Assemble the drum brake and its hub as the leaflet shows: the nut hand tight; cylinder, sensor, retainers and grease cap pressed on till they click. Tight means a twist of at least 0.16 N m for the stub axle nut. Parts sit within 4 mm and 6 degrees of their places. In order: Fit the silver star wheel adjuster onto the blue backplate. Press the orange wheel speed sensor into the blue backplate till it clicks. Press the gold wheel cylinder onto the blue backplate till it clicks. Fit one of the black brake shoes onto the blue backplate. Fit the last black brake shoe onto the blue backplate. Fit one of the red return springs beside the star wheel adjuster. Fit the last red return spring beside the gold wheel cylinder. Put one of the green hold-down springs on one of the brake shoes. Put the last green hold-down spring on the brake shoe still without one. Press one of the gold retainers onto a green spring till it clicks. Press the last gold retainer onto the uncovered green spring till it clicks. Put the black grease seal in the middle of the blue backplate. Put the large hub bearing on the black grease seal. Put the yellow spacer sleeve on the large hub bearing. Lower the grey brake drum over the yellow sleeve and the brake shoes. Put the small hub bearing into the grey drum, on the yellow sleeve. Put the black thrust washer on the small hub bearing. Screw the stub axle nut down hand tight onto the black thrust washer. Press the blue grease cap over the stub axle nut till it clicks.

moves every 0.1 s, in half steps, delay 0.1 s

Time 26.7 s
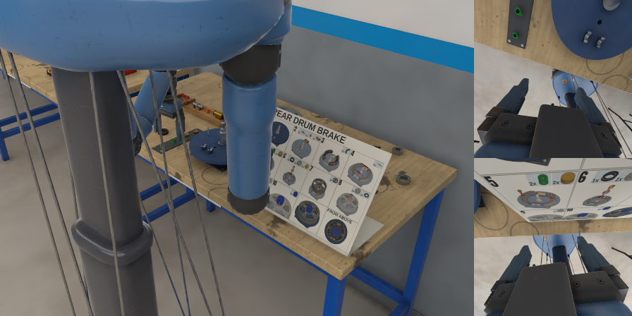C531 R512698556500600500580500440094e508664480 L445698611500600500580500440094e424665538

hold
B500502498
B501507492
B502514485
B503521478
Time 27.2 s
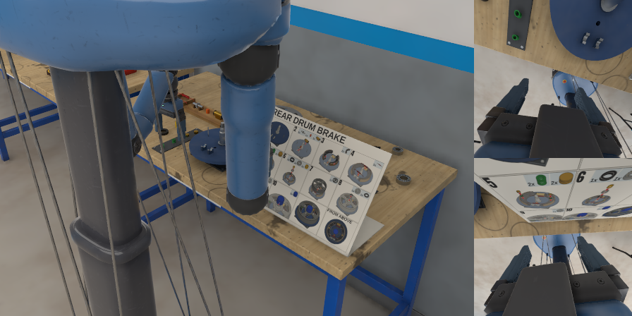C531 R513698556500600500579500439094e507664480 L446698612500600500579500439094e424665539

B504527471
B505534464
B506540457
B507544452
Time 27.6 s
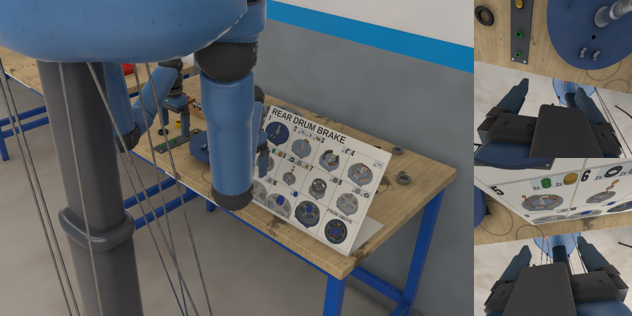C531 R510698559500600500573500431094e499664484 L449698622500600500573500431094e421665550

B508548447
B509552443
B510555440
B511557438
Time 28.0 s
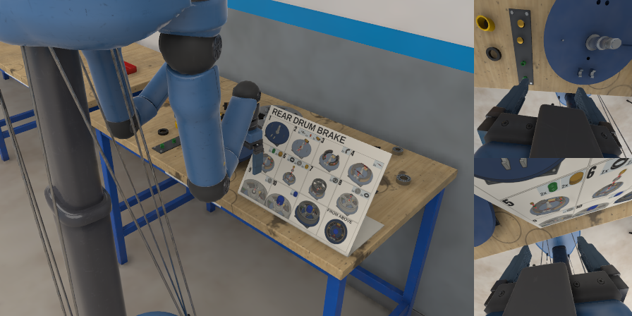C531 R508698566500600500558500419094e481664495 L460698639500600500558500419094e418665576

B511559436
B511560435
B510559435
B510557436
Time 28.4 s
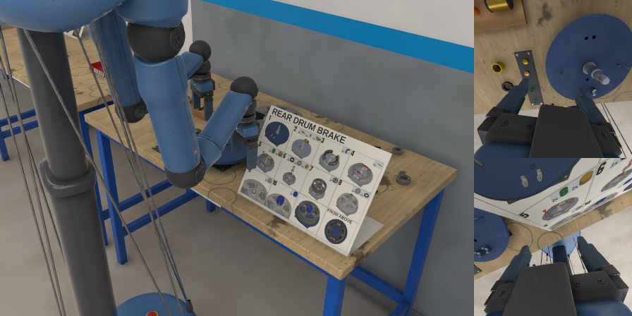C531 R506698574500600500541500409094e466664509 L474698655500600500541500409094e421665601

B510556438
B510554442
B509550445
B507546450
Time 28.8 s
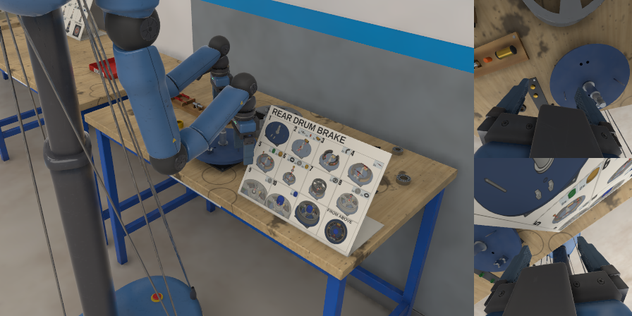C531 R507698580500600500526500403094e457664521 L488698665500600500526500403094e425665618

B506542455
B506536461
B505530467
R501500496 B503524474
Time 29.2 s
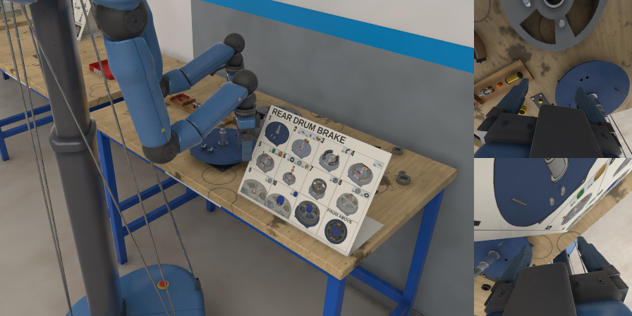C531 R507698585500600500513500401094e451664534 L500698672500600500513500401094e433665634

B502517481
B501510488
hold
hold
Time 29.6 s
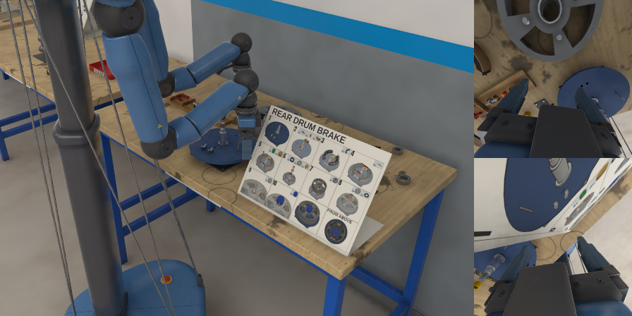C531 R508698587500600500508500400094e448664539 L505698674500600500508500400094e437665641

hold
hold
hold
hold
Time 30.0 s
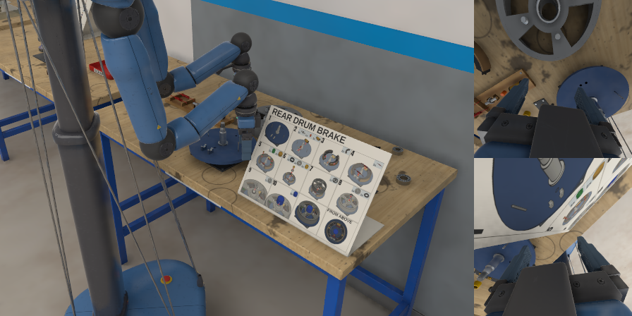C531 R508698586500600500508500400094e448664539 L505698673500600500508500400094e436665641

hold
hold
hold
L493502513500496498476
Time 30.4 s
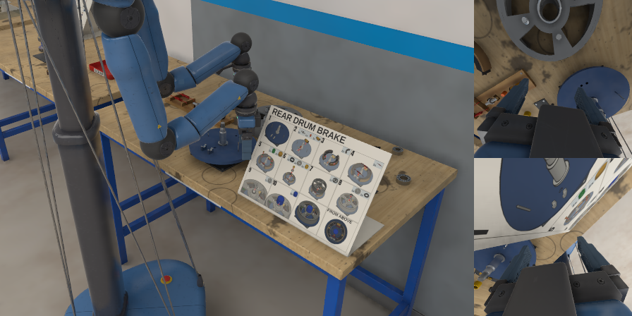C531 R508698586500600500508500400094e448664539 L505698674500600500508500400094e436665641

L485504532500490498500
L471510557500482500500
L458514581500474502500
L450516591500470502500
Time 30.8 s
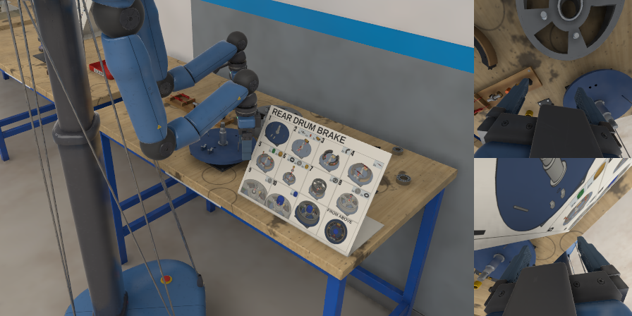C531 R508698586500600500508500400094e448664539 L499700685500600499521499402081e436665643

L445516593502468500500
L438516589502468500500
L429516581502468500500
L421518573502468502500
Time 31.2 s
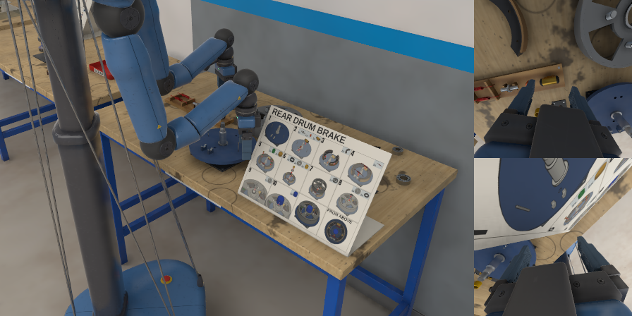C531 R508698586500600500508500400094e448664539 L486704705501600499544499410070e435664646

L414518567502468502500
L409518560502468500500
L411518554502470500500
L425526543500474500500
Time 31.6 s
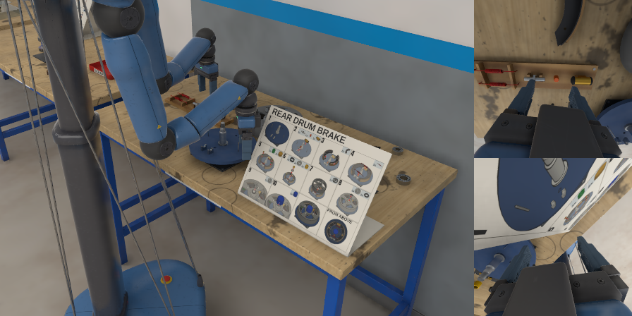C531 R508698586500600500508500400094e448664539 L469708717501600500562499421070e433664647

L447532529500482502500
L470532516502490502500
L489526506
L498516500
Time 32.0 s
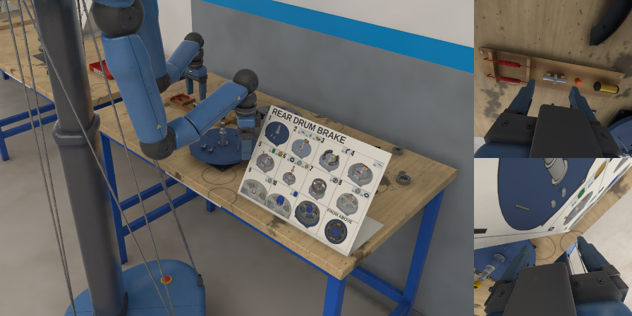C531 R508698586500600500508500400094e448664539 L459715723500600500571500429070e431664648

hold
hold
hold
hold
L506510499
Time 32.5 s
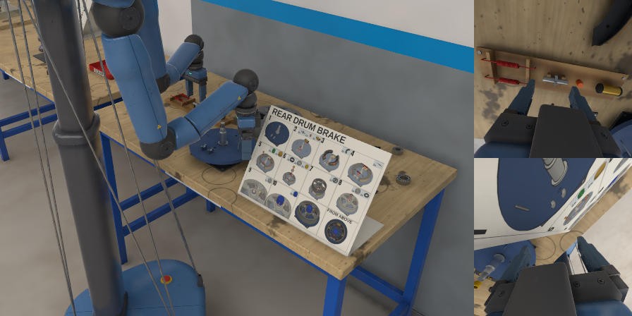C531 R508698586500600500508500400094e448664539 L459716723500600500571500429070e431664648

L511522496
L507532497500498500500
L502540498
L502534500
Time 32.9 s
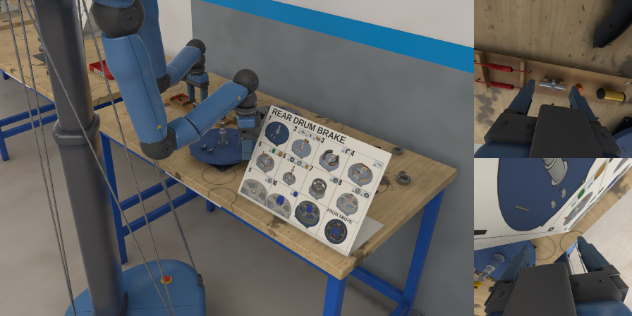C531 R508698586500600500508500400094e448664539 L460721722500600500571500430070e431664648

L500520500
L500508500
hold
hold
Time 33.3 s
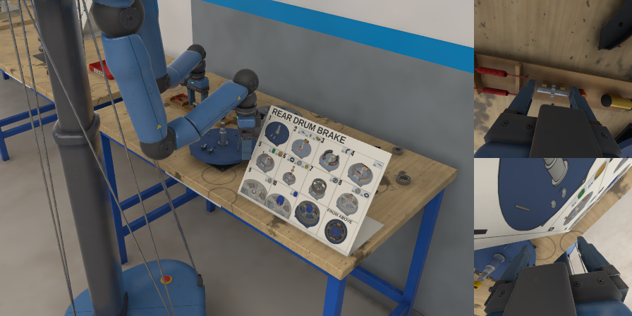C531 R508698586500600500508500400094e448664539 L460725722500600500571500430070e431664648

L500500500500500500460
L500500500500500500460
L500498500500500500460
hold
L498500500500500500460
L498500500500500500490
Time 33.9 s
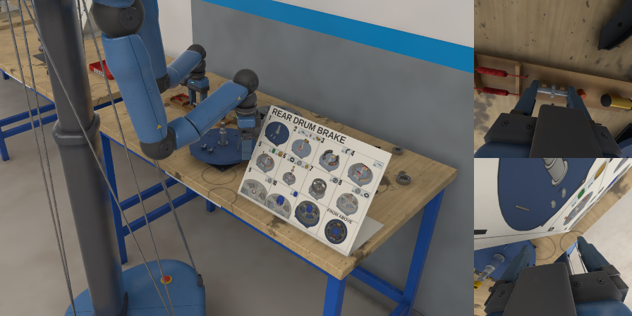C531 R508698586500600500508500400094e448664539 L460725722500600500571500430057e431664648

L500500500500500500490
L500500500500500500490
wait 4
L498484500
L500464498
L504440491
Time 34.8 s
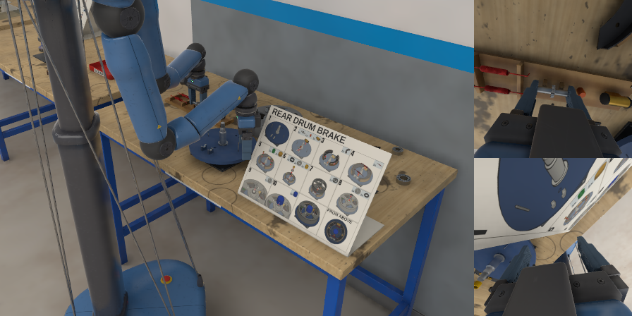C531 R508698586500600500508500400094e448664539 L460723722500600500571500430057e431664648

L510428480
L527442453
L542462427
L550474412
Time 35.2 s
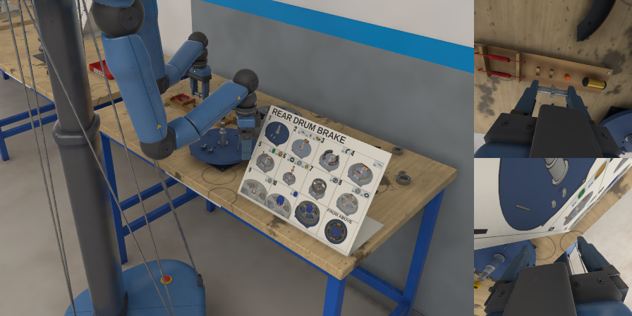C531 R508698586500600500508500400094e448664539 L465710715500600501571500430057e430665645

L553478407498502500500
L552478403
L549478404
L542478401
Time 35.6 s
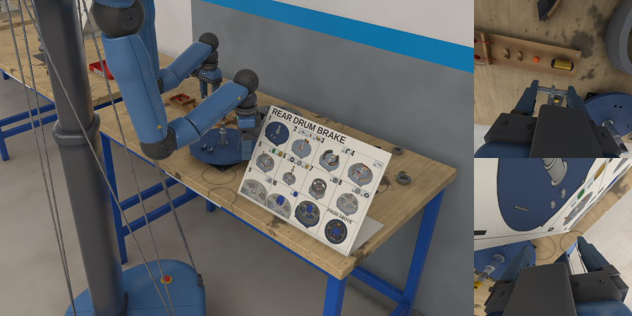C531 R508698586500600500508500400094e448664539 L476705694499600500571501429057e426665636

L534478397
L527478395
L517478393500500498500
L507478391501502494500
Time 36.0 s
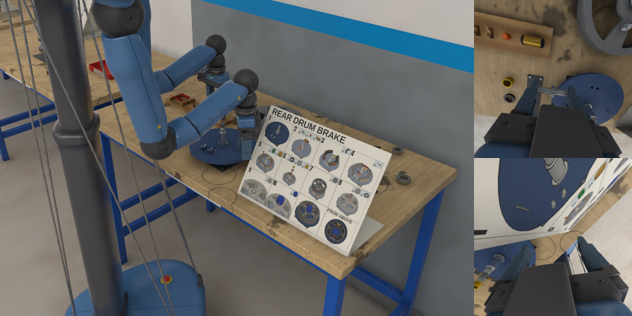C531 R508698586500600500508500400094e448664539 L483700672500600501571501429057e419665631

L499478391500502492500
L491478392497500493500
L484478392497500493500
L480482393495500495500
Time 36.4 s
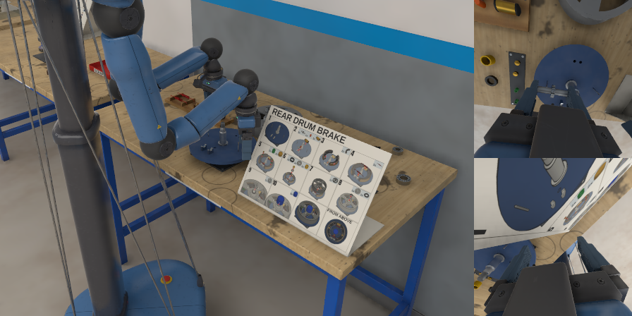C531 R508698586500600500508500400094e448664539 L482695648504600502570498429057e407663631

L478490395
L476516403497500505500
L477544415497502512500
L486566444498500510500
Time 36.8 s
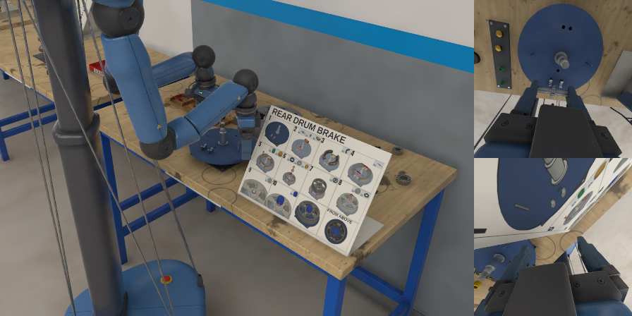C531 R508698586500600500508500400094e448664539 L476698624502600501570499428057e401661643

L494572470
L496558489498500502500
L497536497
L498518500
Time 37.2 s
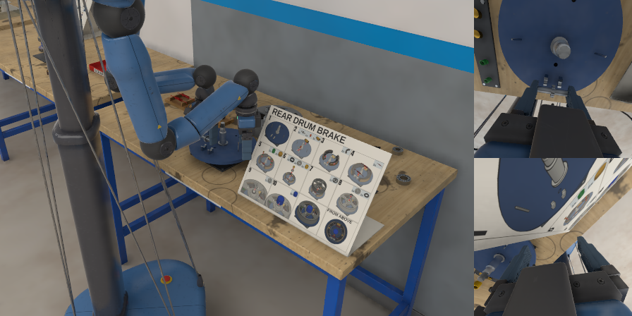C531 R508698586500600500508500400094e448664539 L475709621500600500570500428057e400661645

hold
hold
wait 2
L500504500
L502512500500498500500
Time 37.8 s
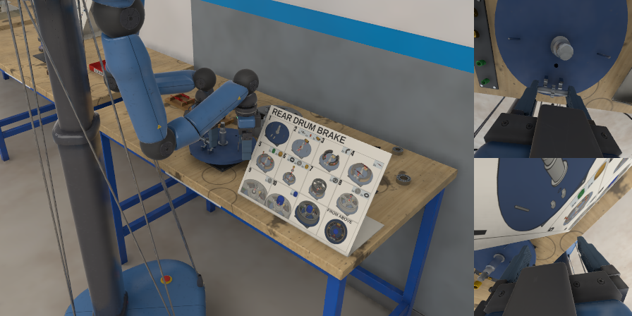C531 R508698586500600500508500400094e448664539 L475711621500600500570500428057e400661645

L502518500
L500520500
L498518500
L500516500
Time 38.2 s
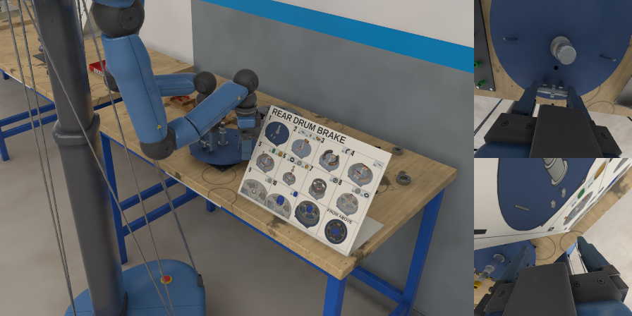C531 R508698586500600500508500400094e448664539 L475714621500600500570500429057e400661645

L500512500
L500508500
L500506500
hold
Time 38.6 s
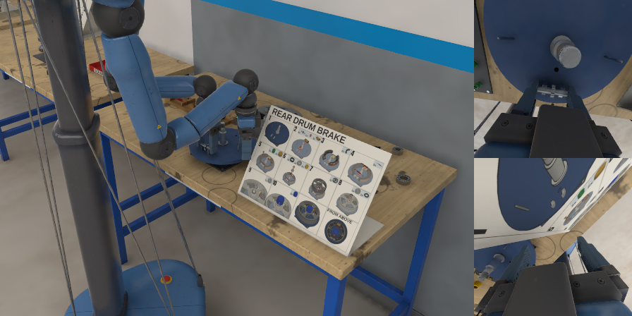C531 R508698586500600500508500400094e448664539 L475717621500600500570500429057e399661645

hold
L500502500500500500500
L500500500500500500510
L500500500500500500508
hold
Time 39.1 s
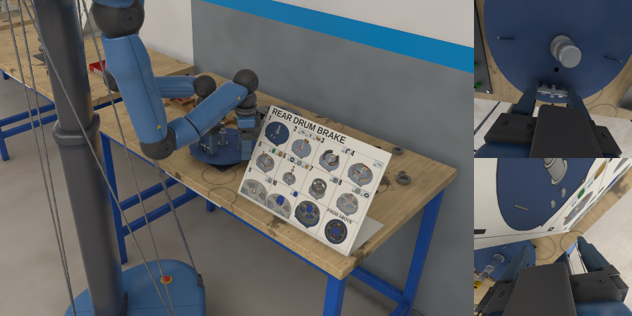C531 R508698586500600500508500400094e448664539 L475717621500600500571500429057e399661645

hold
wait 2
L500498500
hold
hold
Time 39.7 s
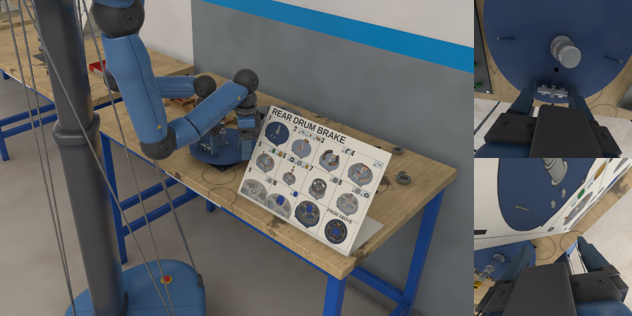C531 R508698586500600500508500400094e448664539 L475717621500600500571500429065e399661645

hold
L500484500
L500464500
L502438502
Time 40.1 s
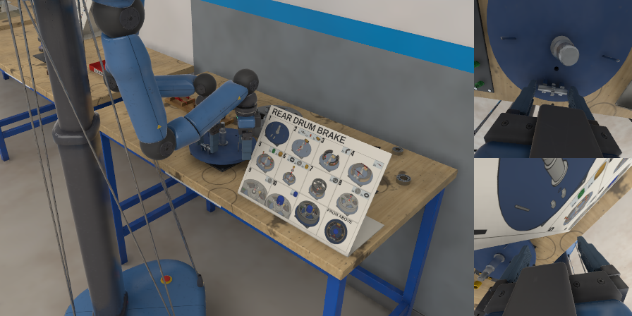C531 R508698586500600500508500400094e448664539 L475714621500600500571500429065e399661645

L502418511
L505414532501500496500
L511426554500500492463
L514456577500500492500
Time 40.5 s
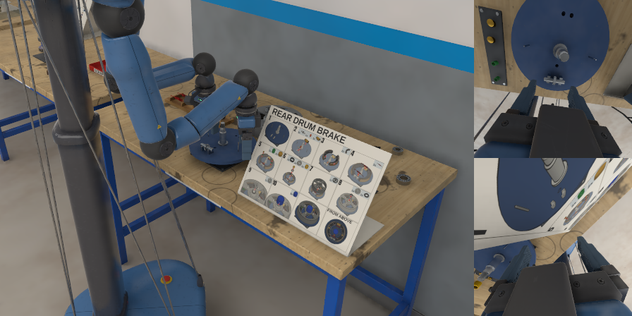C531 R508698586500600500508500400094e448664539 L477695627504600499571497429065e400661641

L516484596503500495500
L515506603504500501500
L515518603503500505500
L511524603503502507500
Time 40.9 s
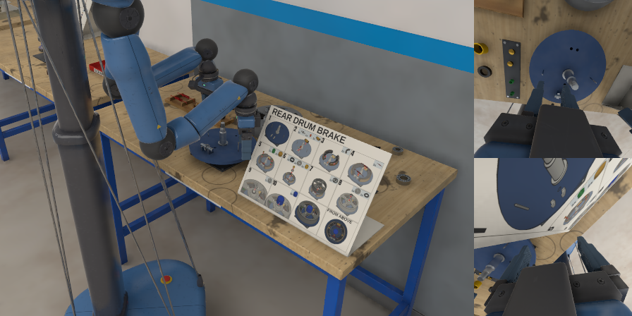C531 R508698586500600500508500400094e448664539 L480695646505600500570496429029e402662633

L504526603502502509500
L498524604
L494524605502500502500
L488524604
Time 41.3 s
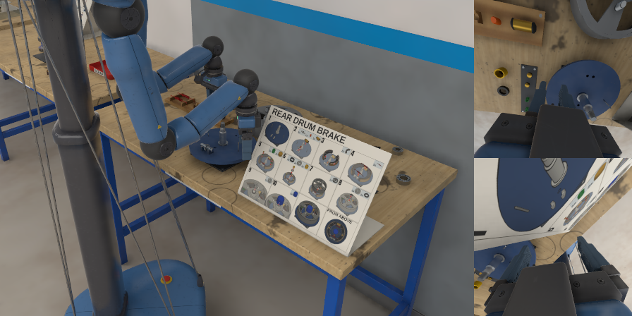C531 R508698586500600500508500400094e448664539 L481700668501600499570499429028e413664629

L484524603
L478524602
L476524601
L475524599
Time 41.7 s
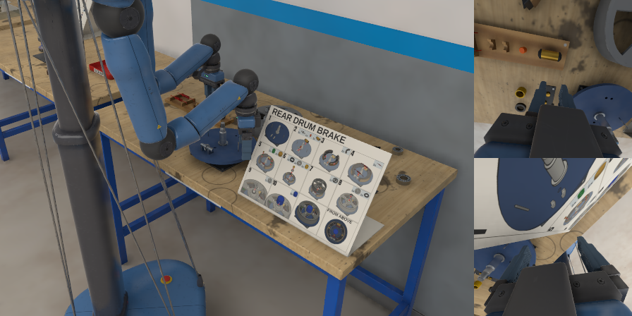C531 R508698586500600500508500400094e448664539 L477705691501600499570499429028e423665633

L474524595
L477532579
L483538558
L491536531
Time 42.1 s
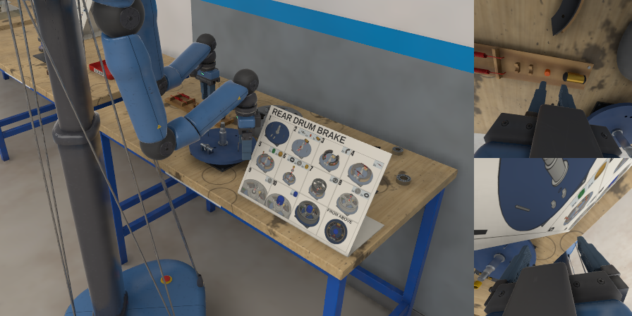C531 R508698586500600500508500400094e448664539 L471712710501600500570499429028e430665643

L496528509
L500514502
hold
hold
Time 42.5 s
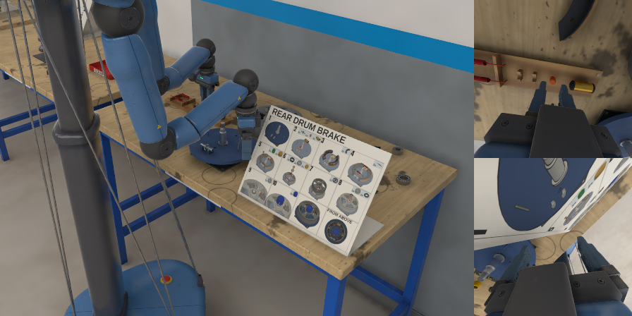C531 R508698586500600500508500400094e448664539 L471716712500600500570500429028e430665643

hold
hold
L500510500
L500524500
L500536500
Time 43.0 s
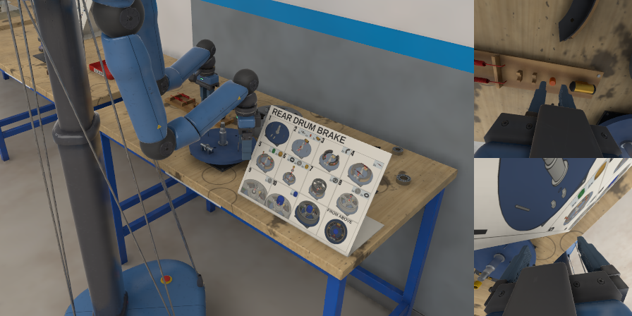C531 R508698586500600500508500400094e448664539 L471718712500600500570500429028e430665643

L500540502
L500532502
L500520500
L500510500
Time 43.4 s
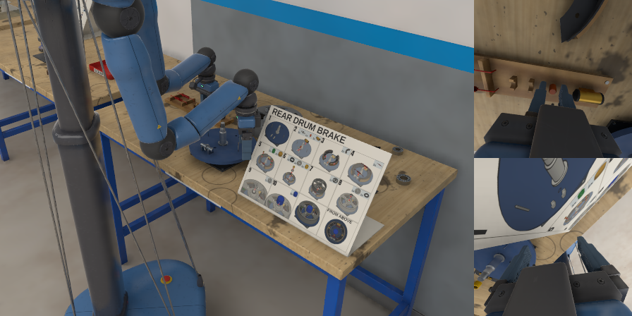C531 R508698586500600500508500400094e448664539 L471726712500600500570500429028e430665643

hold
hold
L498498500500500500472
hold
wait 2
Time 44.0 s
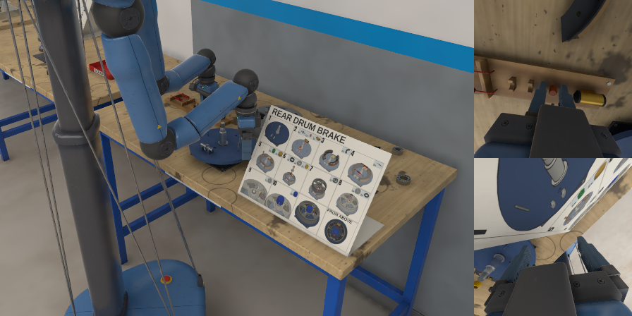C531 R508698586500600500508500400094e448664539 L471726712500600500570500429028e430665643

hold
hold
hold
hold
L500484500
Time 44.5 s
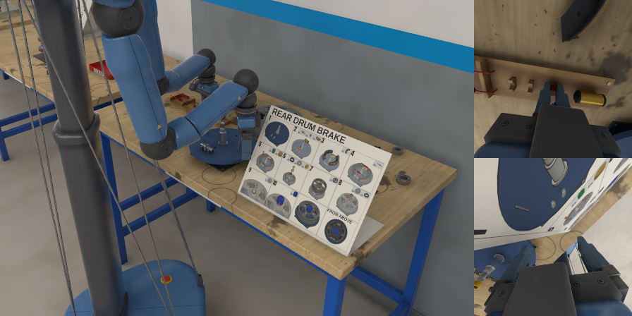C531 R508698586500600500508500400094e448664539 L471726712500600500570500429013e430665643

L500464498
L503438495
L504418489
L511416466
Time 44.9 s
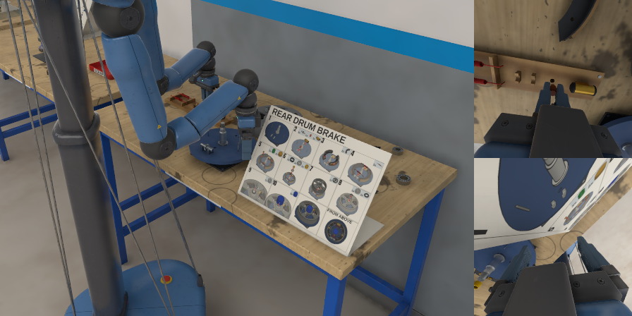C531 R508698586500600500508500400094e448664539 L472713711501600501570500429013e430665643

L521428441
L529446422
L533462411
L535470405503500497500
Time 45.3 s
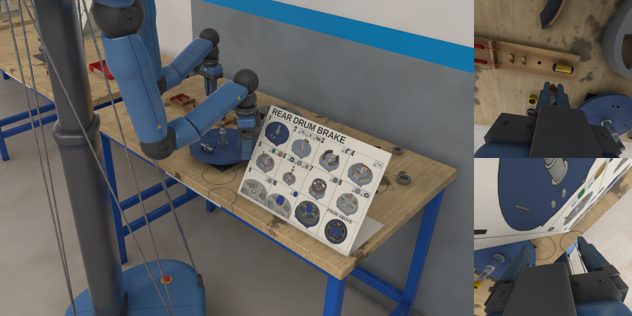C531 R508698586500600500508500400094e448664539 L477701695500600501570501429013e427665637

L533470405506500493500
L529470404504500489500
L525472403503500486500
L519472402501500486500
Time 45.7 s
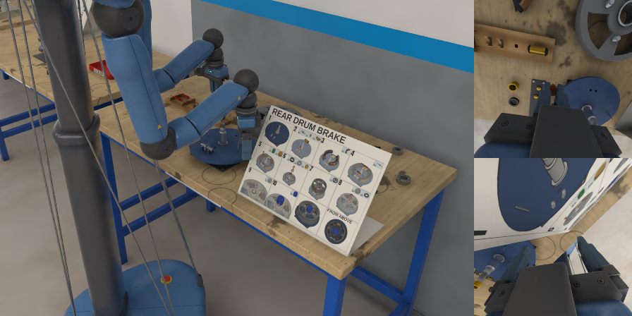C531 R508698586500600500508500400094e448664539 L483695677506600505570500429013e420665632

L513470401499500487500
L507470399499500487500
L501472400497500487500
L496478397492502488500
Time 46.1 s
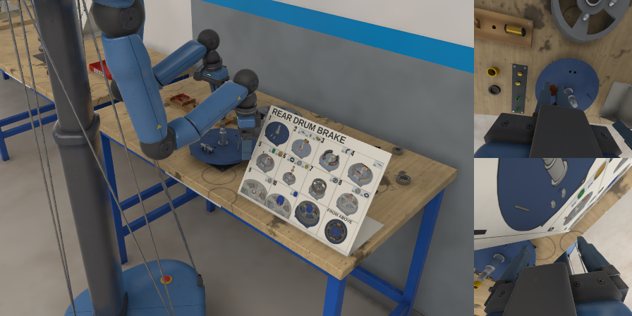C531 R508698586500600500508500400094e448664539 L486687652517598506570492429013e405663631

L492488396489502494500
L490512404490500506500
L487542417492500519500
L488572442496500526500
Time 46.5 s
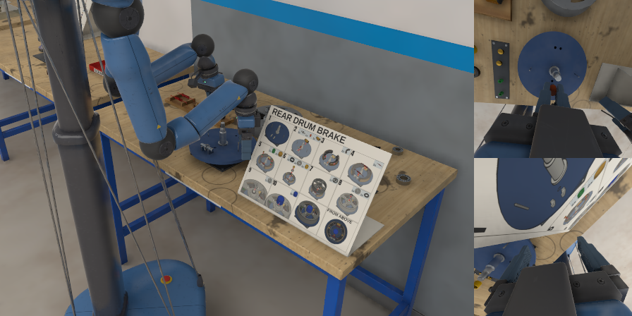C531 R508698586500600500508500400094e448664539 L484688634515599501570490429013e401662637

L491590465500500527500
L496588483500500518500
L497576495
L496552499
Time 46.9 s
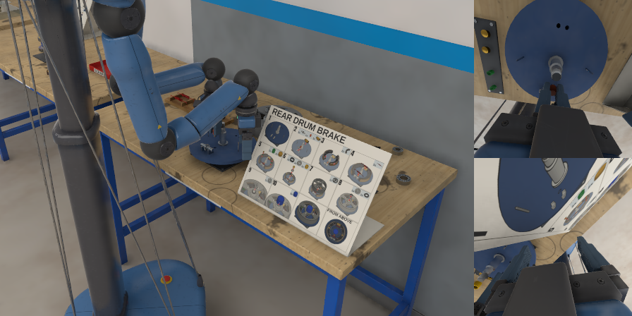C531 R508698586500600500508500400094e448664539 L482707627499600501570501429013e405663640

L496530499
L500514500
hold
hold
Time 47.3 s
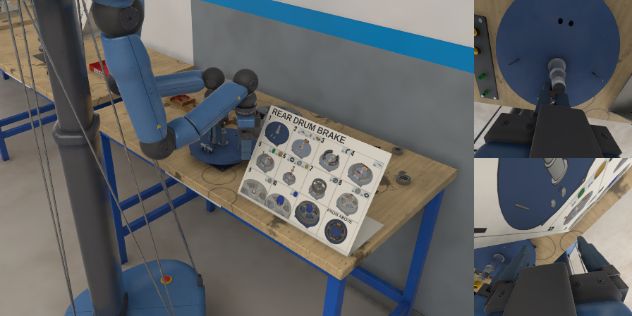C531 R508698586500600500508500400094e448664539 L482713627500600500570501429013e404662640

hold
hold
hold
L500502500
L500506500
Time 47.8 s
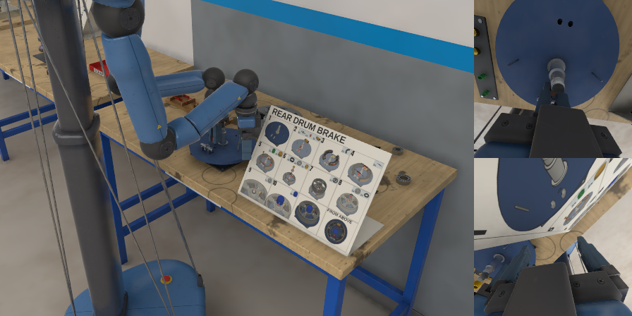C531 R508698586500600500508500400094e448664539 L482713627500600500570501429013e404662640

L502508500
L502510500
L500510500
L498510500
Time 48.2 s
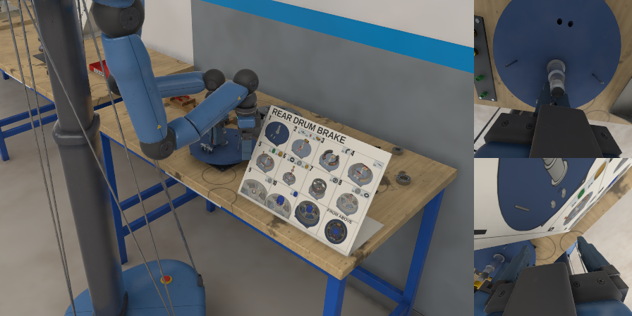C531 R508698586500600500508500400094e448664539 L482715627500600500570500429013e404662640

L498510500
L500510500
L500512500
L500510500
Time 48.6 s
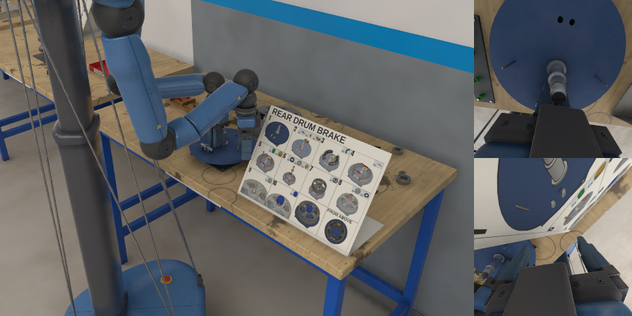C531 R508698586500600500508500400094e448664539 L482717627500600500570500429013e404662640

L500506500
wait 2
L500508500
L500512500
L500518500
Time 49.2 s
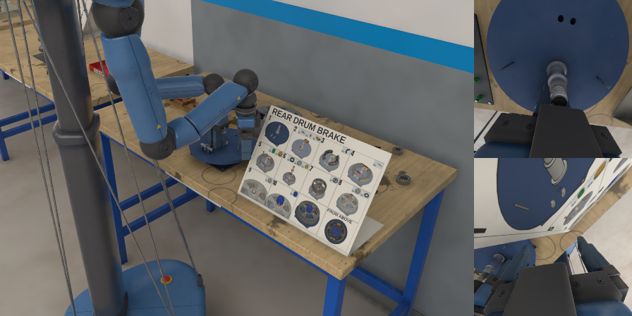C531 R508698586500600500508500400094e448664539 L482718627500600500570500429013e404662640

L500522500
hold
hold
hold
L500514502
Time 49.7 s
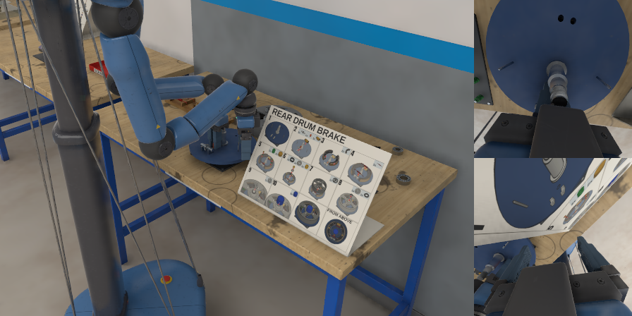C531 R507698586500600500508500400094e448664539 L482718627500600501570500429013e404662640

L500506502
L500500500500500500500
L502494500
hold
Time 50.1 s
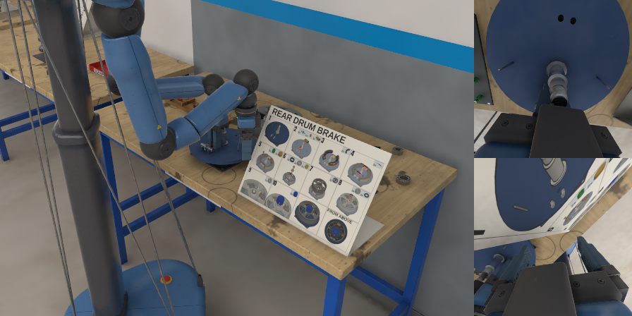C531 R508698586500600500508500400094e448664539 L482718627500600500570500429013e403662640

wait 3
L502496500
L502498500500500500511
hold
hold
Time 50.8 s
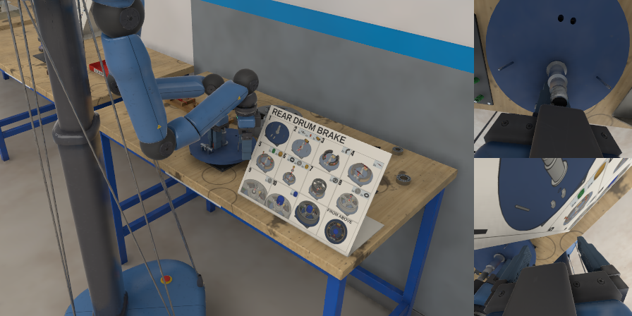C531 R508698586500600500508500400094e448664539 L482718627500600500570500429013e403662640

hold
hold
hold
L498500500
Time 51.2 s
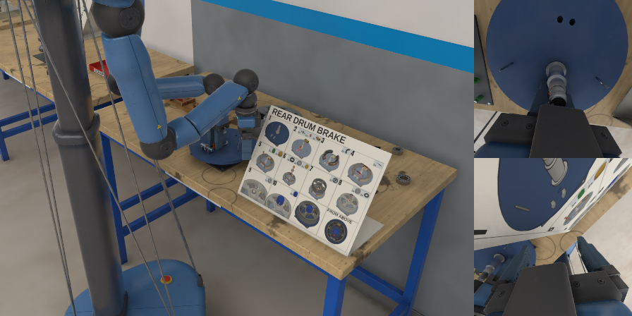C531 R508698586500600500508500400094e448664539 L482718627500600500570500429024e404662640

hold
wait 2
L500484500
L502466502
L508452510
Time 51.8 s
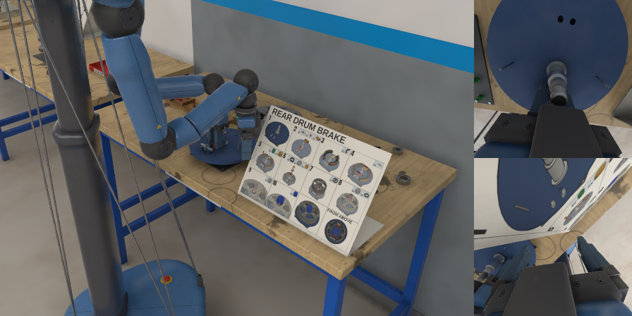C531 R508698586500600500508500400094e448664539 L482717627500600500570500429024e403662640

L520448523500500500540
L542466544500500500540
L560488564500500500540
L566498584502500500540
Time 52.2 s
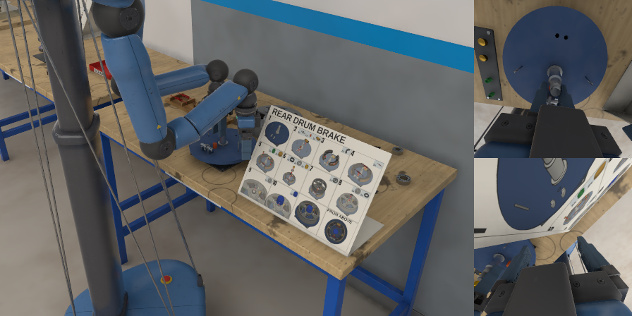C531 R508698586500600500508500400094e448664539 L487707632500600499570500429026e409663637

L556504592502500500531
L533504601
L506502606
L482502604
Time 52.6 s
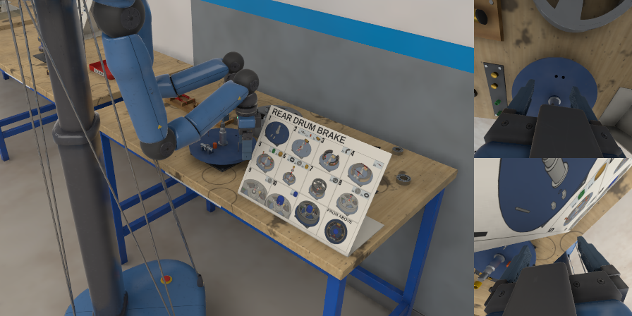C531 R508698586500600500508500400094e448664539 L499708655500600500570500429072e423665635

L466504601
L462504600
L462504602
L462504602
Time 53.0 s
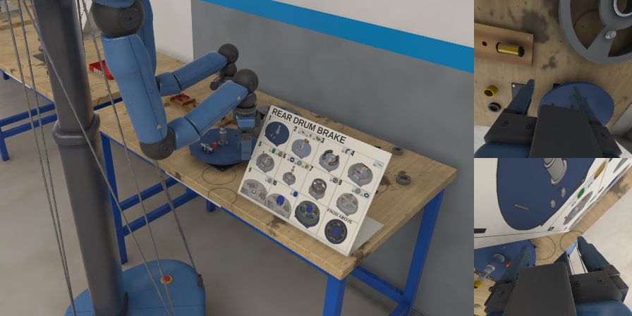C531 R508698586500600500508500400094e448664539 L492708678501600500570499429072e426665636

L463506596
L469516579
L477524559
L487528532
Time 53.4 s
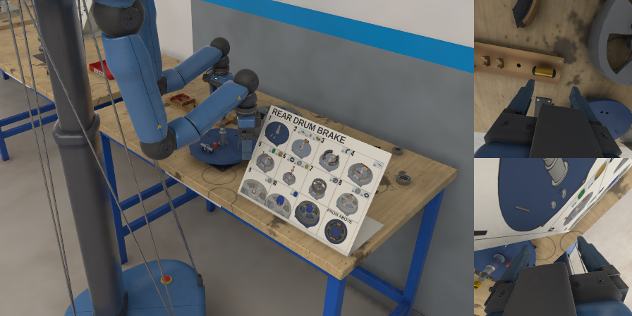C531 R508698586500600500508500400094e448664539 L485710695501600500570499429072e429665639

L496526511
L498516502
hold
L500500498500500500500
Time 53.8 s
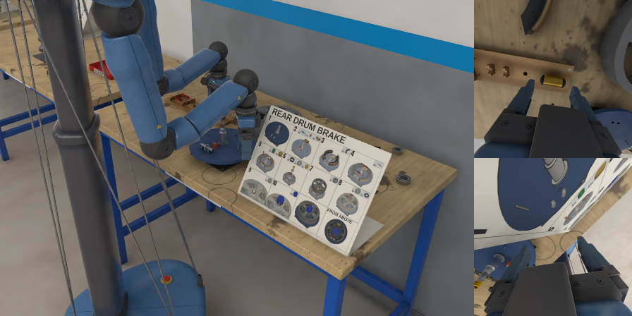C531 R508698586500600500508500400094e448664539 L483715699500600500570500429072e430665640

hold
L500500500
hold
hold
L500510500500498500500
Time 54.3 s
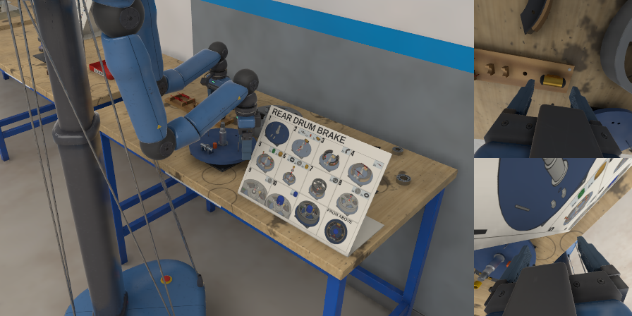C531 R508698586500600500508500400094e448664539 L483715699500600500570500429072e430665640

L500522500
L500534502500498500500
L500542502
L500534500
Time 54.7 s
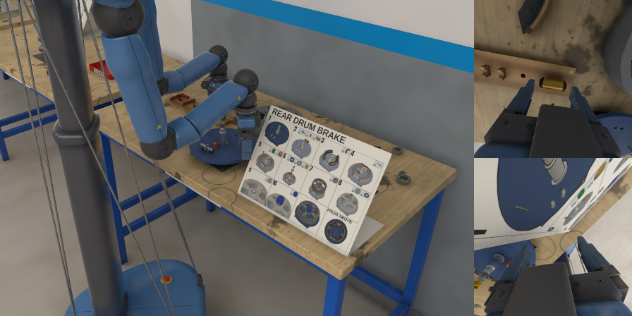C531 R508698586500600500508500400094e448664539 L483720700500600500571500430072e430665640

L500520500
L500508500
hold
hold
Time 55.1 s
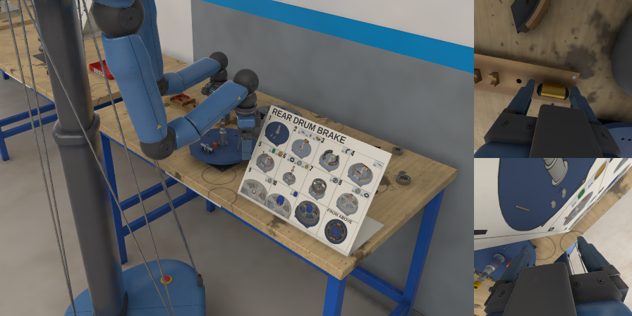C531 R508698586500600500508500400094e448664539 L483725700500600500571500430072e430665640

L500500500500500500460
L500500500500500500460
L500500500500500500460
hold
L500500500500500500460
L500500500500500500490
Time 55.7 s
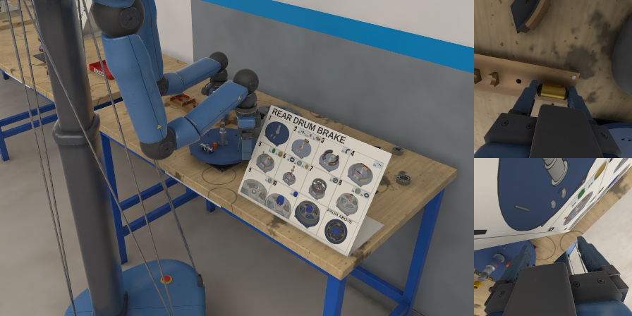C531 R508698586500600500508500400094e448664539 L483725700500600500571500430059e430665640

L500498500500500500490
L500498500500500500490
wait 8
L500482500
L498466498
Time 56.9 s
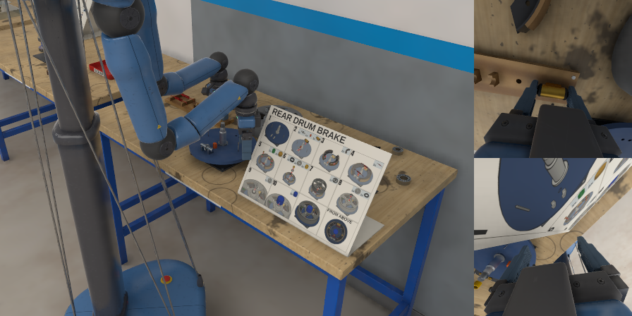C531 R508698586500600500508500400094e448664539 L483725700500600500571500430058e430665640

L499448494
L499434485
L500444461
L499466436
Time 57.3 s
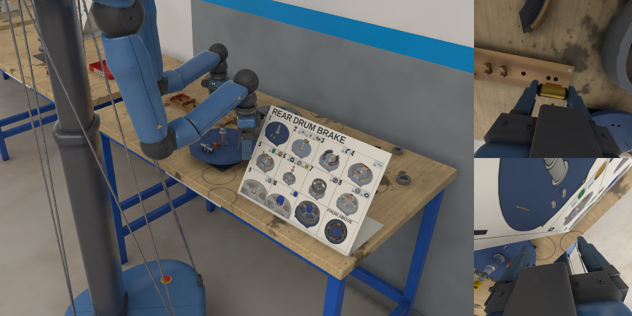C531 R508698586500600500508500400094e448664539 L483714698500600500571500430058e429665640

L502482416
L504488405
L513490401
L525490403
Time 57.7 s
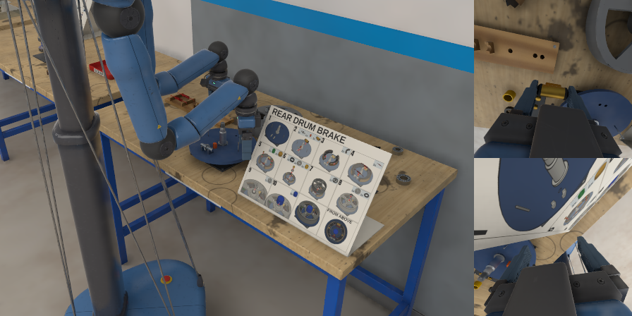C531 R508698586500600500508500400094e448664539 L484709681500600501571501430058e422665633

L538490410498502500500
L549490416
L556490422
L558492429
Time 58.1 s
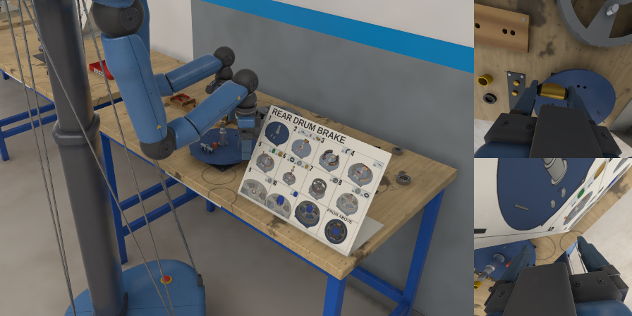C531 R508698586500600500508500400094e448664539 L492707661500600501571501429058e418665633

L547506445
L533520460
L519524479
L508522493
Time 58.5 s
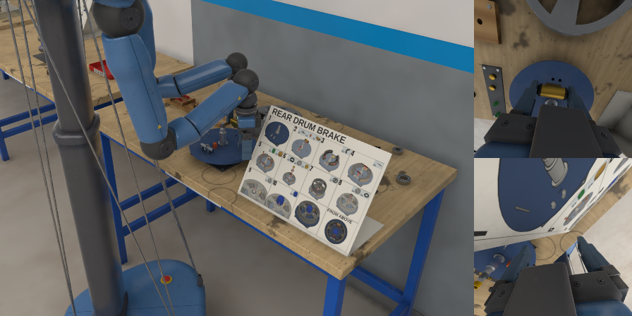C531 R508698586500600500508500400094e448664539 L502709648500600500571501429058e424665636

hold
hold
hold
L500500500
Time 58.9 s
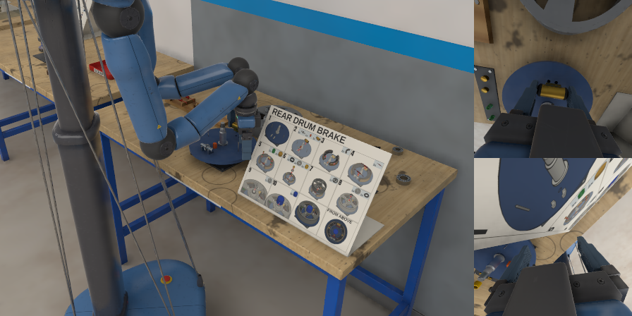C531 R508698586500600500508500400094e448664539 L503712648500600500571500429058e424665636

hold
hold
hold
L498504500
L498510500
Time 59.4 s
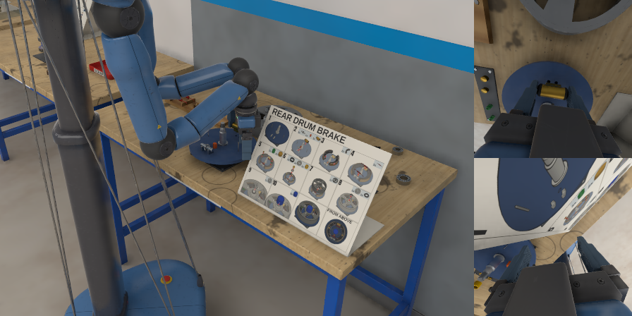C531 R508698586500600500508500400094e448664539 L503712648500600500571500429058e424665636

L498514500
L498516500
L498514500
L500510500
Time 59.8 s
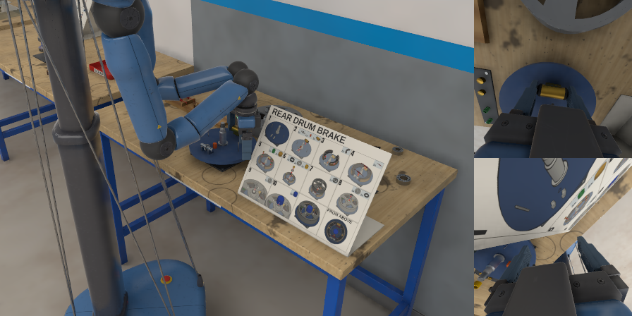C531 R508698586500600500508500400094e448664539 L502716648500600500571500429058e424665636

hold
hold
hold
L500502500
L500508500
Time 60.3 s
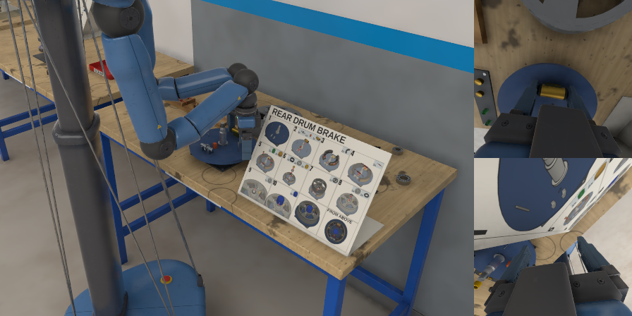C531 R508698586500600500508500400094e448664539 L502717648500600500571500429058e423665636

L500510500
L500516500
L500520500
L500524500
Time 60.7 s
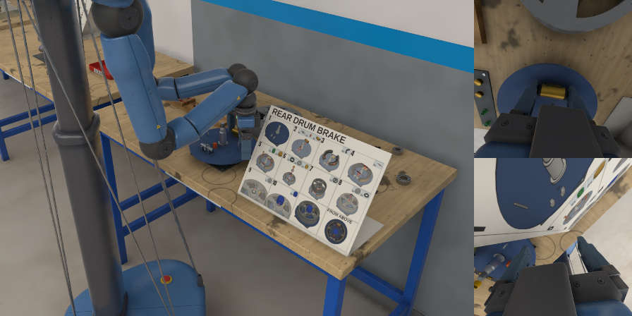C531 R507698586500600500508500400094e448664539 L502717648500600500571500429058e424665636

hold
hold
L498514500
L498506500
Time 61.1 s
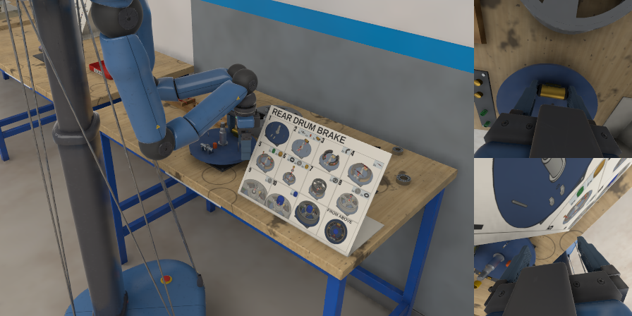C531 R507698586500600500508500400094e448664539 L502717648501600501571500429058e424665636

L498498500
L500492500
hold
L500490500
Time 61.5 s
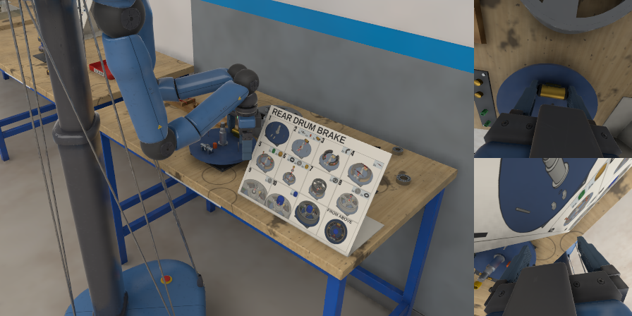C531 R508698586500600500508500400094e448664539 L502717648500600500571500429058e423665636

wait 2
L500494500
L500496500500500500510
L500496500500500500509
hold
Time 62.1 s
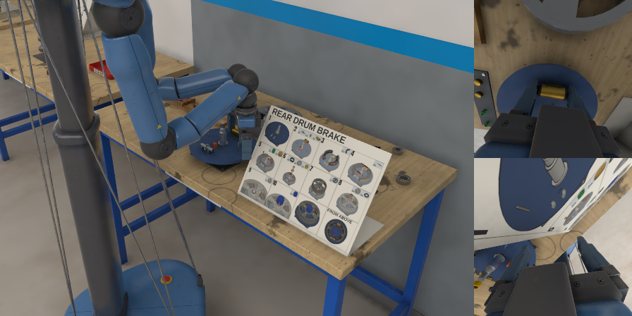C531 R508698586500600500508500400094e448664539 L502717648500600500571500429058e423665636

L498498500
hold
hold
hold
hold
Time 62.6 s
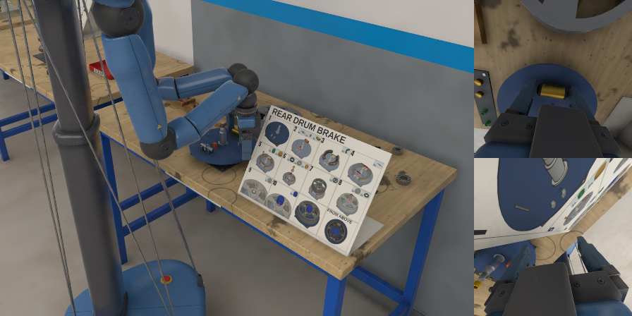C531 R508698586500600500508500400094e448664539 L502717648500600500571500429067e423665636

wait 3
L500502498
hold
L500500500
hold
hold
R494502489500498500500 L500484500
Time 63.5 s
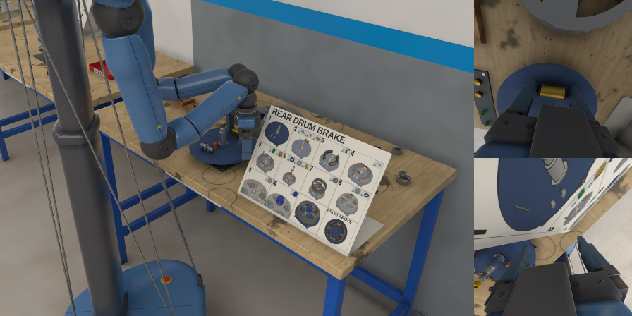C531 R508698586500600500508500400094e448664539 L502717648500600500571500429067e423665636

R492506472500494498500 L500466500
R489512446500488500500 L501450506
R490518424500482502500 L503442515500498500488
R504520415500478500500 L512458541500496500500
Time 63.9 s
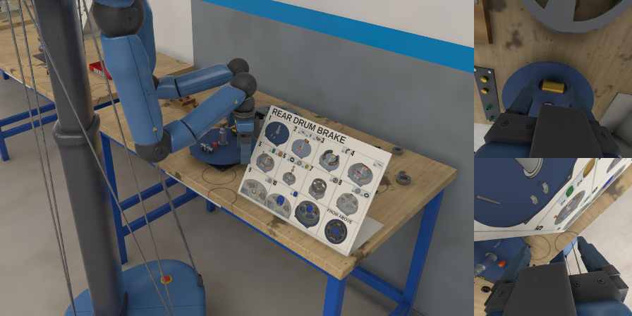C531 R506700580500600500513500401094e444665535 L503711648500600500571500429067e424665636

R522522417500478500500 L520482568500494502500
R534520429498482500500 L527498586500492502500
R538516447498486500500 L530504597500490500500
R531508468498490500500 L528506600502490500500
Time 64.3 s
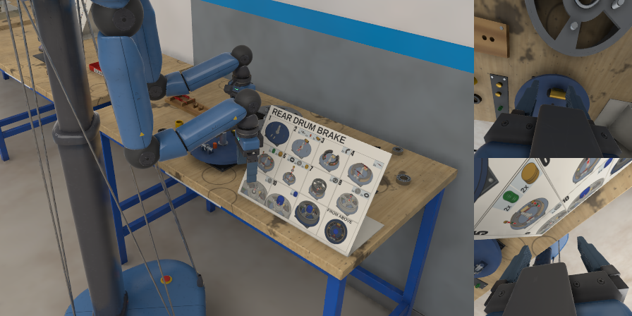C531 R510704562500600501528501404094e439665531 L506705661500600499574500432055e432665638

R520504482498494500500 L525506602502492500500
R508502491 L521506601502492500500
L515504601502490498500
L511504603502490498500
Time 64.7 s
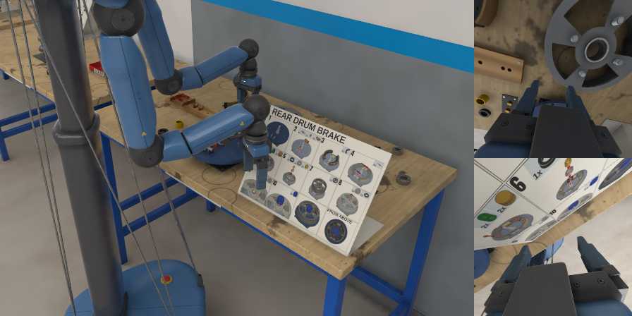C531 R515706557500600500533500406094e441665531 L512707684499600499578500437055e444663646

L507506602500492500500
L502506603500492500500
L496506604502490500500
L492506603502490500500
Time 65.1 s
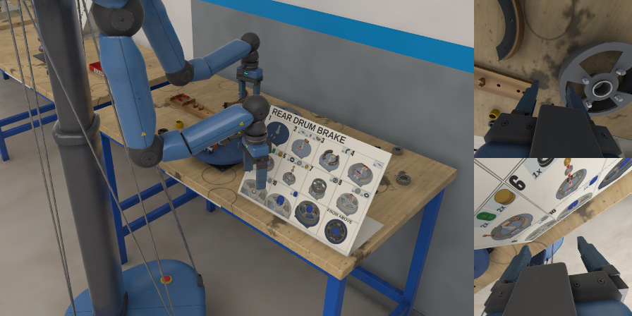C531 R515706557500600500533500406094e441665531 L513708706500600499582499443055e452659657

L489506600502492500500
L487504599502492498500
L486506595502492498500
L489518578502492500500
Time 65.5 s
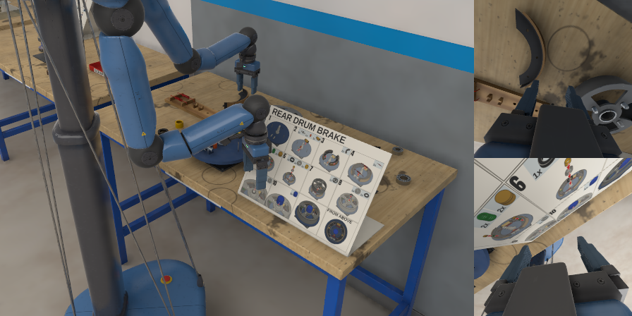C531 R515706557500600500533500406094e441665531 L511709731500600500586500450055e458651673

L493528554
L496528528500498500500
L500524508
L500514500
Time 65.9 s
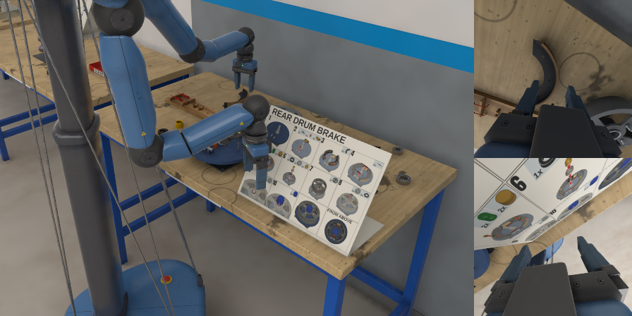C531 R515706557500600500533500406094e441665531 L509714742500600499588500452055e460647679

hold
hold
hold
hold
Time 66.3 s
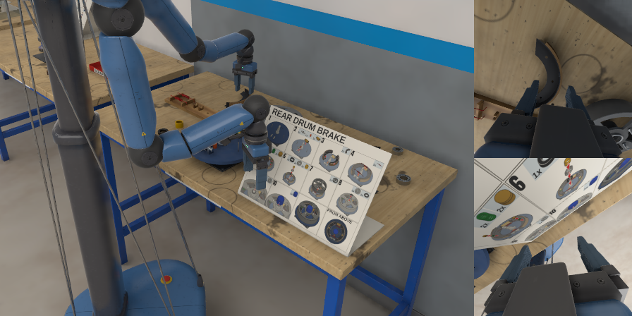C531 R515706557500600500533500406094e441665531 L509716742500600500588500452055e460647680

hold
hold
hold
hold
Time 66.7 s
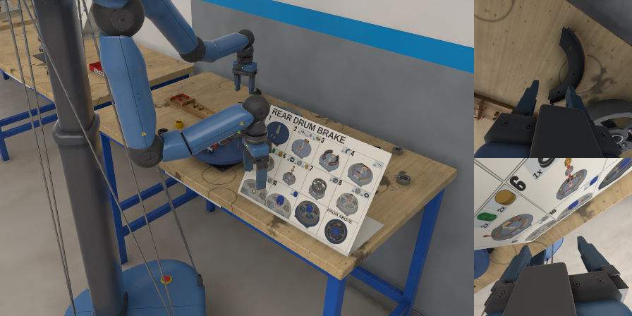C531 R515706557500600500533500406094e441665531 L509716742500600500588500452055e460647680

hold
R500488500 L500486500
R500478500 L500472500
R500476500 L500456500
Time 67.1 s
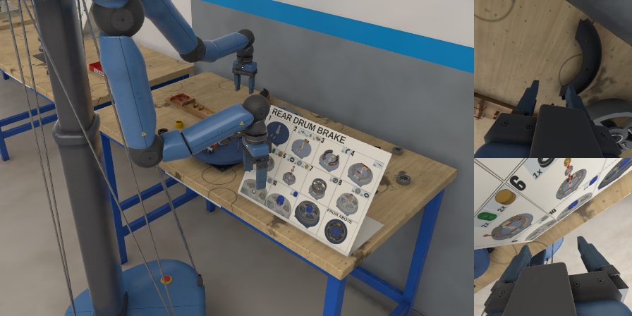C531 R515705557500600500533500406094e442665531 L509715741500600500588500452055e460647679

R500480500 L500446498
R500488500 L500456500
L500474500500500500500
L500488500
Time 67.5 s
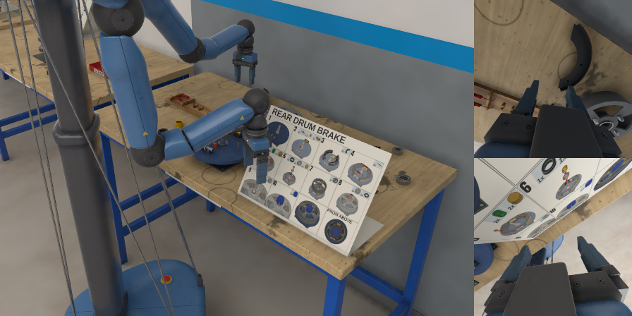C531 R515701557500600500533500406094e443665532 L509705741500600500588500452055e460647679

hold
hold
hold
R500508498e498510500 L500508500e500510500
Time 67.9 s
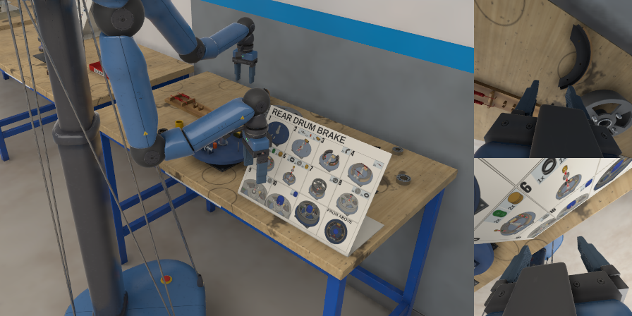C531 R515701557500600500533500406094e443665532 L510704742500600500588500452055e460647679

R500522498e498522500 L498520500e500522500
R500526500e498528500 L498526500e500528500
R500518500e500520500 L500518500e500520500
hold
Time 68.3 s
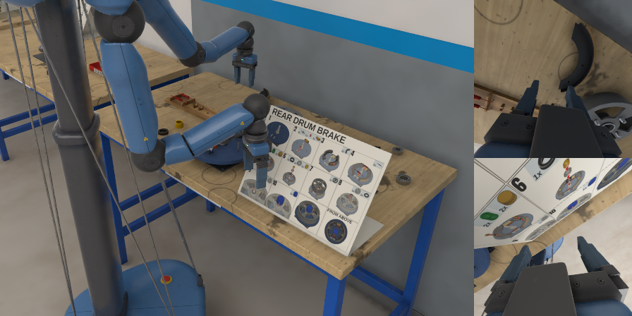C531 R515705557500600500533500406094e443670532 L509708741500600500588500452055e460652679

hold
hold
hold
hold
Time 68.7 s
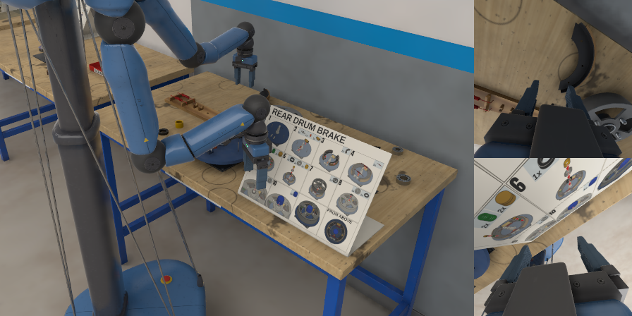C531 R515705557500600500533500406094e443670532 L509708741500600500588500452055e460652679

L510502500
L523504499
L541506499
L553510499500502500500
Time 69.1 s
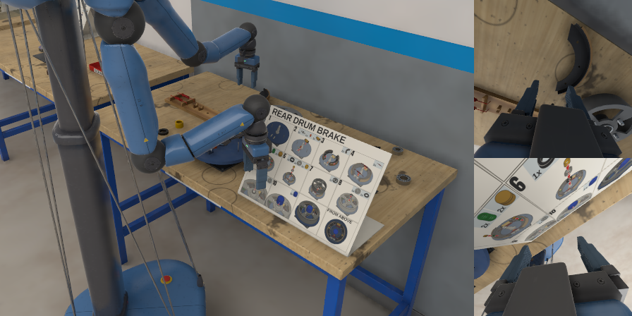C531 R515705557500600500533500406094e443670532 L513709741500600500588500452055e461651679

L546520498
L529530498
L515528499
L504518499
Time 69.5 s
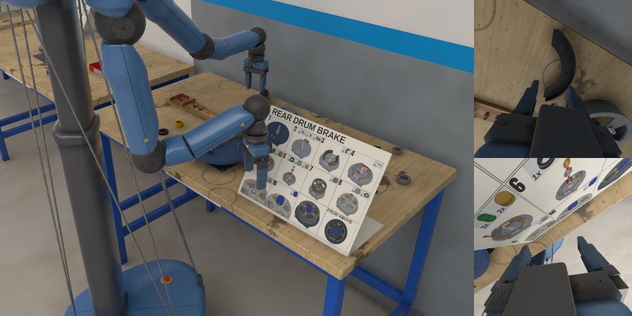C531 R515706557500600500533500406094e443670532 L522715741500600499587500451055e469645683

L498508500
L498502500
hold
hold
L500500500
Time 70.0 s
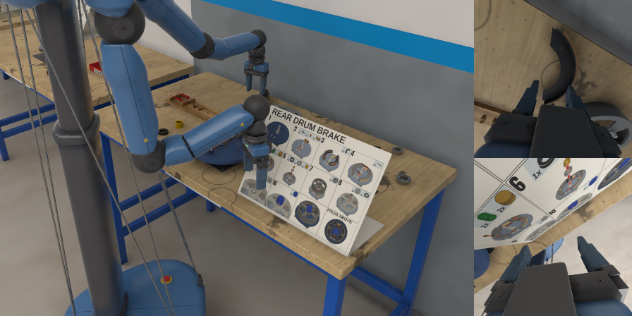C531 R515706557500600500533500406094e443670532 L522716741500600500587500451055e469645683

hold
hold
R493494492500502498500 L500486500
R490486479503506495500 L500468500
R488476461504512491500 L500444500
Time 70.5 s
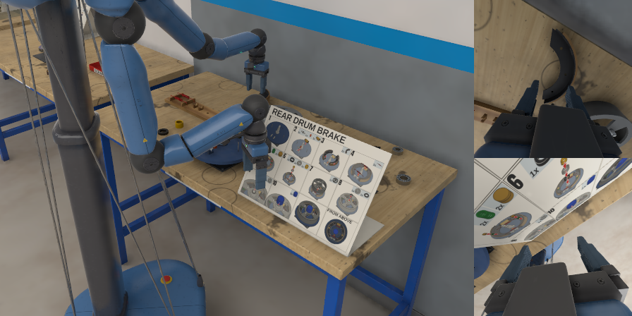C531 R514704555502600501531500405094e440670531 L522713741500600500587500451055e468645682

R487466444503516486500 L498426500
R504458435503520484500 L498424498
R520456435503522484500 L498434498
R532462448501520486500 L502454500
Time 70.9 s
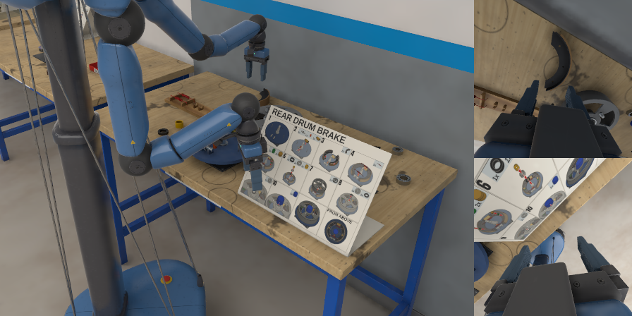C531 R514695542513599503517501401094e435670529 L521697741500600500587500451055e468646682

R537470463501516488500 L502472502
R529480478500510492500 L502488502
R519488488499506496500 L500496500
R508494493
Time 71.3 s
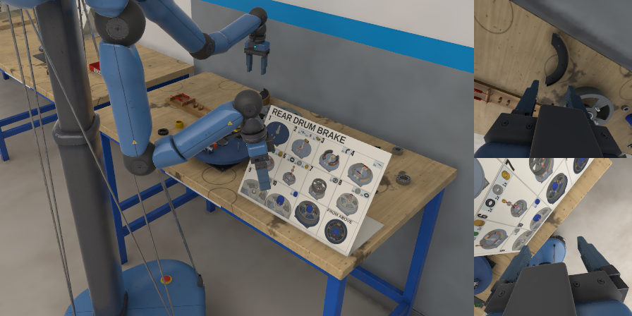C531 R520691536520598502509500400094e438670529 L522694741500600500587500451055e468645683

hold
hold
R500500500
L500502500
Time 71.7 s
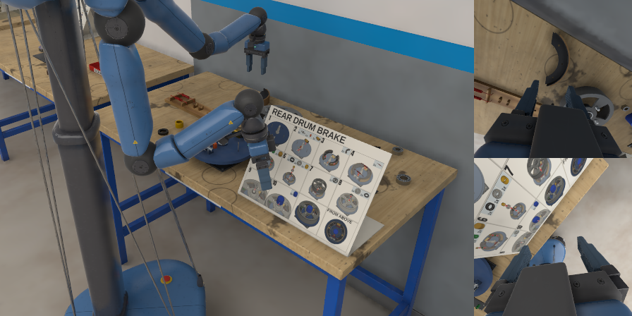C531 R521690536520598501508500400094e439670529 L522694741500600500587500451055e468645683

R500510500e500510500 L500510500e498510500
R500524500e500526500 L500524500e500526500
R500538500e498538500 L500538500e500540500
R500548500e496542499 L500548500e498544498
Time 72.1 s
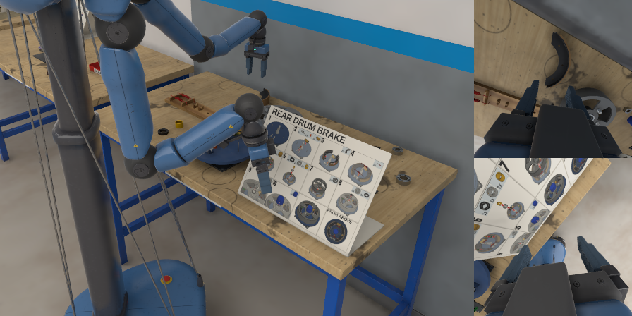C531 R521696536520598501508500400094e438675529 L522699741500600500587500451055e468650682

R500552500e494542499 L500552500e498544498
R500546500e496542499 L500546500e498542498
R500540500e500540500 L500538500e500542500
R498538500e500540500 L500536500e500542500
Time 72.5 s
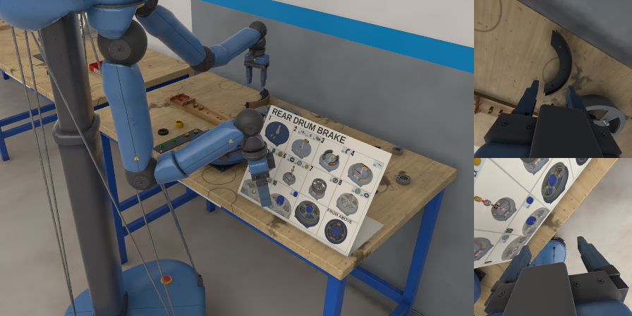C531 R521706536520598501508500400094e438684529 L522710741500600500587500451055e468660682

R498530500e504540501 L500530500e500540500
R500516500e506528501 L500516500e500528500
hold
hold
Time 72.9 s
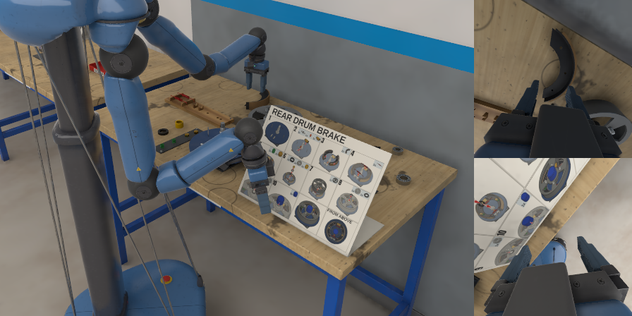C531 R521711536520598501508500400094e438690529 L522714741500600500587500451055e468665682

hold
hold
L514494501
L528490502
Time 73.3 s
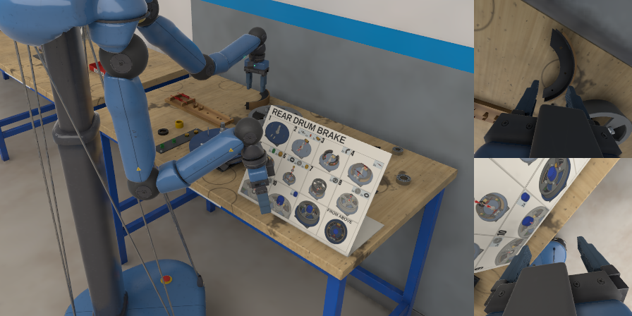C531 R521710536520598501508500400094e439690529 L523713741500600500587500451055e469664683

L538496502502498500500
L538508502
L524516501
L508520500
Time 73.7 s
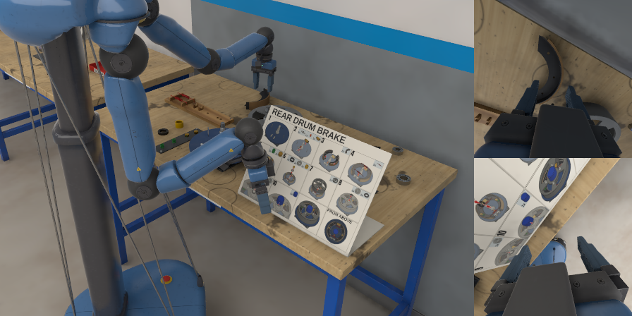C531 R521711536520598501508500400094e439690529 L530714741499600500588501452055e474660685

L502514500
L500504500500500498500
hold
hold
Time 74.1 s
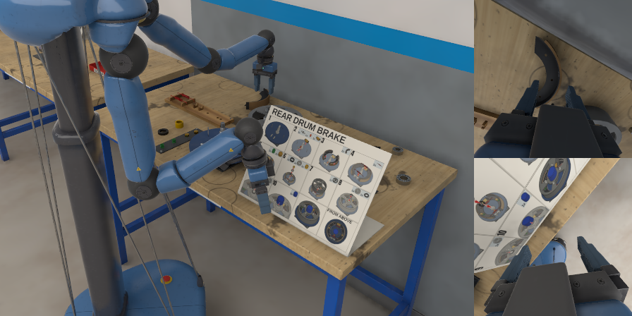C531 R521711536520598501508500400094e439690529 L530716741500600501588500452055e474660684

hold
L500514500
L500530502
L500544502
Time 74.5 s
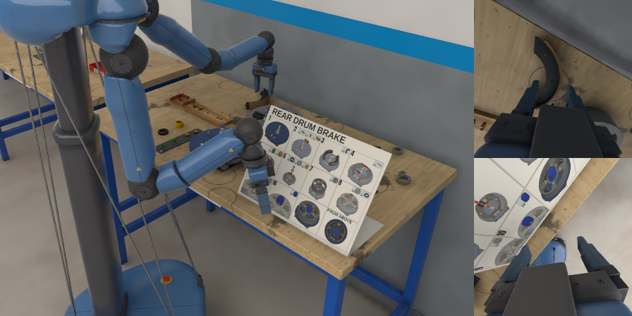C531 R521711536520598501508500400094e439690529 L531719741500600500588500452055e474660684

L500548500
L500540500500498500500
L500524500
L500510500500500500500
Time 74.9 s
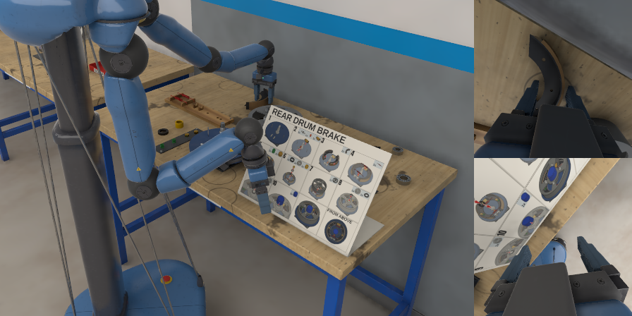C531 R521711536520598501508500400094e439690529 L531728742500600500588500453055e475659685

hold
hold
L500500500500500500460
L500500500500500500460
L500500500500500500460
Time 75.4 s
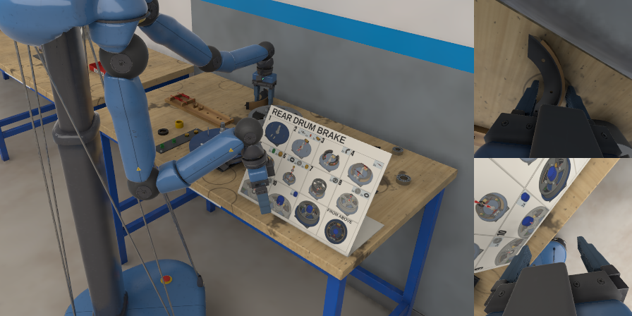C531 R521711536520598501508500400094e439690529 L531729742500600500588500453055e475658685

L498500500500500500460
L498500500500500500463
hold
hold
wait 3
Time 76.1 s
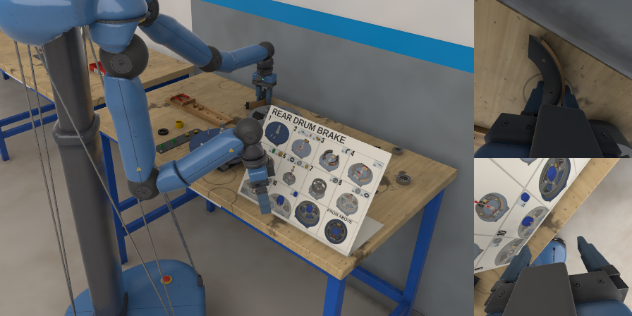C531 R521711536520598501508500400094e439690529 L530729742500600500588500453037e475658685

R500496500 L500496500
R500486500e500486500 L500486500e500486500
R500470500e498470500 L500470500e500470500
R498458500e500460500 L500454500e500460500
R498450498e504460501 L500444500e498460500
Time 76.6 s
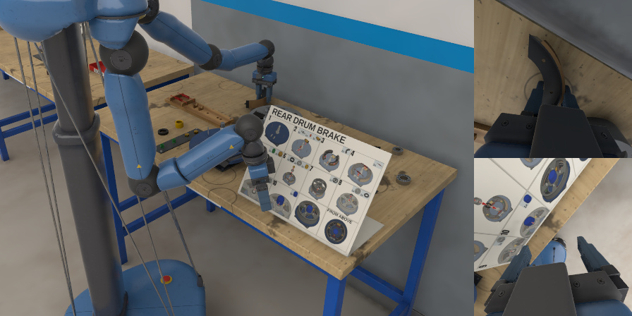C531 R521707536520598501508500400094e439687529 L530726742500600500588500453037e475656685

R498450498e504460501 L500444498e498462500
R500456500e500460500 L498454498e500462500
R500458500e500460500 L500458500e500460500
R500460500e500460500 L500458502e500460500
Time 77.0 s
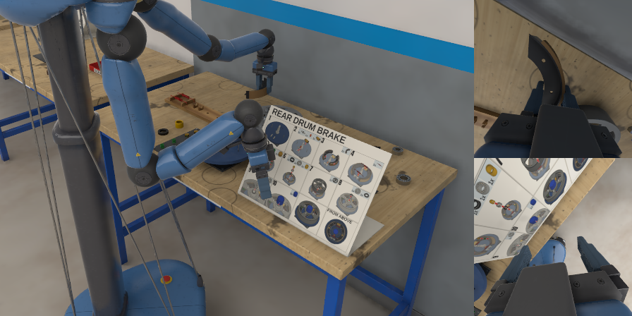C531 R521697536520598501508500400094e439678529 L530715741500600500588500453037e475647685

R500462500e498460500 L500460500e500460500
R498462500e498460500 L498460500e500458500
R498460498e498460500 L500458500e500458500
R500460498e500460500 L500456500e500460500
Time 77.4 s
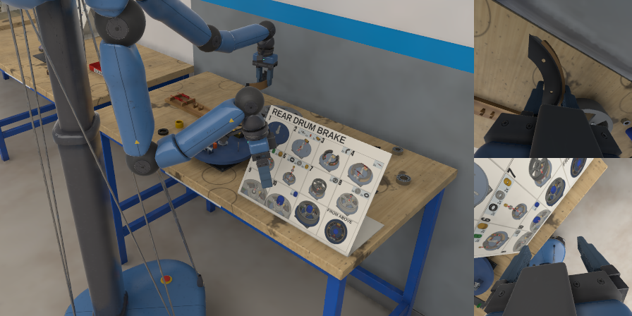C531 R521688536520598501508500400094e439669529 L530706742500600500588500453037e475638685

R500466500e496460499 L500462498e500460500
R500478500e492464500 L498476498e500462500
L498490500
hold
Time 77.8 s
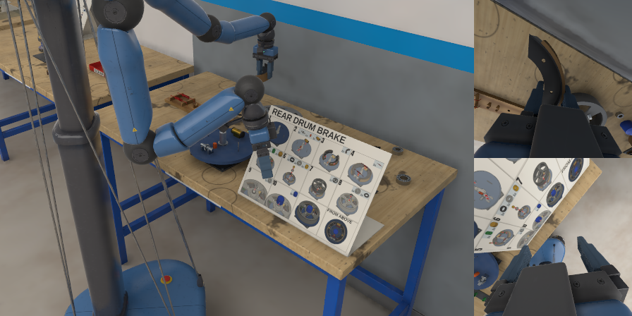C531 R521681536520598501508500400094e439660529 L531699742500600500588500453037e475629685

hold
hold
hold
R498498500 L500496482500502500500
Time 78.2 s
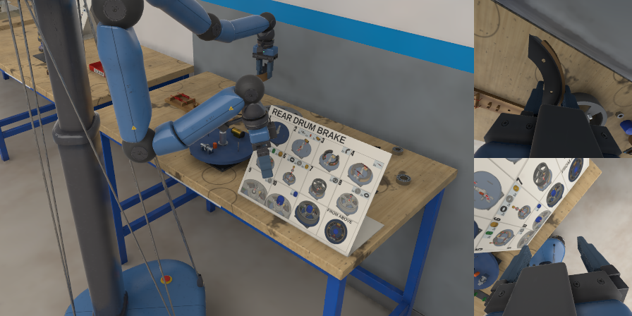C531 R521681536520598501508500400094e439660529 L530699742500600500588500453037e475629685

L500496461
L500500433500504500500
L499500408500506500500
L498500393500506500500
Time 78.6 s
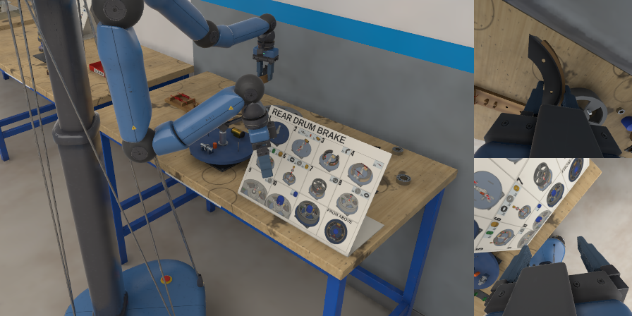C531 R521681536520598501508500400094e439660529 L531699734500600500587500451037e472635679

L501500392500508500500
L501502392500508502500
L501502392498506502500
L501502392498506500500
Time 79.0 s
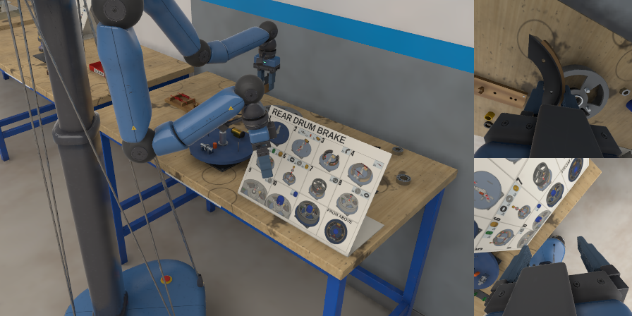C531 R521681536520598501508500400094e439660529 L531699710500600501584501446037e465647664

L501502392498508500500
L499502391500508500500
L499500391500506500500
L499500391498506500500
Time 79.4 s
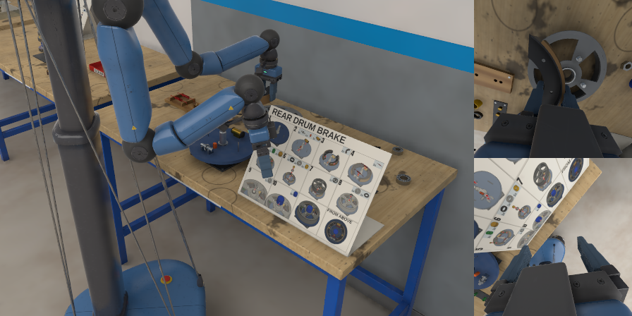C531 R521681536520598501508500400094e439660529 L531700683500600501581500441037e457654649

L496502393498508502500
L488502393500508502500
L480502395500506500500
L467502397498506500500
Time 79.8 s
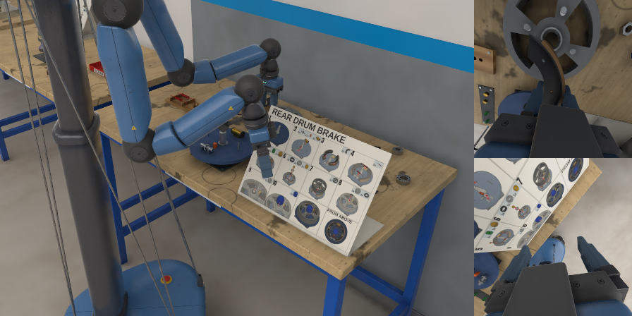C531 R521681536520598501508500400094e438660529 L530701662500600501578501438037e453656643

L454500400498508500500
L443500406500508500500
L437502413500508500500
L434502418498506500500
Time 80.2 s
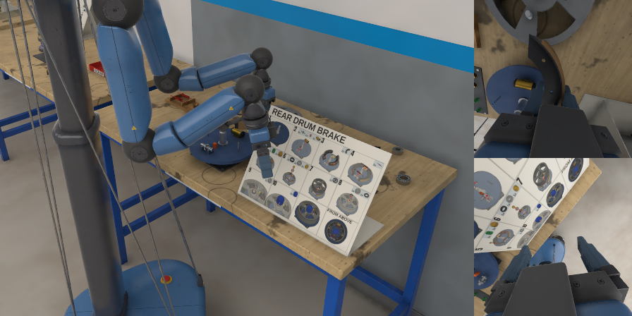C531 R521681536520598501508500400094e439660529 L520701640500600501575500434037e442659637

L433504422498506502500
L444514435500506502500
L459524452
L477528475498502500500
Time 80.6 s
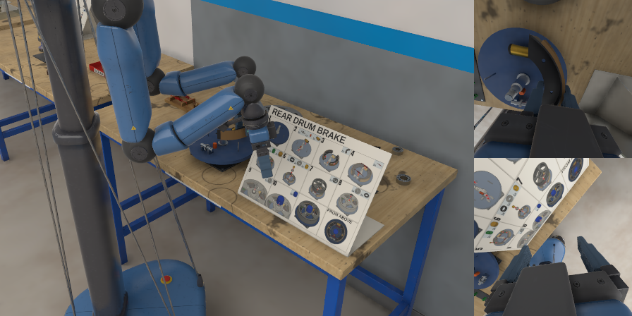C531 R521681536520598501508500400094e439660529 L505704622500600501571501430037e427660636

L491526492
L500514498
hold
L500498500
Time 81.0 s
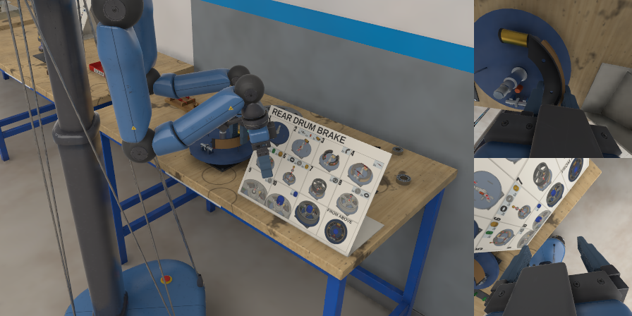C531 R521681536520598501508500400094e439660529 L503708620500600500571500429037e426660637

hold
hold
hold
L500502500
L500506502500498500500
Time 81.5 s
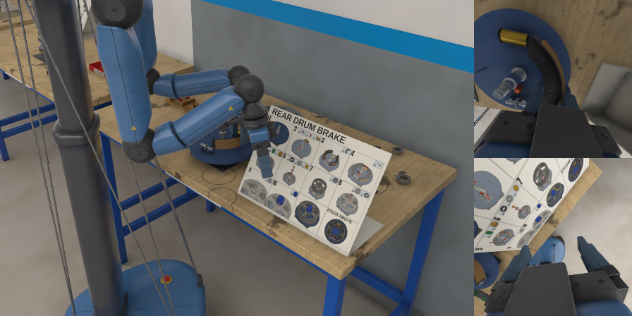C531 R521681536520598501508500400094e438660529 L503709620500600500571500429037e425660637

L500508502
L498508500
L498508500
L500508500
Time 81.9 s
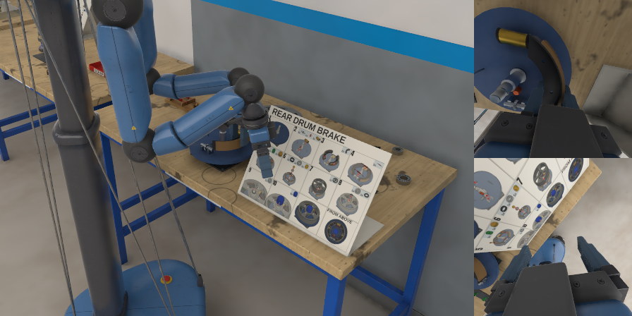C531 R521681536520598501508500400094e438660529 L503711620500600500571500430037e425660637

L500510500
L500510500
L500508500
L498508500
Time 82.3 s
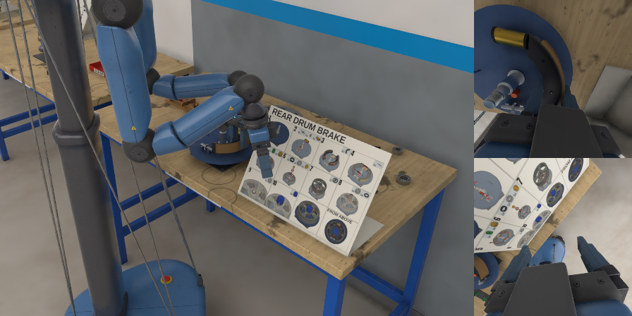C531 R521681536520598501508500400094e438660529 L503713620500600500571500430037e425660637

L498508500
L500510500
L500510500
L500508500
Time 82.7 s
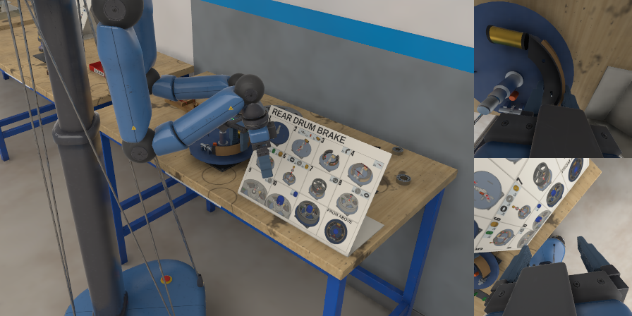C531 R521681536520598501508500400094e438660529 L503716620500600500571500430037e425660637

L498508500
hold
hold
hold
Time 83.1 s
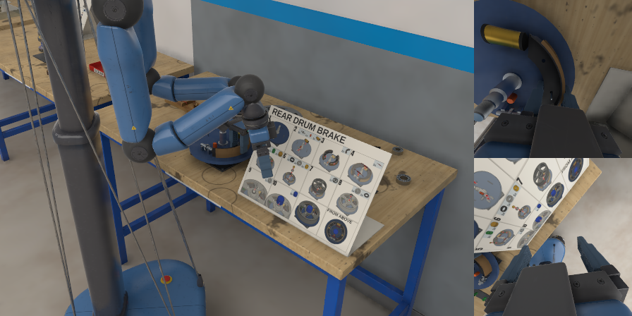C531 R521681536520598501508500400094e438660529 L503717620500600500571500430037e425660637

L500500500500500500510
hold
hold
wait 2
L500500500
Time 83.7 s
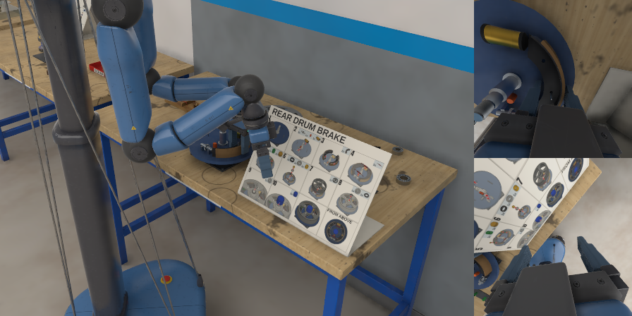C531 R521681536520598501508500400094e438660529 L503717620500600500571500430047e425660637

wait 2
L500486500
L500468500
L501446504
L501436513500498500508
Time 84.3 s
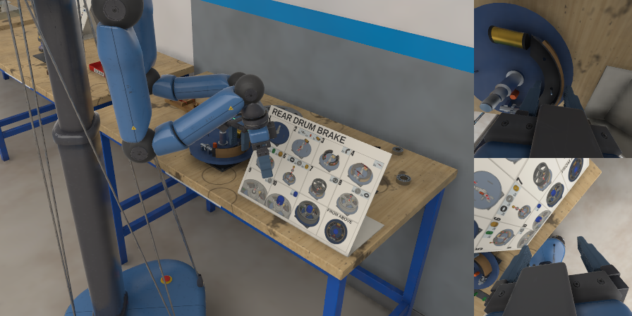C531 R521681536520598501508500400094e438660529 L503713620500600500571500430047e425660637

L505450534500496500500
L508472559500492502500
L511490582500488502500
L514500595502486500500
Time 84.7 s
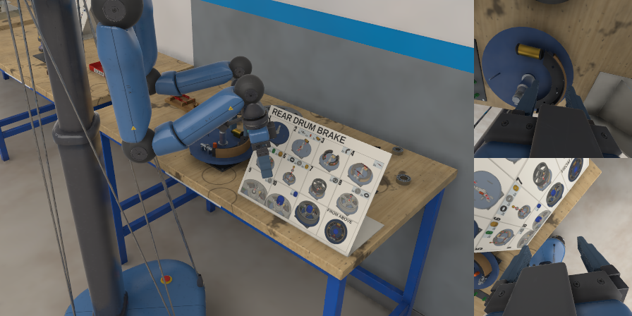C531 R521681535520598501508500400094e438660529 L504703630500600499575500433055e426660636

L515504599502486500500
L517504602502486500500
L519502602502486500500
L524504599502486500500
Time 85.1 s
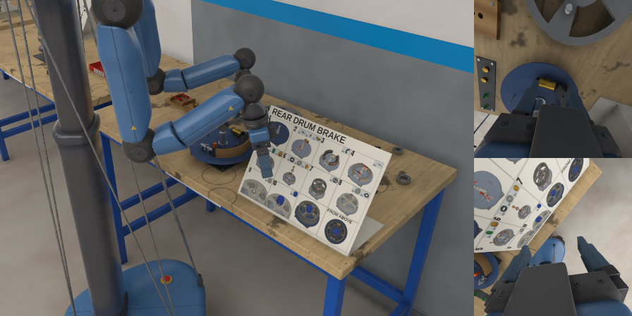C531 R521681536520598501508500400094e438660529 L508704652500600500581500442055e430660637

L530504599502486498500
L534504597502486498500
L539502596500486500500
L541502593500486500500
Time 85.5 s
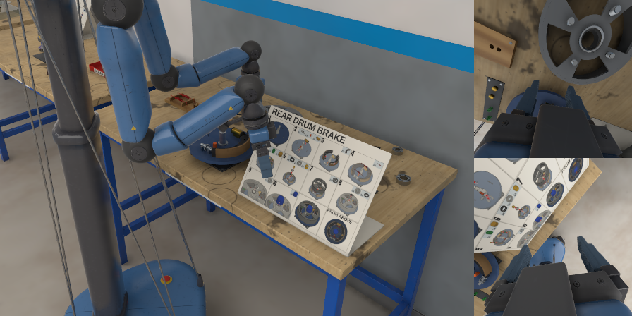C531 R521681536520598501508500400094e438660529 L515705673500600500587500451055e440659642

L546502592502486500500
L550502589502486500500
L553502587502486500500
L551502585502486498500
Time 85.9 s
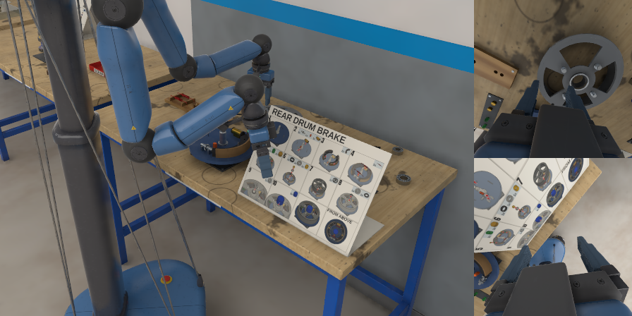C531 R521681536520598501508500400094e438660529 L525705693499600499592500461055e455654652

L547502576502488498500
L540502562500490498500
L528500543500492498500
L515498526
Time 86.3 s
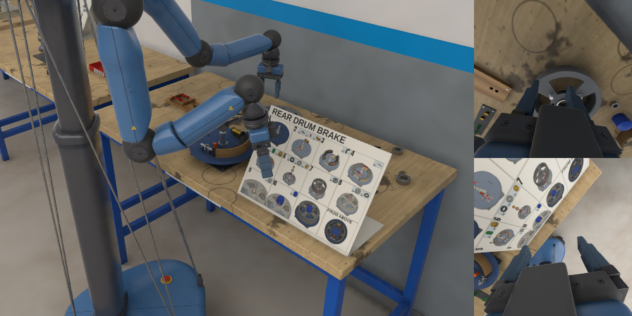C531 R521681536520598501508500400094e438660529 L535706710500600499595500469055e469644665

L506498511502498500500
hold
hold
hold
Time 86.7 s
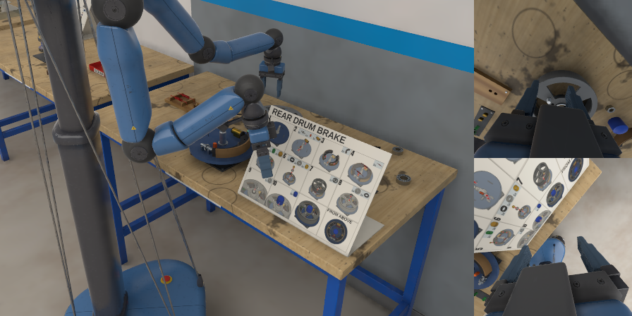C531 R521681536520598501508500400094e438660529 L536706711500600500595500470055e470643666

hold
B503498496
B509493489
B515487482
B519483475
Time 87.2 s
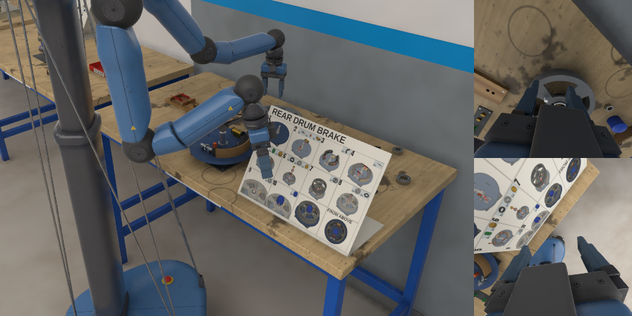C531 R521680533520598501506499400094e439660528 L539706709500600500595500469055e473643664

B524479469
B528476465
B530473461
B531471458
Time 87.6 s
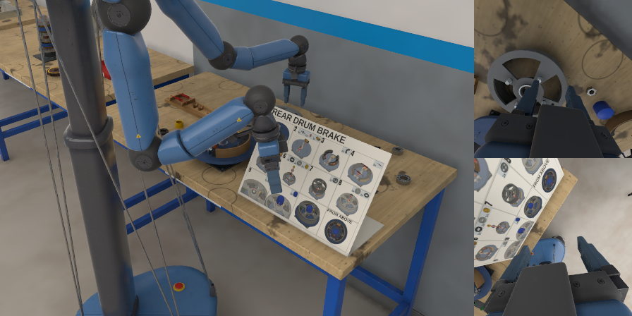C531 R528681515520598499497500400094e445660517 L561706688500600500592500460055e491643650

B532471457
B532472459
B530473460
B528475464
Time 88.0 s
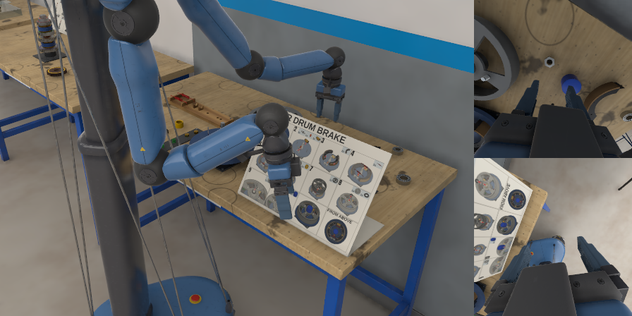C531 R534681485520598497483500401094e452660497 L591706651500600500585500447055e519643621

B524479468
B520483474
B514487481
B509492489
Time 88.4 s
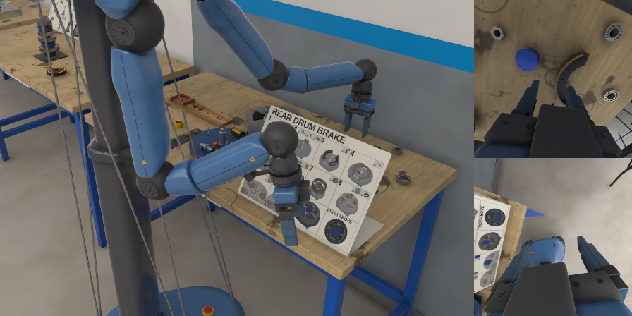C531 R535681465519598495474500403094e455660487 L608706626500600501580501440055e531643605

hold
hold
L499502504
L498510502
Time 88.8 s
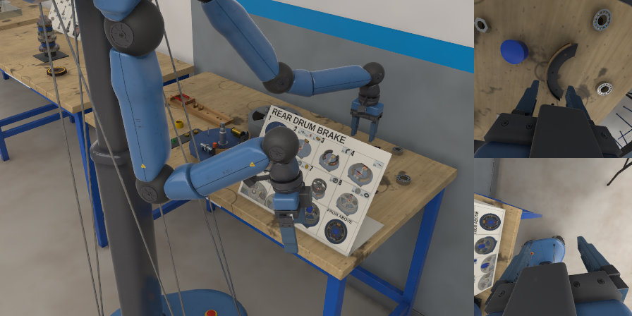C531 R535681463519598495473500404094e455660486 L610706622500600501579501439055e532643603

L500520500
L500534500
L500540500
L498534500
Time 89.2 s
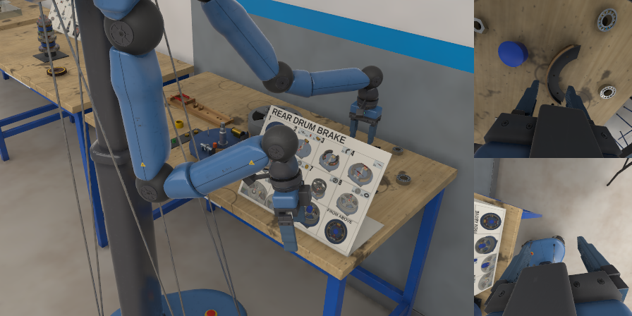C531 R535681463519598494473500404094e455660486 L609711623500600500579500439055e533643604

L498520502
L498510502
hold
hold
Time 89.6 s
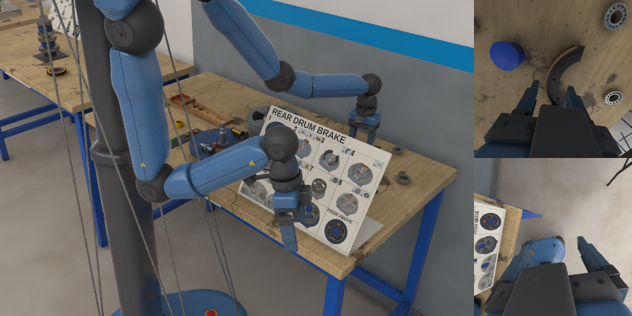C531 R535680463519598494473500404094e455660486 L609716623500600500579500439055e533642604

hold
hold
hold
hold
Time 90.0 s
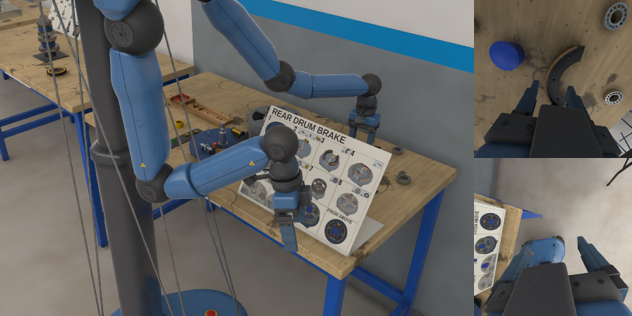C531 R535681463519598494473500404094e455660486 L609716623500600500579500439055e533642604

hold
hold
L502498498
hold
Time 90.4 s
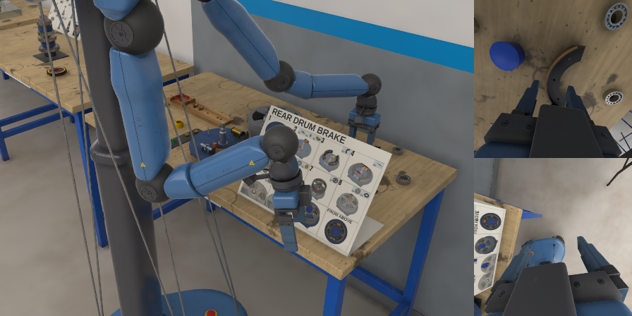C531 R535681463519598494473500404094e455660486 L609716623500600500579500439055e533642604

hold
hold
L500514500
L500530500
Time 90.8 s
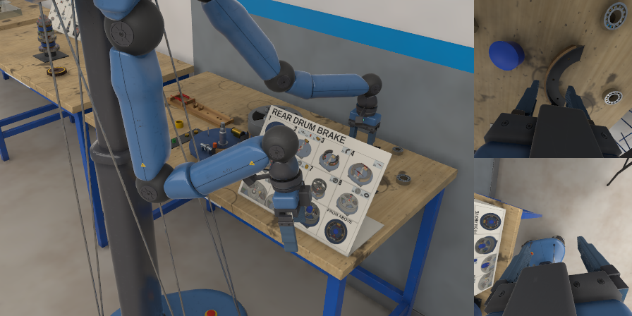C531 R535681463519598494473500404094e455660486 L609717623500600500579500439055e534642604

L500544500
L500550502
L502540502
L500526500
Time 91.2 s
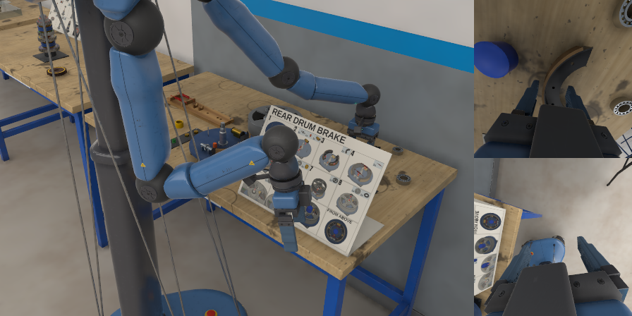C531 R535681463519598494473500404094e455660486 L610727623499600500579501439055e538639605

L500512500
hold
hold
L500498500500500500460
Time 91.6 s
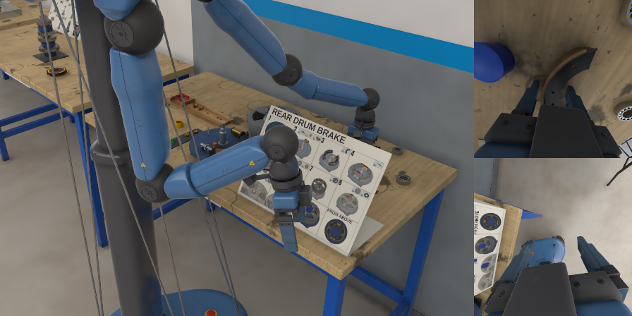C531 R535681463519598494473500404094e455660486 L610729623500600500579500439055e539638605

L500498500500500500460
L500500500500500500460
hold
hold
L500498500500500500460
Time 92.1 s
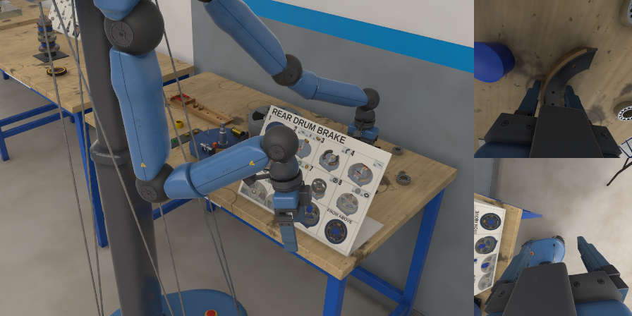C531 R535681463519598494473500404094e455660486 L610729623500600500579500439042e539638605

L500498500500500500490
L500498500500500500490
L500498500500500500490
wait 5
R505488491499500496500 L498484500
R513472480499500492500 L498466500
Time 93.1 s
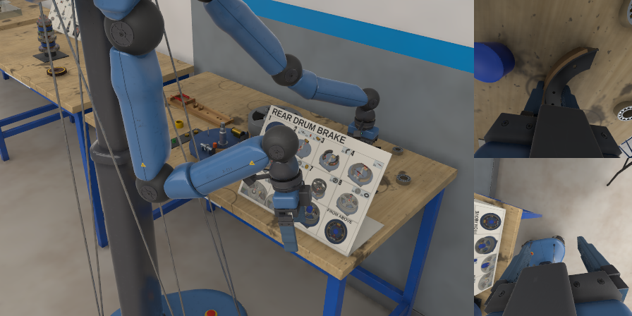C531 R535680463519598494473500404094e455660486 L610728623500600500579500439037e539638605

R530450467496500484500 L498442498500504500500
R543428460493500479500 L496422499500512500500
R554416470492500475500 L489424495500528500500
R560412483492500473500 L481440495500542500500
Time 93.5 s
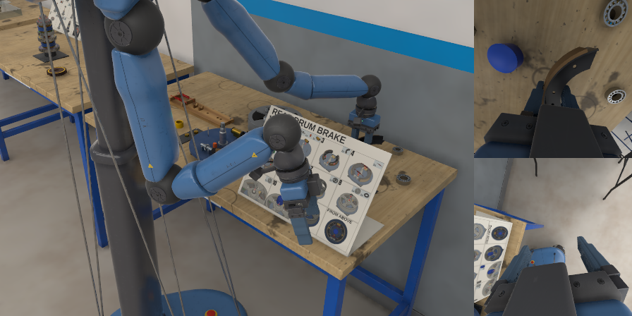C531 R544665456534593490473500404094e464659482 L608713623500600500572500431037e531644603

R557422500493500477500 L479460495500552500500
R550436511495500480500 L477476495500556500500
R536456513496500486500 L479484497498550502500
R520474511499500492500 L483486496500542502500
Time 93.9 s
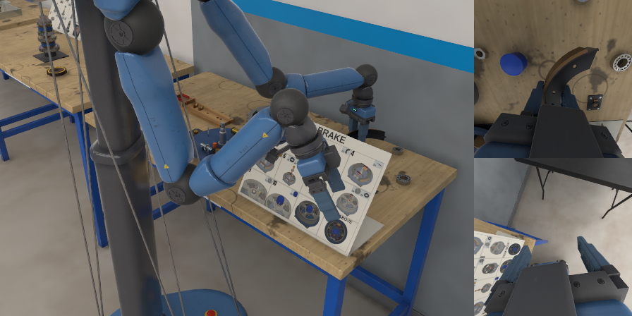C531 R555651457547587486473500404094e473657480 L604707622500600500539500408037e526647602

R507488505499500496500 L488490498500530500500
L492494497500516500500
L496494499500508500500
R500500500
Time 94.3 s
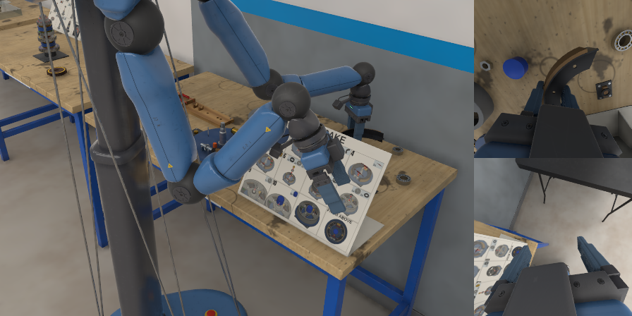C531 R556650457549586486473500404094e474657481 L602706621500600500525500403037e525648602

L500498500
hold
hold
hold
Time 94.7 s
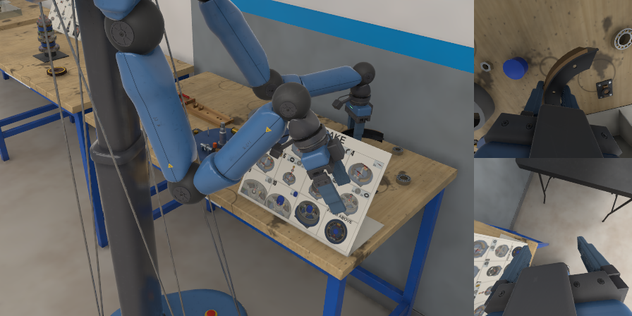C531 R556650458549586486473500404094e474657481 L602706621500600500524500403037e525648602

R498500498
R497498496
hold
hold
hold
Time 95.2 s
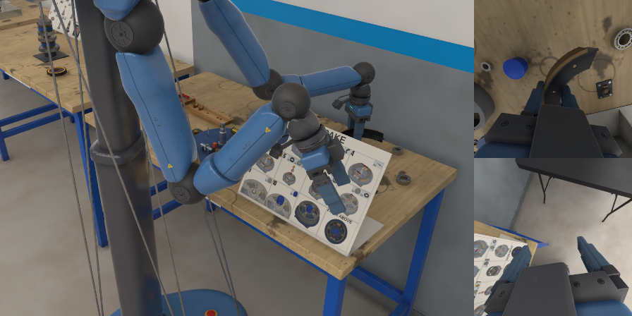C531 R556650457549586486473500404094e474657480 L602706621500600500524500403037e525648602

B500500502
R498500500 B500501509
B499502520
B497503531
B496505540
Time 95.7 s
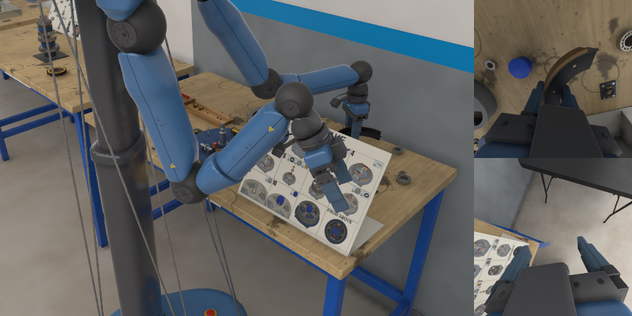C531 R560650462550586488477500403094e477657483 L599706628500600500528501404037e521648607

B496506549
B495507557
B494507564
B494508570
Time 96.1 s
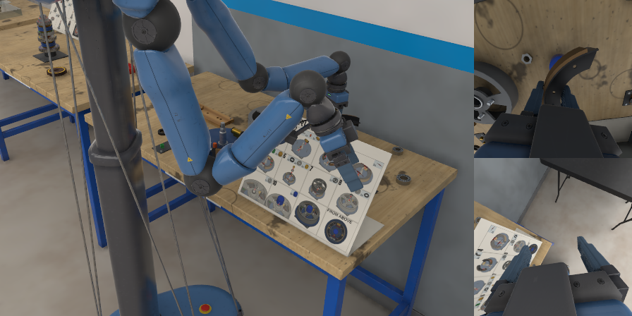C531 R570650485551586496493500400094e486657492 L582706655500600500543500410037e508648622

B493508574
B493508576
B493508578
B493509578
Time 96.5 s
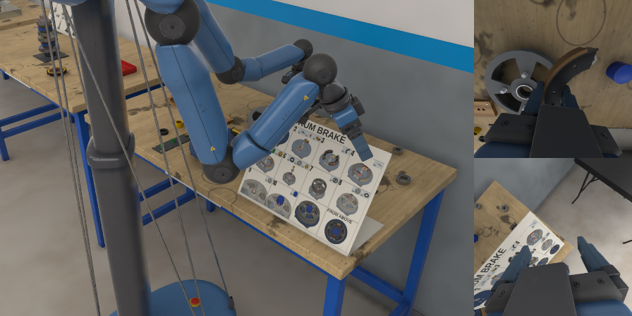C531 R578650518550586508516500401094e495657507 L551706687500600500563500422037e486648638

B493509576
B493508573
B494508569
B495507563
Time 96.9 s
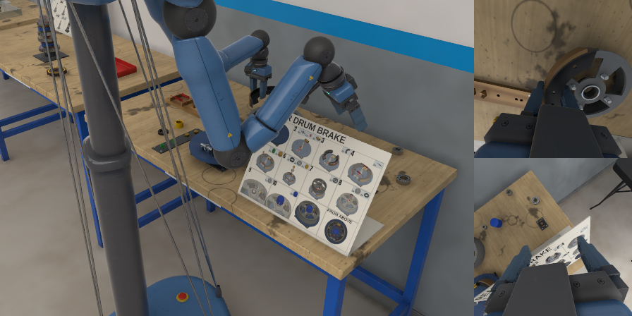C531 R578650554547586519538500408094e500657523 L513706711500600500579500439037e461648649

B495506555
B495505548
B497505538
B498503529
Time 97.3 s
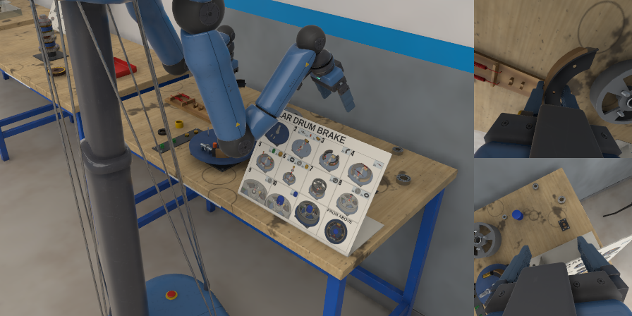C531 R573650578543586527553500415094e501657534 L484706723500600500588500452037e444648652

B498502518
B499501508
hold
hold
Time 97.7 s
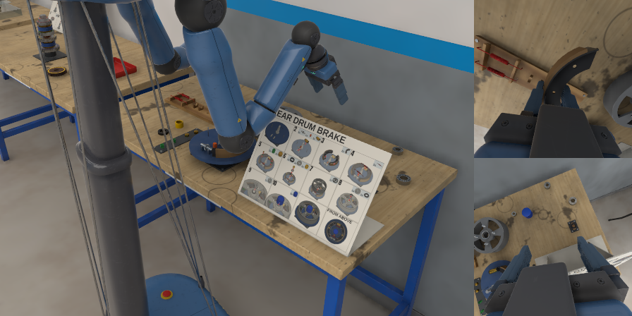C531 R571650585542586529557500418094e501657537 L475706725500600500590500457037e440648653

hold
hold
hold
L495496485500502500500
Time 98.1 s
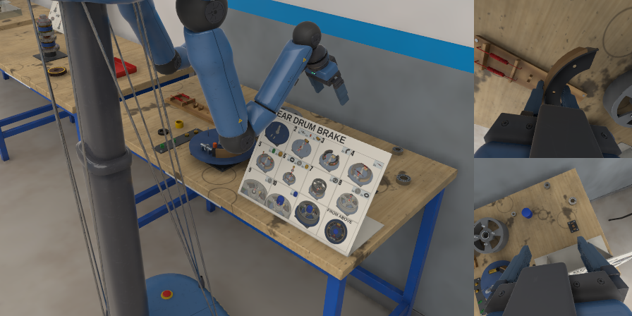C531 R572650584542586529557500418094e501657536 L475706725500600500590500456037e441648653

L491496465500504500500
L484496437500508500500
L477494415500510500500
L473494401500512500500
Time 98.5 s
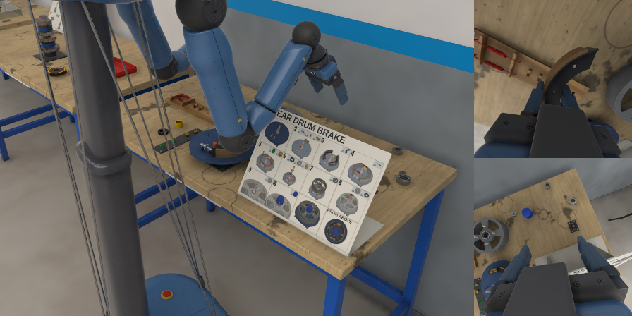C531 R572650585542586529557500418094e501657536 L473705715500600500588500453037e436654641

L475494397500514500500
L480494396499514501500
L489494396497512500500
L497496395499512499500
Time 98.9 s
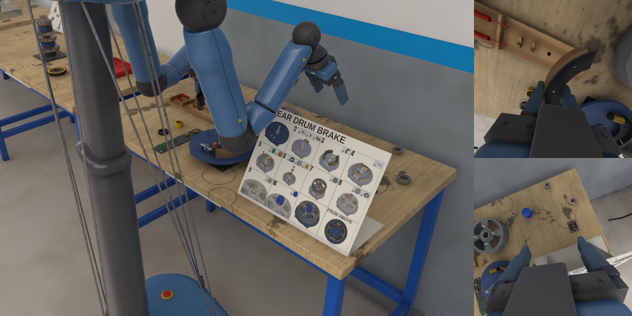C531 R572650584542586529557500418094e501657536 L468704695500600501583501445037e429658627

L503496395500514500500
L511494395499514501500
L519494396497512500500
L524494398499512499500
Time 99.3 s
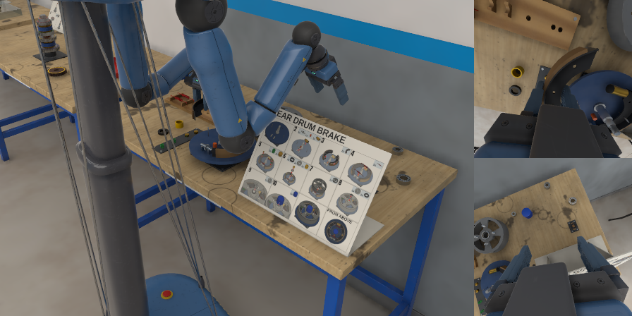C531 R572650584542586529557500418094e501657536 L469703670499600501577501436037e417660608

L523498405499512499500
L520510424499510499500
L515522444499508499500
L508526470
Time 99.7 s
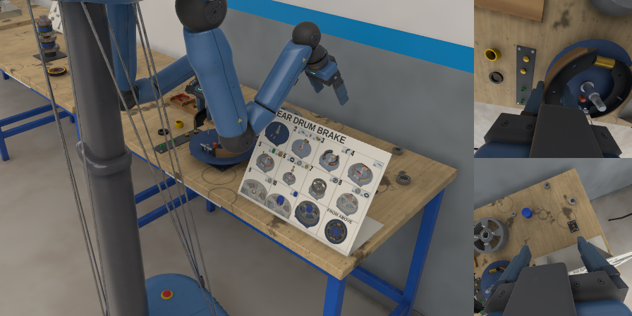C531 R572650584542586529557500418094e501657536 L474704652500600501572501430037e411659605

L502524489
L501512499
L500502500
hold
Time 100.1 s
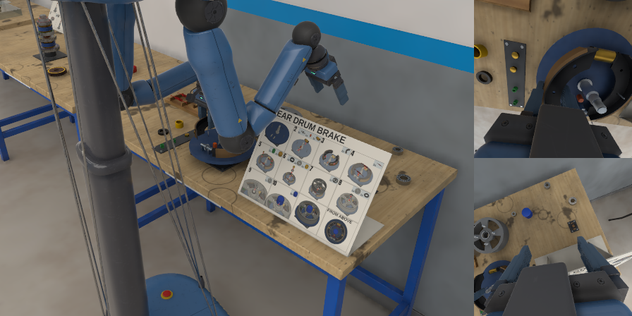C531 R572650584542586529557500418094e501657536 L475708648500600500571500429037e408659604

hold
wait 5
L500500500
L500504500
L501506501
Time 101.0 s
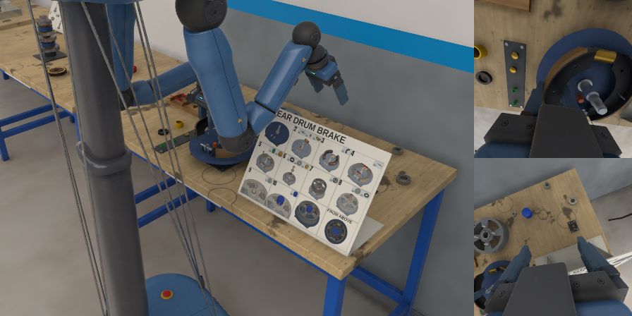C531 R572650584542586529557500418094e501657536 L475709648500600500571500429037e408659604

L500508500
L500508500
L499510499
L500510500
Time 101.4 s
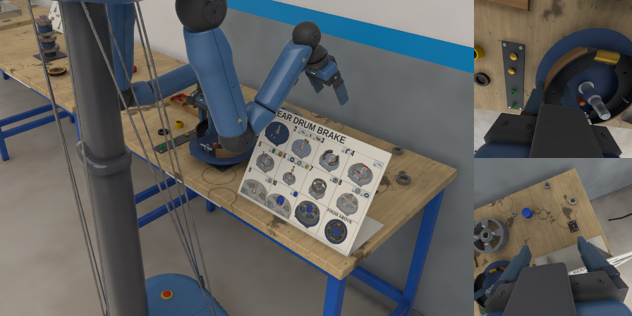C531 R572650584542586529557500418094e501657536 L475711648500600500571500429037e408659604

L501510499
L501508499
L499508499
L499508499
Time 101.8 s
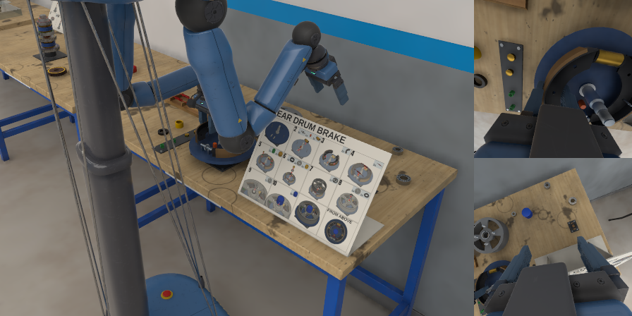C531 R572650584542586529557500418094e501657536 L475714648500600500571500429037e408659604

L500508500
L500510500
L500510500
L500508500
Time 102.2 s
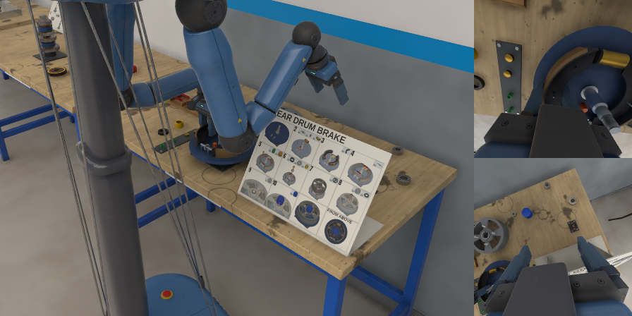C531 R572650584542586529557500418094e501657536 L475716648500600500571500429037e408659604

L500506500
hold
L499500499
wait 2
L500502500500500500510
hold
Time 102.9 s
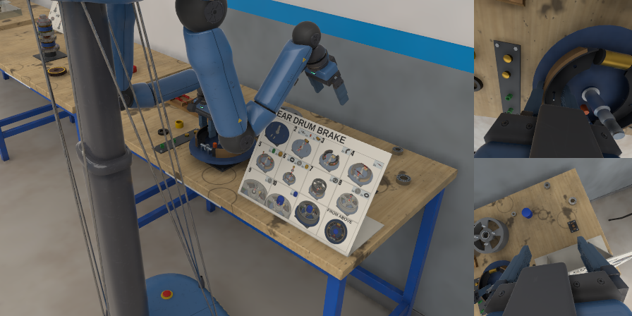C531 R572650584542586529557500418094e501657536 L475718648500600500571500429037e408659604

hold
hold
hold
hold
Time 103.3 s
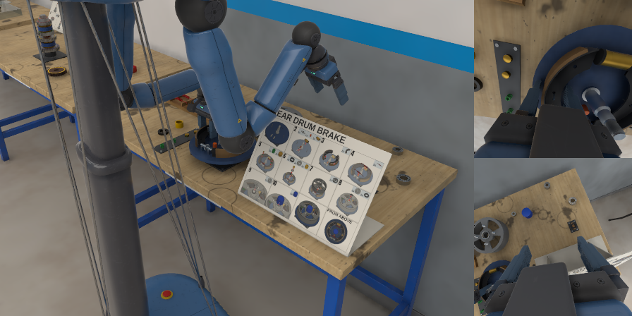C531 R572650584542586529557500418094e501657536 L475718648500600500571500429047e408659604

hold
hold
L500482500
L499464501
L499446504
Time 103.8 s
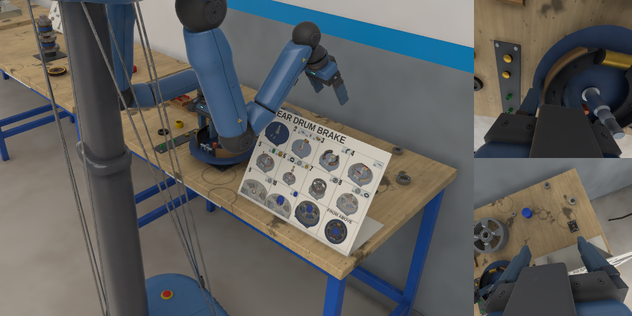C531 R572650584542586529557500418094e501657536 L475716648500600500571500429047e408659604

L496436513500500500506
L494452540
L488478567
L483496587
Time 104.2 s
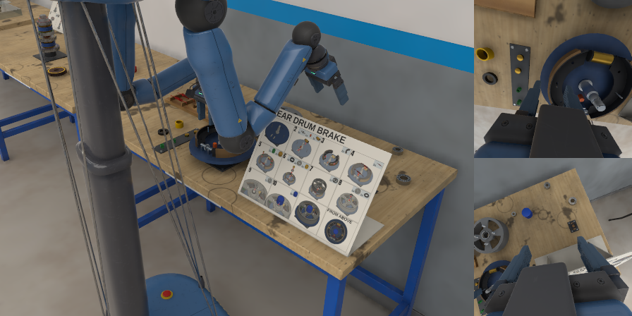C531 R572650584542586529557500418094e501657536 L474705653501600500571500429047e411659605

L483504600
L479508605
L476508605
L474506603
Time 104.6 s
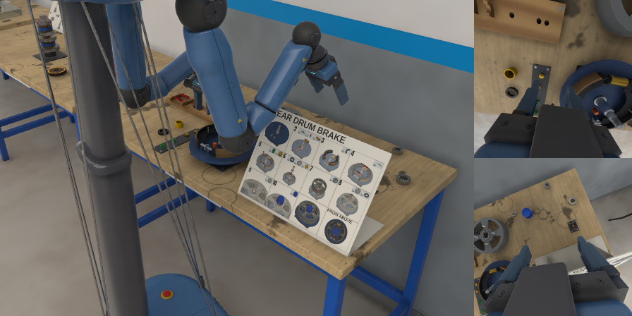C531 R572650584542586529557500418094e501657536 L470705673500600500571499429053e421660612

L470506602501500501500
L464508600
L458508597
L454506596
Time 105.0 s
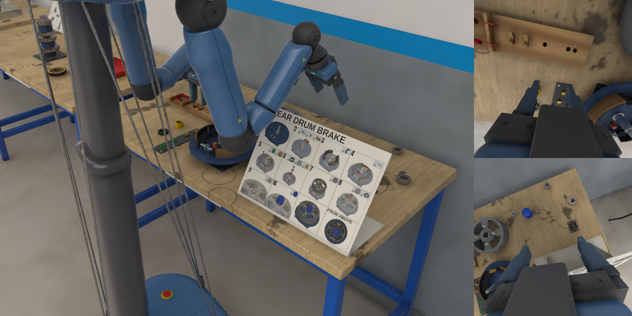C531 R572650584542586529557500418094e501657536 L463707696500600499571499429053e428659625

L450506595
L445508591
L442508588
L442506588
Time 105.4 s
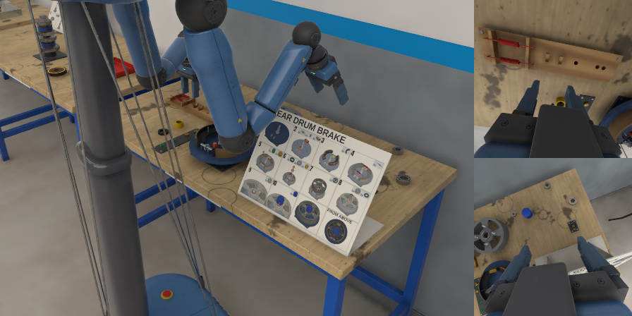C531 R572650584542586529557500418094e501657536 L451708719500600499571499429053e429654644

L444508584
L454518569
L467528548
L482530526
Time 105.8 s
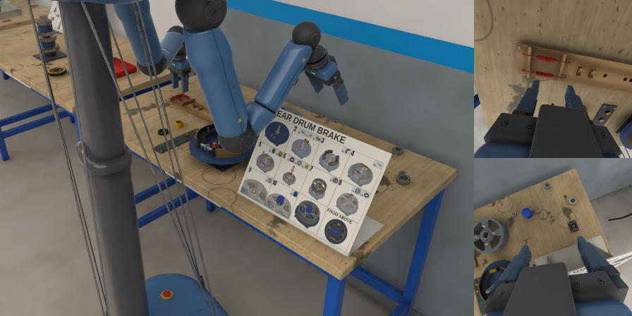C531 R572650584542586529557500418094e501657536 L440711734500600499571499429053e428649655

L495524509
L500512500
L501504499
hold
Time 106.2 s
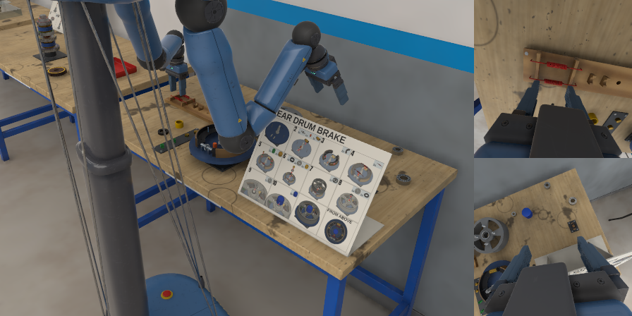C531 R572650584542586529557500418094e501657536 L438716738500600500571500429053e427647659

hold
hold
L500514500
L501528499
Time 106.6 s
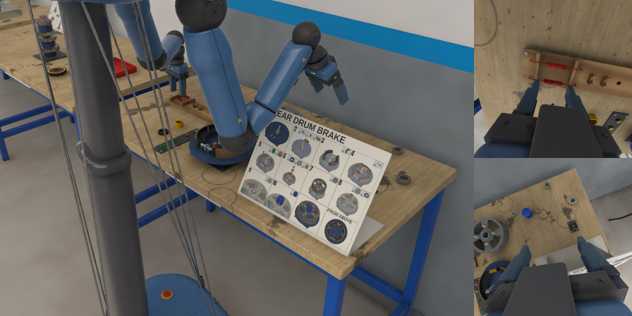C531 R572650584542586529557500418094e501657536 L438716738500600500571500429053e427647659

L501528499
L500522500
L500512500
hold
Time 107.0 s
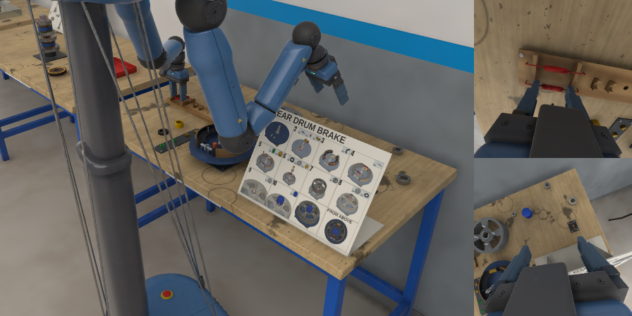C531 R572650584542586529557500418094e501657536 L438722737500600500571500429053e428646660

hold
L499498499500498500460
L499500499500498500460
L500500500500500500460
L500500500500500500460
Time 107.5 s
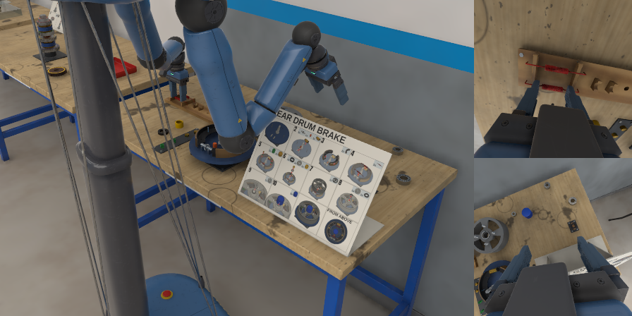C531 R572650584542586529557500418094e501657536 L438722737500600500571500430042e428646660

L500498500500500500490
L500498500500500500490
L500500500500500500490
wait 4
L500482500
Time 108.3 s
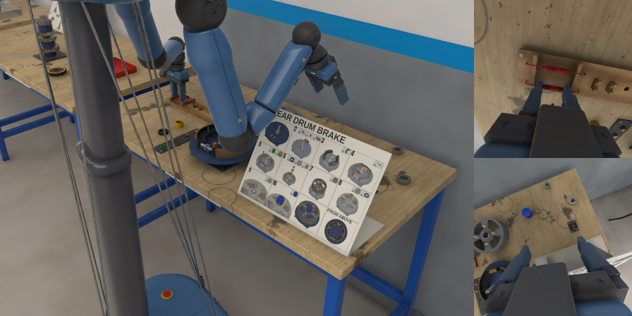C531 R572650584542586529557500418094e501657536 L438722737500600500571500430041e428646660

L501464499
L501446493
L503436481
L510450456
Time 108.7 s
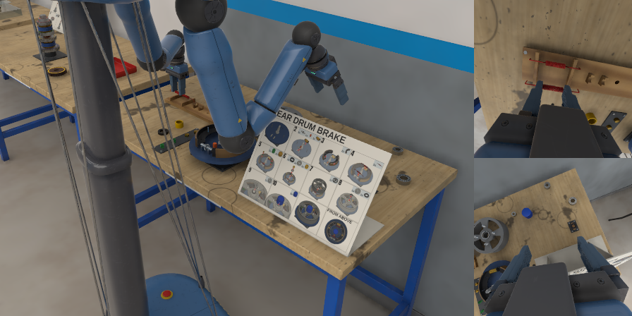C531 R572650584542586529557500418094e501657536 L439711736500600501571500430041e427648656

L517474427
L521488408
L521492398
L524494395
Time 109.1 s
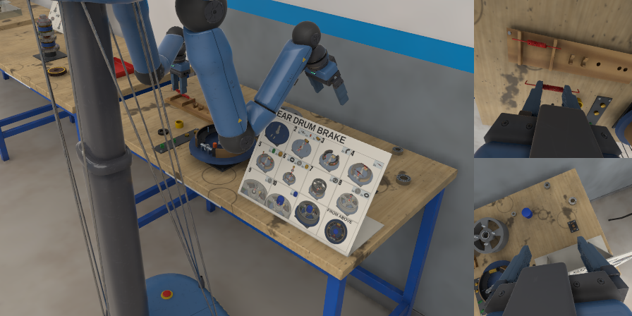C531 R572650584542586529557500418094e501657536 L442707720500600501571501430041e427654644

L524496395
L524496395
L524496395
L524496395
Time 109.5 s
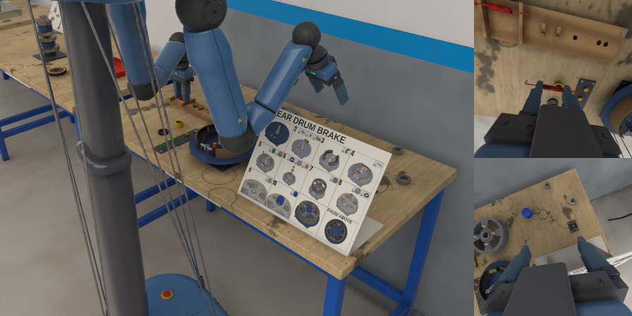C531 R572650584542586529557500418094e501657536 L448706697500600501571501430041e425659624

L524496395
L523496397
L524496398
L530494398
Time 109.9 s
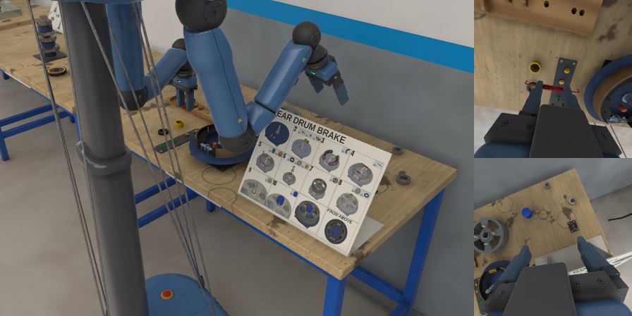C531 R572650584542586529557500418094e501657536 L454705672499600501571501430041e416659603

L534494399
L539496400
L544496403499502499500
L550496408
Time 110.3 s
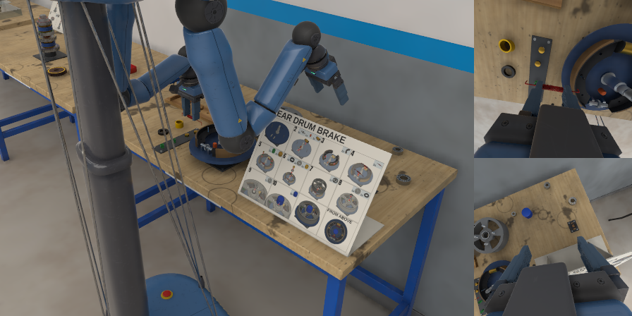C531 R572650584542586529557500418094e501657536 L462703650499600501571501429041e404657597

L556496411
L559496413
L558498418
L547510432
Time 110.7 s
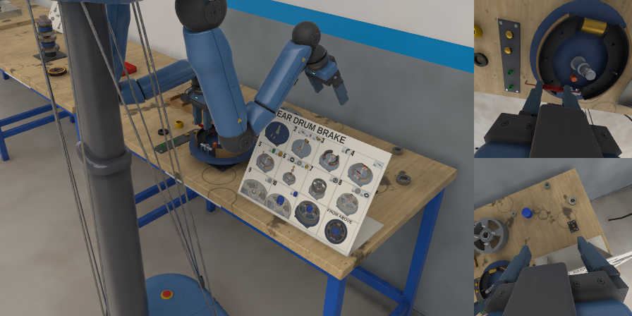C531 R572650584542586529557500418094e501657536 L473702633499600501571501429041e400657603

L536522451
L520526472
L507524490
L501514499
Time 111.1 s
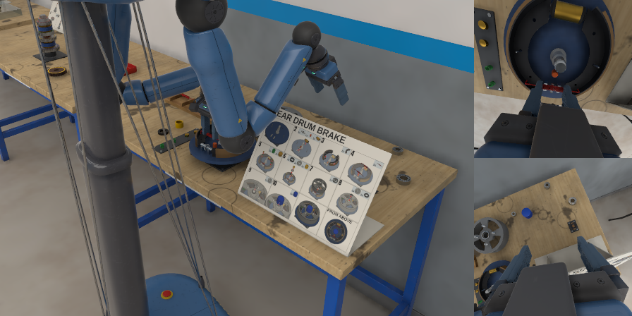C531 R572650584542586529557500418094e501657536 L479707624500600500571500429041e401658608

hold
L500500500
hold
hold
L500508500
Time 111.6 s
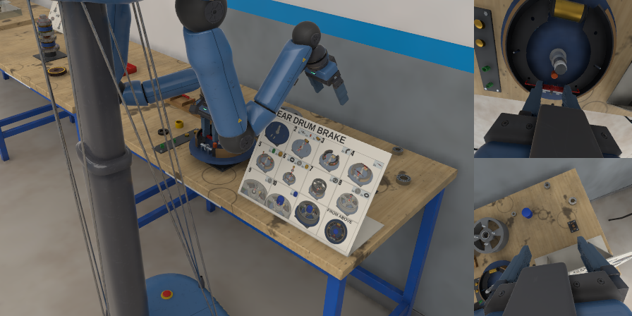C531 R572650584542586529557500418094e501657536 L479708624500600500571500429041e401658608

L499516499500502500500
L499520499
L500522500
L500518500
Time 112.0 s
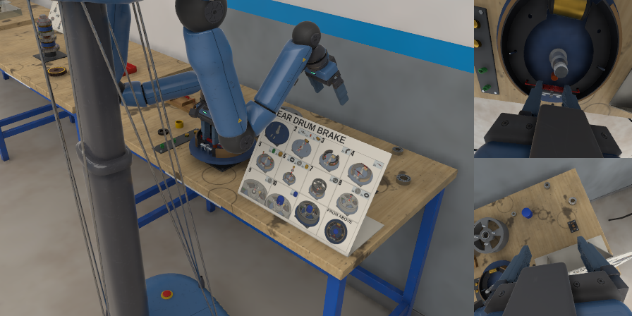C531 R572650584542586529557500418094e501657536 L479712624500600500570500429041e401658608

L500512500
L500506500
L500502500
hold
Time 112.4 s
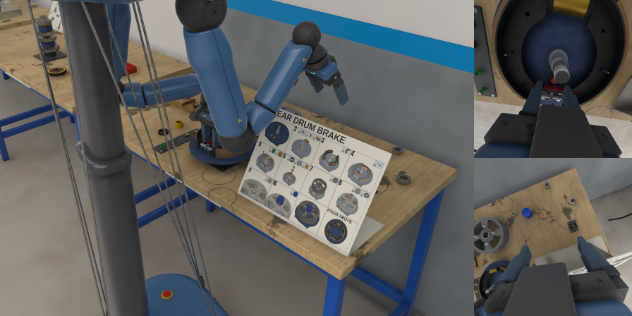C531 R572650584542586529557500418094e501657536 L479714624500600500570500429041e401658608

hold
L500500500500500500510
L500500500500500500507
hold
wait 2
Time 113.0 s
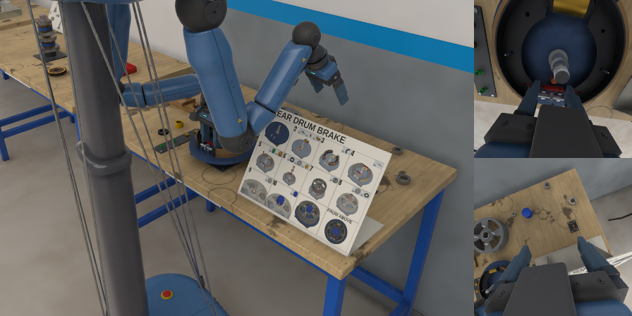C531 R572650584542586529557500418094e501657536 L479714624500600500570500428051e401658608

hold
hold
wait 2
L500484500
L497468503500500500505
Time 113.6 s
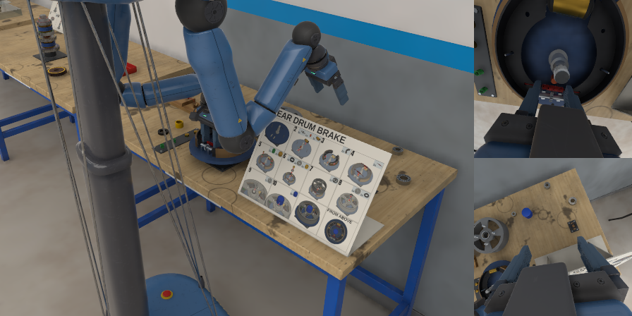C531 R572650584542586529557500418094e501657536 L479714624500600500570500429048e401658608

L490462518
L478464537
L463478559
L452494578
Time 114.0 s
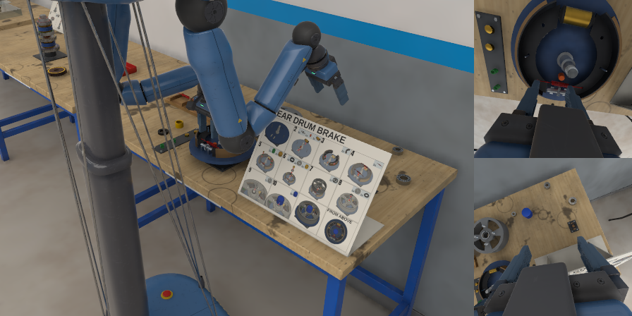C531 R572650584542586529557500418094e501657536 L476706630500600500570500428053e400657606

L445504588
L447504592
L453504595
L460504596
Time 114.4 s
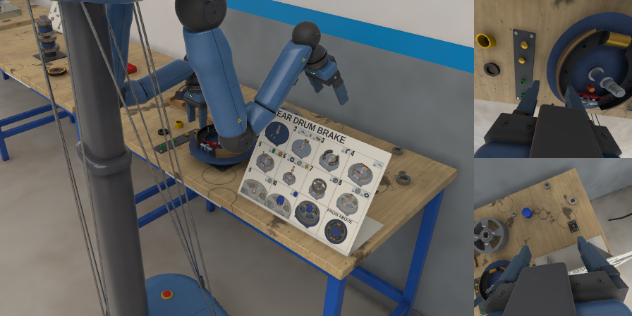C531 R571650584542586529557500418094e501657536 L463706652501600499570499429053e406657598

L464506600
L469504601
L474504603
L479504605
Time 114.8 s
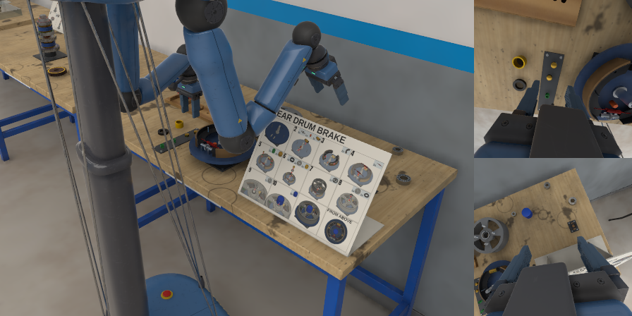C531 R572650584542586529557500418094e501657536 L456707674500600499570499429053e417660605

L481504604
L481504604
L483502606
L483502606
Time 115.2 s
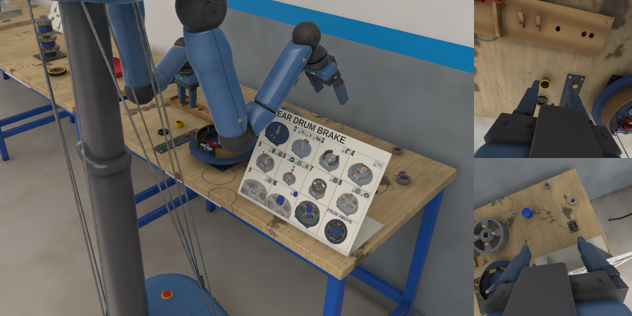C531 R572650584542586529557500418094e501657536 L452708697500600499570499428053e425659623

L481502604
L483502603
L483502603
L483502603
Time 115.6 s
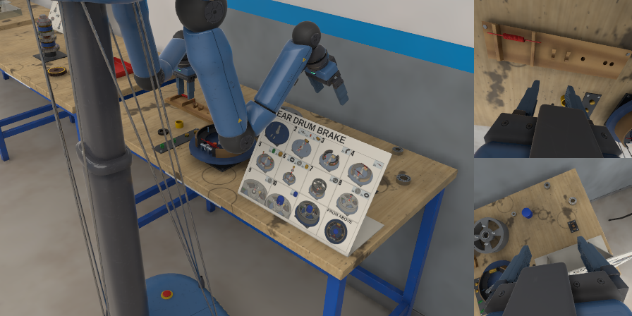C531 R572650584542586529557500418094e501657536 L449709717500600499570499428053e428656637

L484502601
L484504599
L487516580
L490526556
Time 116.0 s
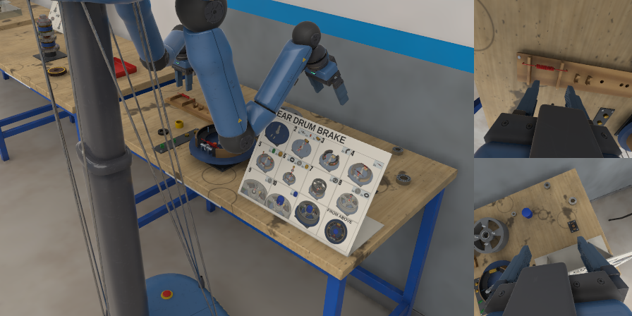C531 R572650584542586529557500418094e501657536 L444711740500600499570500429053e430644662

L496528529
L499522510
L500512500
hold
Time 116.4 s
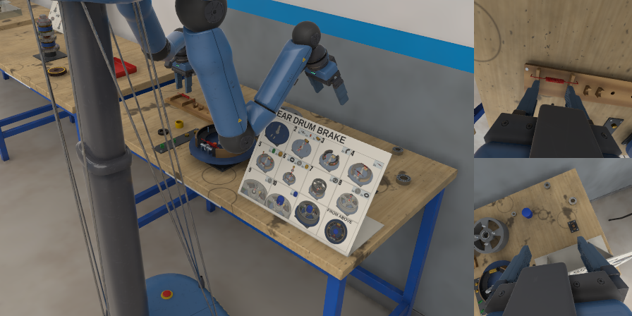C531 R572650584542586529557500418094e501657536 L444716744500600500570500428053e430641667

L501500499
hold
hold
hold
L503514497500498500500
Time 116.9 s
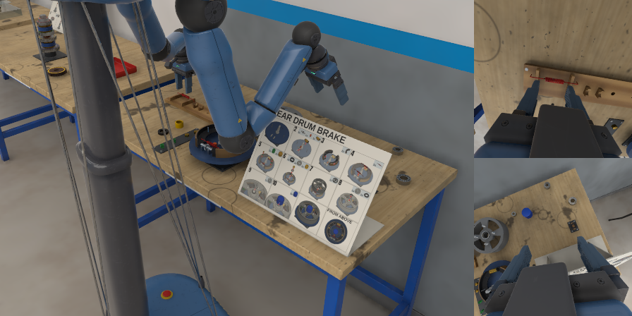C531 R572650584542586529557500418094e501657536 L444716744500600500570500429053e431641667

L503526494500496500500
L501528496
L501522499
L501514499
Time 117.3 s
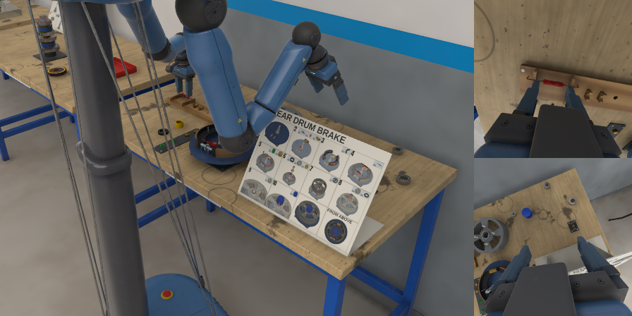C531 R572650584542586529557500418094e501657536 L444721743500600500571500430053e431640668

hold
hold
L500498500500500500460
L500498500500500500460
L500500500500500500460
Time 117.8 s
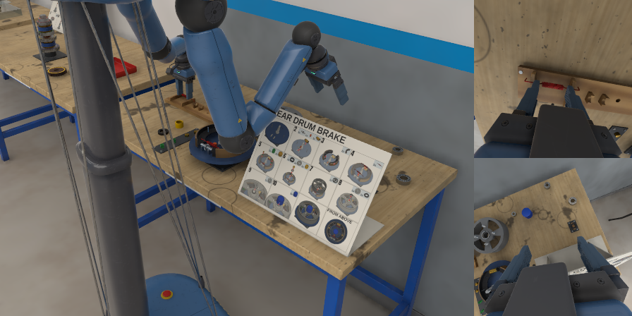C531 R572650584542586529557500418094e501657536 L444722743500600500571500430053e431640668

L499500499500500500460
L499500499500500500490
L500500500500500500490
L500500500500500500490
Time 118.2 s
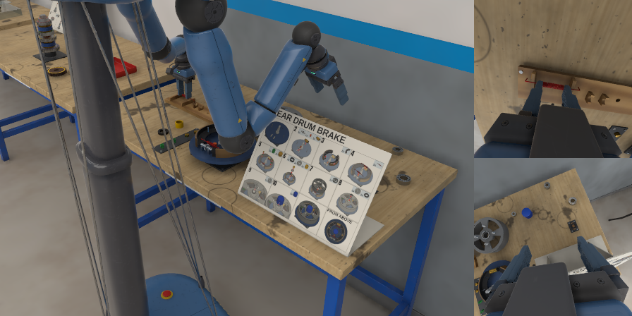C531 R572650584542586529557500418094e501657536 L444722743500600500571500430041e431640668

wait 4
L500484500
L501464499
L504444493
L510434482500502500500
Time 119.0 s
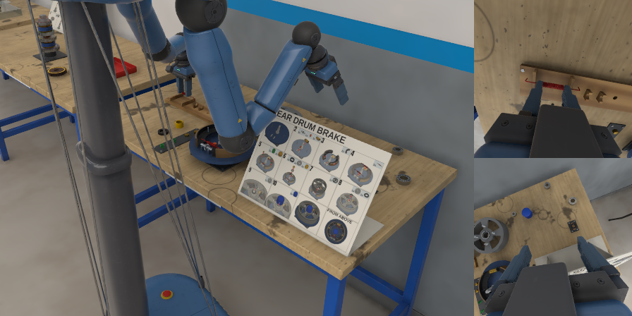C531 R572650584542586529557500418094e501657536 L445719743500600500571500430041e431642666

L524452455
L540476428499504501500
L549492412499506501500
L553496408499506499500
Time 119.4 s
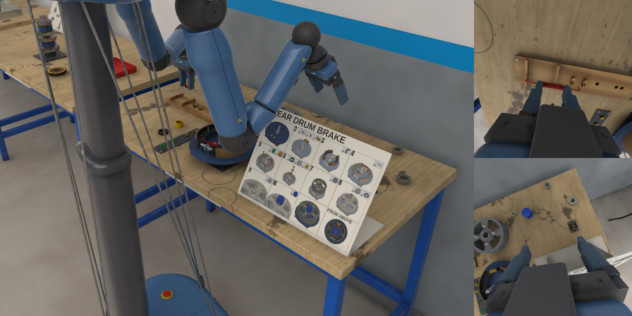C531 R572650584542586529557500418094e501657536 L450708734500600501570501428041e431648656

L556498405499506499500
L559498405499508499500
L563498409499508499500
L568498413500506500500
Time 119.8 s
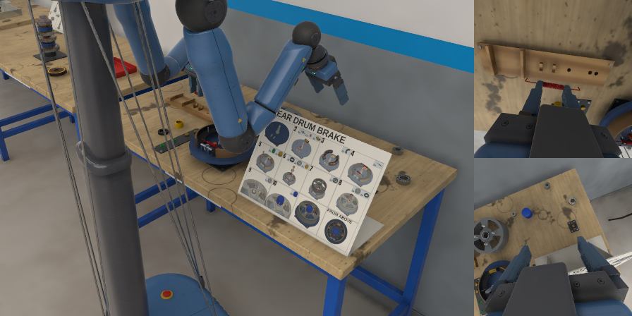C531 R572650584542586529557500418094e501657536 L462707714500600501566501425041e432655639

L572498417499506501500
L577498421497506500500
L580496426499506499500
L583496429499506499500
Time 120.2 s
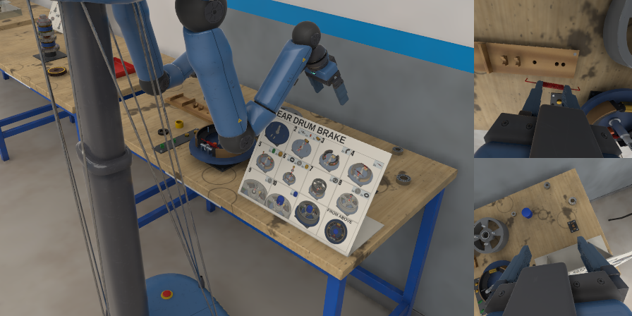C531 R572650584542586529557500418094e501657536 L478707695499600500563501422041e433657630

L586498432499506499500
L587498436499506499500
L580498440499506499500
L570496450499506499500
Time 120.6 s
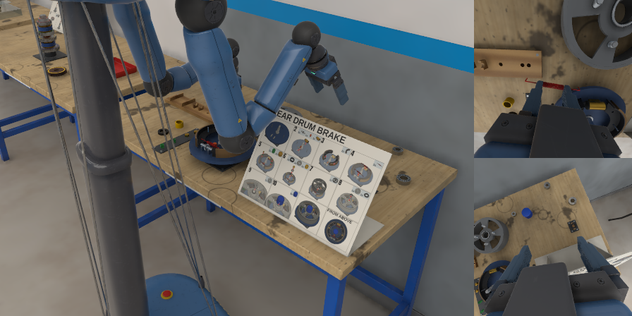C531 R572650584542586529557500418094e501657536 L496706680499600500559500419041e437657627

L549498463
L530498479
L514498491
L503500497
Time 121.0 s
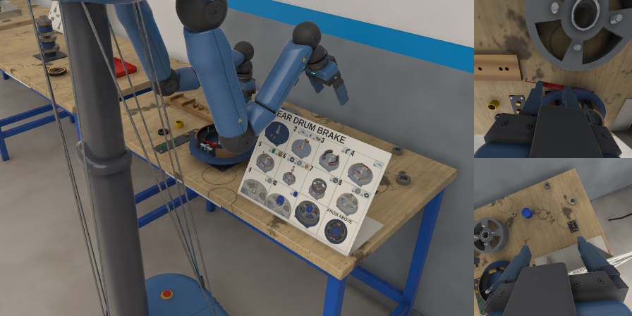C531 R572650584542586529557500418094e501657536 L507706672500600500557500418041e442656627

L499500499500502500500
hold
hold
L500500500 B500500501
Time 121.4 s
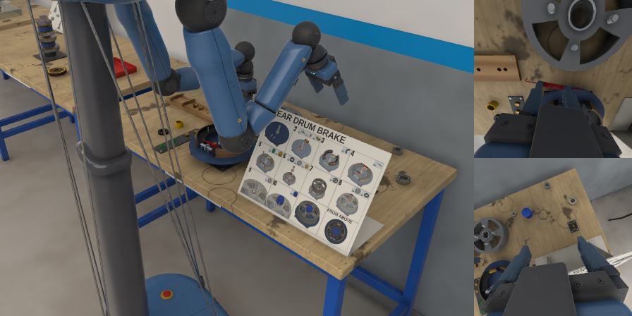C531 R572650584542586529557500418094e501657536 L508706671500600500556500417041e442656627

B500497508
B500492521
B499487535
B499483547
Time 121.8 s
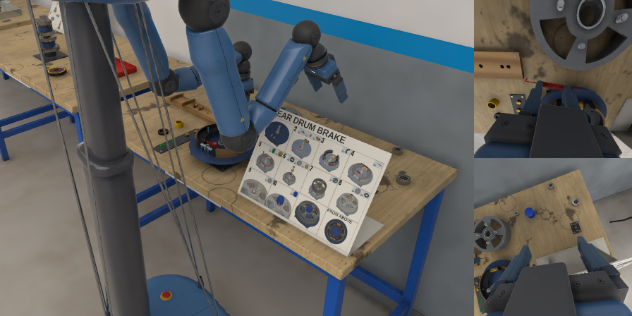C531 R571650589541586530560500420094e503657537 L504706673500600499560500420041e441656626

B499479558
B499476566
B499475570
B500475572
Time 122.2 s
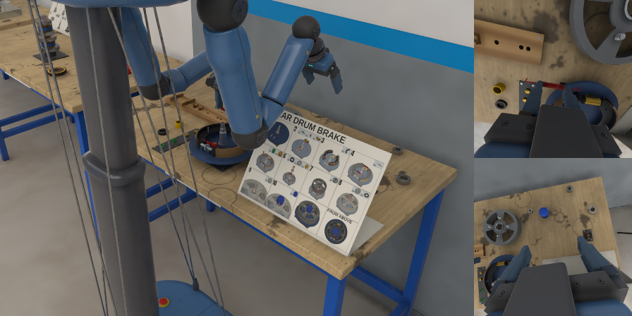C531 R569650605534586537574500433094e510657542 L487706675500600500573500432041e434656618

B500475570
B500477564
B500480555
B499485544
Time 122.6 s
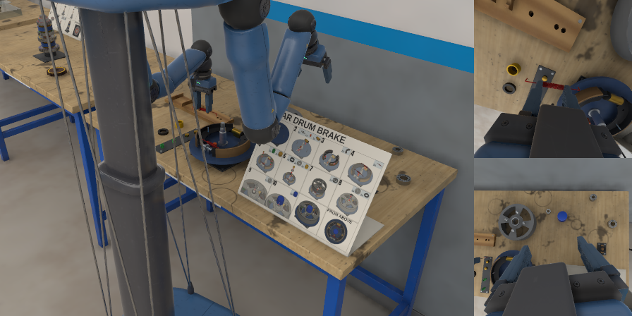C531 R561650624525586544587500451094e519657551 L466706675500600500587500450041e426656606

B499489532
B500494517
hold
hold
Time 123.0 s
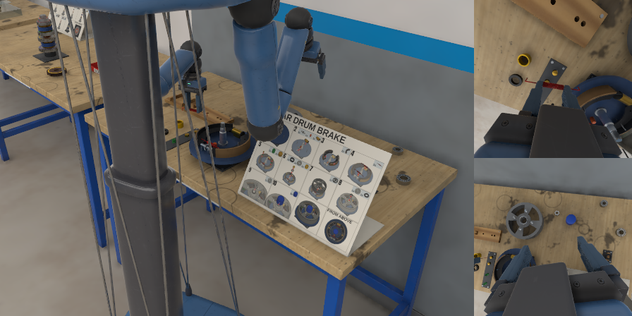C531 R559650629522586546590500456094e521657553 L460706674500600500590500456041e425656603

hold
hold
hold
L513498496500502500500
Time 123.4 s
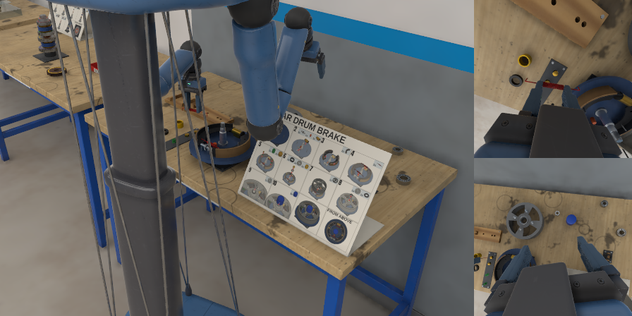C531 R558650630523586546590500456094e521657553 L460706674500600499590500456041e425656603

L530496490500506500500
L555494482500510500500
L578494474500514500500
L587492464500518500500
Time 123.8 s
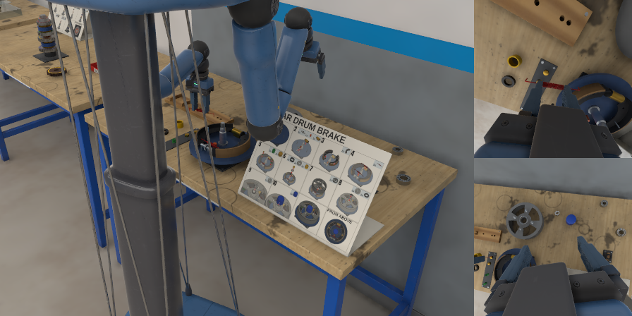C531 R558650629523586546590500456094e521657553 L472705670499600500586500449041e429655604

L587490456499520498500
L580490442499518498500
L569490428500518500500
L555492420500518500500
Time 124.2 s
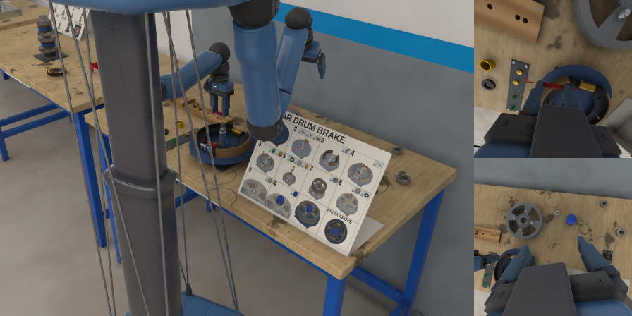C531 R559650629523586546590500456094e521657553 L488703660499600500579500439041e433655602

L543496422499516498500
L531508437499512498500
L523522456498510501500
L511526477
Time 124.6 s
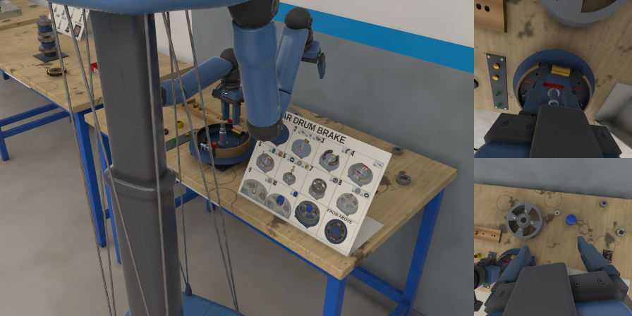C531 R559650629523586546590500456094e521657553 L496704644500600500572500430041e434656596

L504522492499502498500
L499514498
L500504500
hold
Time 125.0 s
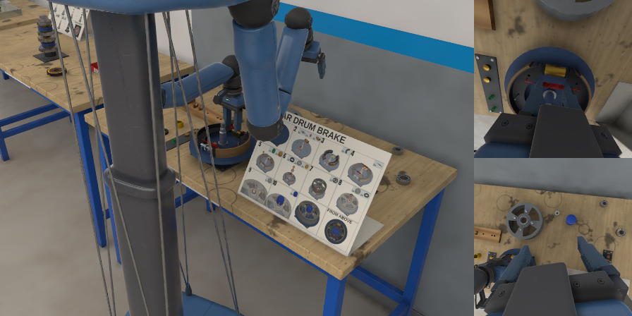C531 R559650629523586546590500456094e521657553 L497708643500600500570500429041e434656595

hold
hold
L501508502
L501516502
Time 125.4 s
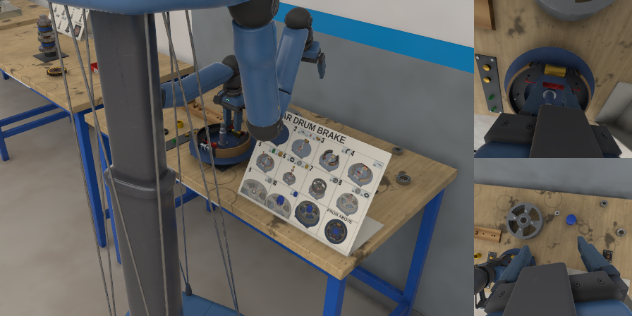C531 R559650629523586546590500456094e521657553 L498708643500600500570500429041e434656595

L501520502
L500520500
L500518500
L500512500
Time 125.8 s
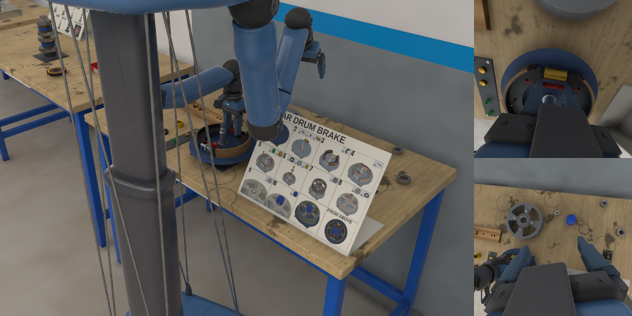C531 R559650629523586546590500456094e521657553 L498713643500600499570500429041e434656595

L500506500
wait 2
L500500500500500500510
L500500500500500500507
hold
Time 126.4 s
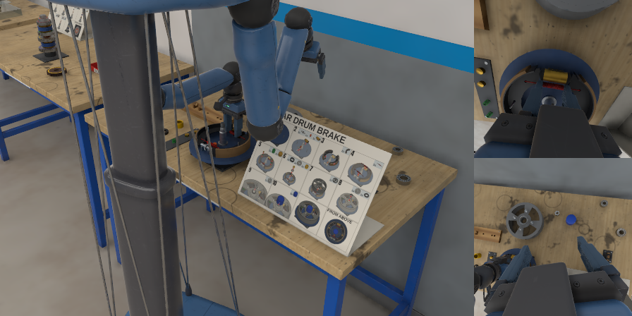C531 R559650629523586546590500456094e521657553 L498714643500600500570500429041e434656595

hold
hold
hold
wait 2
L499484498
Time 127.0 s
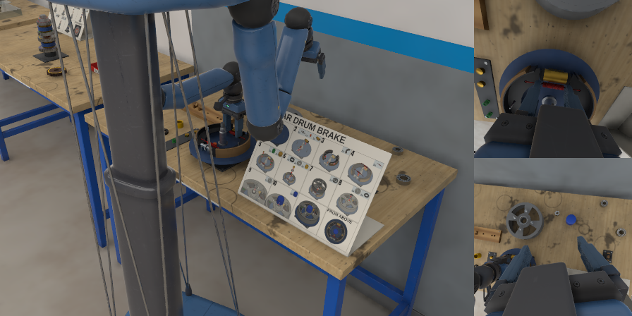C531 R559650629523586546590500456094e521657553 L498714643500600500570500429048e434656595

L498470501
L485462507500506500500
L472460516500514500474
L449472530500524500500
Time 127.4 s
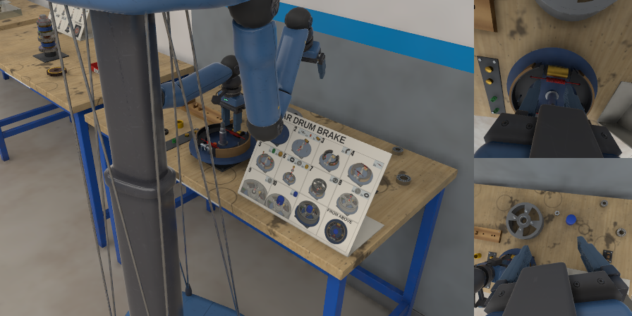C531 R559650629522586546590500456094e521657553 L496707644500600500568500427048e433656595

L430488543501534502500
L416498545501540502500
L411498543500544500500
L405498530500544500500
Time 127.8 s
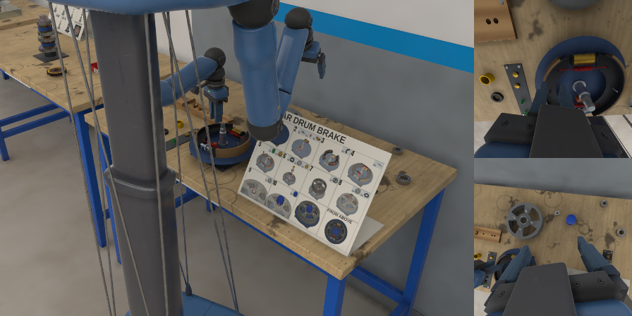C531 R559650629522586546590500456094e521657553 L477704654500600500542500409022e426658594

L401498519501544502500
L400498504501544502500
L403498495501542502500
L410508490501538502500
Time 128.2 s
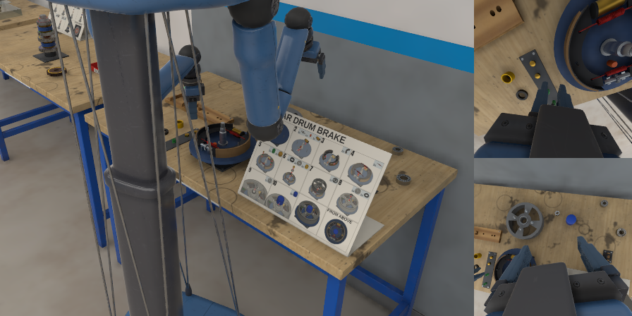C531 R559650629522586546590500456094e521657553 L458704656500600500514500401022e420659590

L425522489501532502500
L449542492501522502500
L471554495501512502500
L487544498500506500500
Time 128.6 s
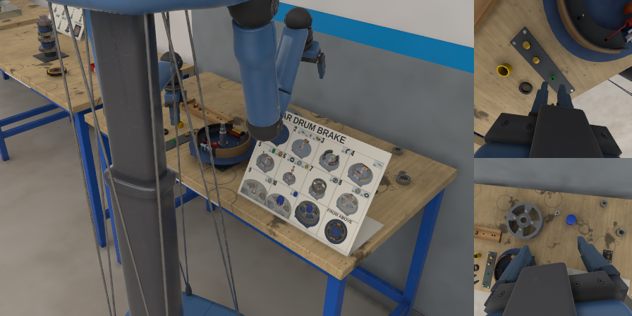C531 R558650629523586546590500456094e521657553 L444711654500600500493500400022e414660581

L497530499
L500514500
hold
hold
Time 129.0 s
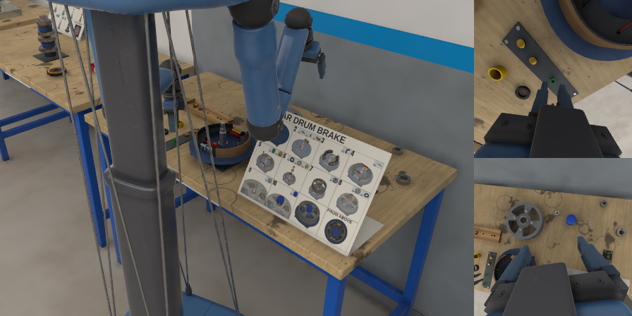C531 R559650629523586546590500456094e521657553 L443716654500600500491500400022e414660580

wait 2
L502514499
L502530499
L500542500
L500548500502500499500
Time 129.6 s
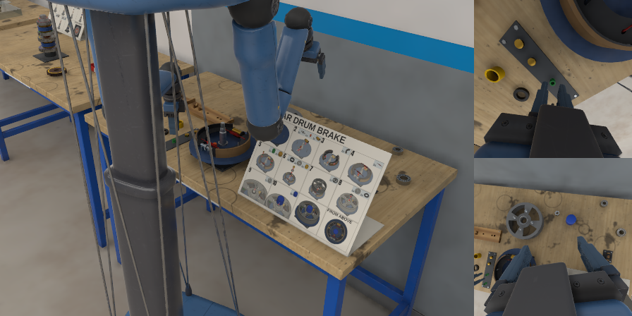C531 R559650629523586546590500456094e521657553 L443719654500600500491500400022e414660580

L499540498
L499526498
L500512500
hold
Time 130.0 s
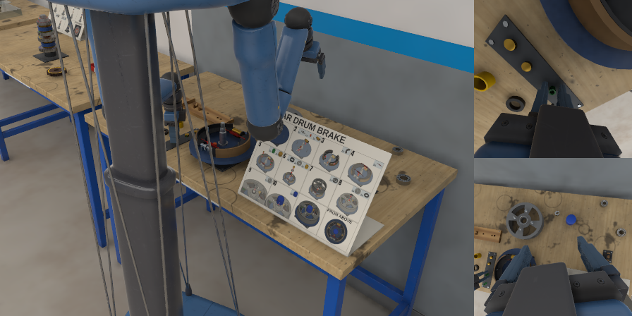C531 R559650629523586546590500456094e521657553 L443728654500600500491500400022e414660580

hold
L499498498500500500478
hold
L500500500
hold
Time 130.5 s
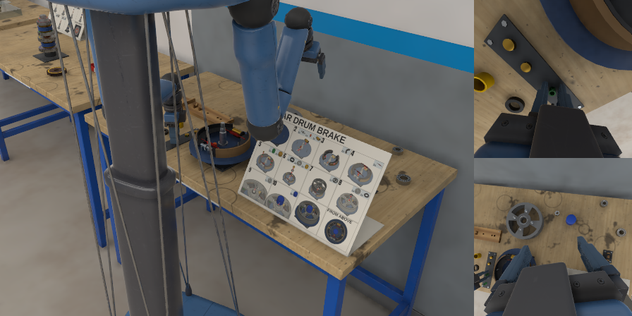C531 R559650629523586546590500456094e521657553 L443728654500600500491500400022e414660580

hold
hold
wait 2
L500486500
L499470498
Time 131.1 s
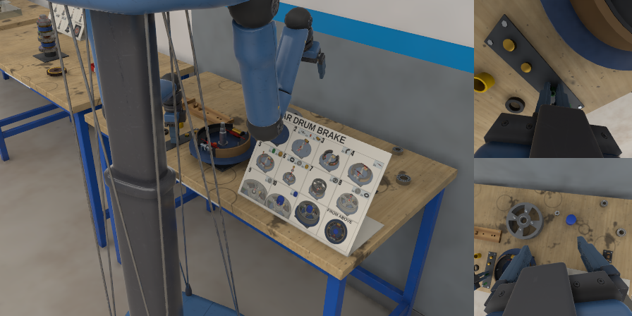C531 R559650629523586546590500456094e521657553 L443728654500600500491500400013e414660580

L503448497500502500500
L508432493500506500500
L521438480500514500500
L537454466498526501500
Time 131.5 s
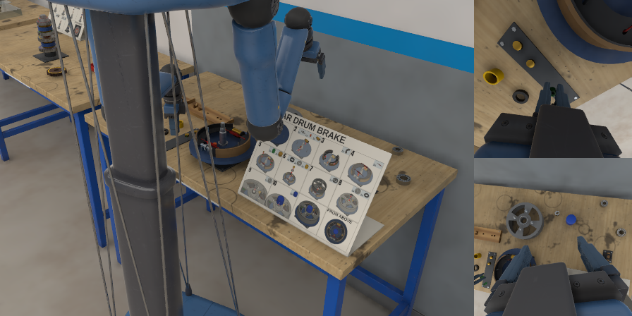C531 R559650629523586546590500456094e521657553 L444718654500600501489501401013e413660579

L555460456498538501500
L569462454500546500500
L578464469500550500500
L582464492498548501500
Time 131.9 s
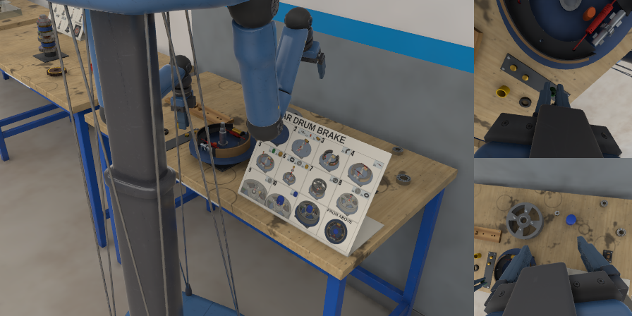C531 R559650629523586546590500456094e521657553 L457707644500600501459501409013e413660579

L575468511497542499500
L565476518499536498500
L547496516499526498500
L531514511500516500500
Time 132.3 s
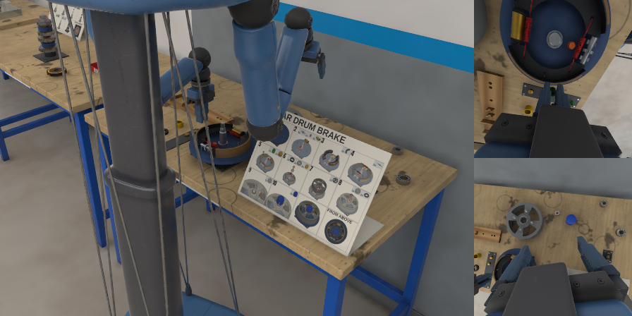C531 R559650629523586546590500456094e521657553 L473701646500600501434500425013e421659588

L516520505500508500500
L504518501
L500512500
hold
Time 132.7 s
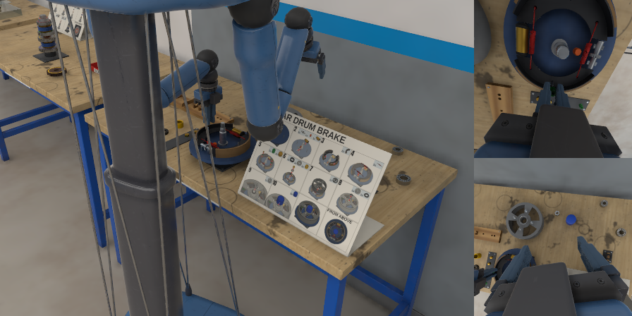C531 R559650629523586546590500456094e521657553 L476705647500600500430500429013e422659589

hold
hold
hold
L499506498
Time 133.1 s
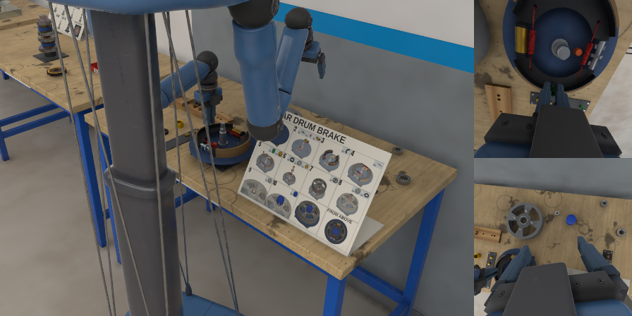C531 R559650629523586546590500456094e521657553 L476706647500600500430500429013e422659589

L499512498
L500518500
L500522500
L500522500
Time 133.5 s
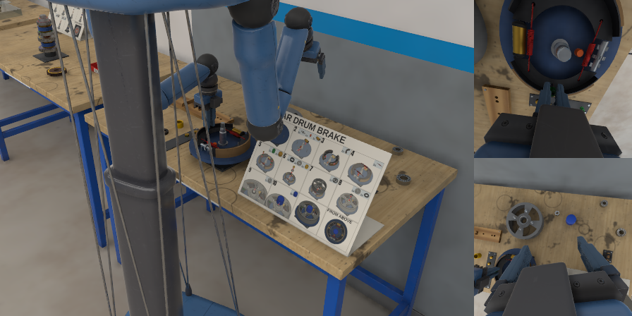C531 R559650629523586546590500456094e521657553 L476710647500600500430500429013e422659589

L500520500
L500516500
L500510500
hold
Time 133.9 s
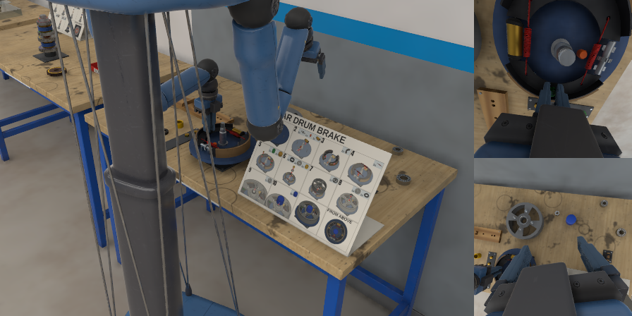C531 R559650629523586546590500456094e521657553 L476713647500600500430500429013e422659589

hold
L500500500
hold
L500500500500502500510
L500500500500502500506
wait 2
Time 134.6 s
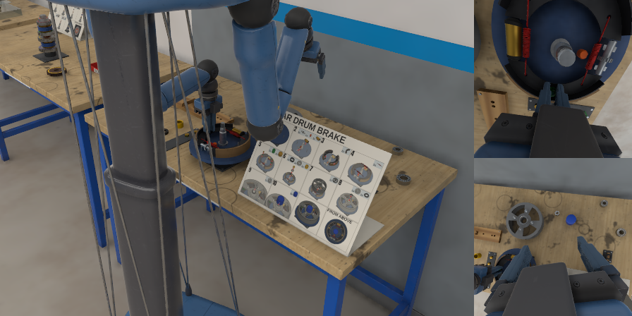C531 R559650629523586546590500456094e521657553 L476713647500600500429500429013e422659589

hold
hold
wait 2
L499482498
L496464499
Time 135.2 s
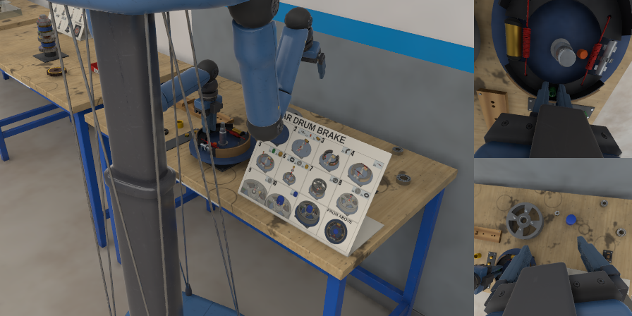C531 R559650629523586546590500456094e521657553 L476714647500600500429500429019e422659589

L483458506
L463462515500500500503
L434480524
L409502531
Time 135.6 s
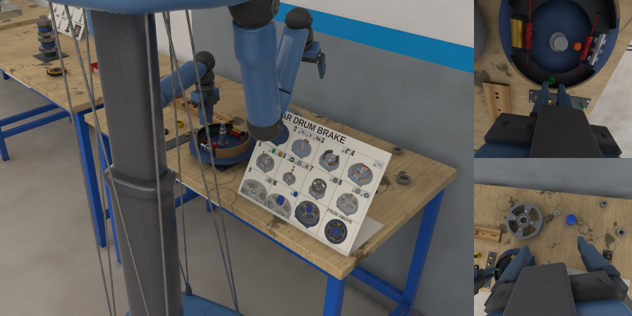C531 R559650629522586546590500456094e521657553 L470705649500600500429500429019e420659587

L398514522
L394516506
L395516483
L400516466
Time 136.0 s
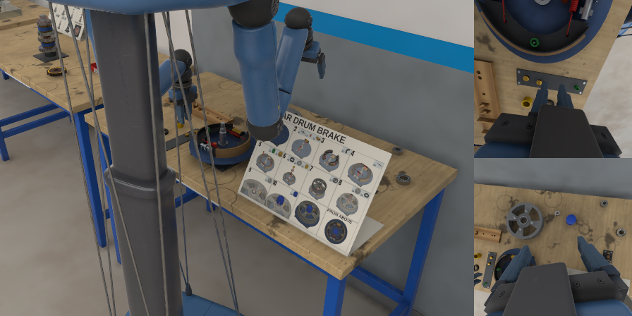C531 R558650630522586546590500456094e521657553 L448707652501600500429500429022e413660579

L418524462
L439532470
L467532484
L487528494
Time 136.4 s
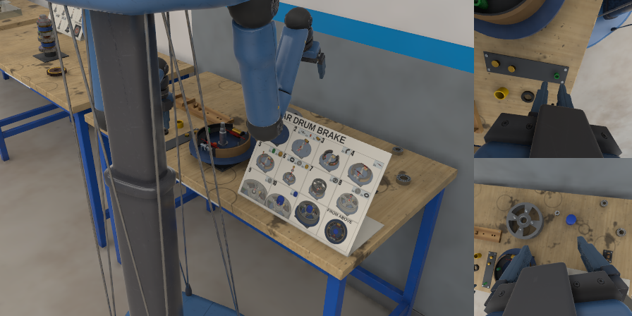C531 R558650629522586546590500456094e521657553 L431713645501600500429501429022e411659568

L497518499
hold
hold
hold
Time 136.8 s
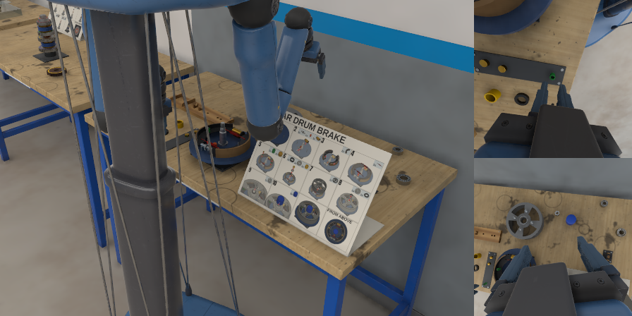C531 R559650629523586546590500456094e521657553 L431716645500600500429500429022e411659568

hold
hold
L501514502
L503528501
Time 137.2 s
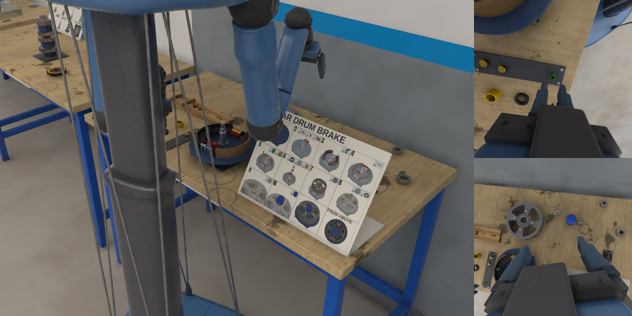C531 R559650629523586546590500456094e521657553 L431716645500600500429500429022e410659568

L504542501
L504550499
L502540499
L500524500
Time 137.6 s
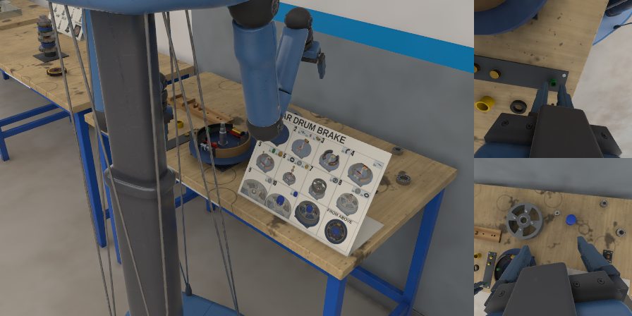C531 R559650629523586546590500456094e521657553 L431725645500600500429500429022e411659568

L500510500
hold
L500500500
L500500500500500500478
hold
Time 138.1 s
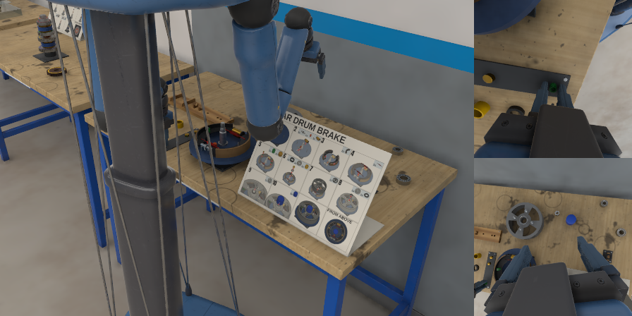C531 R559650629523586546590500456094e521657553 L432728645500600500429500429022e411659569

hold
hold
hold
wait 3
L499484498
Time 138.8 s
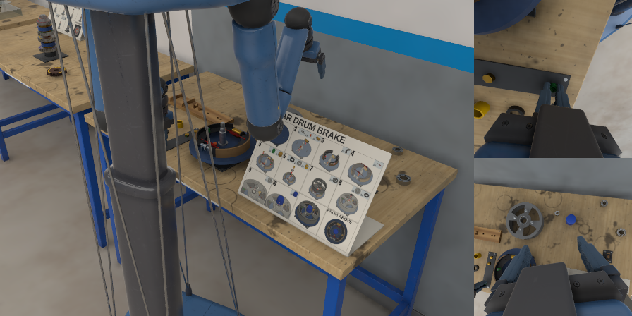C531 R559650629523586546590500456094e521657553 L432728645500600500429500429013e411659569

L499462498
L505434496
L514416491
L538422475
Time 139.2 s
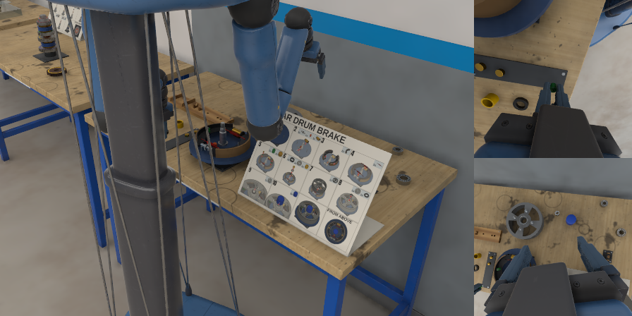C531 R559650629523586546590500456094e521657553 L432718645500600501429501429013e410659568

L562440458
L577464447
L586480443
L592486446
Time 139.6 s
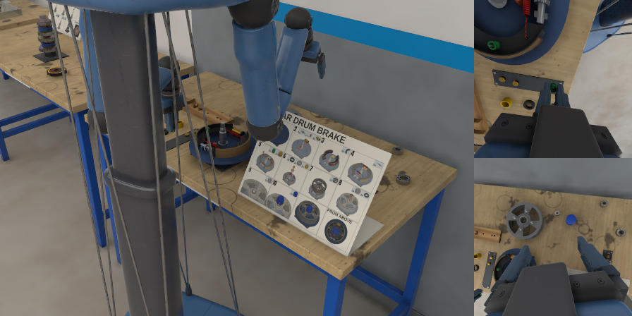C531 R559650629523586546590500456094e521657553 L449706634499600501429500429013e405659567

L597488450
L600488460
L603488467
L606488475
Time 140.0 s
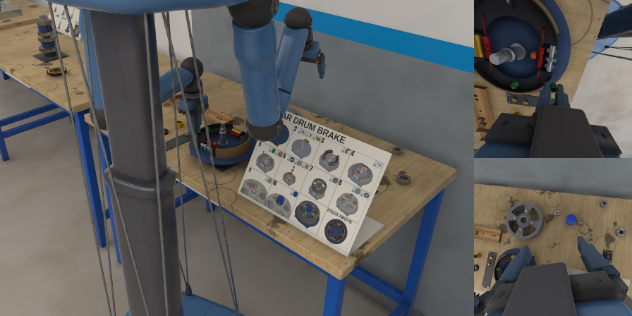C531 R558650629523586546590500456094e521657553 L470703625499600501429500429013e409660576

L608488483
L608486489
L602490491
L582502493
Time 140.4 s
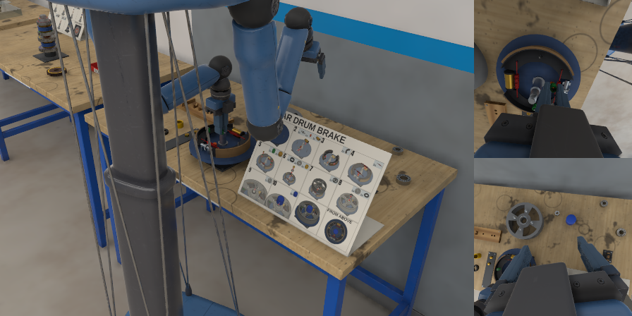C531 R559650629523586546590500456094e521657553 L491701622499600500429500430013e420660583

L560516497
L533524497
L512522498
L502514499
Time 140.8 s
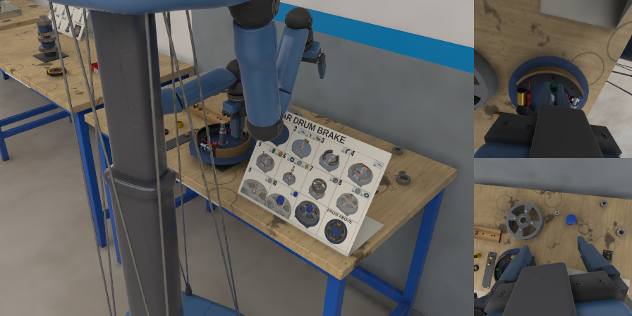C531 R559650629522586546590500456094e521657553 L502704621500600500429500429013e430658588

hold
hold
hold
hold
L500506500
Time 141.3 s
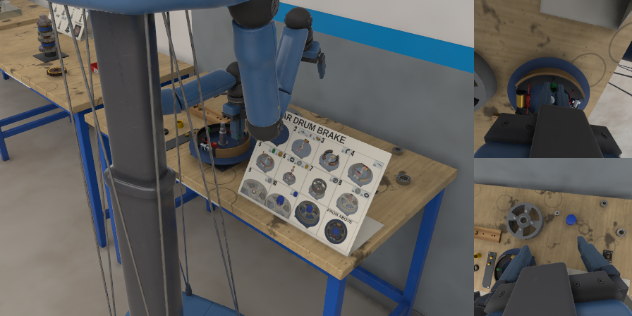C531 R559650629522586546590500456094e521657553 L502705621500600500429500429013e430658587

L500514500
L500520500
L499522498
L499520498
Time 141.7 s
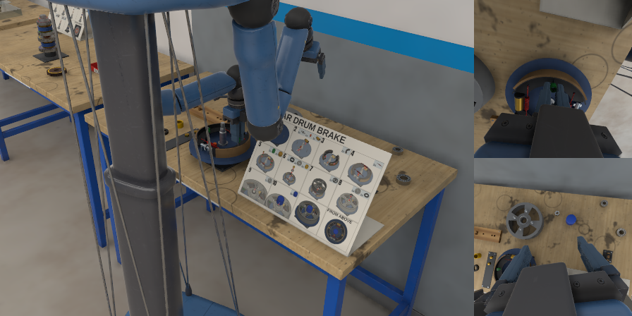C531 R559650629523586546590500456094e521657553 L502709621500600500429500429013e430658587

L500520500
L500516500
L500510500
L500504500
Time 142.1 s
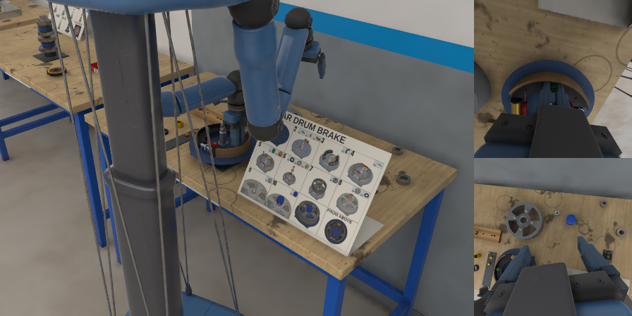C531 R559650629523586546590500456094e521657553 L502713621500600500429500429013e430658587

hold
hold
L500500500500500500510
L500500500500500500506
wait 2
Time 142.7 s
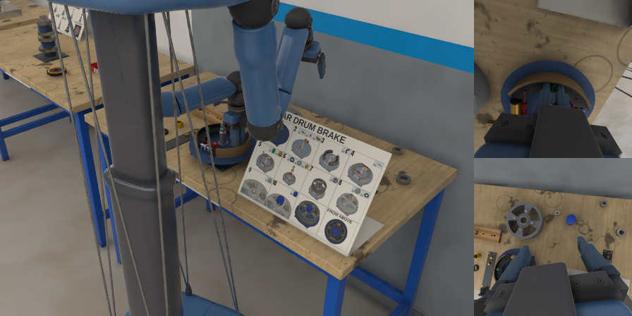C531 R559650629523586546590500456094e521657553 L502713621500600500429500429021e430658587

hold
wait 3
L500484500
L501468502
L502458512
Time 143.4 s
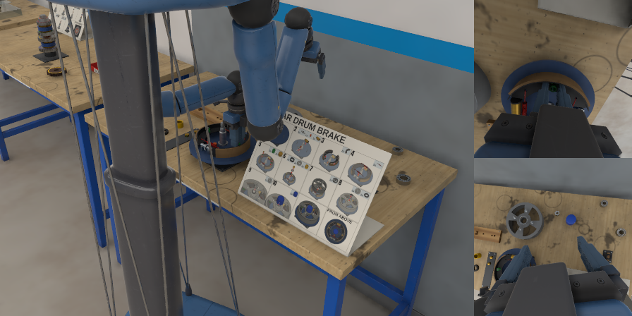C531 R559650629523586546590500456094e521657553 L502712621500600500429500429019e430658587

L504456530500500500507
L507474559
L509494583
L501504597
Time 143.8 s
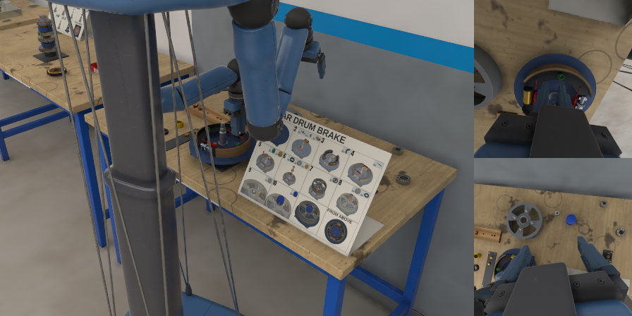C531 R558650629523586546590500456094e521657553 L503704628500600500429500429019e433657590

L489506599
L464508588
L441510577
L424508563
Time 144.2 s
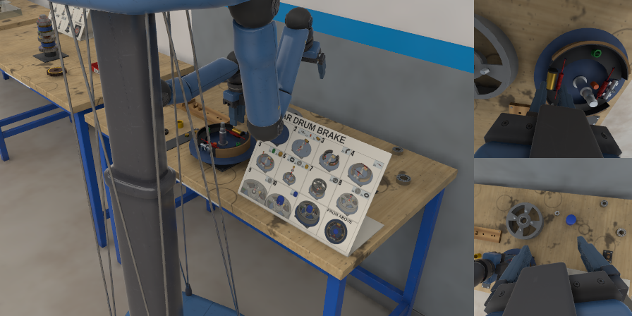C531 R559650630522586546590500456094e521657553 L498706651500600500429500429026e437655600

L414508552
L411508549
L410510547
L412510546
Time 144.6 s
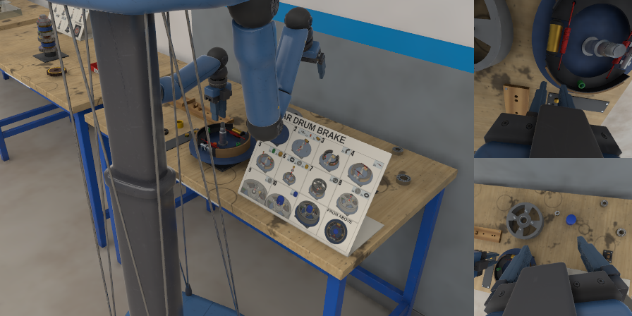C531 R558650629522586546590500456094e521657553 L479708663500600500429500429026e429656601

L416510545
L432520538
L454530526
L475530513
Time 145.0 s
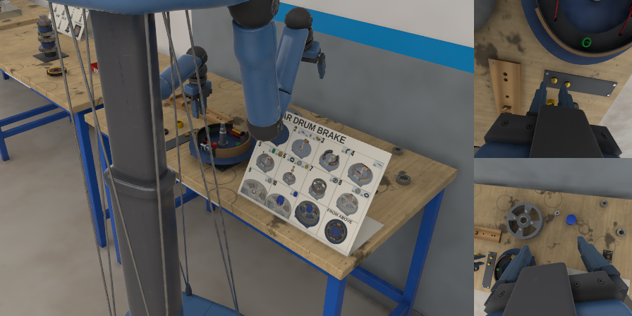C531 R559650629522586546590500456094e521657553 L464711672501600500429500429026e426656602

L491524505
hold
L502502499
hold
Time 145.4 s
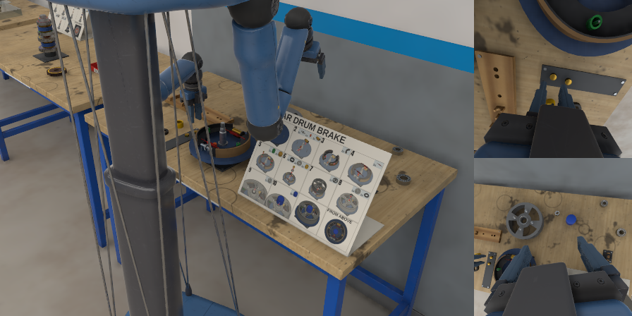C531 R559650629523586546590500456094e521657553 L461716673500600500429500430026e425656602

L499500498
hold
hold
hold
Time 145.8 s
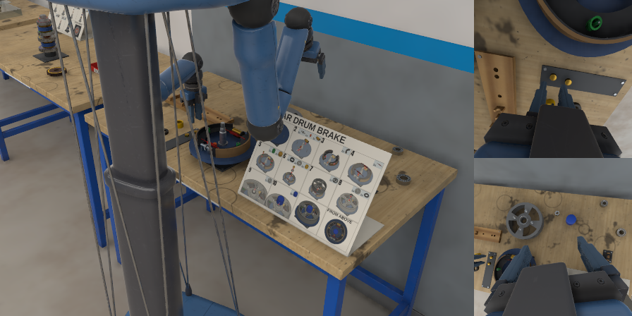C531 R559650629523586546590500456094e521657553 L461716673500600500429500429026e425657602

L500514500
L500530500
L500544500
L500552500
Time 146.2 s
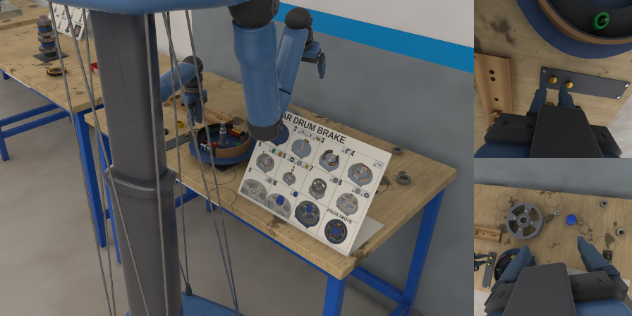C531 R559650629523586546590500456094e521657553 L461721673500600500429500429026e425656602

L499542498
L499526498
L500512500
hold
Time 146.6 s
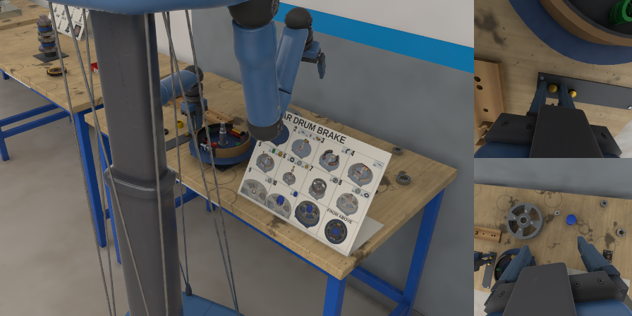C531 R559650629523586546590500456094e521657553 L461729673500600500429500429026e425656603

hold
L499498498500498500474
hold
L500500500
hold
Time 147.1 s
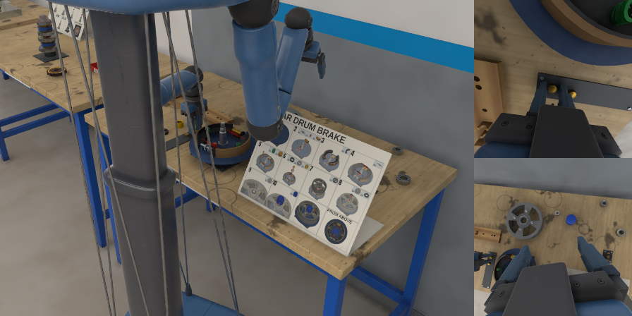C531 R559650629523586546590500456094e521657553 L461729673500600500430500429026e425656603

hold
hold
hold
hold
L500484500
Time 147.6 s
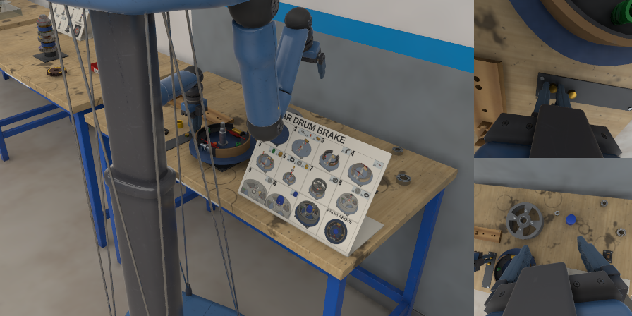C531 R559650629523586546590500456094e521657553 L461729673500600500430500429016e425656603

L500464500
L503436497
L511416490
L531416473
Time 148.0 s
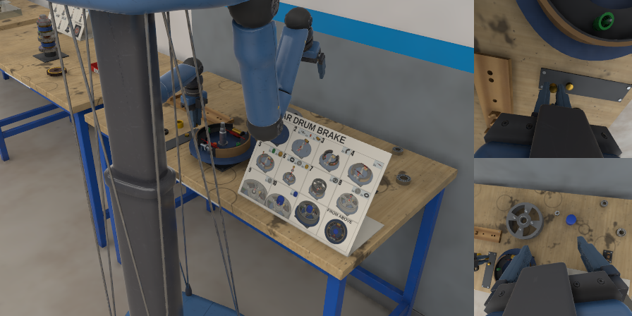C531 R559650629523586546590500456094e521657553 L461718673500600501430501429016e425657602

L552430455
L569452443
L578470436
L581476433
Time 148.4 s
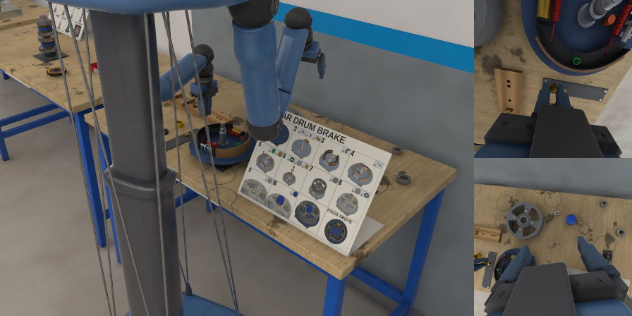C531 R559650629523586546590500456094e521657553 L474705663500600501430500429016e427657599

L581476433
L578476430
L573476427
L561476418
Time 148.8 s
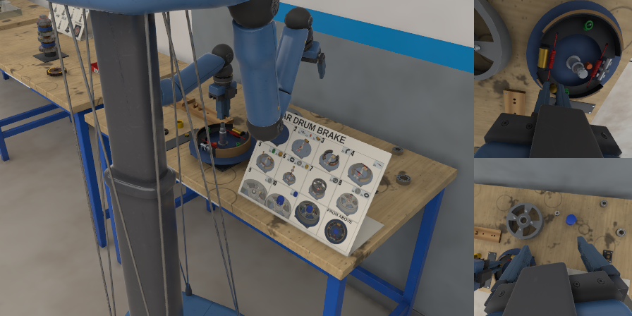C531 R559650629523586546590500456094e521657553 L491700648500600501430500429016e431657596

L550478411
L535488408
L521502413
L512526435
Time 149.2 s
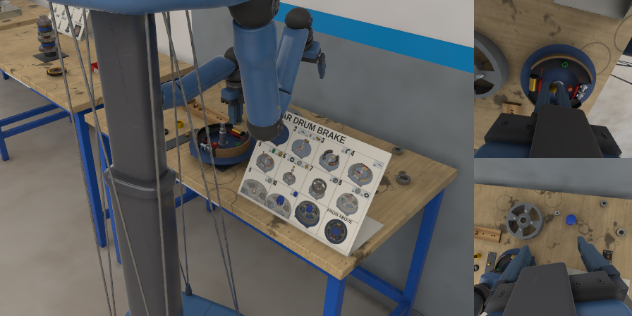C531 R559650629523586546590500456094e521657553 L501696628500600501430500429016e433657591

L508546461
L504546482
L501532496
L500516500
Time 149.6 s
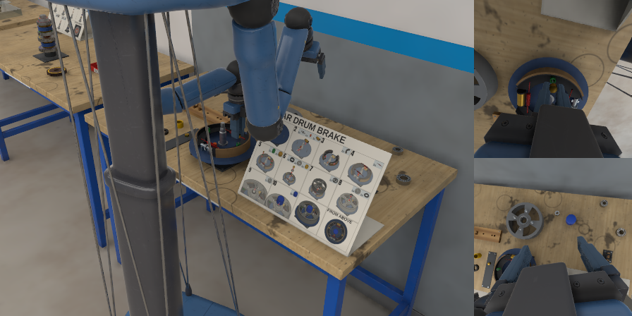C531 R559650629523586546590500456094e521657553 L502705621500600500430500429016e431658588

hold
hold
hold
hold
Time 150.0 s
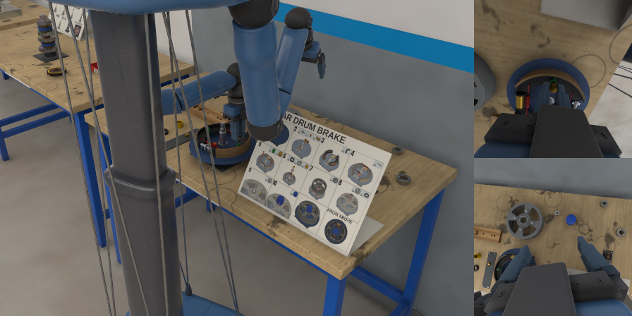C531 R559650629523586546590500456094e521657553 L502706621500600500430500429016e430658587

hold
L500508500
L500516500
L500516500
L500512500
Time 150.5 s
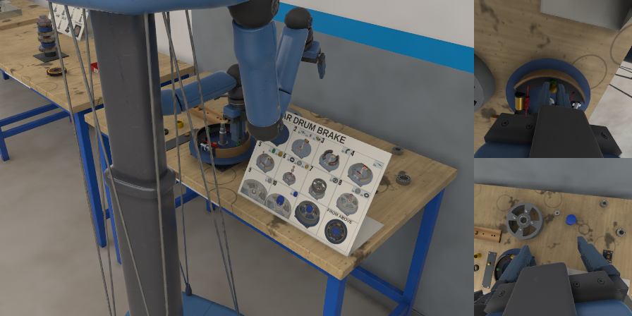C531 R559650629523586546590500456094e521657553 L502708621500600500430500429016e430658587

L500508500
hold
hold
hold
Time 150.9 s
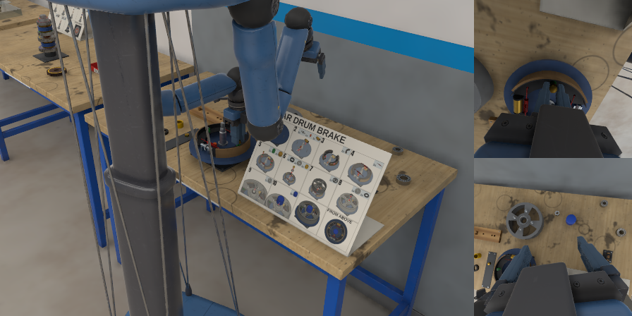C531 R559650629523586546590500456094e521657553 L502710621500600500430500429016e430658587

L499502498
L499506498
L498508501
L498512501
L498516501
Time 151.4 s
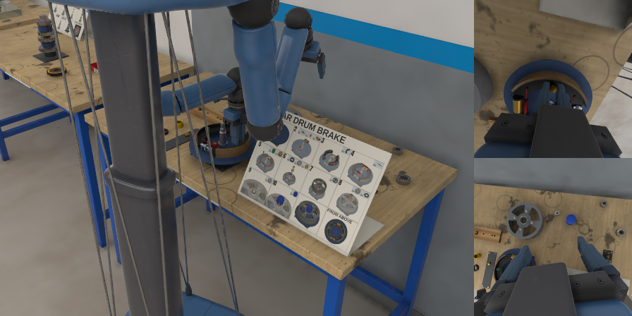C531 R558650629523586546590500456094e521657553 L502710621500600500430500429016e430658587

L498518501
hold
hold
L500510500
L500504500
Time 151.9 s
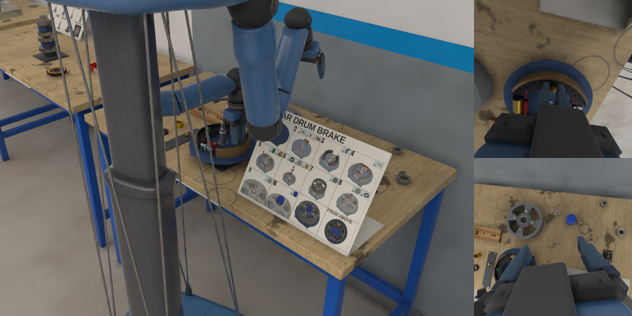C531 R558650629523586546590500456094e521657553 L502710621500600500430500429016e430658587

L500500500
L500494500
hold
hold
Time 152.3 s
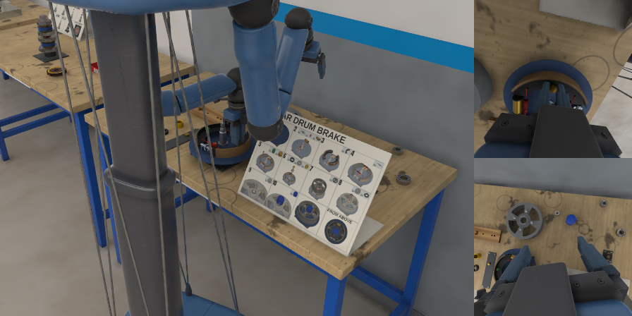C531 R559650629522586546590500456094e521657553 L502710621500600500430500429016e430658587

hold
L500496500
L500498500500502500510
L500498500500502500507
L500498500500500500500
hold
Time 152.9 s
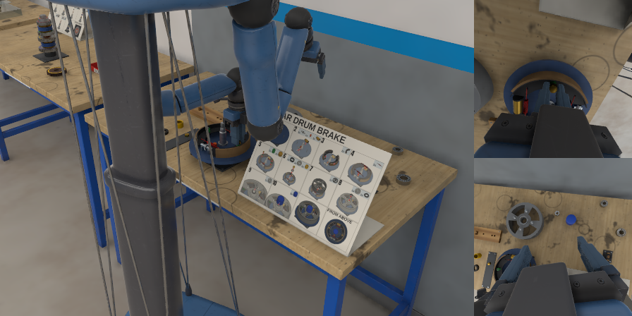C531 R559650629523586546590500456094e521657553 L502710621500600500429500429016e430658587

hold
hold
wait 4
L497502499
hold
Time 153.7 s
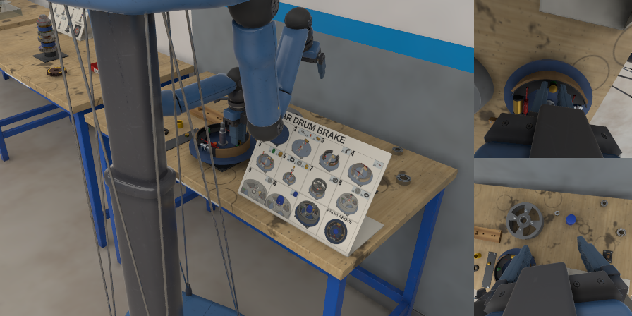C531 R559650629523586546590500456094e521657553 L502710621500600500429500429023e430658587

hold
hold
L500484500
L497468499
L485460499
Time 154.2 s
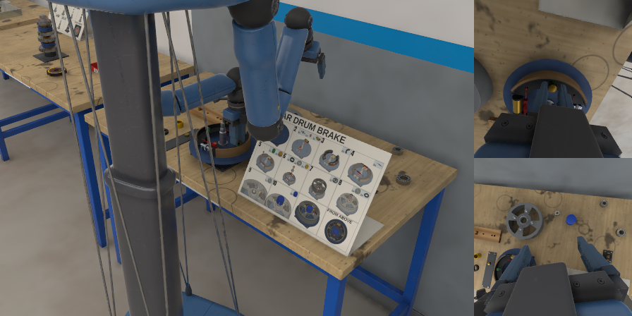C531 R559650629523586546590500456094e521657553 L502708621500600500429500429023e430658587

L466460499500500500503
L438476498
L415498499
L403510507
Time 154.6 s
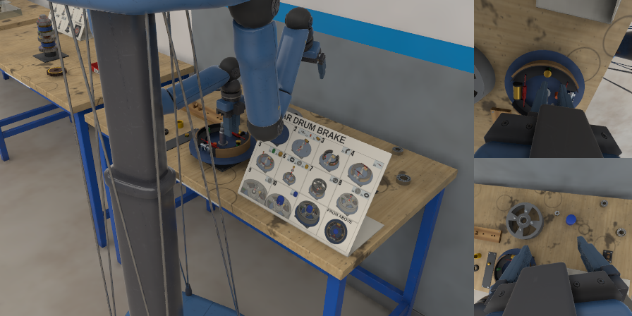C531 R559650629522586546590500456094e521657553 L494702621500600500429500429023e424659585

L403512520
L415512541
L429514564
L445514582
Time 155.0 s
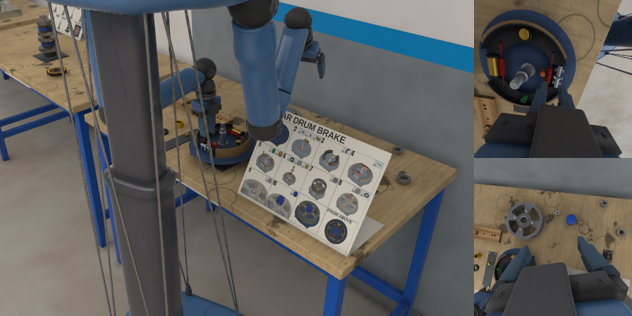C531 R558650629523586546590500456094e521657553 L474704625501600500429501429026e411660578

L457514591
L460512594
L458512594
L460512594
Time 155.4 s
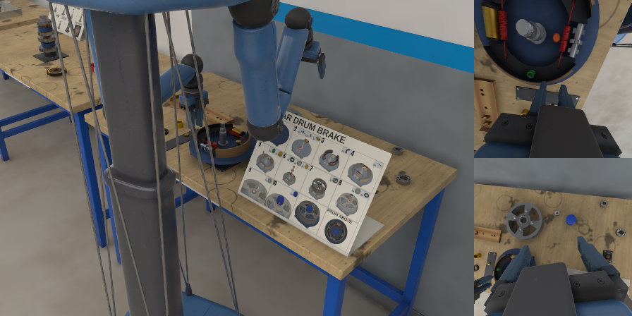C531 R559650629522586546590500456094e521657553 L462707646501600499429500429026e416660583

L463514591
L470522573
L478532554
L489532529
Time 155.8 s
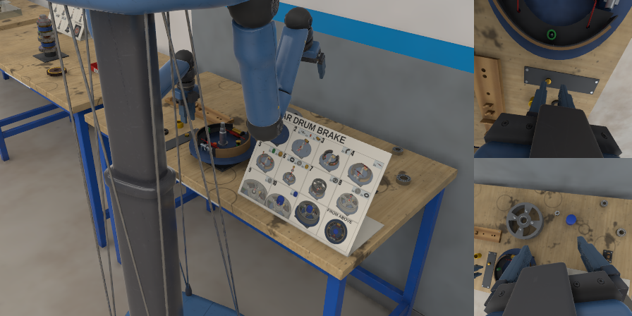C531 R558650629523586546590500456094e521657553 L455711662501600499429500429026e419659591

L497524509
L501512502
hold
hold
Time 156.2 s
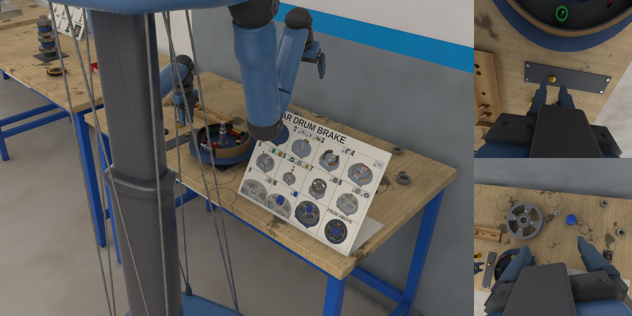C531 R559650629523586546590500456094e521657553 L453716666500600500429500429026e420659594

L500500500
hold
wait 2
L500514500
L500530500
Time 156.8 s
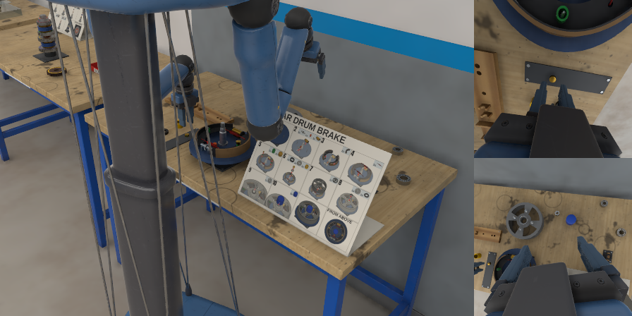C531 R559650629523586546590500456094e521657553 L453716666500600500429500429026e420659593

L500544500
L500552500
L500542500
L500526500
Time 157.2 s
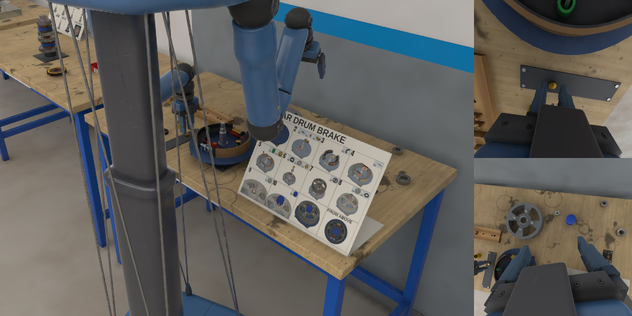C531 R559650629523586546590500456094e521657553 L453725666500600500429500429026e420659594

L500512500
hold
hold
L500498500500500500474
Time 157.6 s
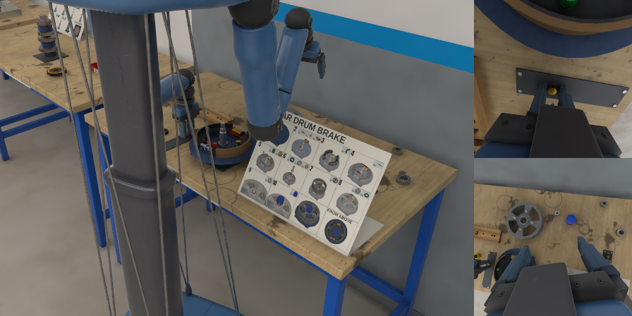C531 R559650629523586546590500456094e521657553 L453729666500600500429500429026e420659594

hold
hold
hold
hold
hold
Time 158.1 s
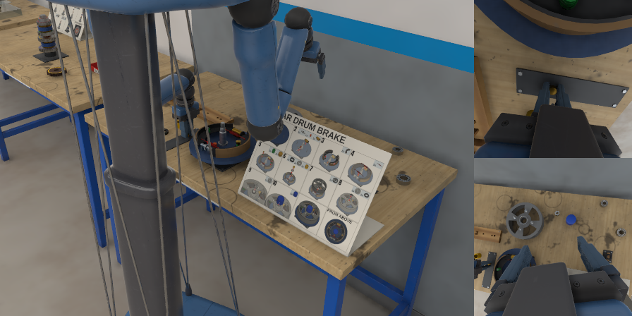C531 R559650629523586546590500456094e521657553 L453729666500600500429500429016e420658594

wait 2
L500486500
L500468500
L506446498
L516430497
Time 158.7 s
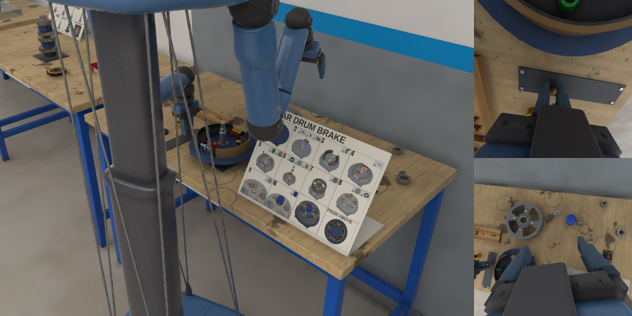C531 R559650629523586546590500456094e521657553 L454724666500600500429500429016e420659594

L540432495
L564444489
L574452475
L571456459
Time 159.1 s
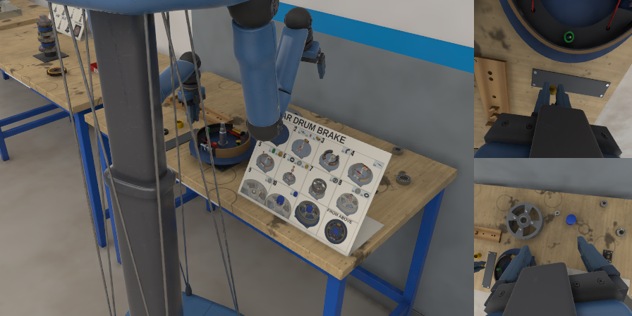C531 R558650629523586546590500456094e521657553 L464710664500600501429500429016e424658596

L552460442
L532466432
L518486439
L509506457
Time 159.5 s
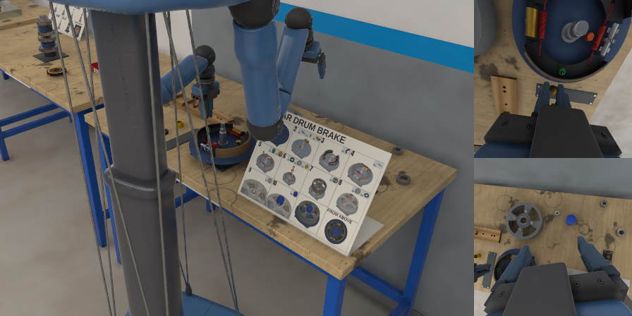C531 R559650629522586546590500456094e521657553 L474703653500600501429500429016e424659592

L503518478
L503520495
L502514499
hold
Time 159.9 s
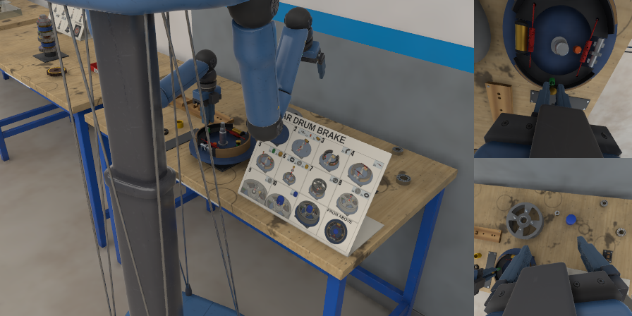C531 R558650629523586546590500456094e521657553 L475705648500600500429500429016e422659589

hold
hold
hold
hold
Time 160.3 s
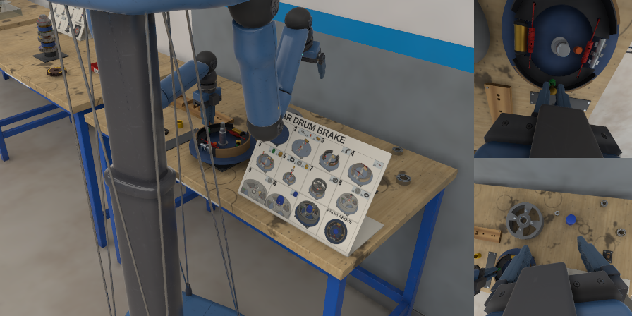C531 R559650629523586546590500456094e521657553 L475706647500600500429500429016e422659589

hold
hold
L500500500
L500504500
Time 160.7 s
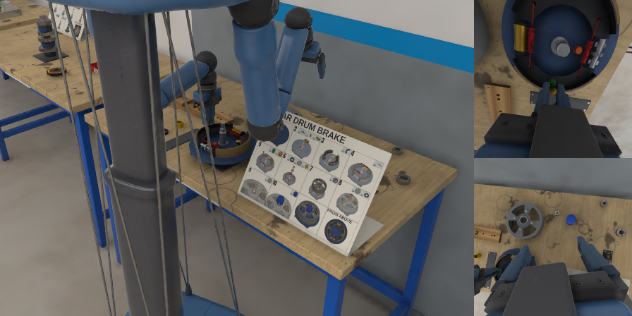C531 R559650629523586546590500456094e521657553 L475706648500600500429500429016e422659589

L500512500
L500516500
L500516500
L500512500
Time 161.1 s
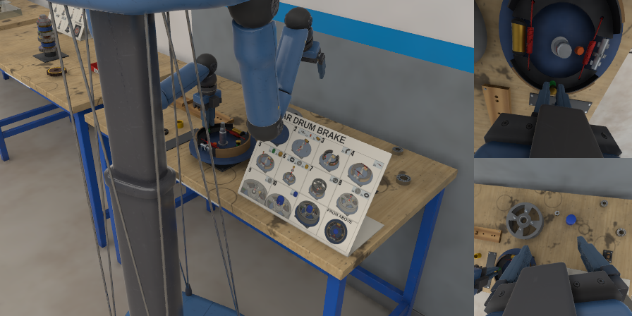C531 R559650629523586546590500456094e521657553 L475709648500600500429500429016e422659589

hold
hold
hold
L500502500
L500506500
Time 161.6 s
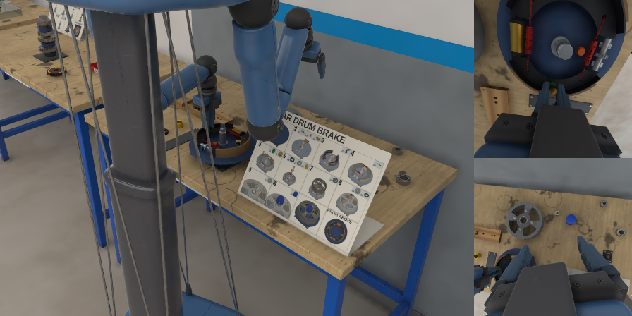C531 R559650629523586546590500456094e521657553 L475710648500600500429500429016e422659589

L500508500
L499512498
L499516498
L499518498
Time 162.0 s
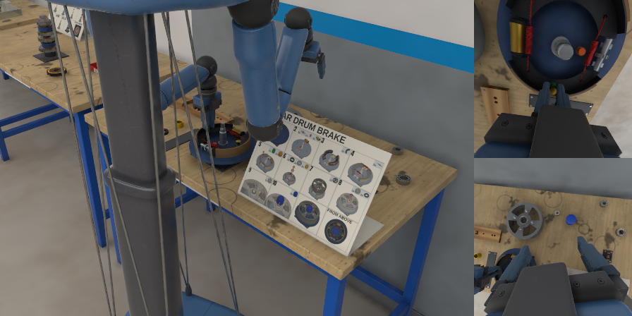C531 R558650629523586546590500456094e521657553 L475710648500600501429501429016e422659589

L500518500
hold
hold
L500512500
L500506500
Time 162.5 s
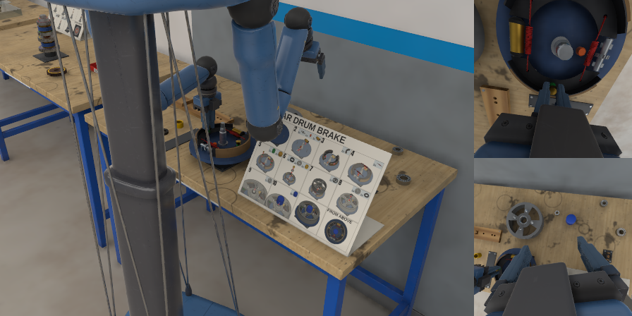C531 R558650629523586546590500456094e521657553 L475710648500600501429501429016e422659589

L500500500
L500496500
L500494500
hold
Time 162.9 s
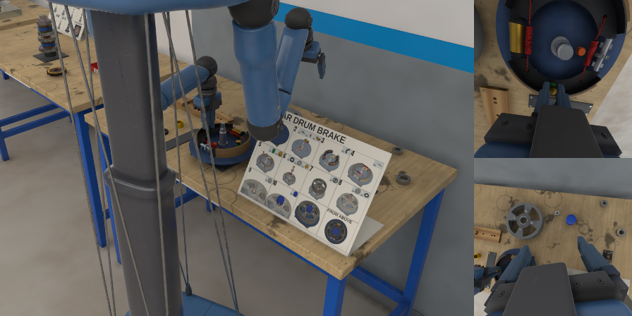C531 R559650629523586546590500456094e521657553 L475710648500600500429500429016e422659588

hold
L500496500
L500498500500500500510
L500500500500500500507
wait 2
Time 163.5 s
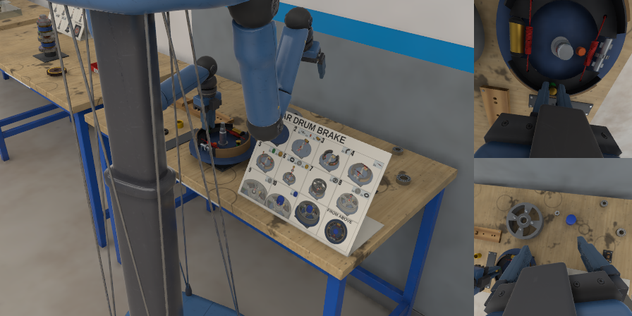C531 R559650629523586546590500456094e521657553 L475710648500600500429500429024e422659589

hold
hold
L499484498
L498468501
L494460508500494500500
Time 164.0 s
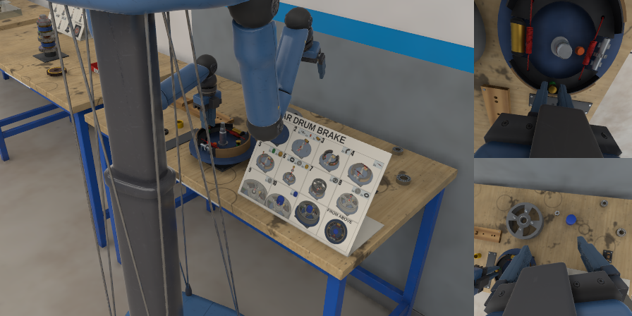C531 R559650629523586546590500456094e521657553 L475708648500600500429500429023e422659589

L485460518500486500533
L470478536500472500500
L457500553500458500500
L443512563500448500500
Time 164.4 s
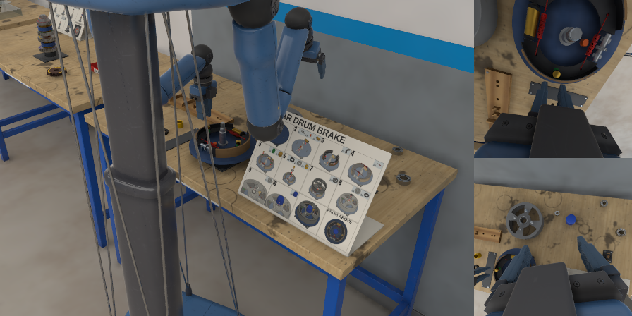C531 R559650629522586546590500456094e521657553 L470702653500600500442500419027e422659591

L434516569500440500500
L426516563501438502500
L420514552501438502500
L413514538500438500500
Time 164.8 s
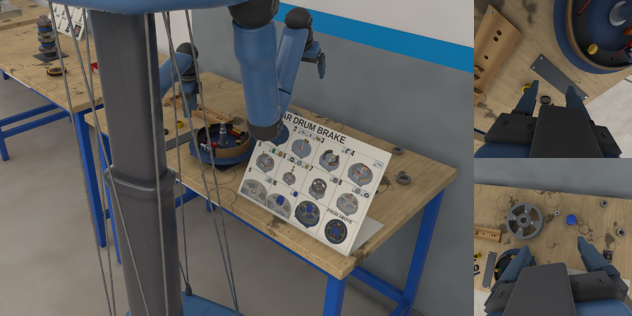C531 R559650629522586546590500456094e521657553 L453706669500600500489500401056e421658596

L408516527500438500500
L413516519501444502500
L422514514501452502500
L442522509501464502500
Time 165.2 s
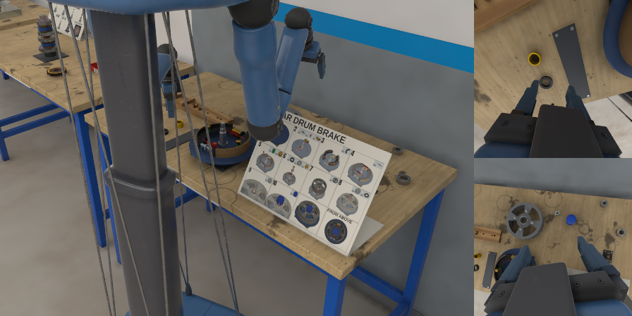C531 R558650629522586546590500456094e521657553 L436709673500600500527500404056e418658596

L462532506501476502500
L480530503501488502500
L494524500
L500514500
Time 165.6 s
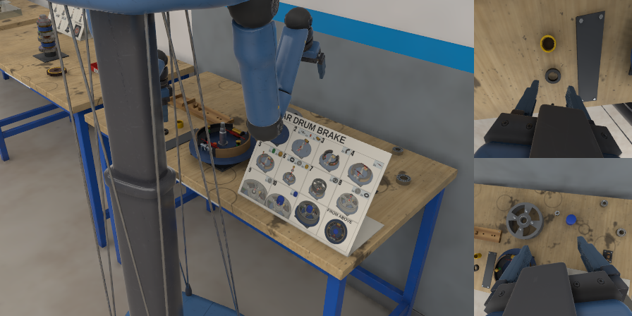C531 R559650629523586546590500456094e521657553 L429716674500600500542500409056e416659596

hold
hold
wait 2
L500514500
L500532500
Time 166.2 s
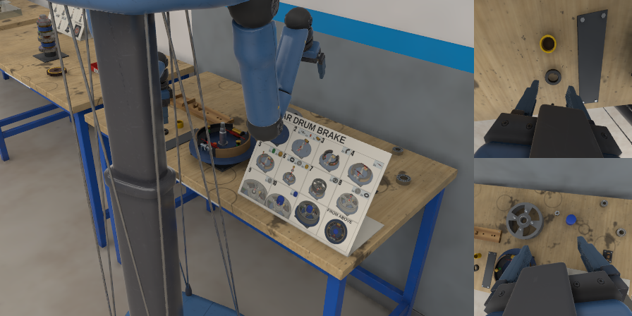C531 R559650629523586546590500456094e521657553 L429717675500600500542500409056e416659596

L500550500
L500558500
L500546500
L500526500
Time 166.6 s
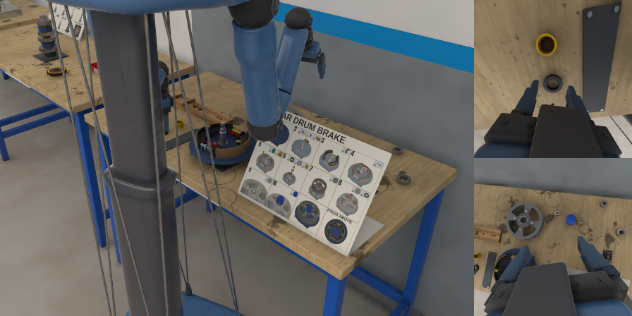C531 R559650629523586546590500456094e521657553 L429726674500600500542500409056e416658596

L500512500
hold
hold
L499498498500500500460
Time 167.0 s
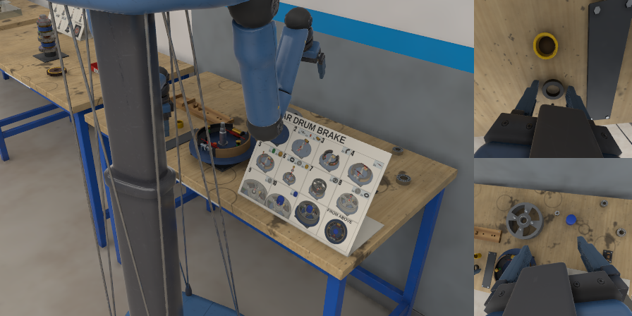C531 R559650629523586546590500456094e521657553 L429730675500600500542500409056e416658597

L500500500500500500460
L500500500500500500460
hold
L500500500500500500460
L500500500500500500490
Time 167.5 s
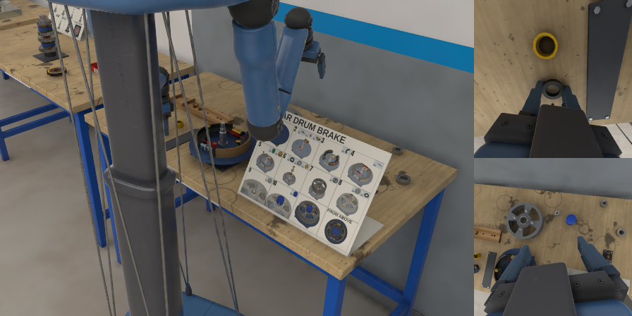C531 R559650629523586546590500456094e521657553 L429730675500600500542500409041e416658597

L500500500500500500490
L500500500500500500490
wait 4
L499482498
L499460498
L503432497
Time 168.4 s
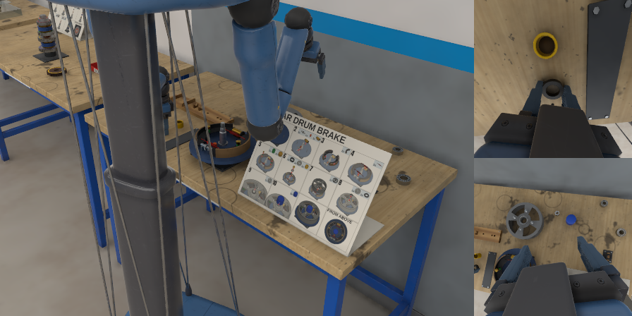C531 R559650629523586546590500456094e521657553 L429729674500600500542500409040e416658596

L509408490
L523404473
L536412456
L551432438
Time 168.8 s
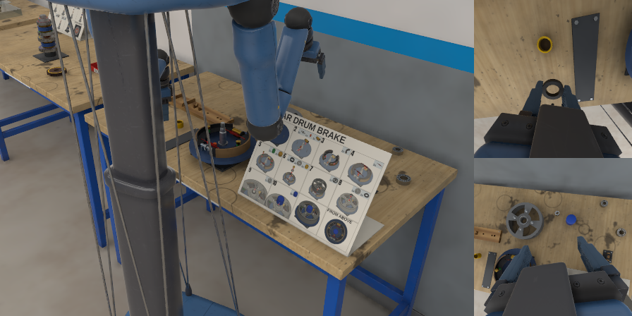C531 R559650629523586546590500456094e521657553 L431711672500600501542501409040e416659593

L564452426
L571468423
L578476423
L584478430
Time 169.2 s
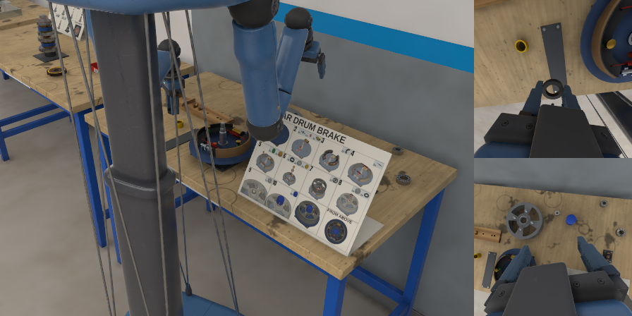C531 R559650629523586546590500456094e521657553 L445699657499600501542501409040e416660585

L591478438499500498500
L596480447501500496500
L601478455504500492500
L603478461504500492500
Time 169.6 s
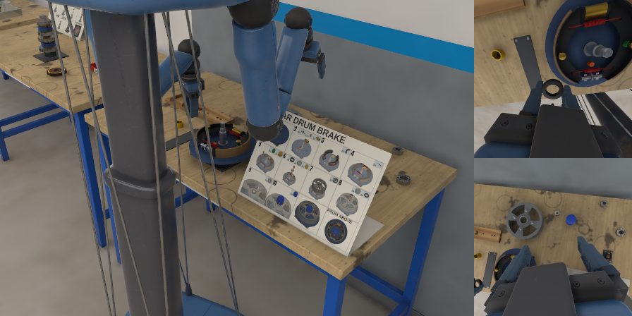C531 R559650629523586546590500456094e521657553 L467694642500600502542502409040e417660584

L600482466502500493500
L582496473497500499500
L560510478495500504500
L533520487495500504500
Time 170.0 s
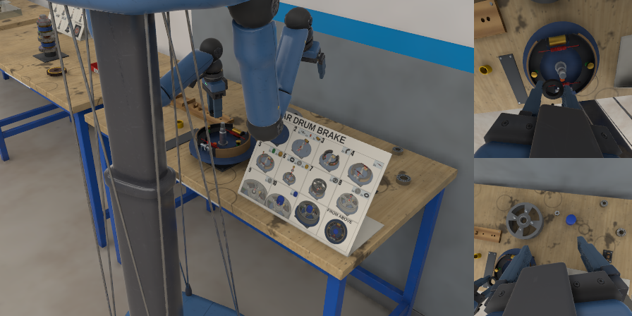C531 R559650629523586546590500456094e521657553 L484691636503600503542502409040e423659587

L511524494497500503500
L501516497
hold
hold
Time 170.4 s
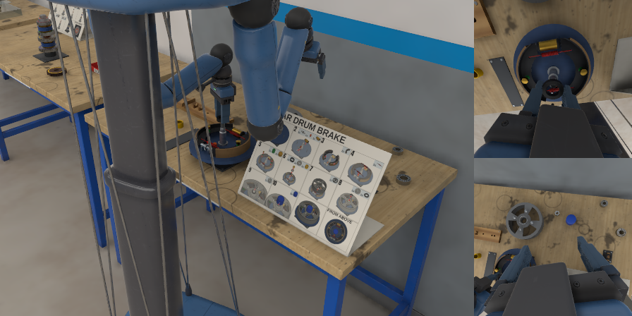C531 R559650629523586546590500456094e521657553 L489695634500600501542500409040e426659589

hold
hold
hold
hold
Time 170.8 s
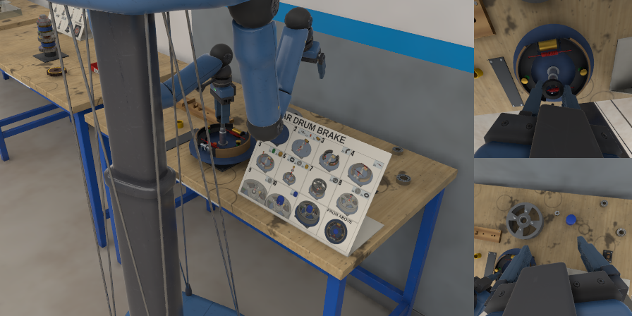C531 R559650629523586546590500456094e521657553 L489695634500600501542501409040e426659589

L501498502
hold
hold
hold
L500510500
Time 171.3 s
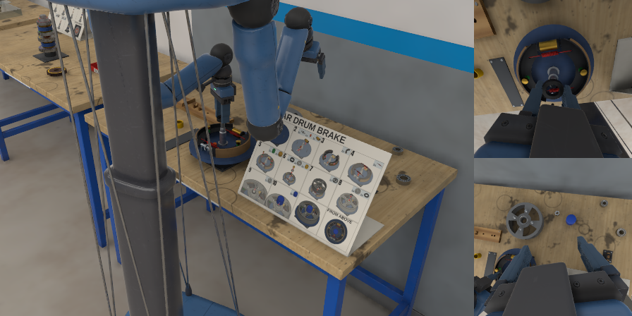C531 R559650629523586546590500456094e521657553 L489695634500600501542501409040e426659589

L500522500
L500532500
L500538500
L500542500
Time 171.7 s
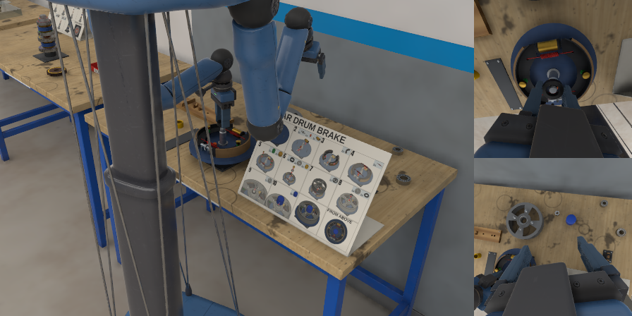C531 R559650629523586546590500456094e521657553 L489702634500600500542500409040e425659588

L500542500
L500540500
L500540500
L501540502500500500500
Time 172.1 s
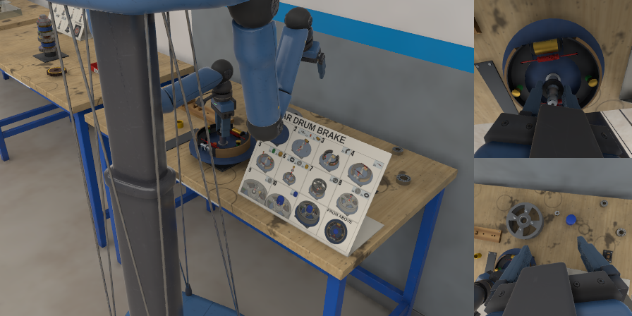C531 R559650629523586546590500456094e521657553 L489710634500600500542500409040e424659588

L501536502
L501526502
L501516502
L501508502
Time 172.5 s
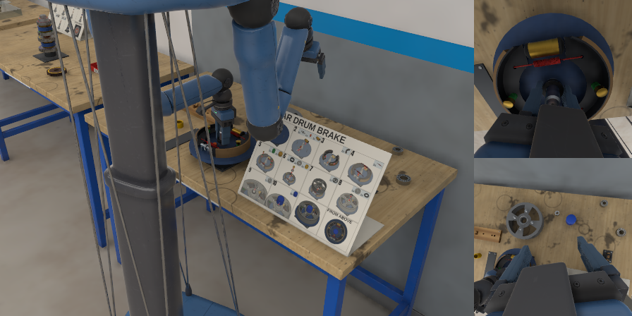C531 R559650629523586546590500456094e521657553 L489717634500600500542500409040e424659587

hold
hold
L500500500
hold
hold
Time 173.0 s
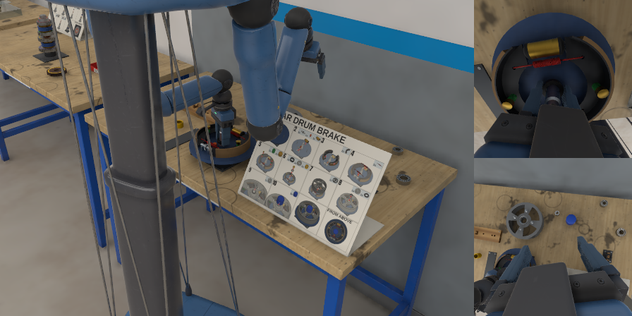C531 R558650629523586546590500456094e521657553 L489717634500600500542500409040e424659587

hold
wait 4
L500500500500500500510
L500500500500500500509
hold
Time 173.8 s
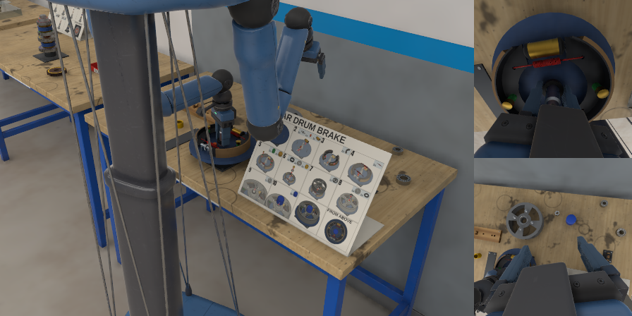C531 R559650629523586546590500456094e521657553 L489717634500600500542500409041e424659587

hold
hold
hold
L500482500
L498462501
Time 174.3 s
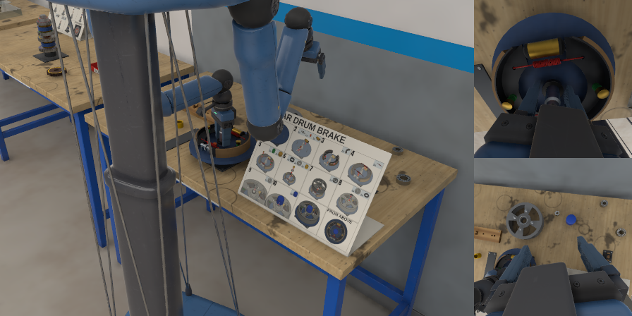C531 R559650629523586546590500456094e521657553 L489717634500600500542500409049e424659587

L496442499500498500500
L487430494500494500500
L469448483500486500500
L450478477498476501500
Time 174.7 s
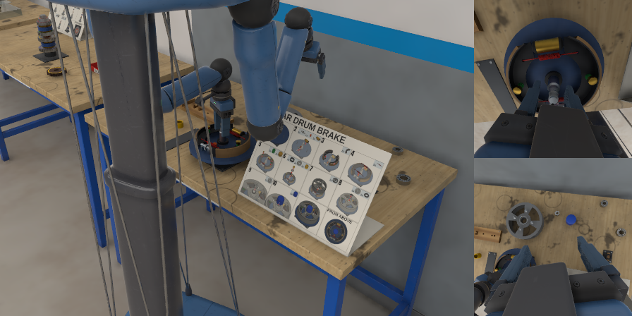C531 R559650629522586546590500456094e521657553 L487704633500600501545500411049e422659586

L441498499498468501500
L442510528500464500500
L453514548500466500500
L463512555501472502500
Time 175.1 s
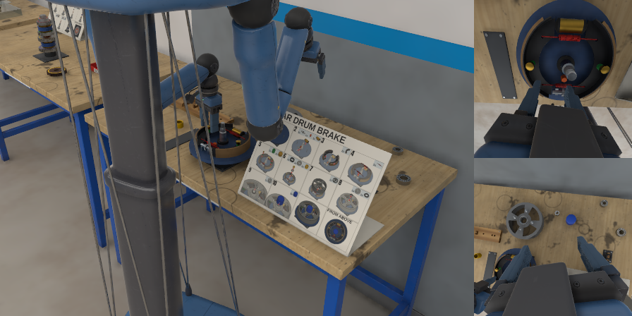C531 R558650629523586546590500456094e521657553 L476703634501600500563500422049e417660582

L475508544501480502500
L486504528500488500500
L494500513
hold
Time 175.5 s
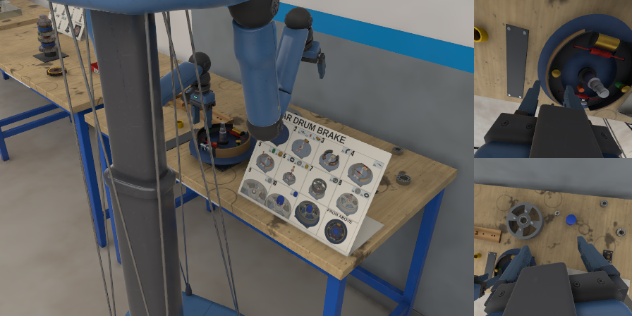C531 R559650630522586546590500456094e521657553 L470706643500600500575499434049e418660584

hold
hold
hold
hold
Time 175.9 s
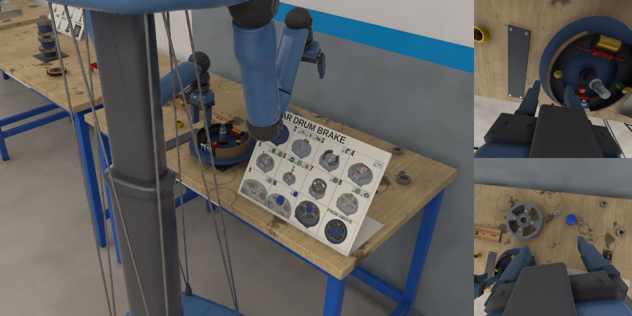C531 R558650629523586546590500456094e521657553 L470705644500600500575500434049e418660584

B499499503
B494495513
B488489527
B482482541
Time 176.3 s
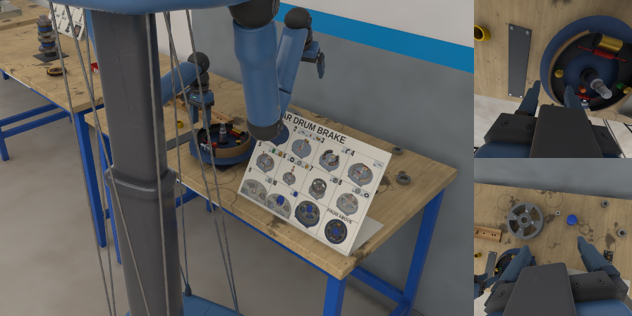C531 R557650631521586546591500459094e521657553 L467706643500600500577500436049e417660579

B478477552
B474474561
B472471568
B471469571
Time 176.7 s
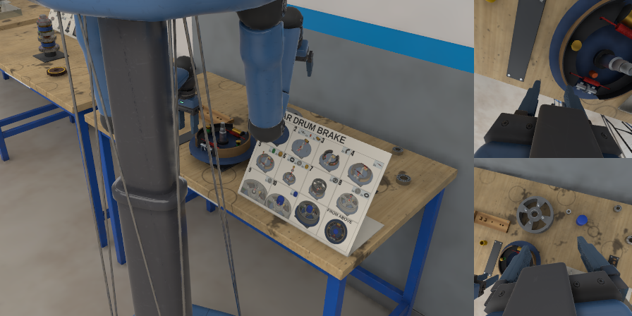C531 R546650632514586549596500472094e522657551 L456705631500600500585500447049e415660564

B471469572
B472471569
B474474563
B477477554
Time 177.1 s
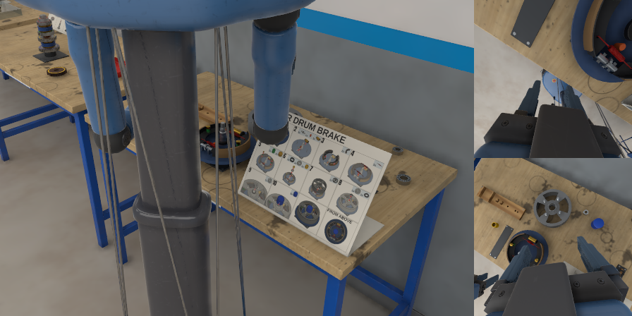C531 R531650633504586551600500493094e525657548 L443705613500600500594500467049e418660538

B482482543
B487488531
B493494517
hold
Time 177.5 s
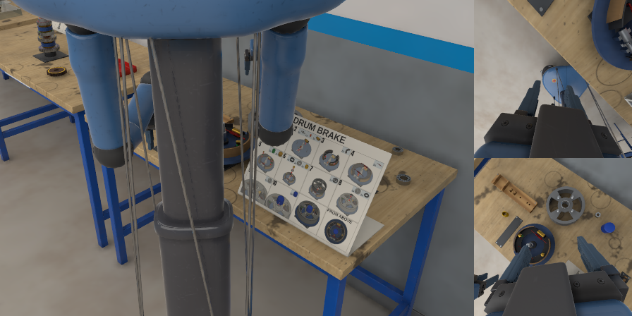C531 R522649631497586551600500507094e527657547 L438705599500600500598500480049e422660522

hold
hold
hold
hold
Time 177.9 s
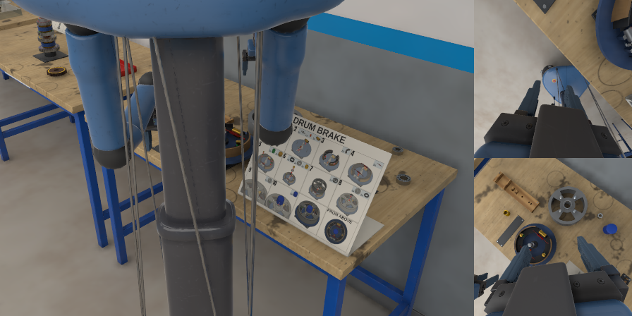C531 R520650632496586551600500508094e527657547 L436706599500600500598500481049e422660521

hold
hold
hold
hold
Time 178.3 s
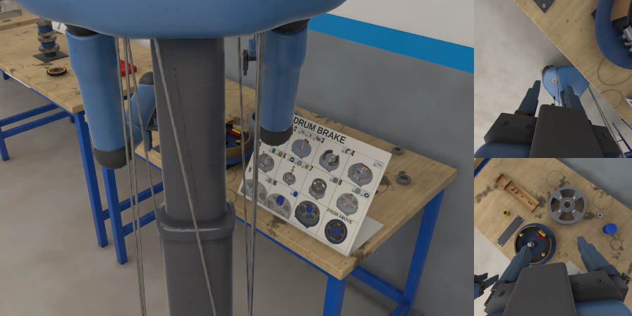C531 R521650632496586551600500508094e527657547 L437705599500600500598500481049e422660521

hold
R515504497498502500467
R536508493496504499500
R564516487494506501500
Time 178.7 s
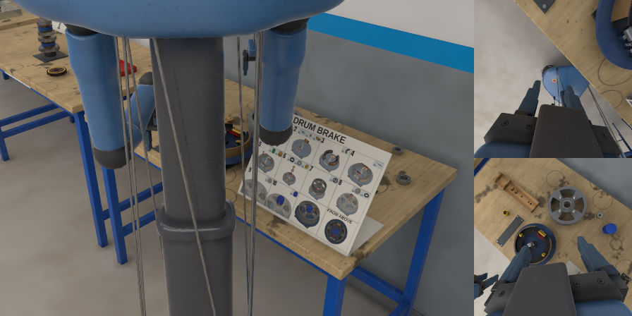C531 R522650632497586550600500507094e527657547 L437706599500600500598500481049e422660521

R585522483490510500500
R597526484490512498500
R601526485492512498500
R604528483492512498500
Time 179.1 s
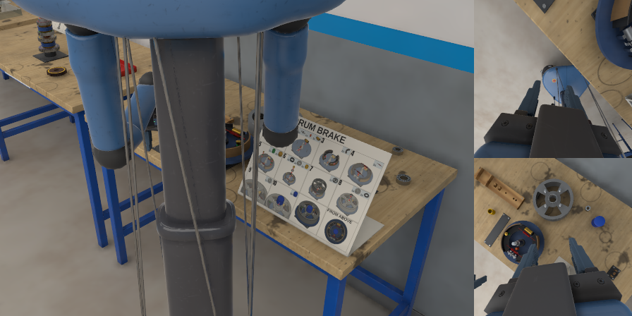C531 R539655629500589545600500501061e532657545 L437705599500600500598500481049e422660521

R604526483492514498500
R602526481490514498500
R603526477488512498500
R602526475488512498500
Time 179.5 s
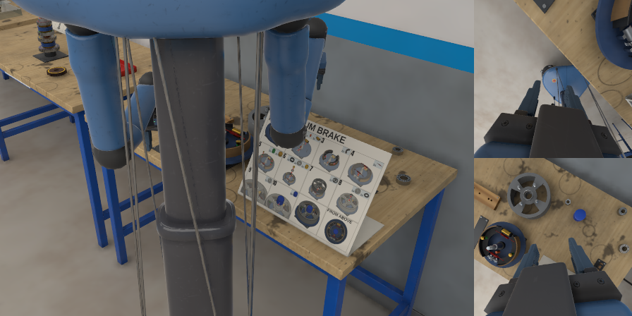C531 R565662624504593538600499490061e538657545 L437705599500600500598500481049e422660521

R600528472490512500500
R601528468488514499500
R599526466488514499500
R596526463487512501500
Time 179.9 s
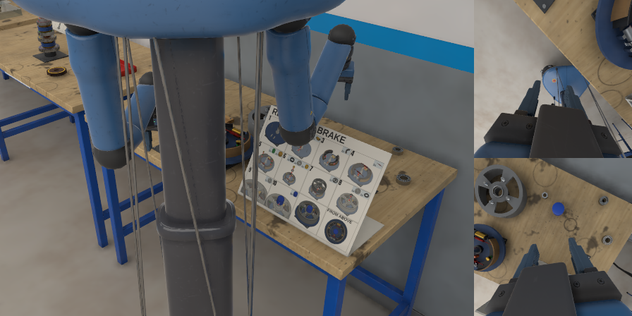C531 R584667618507595530598499482061e543656546 L437705599500600500598500481049e422660521

R594526461485512501500
R595526457485514503500
R594526454485512505500
R592526452484512507500
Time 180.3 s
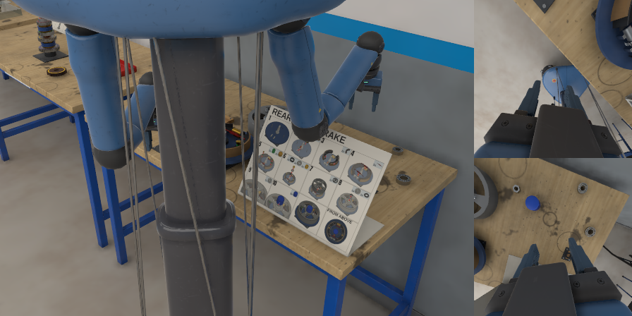C531 R605673610507598519596499473061e552653548 L437705599500600500598500481049e422660521

R588530451484512507500
R586538453485512505500
R581548456487512503500
R571564462489510502500
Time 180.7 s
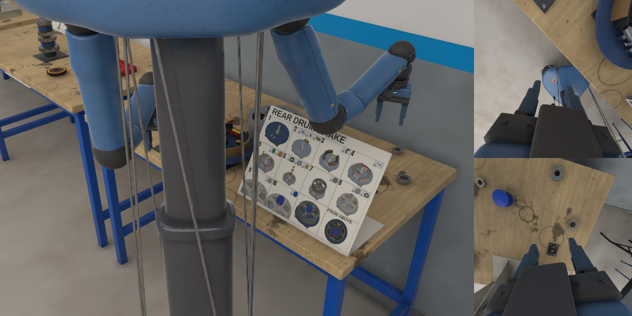C531 R627682598502600506593501463061e566648550 L437705599500600500598500481049e422660521

R560578468492508500500
R544588477496506501500
R532594484496504501500
R518590492
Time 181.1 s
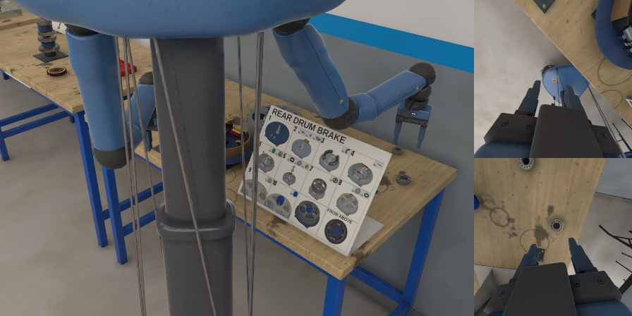C531 R639700591499600501591501458061e572645549 L437705599500600500598500481049e422660521

R507578497
R500554500
R498532502
R500514502
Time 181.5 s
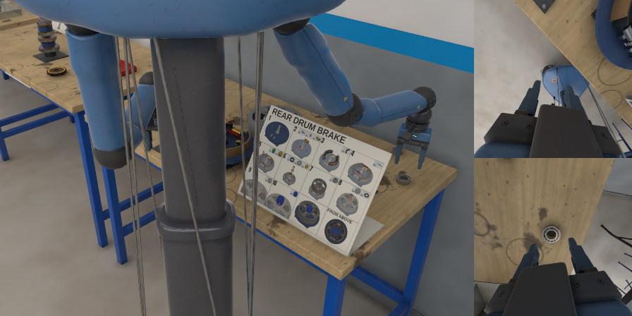C531 R641714590499600500591501458061e573644550 L437705599500600500598500481049e422660521

hold
hold
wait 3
R498500500
hold
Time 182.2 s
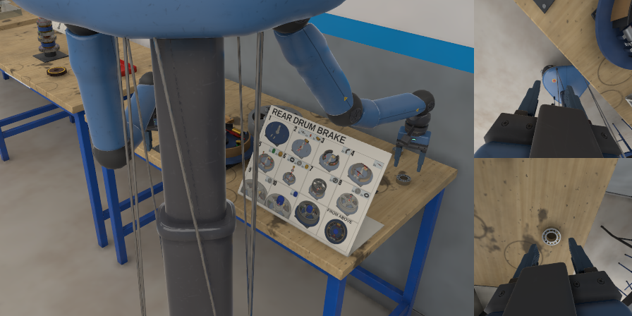C531 R641716590500600500591500458061e573644550 L437705599500600500598500481049e422660521

R498500502
hold
hold
hold
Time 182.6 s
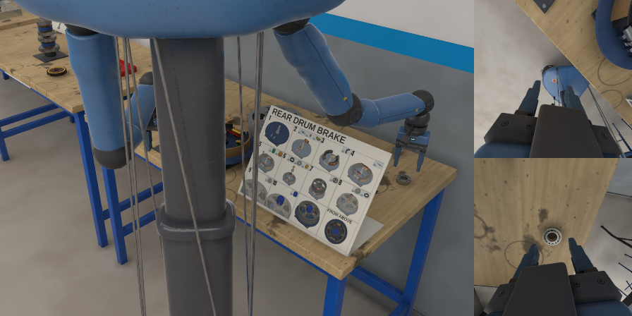C531 R641716591500600500591500458061e573644550 L437705599500600500598500481049e422660521

R498514500
R498530502
R498546502500502500500
R497554503
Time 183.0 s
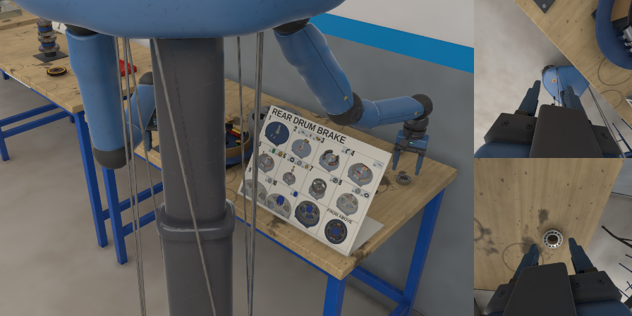C531 R640721591500600500591500458061e574643551 L437705599500600500598500481049e422660521

R498546502
R498528500
R500510500
hold
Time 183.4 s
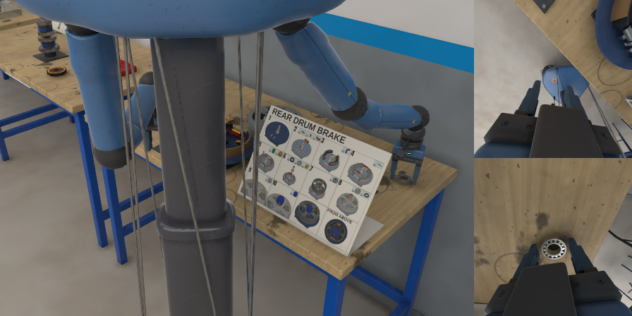C531 R640730591500600500590500457061e577641553 L437705599500600500598500481049e422660521

hold
R500500500500500500460
R500500500500500500460
R500500500500500500460
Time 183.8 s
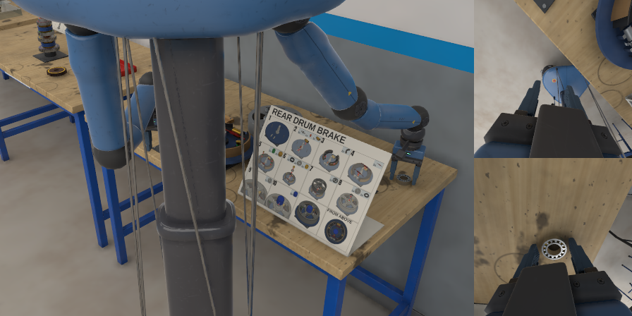C531 R640730591500600500590500457061e577640553 L437705599500600500598500481049e422660521

R500500498500500500460
R498500498500500500490
R498500500500500500490
R500500500500500500490
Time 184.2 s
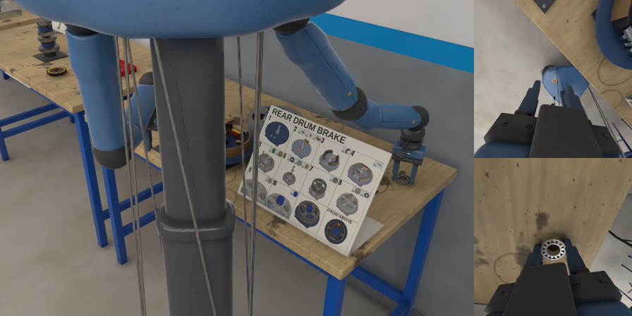C531 R640730591500600500590500457045e577641553 L437705599500600500598500481049e422660521

hold
hold
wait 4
R500484500
R500464500
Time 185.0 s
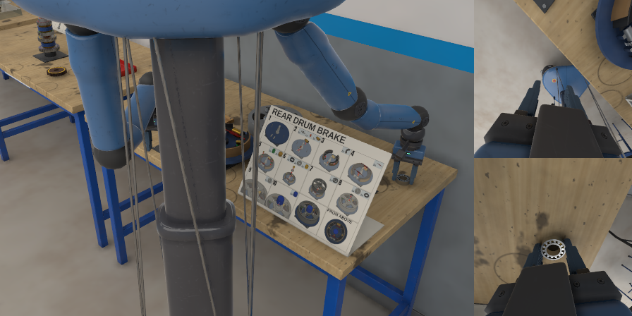C531 R640730591500600500590500457045e577640553 L437705599500600500598500481049e422660521

R498436502
R493410505
R483400513
R471402520
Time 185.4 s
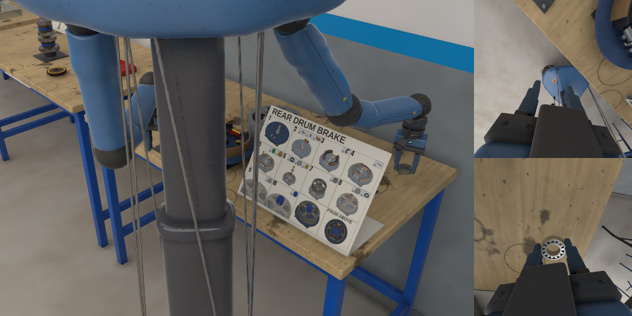C531 R639714592501600500590500457045e571645550 L437705599500600500598500481049e422660521

R458412532
R446424544
R433440553
R424456560
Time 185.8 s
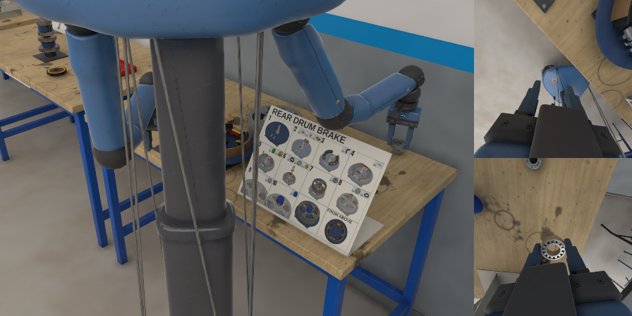C531 R629695600501600500590499457045e565647552 L437705599500600500598500481049e422660521

R419472563
R419482565
R417490564
R417492564
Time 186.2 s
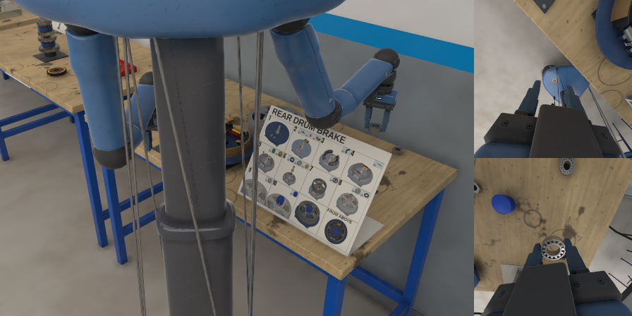C531 R614690612501600500590499457045e559648556 L437705599500600500598500481049e422660521

R415492562
R412492559
R409492552
R406492548
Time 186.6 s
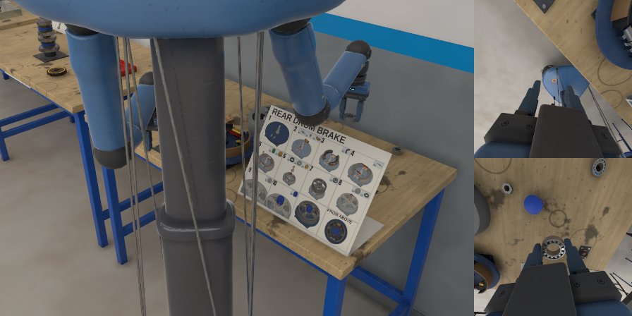C531 R595689626500600500590499457045e552649560 L437705599500600500598500481049e422660521

R403492541
R403492535
R400492530
R399492524
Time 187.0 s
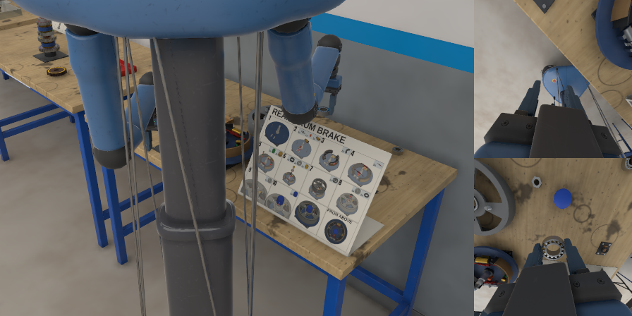C531 R573687635501600500590499457045e545649563 L437705599500600500598500481049e422660521

R396492517
R396492511
R397492505
R396492500504500501500
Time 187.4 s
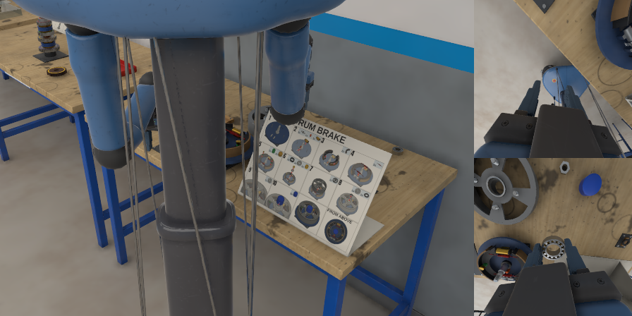C531 R551686639501600500590499457045e536650564 L437705599500600500598500481049e422660521

R395492496506500501500
R395492492506500501500
R396492488503500503500
R396492488503498503500
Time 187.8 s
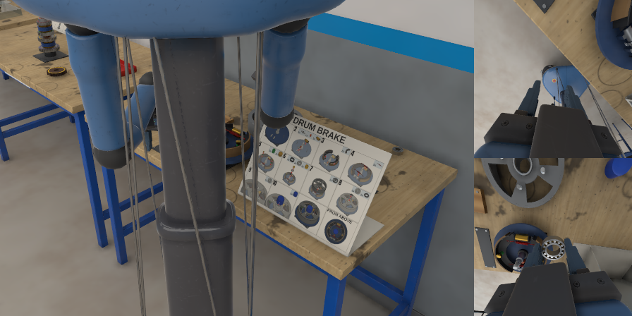C531 R524684638500600504590501457045e526652561 L437705599500600500598500481049e422660521

R396492488
R397494486
R401502487496500501500
R411514487492500500500
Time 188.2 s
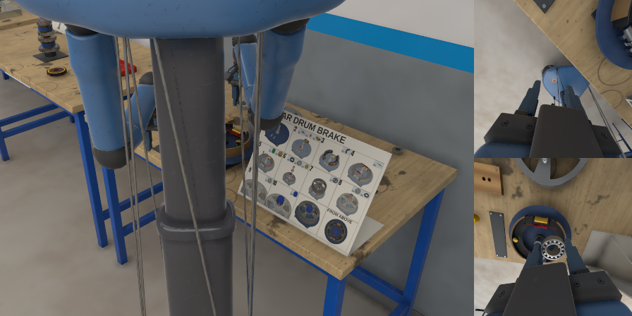C531 R504683636500600505591502458045e521652560 L437705599500600500598500481049e422660521

R435534490494500501500
R460550494
R484546497498500500500
R498530500
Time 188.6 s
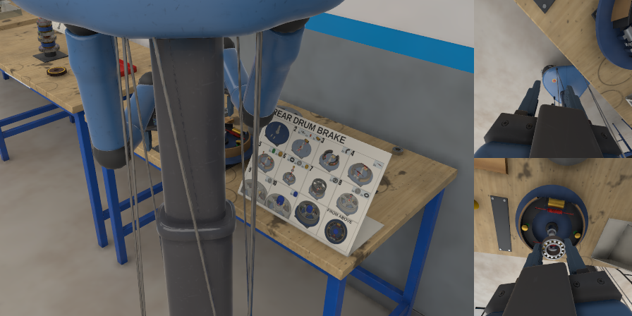C531 R489692634500600500591500457045e515651560 L437706599500600500598500481049e422660521

R500512500
R500502498
hold
hold
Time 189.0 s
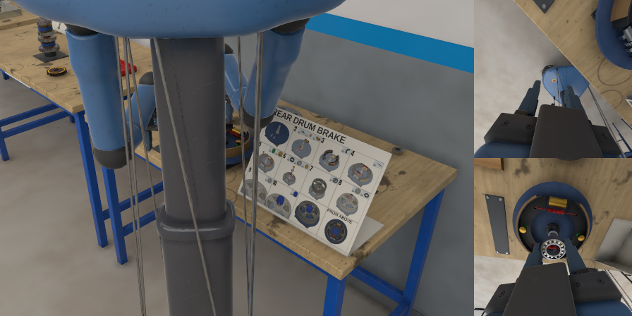C531 R489694634500600500591500457045e515651560 L437705599500600500598500481049e422660521

hold
R502508502
R502518502
R502526500
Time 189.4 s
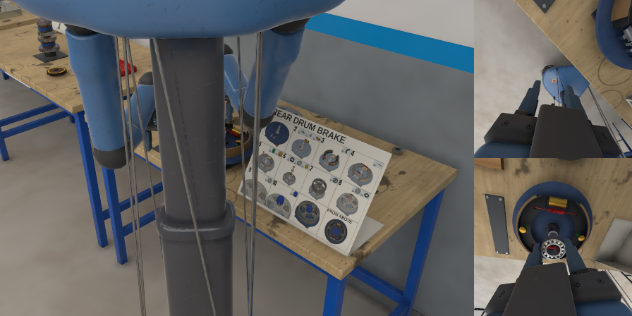C531 R489696634500600500591500458045e515651560 L437705599500600500598500481049e422660521

R500534500
R500538500
R500536500
R500536500
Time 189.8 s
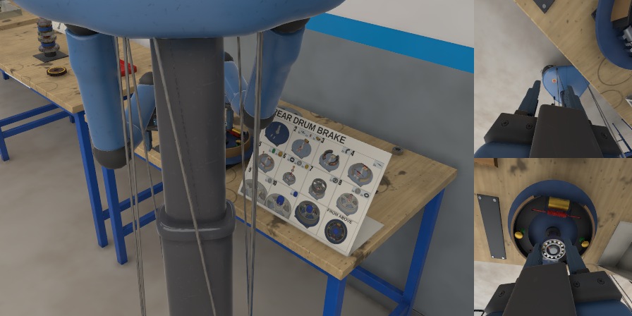C531 R489703634501600500591499458045e516651559 L437705599500600500598500481049e422660521

R500536498
R500532498502500502500
R500528500
R500522500
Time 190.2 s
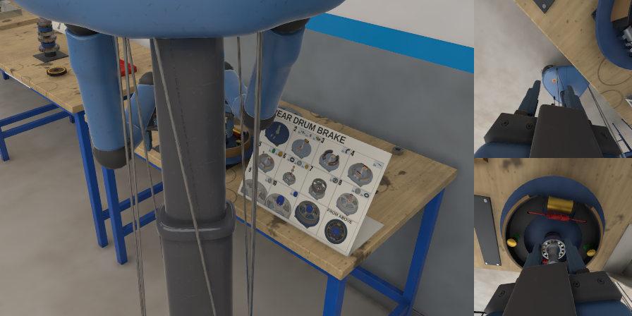C531 R489712634500600500591500458045e516652559 L437705599500600500598500481049e422660521

R500512500
R500504500
hold
hold
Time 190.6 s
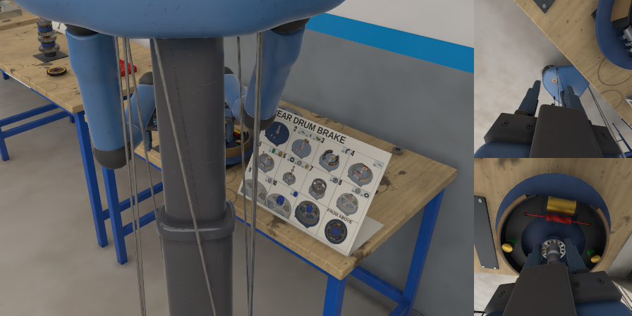C531 R489714634500600500591500458045e516652559 L437705599500600500598500481049e422660521

R500500498500500500510
R500500498500500500509
hold
hold
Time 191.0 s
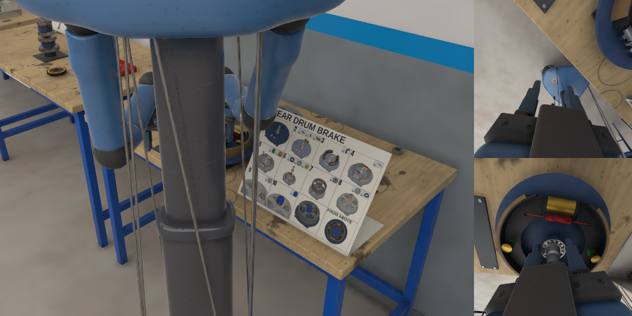C531 R489714634500600500591500458055e516652559 L437705599500600500598500481049e422660521

hold
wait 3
R500484500
R500464500
R500438500
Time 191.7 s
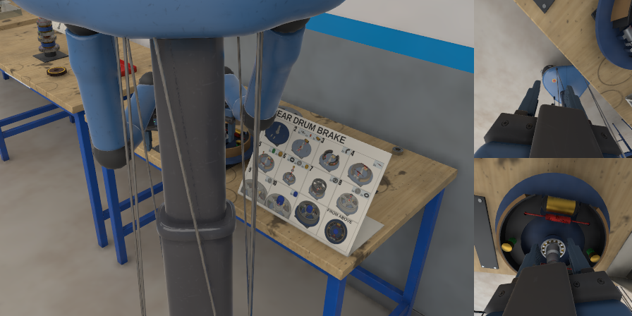C531 R489713634500600500591501458054e516652559 L437705599500600500598500481049e422660521

R500414500
R498402500
R498400500
R500410502506500501500
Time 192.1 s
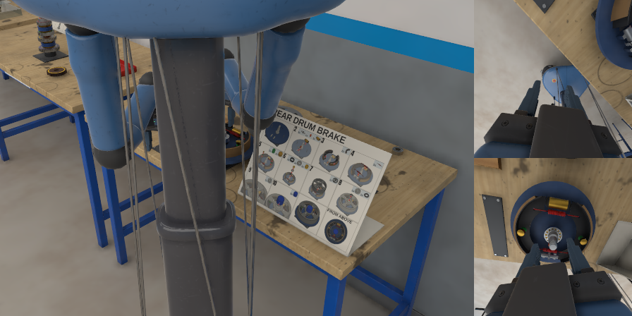C531 R489696634499600501591501457054e516651560 L437705599500600500598500481049e422660521

R499424504513500505500
R500446502513500505500
R500468502509500504500
R500484502506500501500
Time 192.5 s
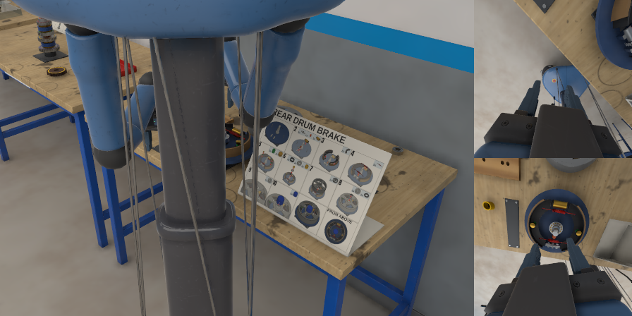C531 R489678635496600509590507458054e516651560 L437705599500600500598500481049e422660521

hold
hold
hold
B501501497
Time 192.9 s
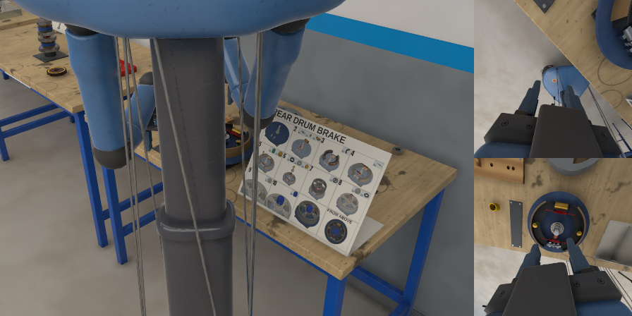C531 R489677635496599511590508458054e516651560 L437705599500600500598500481049e422660521

B506505487
B513511472
B519516459
B525520448
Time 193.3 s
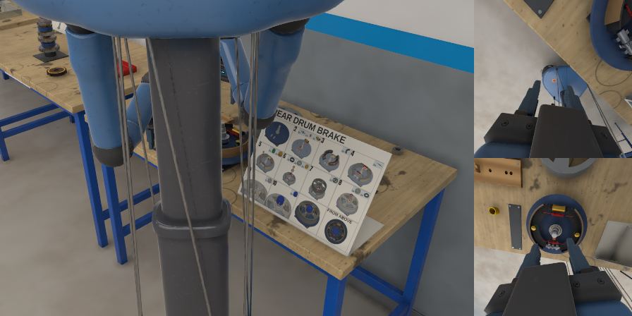C531 R494677636497599512588508453054e516651561 L440705604500600500597500475049e420660530

B529523439
B532526432
B534526429
B534526429
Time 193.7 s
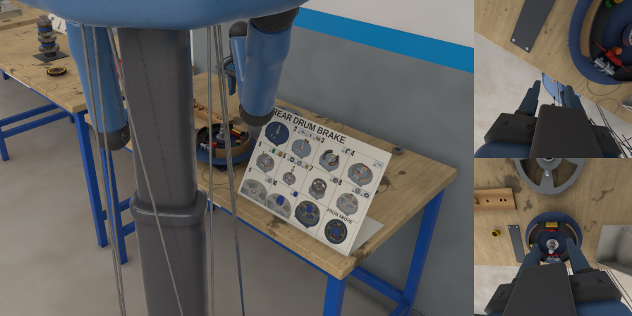C531 R506677644499599511579508439054e516651564 L447706620500600500591500460049e416660548

B532524432
B529523438
B524520447
B519516458
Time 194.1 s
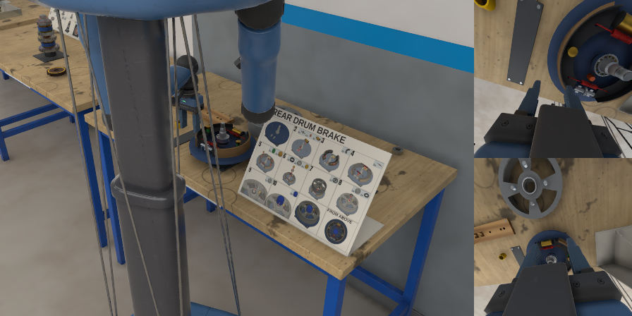C531 R524677649501599511564508424054e517651569 L462706638500600500581500442049e416660573

B513510472
B506505487
hold
hold
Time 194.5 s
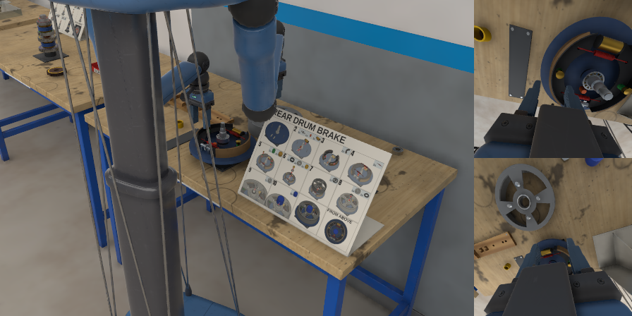C531 R532678650502599511557508418054e518651570 L469706644500600500575500434049e418660584

hold
hold
hold
hold
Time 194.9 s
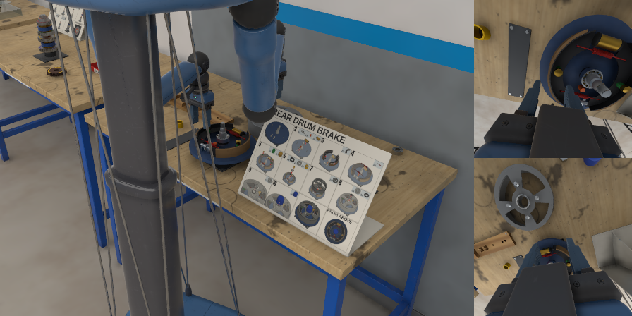C531 R532677648502599512557508418054e518651570 L469705643500600500575500434049e418660584

R500500500
hold
hold
L488500508502500499497
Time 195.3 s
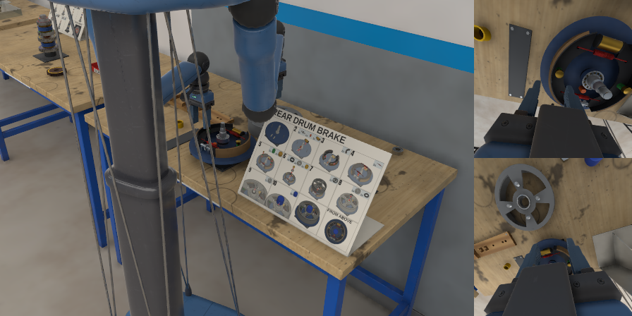C531 R532677649502599511557508418054e518651570 L469706644500600500576500434049e418660584

L474502523503502497497
L454504540506502494500
L436504556510502492500
L430506569510504492500
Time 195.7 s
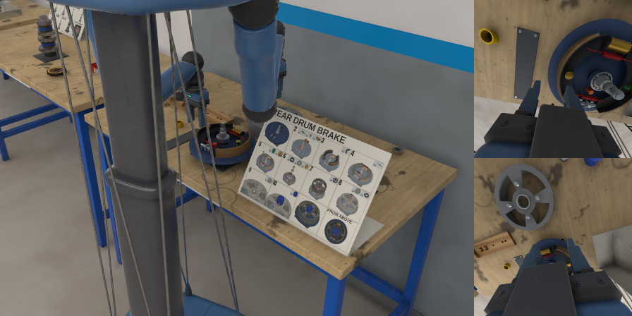C531 R532677649502599511557508418054e518651570 L461706650504600503575499434046e415660582

L434506576512504492500
L446506587511504490500
L460506595511504490500
L474506601512504492500
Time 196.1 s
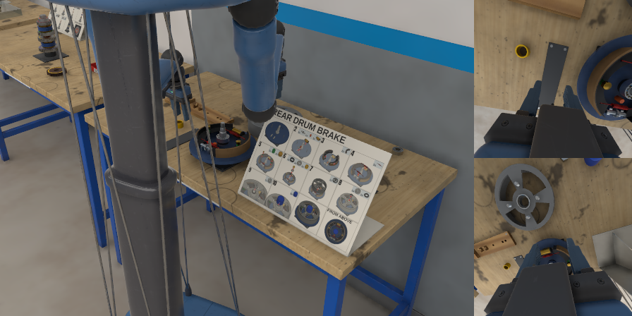C531 R532677649502599511557508418054e518651570 L449707665511599510573499432046e416660585

L484508598512504492500
L490516579508504493500
L493526555507502496500
L497528530
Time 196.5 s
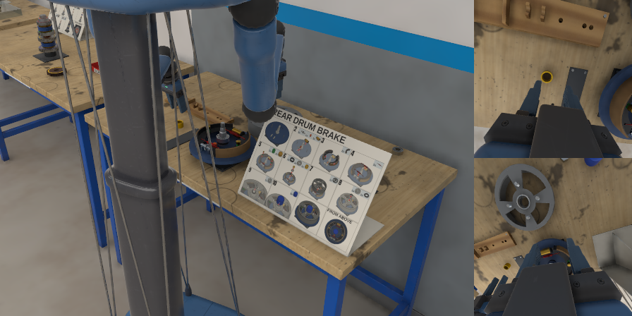C531 R532677649502599511557508418054e518651570 L445710686517597516571499429046e418658598

L499524509
L500514500
hold
L502500499
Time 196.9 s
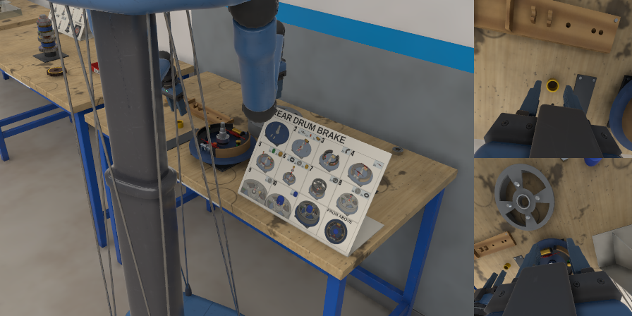C531 R532677649502599511557508418054e518651570 L444715689518597518571500429046e418657601

hold
hold
hold
L500514500
L501532497
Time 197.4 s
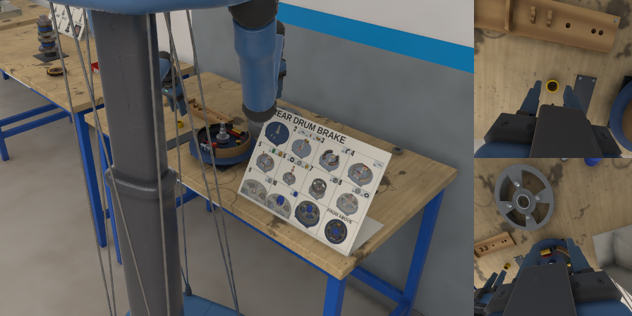C531 R532677649502599511557508418054e518651570 L445715689518597518571500429046e418657600

L501548497
L502556499
L502546499
L500528500
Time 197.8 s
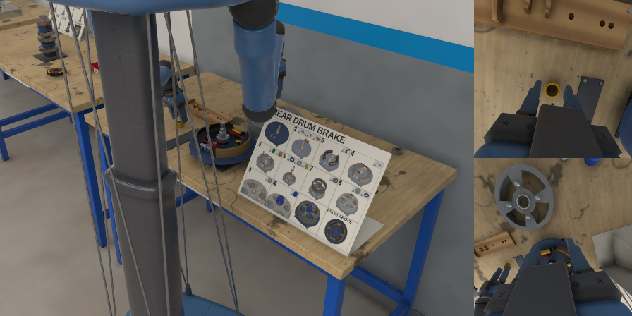C531 R532677649502599511557508418054e518651570 L445725689518597518571500429046e418657601

L499512498
hold
hold
L500500500500500500460
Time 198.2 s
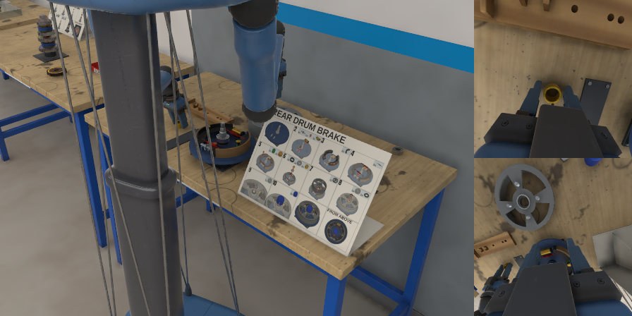C531 R532677649502599511557508418054e518651570 L445729689518597518571500429046e418657602

L500500500500500500460
L500500500500500500460
hold
L500500500500500500460
L500498500500500500490
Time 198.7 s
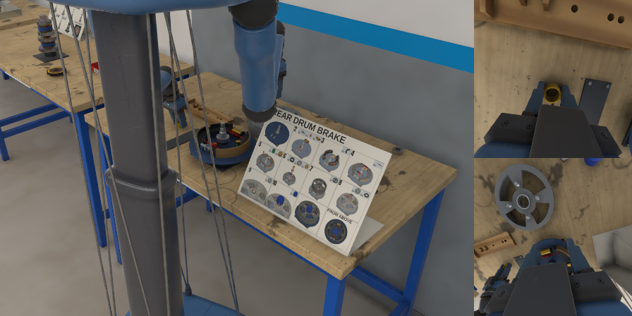C531 R532677649502599511557508418054e518651570 L445729689518597518571500429032e418657602

L500498500500500500490
L500498500500500500490
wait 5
L500482500
L499462498
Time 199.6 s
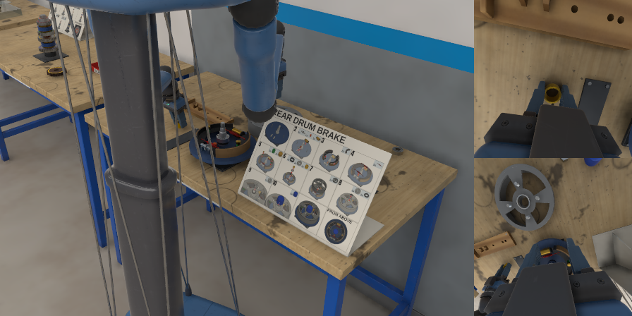C531 R532677649502599511557508418054e518651570 L445729689518597518571500429032e418657602

L503432497
L510408492
L526404483
L544412469
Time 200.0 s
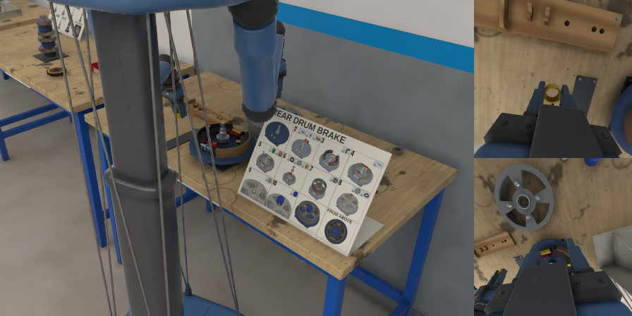C531 R532677649502599511557508418054e518651570 L446715689518597518571500429032e418658599

L565432456
L579452447
L583466439
L583472431
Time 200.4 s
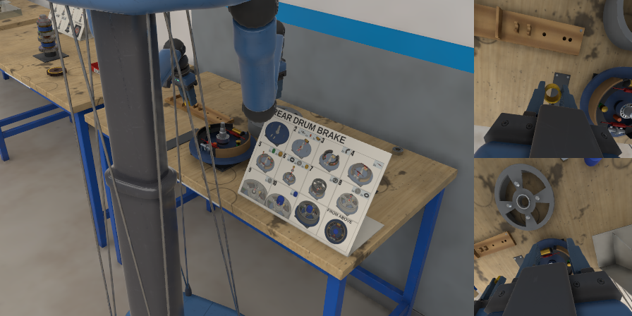C531 R532677649502599511557508418054e518651570 L459700680518597519571501429032e420658596

L578476424
L570478418
L561478411
L554476407
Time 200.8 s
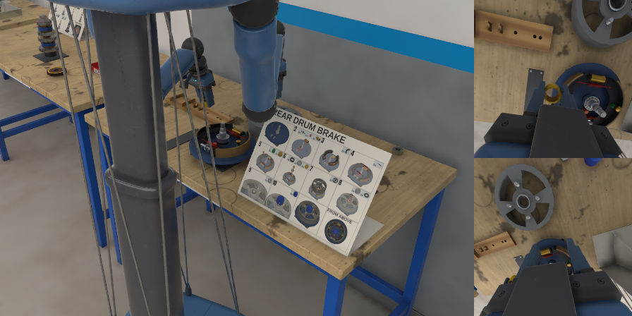C531 R532677649502599511557508418054e518651570 L476694663518597519571501429032e421659590

L547478405
L544482408
L534496424
L524510444
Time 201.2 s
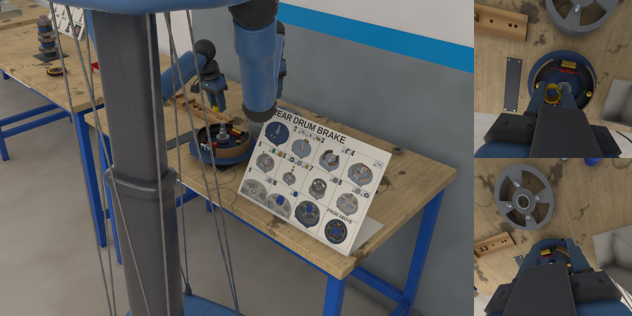C531 R532677649502599511557508418054e518651570 L486689643518597519571501429032e419660583

L513520470
L507524489
L501516497
hold
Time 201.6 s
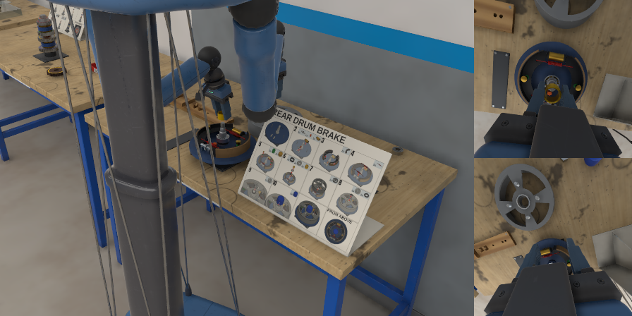C531 R532677649502599511557508418054e518651570 L490693635518597518571500429032e417660581

hold
L499500498
hold
hold
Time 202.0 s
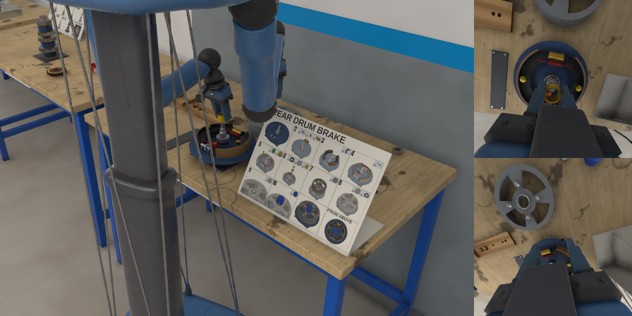C531 R532677649502599511557508418054e518651570 L490694635518597518571500429032e416660581

hold
L500508500
L500518500
L500528500
L502536499
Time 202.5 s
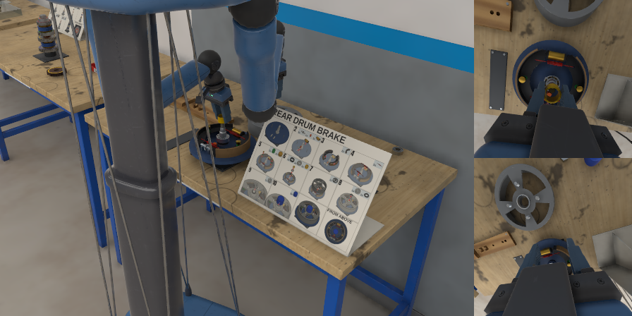C531 R532677649502599511557508418054e518651570 L490697635518597518571500429032e416660580

L500538500
L500538500
L499534498
L499530498
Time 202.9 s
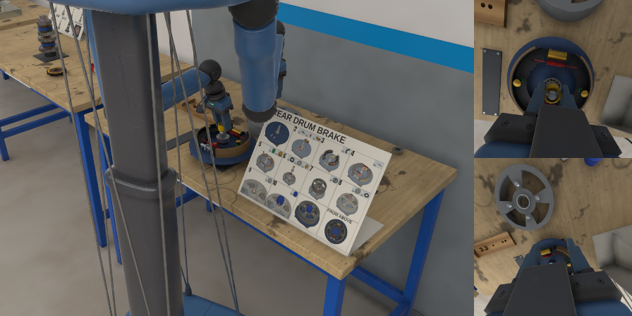C531 R532677649502599511557508418054e518651570 L490705635518597518571500429032e414660580

L500522500
L500514500
hold
L499502498
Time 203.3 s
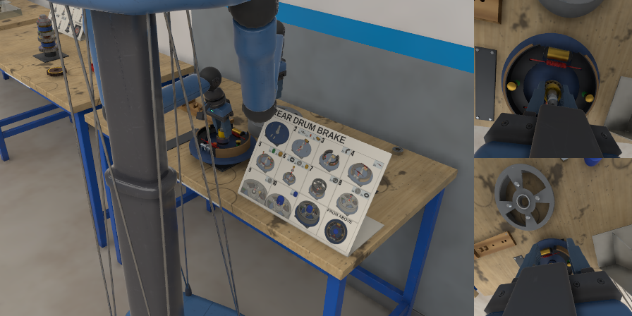C531 R532677649502599511557508418054e518651570 L490710635518597518571500429032e414660579

hold
hold
L500498500500500500510
L500498500500500500509
hold
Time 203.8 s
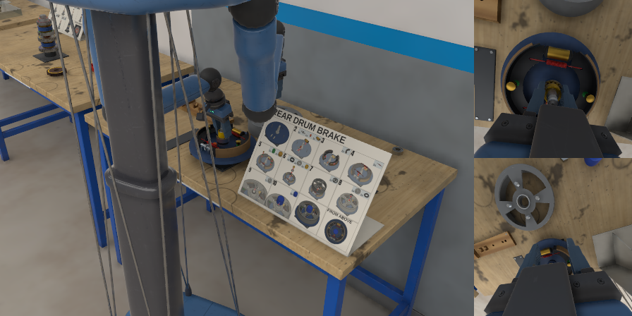C531 R532677649502599511557508418054e518651570 L490710635518597518571500429032e414660579

hold
hold
hold
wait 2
R505504509501496497481 L500486500
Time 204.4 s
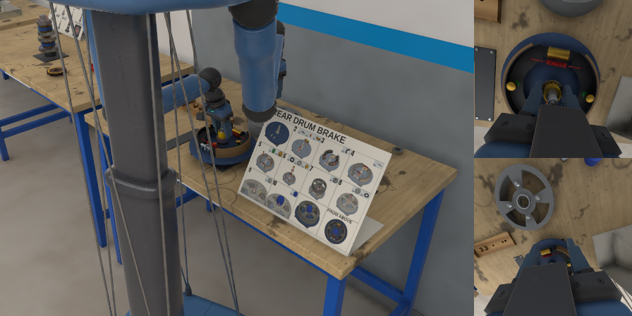C531 R532677649502599511557508418054e518651570 L490710635518597518571500429041e414660579

R510512524501490496500 L500466500
R519524546502480493500 L501438502
R527534565505472490500 L504418505500498500500
R539540574508468487500 L516418518501496497500
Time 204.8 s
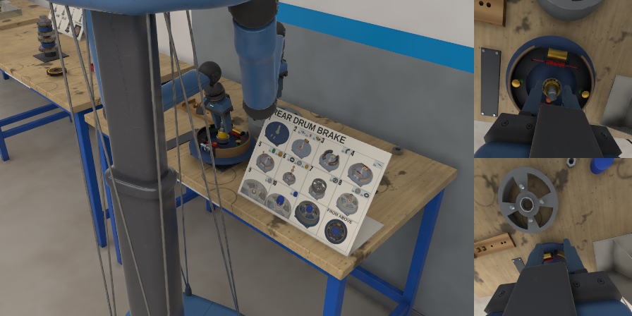C531 R534680654504599512564507424035e518650573 L490702635518597518571500429041e415660580

R548544575510464486500 L530430534501492497495
R562546566510462486500 L547458554502486499500
R573546556512462486500 L560488569502480499500
R581544543513464487500 L565508576502480499500
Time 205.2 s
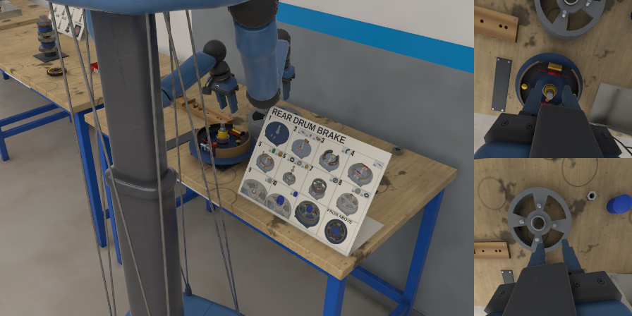C531 R544690670510598520582503443035e522645581 L496688643518596521575500434041e425659587

R579542531513466489500 L560518579503480497500
R564544521510474492500 L551524584505478496500
R542546514507482496500 L539526588505478496500
R521538506505490496500 L528524594505480496500
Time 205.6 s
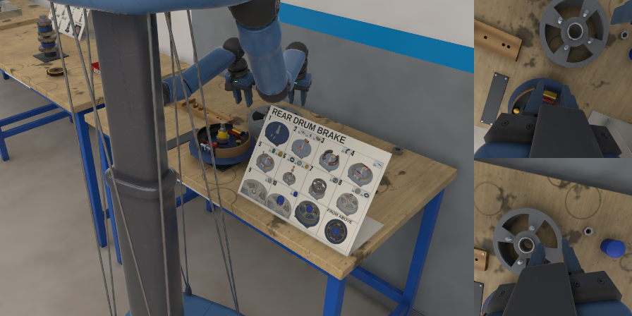C531 R560700678510595530594501465035e528642584 L510691660516596525585500447036e439654598

R507526502 L521524596506480498500
R499514498 L515524596504480499500
L511526593503480497500
L508532575503484497500
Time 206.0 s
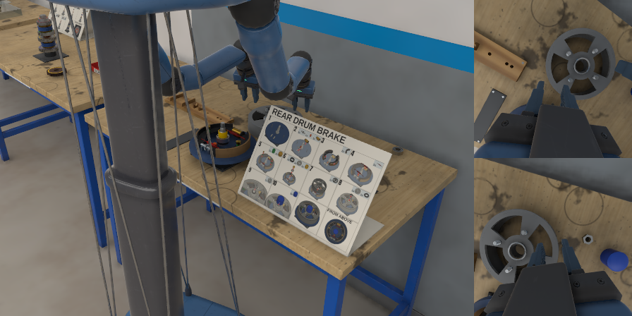C531 R563706679511594533595500470035e530641585 L515697681512595530592500461036e448647611

L504538551504490499500
L502536525
R500498500 L500526506
L498514501
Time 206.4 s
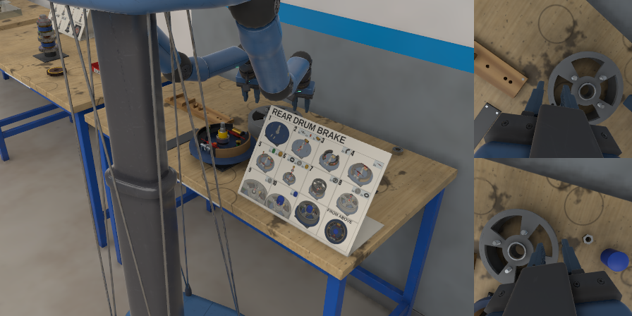C531 R563707679511594533595500469035e530641585 L516705694510594532595500469036e454640619

hold
hold
hold
hold
R499514498 L499514498
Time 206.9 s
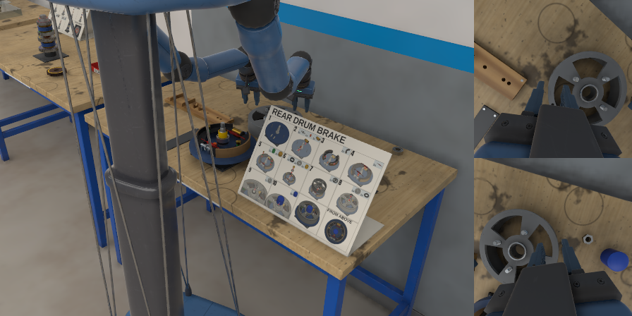C531 R563706679511594533595500469035e530641585 L516706694511594533595500469036e454640619

R499528498 L499528498
R499536498 L499536498
R499542498 L501540497
R499542498 L501540497500498500500
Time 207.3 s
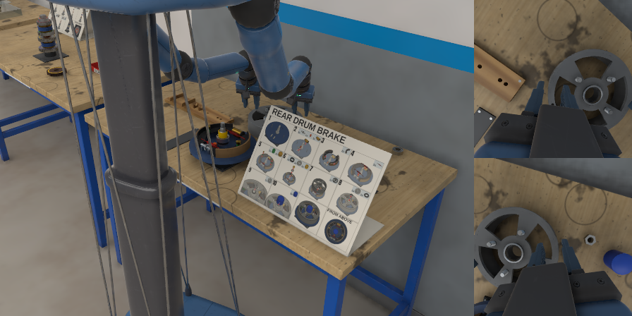C531 R563712678511594533595500469035e530640586 L516712694511594533595500469036e454640619

R500534500 L500536500
R500526500 L500530500
R499522498 L499520498
L499510498
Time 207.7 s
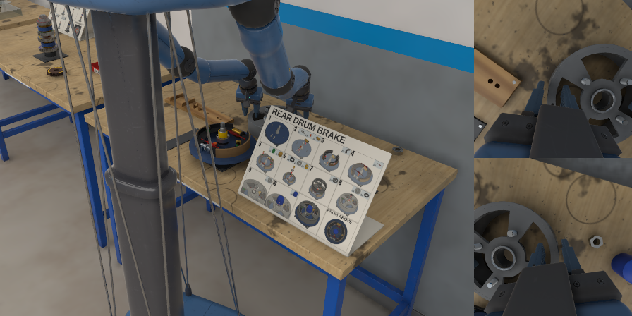C531 R563721678511594533595500469035e531637589 L516721694510594533595500470036e457637622

R500502500
hold
R500498500500500500465 L500498500500500500464
hold
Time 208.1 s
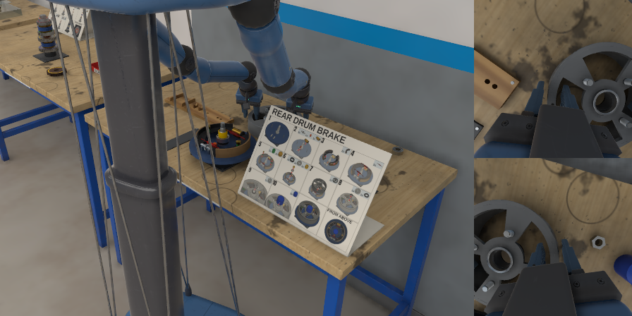C531 R563722678511594533595500469035e531637589 L516722693510594533595500470036e457636622

R499500498
hold
hold
hold
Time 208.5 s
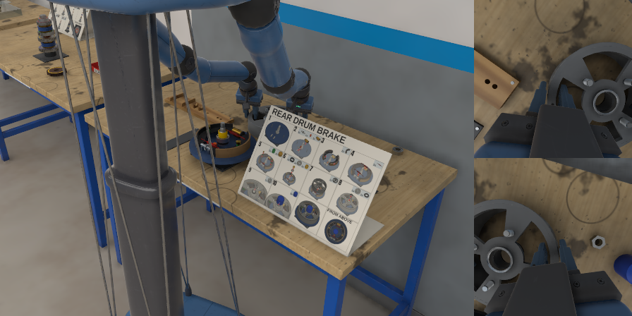C531 R563722678511594533595500469020e531637589 L516722693510594533595500470020e457636622

hold
hold
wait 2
R498490501 L500490500
R498480501 L500480500
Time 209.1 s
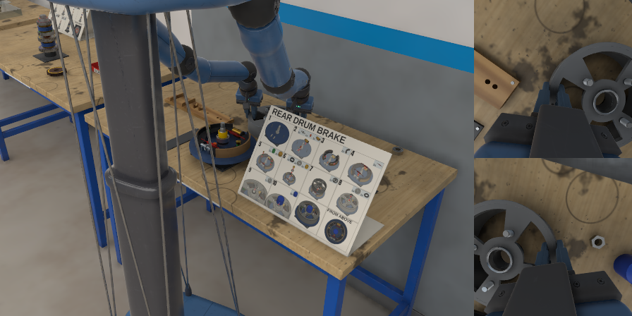C531 R563722678511594532595500469017e531637589 L516722693510594532595500469017e457636622

R499456503 L500458500
R498430501 L501432502
R492410496 L495410497
R482396489 L485404492
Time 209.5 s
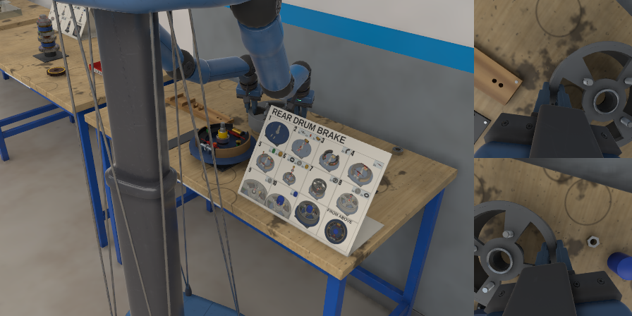C531 R563712679511594531595499469017e529641585 L516712693510595531595500469017e454641619

R471398488 L474404490
R458410488503496503500 L460414488504496499500
R443426487 L444430484
R432438484503494503500 L433442482504496501500
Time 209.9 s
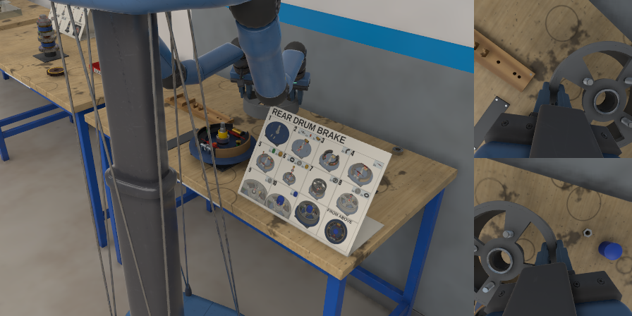C531 R557696676512594531595498470017e526644582 L509697691511594531595499470017e448645615

R422452479 L425456476504494501500
R419462476503494503500 L419464472
R419468470504494505500 L419470465503494501500
R423470464504494505500 L424472460503494501500
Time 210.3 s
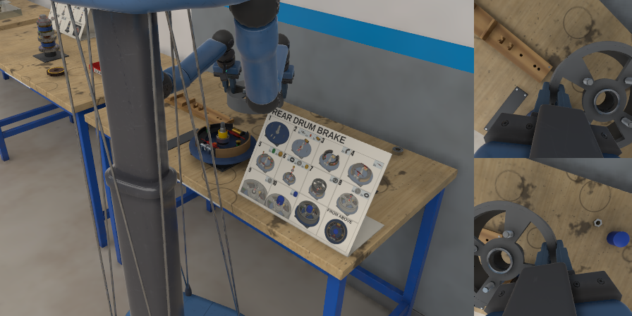C531 R541689673511594532596498472017e520648577 L493690686510594532596499473017e438652608

R428470454503494503500 L429474450503494501500
R435470448501492504500 L435474441503494501500
R442472439 L445474434503494501500
R451472432502494506500 L453474427503494501500
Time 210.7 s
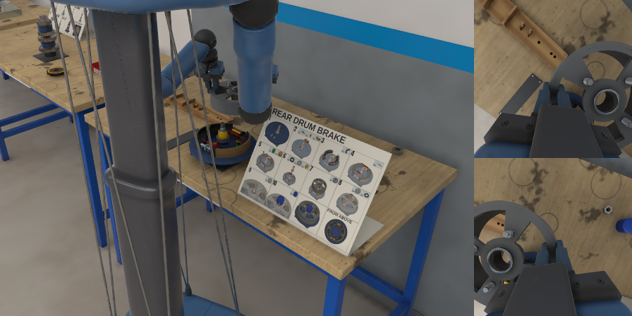C531 R526686663510594532597498476017e514652568 L478687675508594532597499476017e428657597

R459472425502494506500 L461474420504494501500
R466472423503494503500 L468474416504494499500
R471474419501494504500 L474476414502494499500
R476476420501494504500 L477478415
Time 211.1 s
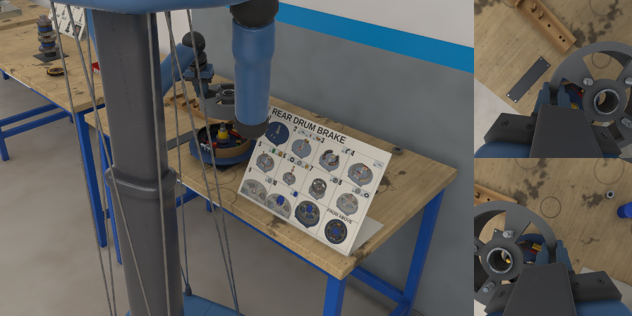C531 R518682648509594533598498479017e511657556 L470683658507594533598500480017e418660584

R478480425501494504500 L479482423503496501500
R479486435501494504500 L482488432503496501500
R485500454 L487502454
R489514472 L493516473502498499500
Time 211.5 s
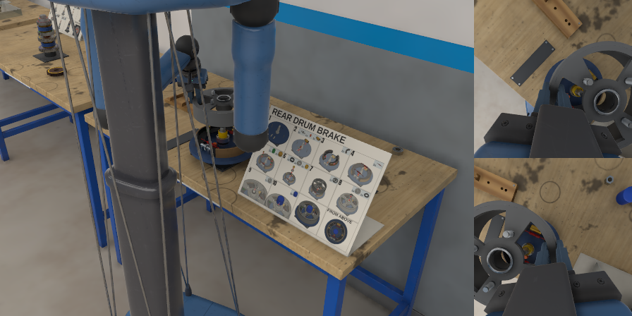C531 R514681633508594533598498481017e511659542 L465682642506594533598500482017e408660574

R493514485 L496516487
R496504493 L499508496
R497496497
hold
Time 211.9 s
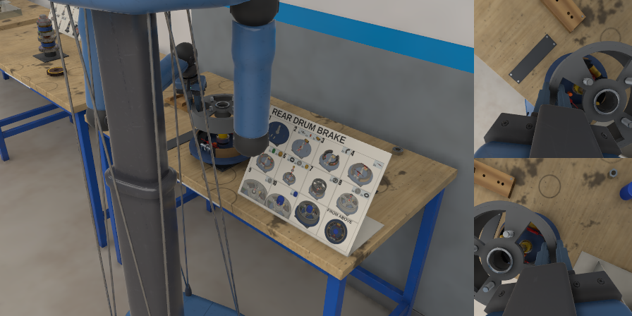C531 R514686631508594533598498481017e511660537 L465687640506594533598500482016e404659571

hold
L501490496
hold
hold
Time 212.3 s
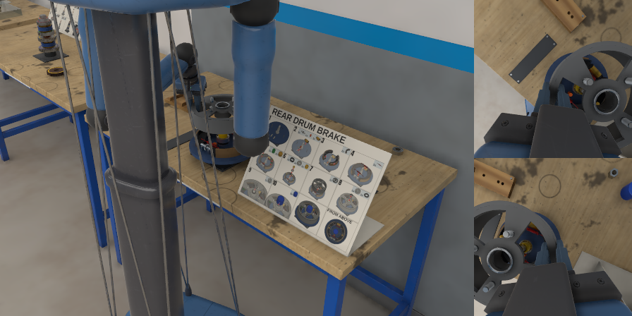C531 R514686631508594533598498482017e511660537 L465687640506594533598500482016e404659571

hold
R496494495 L500498500
R496502495 L499504498
R496510493 L499514496
R496518493 L499520496
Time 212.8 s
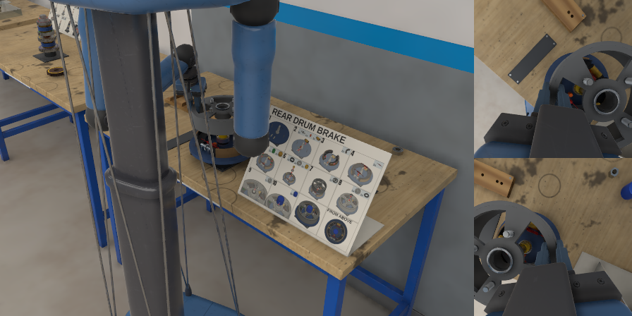C531 R514688631508594533598498481017e511660535 L465689640506594533598500482016e403659570

R496526493 L499522496
R496530495 L499526498
R496532495 L499532498502500499500
R496532495 L499532498
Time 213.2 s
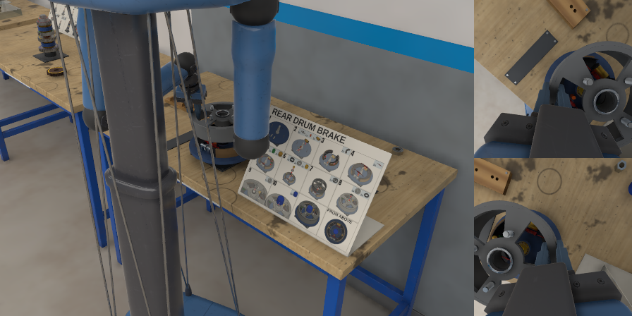C531 R514695631507594534598499481017e511660533 L465695640506594533598500482017e402659569

R496526495 L499526496
R498520492 L501520496
R498514492 L501516496
R496512495 L499514496
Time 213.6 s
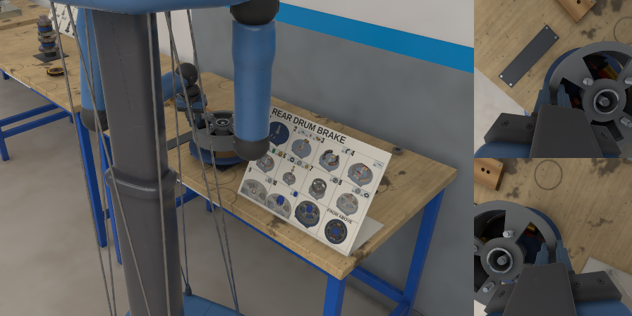C531 R514703631508594534598499481017e511660532 L465704640506594533598500482017e401658568

R496514495 L499514496
R496514495 L499514498
R496508495 L499508498
R496502495 L499502498
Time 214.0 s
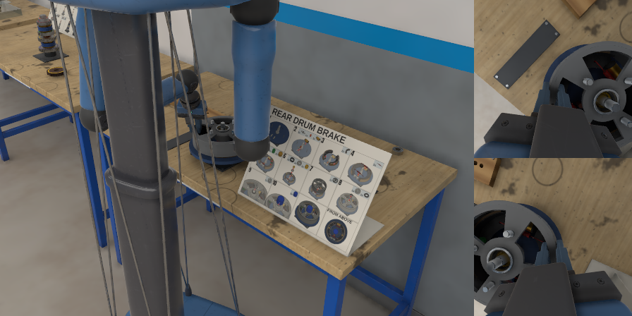C531 R514709631507594534598499481017e511660531 L465710640506594533598500482017e400658568

L501498496
hold
hold
R497508497499498503511 L499504498500500500511
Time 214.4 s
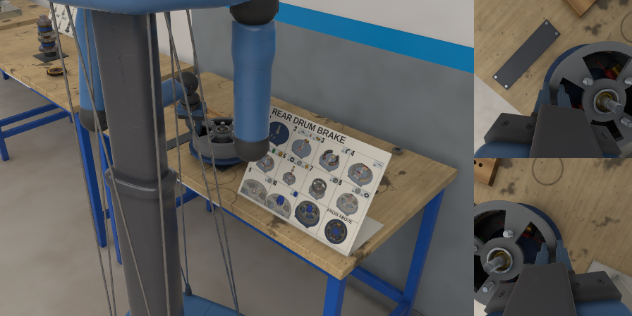C531 R513709631508594534598499481017e511660531 L465710640506594534598500482016e400658568

hold
hold
hold
R499504496
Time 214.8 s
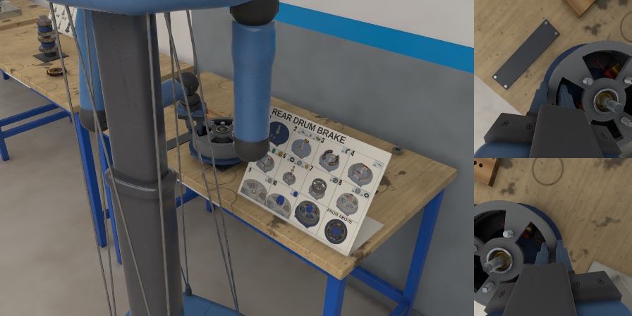C531 R513710631507594535598500481021e511660531 L465710639506594534598500482027e400658568

R501502497498500501500 L497500499
hold
hold
hold
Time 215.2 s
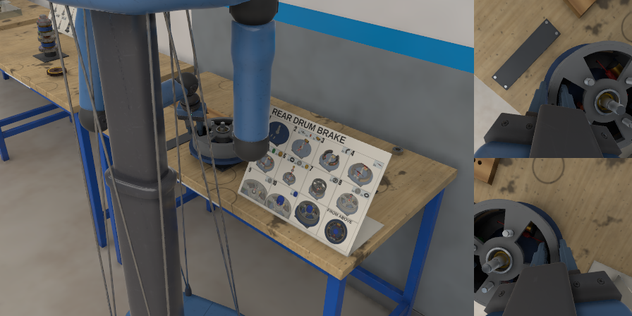C531 R513710631506594534598500482028e511660531 L465711640506594534598500482027e400658568

hold
hold
R498482501 L500484500
R499462498 L500464500
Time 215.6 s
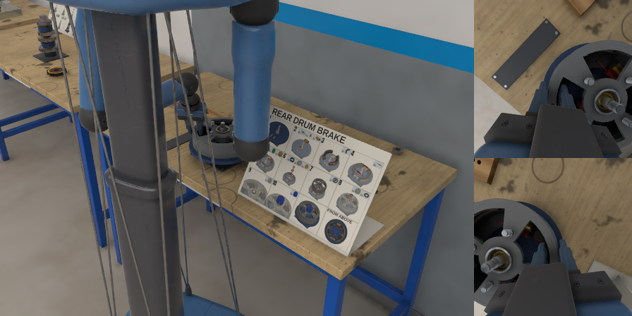C531 R513710631506594534598500482028e511660531 L465710639506594534598500482027e400658568

R503434497 L500438500
R509412495 L500418500
R523404486500504500500 L500416500
R542412474498508501526 L500428500
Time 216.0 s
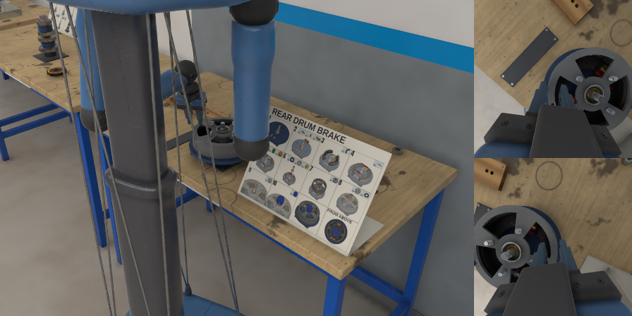C531 R515694630506594534598500482028e511660532 L465695640507594534598500482027e402659569

R562432459498510501500 L500448500
R578454449498512501500 L500470500
R586474442497514499500 L499486498
R592488441497514499500
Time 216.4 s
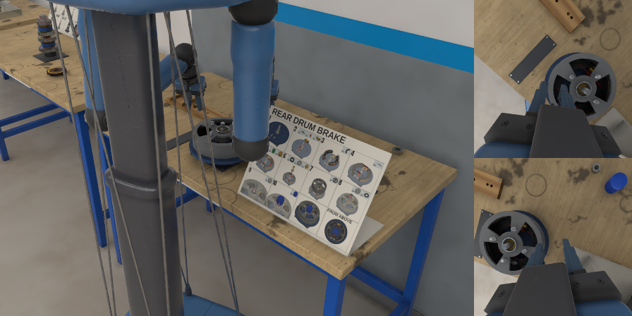C531 R529681620508594533597501474053e510660529 L465686640506594534598500482027e404659571

R592494441498514501500
R592494441498514501500
R592496441497516499500
R594496440497516499500
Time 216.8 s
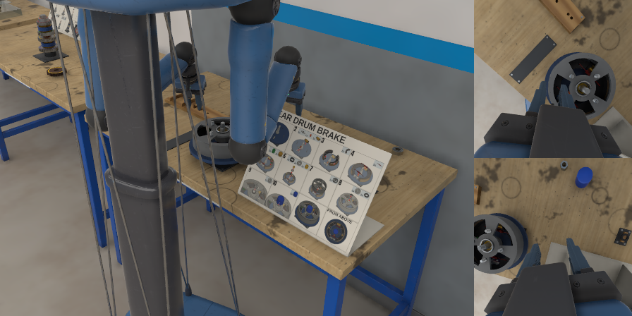C531 R549679607511595531593501464054e508660527 L464686639506594534598500482027e404659571

R595496442497516499500
R595496444497514499500
R595496444496514499500
R598494445496516499500
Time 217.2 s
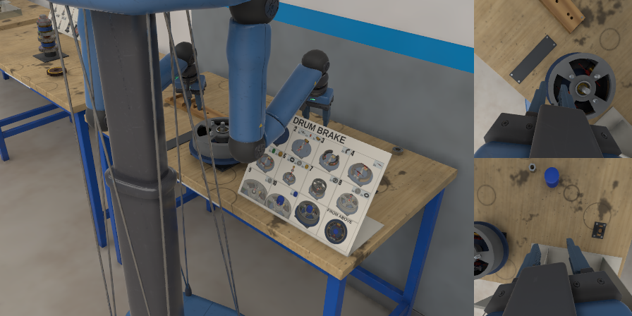C531 R567678596513595529590501455054e508660530 L464686639506594534598500482027e404659571

R598494447497516499500
R599496449498516501500
R600496451498516501500
R600494453497514499500
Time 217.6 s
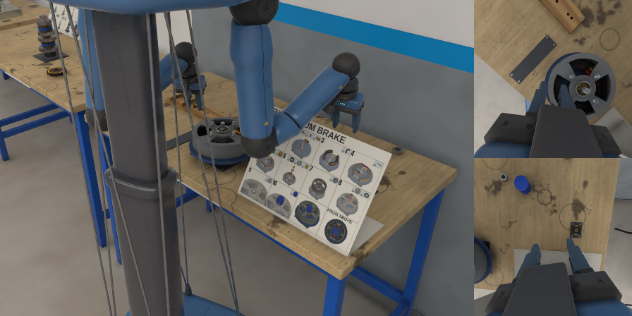C531 R591677583516595526583501444054e521659537 L464686639506594534598500482027e404659571

R601494455497514499500
R601494455498516501500
R601494456498516501500
R602494458497514499500
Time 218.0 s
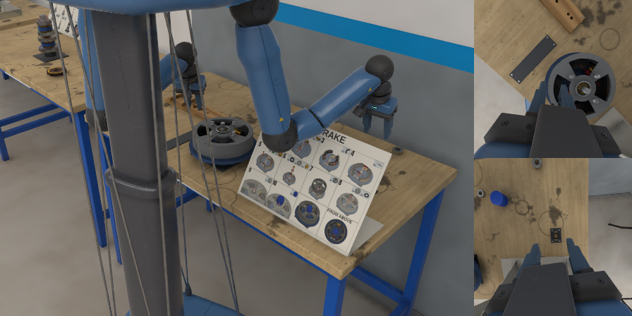C531 R613676574518596523577501436054e537656540 L465686639506594534598500482027e404659571

R603494460497514499500
R603494460498516501500
R603494460498516501500
R603494460498514501500
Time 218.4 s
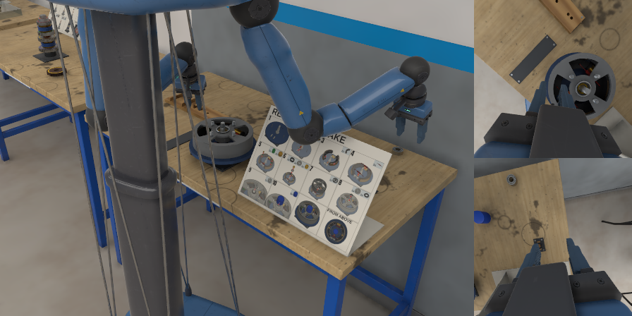C531 R635675565519596520569501428054e554649540 L465686639506594534598500482027e404659571

R603494462498514501500
R601494463497514499500
R592494466497514499500
R577494471500512500500
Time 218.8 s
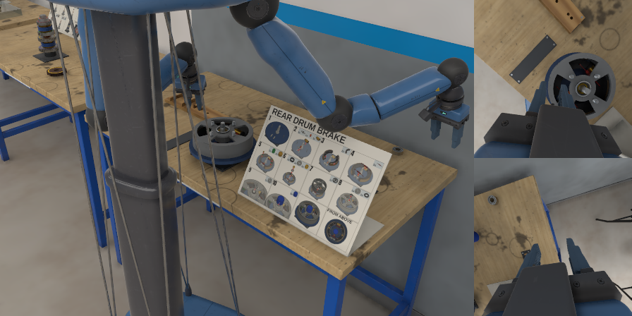C531 R657673557520597516562500421054e570637539 L465686639506594534598500482027e404659571

R554494478500508500500
R533496485499506498500
R515498493
hold
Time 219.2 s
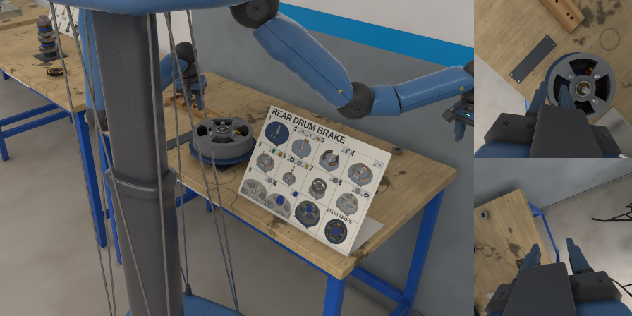C531 R667673553521597515558501418054e577632538 L465686639506594534598500482027e404659571

hold
hold
B500500501
B499498508
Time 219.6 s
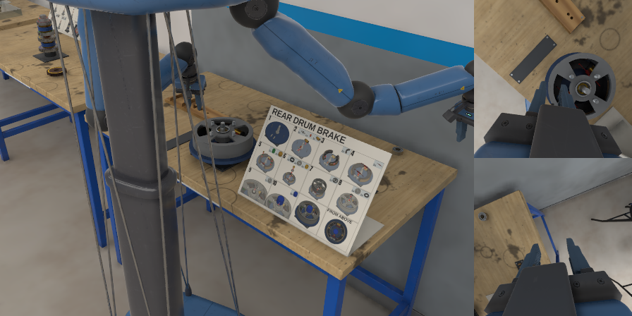C531 R667673553521597515557500418054e577631538 L464686639506594534598500482027e404659571

B496494520
B493490534
L501498498 B491486547
B489483557
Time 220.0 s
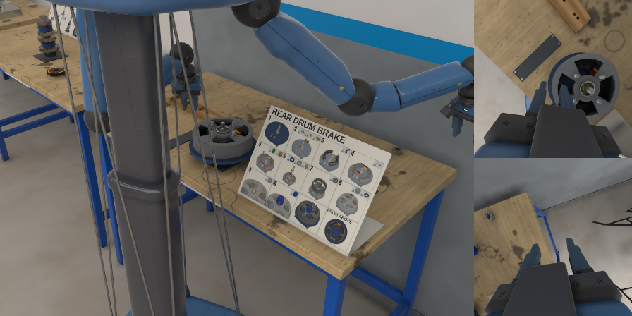C531 R667673564520597516562500422054e578631543 L460686638504594534599500488027e404659566

B488481565
B488479570
R500500502 B487478571
B487479570
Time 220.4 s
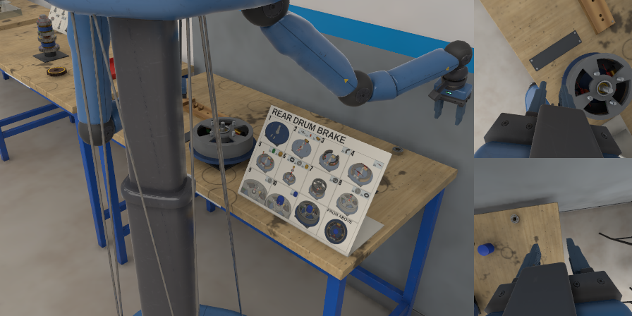C531 R664672596517596520576500435054e580631559 L446685629498594534600500507027e405659548

B488481566
B490483558
B492486547
B494490535
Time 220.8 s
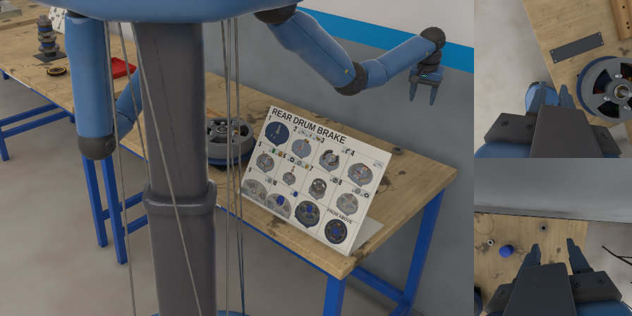C531 R654673629512597523587500451054e579631575 L434685617491594533596500527027e410659529

B496494521
hold
hold
B500500500
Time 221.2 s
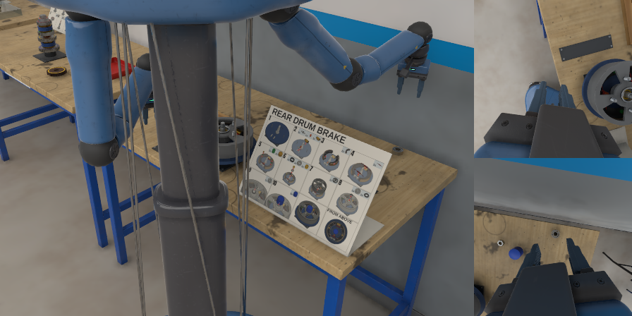C531 R649673640511597524591500458054e578631581 L431685613488594532594500534027e412659523

R498504500 L498506500
R500518500e500518500 L500518500e500518500
R502536500e500536500 L502534500e500536500
R502548500e500544500 L502546500e498544498
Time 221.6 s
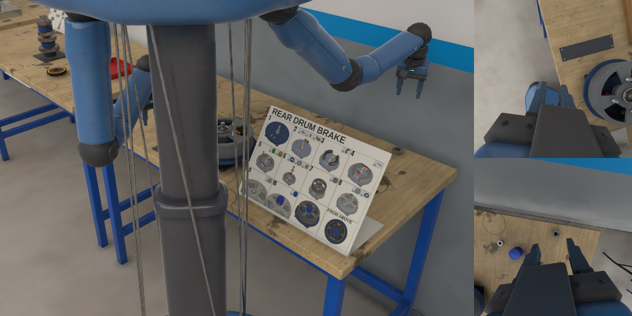C531 R649675640511597524591500458054e578633581 L430688613488594532594500534027e412660523

R500550500e498542500 L500550500e499540496
R498542500e498540500 L498544500e498540498
R498538500e500540500 L498540500e500540500
R500536500e500540500 L500536498e500540500
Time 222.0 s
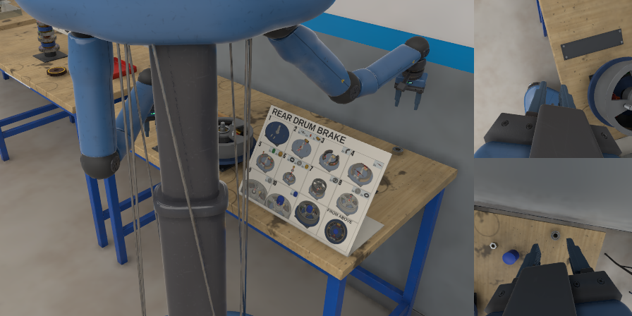C531 R649685640511597524591500458054e578642581 L430698613488594532594500534027e412670523

R500534500e502538500 L500534498e500540502
R500524500e502536502 L500524500e501540504
R500510500 Le501524504
L500502500
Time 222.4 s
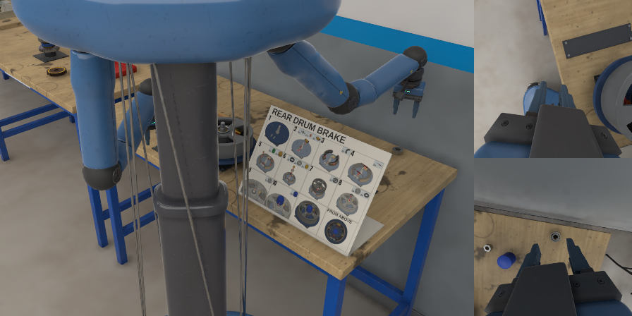C531 R649693640511597524591500458054e578652581 L430706613488594532594500534027e412679524

hold
hold
hold
R500514498
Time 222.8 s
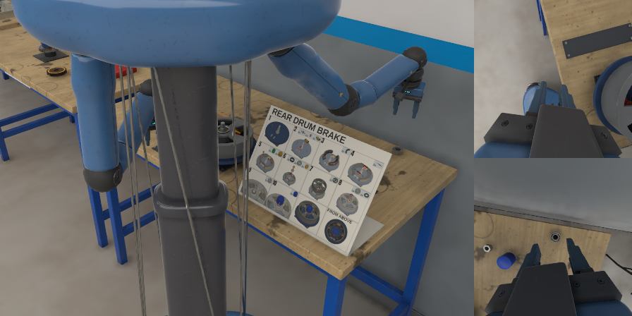C531 R649692640511597524591500458054e578651581 L430706613488594532594500534027e412679523

R501532496
R501556496
R500574498
R498576498
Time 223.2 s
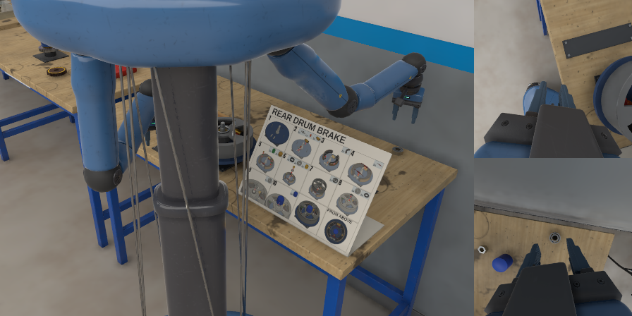C531 R649699640511597524591500458054e578653580 L430706613488594532594500534027e412679523

R498564500
R500546500
R500526500
R500512500
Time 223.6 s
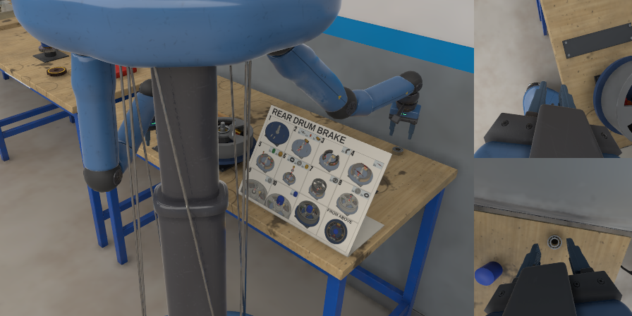C531 R649714639511597524591500458054e577653580 L430706613488594532594500534027e412679523

hold
hold
hold
hold
R500514500
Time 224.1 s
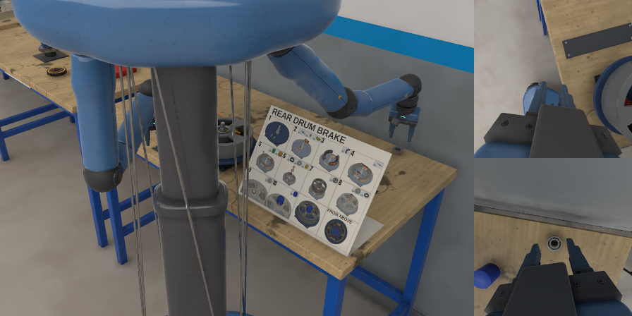C531 R649715639511597524591500458054e577653580 L430706613488594532594500534027e412679523

R500530500
R500544500
R500552500
R500542500
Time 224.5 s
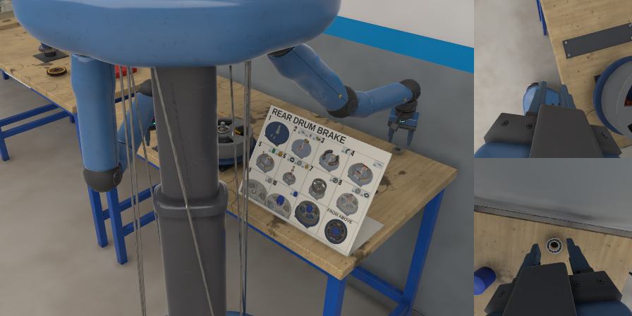C531 R649721640511597524591500458054e578652581 L430706613488594532594500534027e412679523

R500524500
R500510500
hold
hold
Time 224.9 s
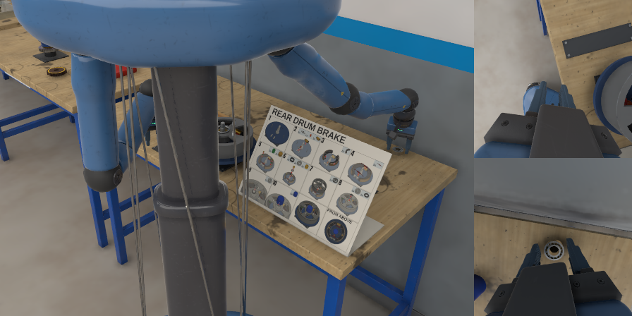C531 R649728640511597524591500458054e579650582 L430706613488594532594500534027e412679523

R500500500498500500460
R500500500498500500460
R500500500500500500460
hold
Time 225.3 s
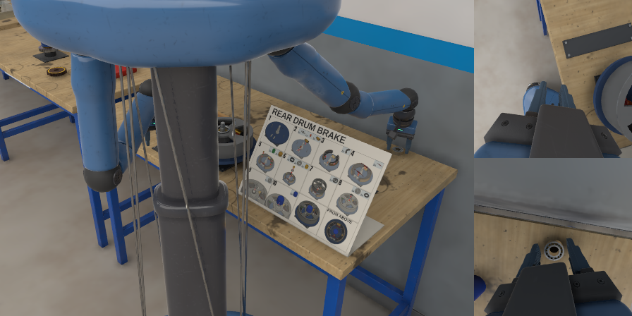C531 R649728640511597523591500458054e579650582 L430706613488594532594500534027e412679523

hold
R500498500500500500460
R500498500500500500490
R500498500500500500490
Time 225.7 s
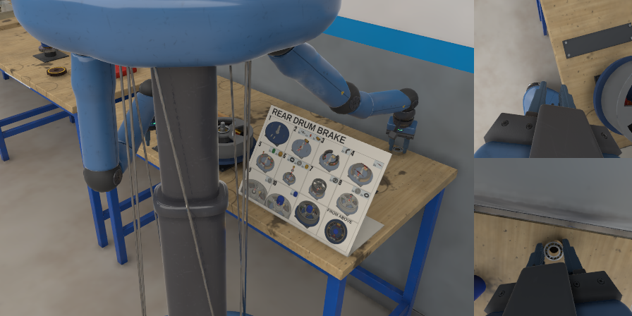C531 R649728640511597523591500458038e579650582 L430706613488594532594500534027e412679523

R500498500500500500490
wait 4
R500482500
R500462500
R500432500
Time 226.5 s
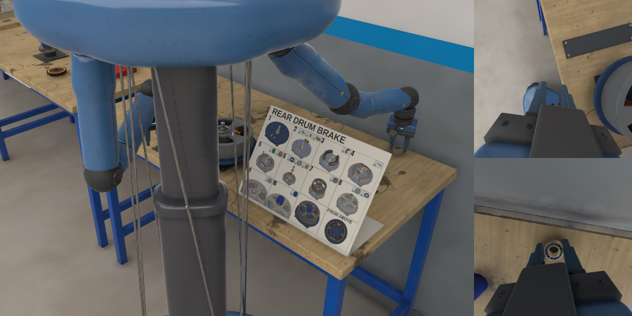C531 R649725640511597523591500458038e579650582 L431706613488594532594500534027e412679523

R498408500
R498392500
R498394500
R500402500
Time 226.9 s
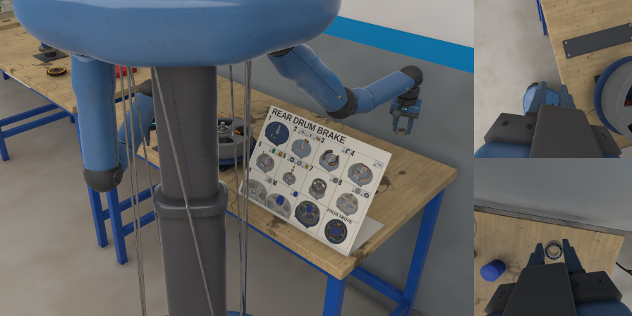C531 R649705640511597523591500458038e577653580 L430706613488594532594500534027e412679523

R500416500
R500440500
R500462500
R500482500
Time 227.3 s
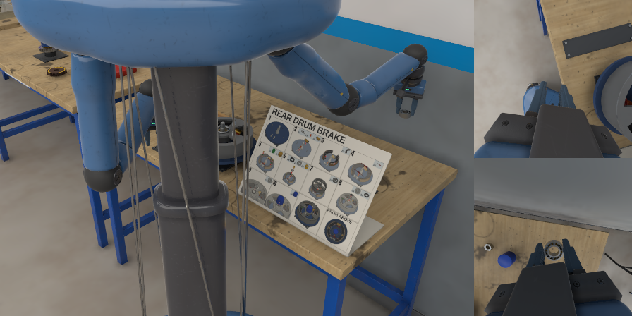C531 R649689640511597523591500458038e579651582 L430706613488594532594500534027e412679523

hold
hold
R500498500 L500498500
R500488500e498492500 L500490500e500490500
R500474500e498476500 L500474500e500474500
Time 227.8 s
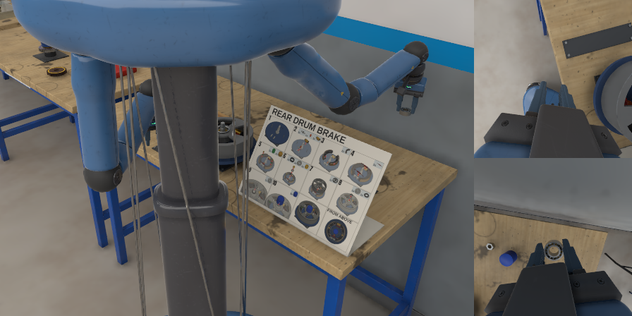C531 R649688640511597523591500458038e579650582 L430706613488594532594500534027e412679523

R500460500e500462500 L498460500e500462500
R498448498e500458500 L498450500e502460502
R498448498e500458500 L500450500e501460504
R500456500e500460500 L500456500e500460500
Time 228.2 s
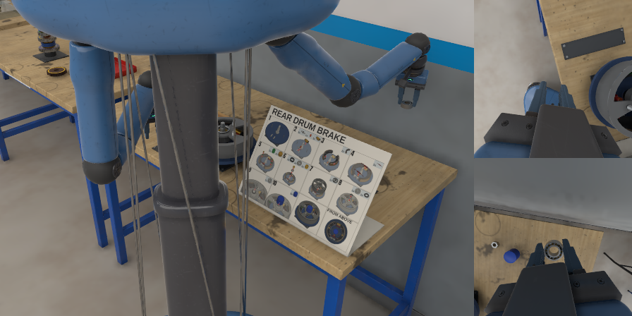C531 R649678640511597523591500458038e579641582 L430696613488594532594500534027e413670524

R500460500e500460500 L500460500e500460500
R500460500e500460500 L500460500e500460500
R500466500e498462500 L500466500e499460496
R498480500e497472497 L498482500e497466493
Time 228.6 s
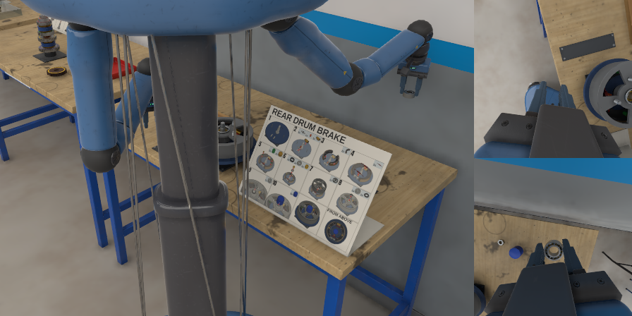C531 R649671640511597523591500458038e579634582 L430688613488594532594500534027e413663524

hold
R500498500
hold
hold
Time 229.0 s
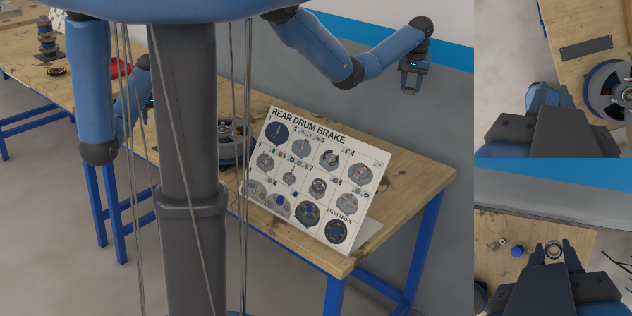C531 R649668640511597523591500458038e579630582 L430686613488594532594500534027e412659523

R498498500
R485498505 L500498498
R466502513
R440506524
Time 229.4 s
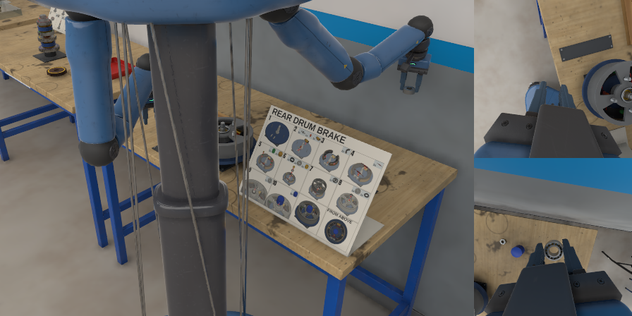C531 R648668640511597523591500458038e578631582 L430685613488594532594500534027e412659523

R420508532
R408510538
R403510541
R401510540
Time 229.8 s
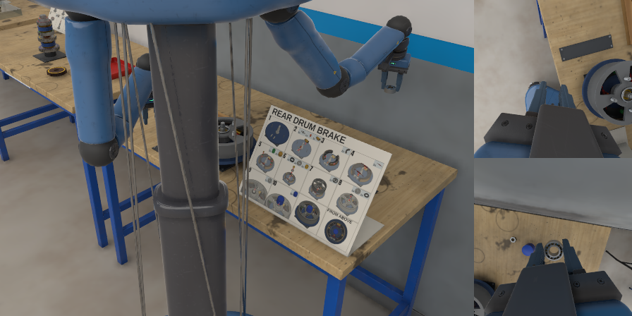C531 R629670648511597523591500458038e565640583 L430685613488594532594500534027e412659523

R404510539
R404510539
R403510541
R403510541
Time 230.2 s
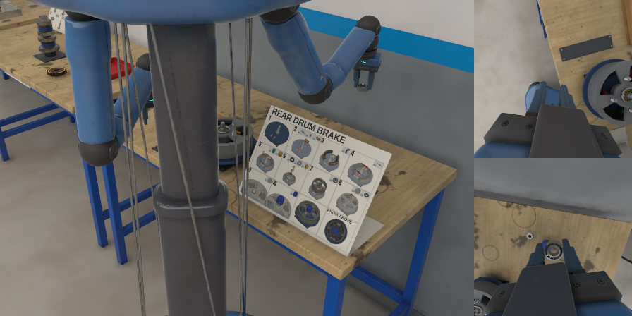C531 R608673657511597523591500458038e554644584 L430685613488594532594500534027e412659523

R404510539
R404510539
R403510541
R403510541
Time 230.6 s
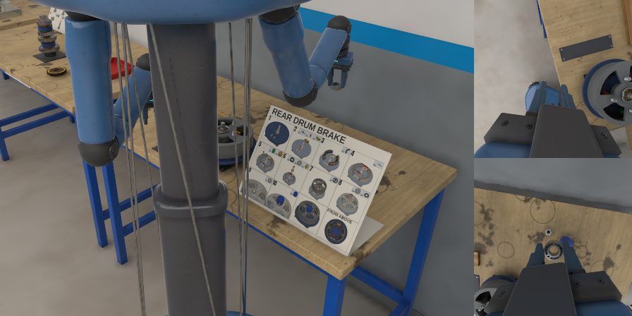C531 R589675665511597523591500458038e547646585 L430685613488594532594500534027e412659523

R404510539
R404510537
R403510534
R400510528
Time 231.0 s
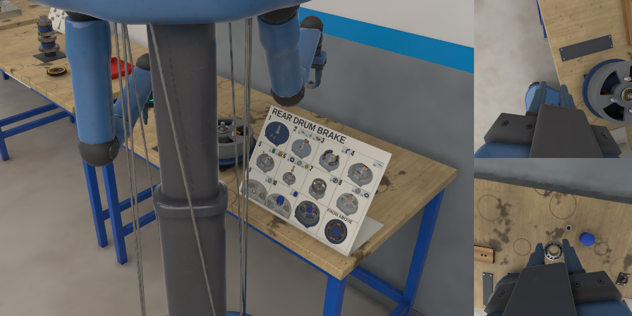C531 R567678674511597523591500458038e538647588 L430685613488594532594500534027e412659523

R398510517
R397510504
R398510490
R401510477
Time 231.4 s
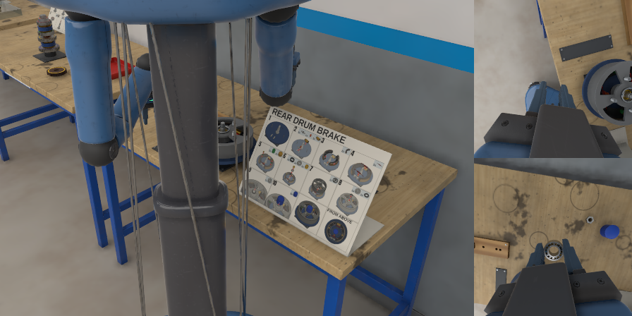C531 R542681678511597523591500458038e527648587 L430685613488594532594500534027e412659523

R404510463
R410508450
R415510441500500500500
R421510432
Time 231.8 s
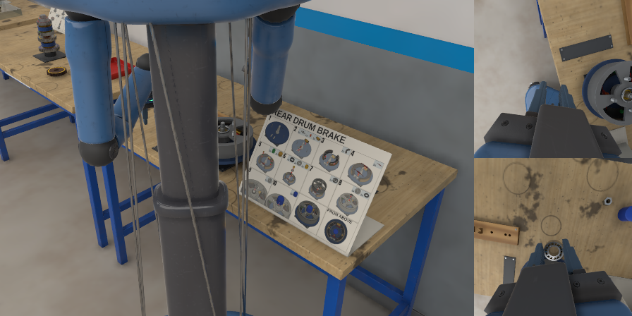C531 R521683668511597523591500458038e520653578 L430685613488594532594500534027e412659523

R426508427
R428508423
R431508422
R431508422
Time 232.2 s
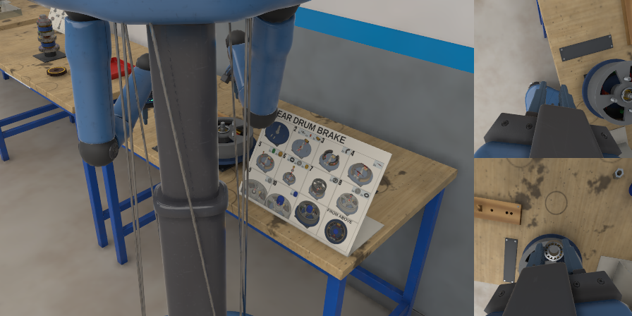C531 R505685652512596524591500458038e518657565 L430685613488594532594500534027e412659523

R434510427
R445520441
R460530457
R478530477
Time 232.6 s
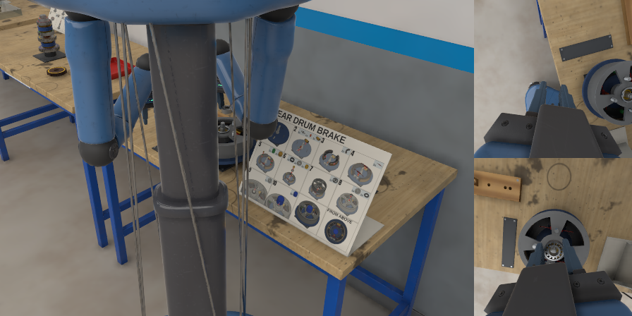C531 R492688639512596524591499458038e518659557 L430685613488594532594500534027e412659523

R493526492
hold
R500504500
hold
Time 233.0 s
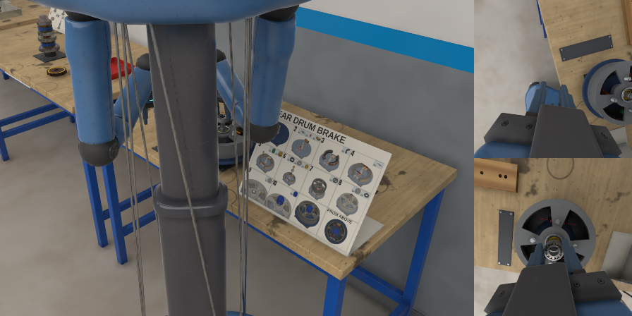C531 R490693636511597523591500458038e518659554 L430685613488594532594500534027e412659523

hold
hold
R500506500 L500500500
R502518500
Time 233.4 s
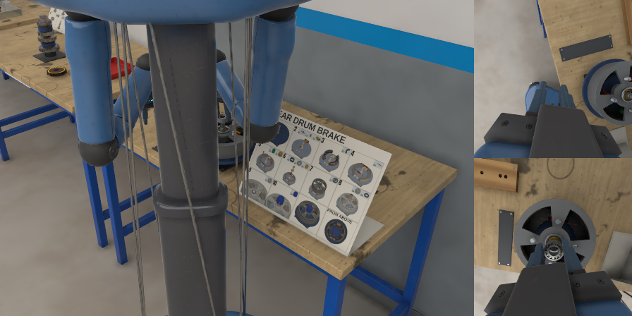C531 R490693636511597523591500458038e518659554 L430685613488594532594500534027e412659523

R502528500502500500500
R500532500
R500530500
R500526498
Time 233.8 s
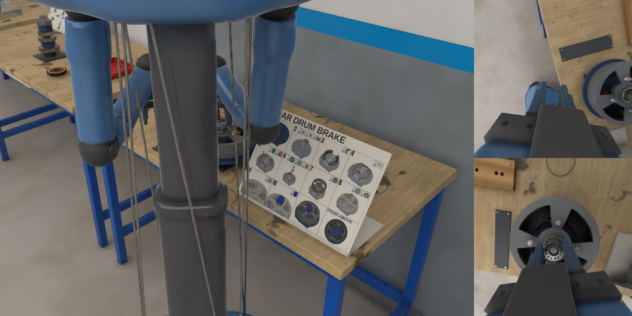C531 R490700636511596524591500458038e519659552 L430686613488594532594500534027e412659523

R500518498
R500512500
R500508498
hold
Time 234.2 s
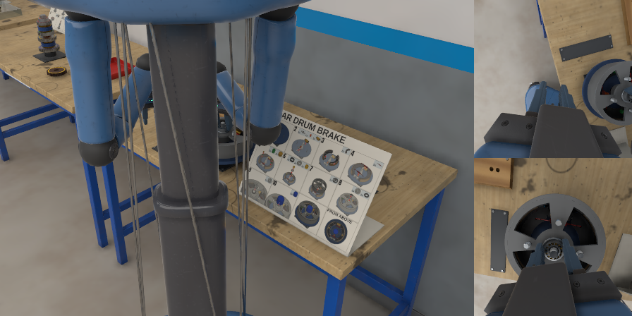C531 R490703636511596524591500458038e520659552 L430686613488594532594500534027e412659523

hold
R500500500
hold
hold
hold
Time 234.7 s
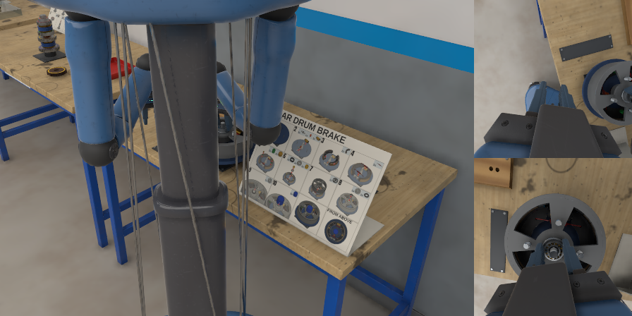C531 R490703636511596524591500458038e520659552 L430686613488594532594500534027e412659523

hold
hold
hold
hold
R500500500500500500510
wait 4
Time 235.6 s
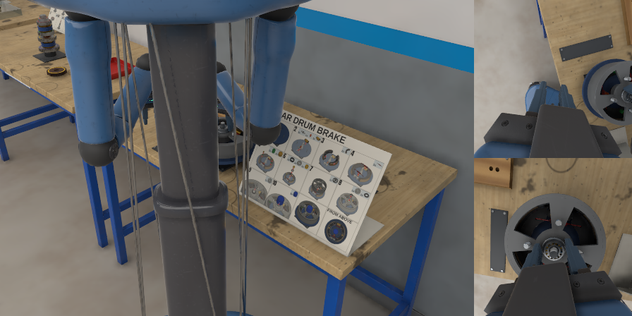C531 R490703636511596524591500458048e520659552 L430686613488594532594500534027e412659523

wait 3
R500488498 L496504509496496499516
R500472498 L489508524493490496500
R500446500 L478516544489482494500
R500422502 L466524562483474492500
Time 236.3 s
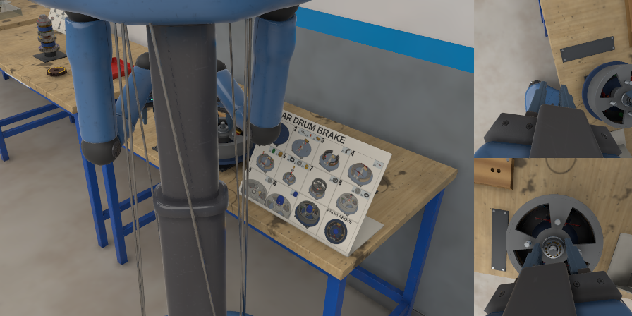C531 R490699635511596524591500458048e519659553 L429687616489595528592500539029e415660530

R505410505500494500500 L458528573478468489500
R512406509502486498500 L451528575476466487500
R524408513509472496500 L445528574479466485500
R531412519513460495500 L442528571479464483500
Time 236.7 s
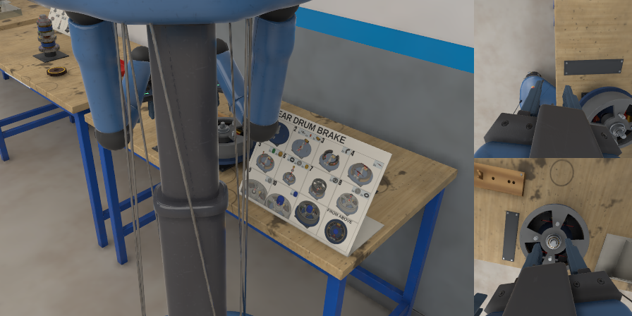C531 R491682636510596526593501462048e518659556 L420693630492599512582500557043e418659548

R524418522517452496500 L439528565481464482500
R511424525519446498500 L436528562484466480500
R491430525519448498500 L434528558484466480500
R473436523518452500500 L433526555486466481500
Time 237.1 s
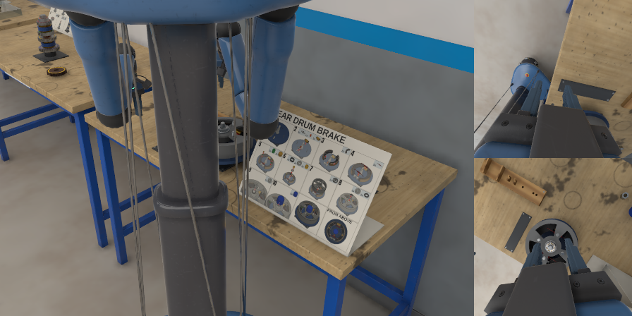C531 R496663641500592540600501497048e518658559 L407699645505600496564500577043e413653569

R465448519514460501500 L441522545489472483500
R468458514510470502500 L452518533493478486500
R478472508505480503500 L467512522498486491500
R489484504503488503500 L481504512499492494500
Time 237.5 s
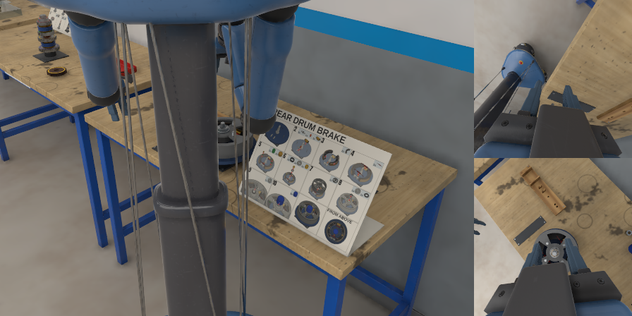C531 R489652645486587547596500528048e516657564 L394705655521597489546501589043e403644585

R498492500 L493500505
hold
hold
hold
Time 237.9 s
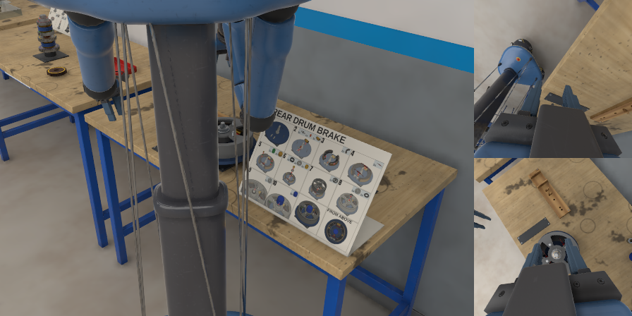C531 R488649646483586548594500533048e516657566 L391705657524597489542500591043e400642587

hold
hold
B500500499
B500501495
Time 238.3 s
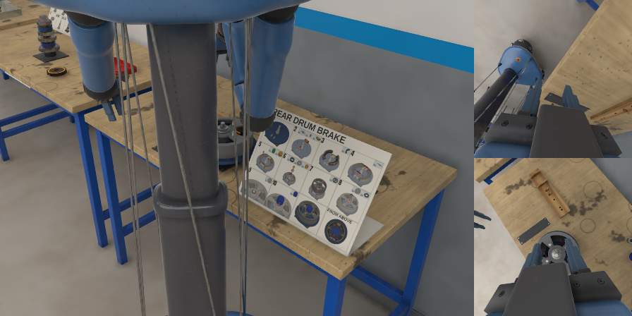C531 R488649646483586548594500533048e516657566 L391705657524597489542500591043e401642587

B500502489
B500502483
B500503478
B499504472
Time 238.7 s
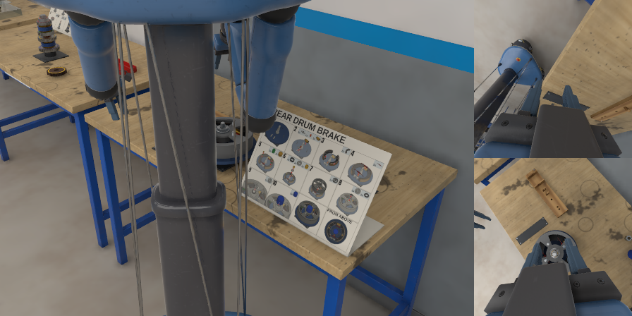C531 R491649645484586548595500530048e517657564 L395705659523597488545500589043e402642589

B499505467
B500506462
B500507457
B500507452
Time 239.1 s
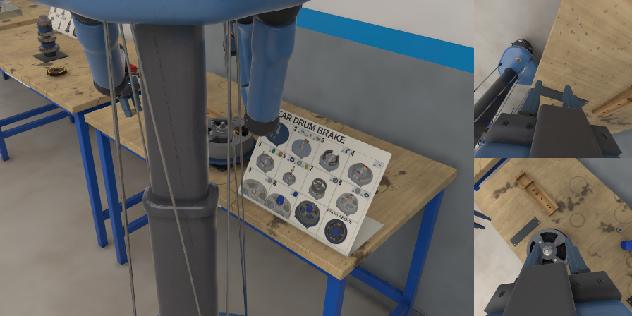C531 R502649642489586550598500520048e519657559 L407705666522597486554500584043e407642596

B500508447
B499509443
B499509439
B500509435
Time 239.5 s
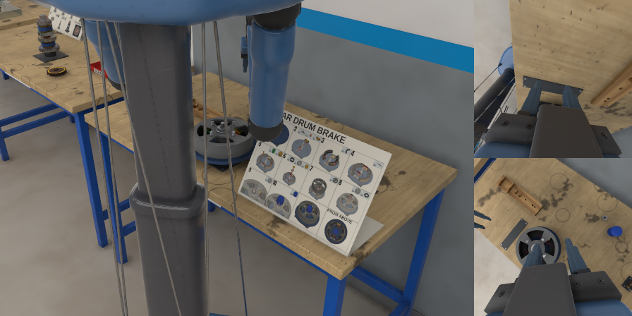C531 R520650635499586551600501502048e522657548 L431705675519597482568500573043e420642607

B500510431
B499511428
B500511425
B500512422
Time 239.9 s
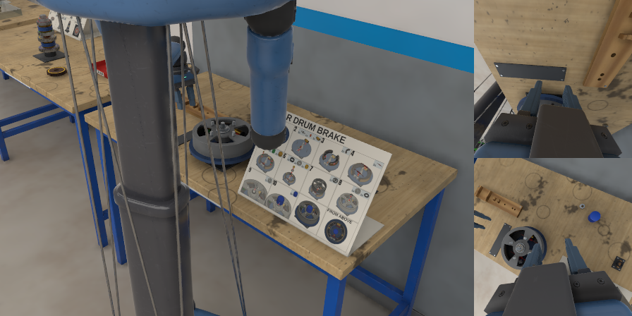C531 R539650621509586550598501481048e522657536 L461705680515597479583500556043e436642616

B500512421
B499512419
B500512418
B500513417
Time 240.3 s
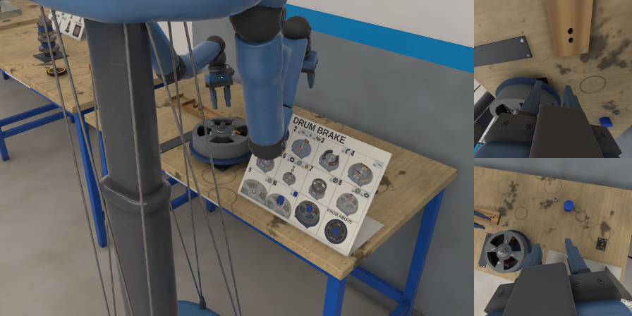C531 R556649601521586546590501457048e520657523 L496705677509597476594500534043e456642622

B500513416
B499512416
B500512416
B500513416
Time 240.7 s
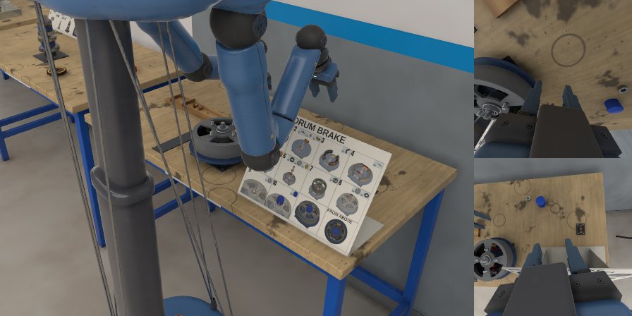C531 R569649577533586539576500435048e513657510 L530705666502597474600500509043e477642622

B500513417
B499512419
B500511421
B500511422
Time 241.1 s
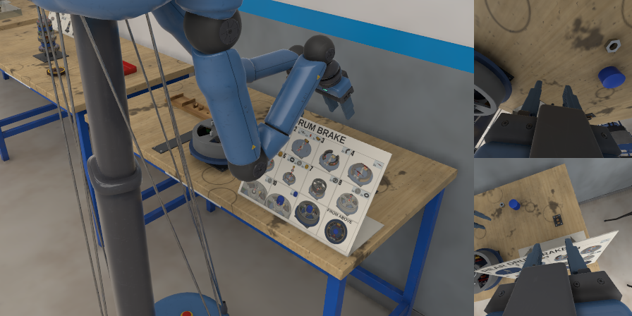C531 R575649553540586531560501420048e507657502 L556705649497597474599500487043e492642619

B500511425
B499511428
B500511431
B500510435
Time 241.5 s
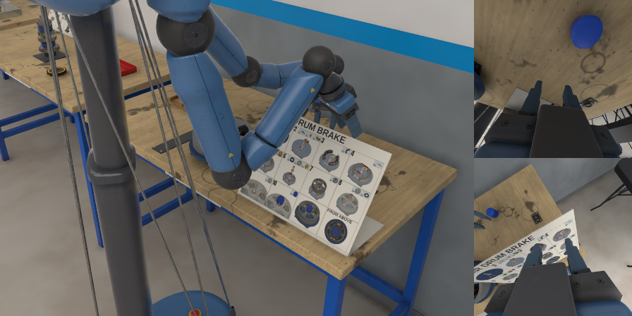C531 R574650525547586519537501407048e494657493 L581705622490597476592500462043e514642609

B500509438
B499508443
B499508447
B499507451
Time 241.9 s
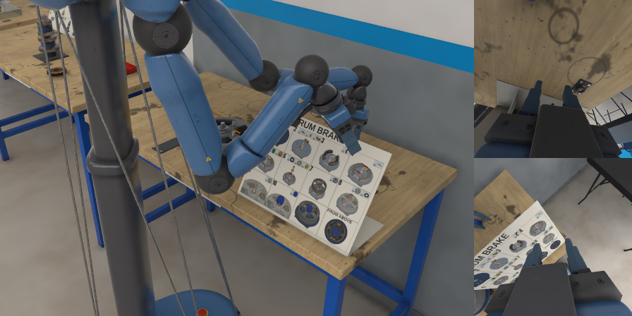C531 R570650506550586510520501402048e485657489 L594705600486597478584500445043e525642600

B500507456
B500506461
B500505466
B500504472
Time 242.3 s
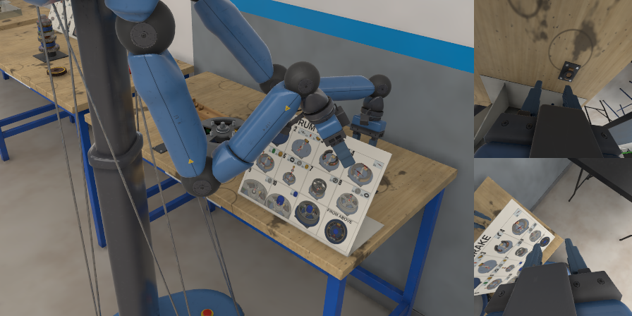C531 R565649494551586504508501400048e480657487 L600705585483597480577500436043e531642594

B500504478
B499503483
B499501488
hold
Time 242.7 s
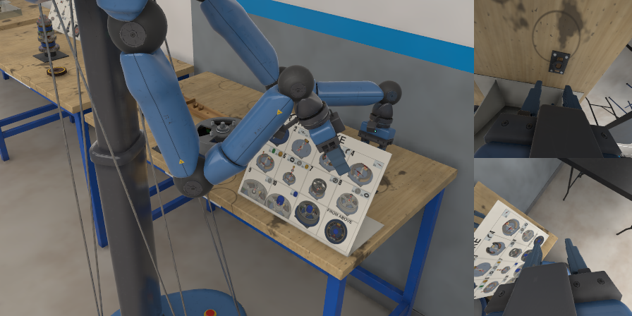C531 R561650487551586500500501400048e476657487 L604705574482597481571500430043e535642588

hold
hold
hold
hold
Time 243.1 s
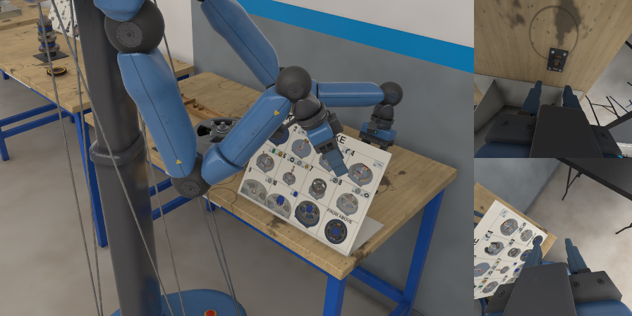C531 R561649486551586500500501400048e476657487 L603705574482597481571500430043e535642588

hold
hold
L499508496
L501522494
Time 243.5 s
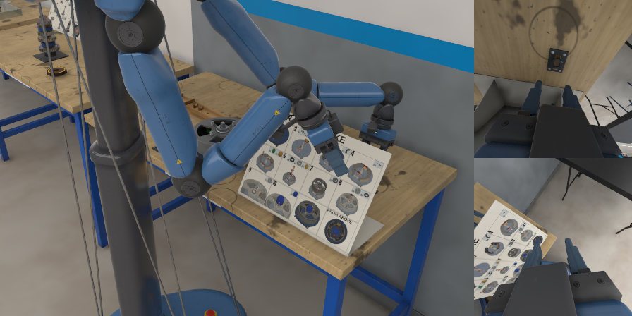C531 R561649486551586500500500400048e476657487 L604705574482597481571500430043e535642588

L503534494500502500500
L503540496
L502534498
L500522500
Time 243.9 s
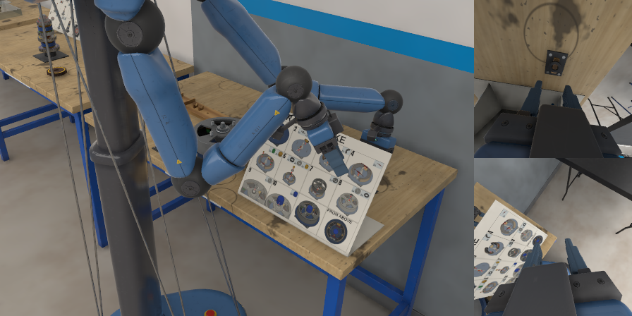C531 R561649486551586500500500400048e476657487 L604713572481596482570500429043e537640588

L500510500
hold
hold
hold
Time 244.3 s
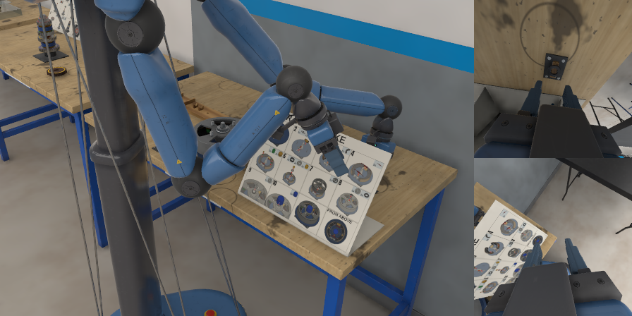C531 R561649486551586500500500400048e476657487 L604715572482597482571500429043e537640588

hold
L500506500500496500500
L500516500500492500500
L500528502500486500500
L502536502500482500500
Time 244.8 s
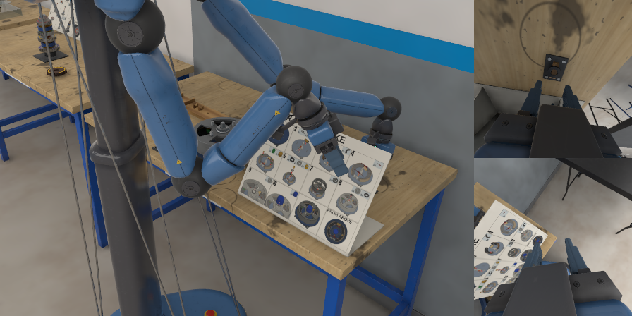C531 R561649486551586500500500400048e476657487 L604718572482597481574500432043e538639588

L502534502500484500500
L500528502500490500500
L500522500500494498500
L500516500
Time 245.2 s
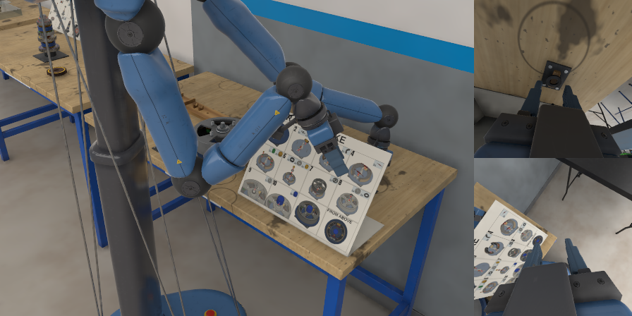C531 R561649486551586500500500400048e476657487 L604725573484596479580500440043e540637588

L498508500
L500502500
L500500500502500500460
L500500500502500500460
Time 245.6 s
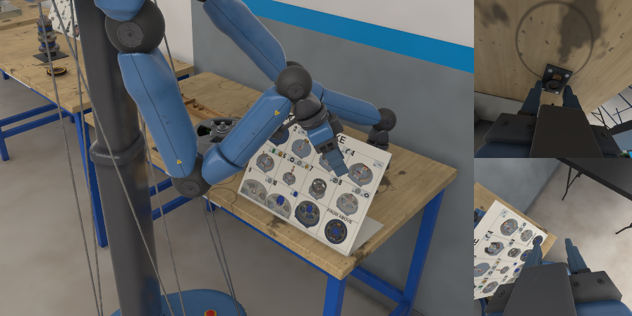C531 R561649486551586500500500400048e476657487 L604727573485597479580500441043e541637588

L500500500500500500460
hold
L500498500
L498498500500500500466
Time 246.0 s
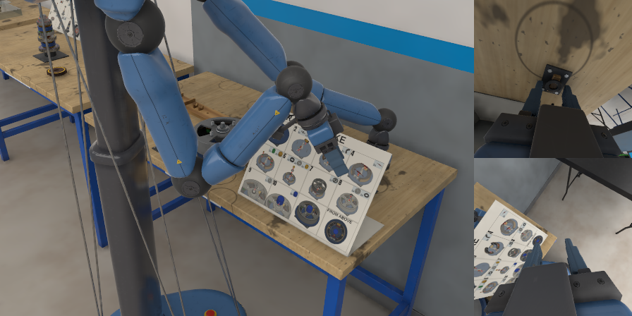C531 R561649486551586500500500400048e476657487 L605727573485597479581500441034e541637588

hold
hold
L500500500
hold
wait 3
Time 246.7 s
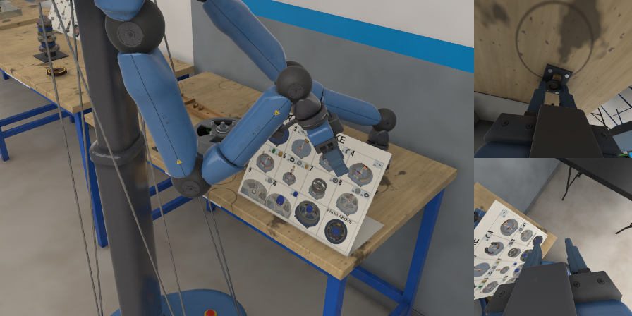C531 R561649486551586500500500400048e476657487 L604727573485597479581500441030e540637588

R491500489500504500500 L500488500
R480500472500508500500 L500472500
R465500450500516500500 L498450498
R451498430500522500500 L498434498
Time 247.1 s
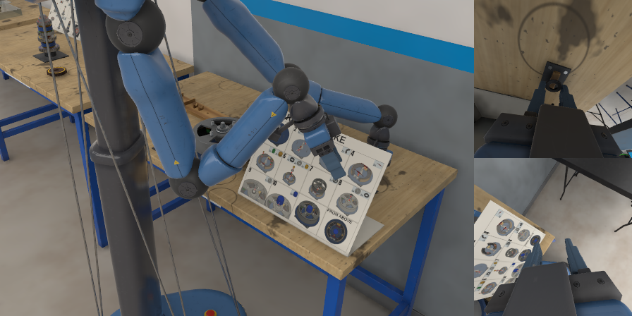C531 R557650480551586497493501400048e473658485 L605721573485597479581500441030e537640588

R444498414500526498500 L498432500
R446498408499530496500 L498440500
R449500406498530498500 L500458500
R455500403498530500500 L500476500
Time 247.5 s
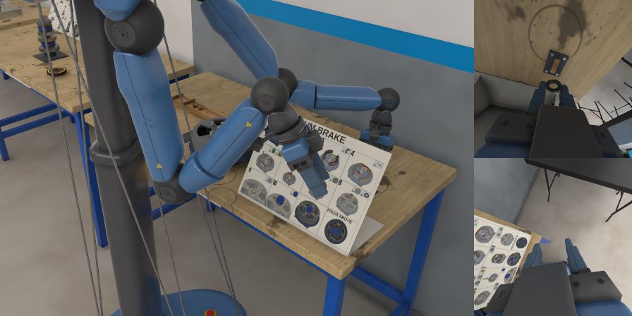C531 R546649463551585488475501403048e466659484 L604709573486597479581499441030e534642588

R459500402498530500500 L500490500
R461500400498530500500 L500498500
R463500398500530502500
R464500396500530502500
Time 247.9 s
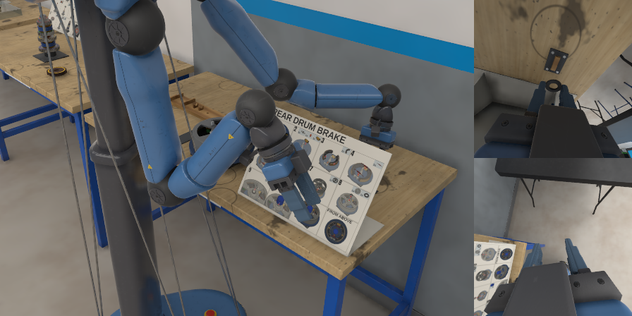C531 R537649442547585477454501411048e463659481 L604707573485597479581500441030e534643588

R470500395500530502500
R475500398500528502500
R480498410498526502500
R486498425498522500500
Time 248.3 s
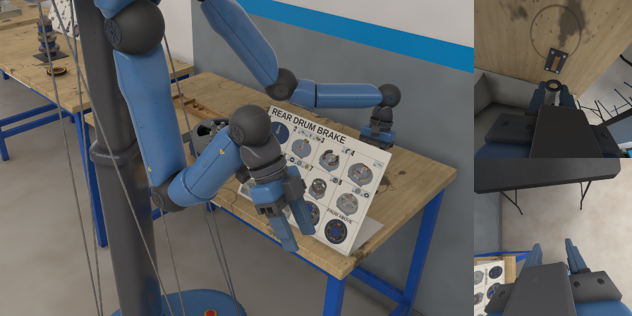C531 R530650418539586467435501424048e467658473 L604707573485597479581500441030e534642588

R491498449498514500500
R494498471498508500500
R496498486500504500500
hold
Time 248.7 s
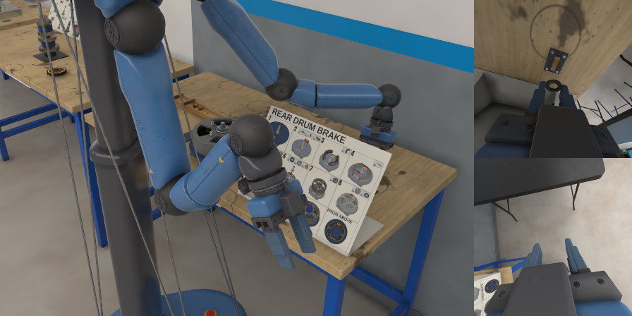C531 R529649410536586464429500429048e469657470 L604707573485597479581500441030e534642588

R500500500
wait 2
B500500503
B500500508
B500499514
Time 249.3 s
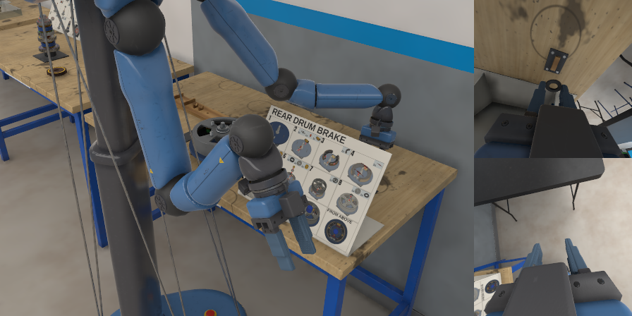C531 R530650410536586465430501429048e470657470 L604707574485597479581500441030e533642589

B500499519
B500499525
B500499531
B500499536
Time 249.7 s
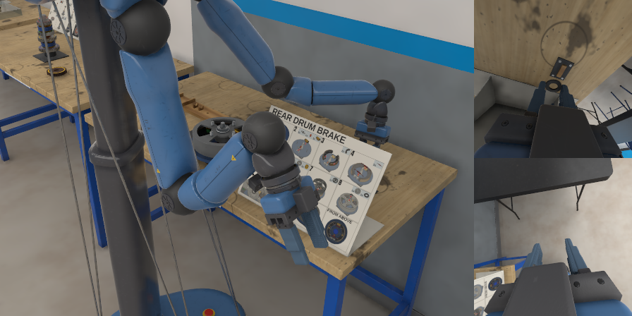C531 R538650415539586467435501424048e475657471 L602707584487597478585500447030e529642595

B501499541
B501498545
B500498550
B500498555
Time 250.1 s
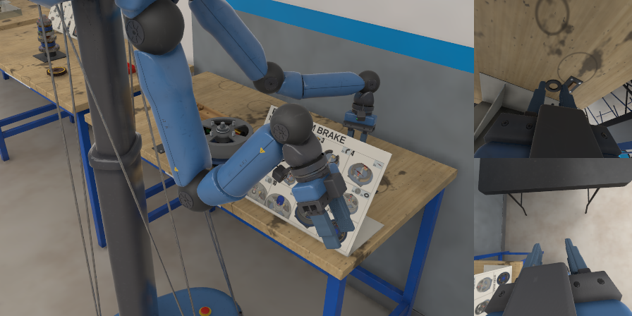C531 R552649426542586472443501418048e482657474 L596707600489597477590500456030e524642603

B500498560
B500497564
B500497567
B501498570
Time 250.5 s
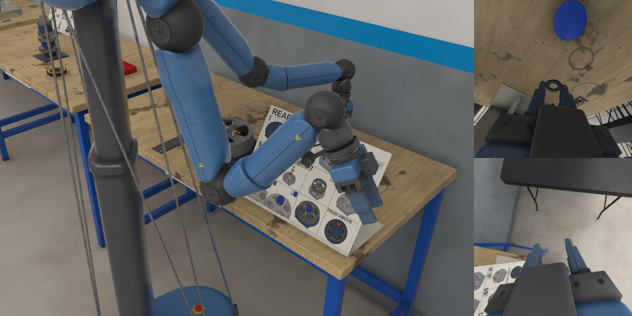C531 R572650446547586480459501409048e494657481 L583707625493597475596500474030e512642615

B501498574
B501497576
B500497578
B500497580
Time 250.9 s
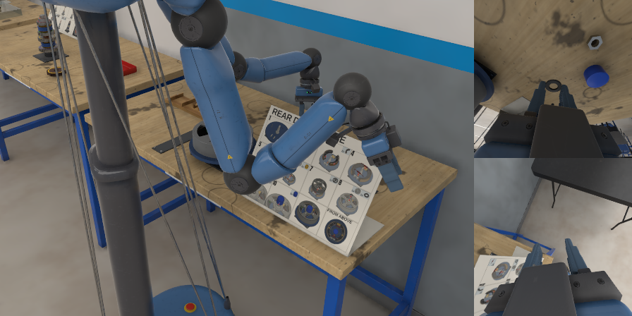C531 R590650475550586491481501402048e507657492 L562707653499597474600500496030e494642626

B501497581
B501497583
B501497584
B500497585
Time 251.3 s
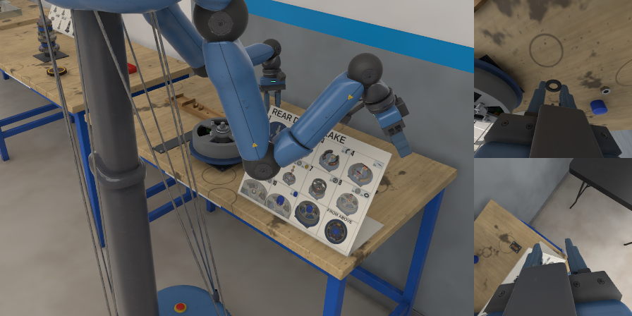C531 R603649512551586504506501400048e518657507 L531707677506597475598500521030e472642634

B501497584
B501497584
B501497583
B500497582
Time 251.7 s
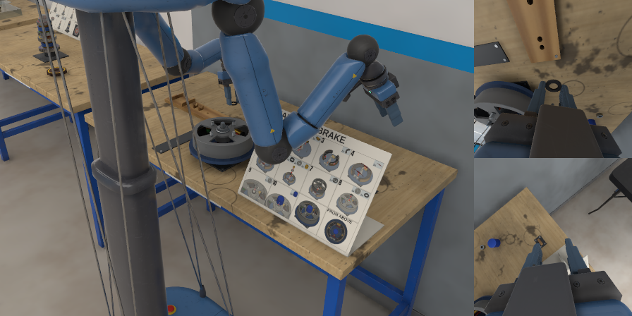C531 R606649552548586516532501405048e525657525 L494707693512597477589500545030e448642636

B500497580
B500497579
B501497576
B501497573
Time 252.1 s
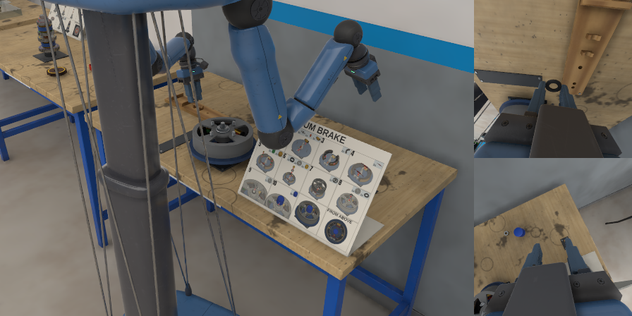C531 R599649590542586528554501416048e527657544 L455707698517597481575500566030e425642632

B501497571
B500498567
B500498564
B500498560
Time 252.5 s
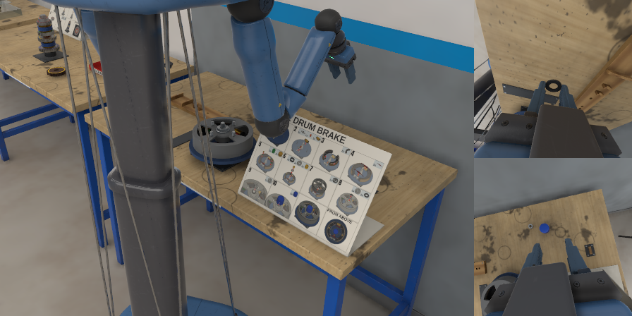C531 R585650621535586536571501430048e525657560 L422707695521597485559500581030e406642624

B501498555
B501498551
B500498546
B500498542
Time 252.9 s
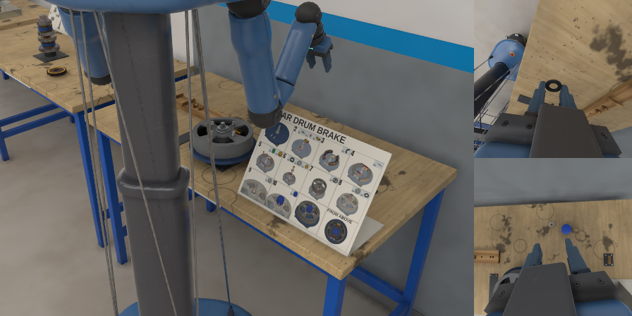C531 R568649645528586543583500445048e520657575 L393707687523597489542500591030e390642613

B500499536
B500499531
B500499525
B500499520
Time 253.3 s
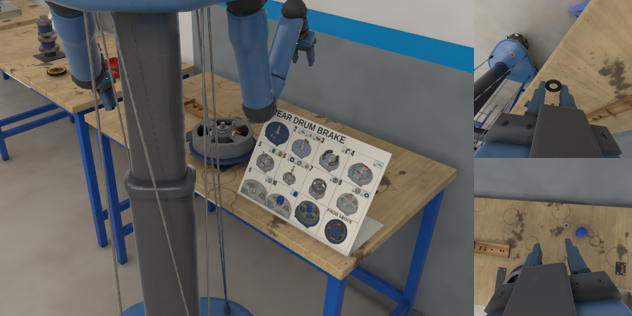C531 R557649655524586545588501453048e517657580 L379707680524597492533500594030e385642608

B500500514
B500500509
hold
hold
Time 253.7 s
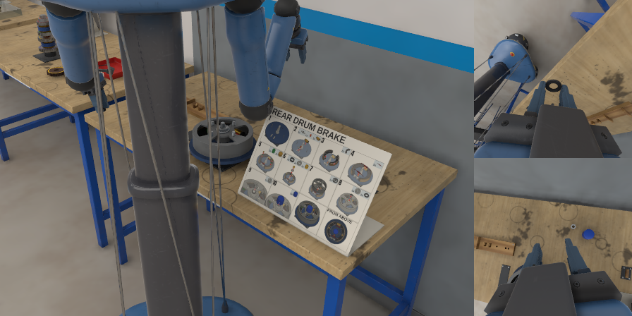C531 R552649660521586546590501457048e516657583 L373707677524597493529500596030e382642605

L502498498
L514496491500504500500
L529494482500508500500
L554492469500514500500
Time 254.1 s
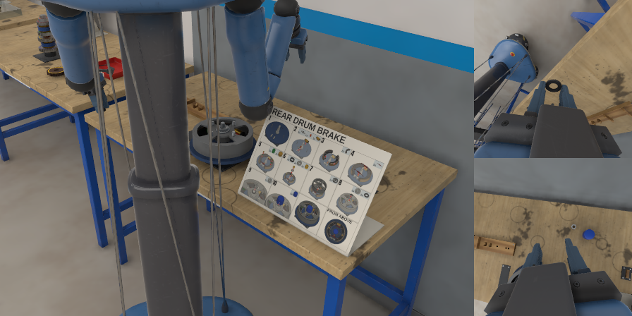C531 R552649660521586546590501457048e516657584 L374707676524597493530500595030e383643604

L577488455500520500500
L589484448500524500500
L592484446498524500500
L593486447498524498500
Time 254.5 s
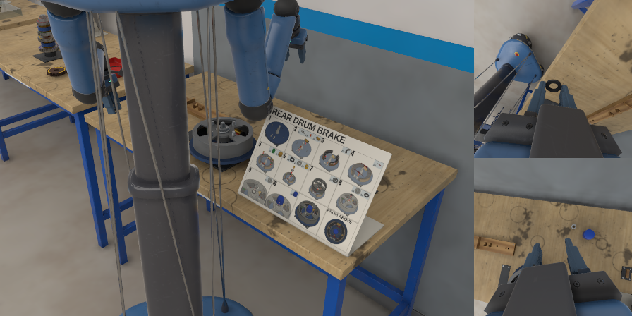C531 R552649660521586546590501457048e516657584 L392704666522597489545499589030e392651592

L593486449498524498500
L593484449498524500500
L595484451500526500500
L598484456502526498500
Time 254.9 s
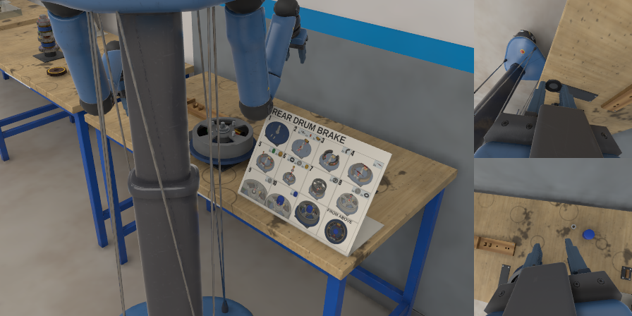C531 R552649660521586546590501457048e516657583 L410701656520597485559500581030e398654585

L599484460505524497500
L600484462505524497500
L599484466505524497500
L601486469503526497500
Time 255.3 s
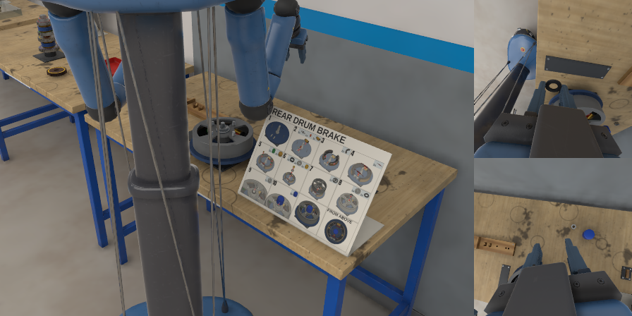C531 R552649660521586546590501457048e516657584 L434697645517597485575497566030e405656578

L602486471500526498500
L604484475500524498500
L605482478500524498500
L603484477498524500500
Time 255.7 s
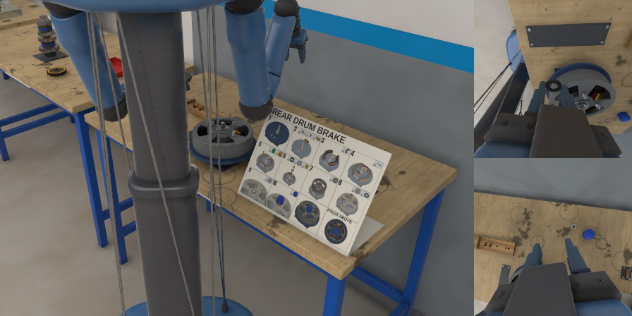C531 R552649660521586546590501457048e516657584 L457694639515597483586495551030e413654581

L603484477498524500500
L601484479496524501500
L594486482495522503500
L575498484495518503500
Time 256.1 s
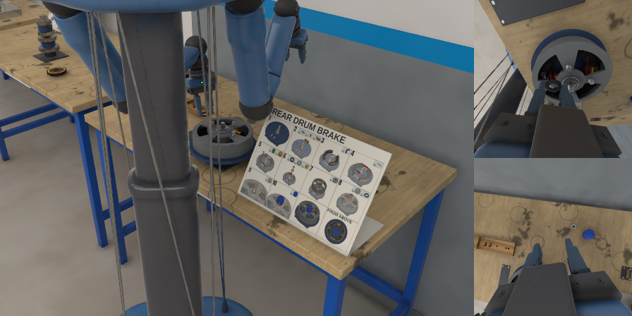C531 R552649660521586546590501457048e516657584 L477691635511597479593497536030e422650585

L554514487496512501500
L528522494498506500500
L508522500
L500514500
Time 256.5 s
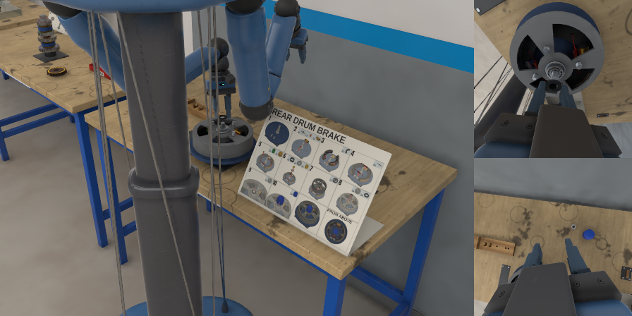C531 R552650660521586546590501457048e516657583 L490694632507597475597500526030e431646589

hold
L500500500
hold
hold
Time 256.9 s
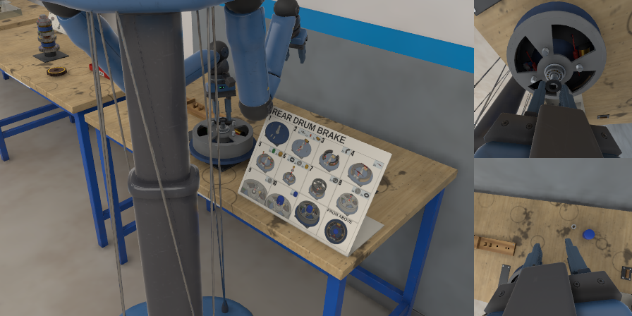C531 R552649660521586546590501457048e516657584 L489695632507597475596500526030e431646589

hold
hold
L498508502
L498516502
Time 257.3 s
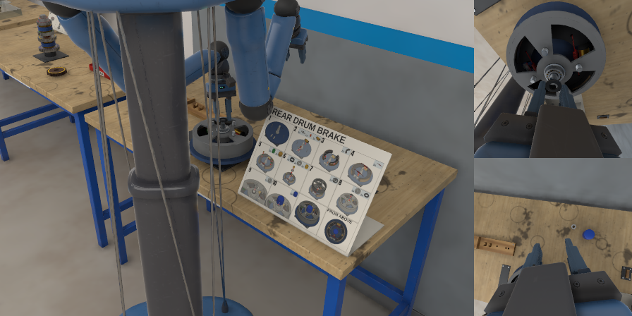C531 R552649660521586546590501457048e516657583 L490695632507597475596500526030e431646589

L500522500
L500524500
L500520500
L500516500
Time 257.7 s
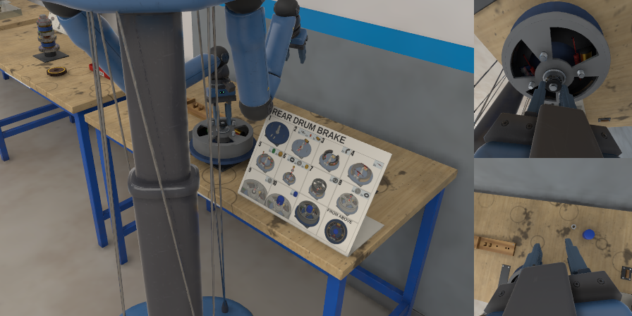C531 R552649660521586546590501457048e516657584 L489700632507597475596500526030e431646589

hold
hold
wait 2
L498502498500502500510
hold
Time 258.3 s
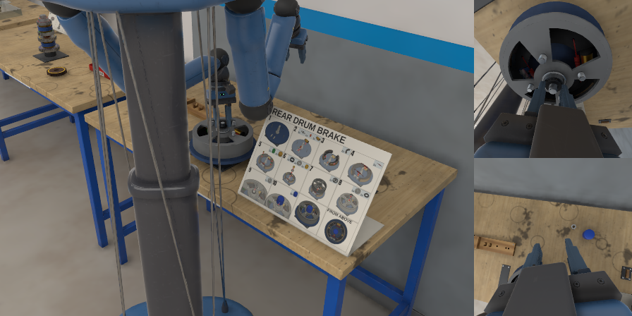C531 R552649660521586546590501457048e516657583 L489701632507597475596500526030e431646589

hold
hold
hold
L500500500
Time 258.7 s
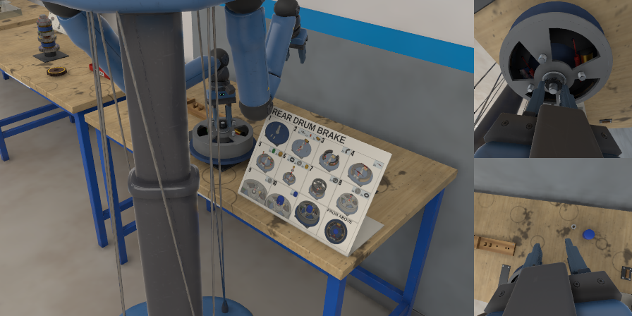C531 R552649660521586546590501457048e516657583 L489702632507597475597500525040e430646588

hold
hold
hold
R497504514498496500495 L500492500
R495510532496488501500 L500482500
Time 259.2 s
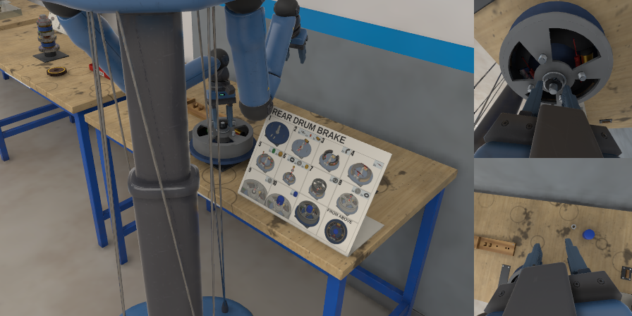C531 R552649660521586546590501457048e516657584 L489702632507597475597500526040e431646588

R492520558493480503500 L500472500
R489530579491472504500 L500468500
R488536594489464504500 L500474500
R489540596487460503500 L500484500
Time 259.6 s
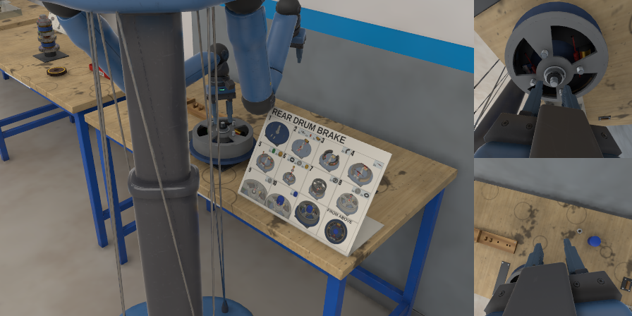C531 R550654672513589544596500471043e518654591 L489696632507597476597499526040e431646588

R496548593485456503500 L502492500
R504556583484450501500
R520570560480444498500 L500500500
R538582533479440495500
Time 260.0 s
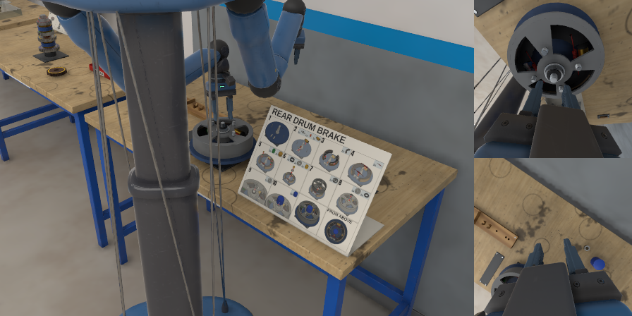C531 R550665692498594534600501504043e524646606 L489694632507597475597500526040e431646589

R551584499481442494500
R560580468483448492500
R564574449488454491500
R565568438490458492500
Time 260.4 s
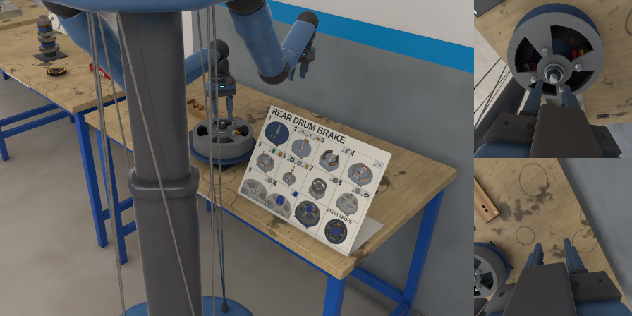C531 R560683694491598517589501546043e530640613 L489694632507597475597500526040e431646589

R564566432490462492500
R563564434490464490500
R563564436490464488500
R560562439492466488500
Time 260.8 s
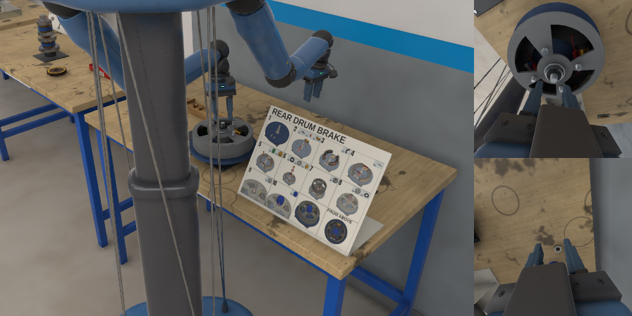C531 R576700678494600505569500573043e536642607 L489694632507597475597500526040e431646589

R548560449494472490500
R535558463495480493500
R518546481497490495500
R505530495
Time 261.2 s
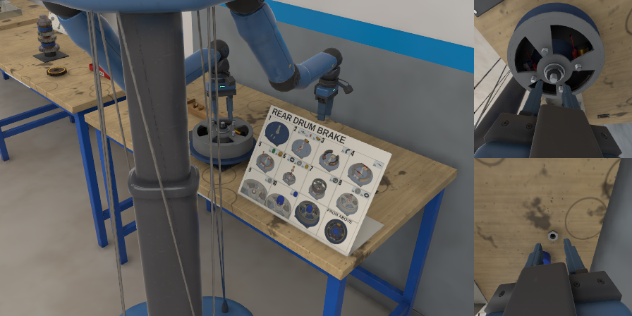C531 R585712668499600500555500584043e538642605 L489694632507597475597500526040e431646589

R500514500
R498502500500500500500
hold
hold
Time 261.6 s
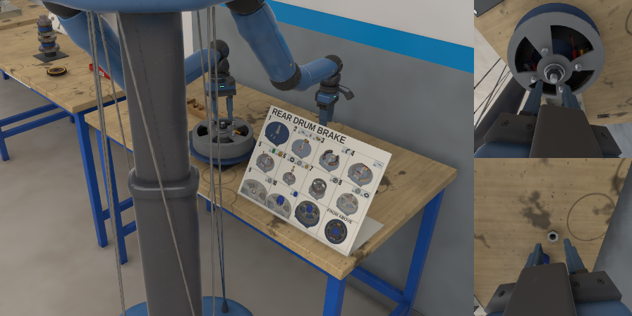C531 R586716668500600500553500585043e538642605 L489694632507597475597500526040e431646589

hold
R500502500500506500500
R500506500500512500500
R500510500500522500500
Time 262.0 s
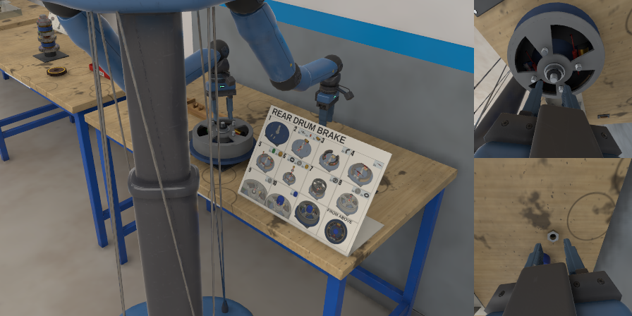C531 R586717668500600500557500582043e538642606 L489694632507597475597500526040e431646589

R500514500500528500500
R498516500500526500500
R498518500502518500500
R500534500502510500500
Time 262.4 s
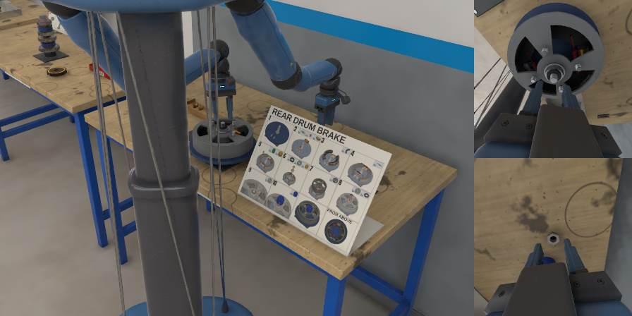C531 R585721668500600500571500570043e539641606 L489694632507597475597500526040e431646589

R500548500
R500542500
R500528500
R500514500
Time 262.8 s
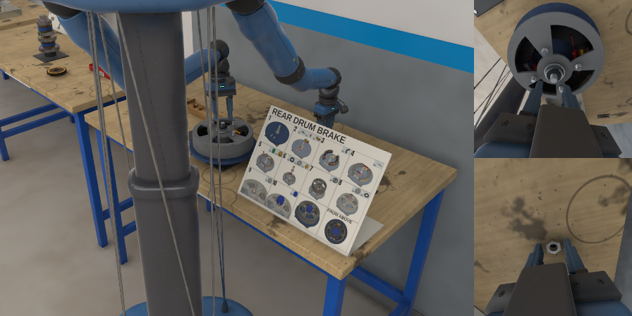C531 R585730668499600500572500569043e542637610 L489694632507597475597500526040e431646589

hold
hold
R498498498500500500460
R500500500500500500460
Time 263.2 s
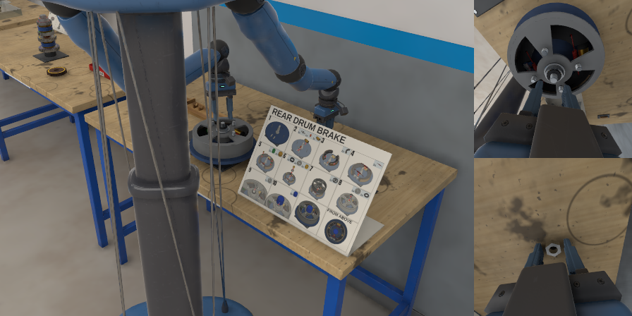C531 R585730668500600500572500569043e542637610 L489694632507597475597500526040e431646589

R500500500500500500460
hold
hold
R500498500500500500470
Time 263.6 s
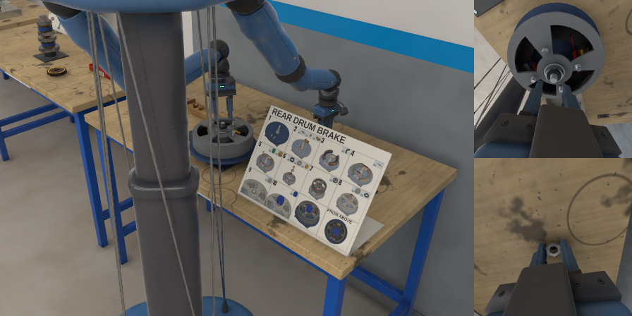C531 R585730668500600500572500569027e542637610 L489694632507597475597500526040e431646589

hold
hold
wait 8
R498482500 L482496496502500500500
R498462502 L462492496506502501500
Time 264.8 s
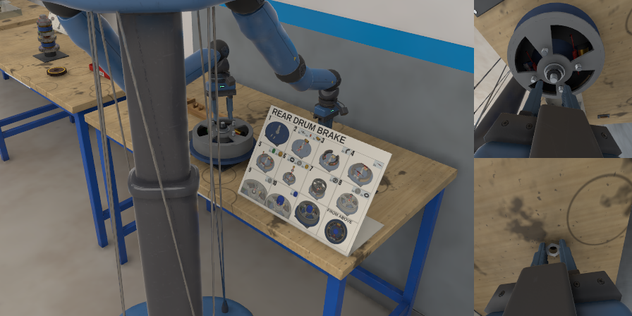C531 R585729668500600500572500569026e541638609 L488694632507597476597500526040e430647588

R494432501500498500500 L434486494515502499500
R485410501500492500500 L410480493523504497500
R465404503500482500500 L395478492528506496500
R445412507498472500500 L393478495528504496500
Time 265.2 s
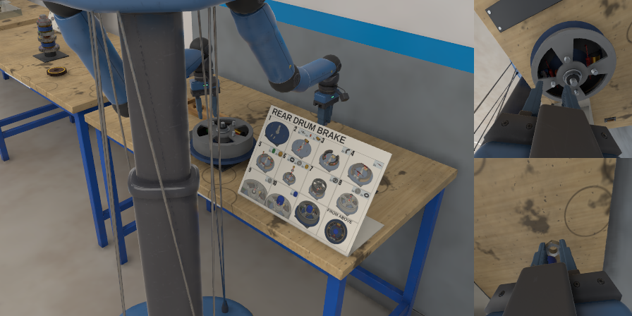C531 R583714668500600501569499572026e537643605 L473691631508599488597495523040e421653581

R424436510498460500500 L392478499527504500500
R405460514500450502500 L391478503524504503500
R396478516500444502500 L390478505521504507500
R394486516500442500500 L390478507521504509500
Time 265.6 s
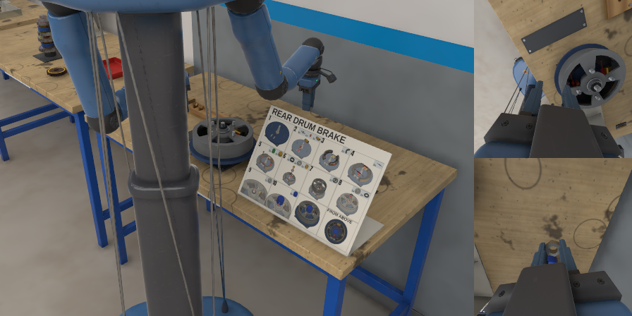C531 R565701671500600501542499591026e528648601 L449685631509599507598490518040e406659566

R391488511500442500500 L390476509518504510500
R392486505500442502500 L389476511514504509500
R393484501500442502500 L390476515512504511500
R392486497500442500500 L390478517510504510500
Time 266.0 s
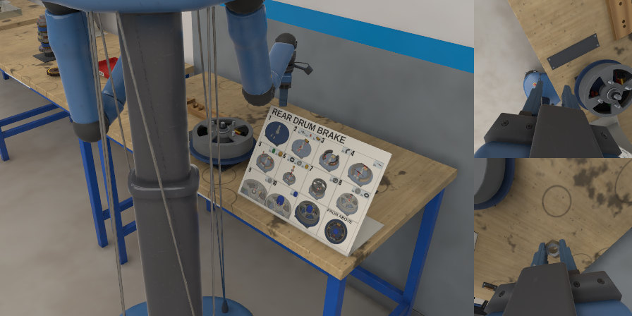C531 R542698673500600500499500600026e518651598 L425680633503598520599494514040e399660556

R393488491500444500500 L391478519508506510500
R394486489500444502500 L393478522506506510500
R395486485498442502500 L403478522505504507500
R395486483498442502500 L418482519505504503500
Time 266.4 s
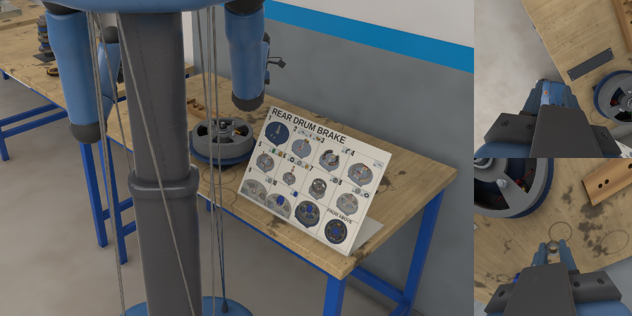C531 R518695671500600500456500590026e510654594 L402675637499597525600499510040e398660554

R394486481500444502500 L443488516505502503500
R394486481500444500500 L465492511505500503500
R396486481500444500500 L485494505
R396486481500444502500
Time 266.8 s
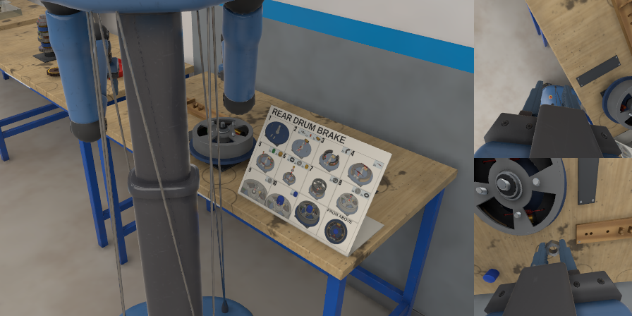C531 R491691666501600500419501558026e501655590 L391673640498596529600500508040e398660556

R395486483502444502500
R395486485503444503500 L500500500
R393486483503444503500
R393484483502444502500
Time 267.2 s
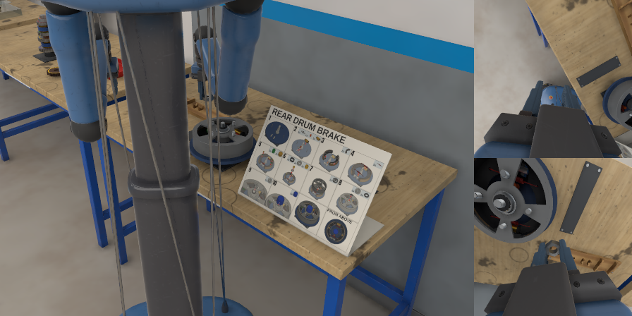C531 R468688662500600502402499518026e495655590 L391673640497596529600500508040e398660556

R397484484502444500500
R403486483502448500500
R419490486500456500500
R435492490500466500500
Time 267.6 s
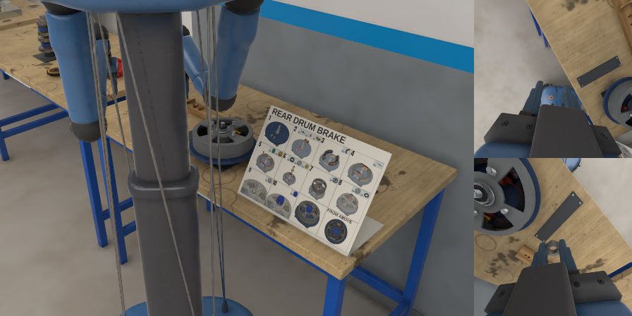C531 R447686659499600502402500479026e487653593 L391673640497596529600500508040e398660556

R457492493500478502500
R477494495500486502500
R490498498
R498500500500498500500
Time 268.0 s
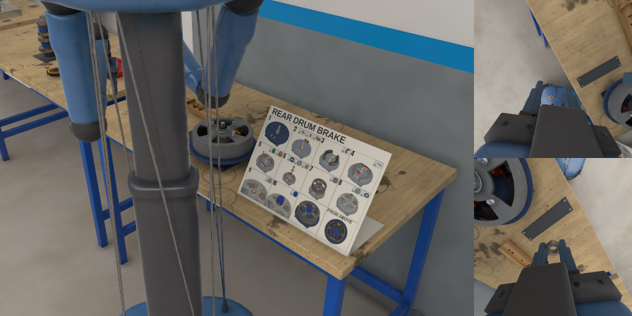C531 R440685658498600502406499467026e484652594 L391673640497596529600500508040e398660556

hold
R500498500
hold
B496499491
B490496476
B484494460
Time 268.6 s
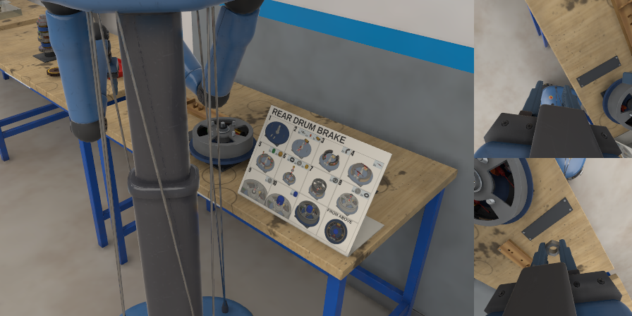C531 R441685658499600502405500468026e484651593 L392673641498596529600500507040e398660556

B479492447
B475491438
B474491435
B475492437
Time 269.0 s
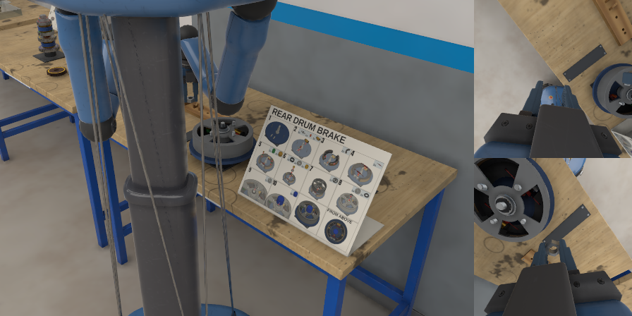C531 R468685647499600502401499485026e500651574 L416673639503596529599500490040e407660556

B478493444
B483494456
B489496471
B496499487
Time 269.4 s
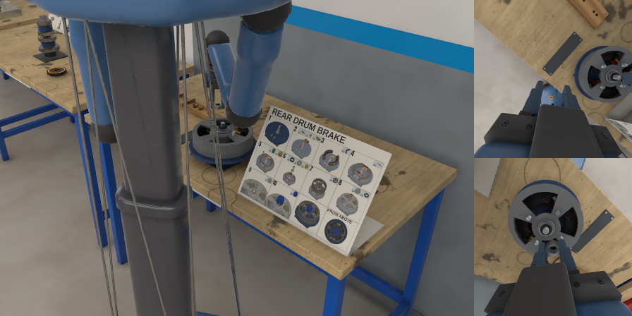C531 R488684635499600503400499501026e507651560 L435672635507596528597500474040e413660554

hold
hold
hold
hold
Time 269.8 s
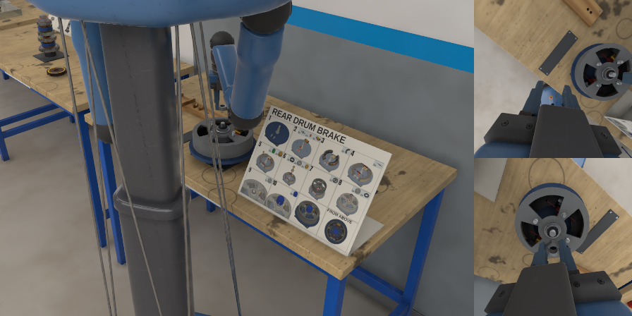C531 R489685635499600502400499502026e507651560 L436673636507596528596500473040e413660554

hold
R501508496498500500500
R500522498
R500534500498500498500
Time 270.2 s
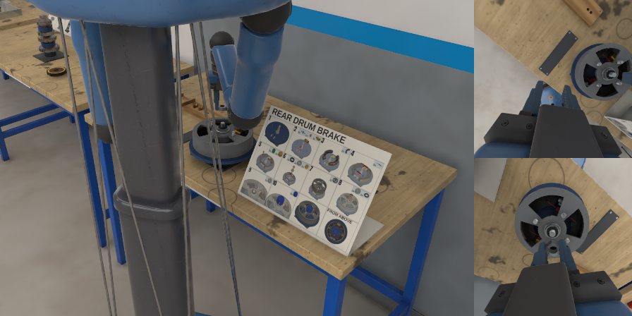C531 R489686634499600502400499502026e507651559 L436672635507596528596500473040e414660554

R500542500498500498500
R498534500
R500520498
R500508498
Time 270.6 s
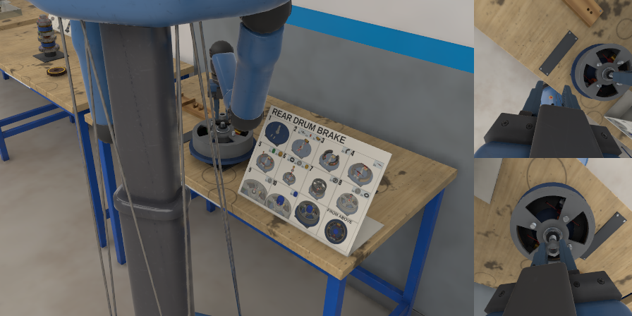C531 R489694634500600500400500502026e507652558 L436673635507596528596500473040e414660554

R500502498
hold
R500500500
hold
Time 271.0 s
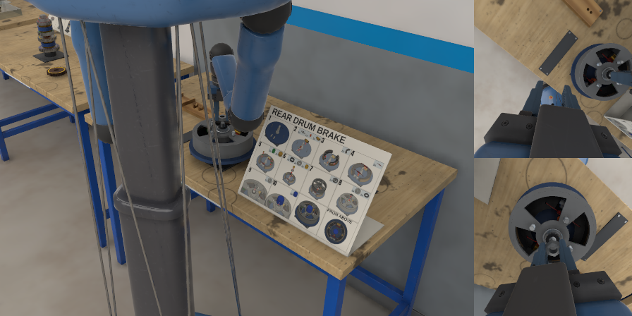C531 R489695634500600501400500502026e508652558 L436673635507596528596500473040e414660554

hold
hold
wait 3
R502500500
hold
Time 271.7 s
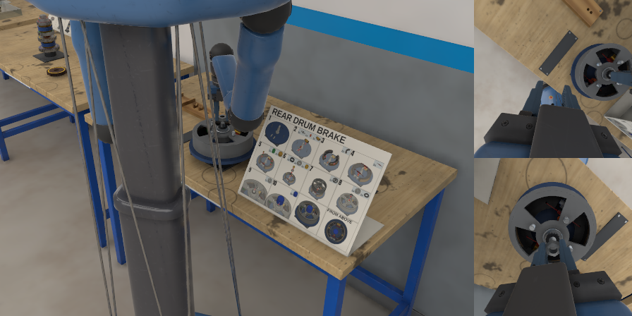C531 R489695634500600501400500502026e508652558 L436673635507596528596500473040e413660554

hold
hold
R500504500
R500510500498500500500
R500514498
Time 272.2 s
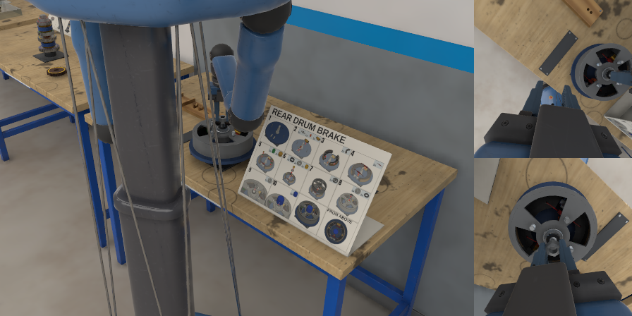C531 R489696634500600500400500502026e508652558 L436673635507596528596500473040e413660554

R500514500
R500512500
R500508500
R500504498
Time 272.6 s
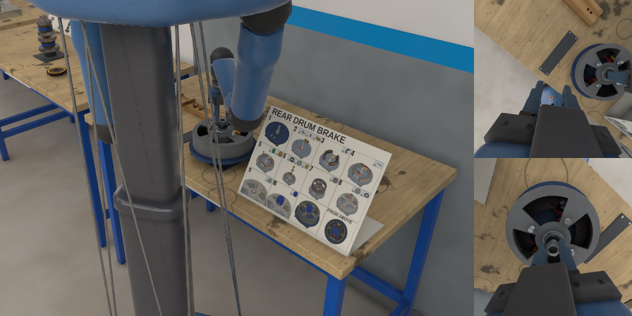C531 R489698634500600500400500502026e508652558 L436673635507596528596500473040e413660554

R500502500
hold
hold
hold
R500500500500508500500
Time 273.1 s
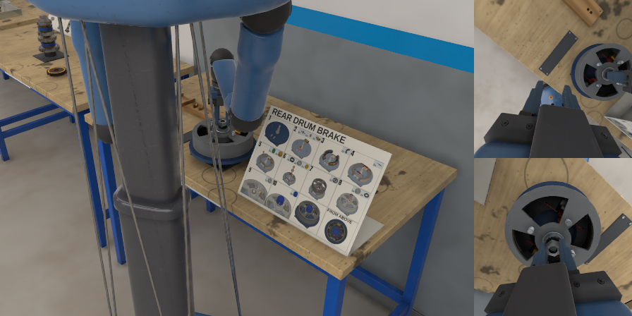C531 R489699634500600500400500502026e508652558 L436673635507596528596500473040e413660554

R500500500500546500500
R500500500500586500500
R500500500500604500500
R500500500500608500500
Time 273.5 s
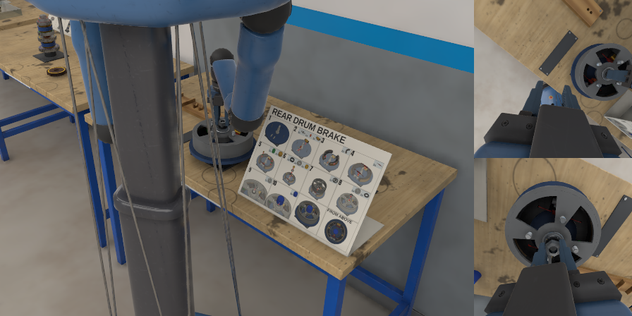C531 R489699634500600500410500544026e508652557 L436673635507596528596500473040e413660554

R500500500500608500500
R500500500500608500500
R500500500500608500500
R500500500500606500500
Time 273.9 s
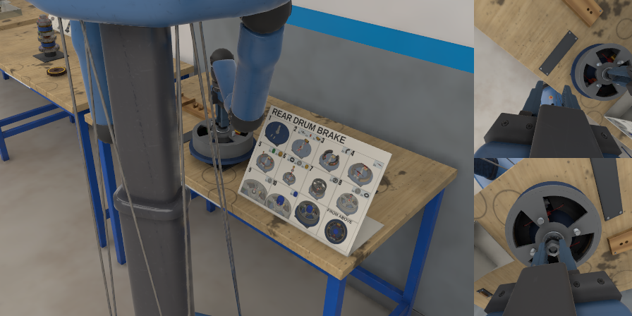C531 R489699634500600500462500593026e508652557 L436673635507596528596500473040e413660554

R500500500500608500500
R500500500500608500500
R500500500500608500500
R500500500500608500500
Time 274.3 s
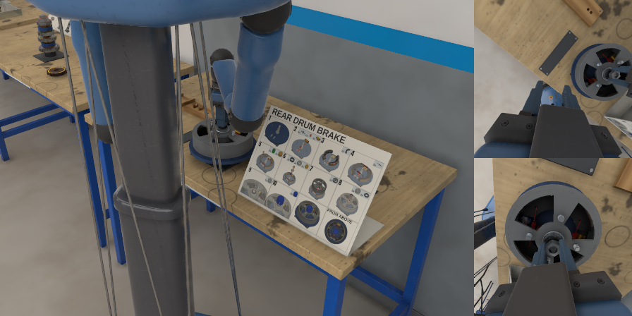C531 R489699634500600500551500586026e508652557 L436673635507596528596500473040e413660554

R500498500500608500500
R500498500500602500500
R500498500500576500500
R500498500500550500500
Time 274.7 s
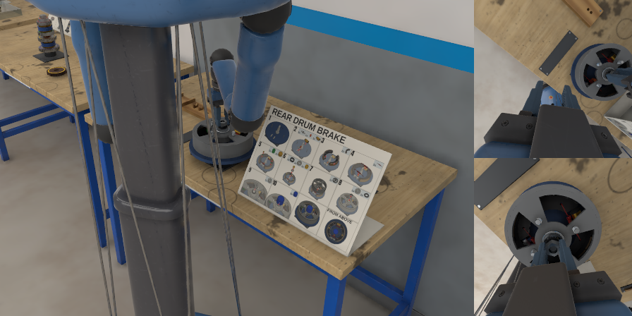C531 R489699634500600500595500532026e508652557 L436673635507596528596500473040e413660554

R500498500500538500500
R500498500500536500500
R500498500500536500500
R500498500500540500500
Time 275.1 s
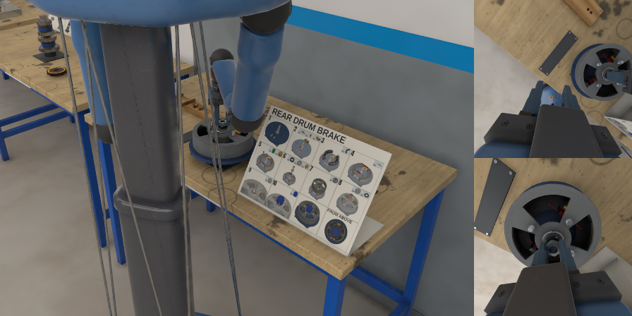C531 R489699634500600500600500499026e508652557 L436673635507596528596500473040e414660554

R500498500500564500500
R500498500500592500500
R500498500500606500500
R500498500500608500500
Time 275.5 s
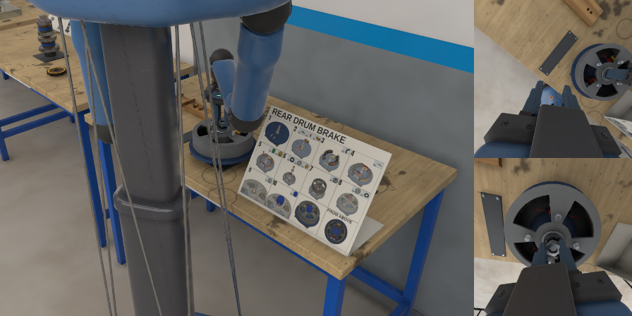C531 R489699634500600500587500451026e508652557 L436673635507596528596500473040e414660554

R500498500500606500500
R500498500500608500500
R500498500500608500500
R500498500500608500500
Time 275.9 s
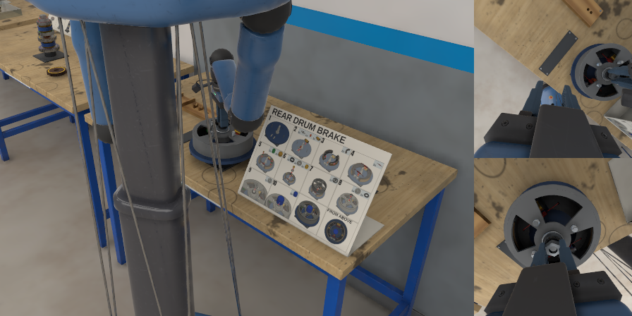C531 R489699634500600500513500401026e508652557 L436673635507596528596500473040e414660554

R500498500500608500500
R500498500500608500500
R500498500500608500500
R500498500500600500512
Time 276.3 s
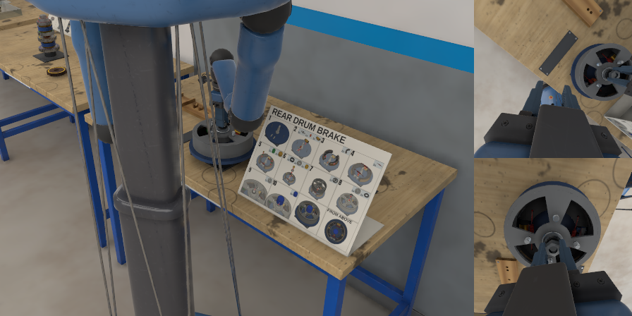C531 R489699634500600500445500417026e508652557 L436673635507596528596500473040e413660554

R500500500500562500500
R500500500500522500500
hold
R500500500500492500500
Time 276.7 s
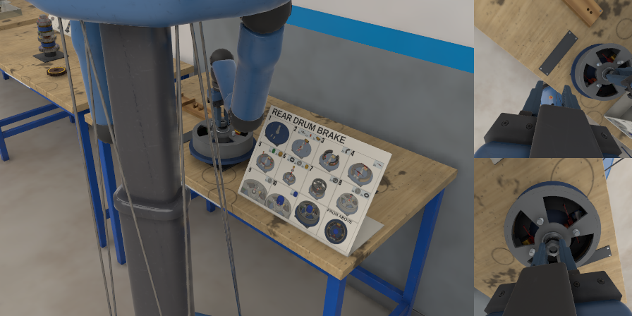C531 R489699634500600500412500452026e508652558 L436673635507596528596500473040e413660554

R500500500500454500500
R500500500500416500500
R500500498500398500500
R500500498500394500500
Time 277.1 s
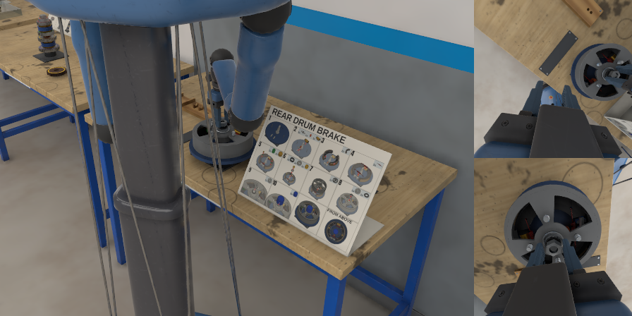C531 R489699634500600500433500426038e508652558 L436673635507596528596500473040e413660554

R500500500500396500500
R500500500500396500500
R500500500500394500500
R500500500500394500500
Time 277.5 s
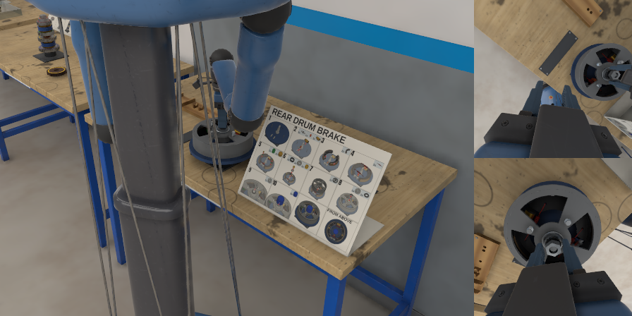C531 R489700634500600500517500401038e508652557 L436673635507596528596500473040e413660554

R500498500500394500500
R500498500500396500500
R500500498500396500500
R500500498500394500500
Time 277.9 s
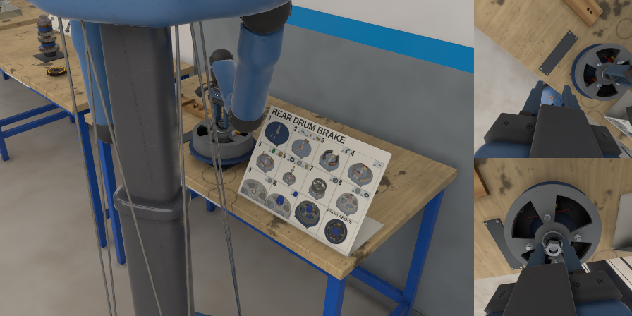C531 R489699634500600500577500436038e508652557 L436673635507596528596500473040e413660554

R500500500500394500500
R500500500500394500500
R500498500500394500500
R500498500500396500500
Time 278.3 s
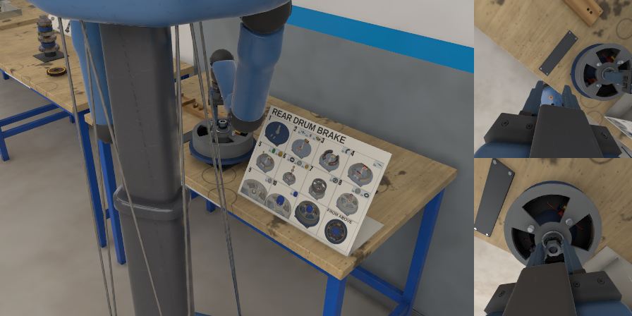C531 R489700634500600500599500511038e508653557 L436673635507596528596500473040e413660554

R500500500500396500500
R500500500500400500500
R500500500500424500500
R500500500500452498500
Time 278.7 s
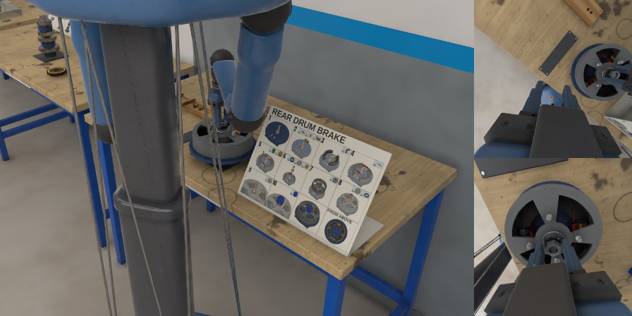C531 R489700634499600500562500578038e508652557 L436673635507596528596500473040e413660554

R500498500500464498500
R500498500500466500500
R500500500500466500500
R500500498500460500500
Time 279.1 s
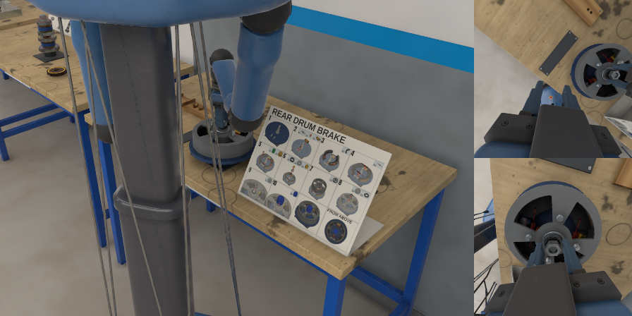C531 R489699634500600500530500595038e508652557 L436673635507596528596500473040e413660554

R500500498500436500500
R500500500500410500500
R500500500500398500500
R500498500500394500500
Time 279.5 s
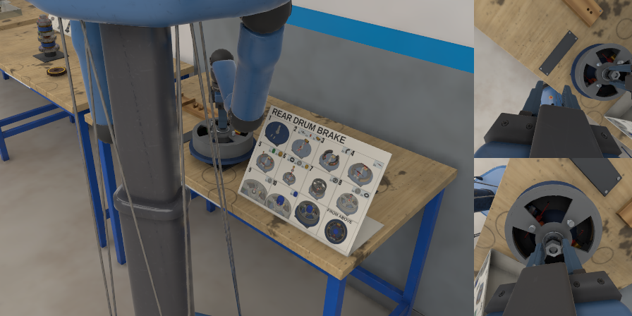C531 R489700634500600500485500599038e508652557 L436673635507596528596500473040e413660554

R500498500500394500500
R500500500500402500500
R500500500500440500500
R500500500500480500500
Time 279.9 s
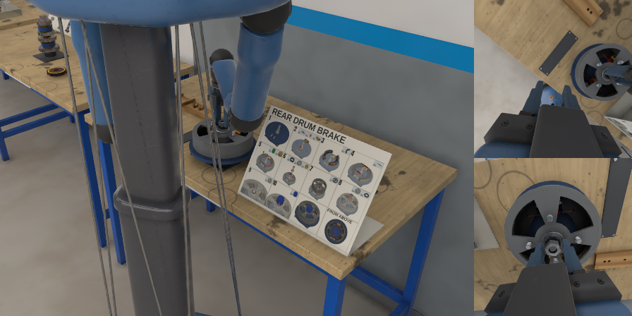C531 R489700634500600500416500555038e508652558 L436673635507596528596500473040e413660554

hold
R500500498500500500478
hold
hold
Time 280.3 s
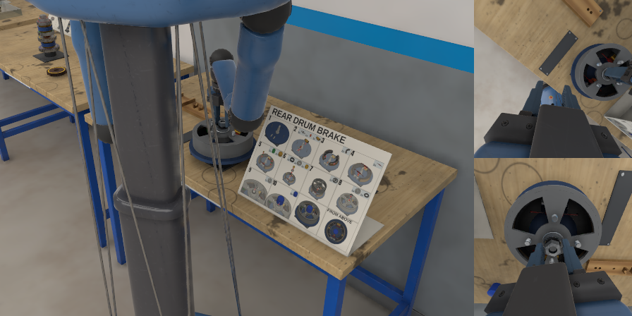C531 R489700634500600500414500552038e508652557 L436673635507596528596500473040e413660554

R500498500
hold
hold
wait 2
R500498500500544500500
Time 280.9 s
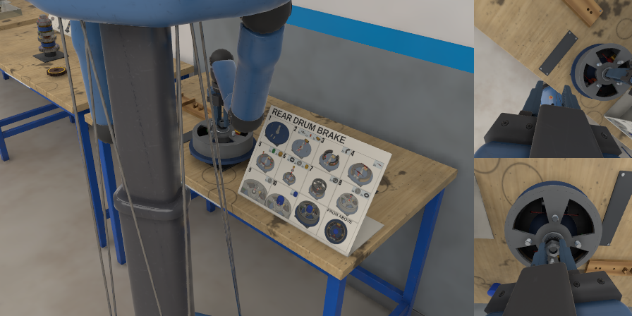C531 R489700634500600500414500552026e508652557 L436673635507596528596500473040e414660554

R500498500500590500500
R500498500500604500500
R500498500500604500500
R500498500500606500500
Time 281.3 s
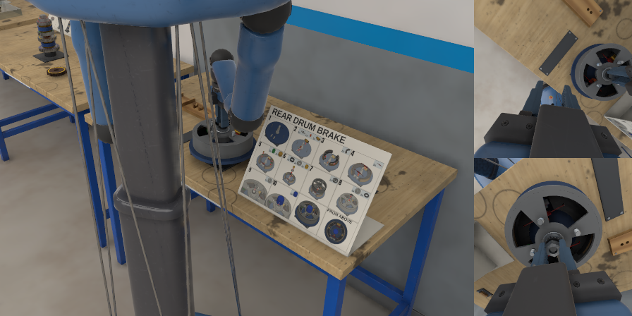C531 R489700634500600500471500596026e508652557 L436673635507596528596500473040e414660554

R500498500500606500500
R500498500500606500500
R500498500500606500500
R500498500500604500500
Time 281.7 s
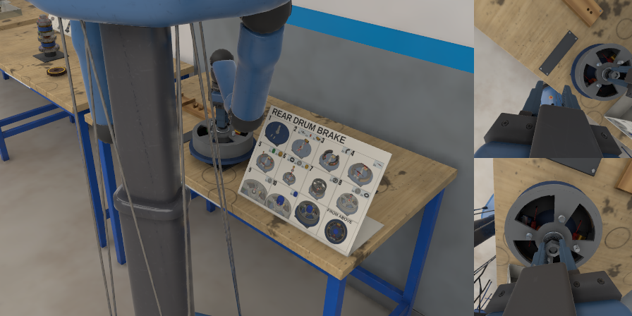C531 R489700634500600500540500591026e508652557 L436673635507596528596500473040e414660554

R500498500500606500500
R500498500500606500500
R500498500500606500500
R500498500500606500500
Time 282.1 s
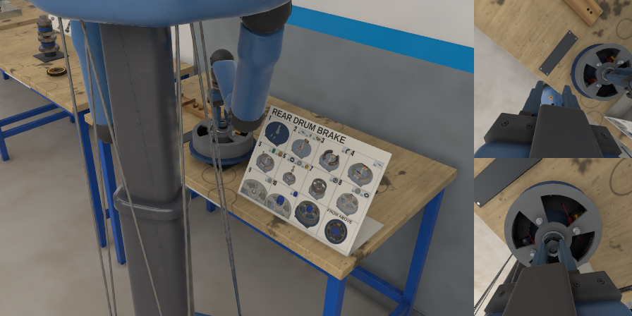C531 R489700634500600500594500534026e508652557 L436673635507596528596500473040e414660554

R500498500500604500500
R500498500500606500500
R500498500500606500500
R500498500500604500500
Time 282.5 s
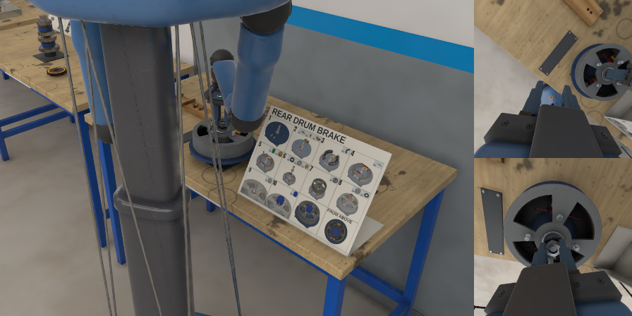C531 R489700634500600500590500456026e508652557 L436673635507596528596500473040e413660554

R500498500500604500500
R500498500500606500500
R500496500500606500500
R500496500500606500500
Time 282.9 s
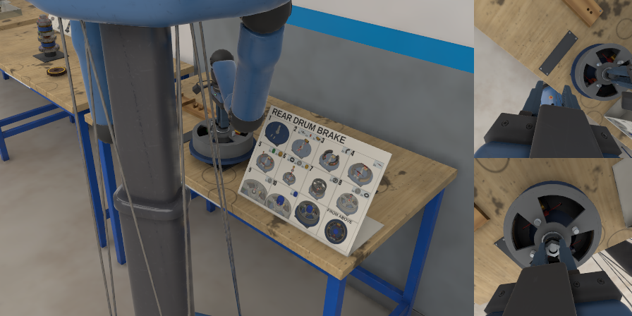C531 R489700634500600500530500405026e508652557 L436673635507596528596500473040e413660554

R498496500500606500500
R498496500500606500500
R498496500500604500500
R500496500500604500500
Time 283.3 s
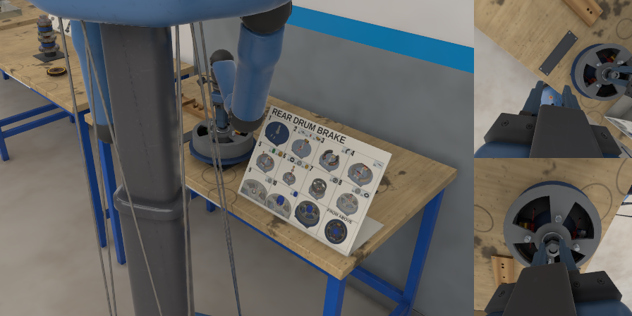C531 R489700634500600500444500417026e508652557 L436673635507596528596500473040e414660554

R500496500500598500512
R500498500500562500500
R500498500500522500500
hold
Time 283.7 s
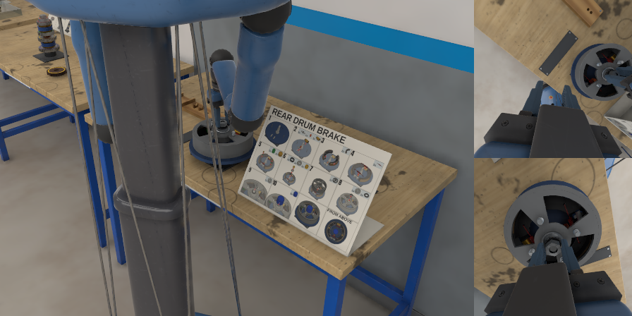C531 R489700634500600500412500452038e508652557 L436673635507596528596500473040e413660554

R500502498500492500500
R500502498500454500500
R500500500500414500500
R500500500500398500500
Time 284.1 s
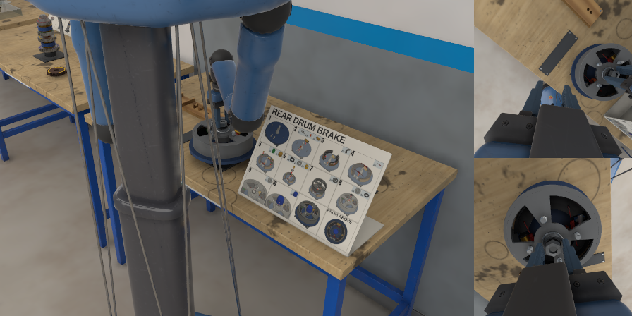C531 R489700634500600500426500433038e508652557 L436673635507596528596500473040e413660554

R500500500500396500500
R500500498500396500500
R500500500500394500500
R500500500500394500500
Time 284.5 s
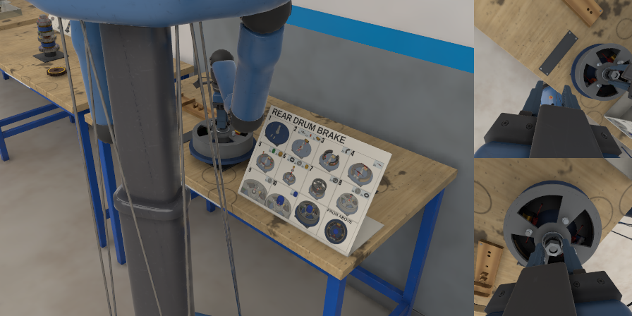C531 R489700634500600500497500400038e508653557 L436673635507596528596500473040e413660554

R500498500500394500500
R500498500500396500500
R500500500500396500500
R500500500500394500500
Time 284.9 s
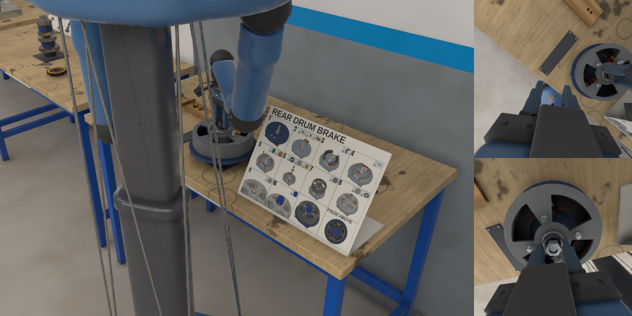C531 R489700634500600500570500428038e508652557 L436673635507596528596500473040e413660554

R500500500500394498500
R500498500500394498500
R500498498500396500500
R500500498500396500500
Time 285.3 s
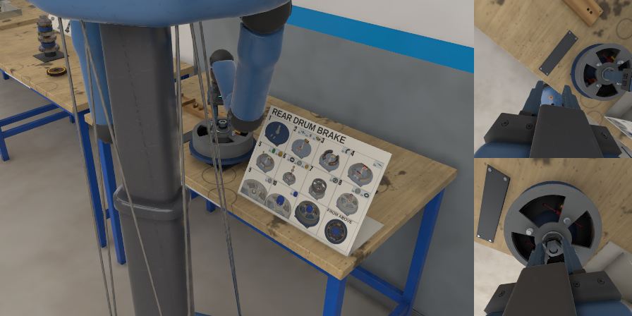C531 R489700634500600500599500511038e508652557 L436673635507596528596500473040e413660554

R500500500500394500500
R500500500500394500500
R500500500500396500500
R500500500500396500500
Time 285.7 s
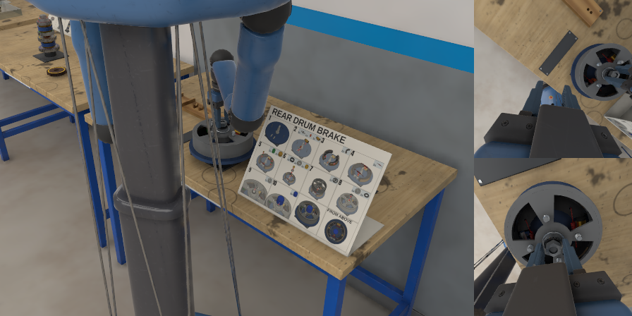C531 R489700634500600500568500573038e508652557 L436673635507596528596500473040e413660554

R500498500500396500500
R500498500500394500500
R500500500500394500500
R500500498500394500500
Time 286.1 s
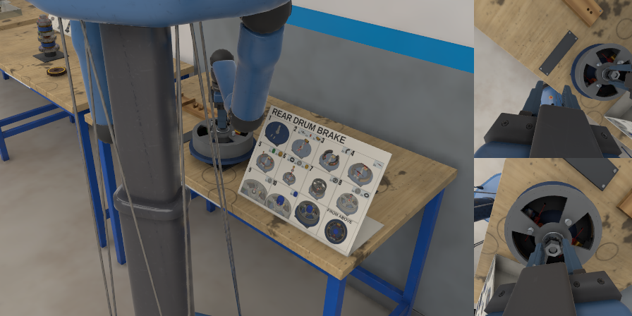C531 R489700634500600500485500599038e508652557 L436673635507596528596500473040e413660554

R500498500500394500500
R500500500500396500500
R500500500502402500500
R500500498502440500500
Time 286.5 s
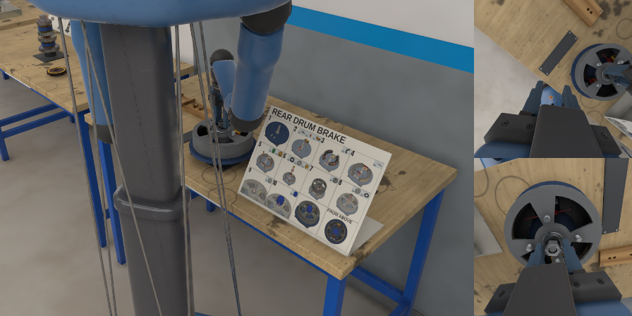C531 R489700634500600499425500566038e508652558 L436673635507596528596500473040e413660554

R500498498500480500500
hold
R500500500500500500478
hold
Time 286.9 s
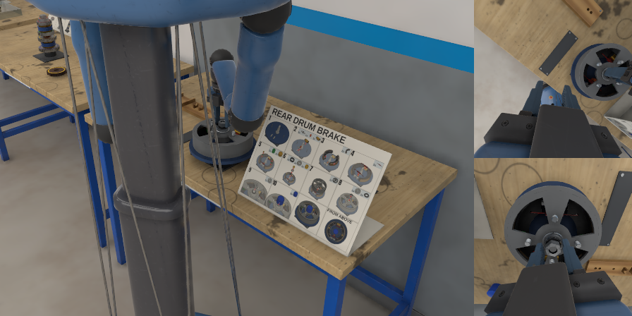C531 R489700634500600500414500552038e508652557 L436673635507596528596500473040e413660554

hold
hold
hold
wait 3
R500498500500544500500
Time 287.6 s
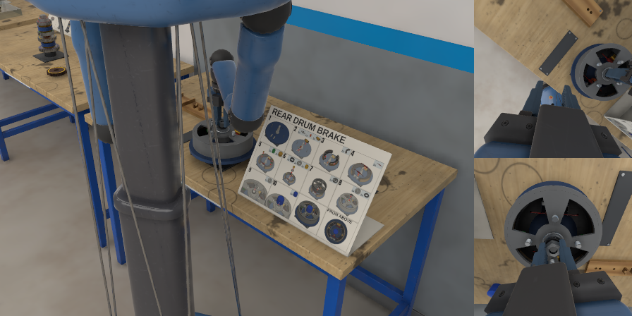C531 R489700634500600500414500552026e508652557 L436673635507596528596500473040e414660554

R500498500500590500500
R500498500500604500500
R500498500500604500500
R500498500500606500500
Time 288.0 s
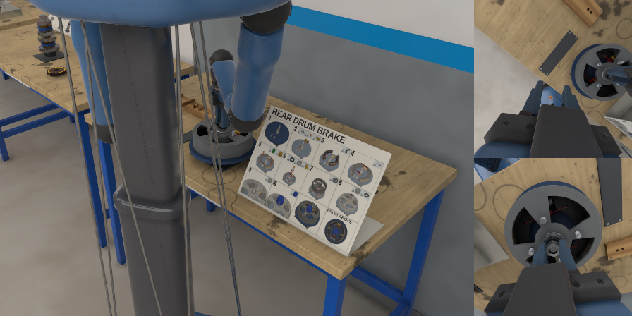C531 R489700634500600500462500592026e508652557 L436673635507596528596500473040e413660554

R500498500500606500500
R500498500500606500500
R500498500500606500500
R500498500500604500500
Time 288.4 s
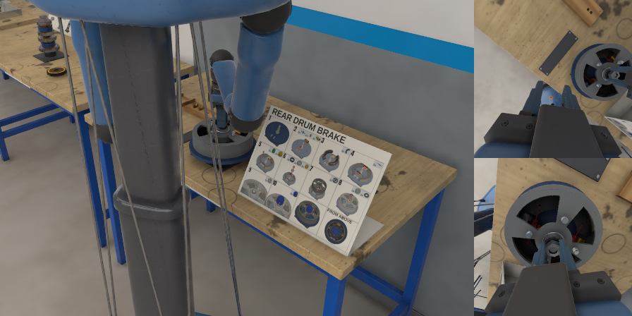C531 R489700634500600500531500595026e508652557 L436673635507596528596500473040e414660554

R500498500500606500500
R500498500500606500500
R500498500500604500500
R500498500500604500500
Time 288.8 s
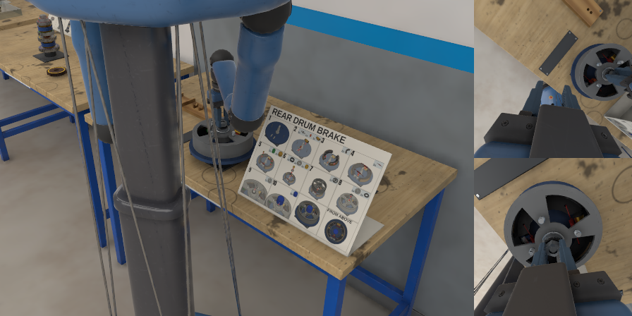C531 R489700634500600500590500543026e508652557 L436673635507596528596500473040e414660554

R500498498500606500500
R500498498500606500500
R500498498500606500500
R500498498500606500500
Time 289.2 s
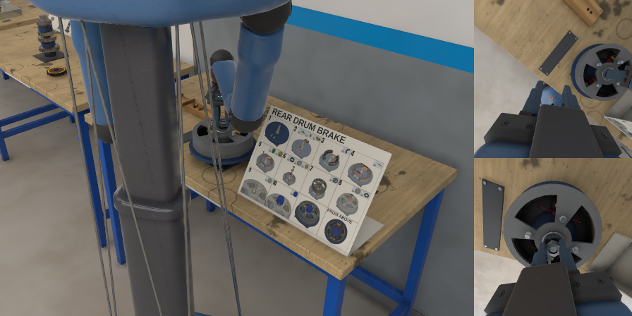C531 R489700634500600500594500466026e508652557 L436673635507596528596500473040e414660554

R500498500500606500500
R498498500500606500500
R498498500500606500500
R498498500500604500500
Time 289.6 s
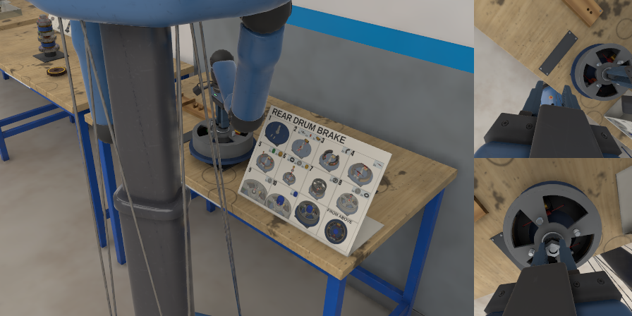C531 R489700634500600500530500405026e508652557 L436673635507596528596500473040e414660554

R498498500500604500500
R498496500500606500500
R498496500500606500500
R498496500500606500500
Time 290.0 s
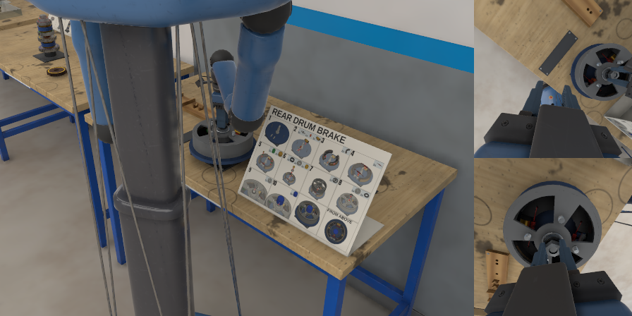C531 R489700634500600500461500408026e508652557 L436673635507596528596500473040e414660554

R498496500500598500512
R498498500500560500500
R498498500500520500500
hold
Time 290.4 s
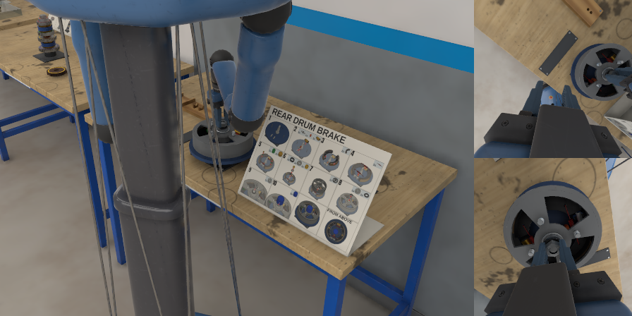C531 R489700634500600500413500451026e508652557 L436673635507596528596500473040e414660554

R500500500500492500500
R502502500500456500500
R502502500500416500500
R500500498500398500500
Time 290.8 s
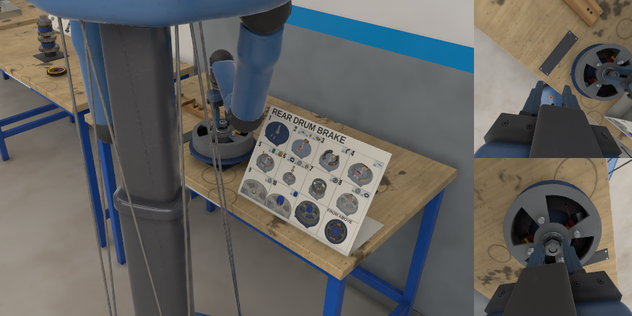C531 R489700634500600500420500440038e508652557 L436673635508596528596500473040e413660554

R500498498500394500500
R500498500500394500500
R500500500500394500500
R500500500500396500500
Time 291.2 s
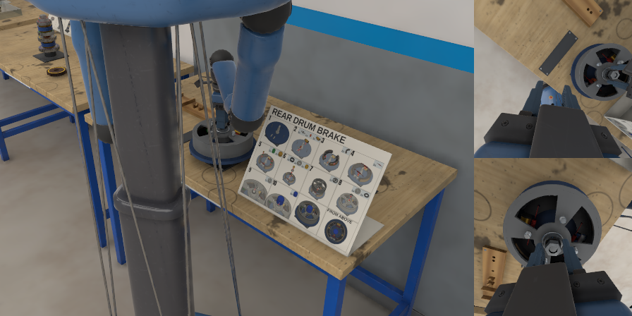C531 R489700634500600500497500400038e508652557 L436673635507596528596500473040e413660554

R500500500500396500500
R500500500500394500500
R500500500500394500500
R500498500500396500500
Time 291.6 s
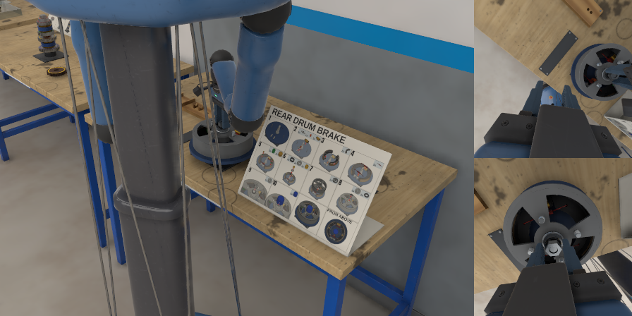C531 R489700634500600500563500422038e508653557 L436673635507596528596500473040e413660554

R500498500500396500500
R500500500500394500500
R500500500500394500500
R500500500500396500500
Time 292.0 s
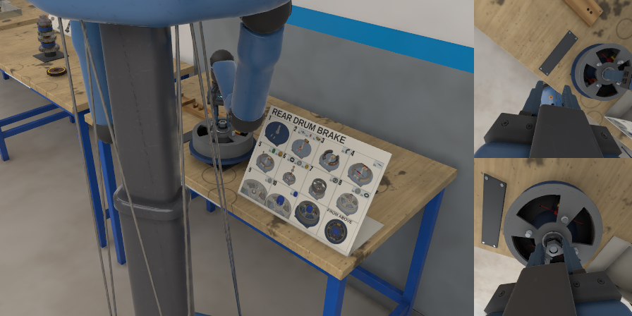C531 R489700634500600500600500491038e508652557 L436673635507596528596500473040e414660554

R500500498500396498500
R500498498500394500500
R500498500500394500500
R500500500500396500500
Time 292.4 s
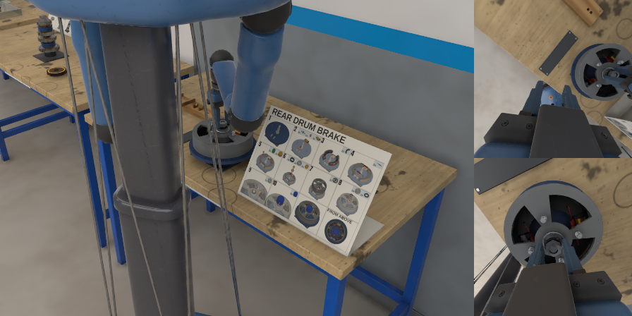C531 R489700634500600500568501573038e508652557 L436673635507596528596500473040e413660554

R500500500500396500500
R500500500500394500500
R500500500502394500500
R500498500500396500500
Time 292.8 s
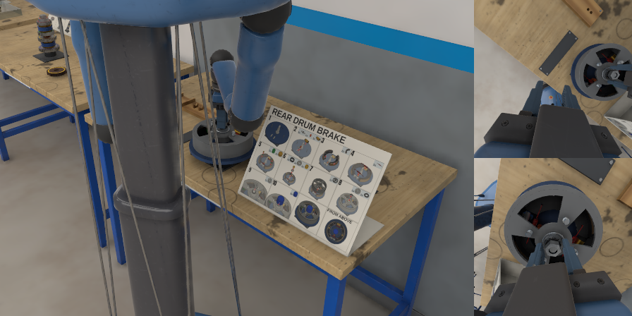C531 R489700634500600500505500600038e508652558 L436673635507596528596500473040e413660554

R500498498500396500500
R500500500500394500500
R500500500500402500500
R500498500500440500500
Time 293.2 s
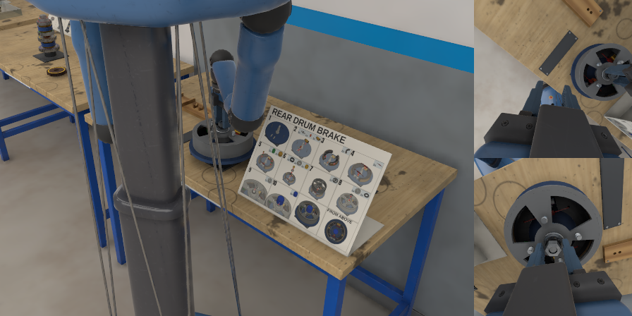C531 R489700634500600500425500566038e508652558 L436673635507596528596500473040e413660554

R500500500500478500500
hold
R500500500500502500478
hold
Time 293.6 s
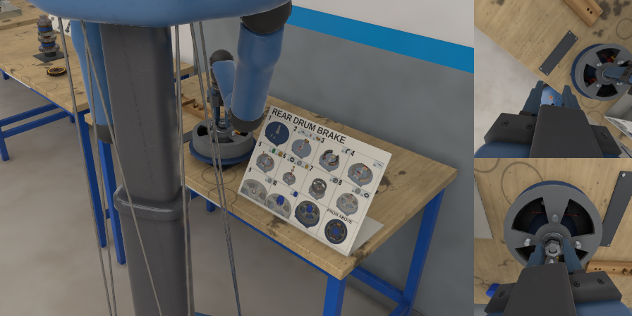C531 R489700634500600500414500551038e508652558 L436673635507596528596500473040e413660554

hold
hold
hold
hold
R500498500502544500500
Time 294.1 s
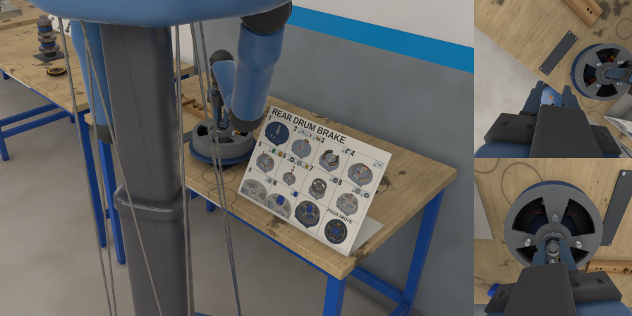C531 R489700634500600499415501552026e508652558 L436673635507596528596500473040e414660554

R500498500502588500500
R500498500500604500500
R500498500500606500500
R498498500502606500500
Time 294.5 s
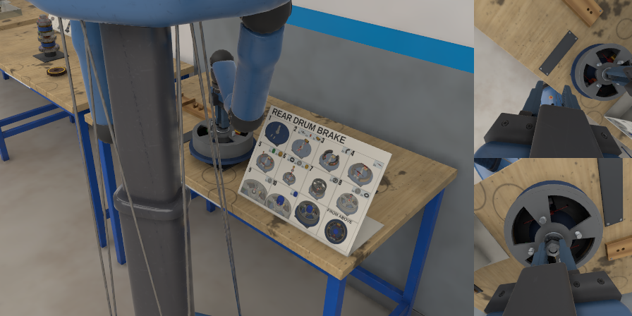C531 R489700634500600499462501592026e508652557 L436673635507596528596500473040e414660554

R498498500502604500500
R498498500500604500500
R498498500500606500500
R500498500502606500500
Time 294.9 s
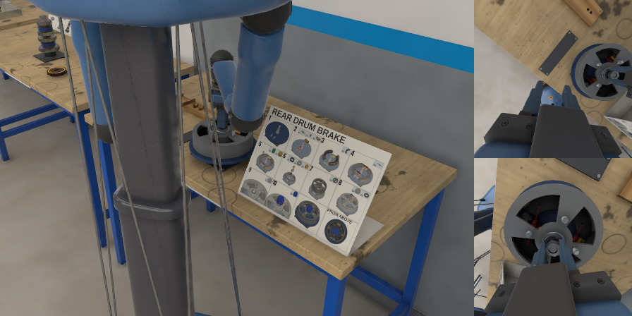C531 R489700634500600499530501595026e508652557 L436673635507596528596500473040e414660554

R500498500500606500500
R500498500500606500500
R498498500500606500500
R500498500500604500500
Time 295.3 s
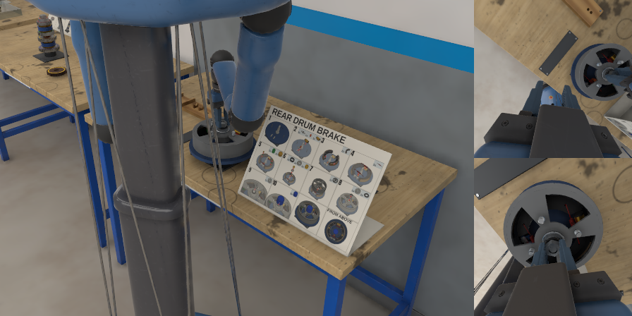C531 R489700634500600500590500543026e508653557 L436673635507596528596500473040e413660554

R500498500500604500500
R500498500500606500500
R500498500500606500500
R500498500500606500500
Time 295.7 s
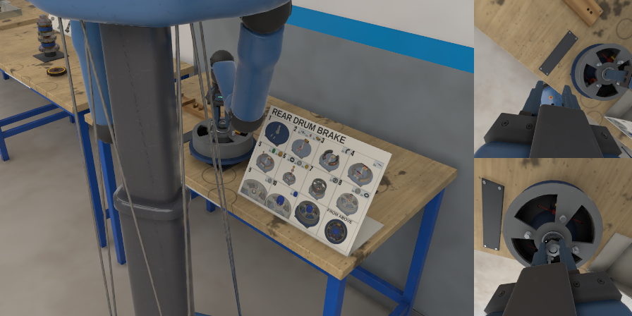C531 R489700634500600500594500466026e508653557 L436673635507596528596500473040e413660554

R500498500500606500500
R500498500500606500500
R500496500500606500500
R500496500500604500500
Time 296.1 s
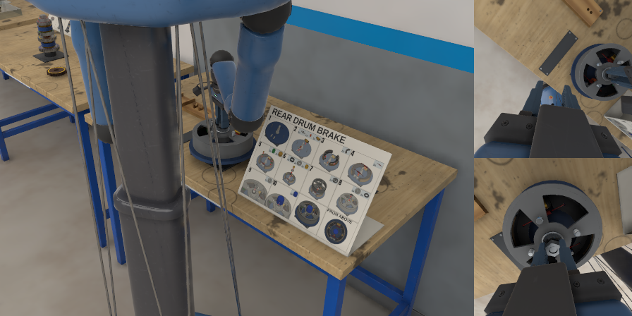C531 R489701634500600500530500405026e508653557 L436673635507596528596500473040e413660554

R500496500500604500500
R500496500500606500500
R500496500500606500500
R500496500500606500500
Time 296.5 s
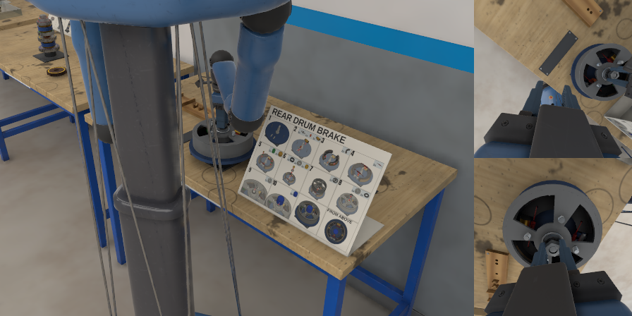C531 R489701634500600500452500412026e508653557 L436673635507596528596500473040e414660554

R500496500500598500512
R500498500500560500500
R500498500500522500500
R500500498
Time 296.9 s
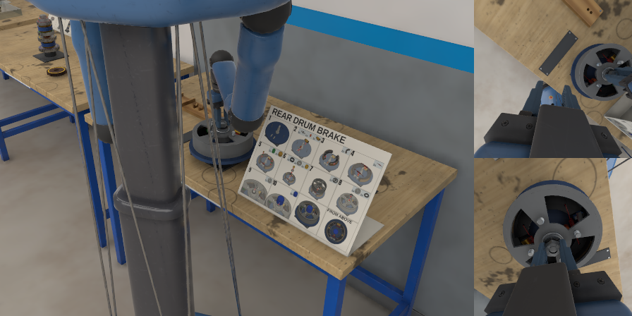C531 R489700634500600500413500451034e508652557 L436673635507596528596500473040e414660554

R500502498500492500500
R500502498500454500500
R500500500500414500500
R500500500500398500500
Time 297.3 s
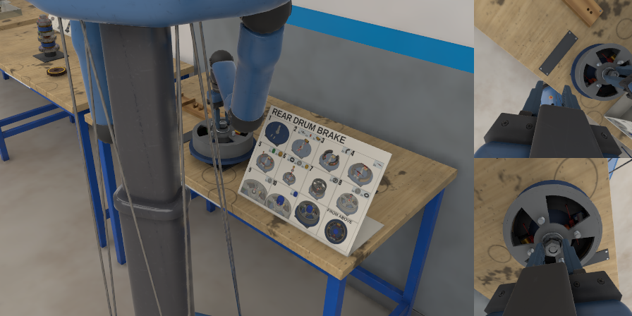C531 R489701634500600500420500440038e508652557 L436673635507596528596500473040e414660554

R500500500500396500500
R500500498500394500500
R500498498500394500500
R500498500500394500500
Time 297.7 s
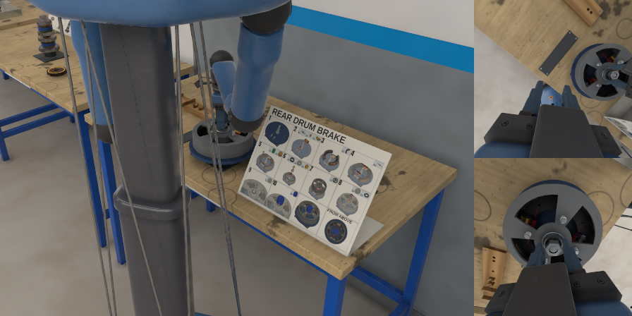C531 R489701634500600500487500401038e508653557 L436673635507596528596500473040e414660554

R500500500500394500500
R500500500500396500500
R502500500500396498500
R502500500500394498500
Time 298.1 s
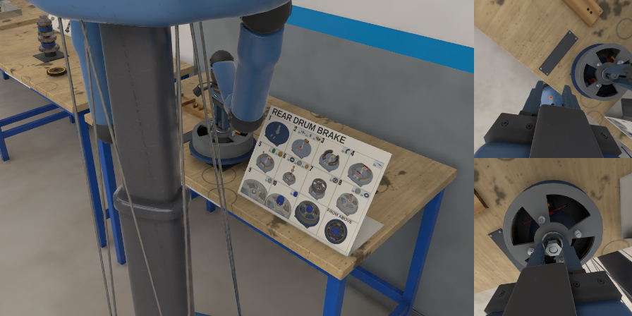C531 R489701634500600501562501422038e508653557 L436673635507596528596500473040e413660554

R500498500500394500500
R498498500500396500500
R500500498500396500500
R500500498500394500500
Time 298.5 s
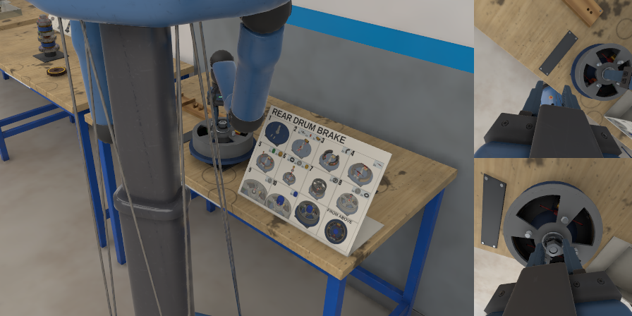C531 R489700634500600501600500501038e508653557 L436673635507596528596500473040e413660554

R500500500500394500500
R500500500500394500500
R500498500500394498500
R500498500500396498500
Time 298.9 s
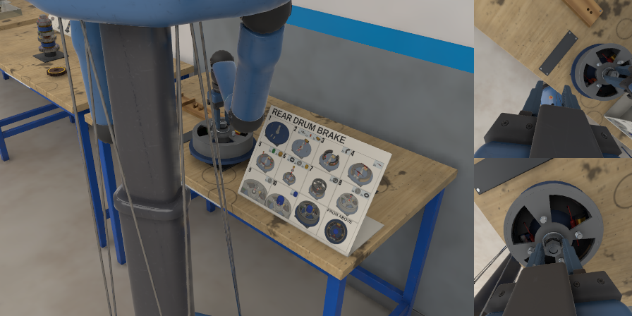C531 R489701634499600500575500566038e508653557 L436673635507596528596500473040e413660554

R500500500500396500500
R500500500500394500500
R500500500500394500500
R500500500500396500500
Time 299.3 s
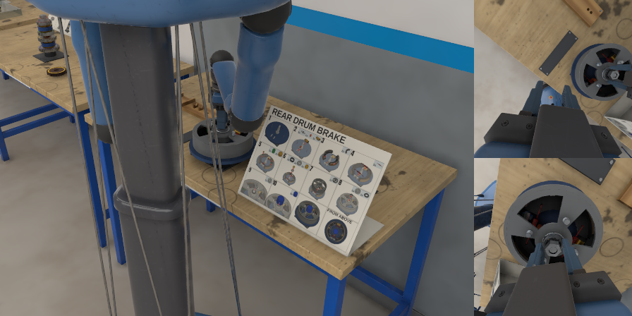C531 R489701634500600500505500600038e508652557 L436673635507596528596500473040e413660554

R500500500500396500500
R500498500500394500500
R500498498500402500500
R500500498500440500500
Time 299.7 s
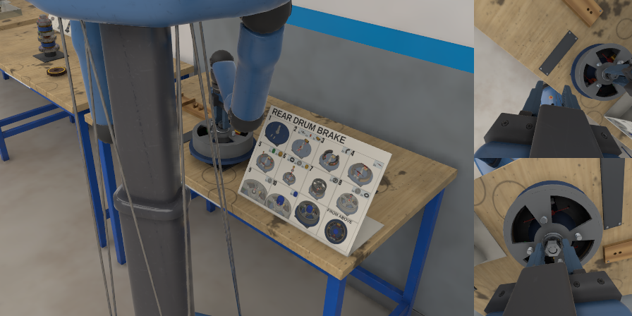C531 R489700634500600500425500566038e508652557 L436673635507596528596500473040e413660554

R500500500500478500500
hold
R500500500500500500478
R500500500500502500500
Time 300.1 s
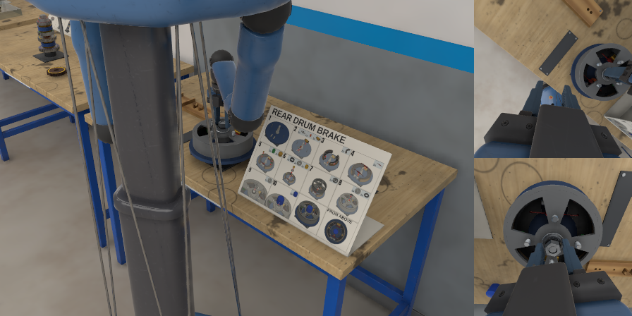C531 R489701634500600500414500551038e508652557 L436673635507596528596500473040e413660554

hold
hold
hold
hold
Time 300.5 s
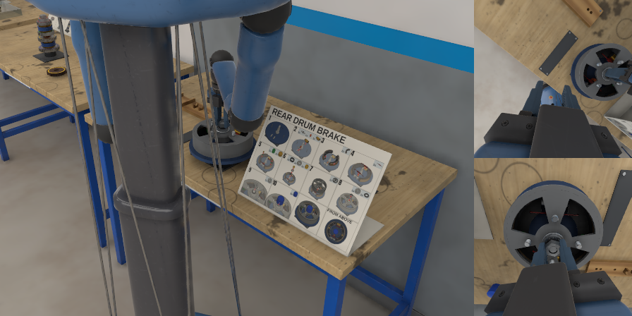C531 R489701634500600499415500552027e508652557 L436673635507596528596500473040e414660554

hold
hold
R500498500500544500500
R500498500500590500500
R500498500502604500500
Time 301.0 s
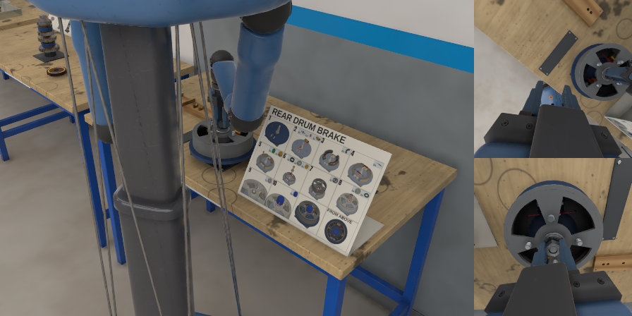C531 R489701634500600499436501577026e508652557 L436673635507596528596500473040e413660554

R500498500502604500500
R500498500500606500500
R500498500500600500500
R498498500500574500500
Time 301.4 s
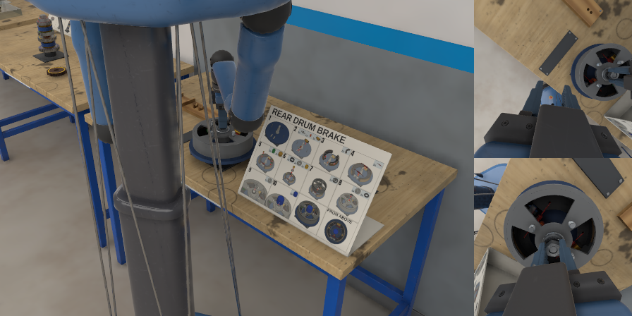C531 R489701634500600500501500600026e508652557 L436673635507596528596500473040e414660554

R498498500500550500500
R500498500500538500500
R500498500500534500500
R500498500500534500500
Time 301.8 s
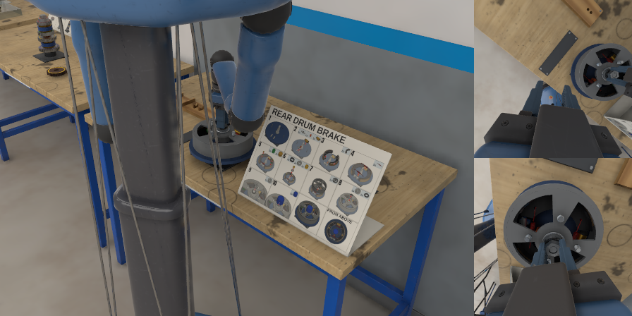C531 R489701634500600500539500592026e508652557 L436673635507596528596500473040e414660554

R500498500500540500500
R500498500500564500500
R500498500500586500500
R500498500500574500500
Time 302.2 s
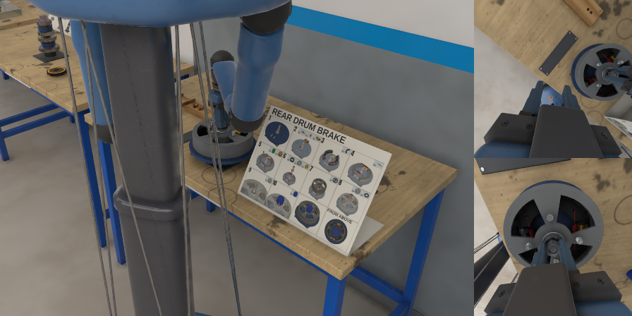C531 R489701634500600500579500562026e508653557 L436673635507596528596500473040e413660554

R500498500500550500500
R500498500500536500500
R500498500500534500500
R500498500500534500500
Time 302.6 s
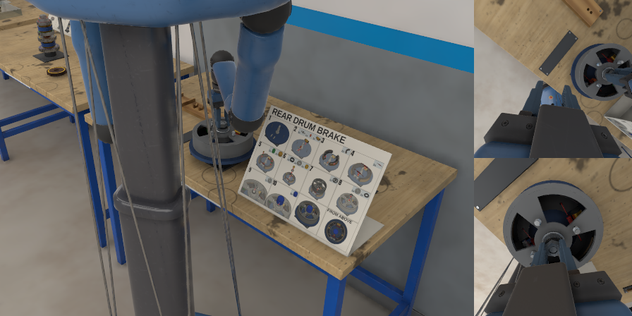C531 R489701634500600500593500536026e508653557 L436673635507596528596500473040e413660554

R500498500500540500500
R500498500500564500500
R500498500500590500500
R500498500500604500500
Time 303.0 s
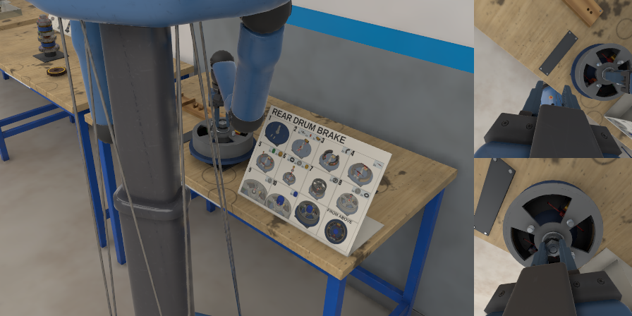C531 R489701634500600500599500485026e508653557 L436673635507596528596500473040e413660554

R500498500500600500500
R500498500500576500500
R500498500500550500500
R500498500500538500500
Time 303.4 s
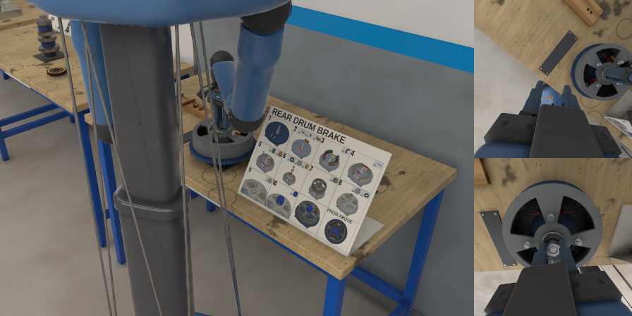C531 R489701634500600500574500433026e508653557 L436673635507596528596500473040e413660554

R500498500500534500500
R500498500500534500500
R500498500500540500500
R500498500500566500500
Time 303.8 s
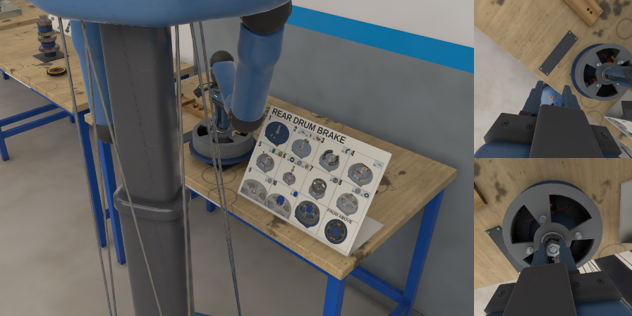C531 R489701634500600500553500415026e508653557 L436673635507596528596500473040e413660554

R500498500500588500500
R500500500500496500500
hold
hold
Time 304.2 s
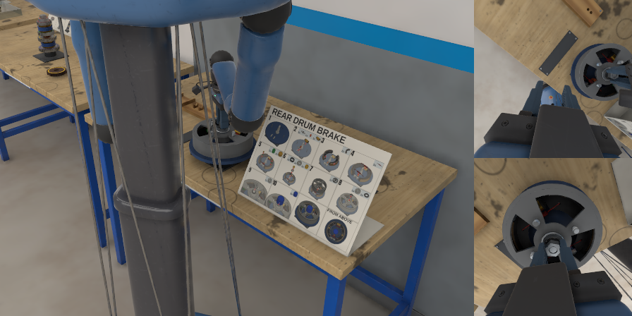C531 R489701634500600500542500409027e508653557 L436673635507596528596500473040e414660554

hold
hold
R500500500500510500500
R500500500500514500500
hold
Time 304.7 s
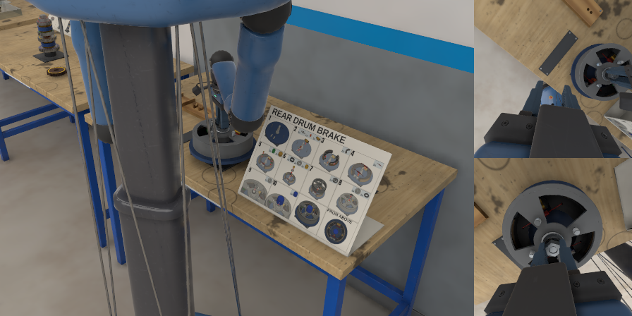C531 R489701634500600500541500409027e508653557 L436673635507596528596500473040e414660554

hold
R500500500500508500511
hold
hold
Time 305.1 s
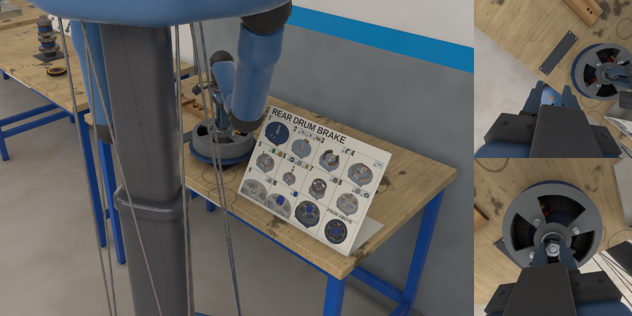C531 R489701634500600500540500408027e508653557 L436673635507596528596500473040e414660554

hold
hold
hold
R500482498
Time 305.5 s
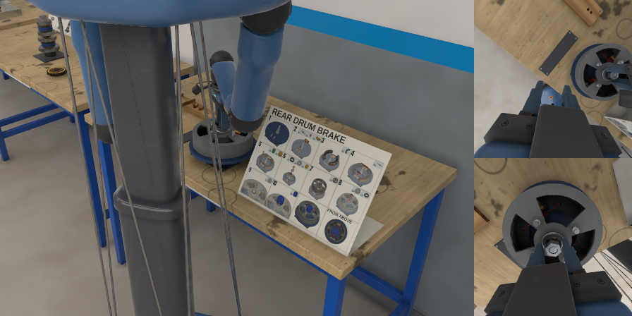C531 R489701634500600500537500407038e508653557 L436673635507596528596500473040e414660554

R502466500
R513458508
R531458516502500498533
R557476528501500496500
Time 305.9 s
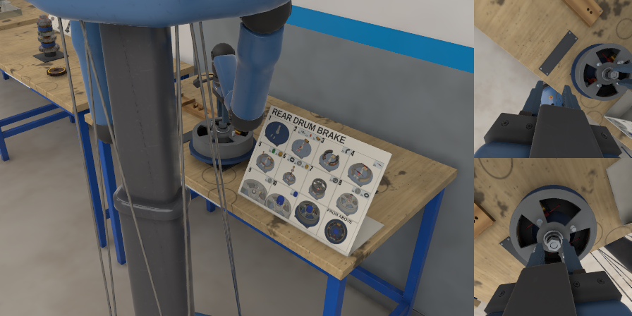C531 R491694635500600501537500407038e508652558 L436673635508596528596500473040e414660554

R581498541501498494500
R592508548501498494500
R596510549503498493500
R598510547503500493500
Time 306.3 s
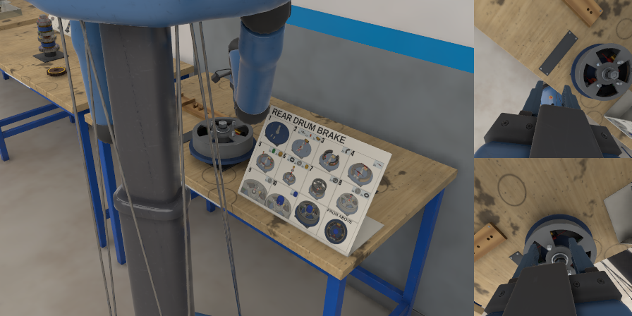C531 R509693644504600502538500408069e512650564 L436673635507596528596500473040e413660554

R597510545503500493500
R598510539505498491500
R601512530505498491500
R604512522505500493500
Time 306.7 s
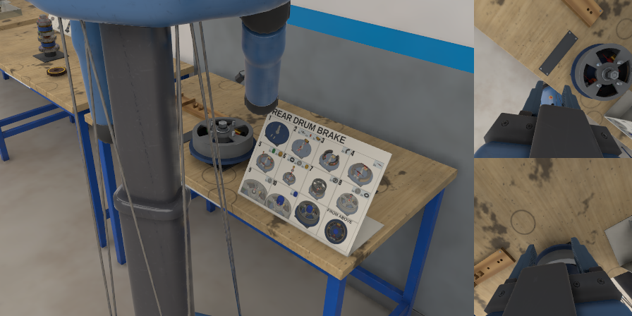C531 R533696654510599504539500408071e521645572 L436673635508596528596500473040e414660554

R607512515503500493500
R608510507503498492500
R607510497505498491500
R605510487505498491500
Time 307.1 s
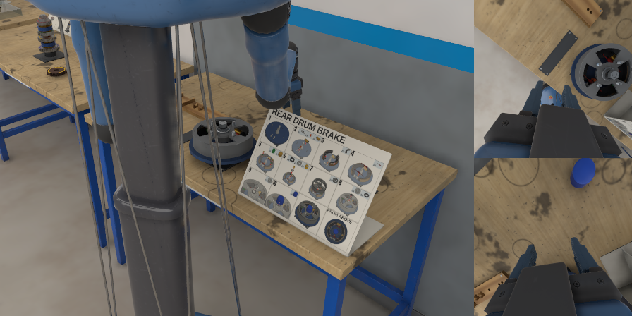C531 R554698656514599506540500408071e527643574 L436673635507596528596500473040e413660554

R604510481503498493500
R604510477503500493500
R604512477503500492500
R600520476503500492500
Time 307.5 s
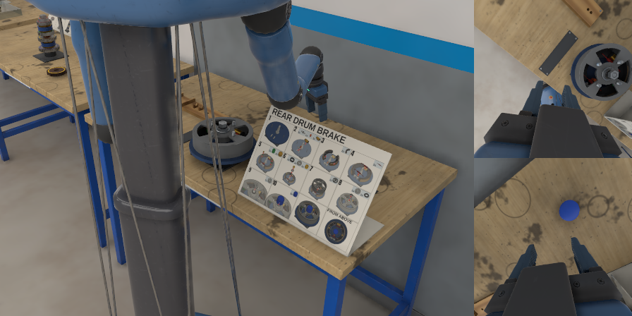C531 R577701652519598509540500408071e535642573 L436673635508596528596500473040e414660554

R590528479503500493500
R564544485
R539556490502498498500
R515550494
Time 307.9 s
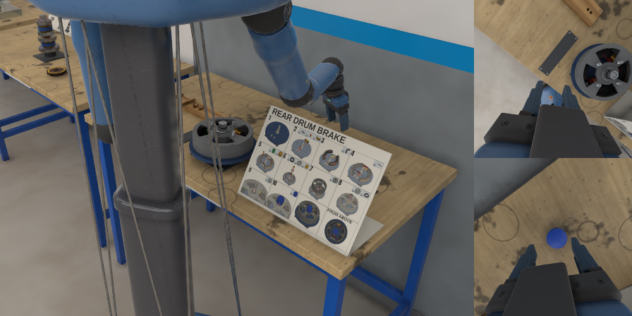C531 R596711648523597511541500409071e544640572 L436673635507596528596500473040e414660554

R502532500
hold
R498502500
hold
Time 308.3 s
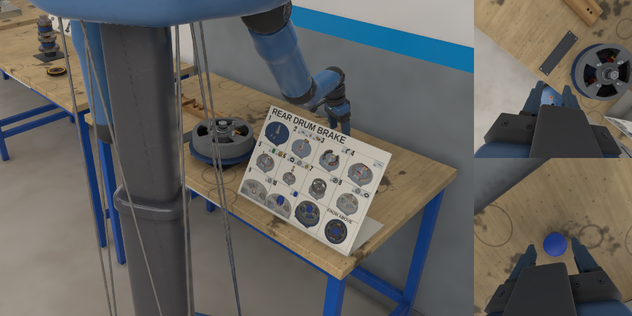C531 R596715648523597511541500409071e545639573 L436673635507596528596500473040e413660554

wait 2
R500512498
R500526498500498498500
R500538498
R500544500
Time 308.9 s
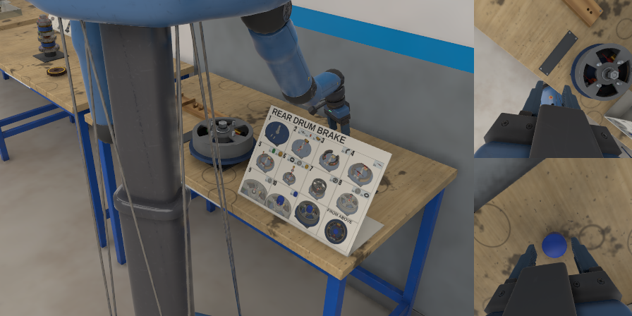C531 R596719647524597511542500409071e545637575 L436673635507596528596500473040e413660554

R500534500
R500522498
R500510498
hold
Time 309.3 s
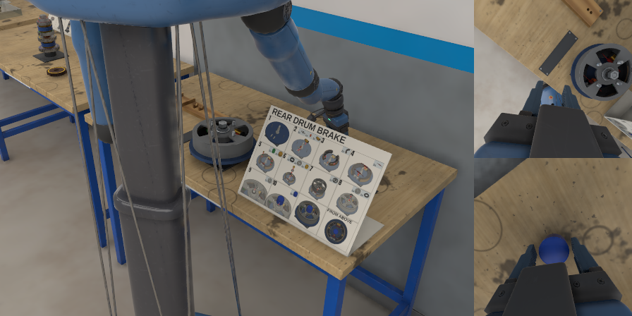C531 R596726647524596511542500409071e547634578 L436673635507596528596500473040e413660554

R500498500
R500498500500500500460
R500500500500500500460
R500500500500500500460
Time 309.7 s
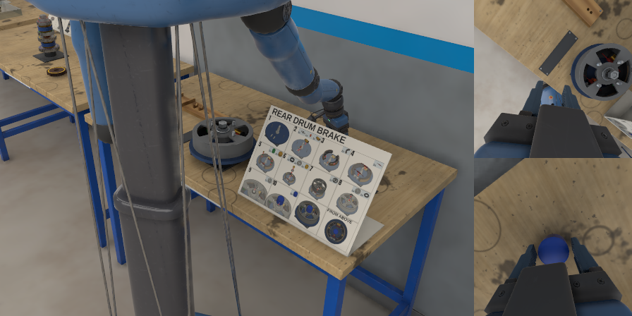C531 R596726647524596511542500409071e547634578 L436673635507596528596500473040e413660554

hold
R500498500500500500460
R500498500500500500490
R500500500500500500490
R500500500500500500490
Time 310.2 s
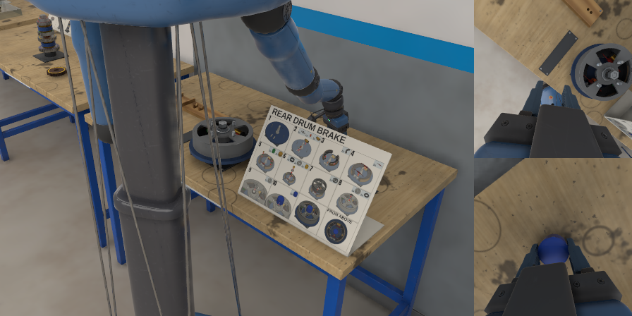C531 R596726647524596511542500409055e547634578 L436673635507596528596500473040e414660554

hold
hold
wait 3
R500482500
R498460500
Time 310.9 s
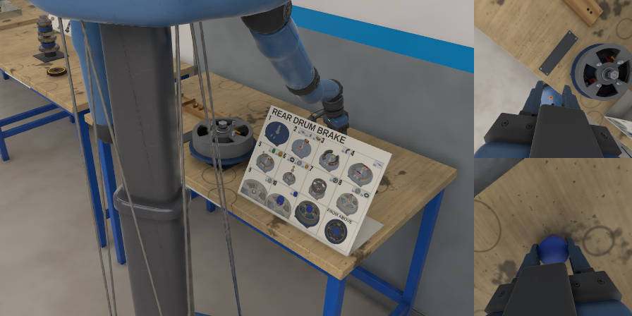C531 R596726647524596511542500409055e547634578 L436673635507596528596500473040e413660554

R492432501
R482410503
R463406507
R441416512
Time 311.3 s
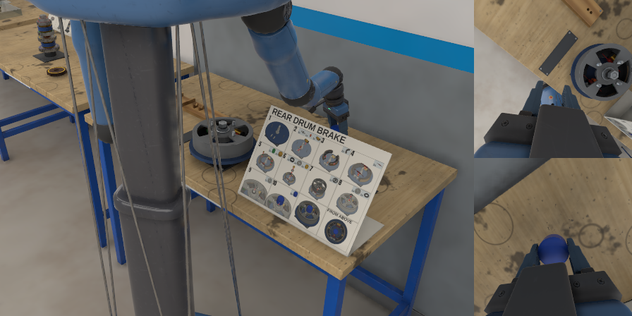C531 R593709648524596512542500409055e541642571 L436673635507596528596500473040e414660554

R420436519
R404458524
R397474527
R394484525
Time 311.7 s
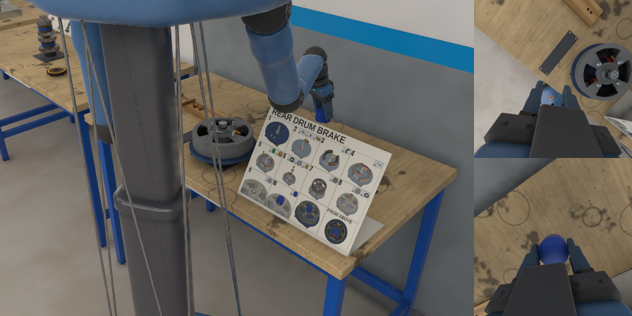C531 R575697652524596511542500409055e533644571 L436673635507596528596500473040e414660554

R394486519
R393484513
R392484505
R390484495
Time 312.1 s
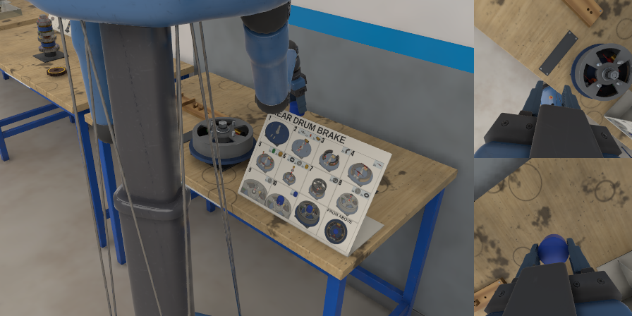C531 R554694656524596511542500409055e525645571 L436673635507596528596500473040e414660554

R393484485
R396484478
R397486470
R398486462
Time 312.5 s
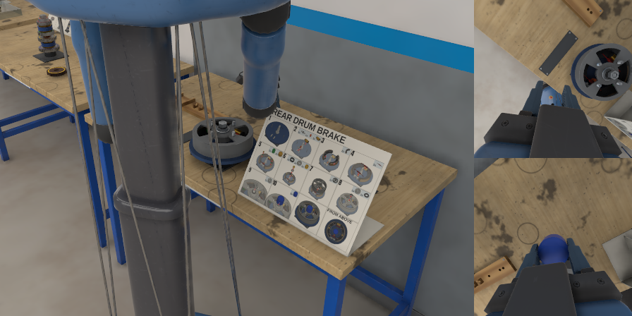C531 R527690653524596511542500409055e514648566 L436673635507596528596500473040e414660554

R401486456
R404486453
R406486451
R410488452
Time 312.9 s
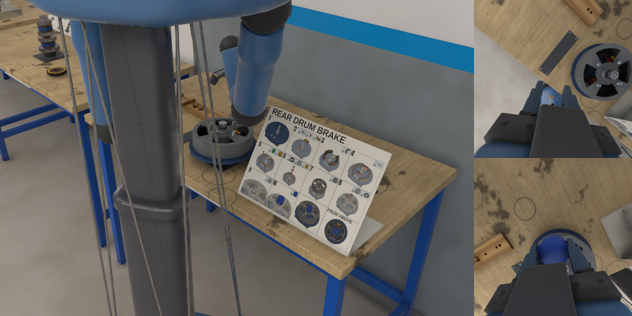C531 R508687644524596511542500409055e509651561 L436673635507596528596500473040e414660554

R426502460
R446514473
R470524486
R489526493
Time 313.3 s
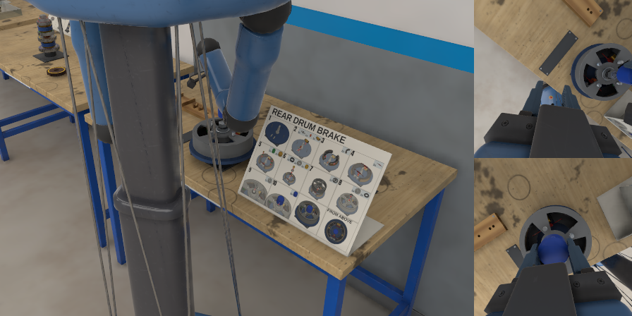C531 R491688635524596511542500409055e504652556 L436673635507596528596500473040e414660554

R498516498
hold
hold
hold
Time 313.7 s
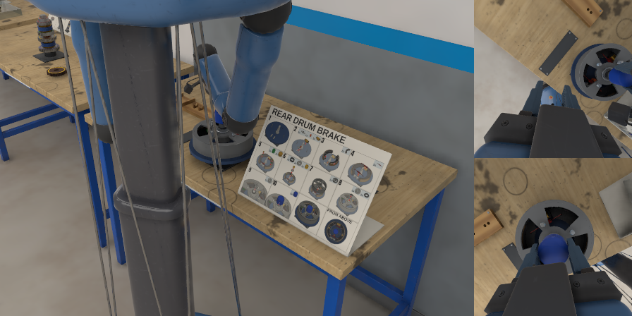C531 R490691635524596511542500409055e504653555 L436673635507596528596500473040e414660554

hold
R500510500
R500524500
R500534498
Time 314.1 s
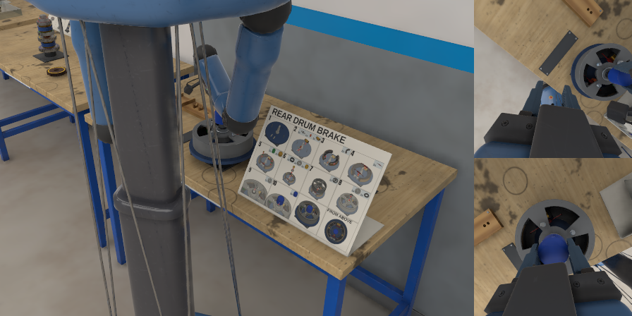C531 R490693635524596511542500409055e504653555 L436673635507596528596500473040e413660554

R500538498500500502500
R500532500
R502522500
R500510500
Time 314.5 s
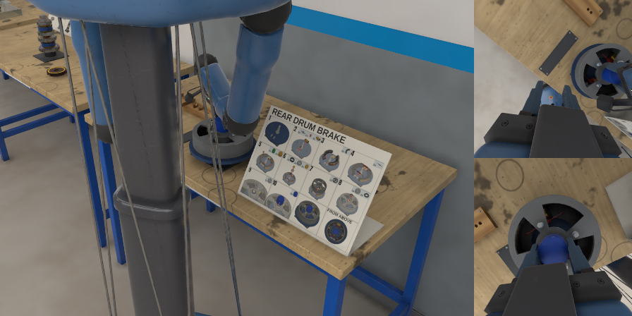C531 R490701635523597511542500409055e504653554 L436673635507596528596500473040e413660554

hold
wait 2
R500504498
R500508498
R500512498
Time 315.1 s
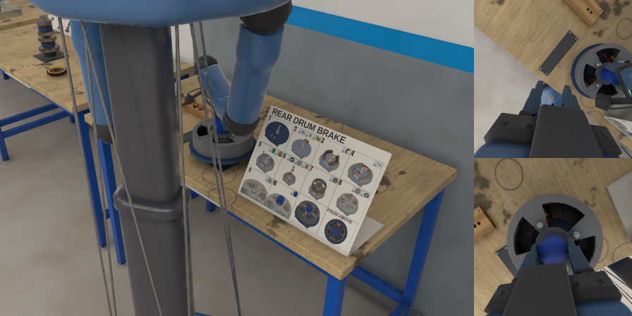C531 R490701635523597511542500409055e504653554 L436673635507596528596500473040e414660554

R502516500
R502516500
hold
hold
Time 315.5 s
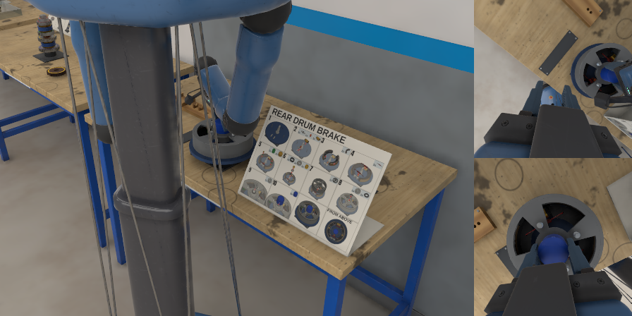C531 R490701635524597511542500409055e504653554 L436672635508596528596500473040e413660554

R500510498
R500504498
R502498498
R500494498
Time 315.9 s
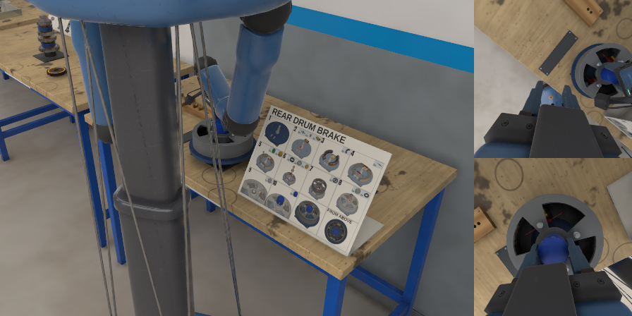C531 R490701635524597511542500409055e504653554 L436673635507596528596500473040e413660554

R500494498
hold
hold
R500496498
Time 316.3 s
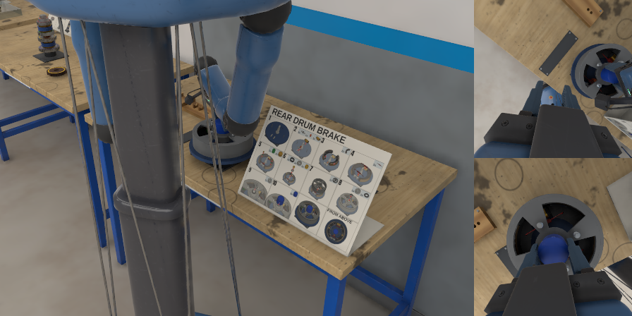C531 R490701635524597511542500409055e504653554 L436673635507596528596500473040e414660554

R500498498500500500510
R500498498500500500509
hold
hold
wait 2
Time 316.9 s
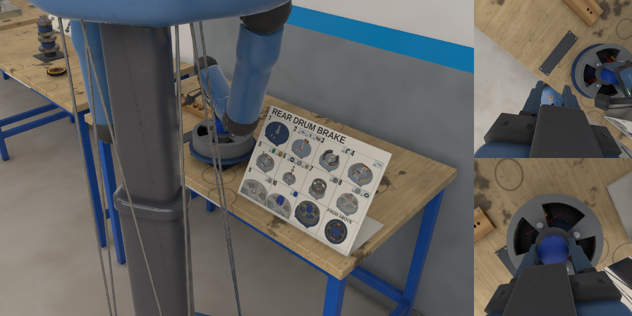C531 R490701635524597511542500409064e504653554 L436673635507596528596500473040e414660554

hold
hold
R500486500
R500466500
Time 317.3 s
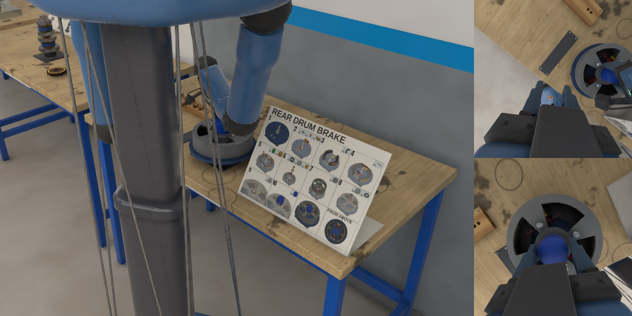C531 R490701635523597511542500409064e504653554 L436673635507596528596500473040e414660554

R501444496500496500500
R506432487500490500500
R512444468500476498500
R519460449500460498500
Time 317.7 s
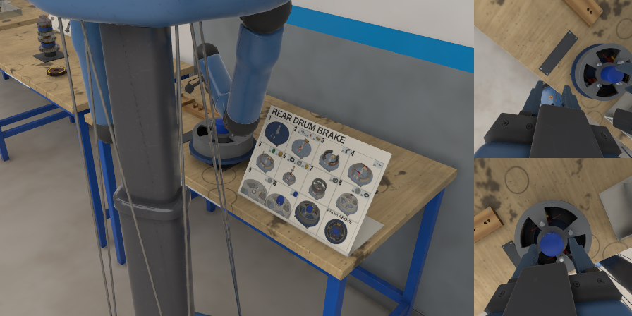C531 R491688633523597513547501412064e505653554 L436673635508596528596500473040e413660554

R527468436500446498500
R537470430500438498500
R546472437500434498500
R555472448502434500500
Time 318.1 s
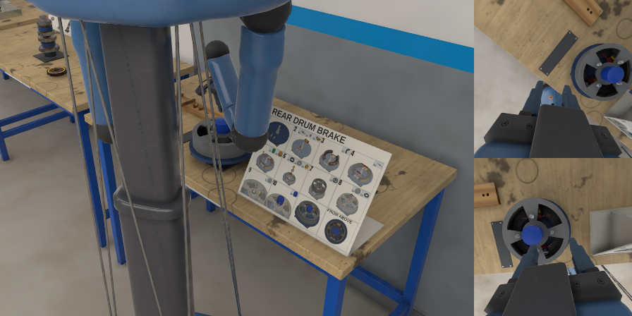C531 R498681619516596522579500439064e510658540 L436673635508596528596500473040e414660554

R563472463502438500500
R567474474500444498500
R558478482500452498500
R546482485502462498500
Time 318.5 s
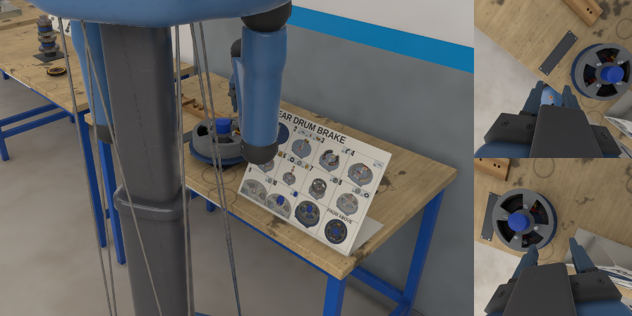C531 R511675611505596528598501480064e516660527 L436673635508596528596500473040e414660554

R531488492502474498500
R520494495500484498500
R510496497
hold
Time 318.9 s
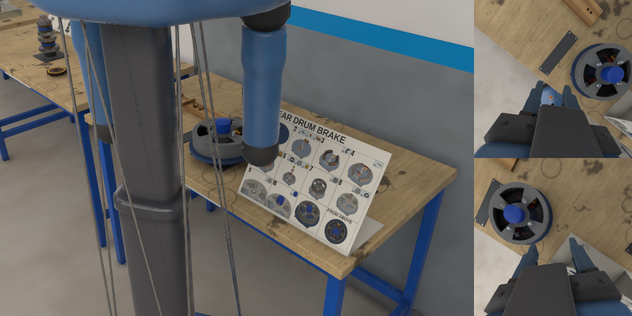C531 R518673609501596529600500498064e516660525 L436673635507596528596500473040e413660554

R500500500500500500500
hold
hold
hold
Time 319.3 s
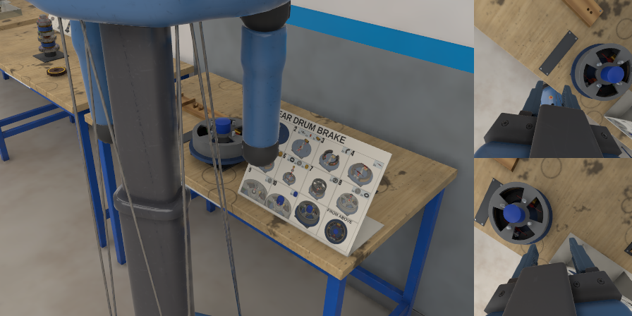C531 R518673609500596529600500498064e516660525 L436673635507596528596500473040e413660554

hold
hold
hold
hold
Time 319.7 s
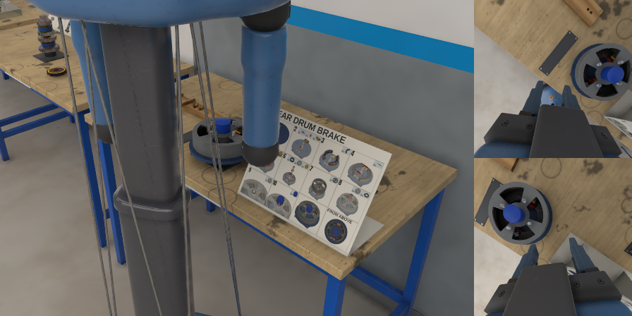C531 R518673609501596529600500498064e516660525 L436673635507596528596500473040e413660554

done
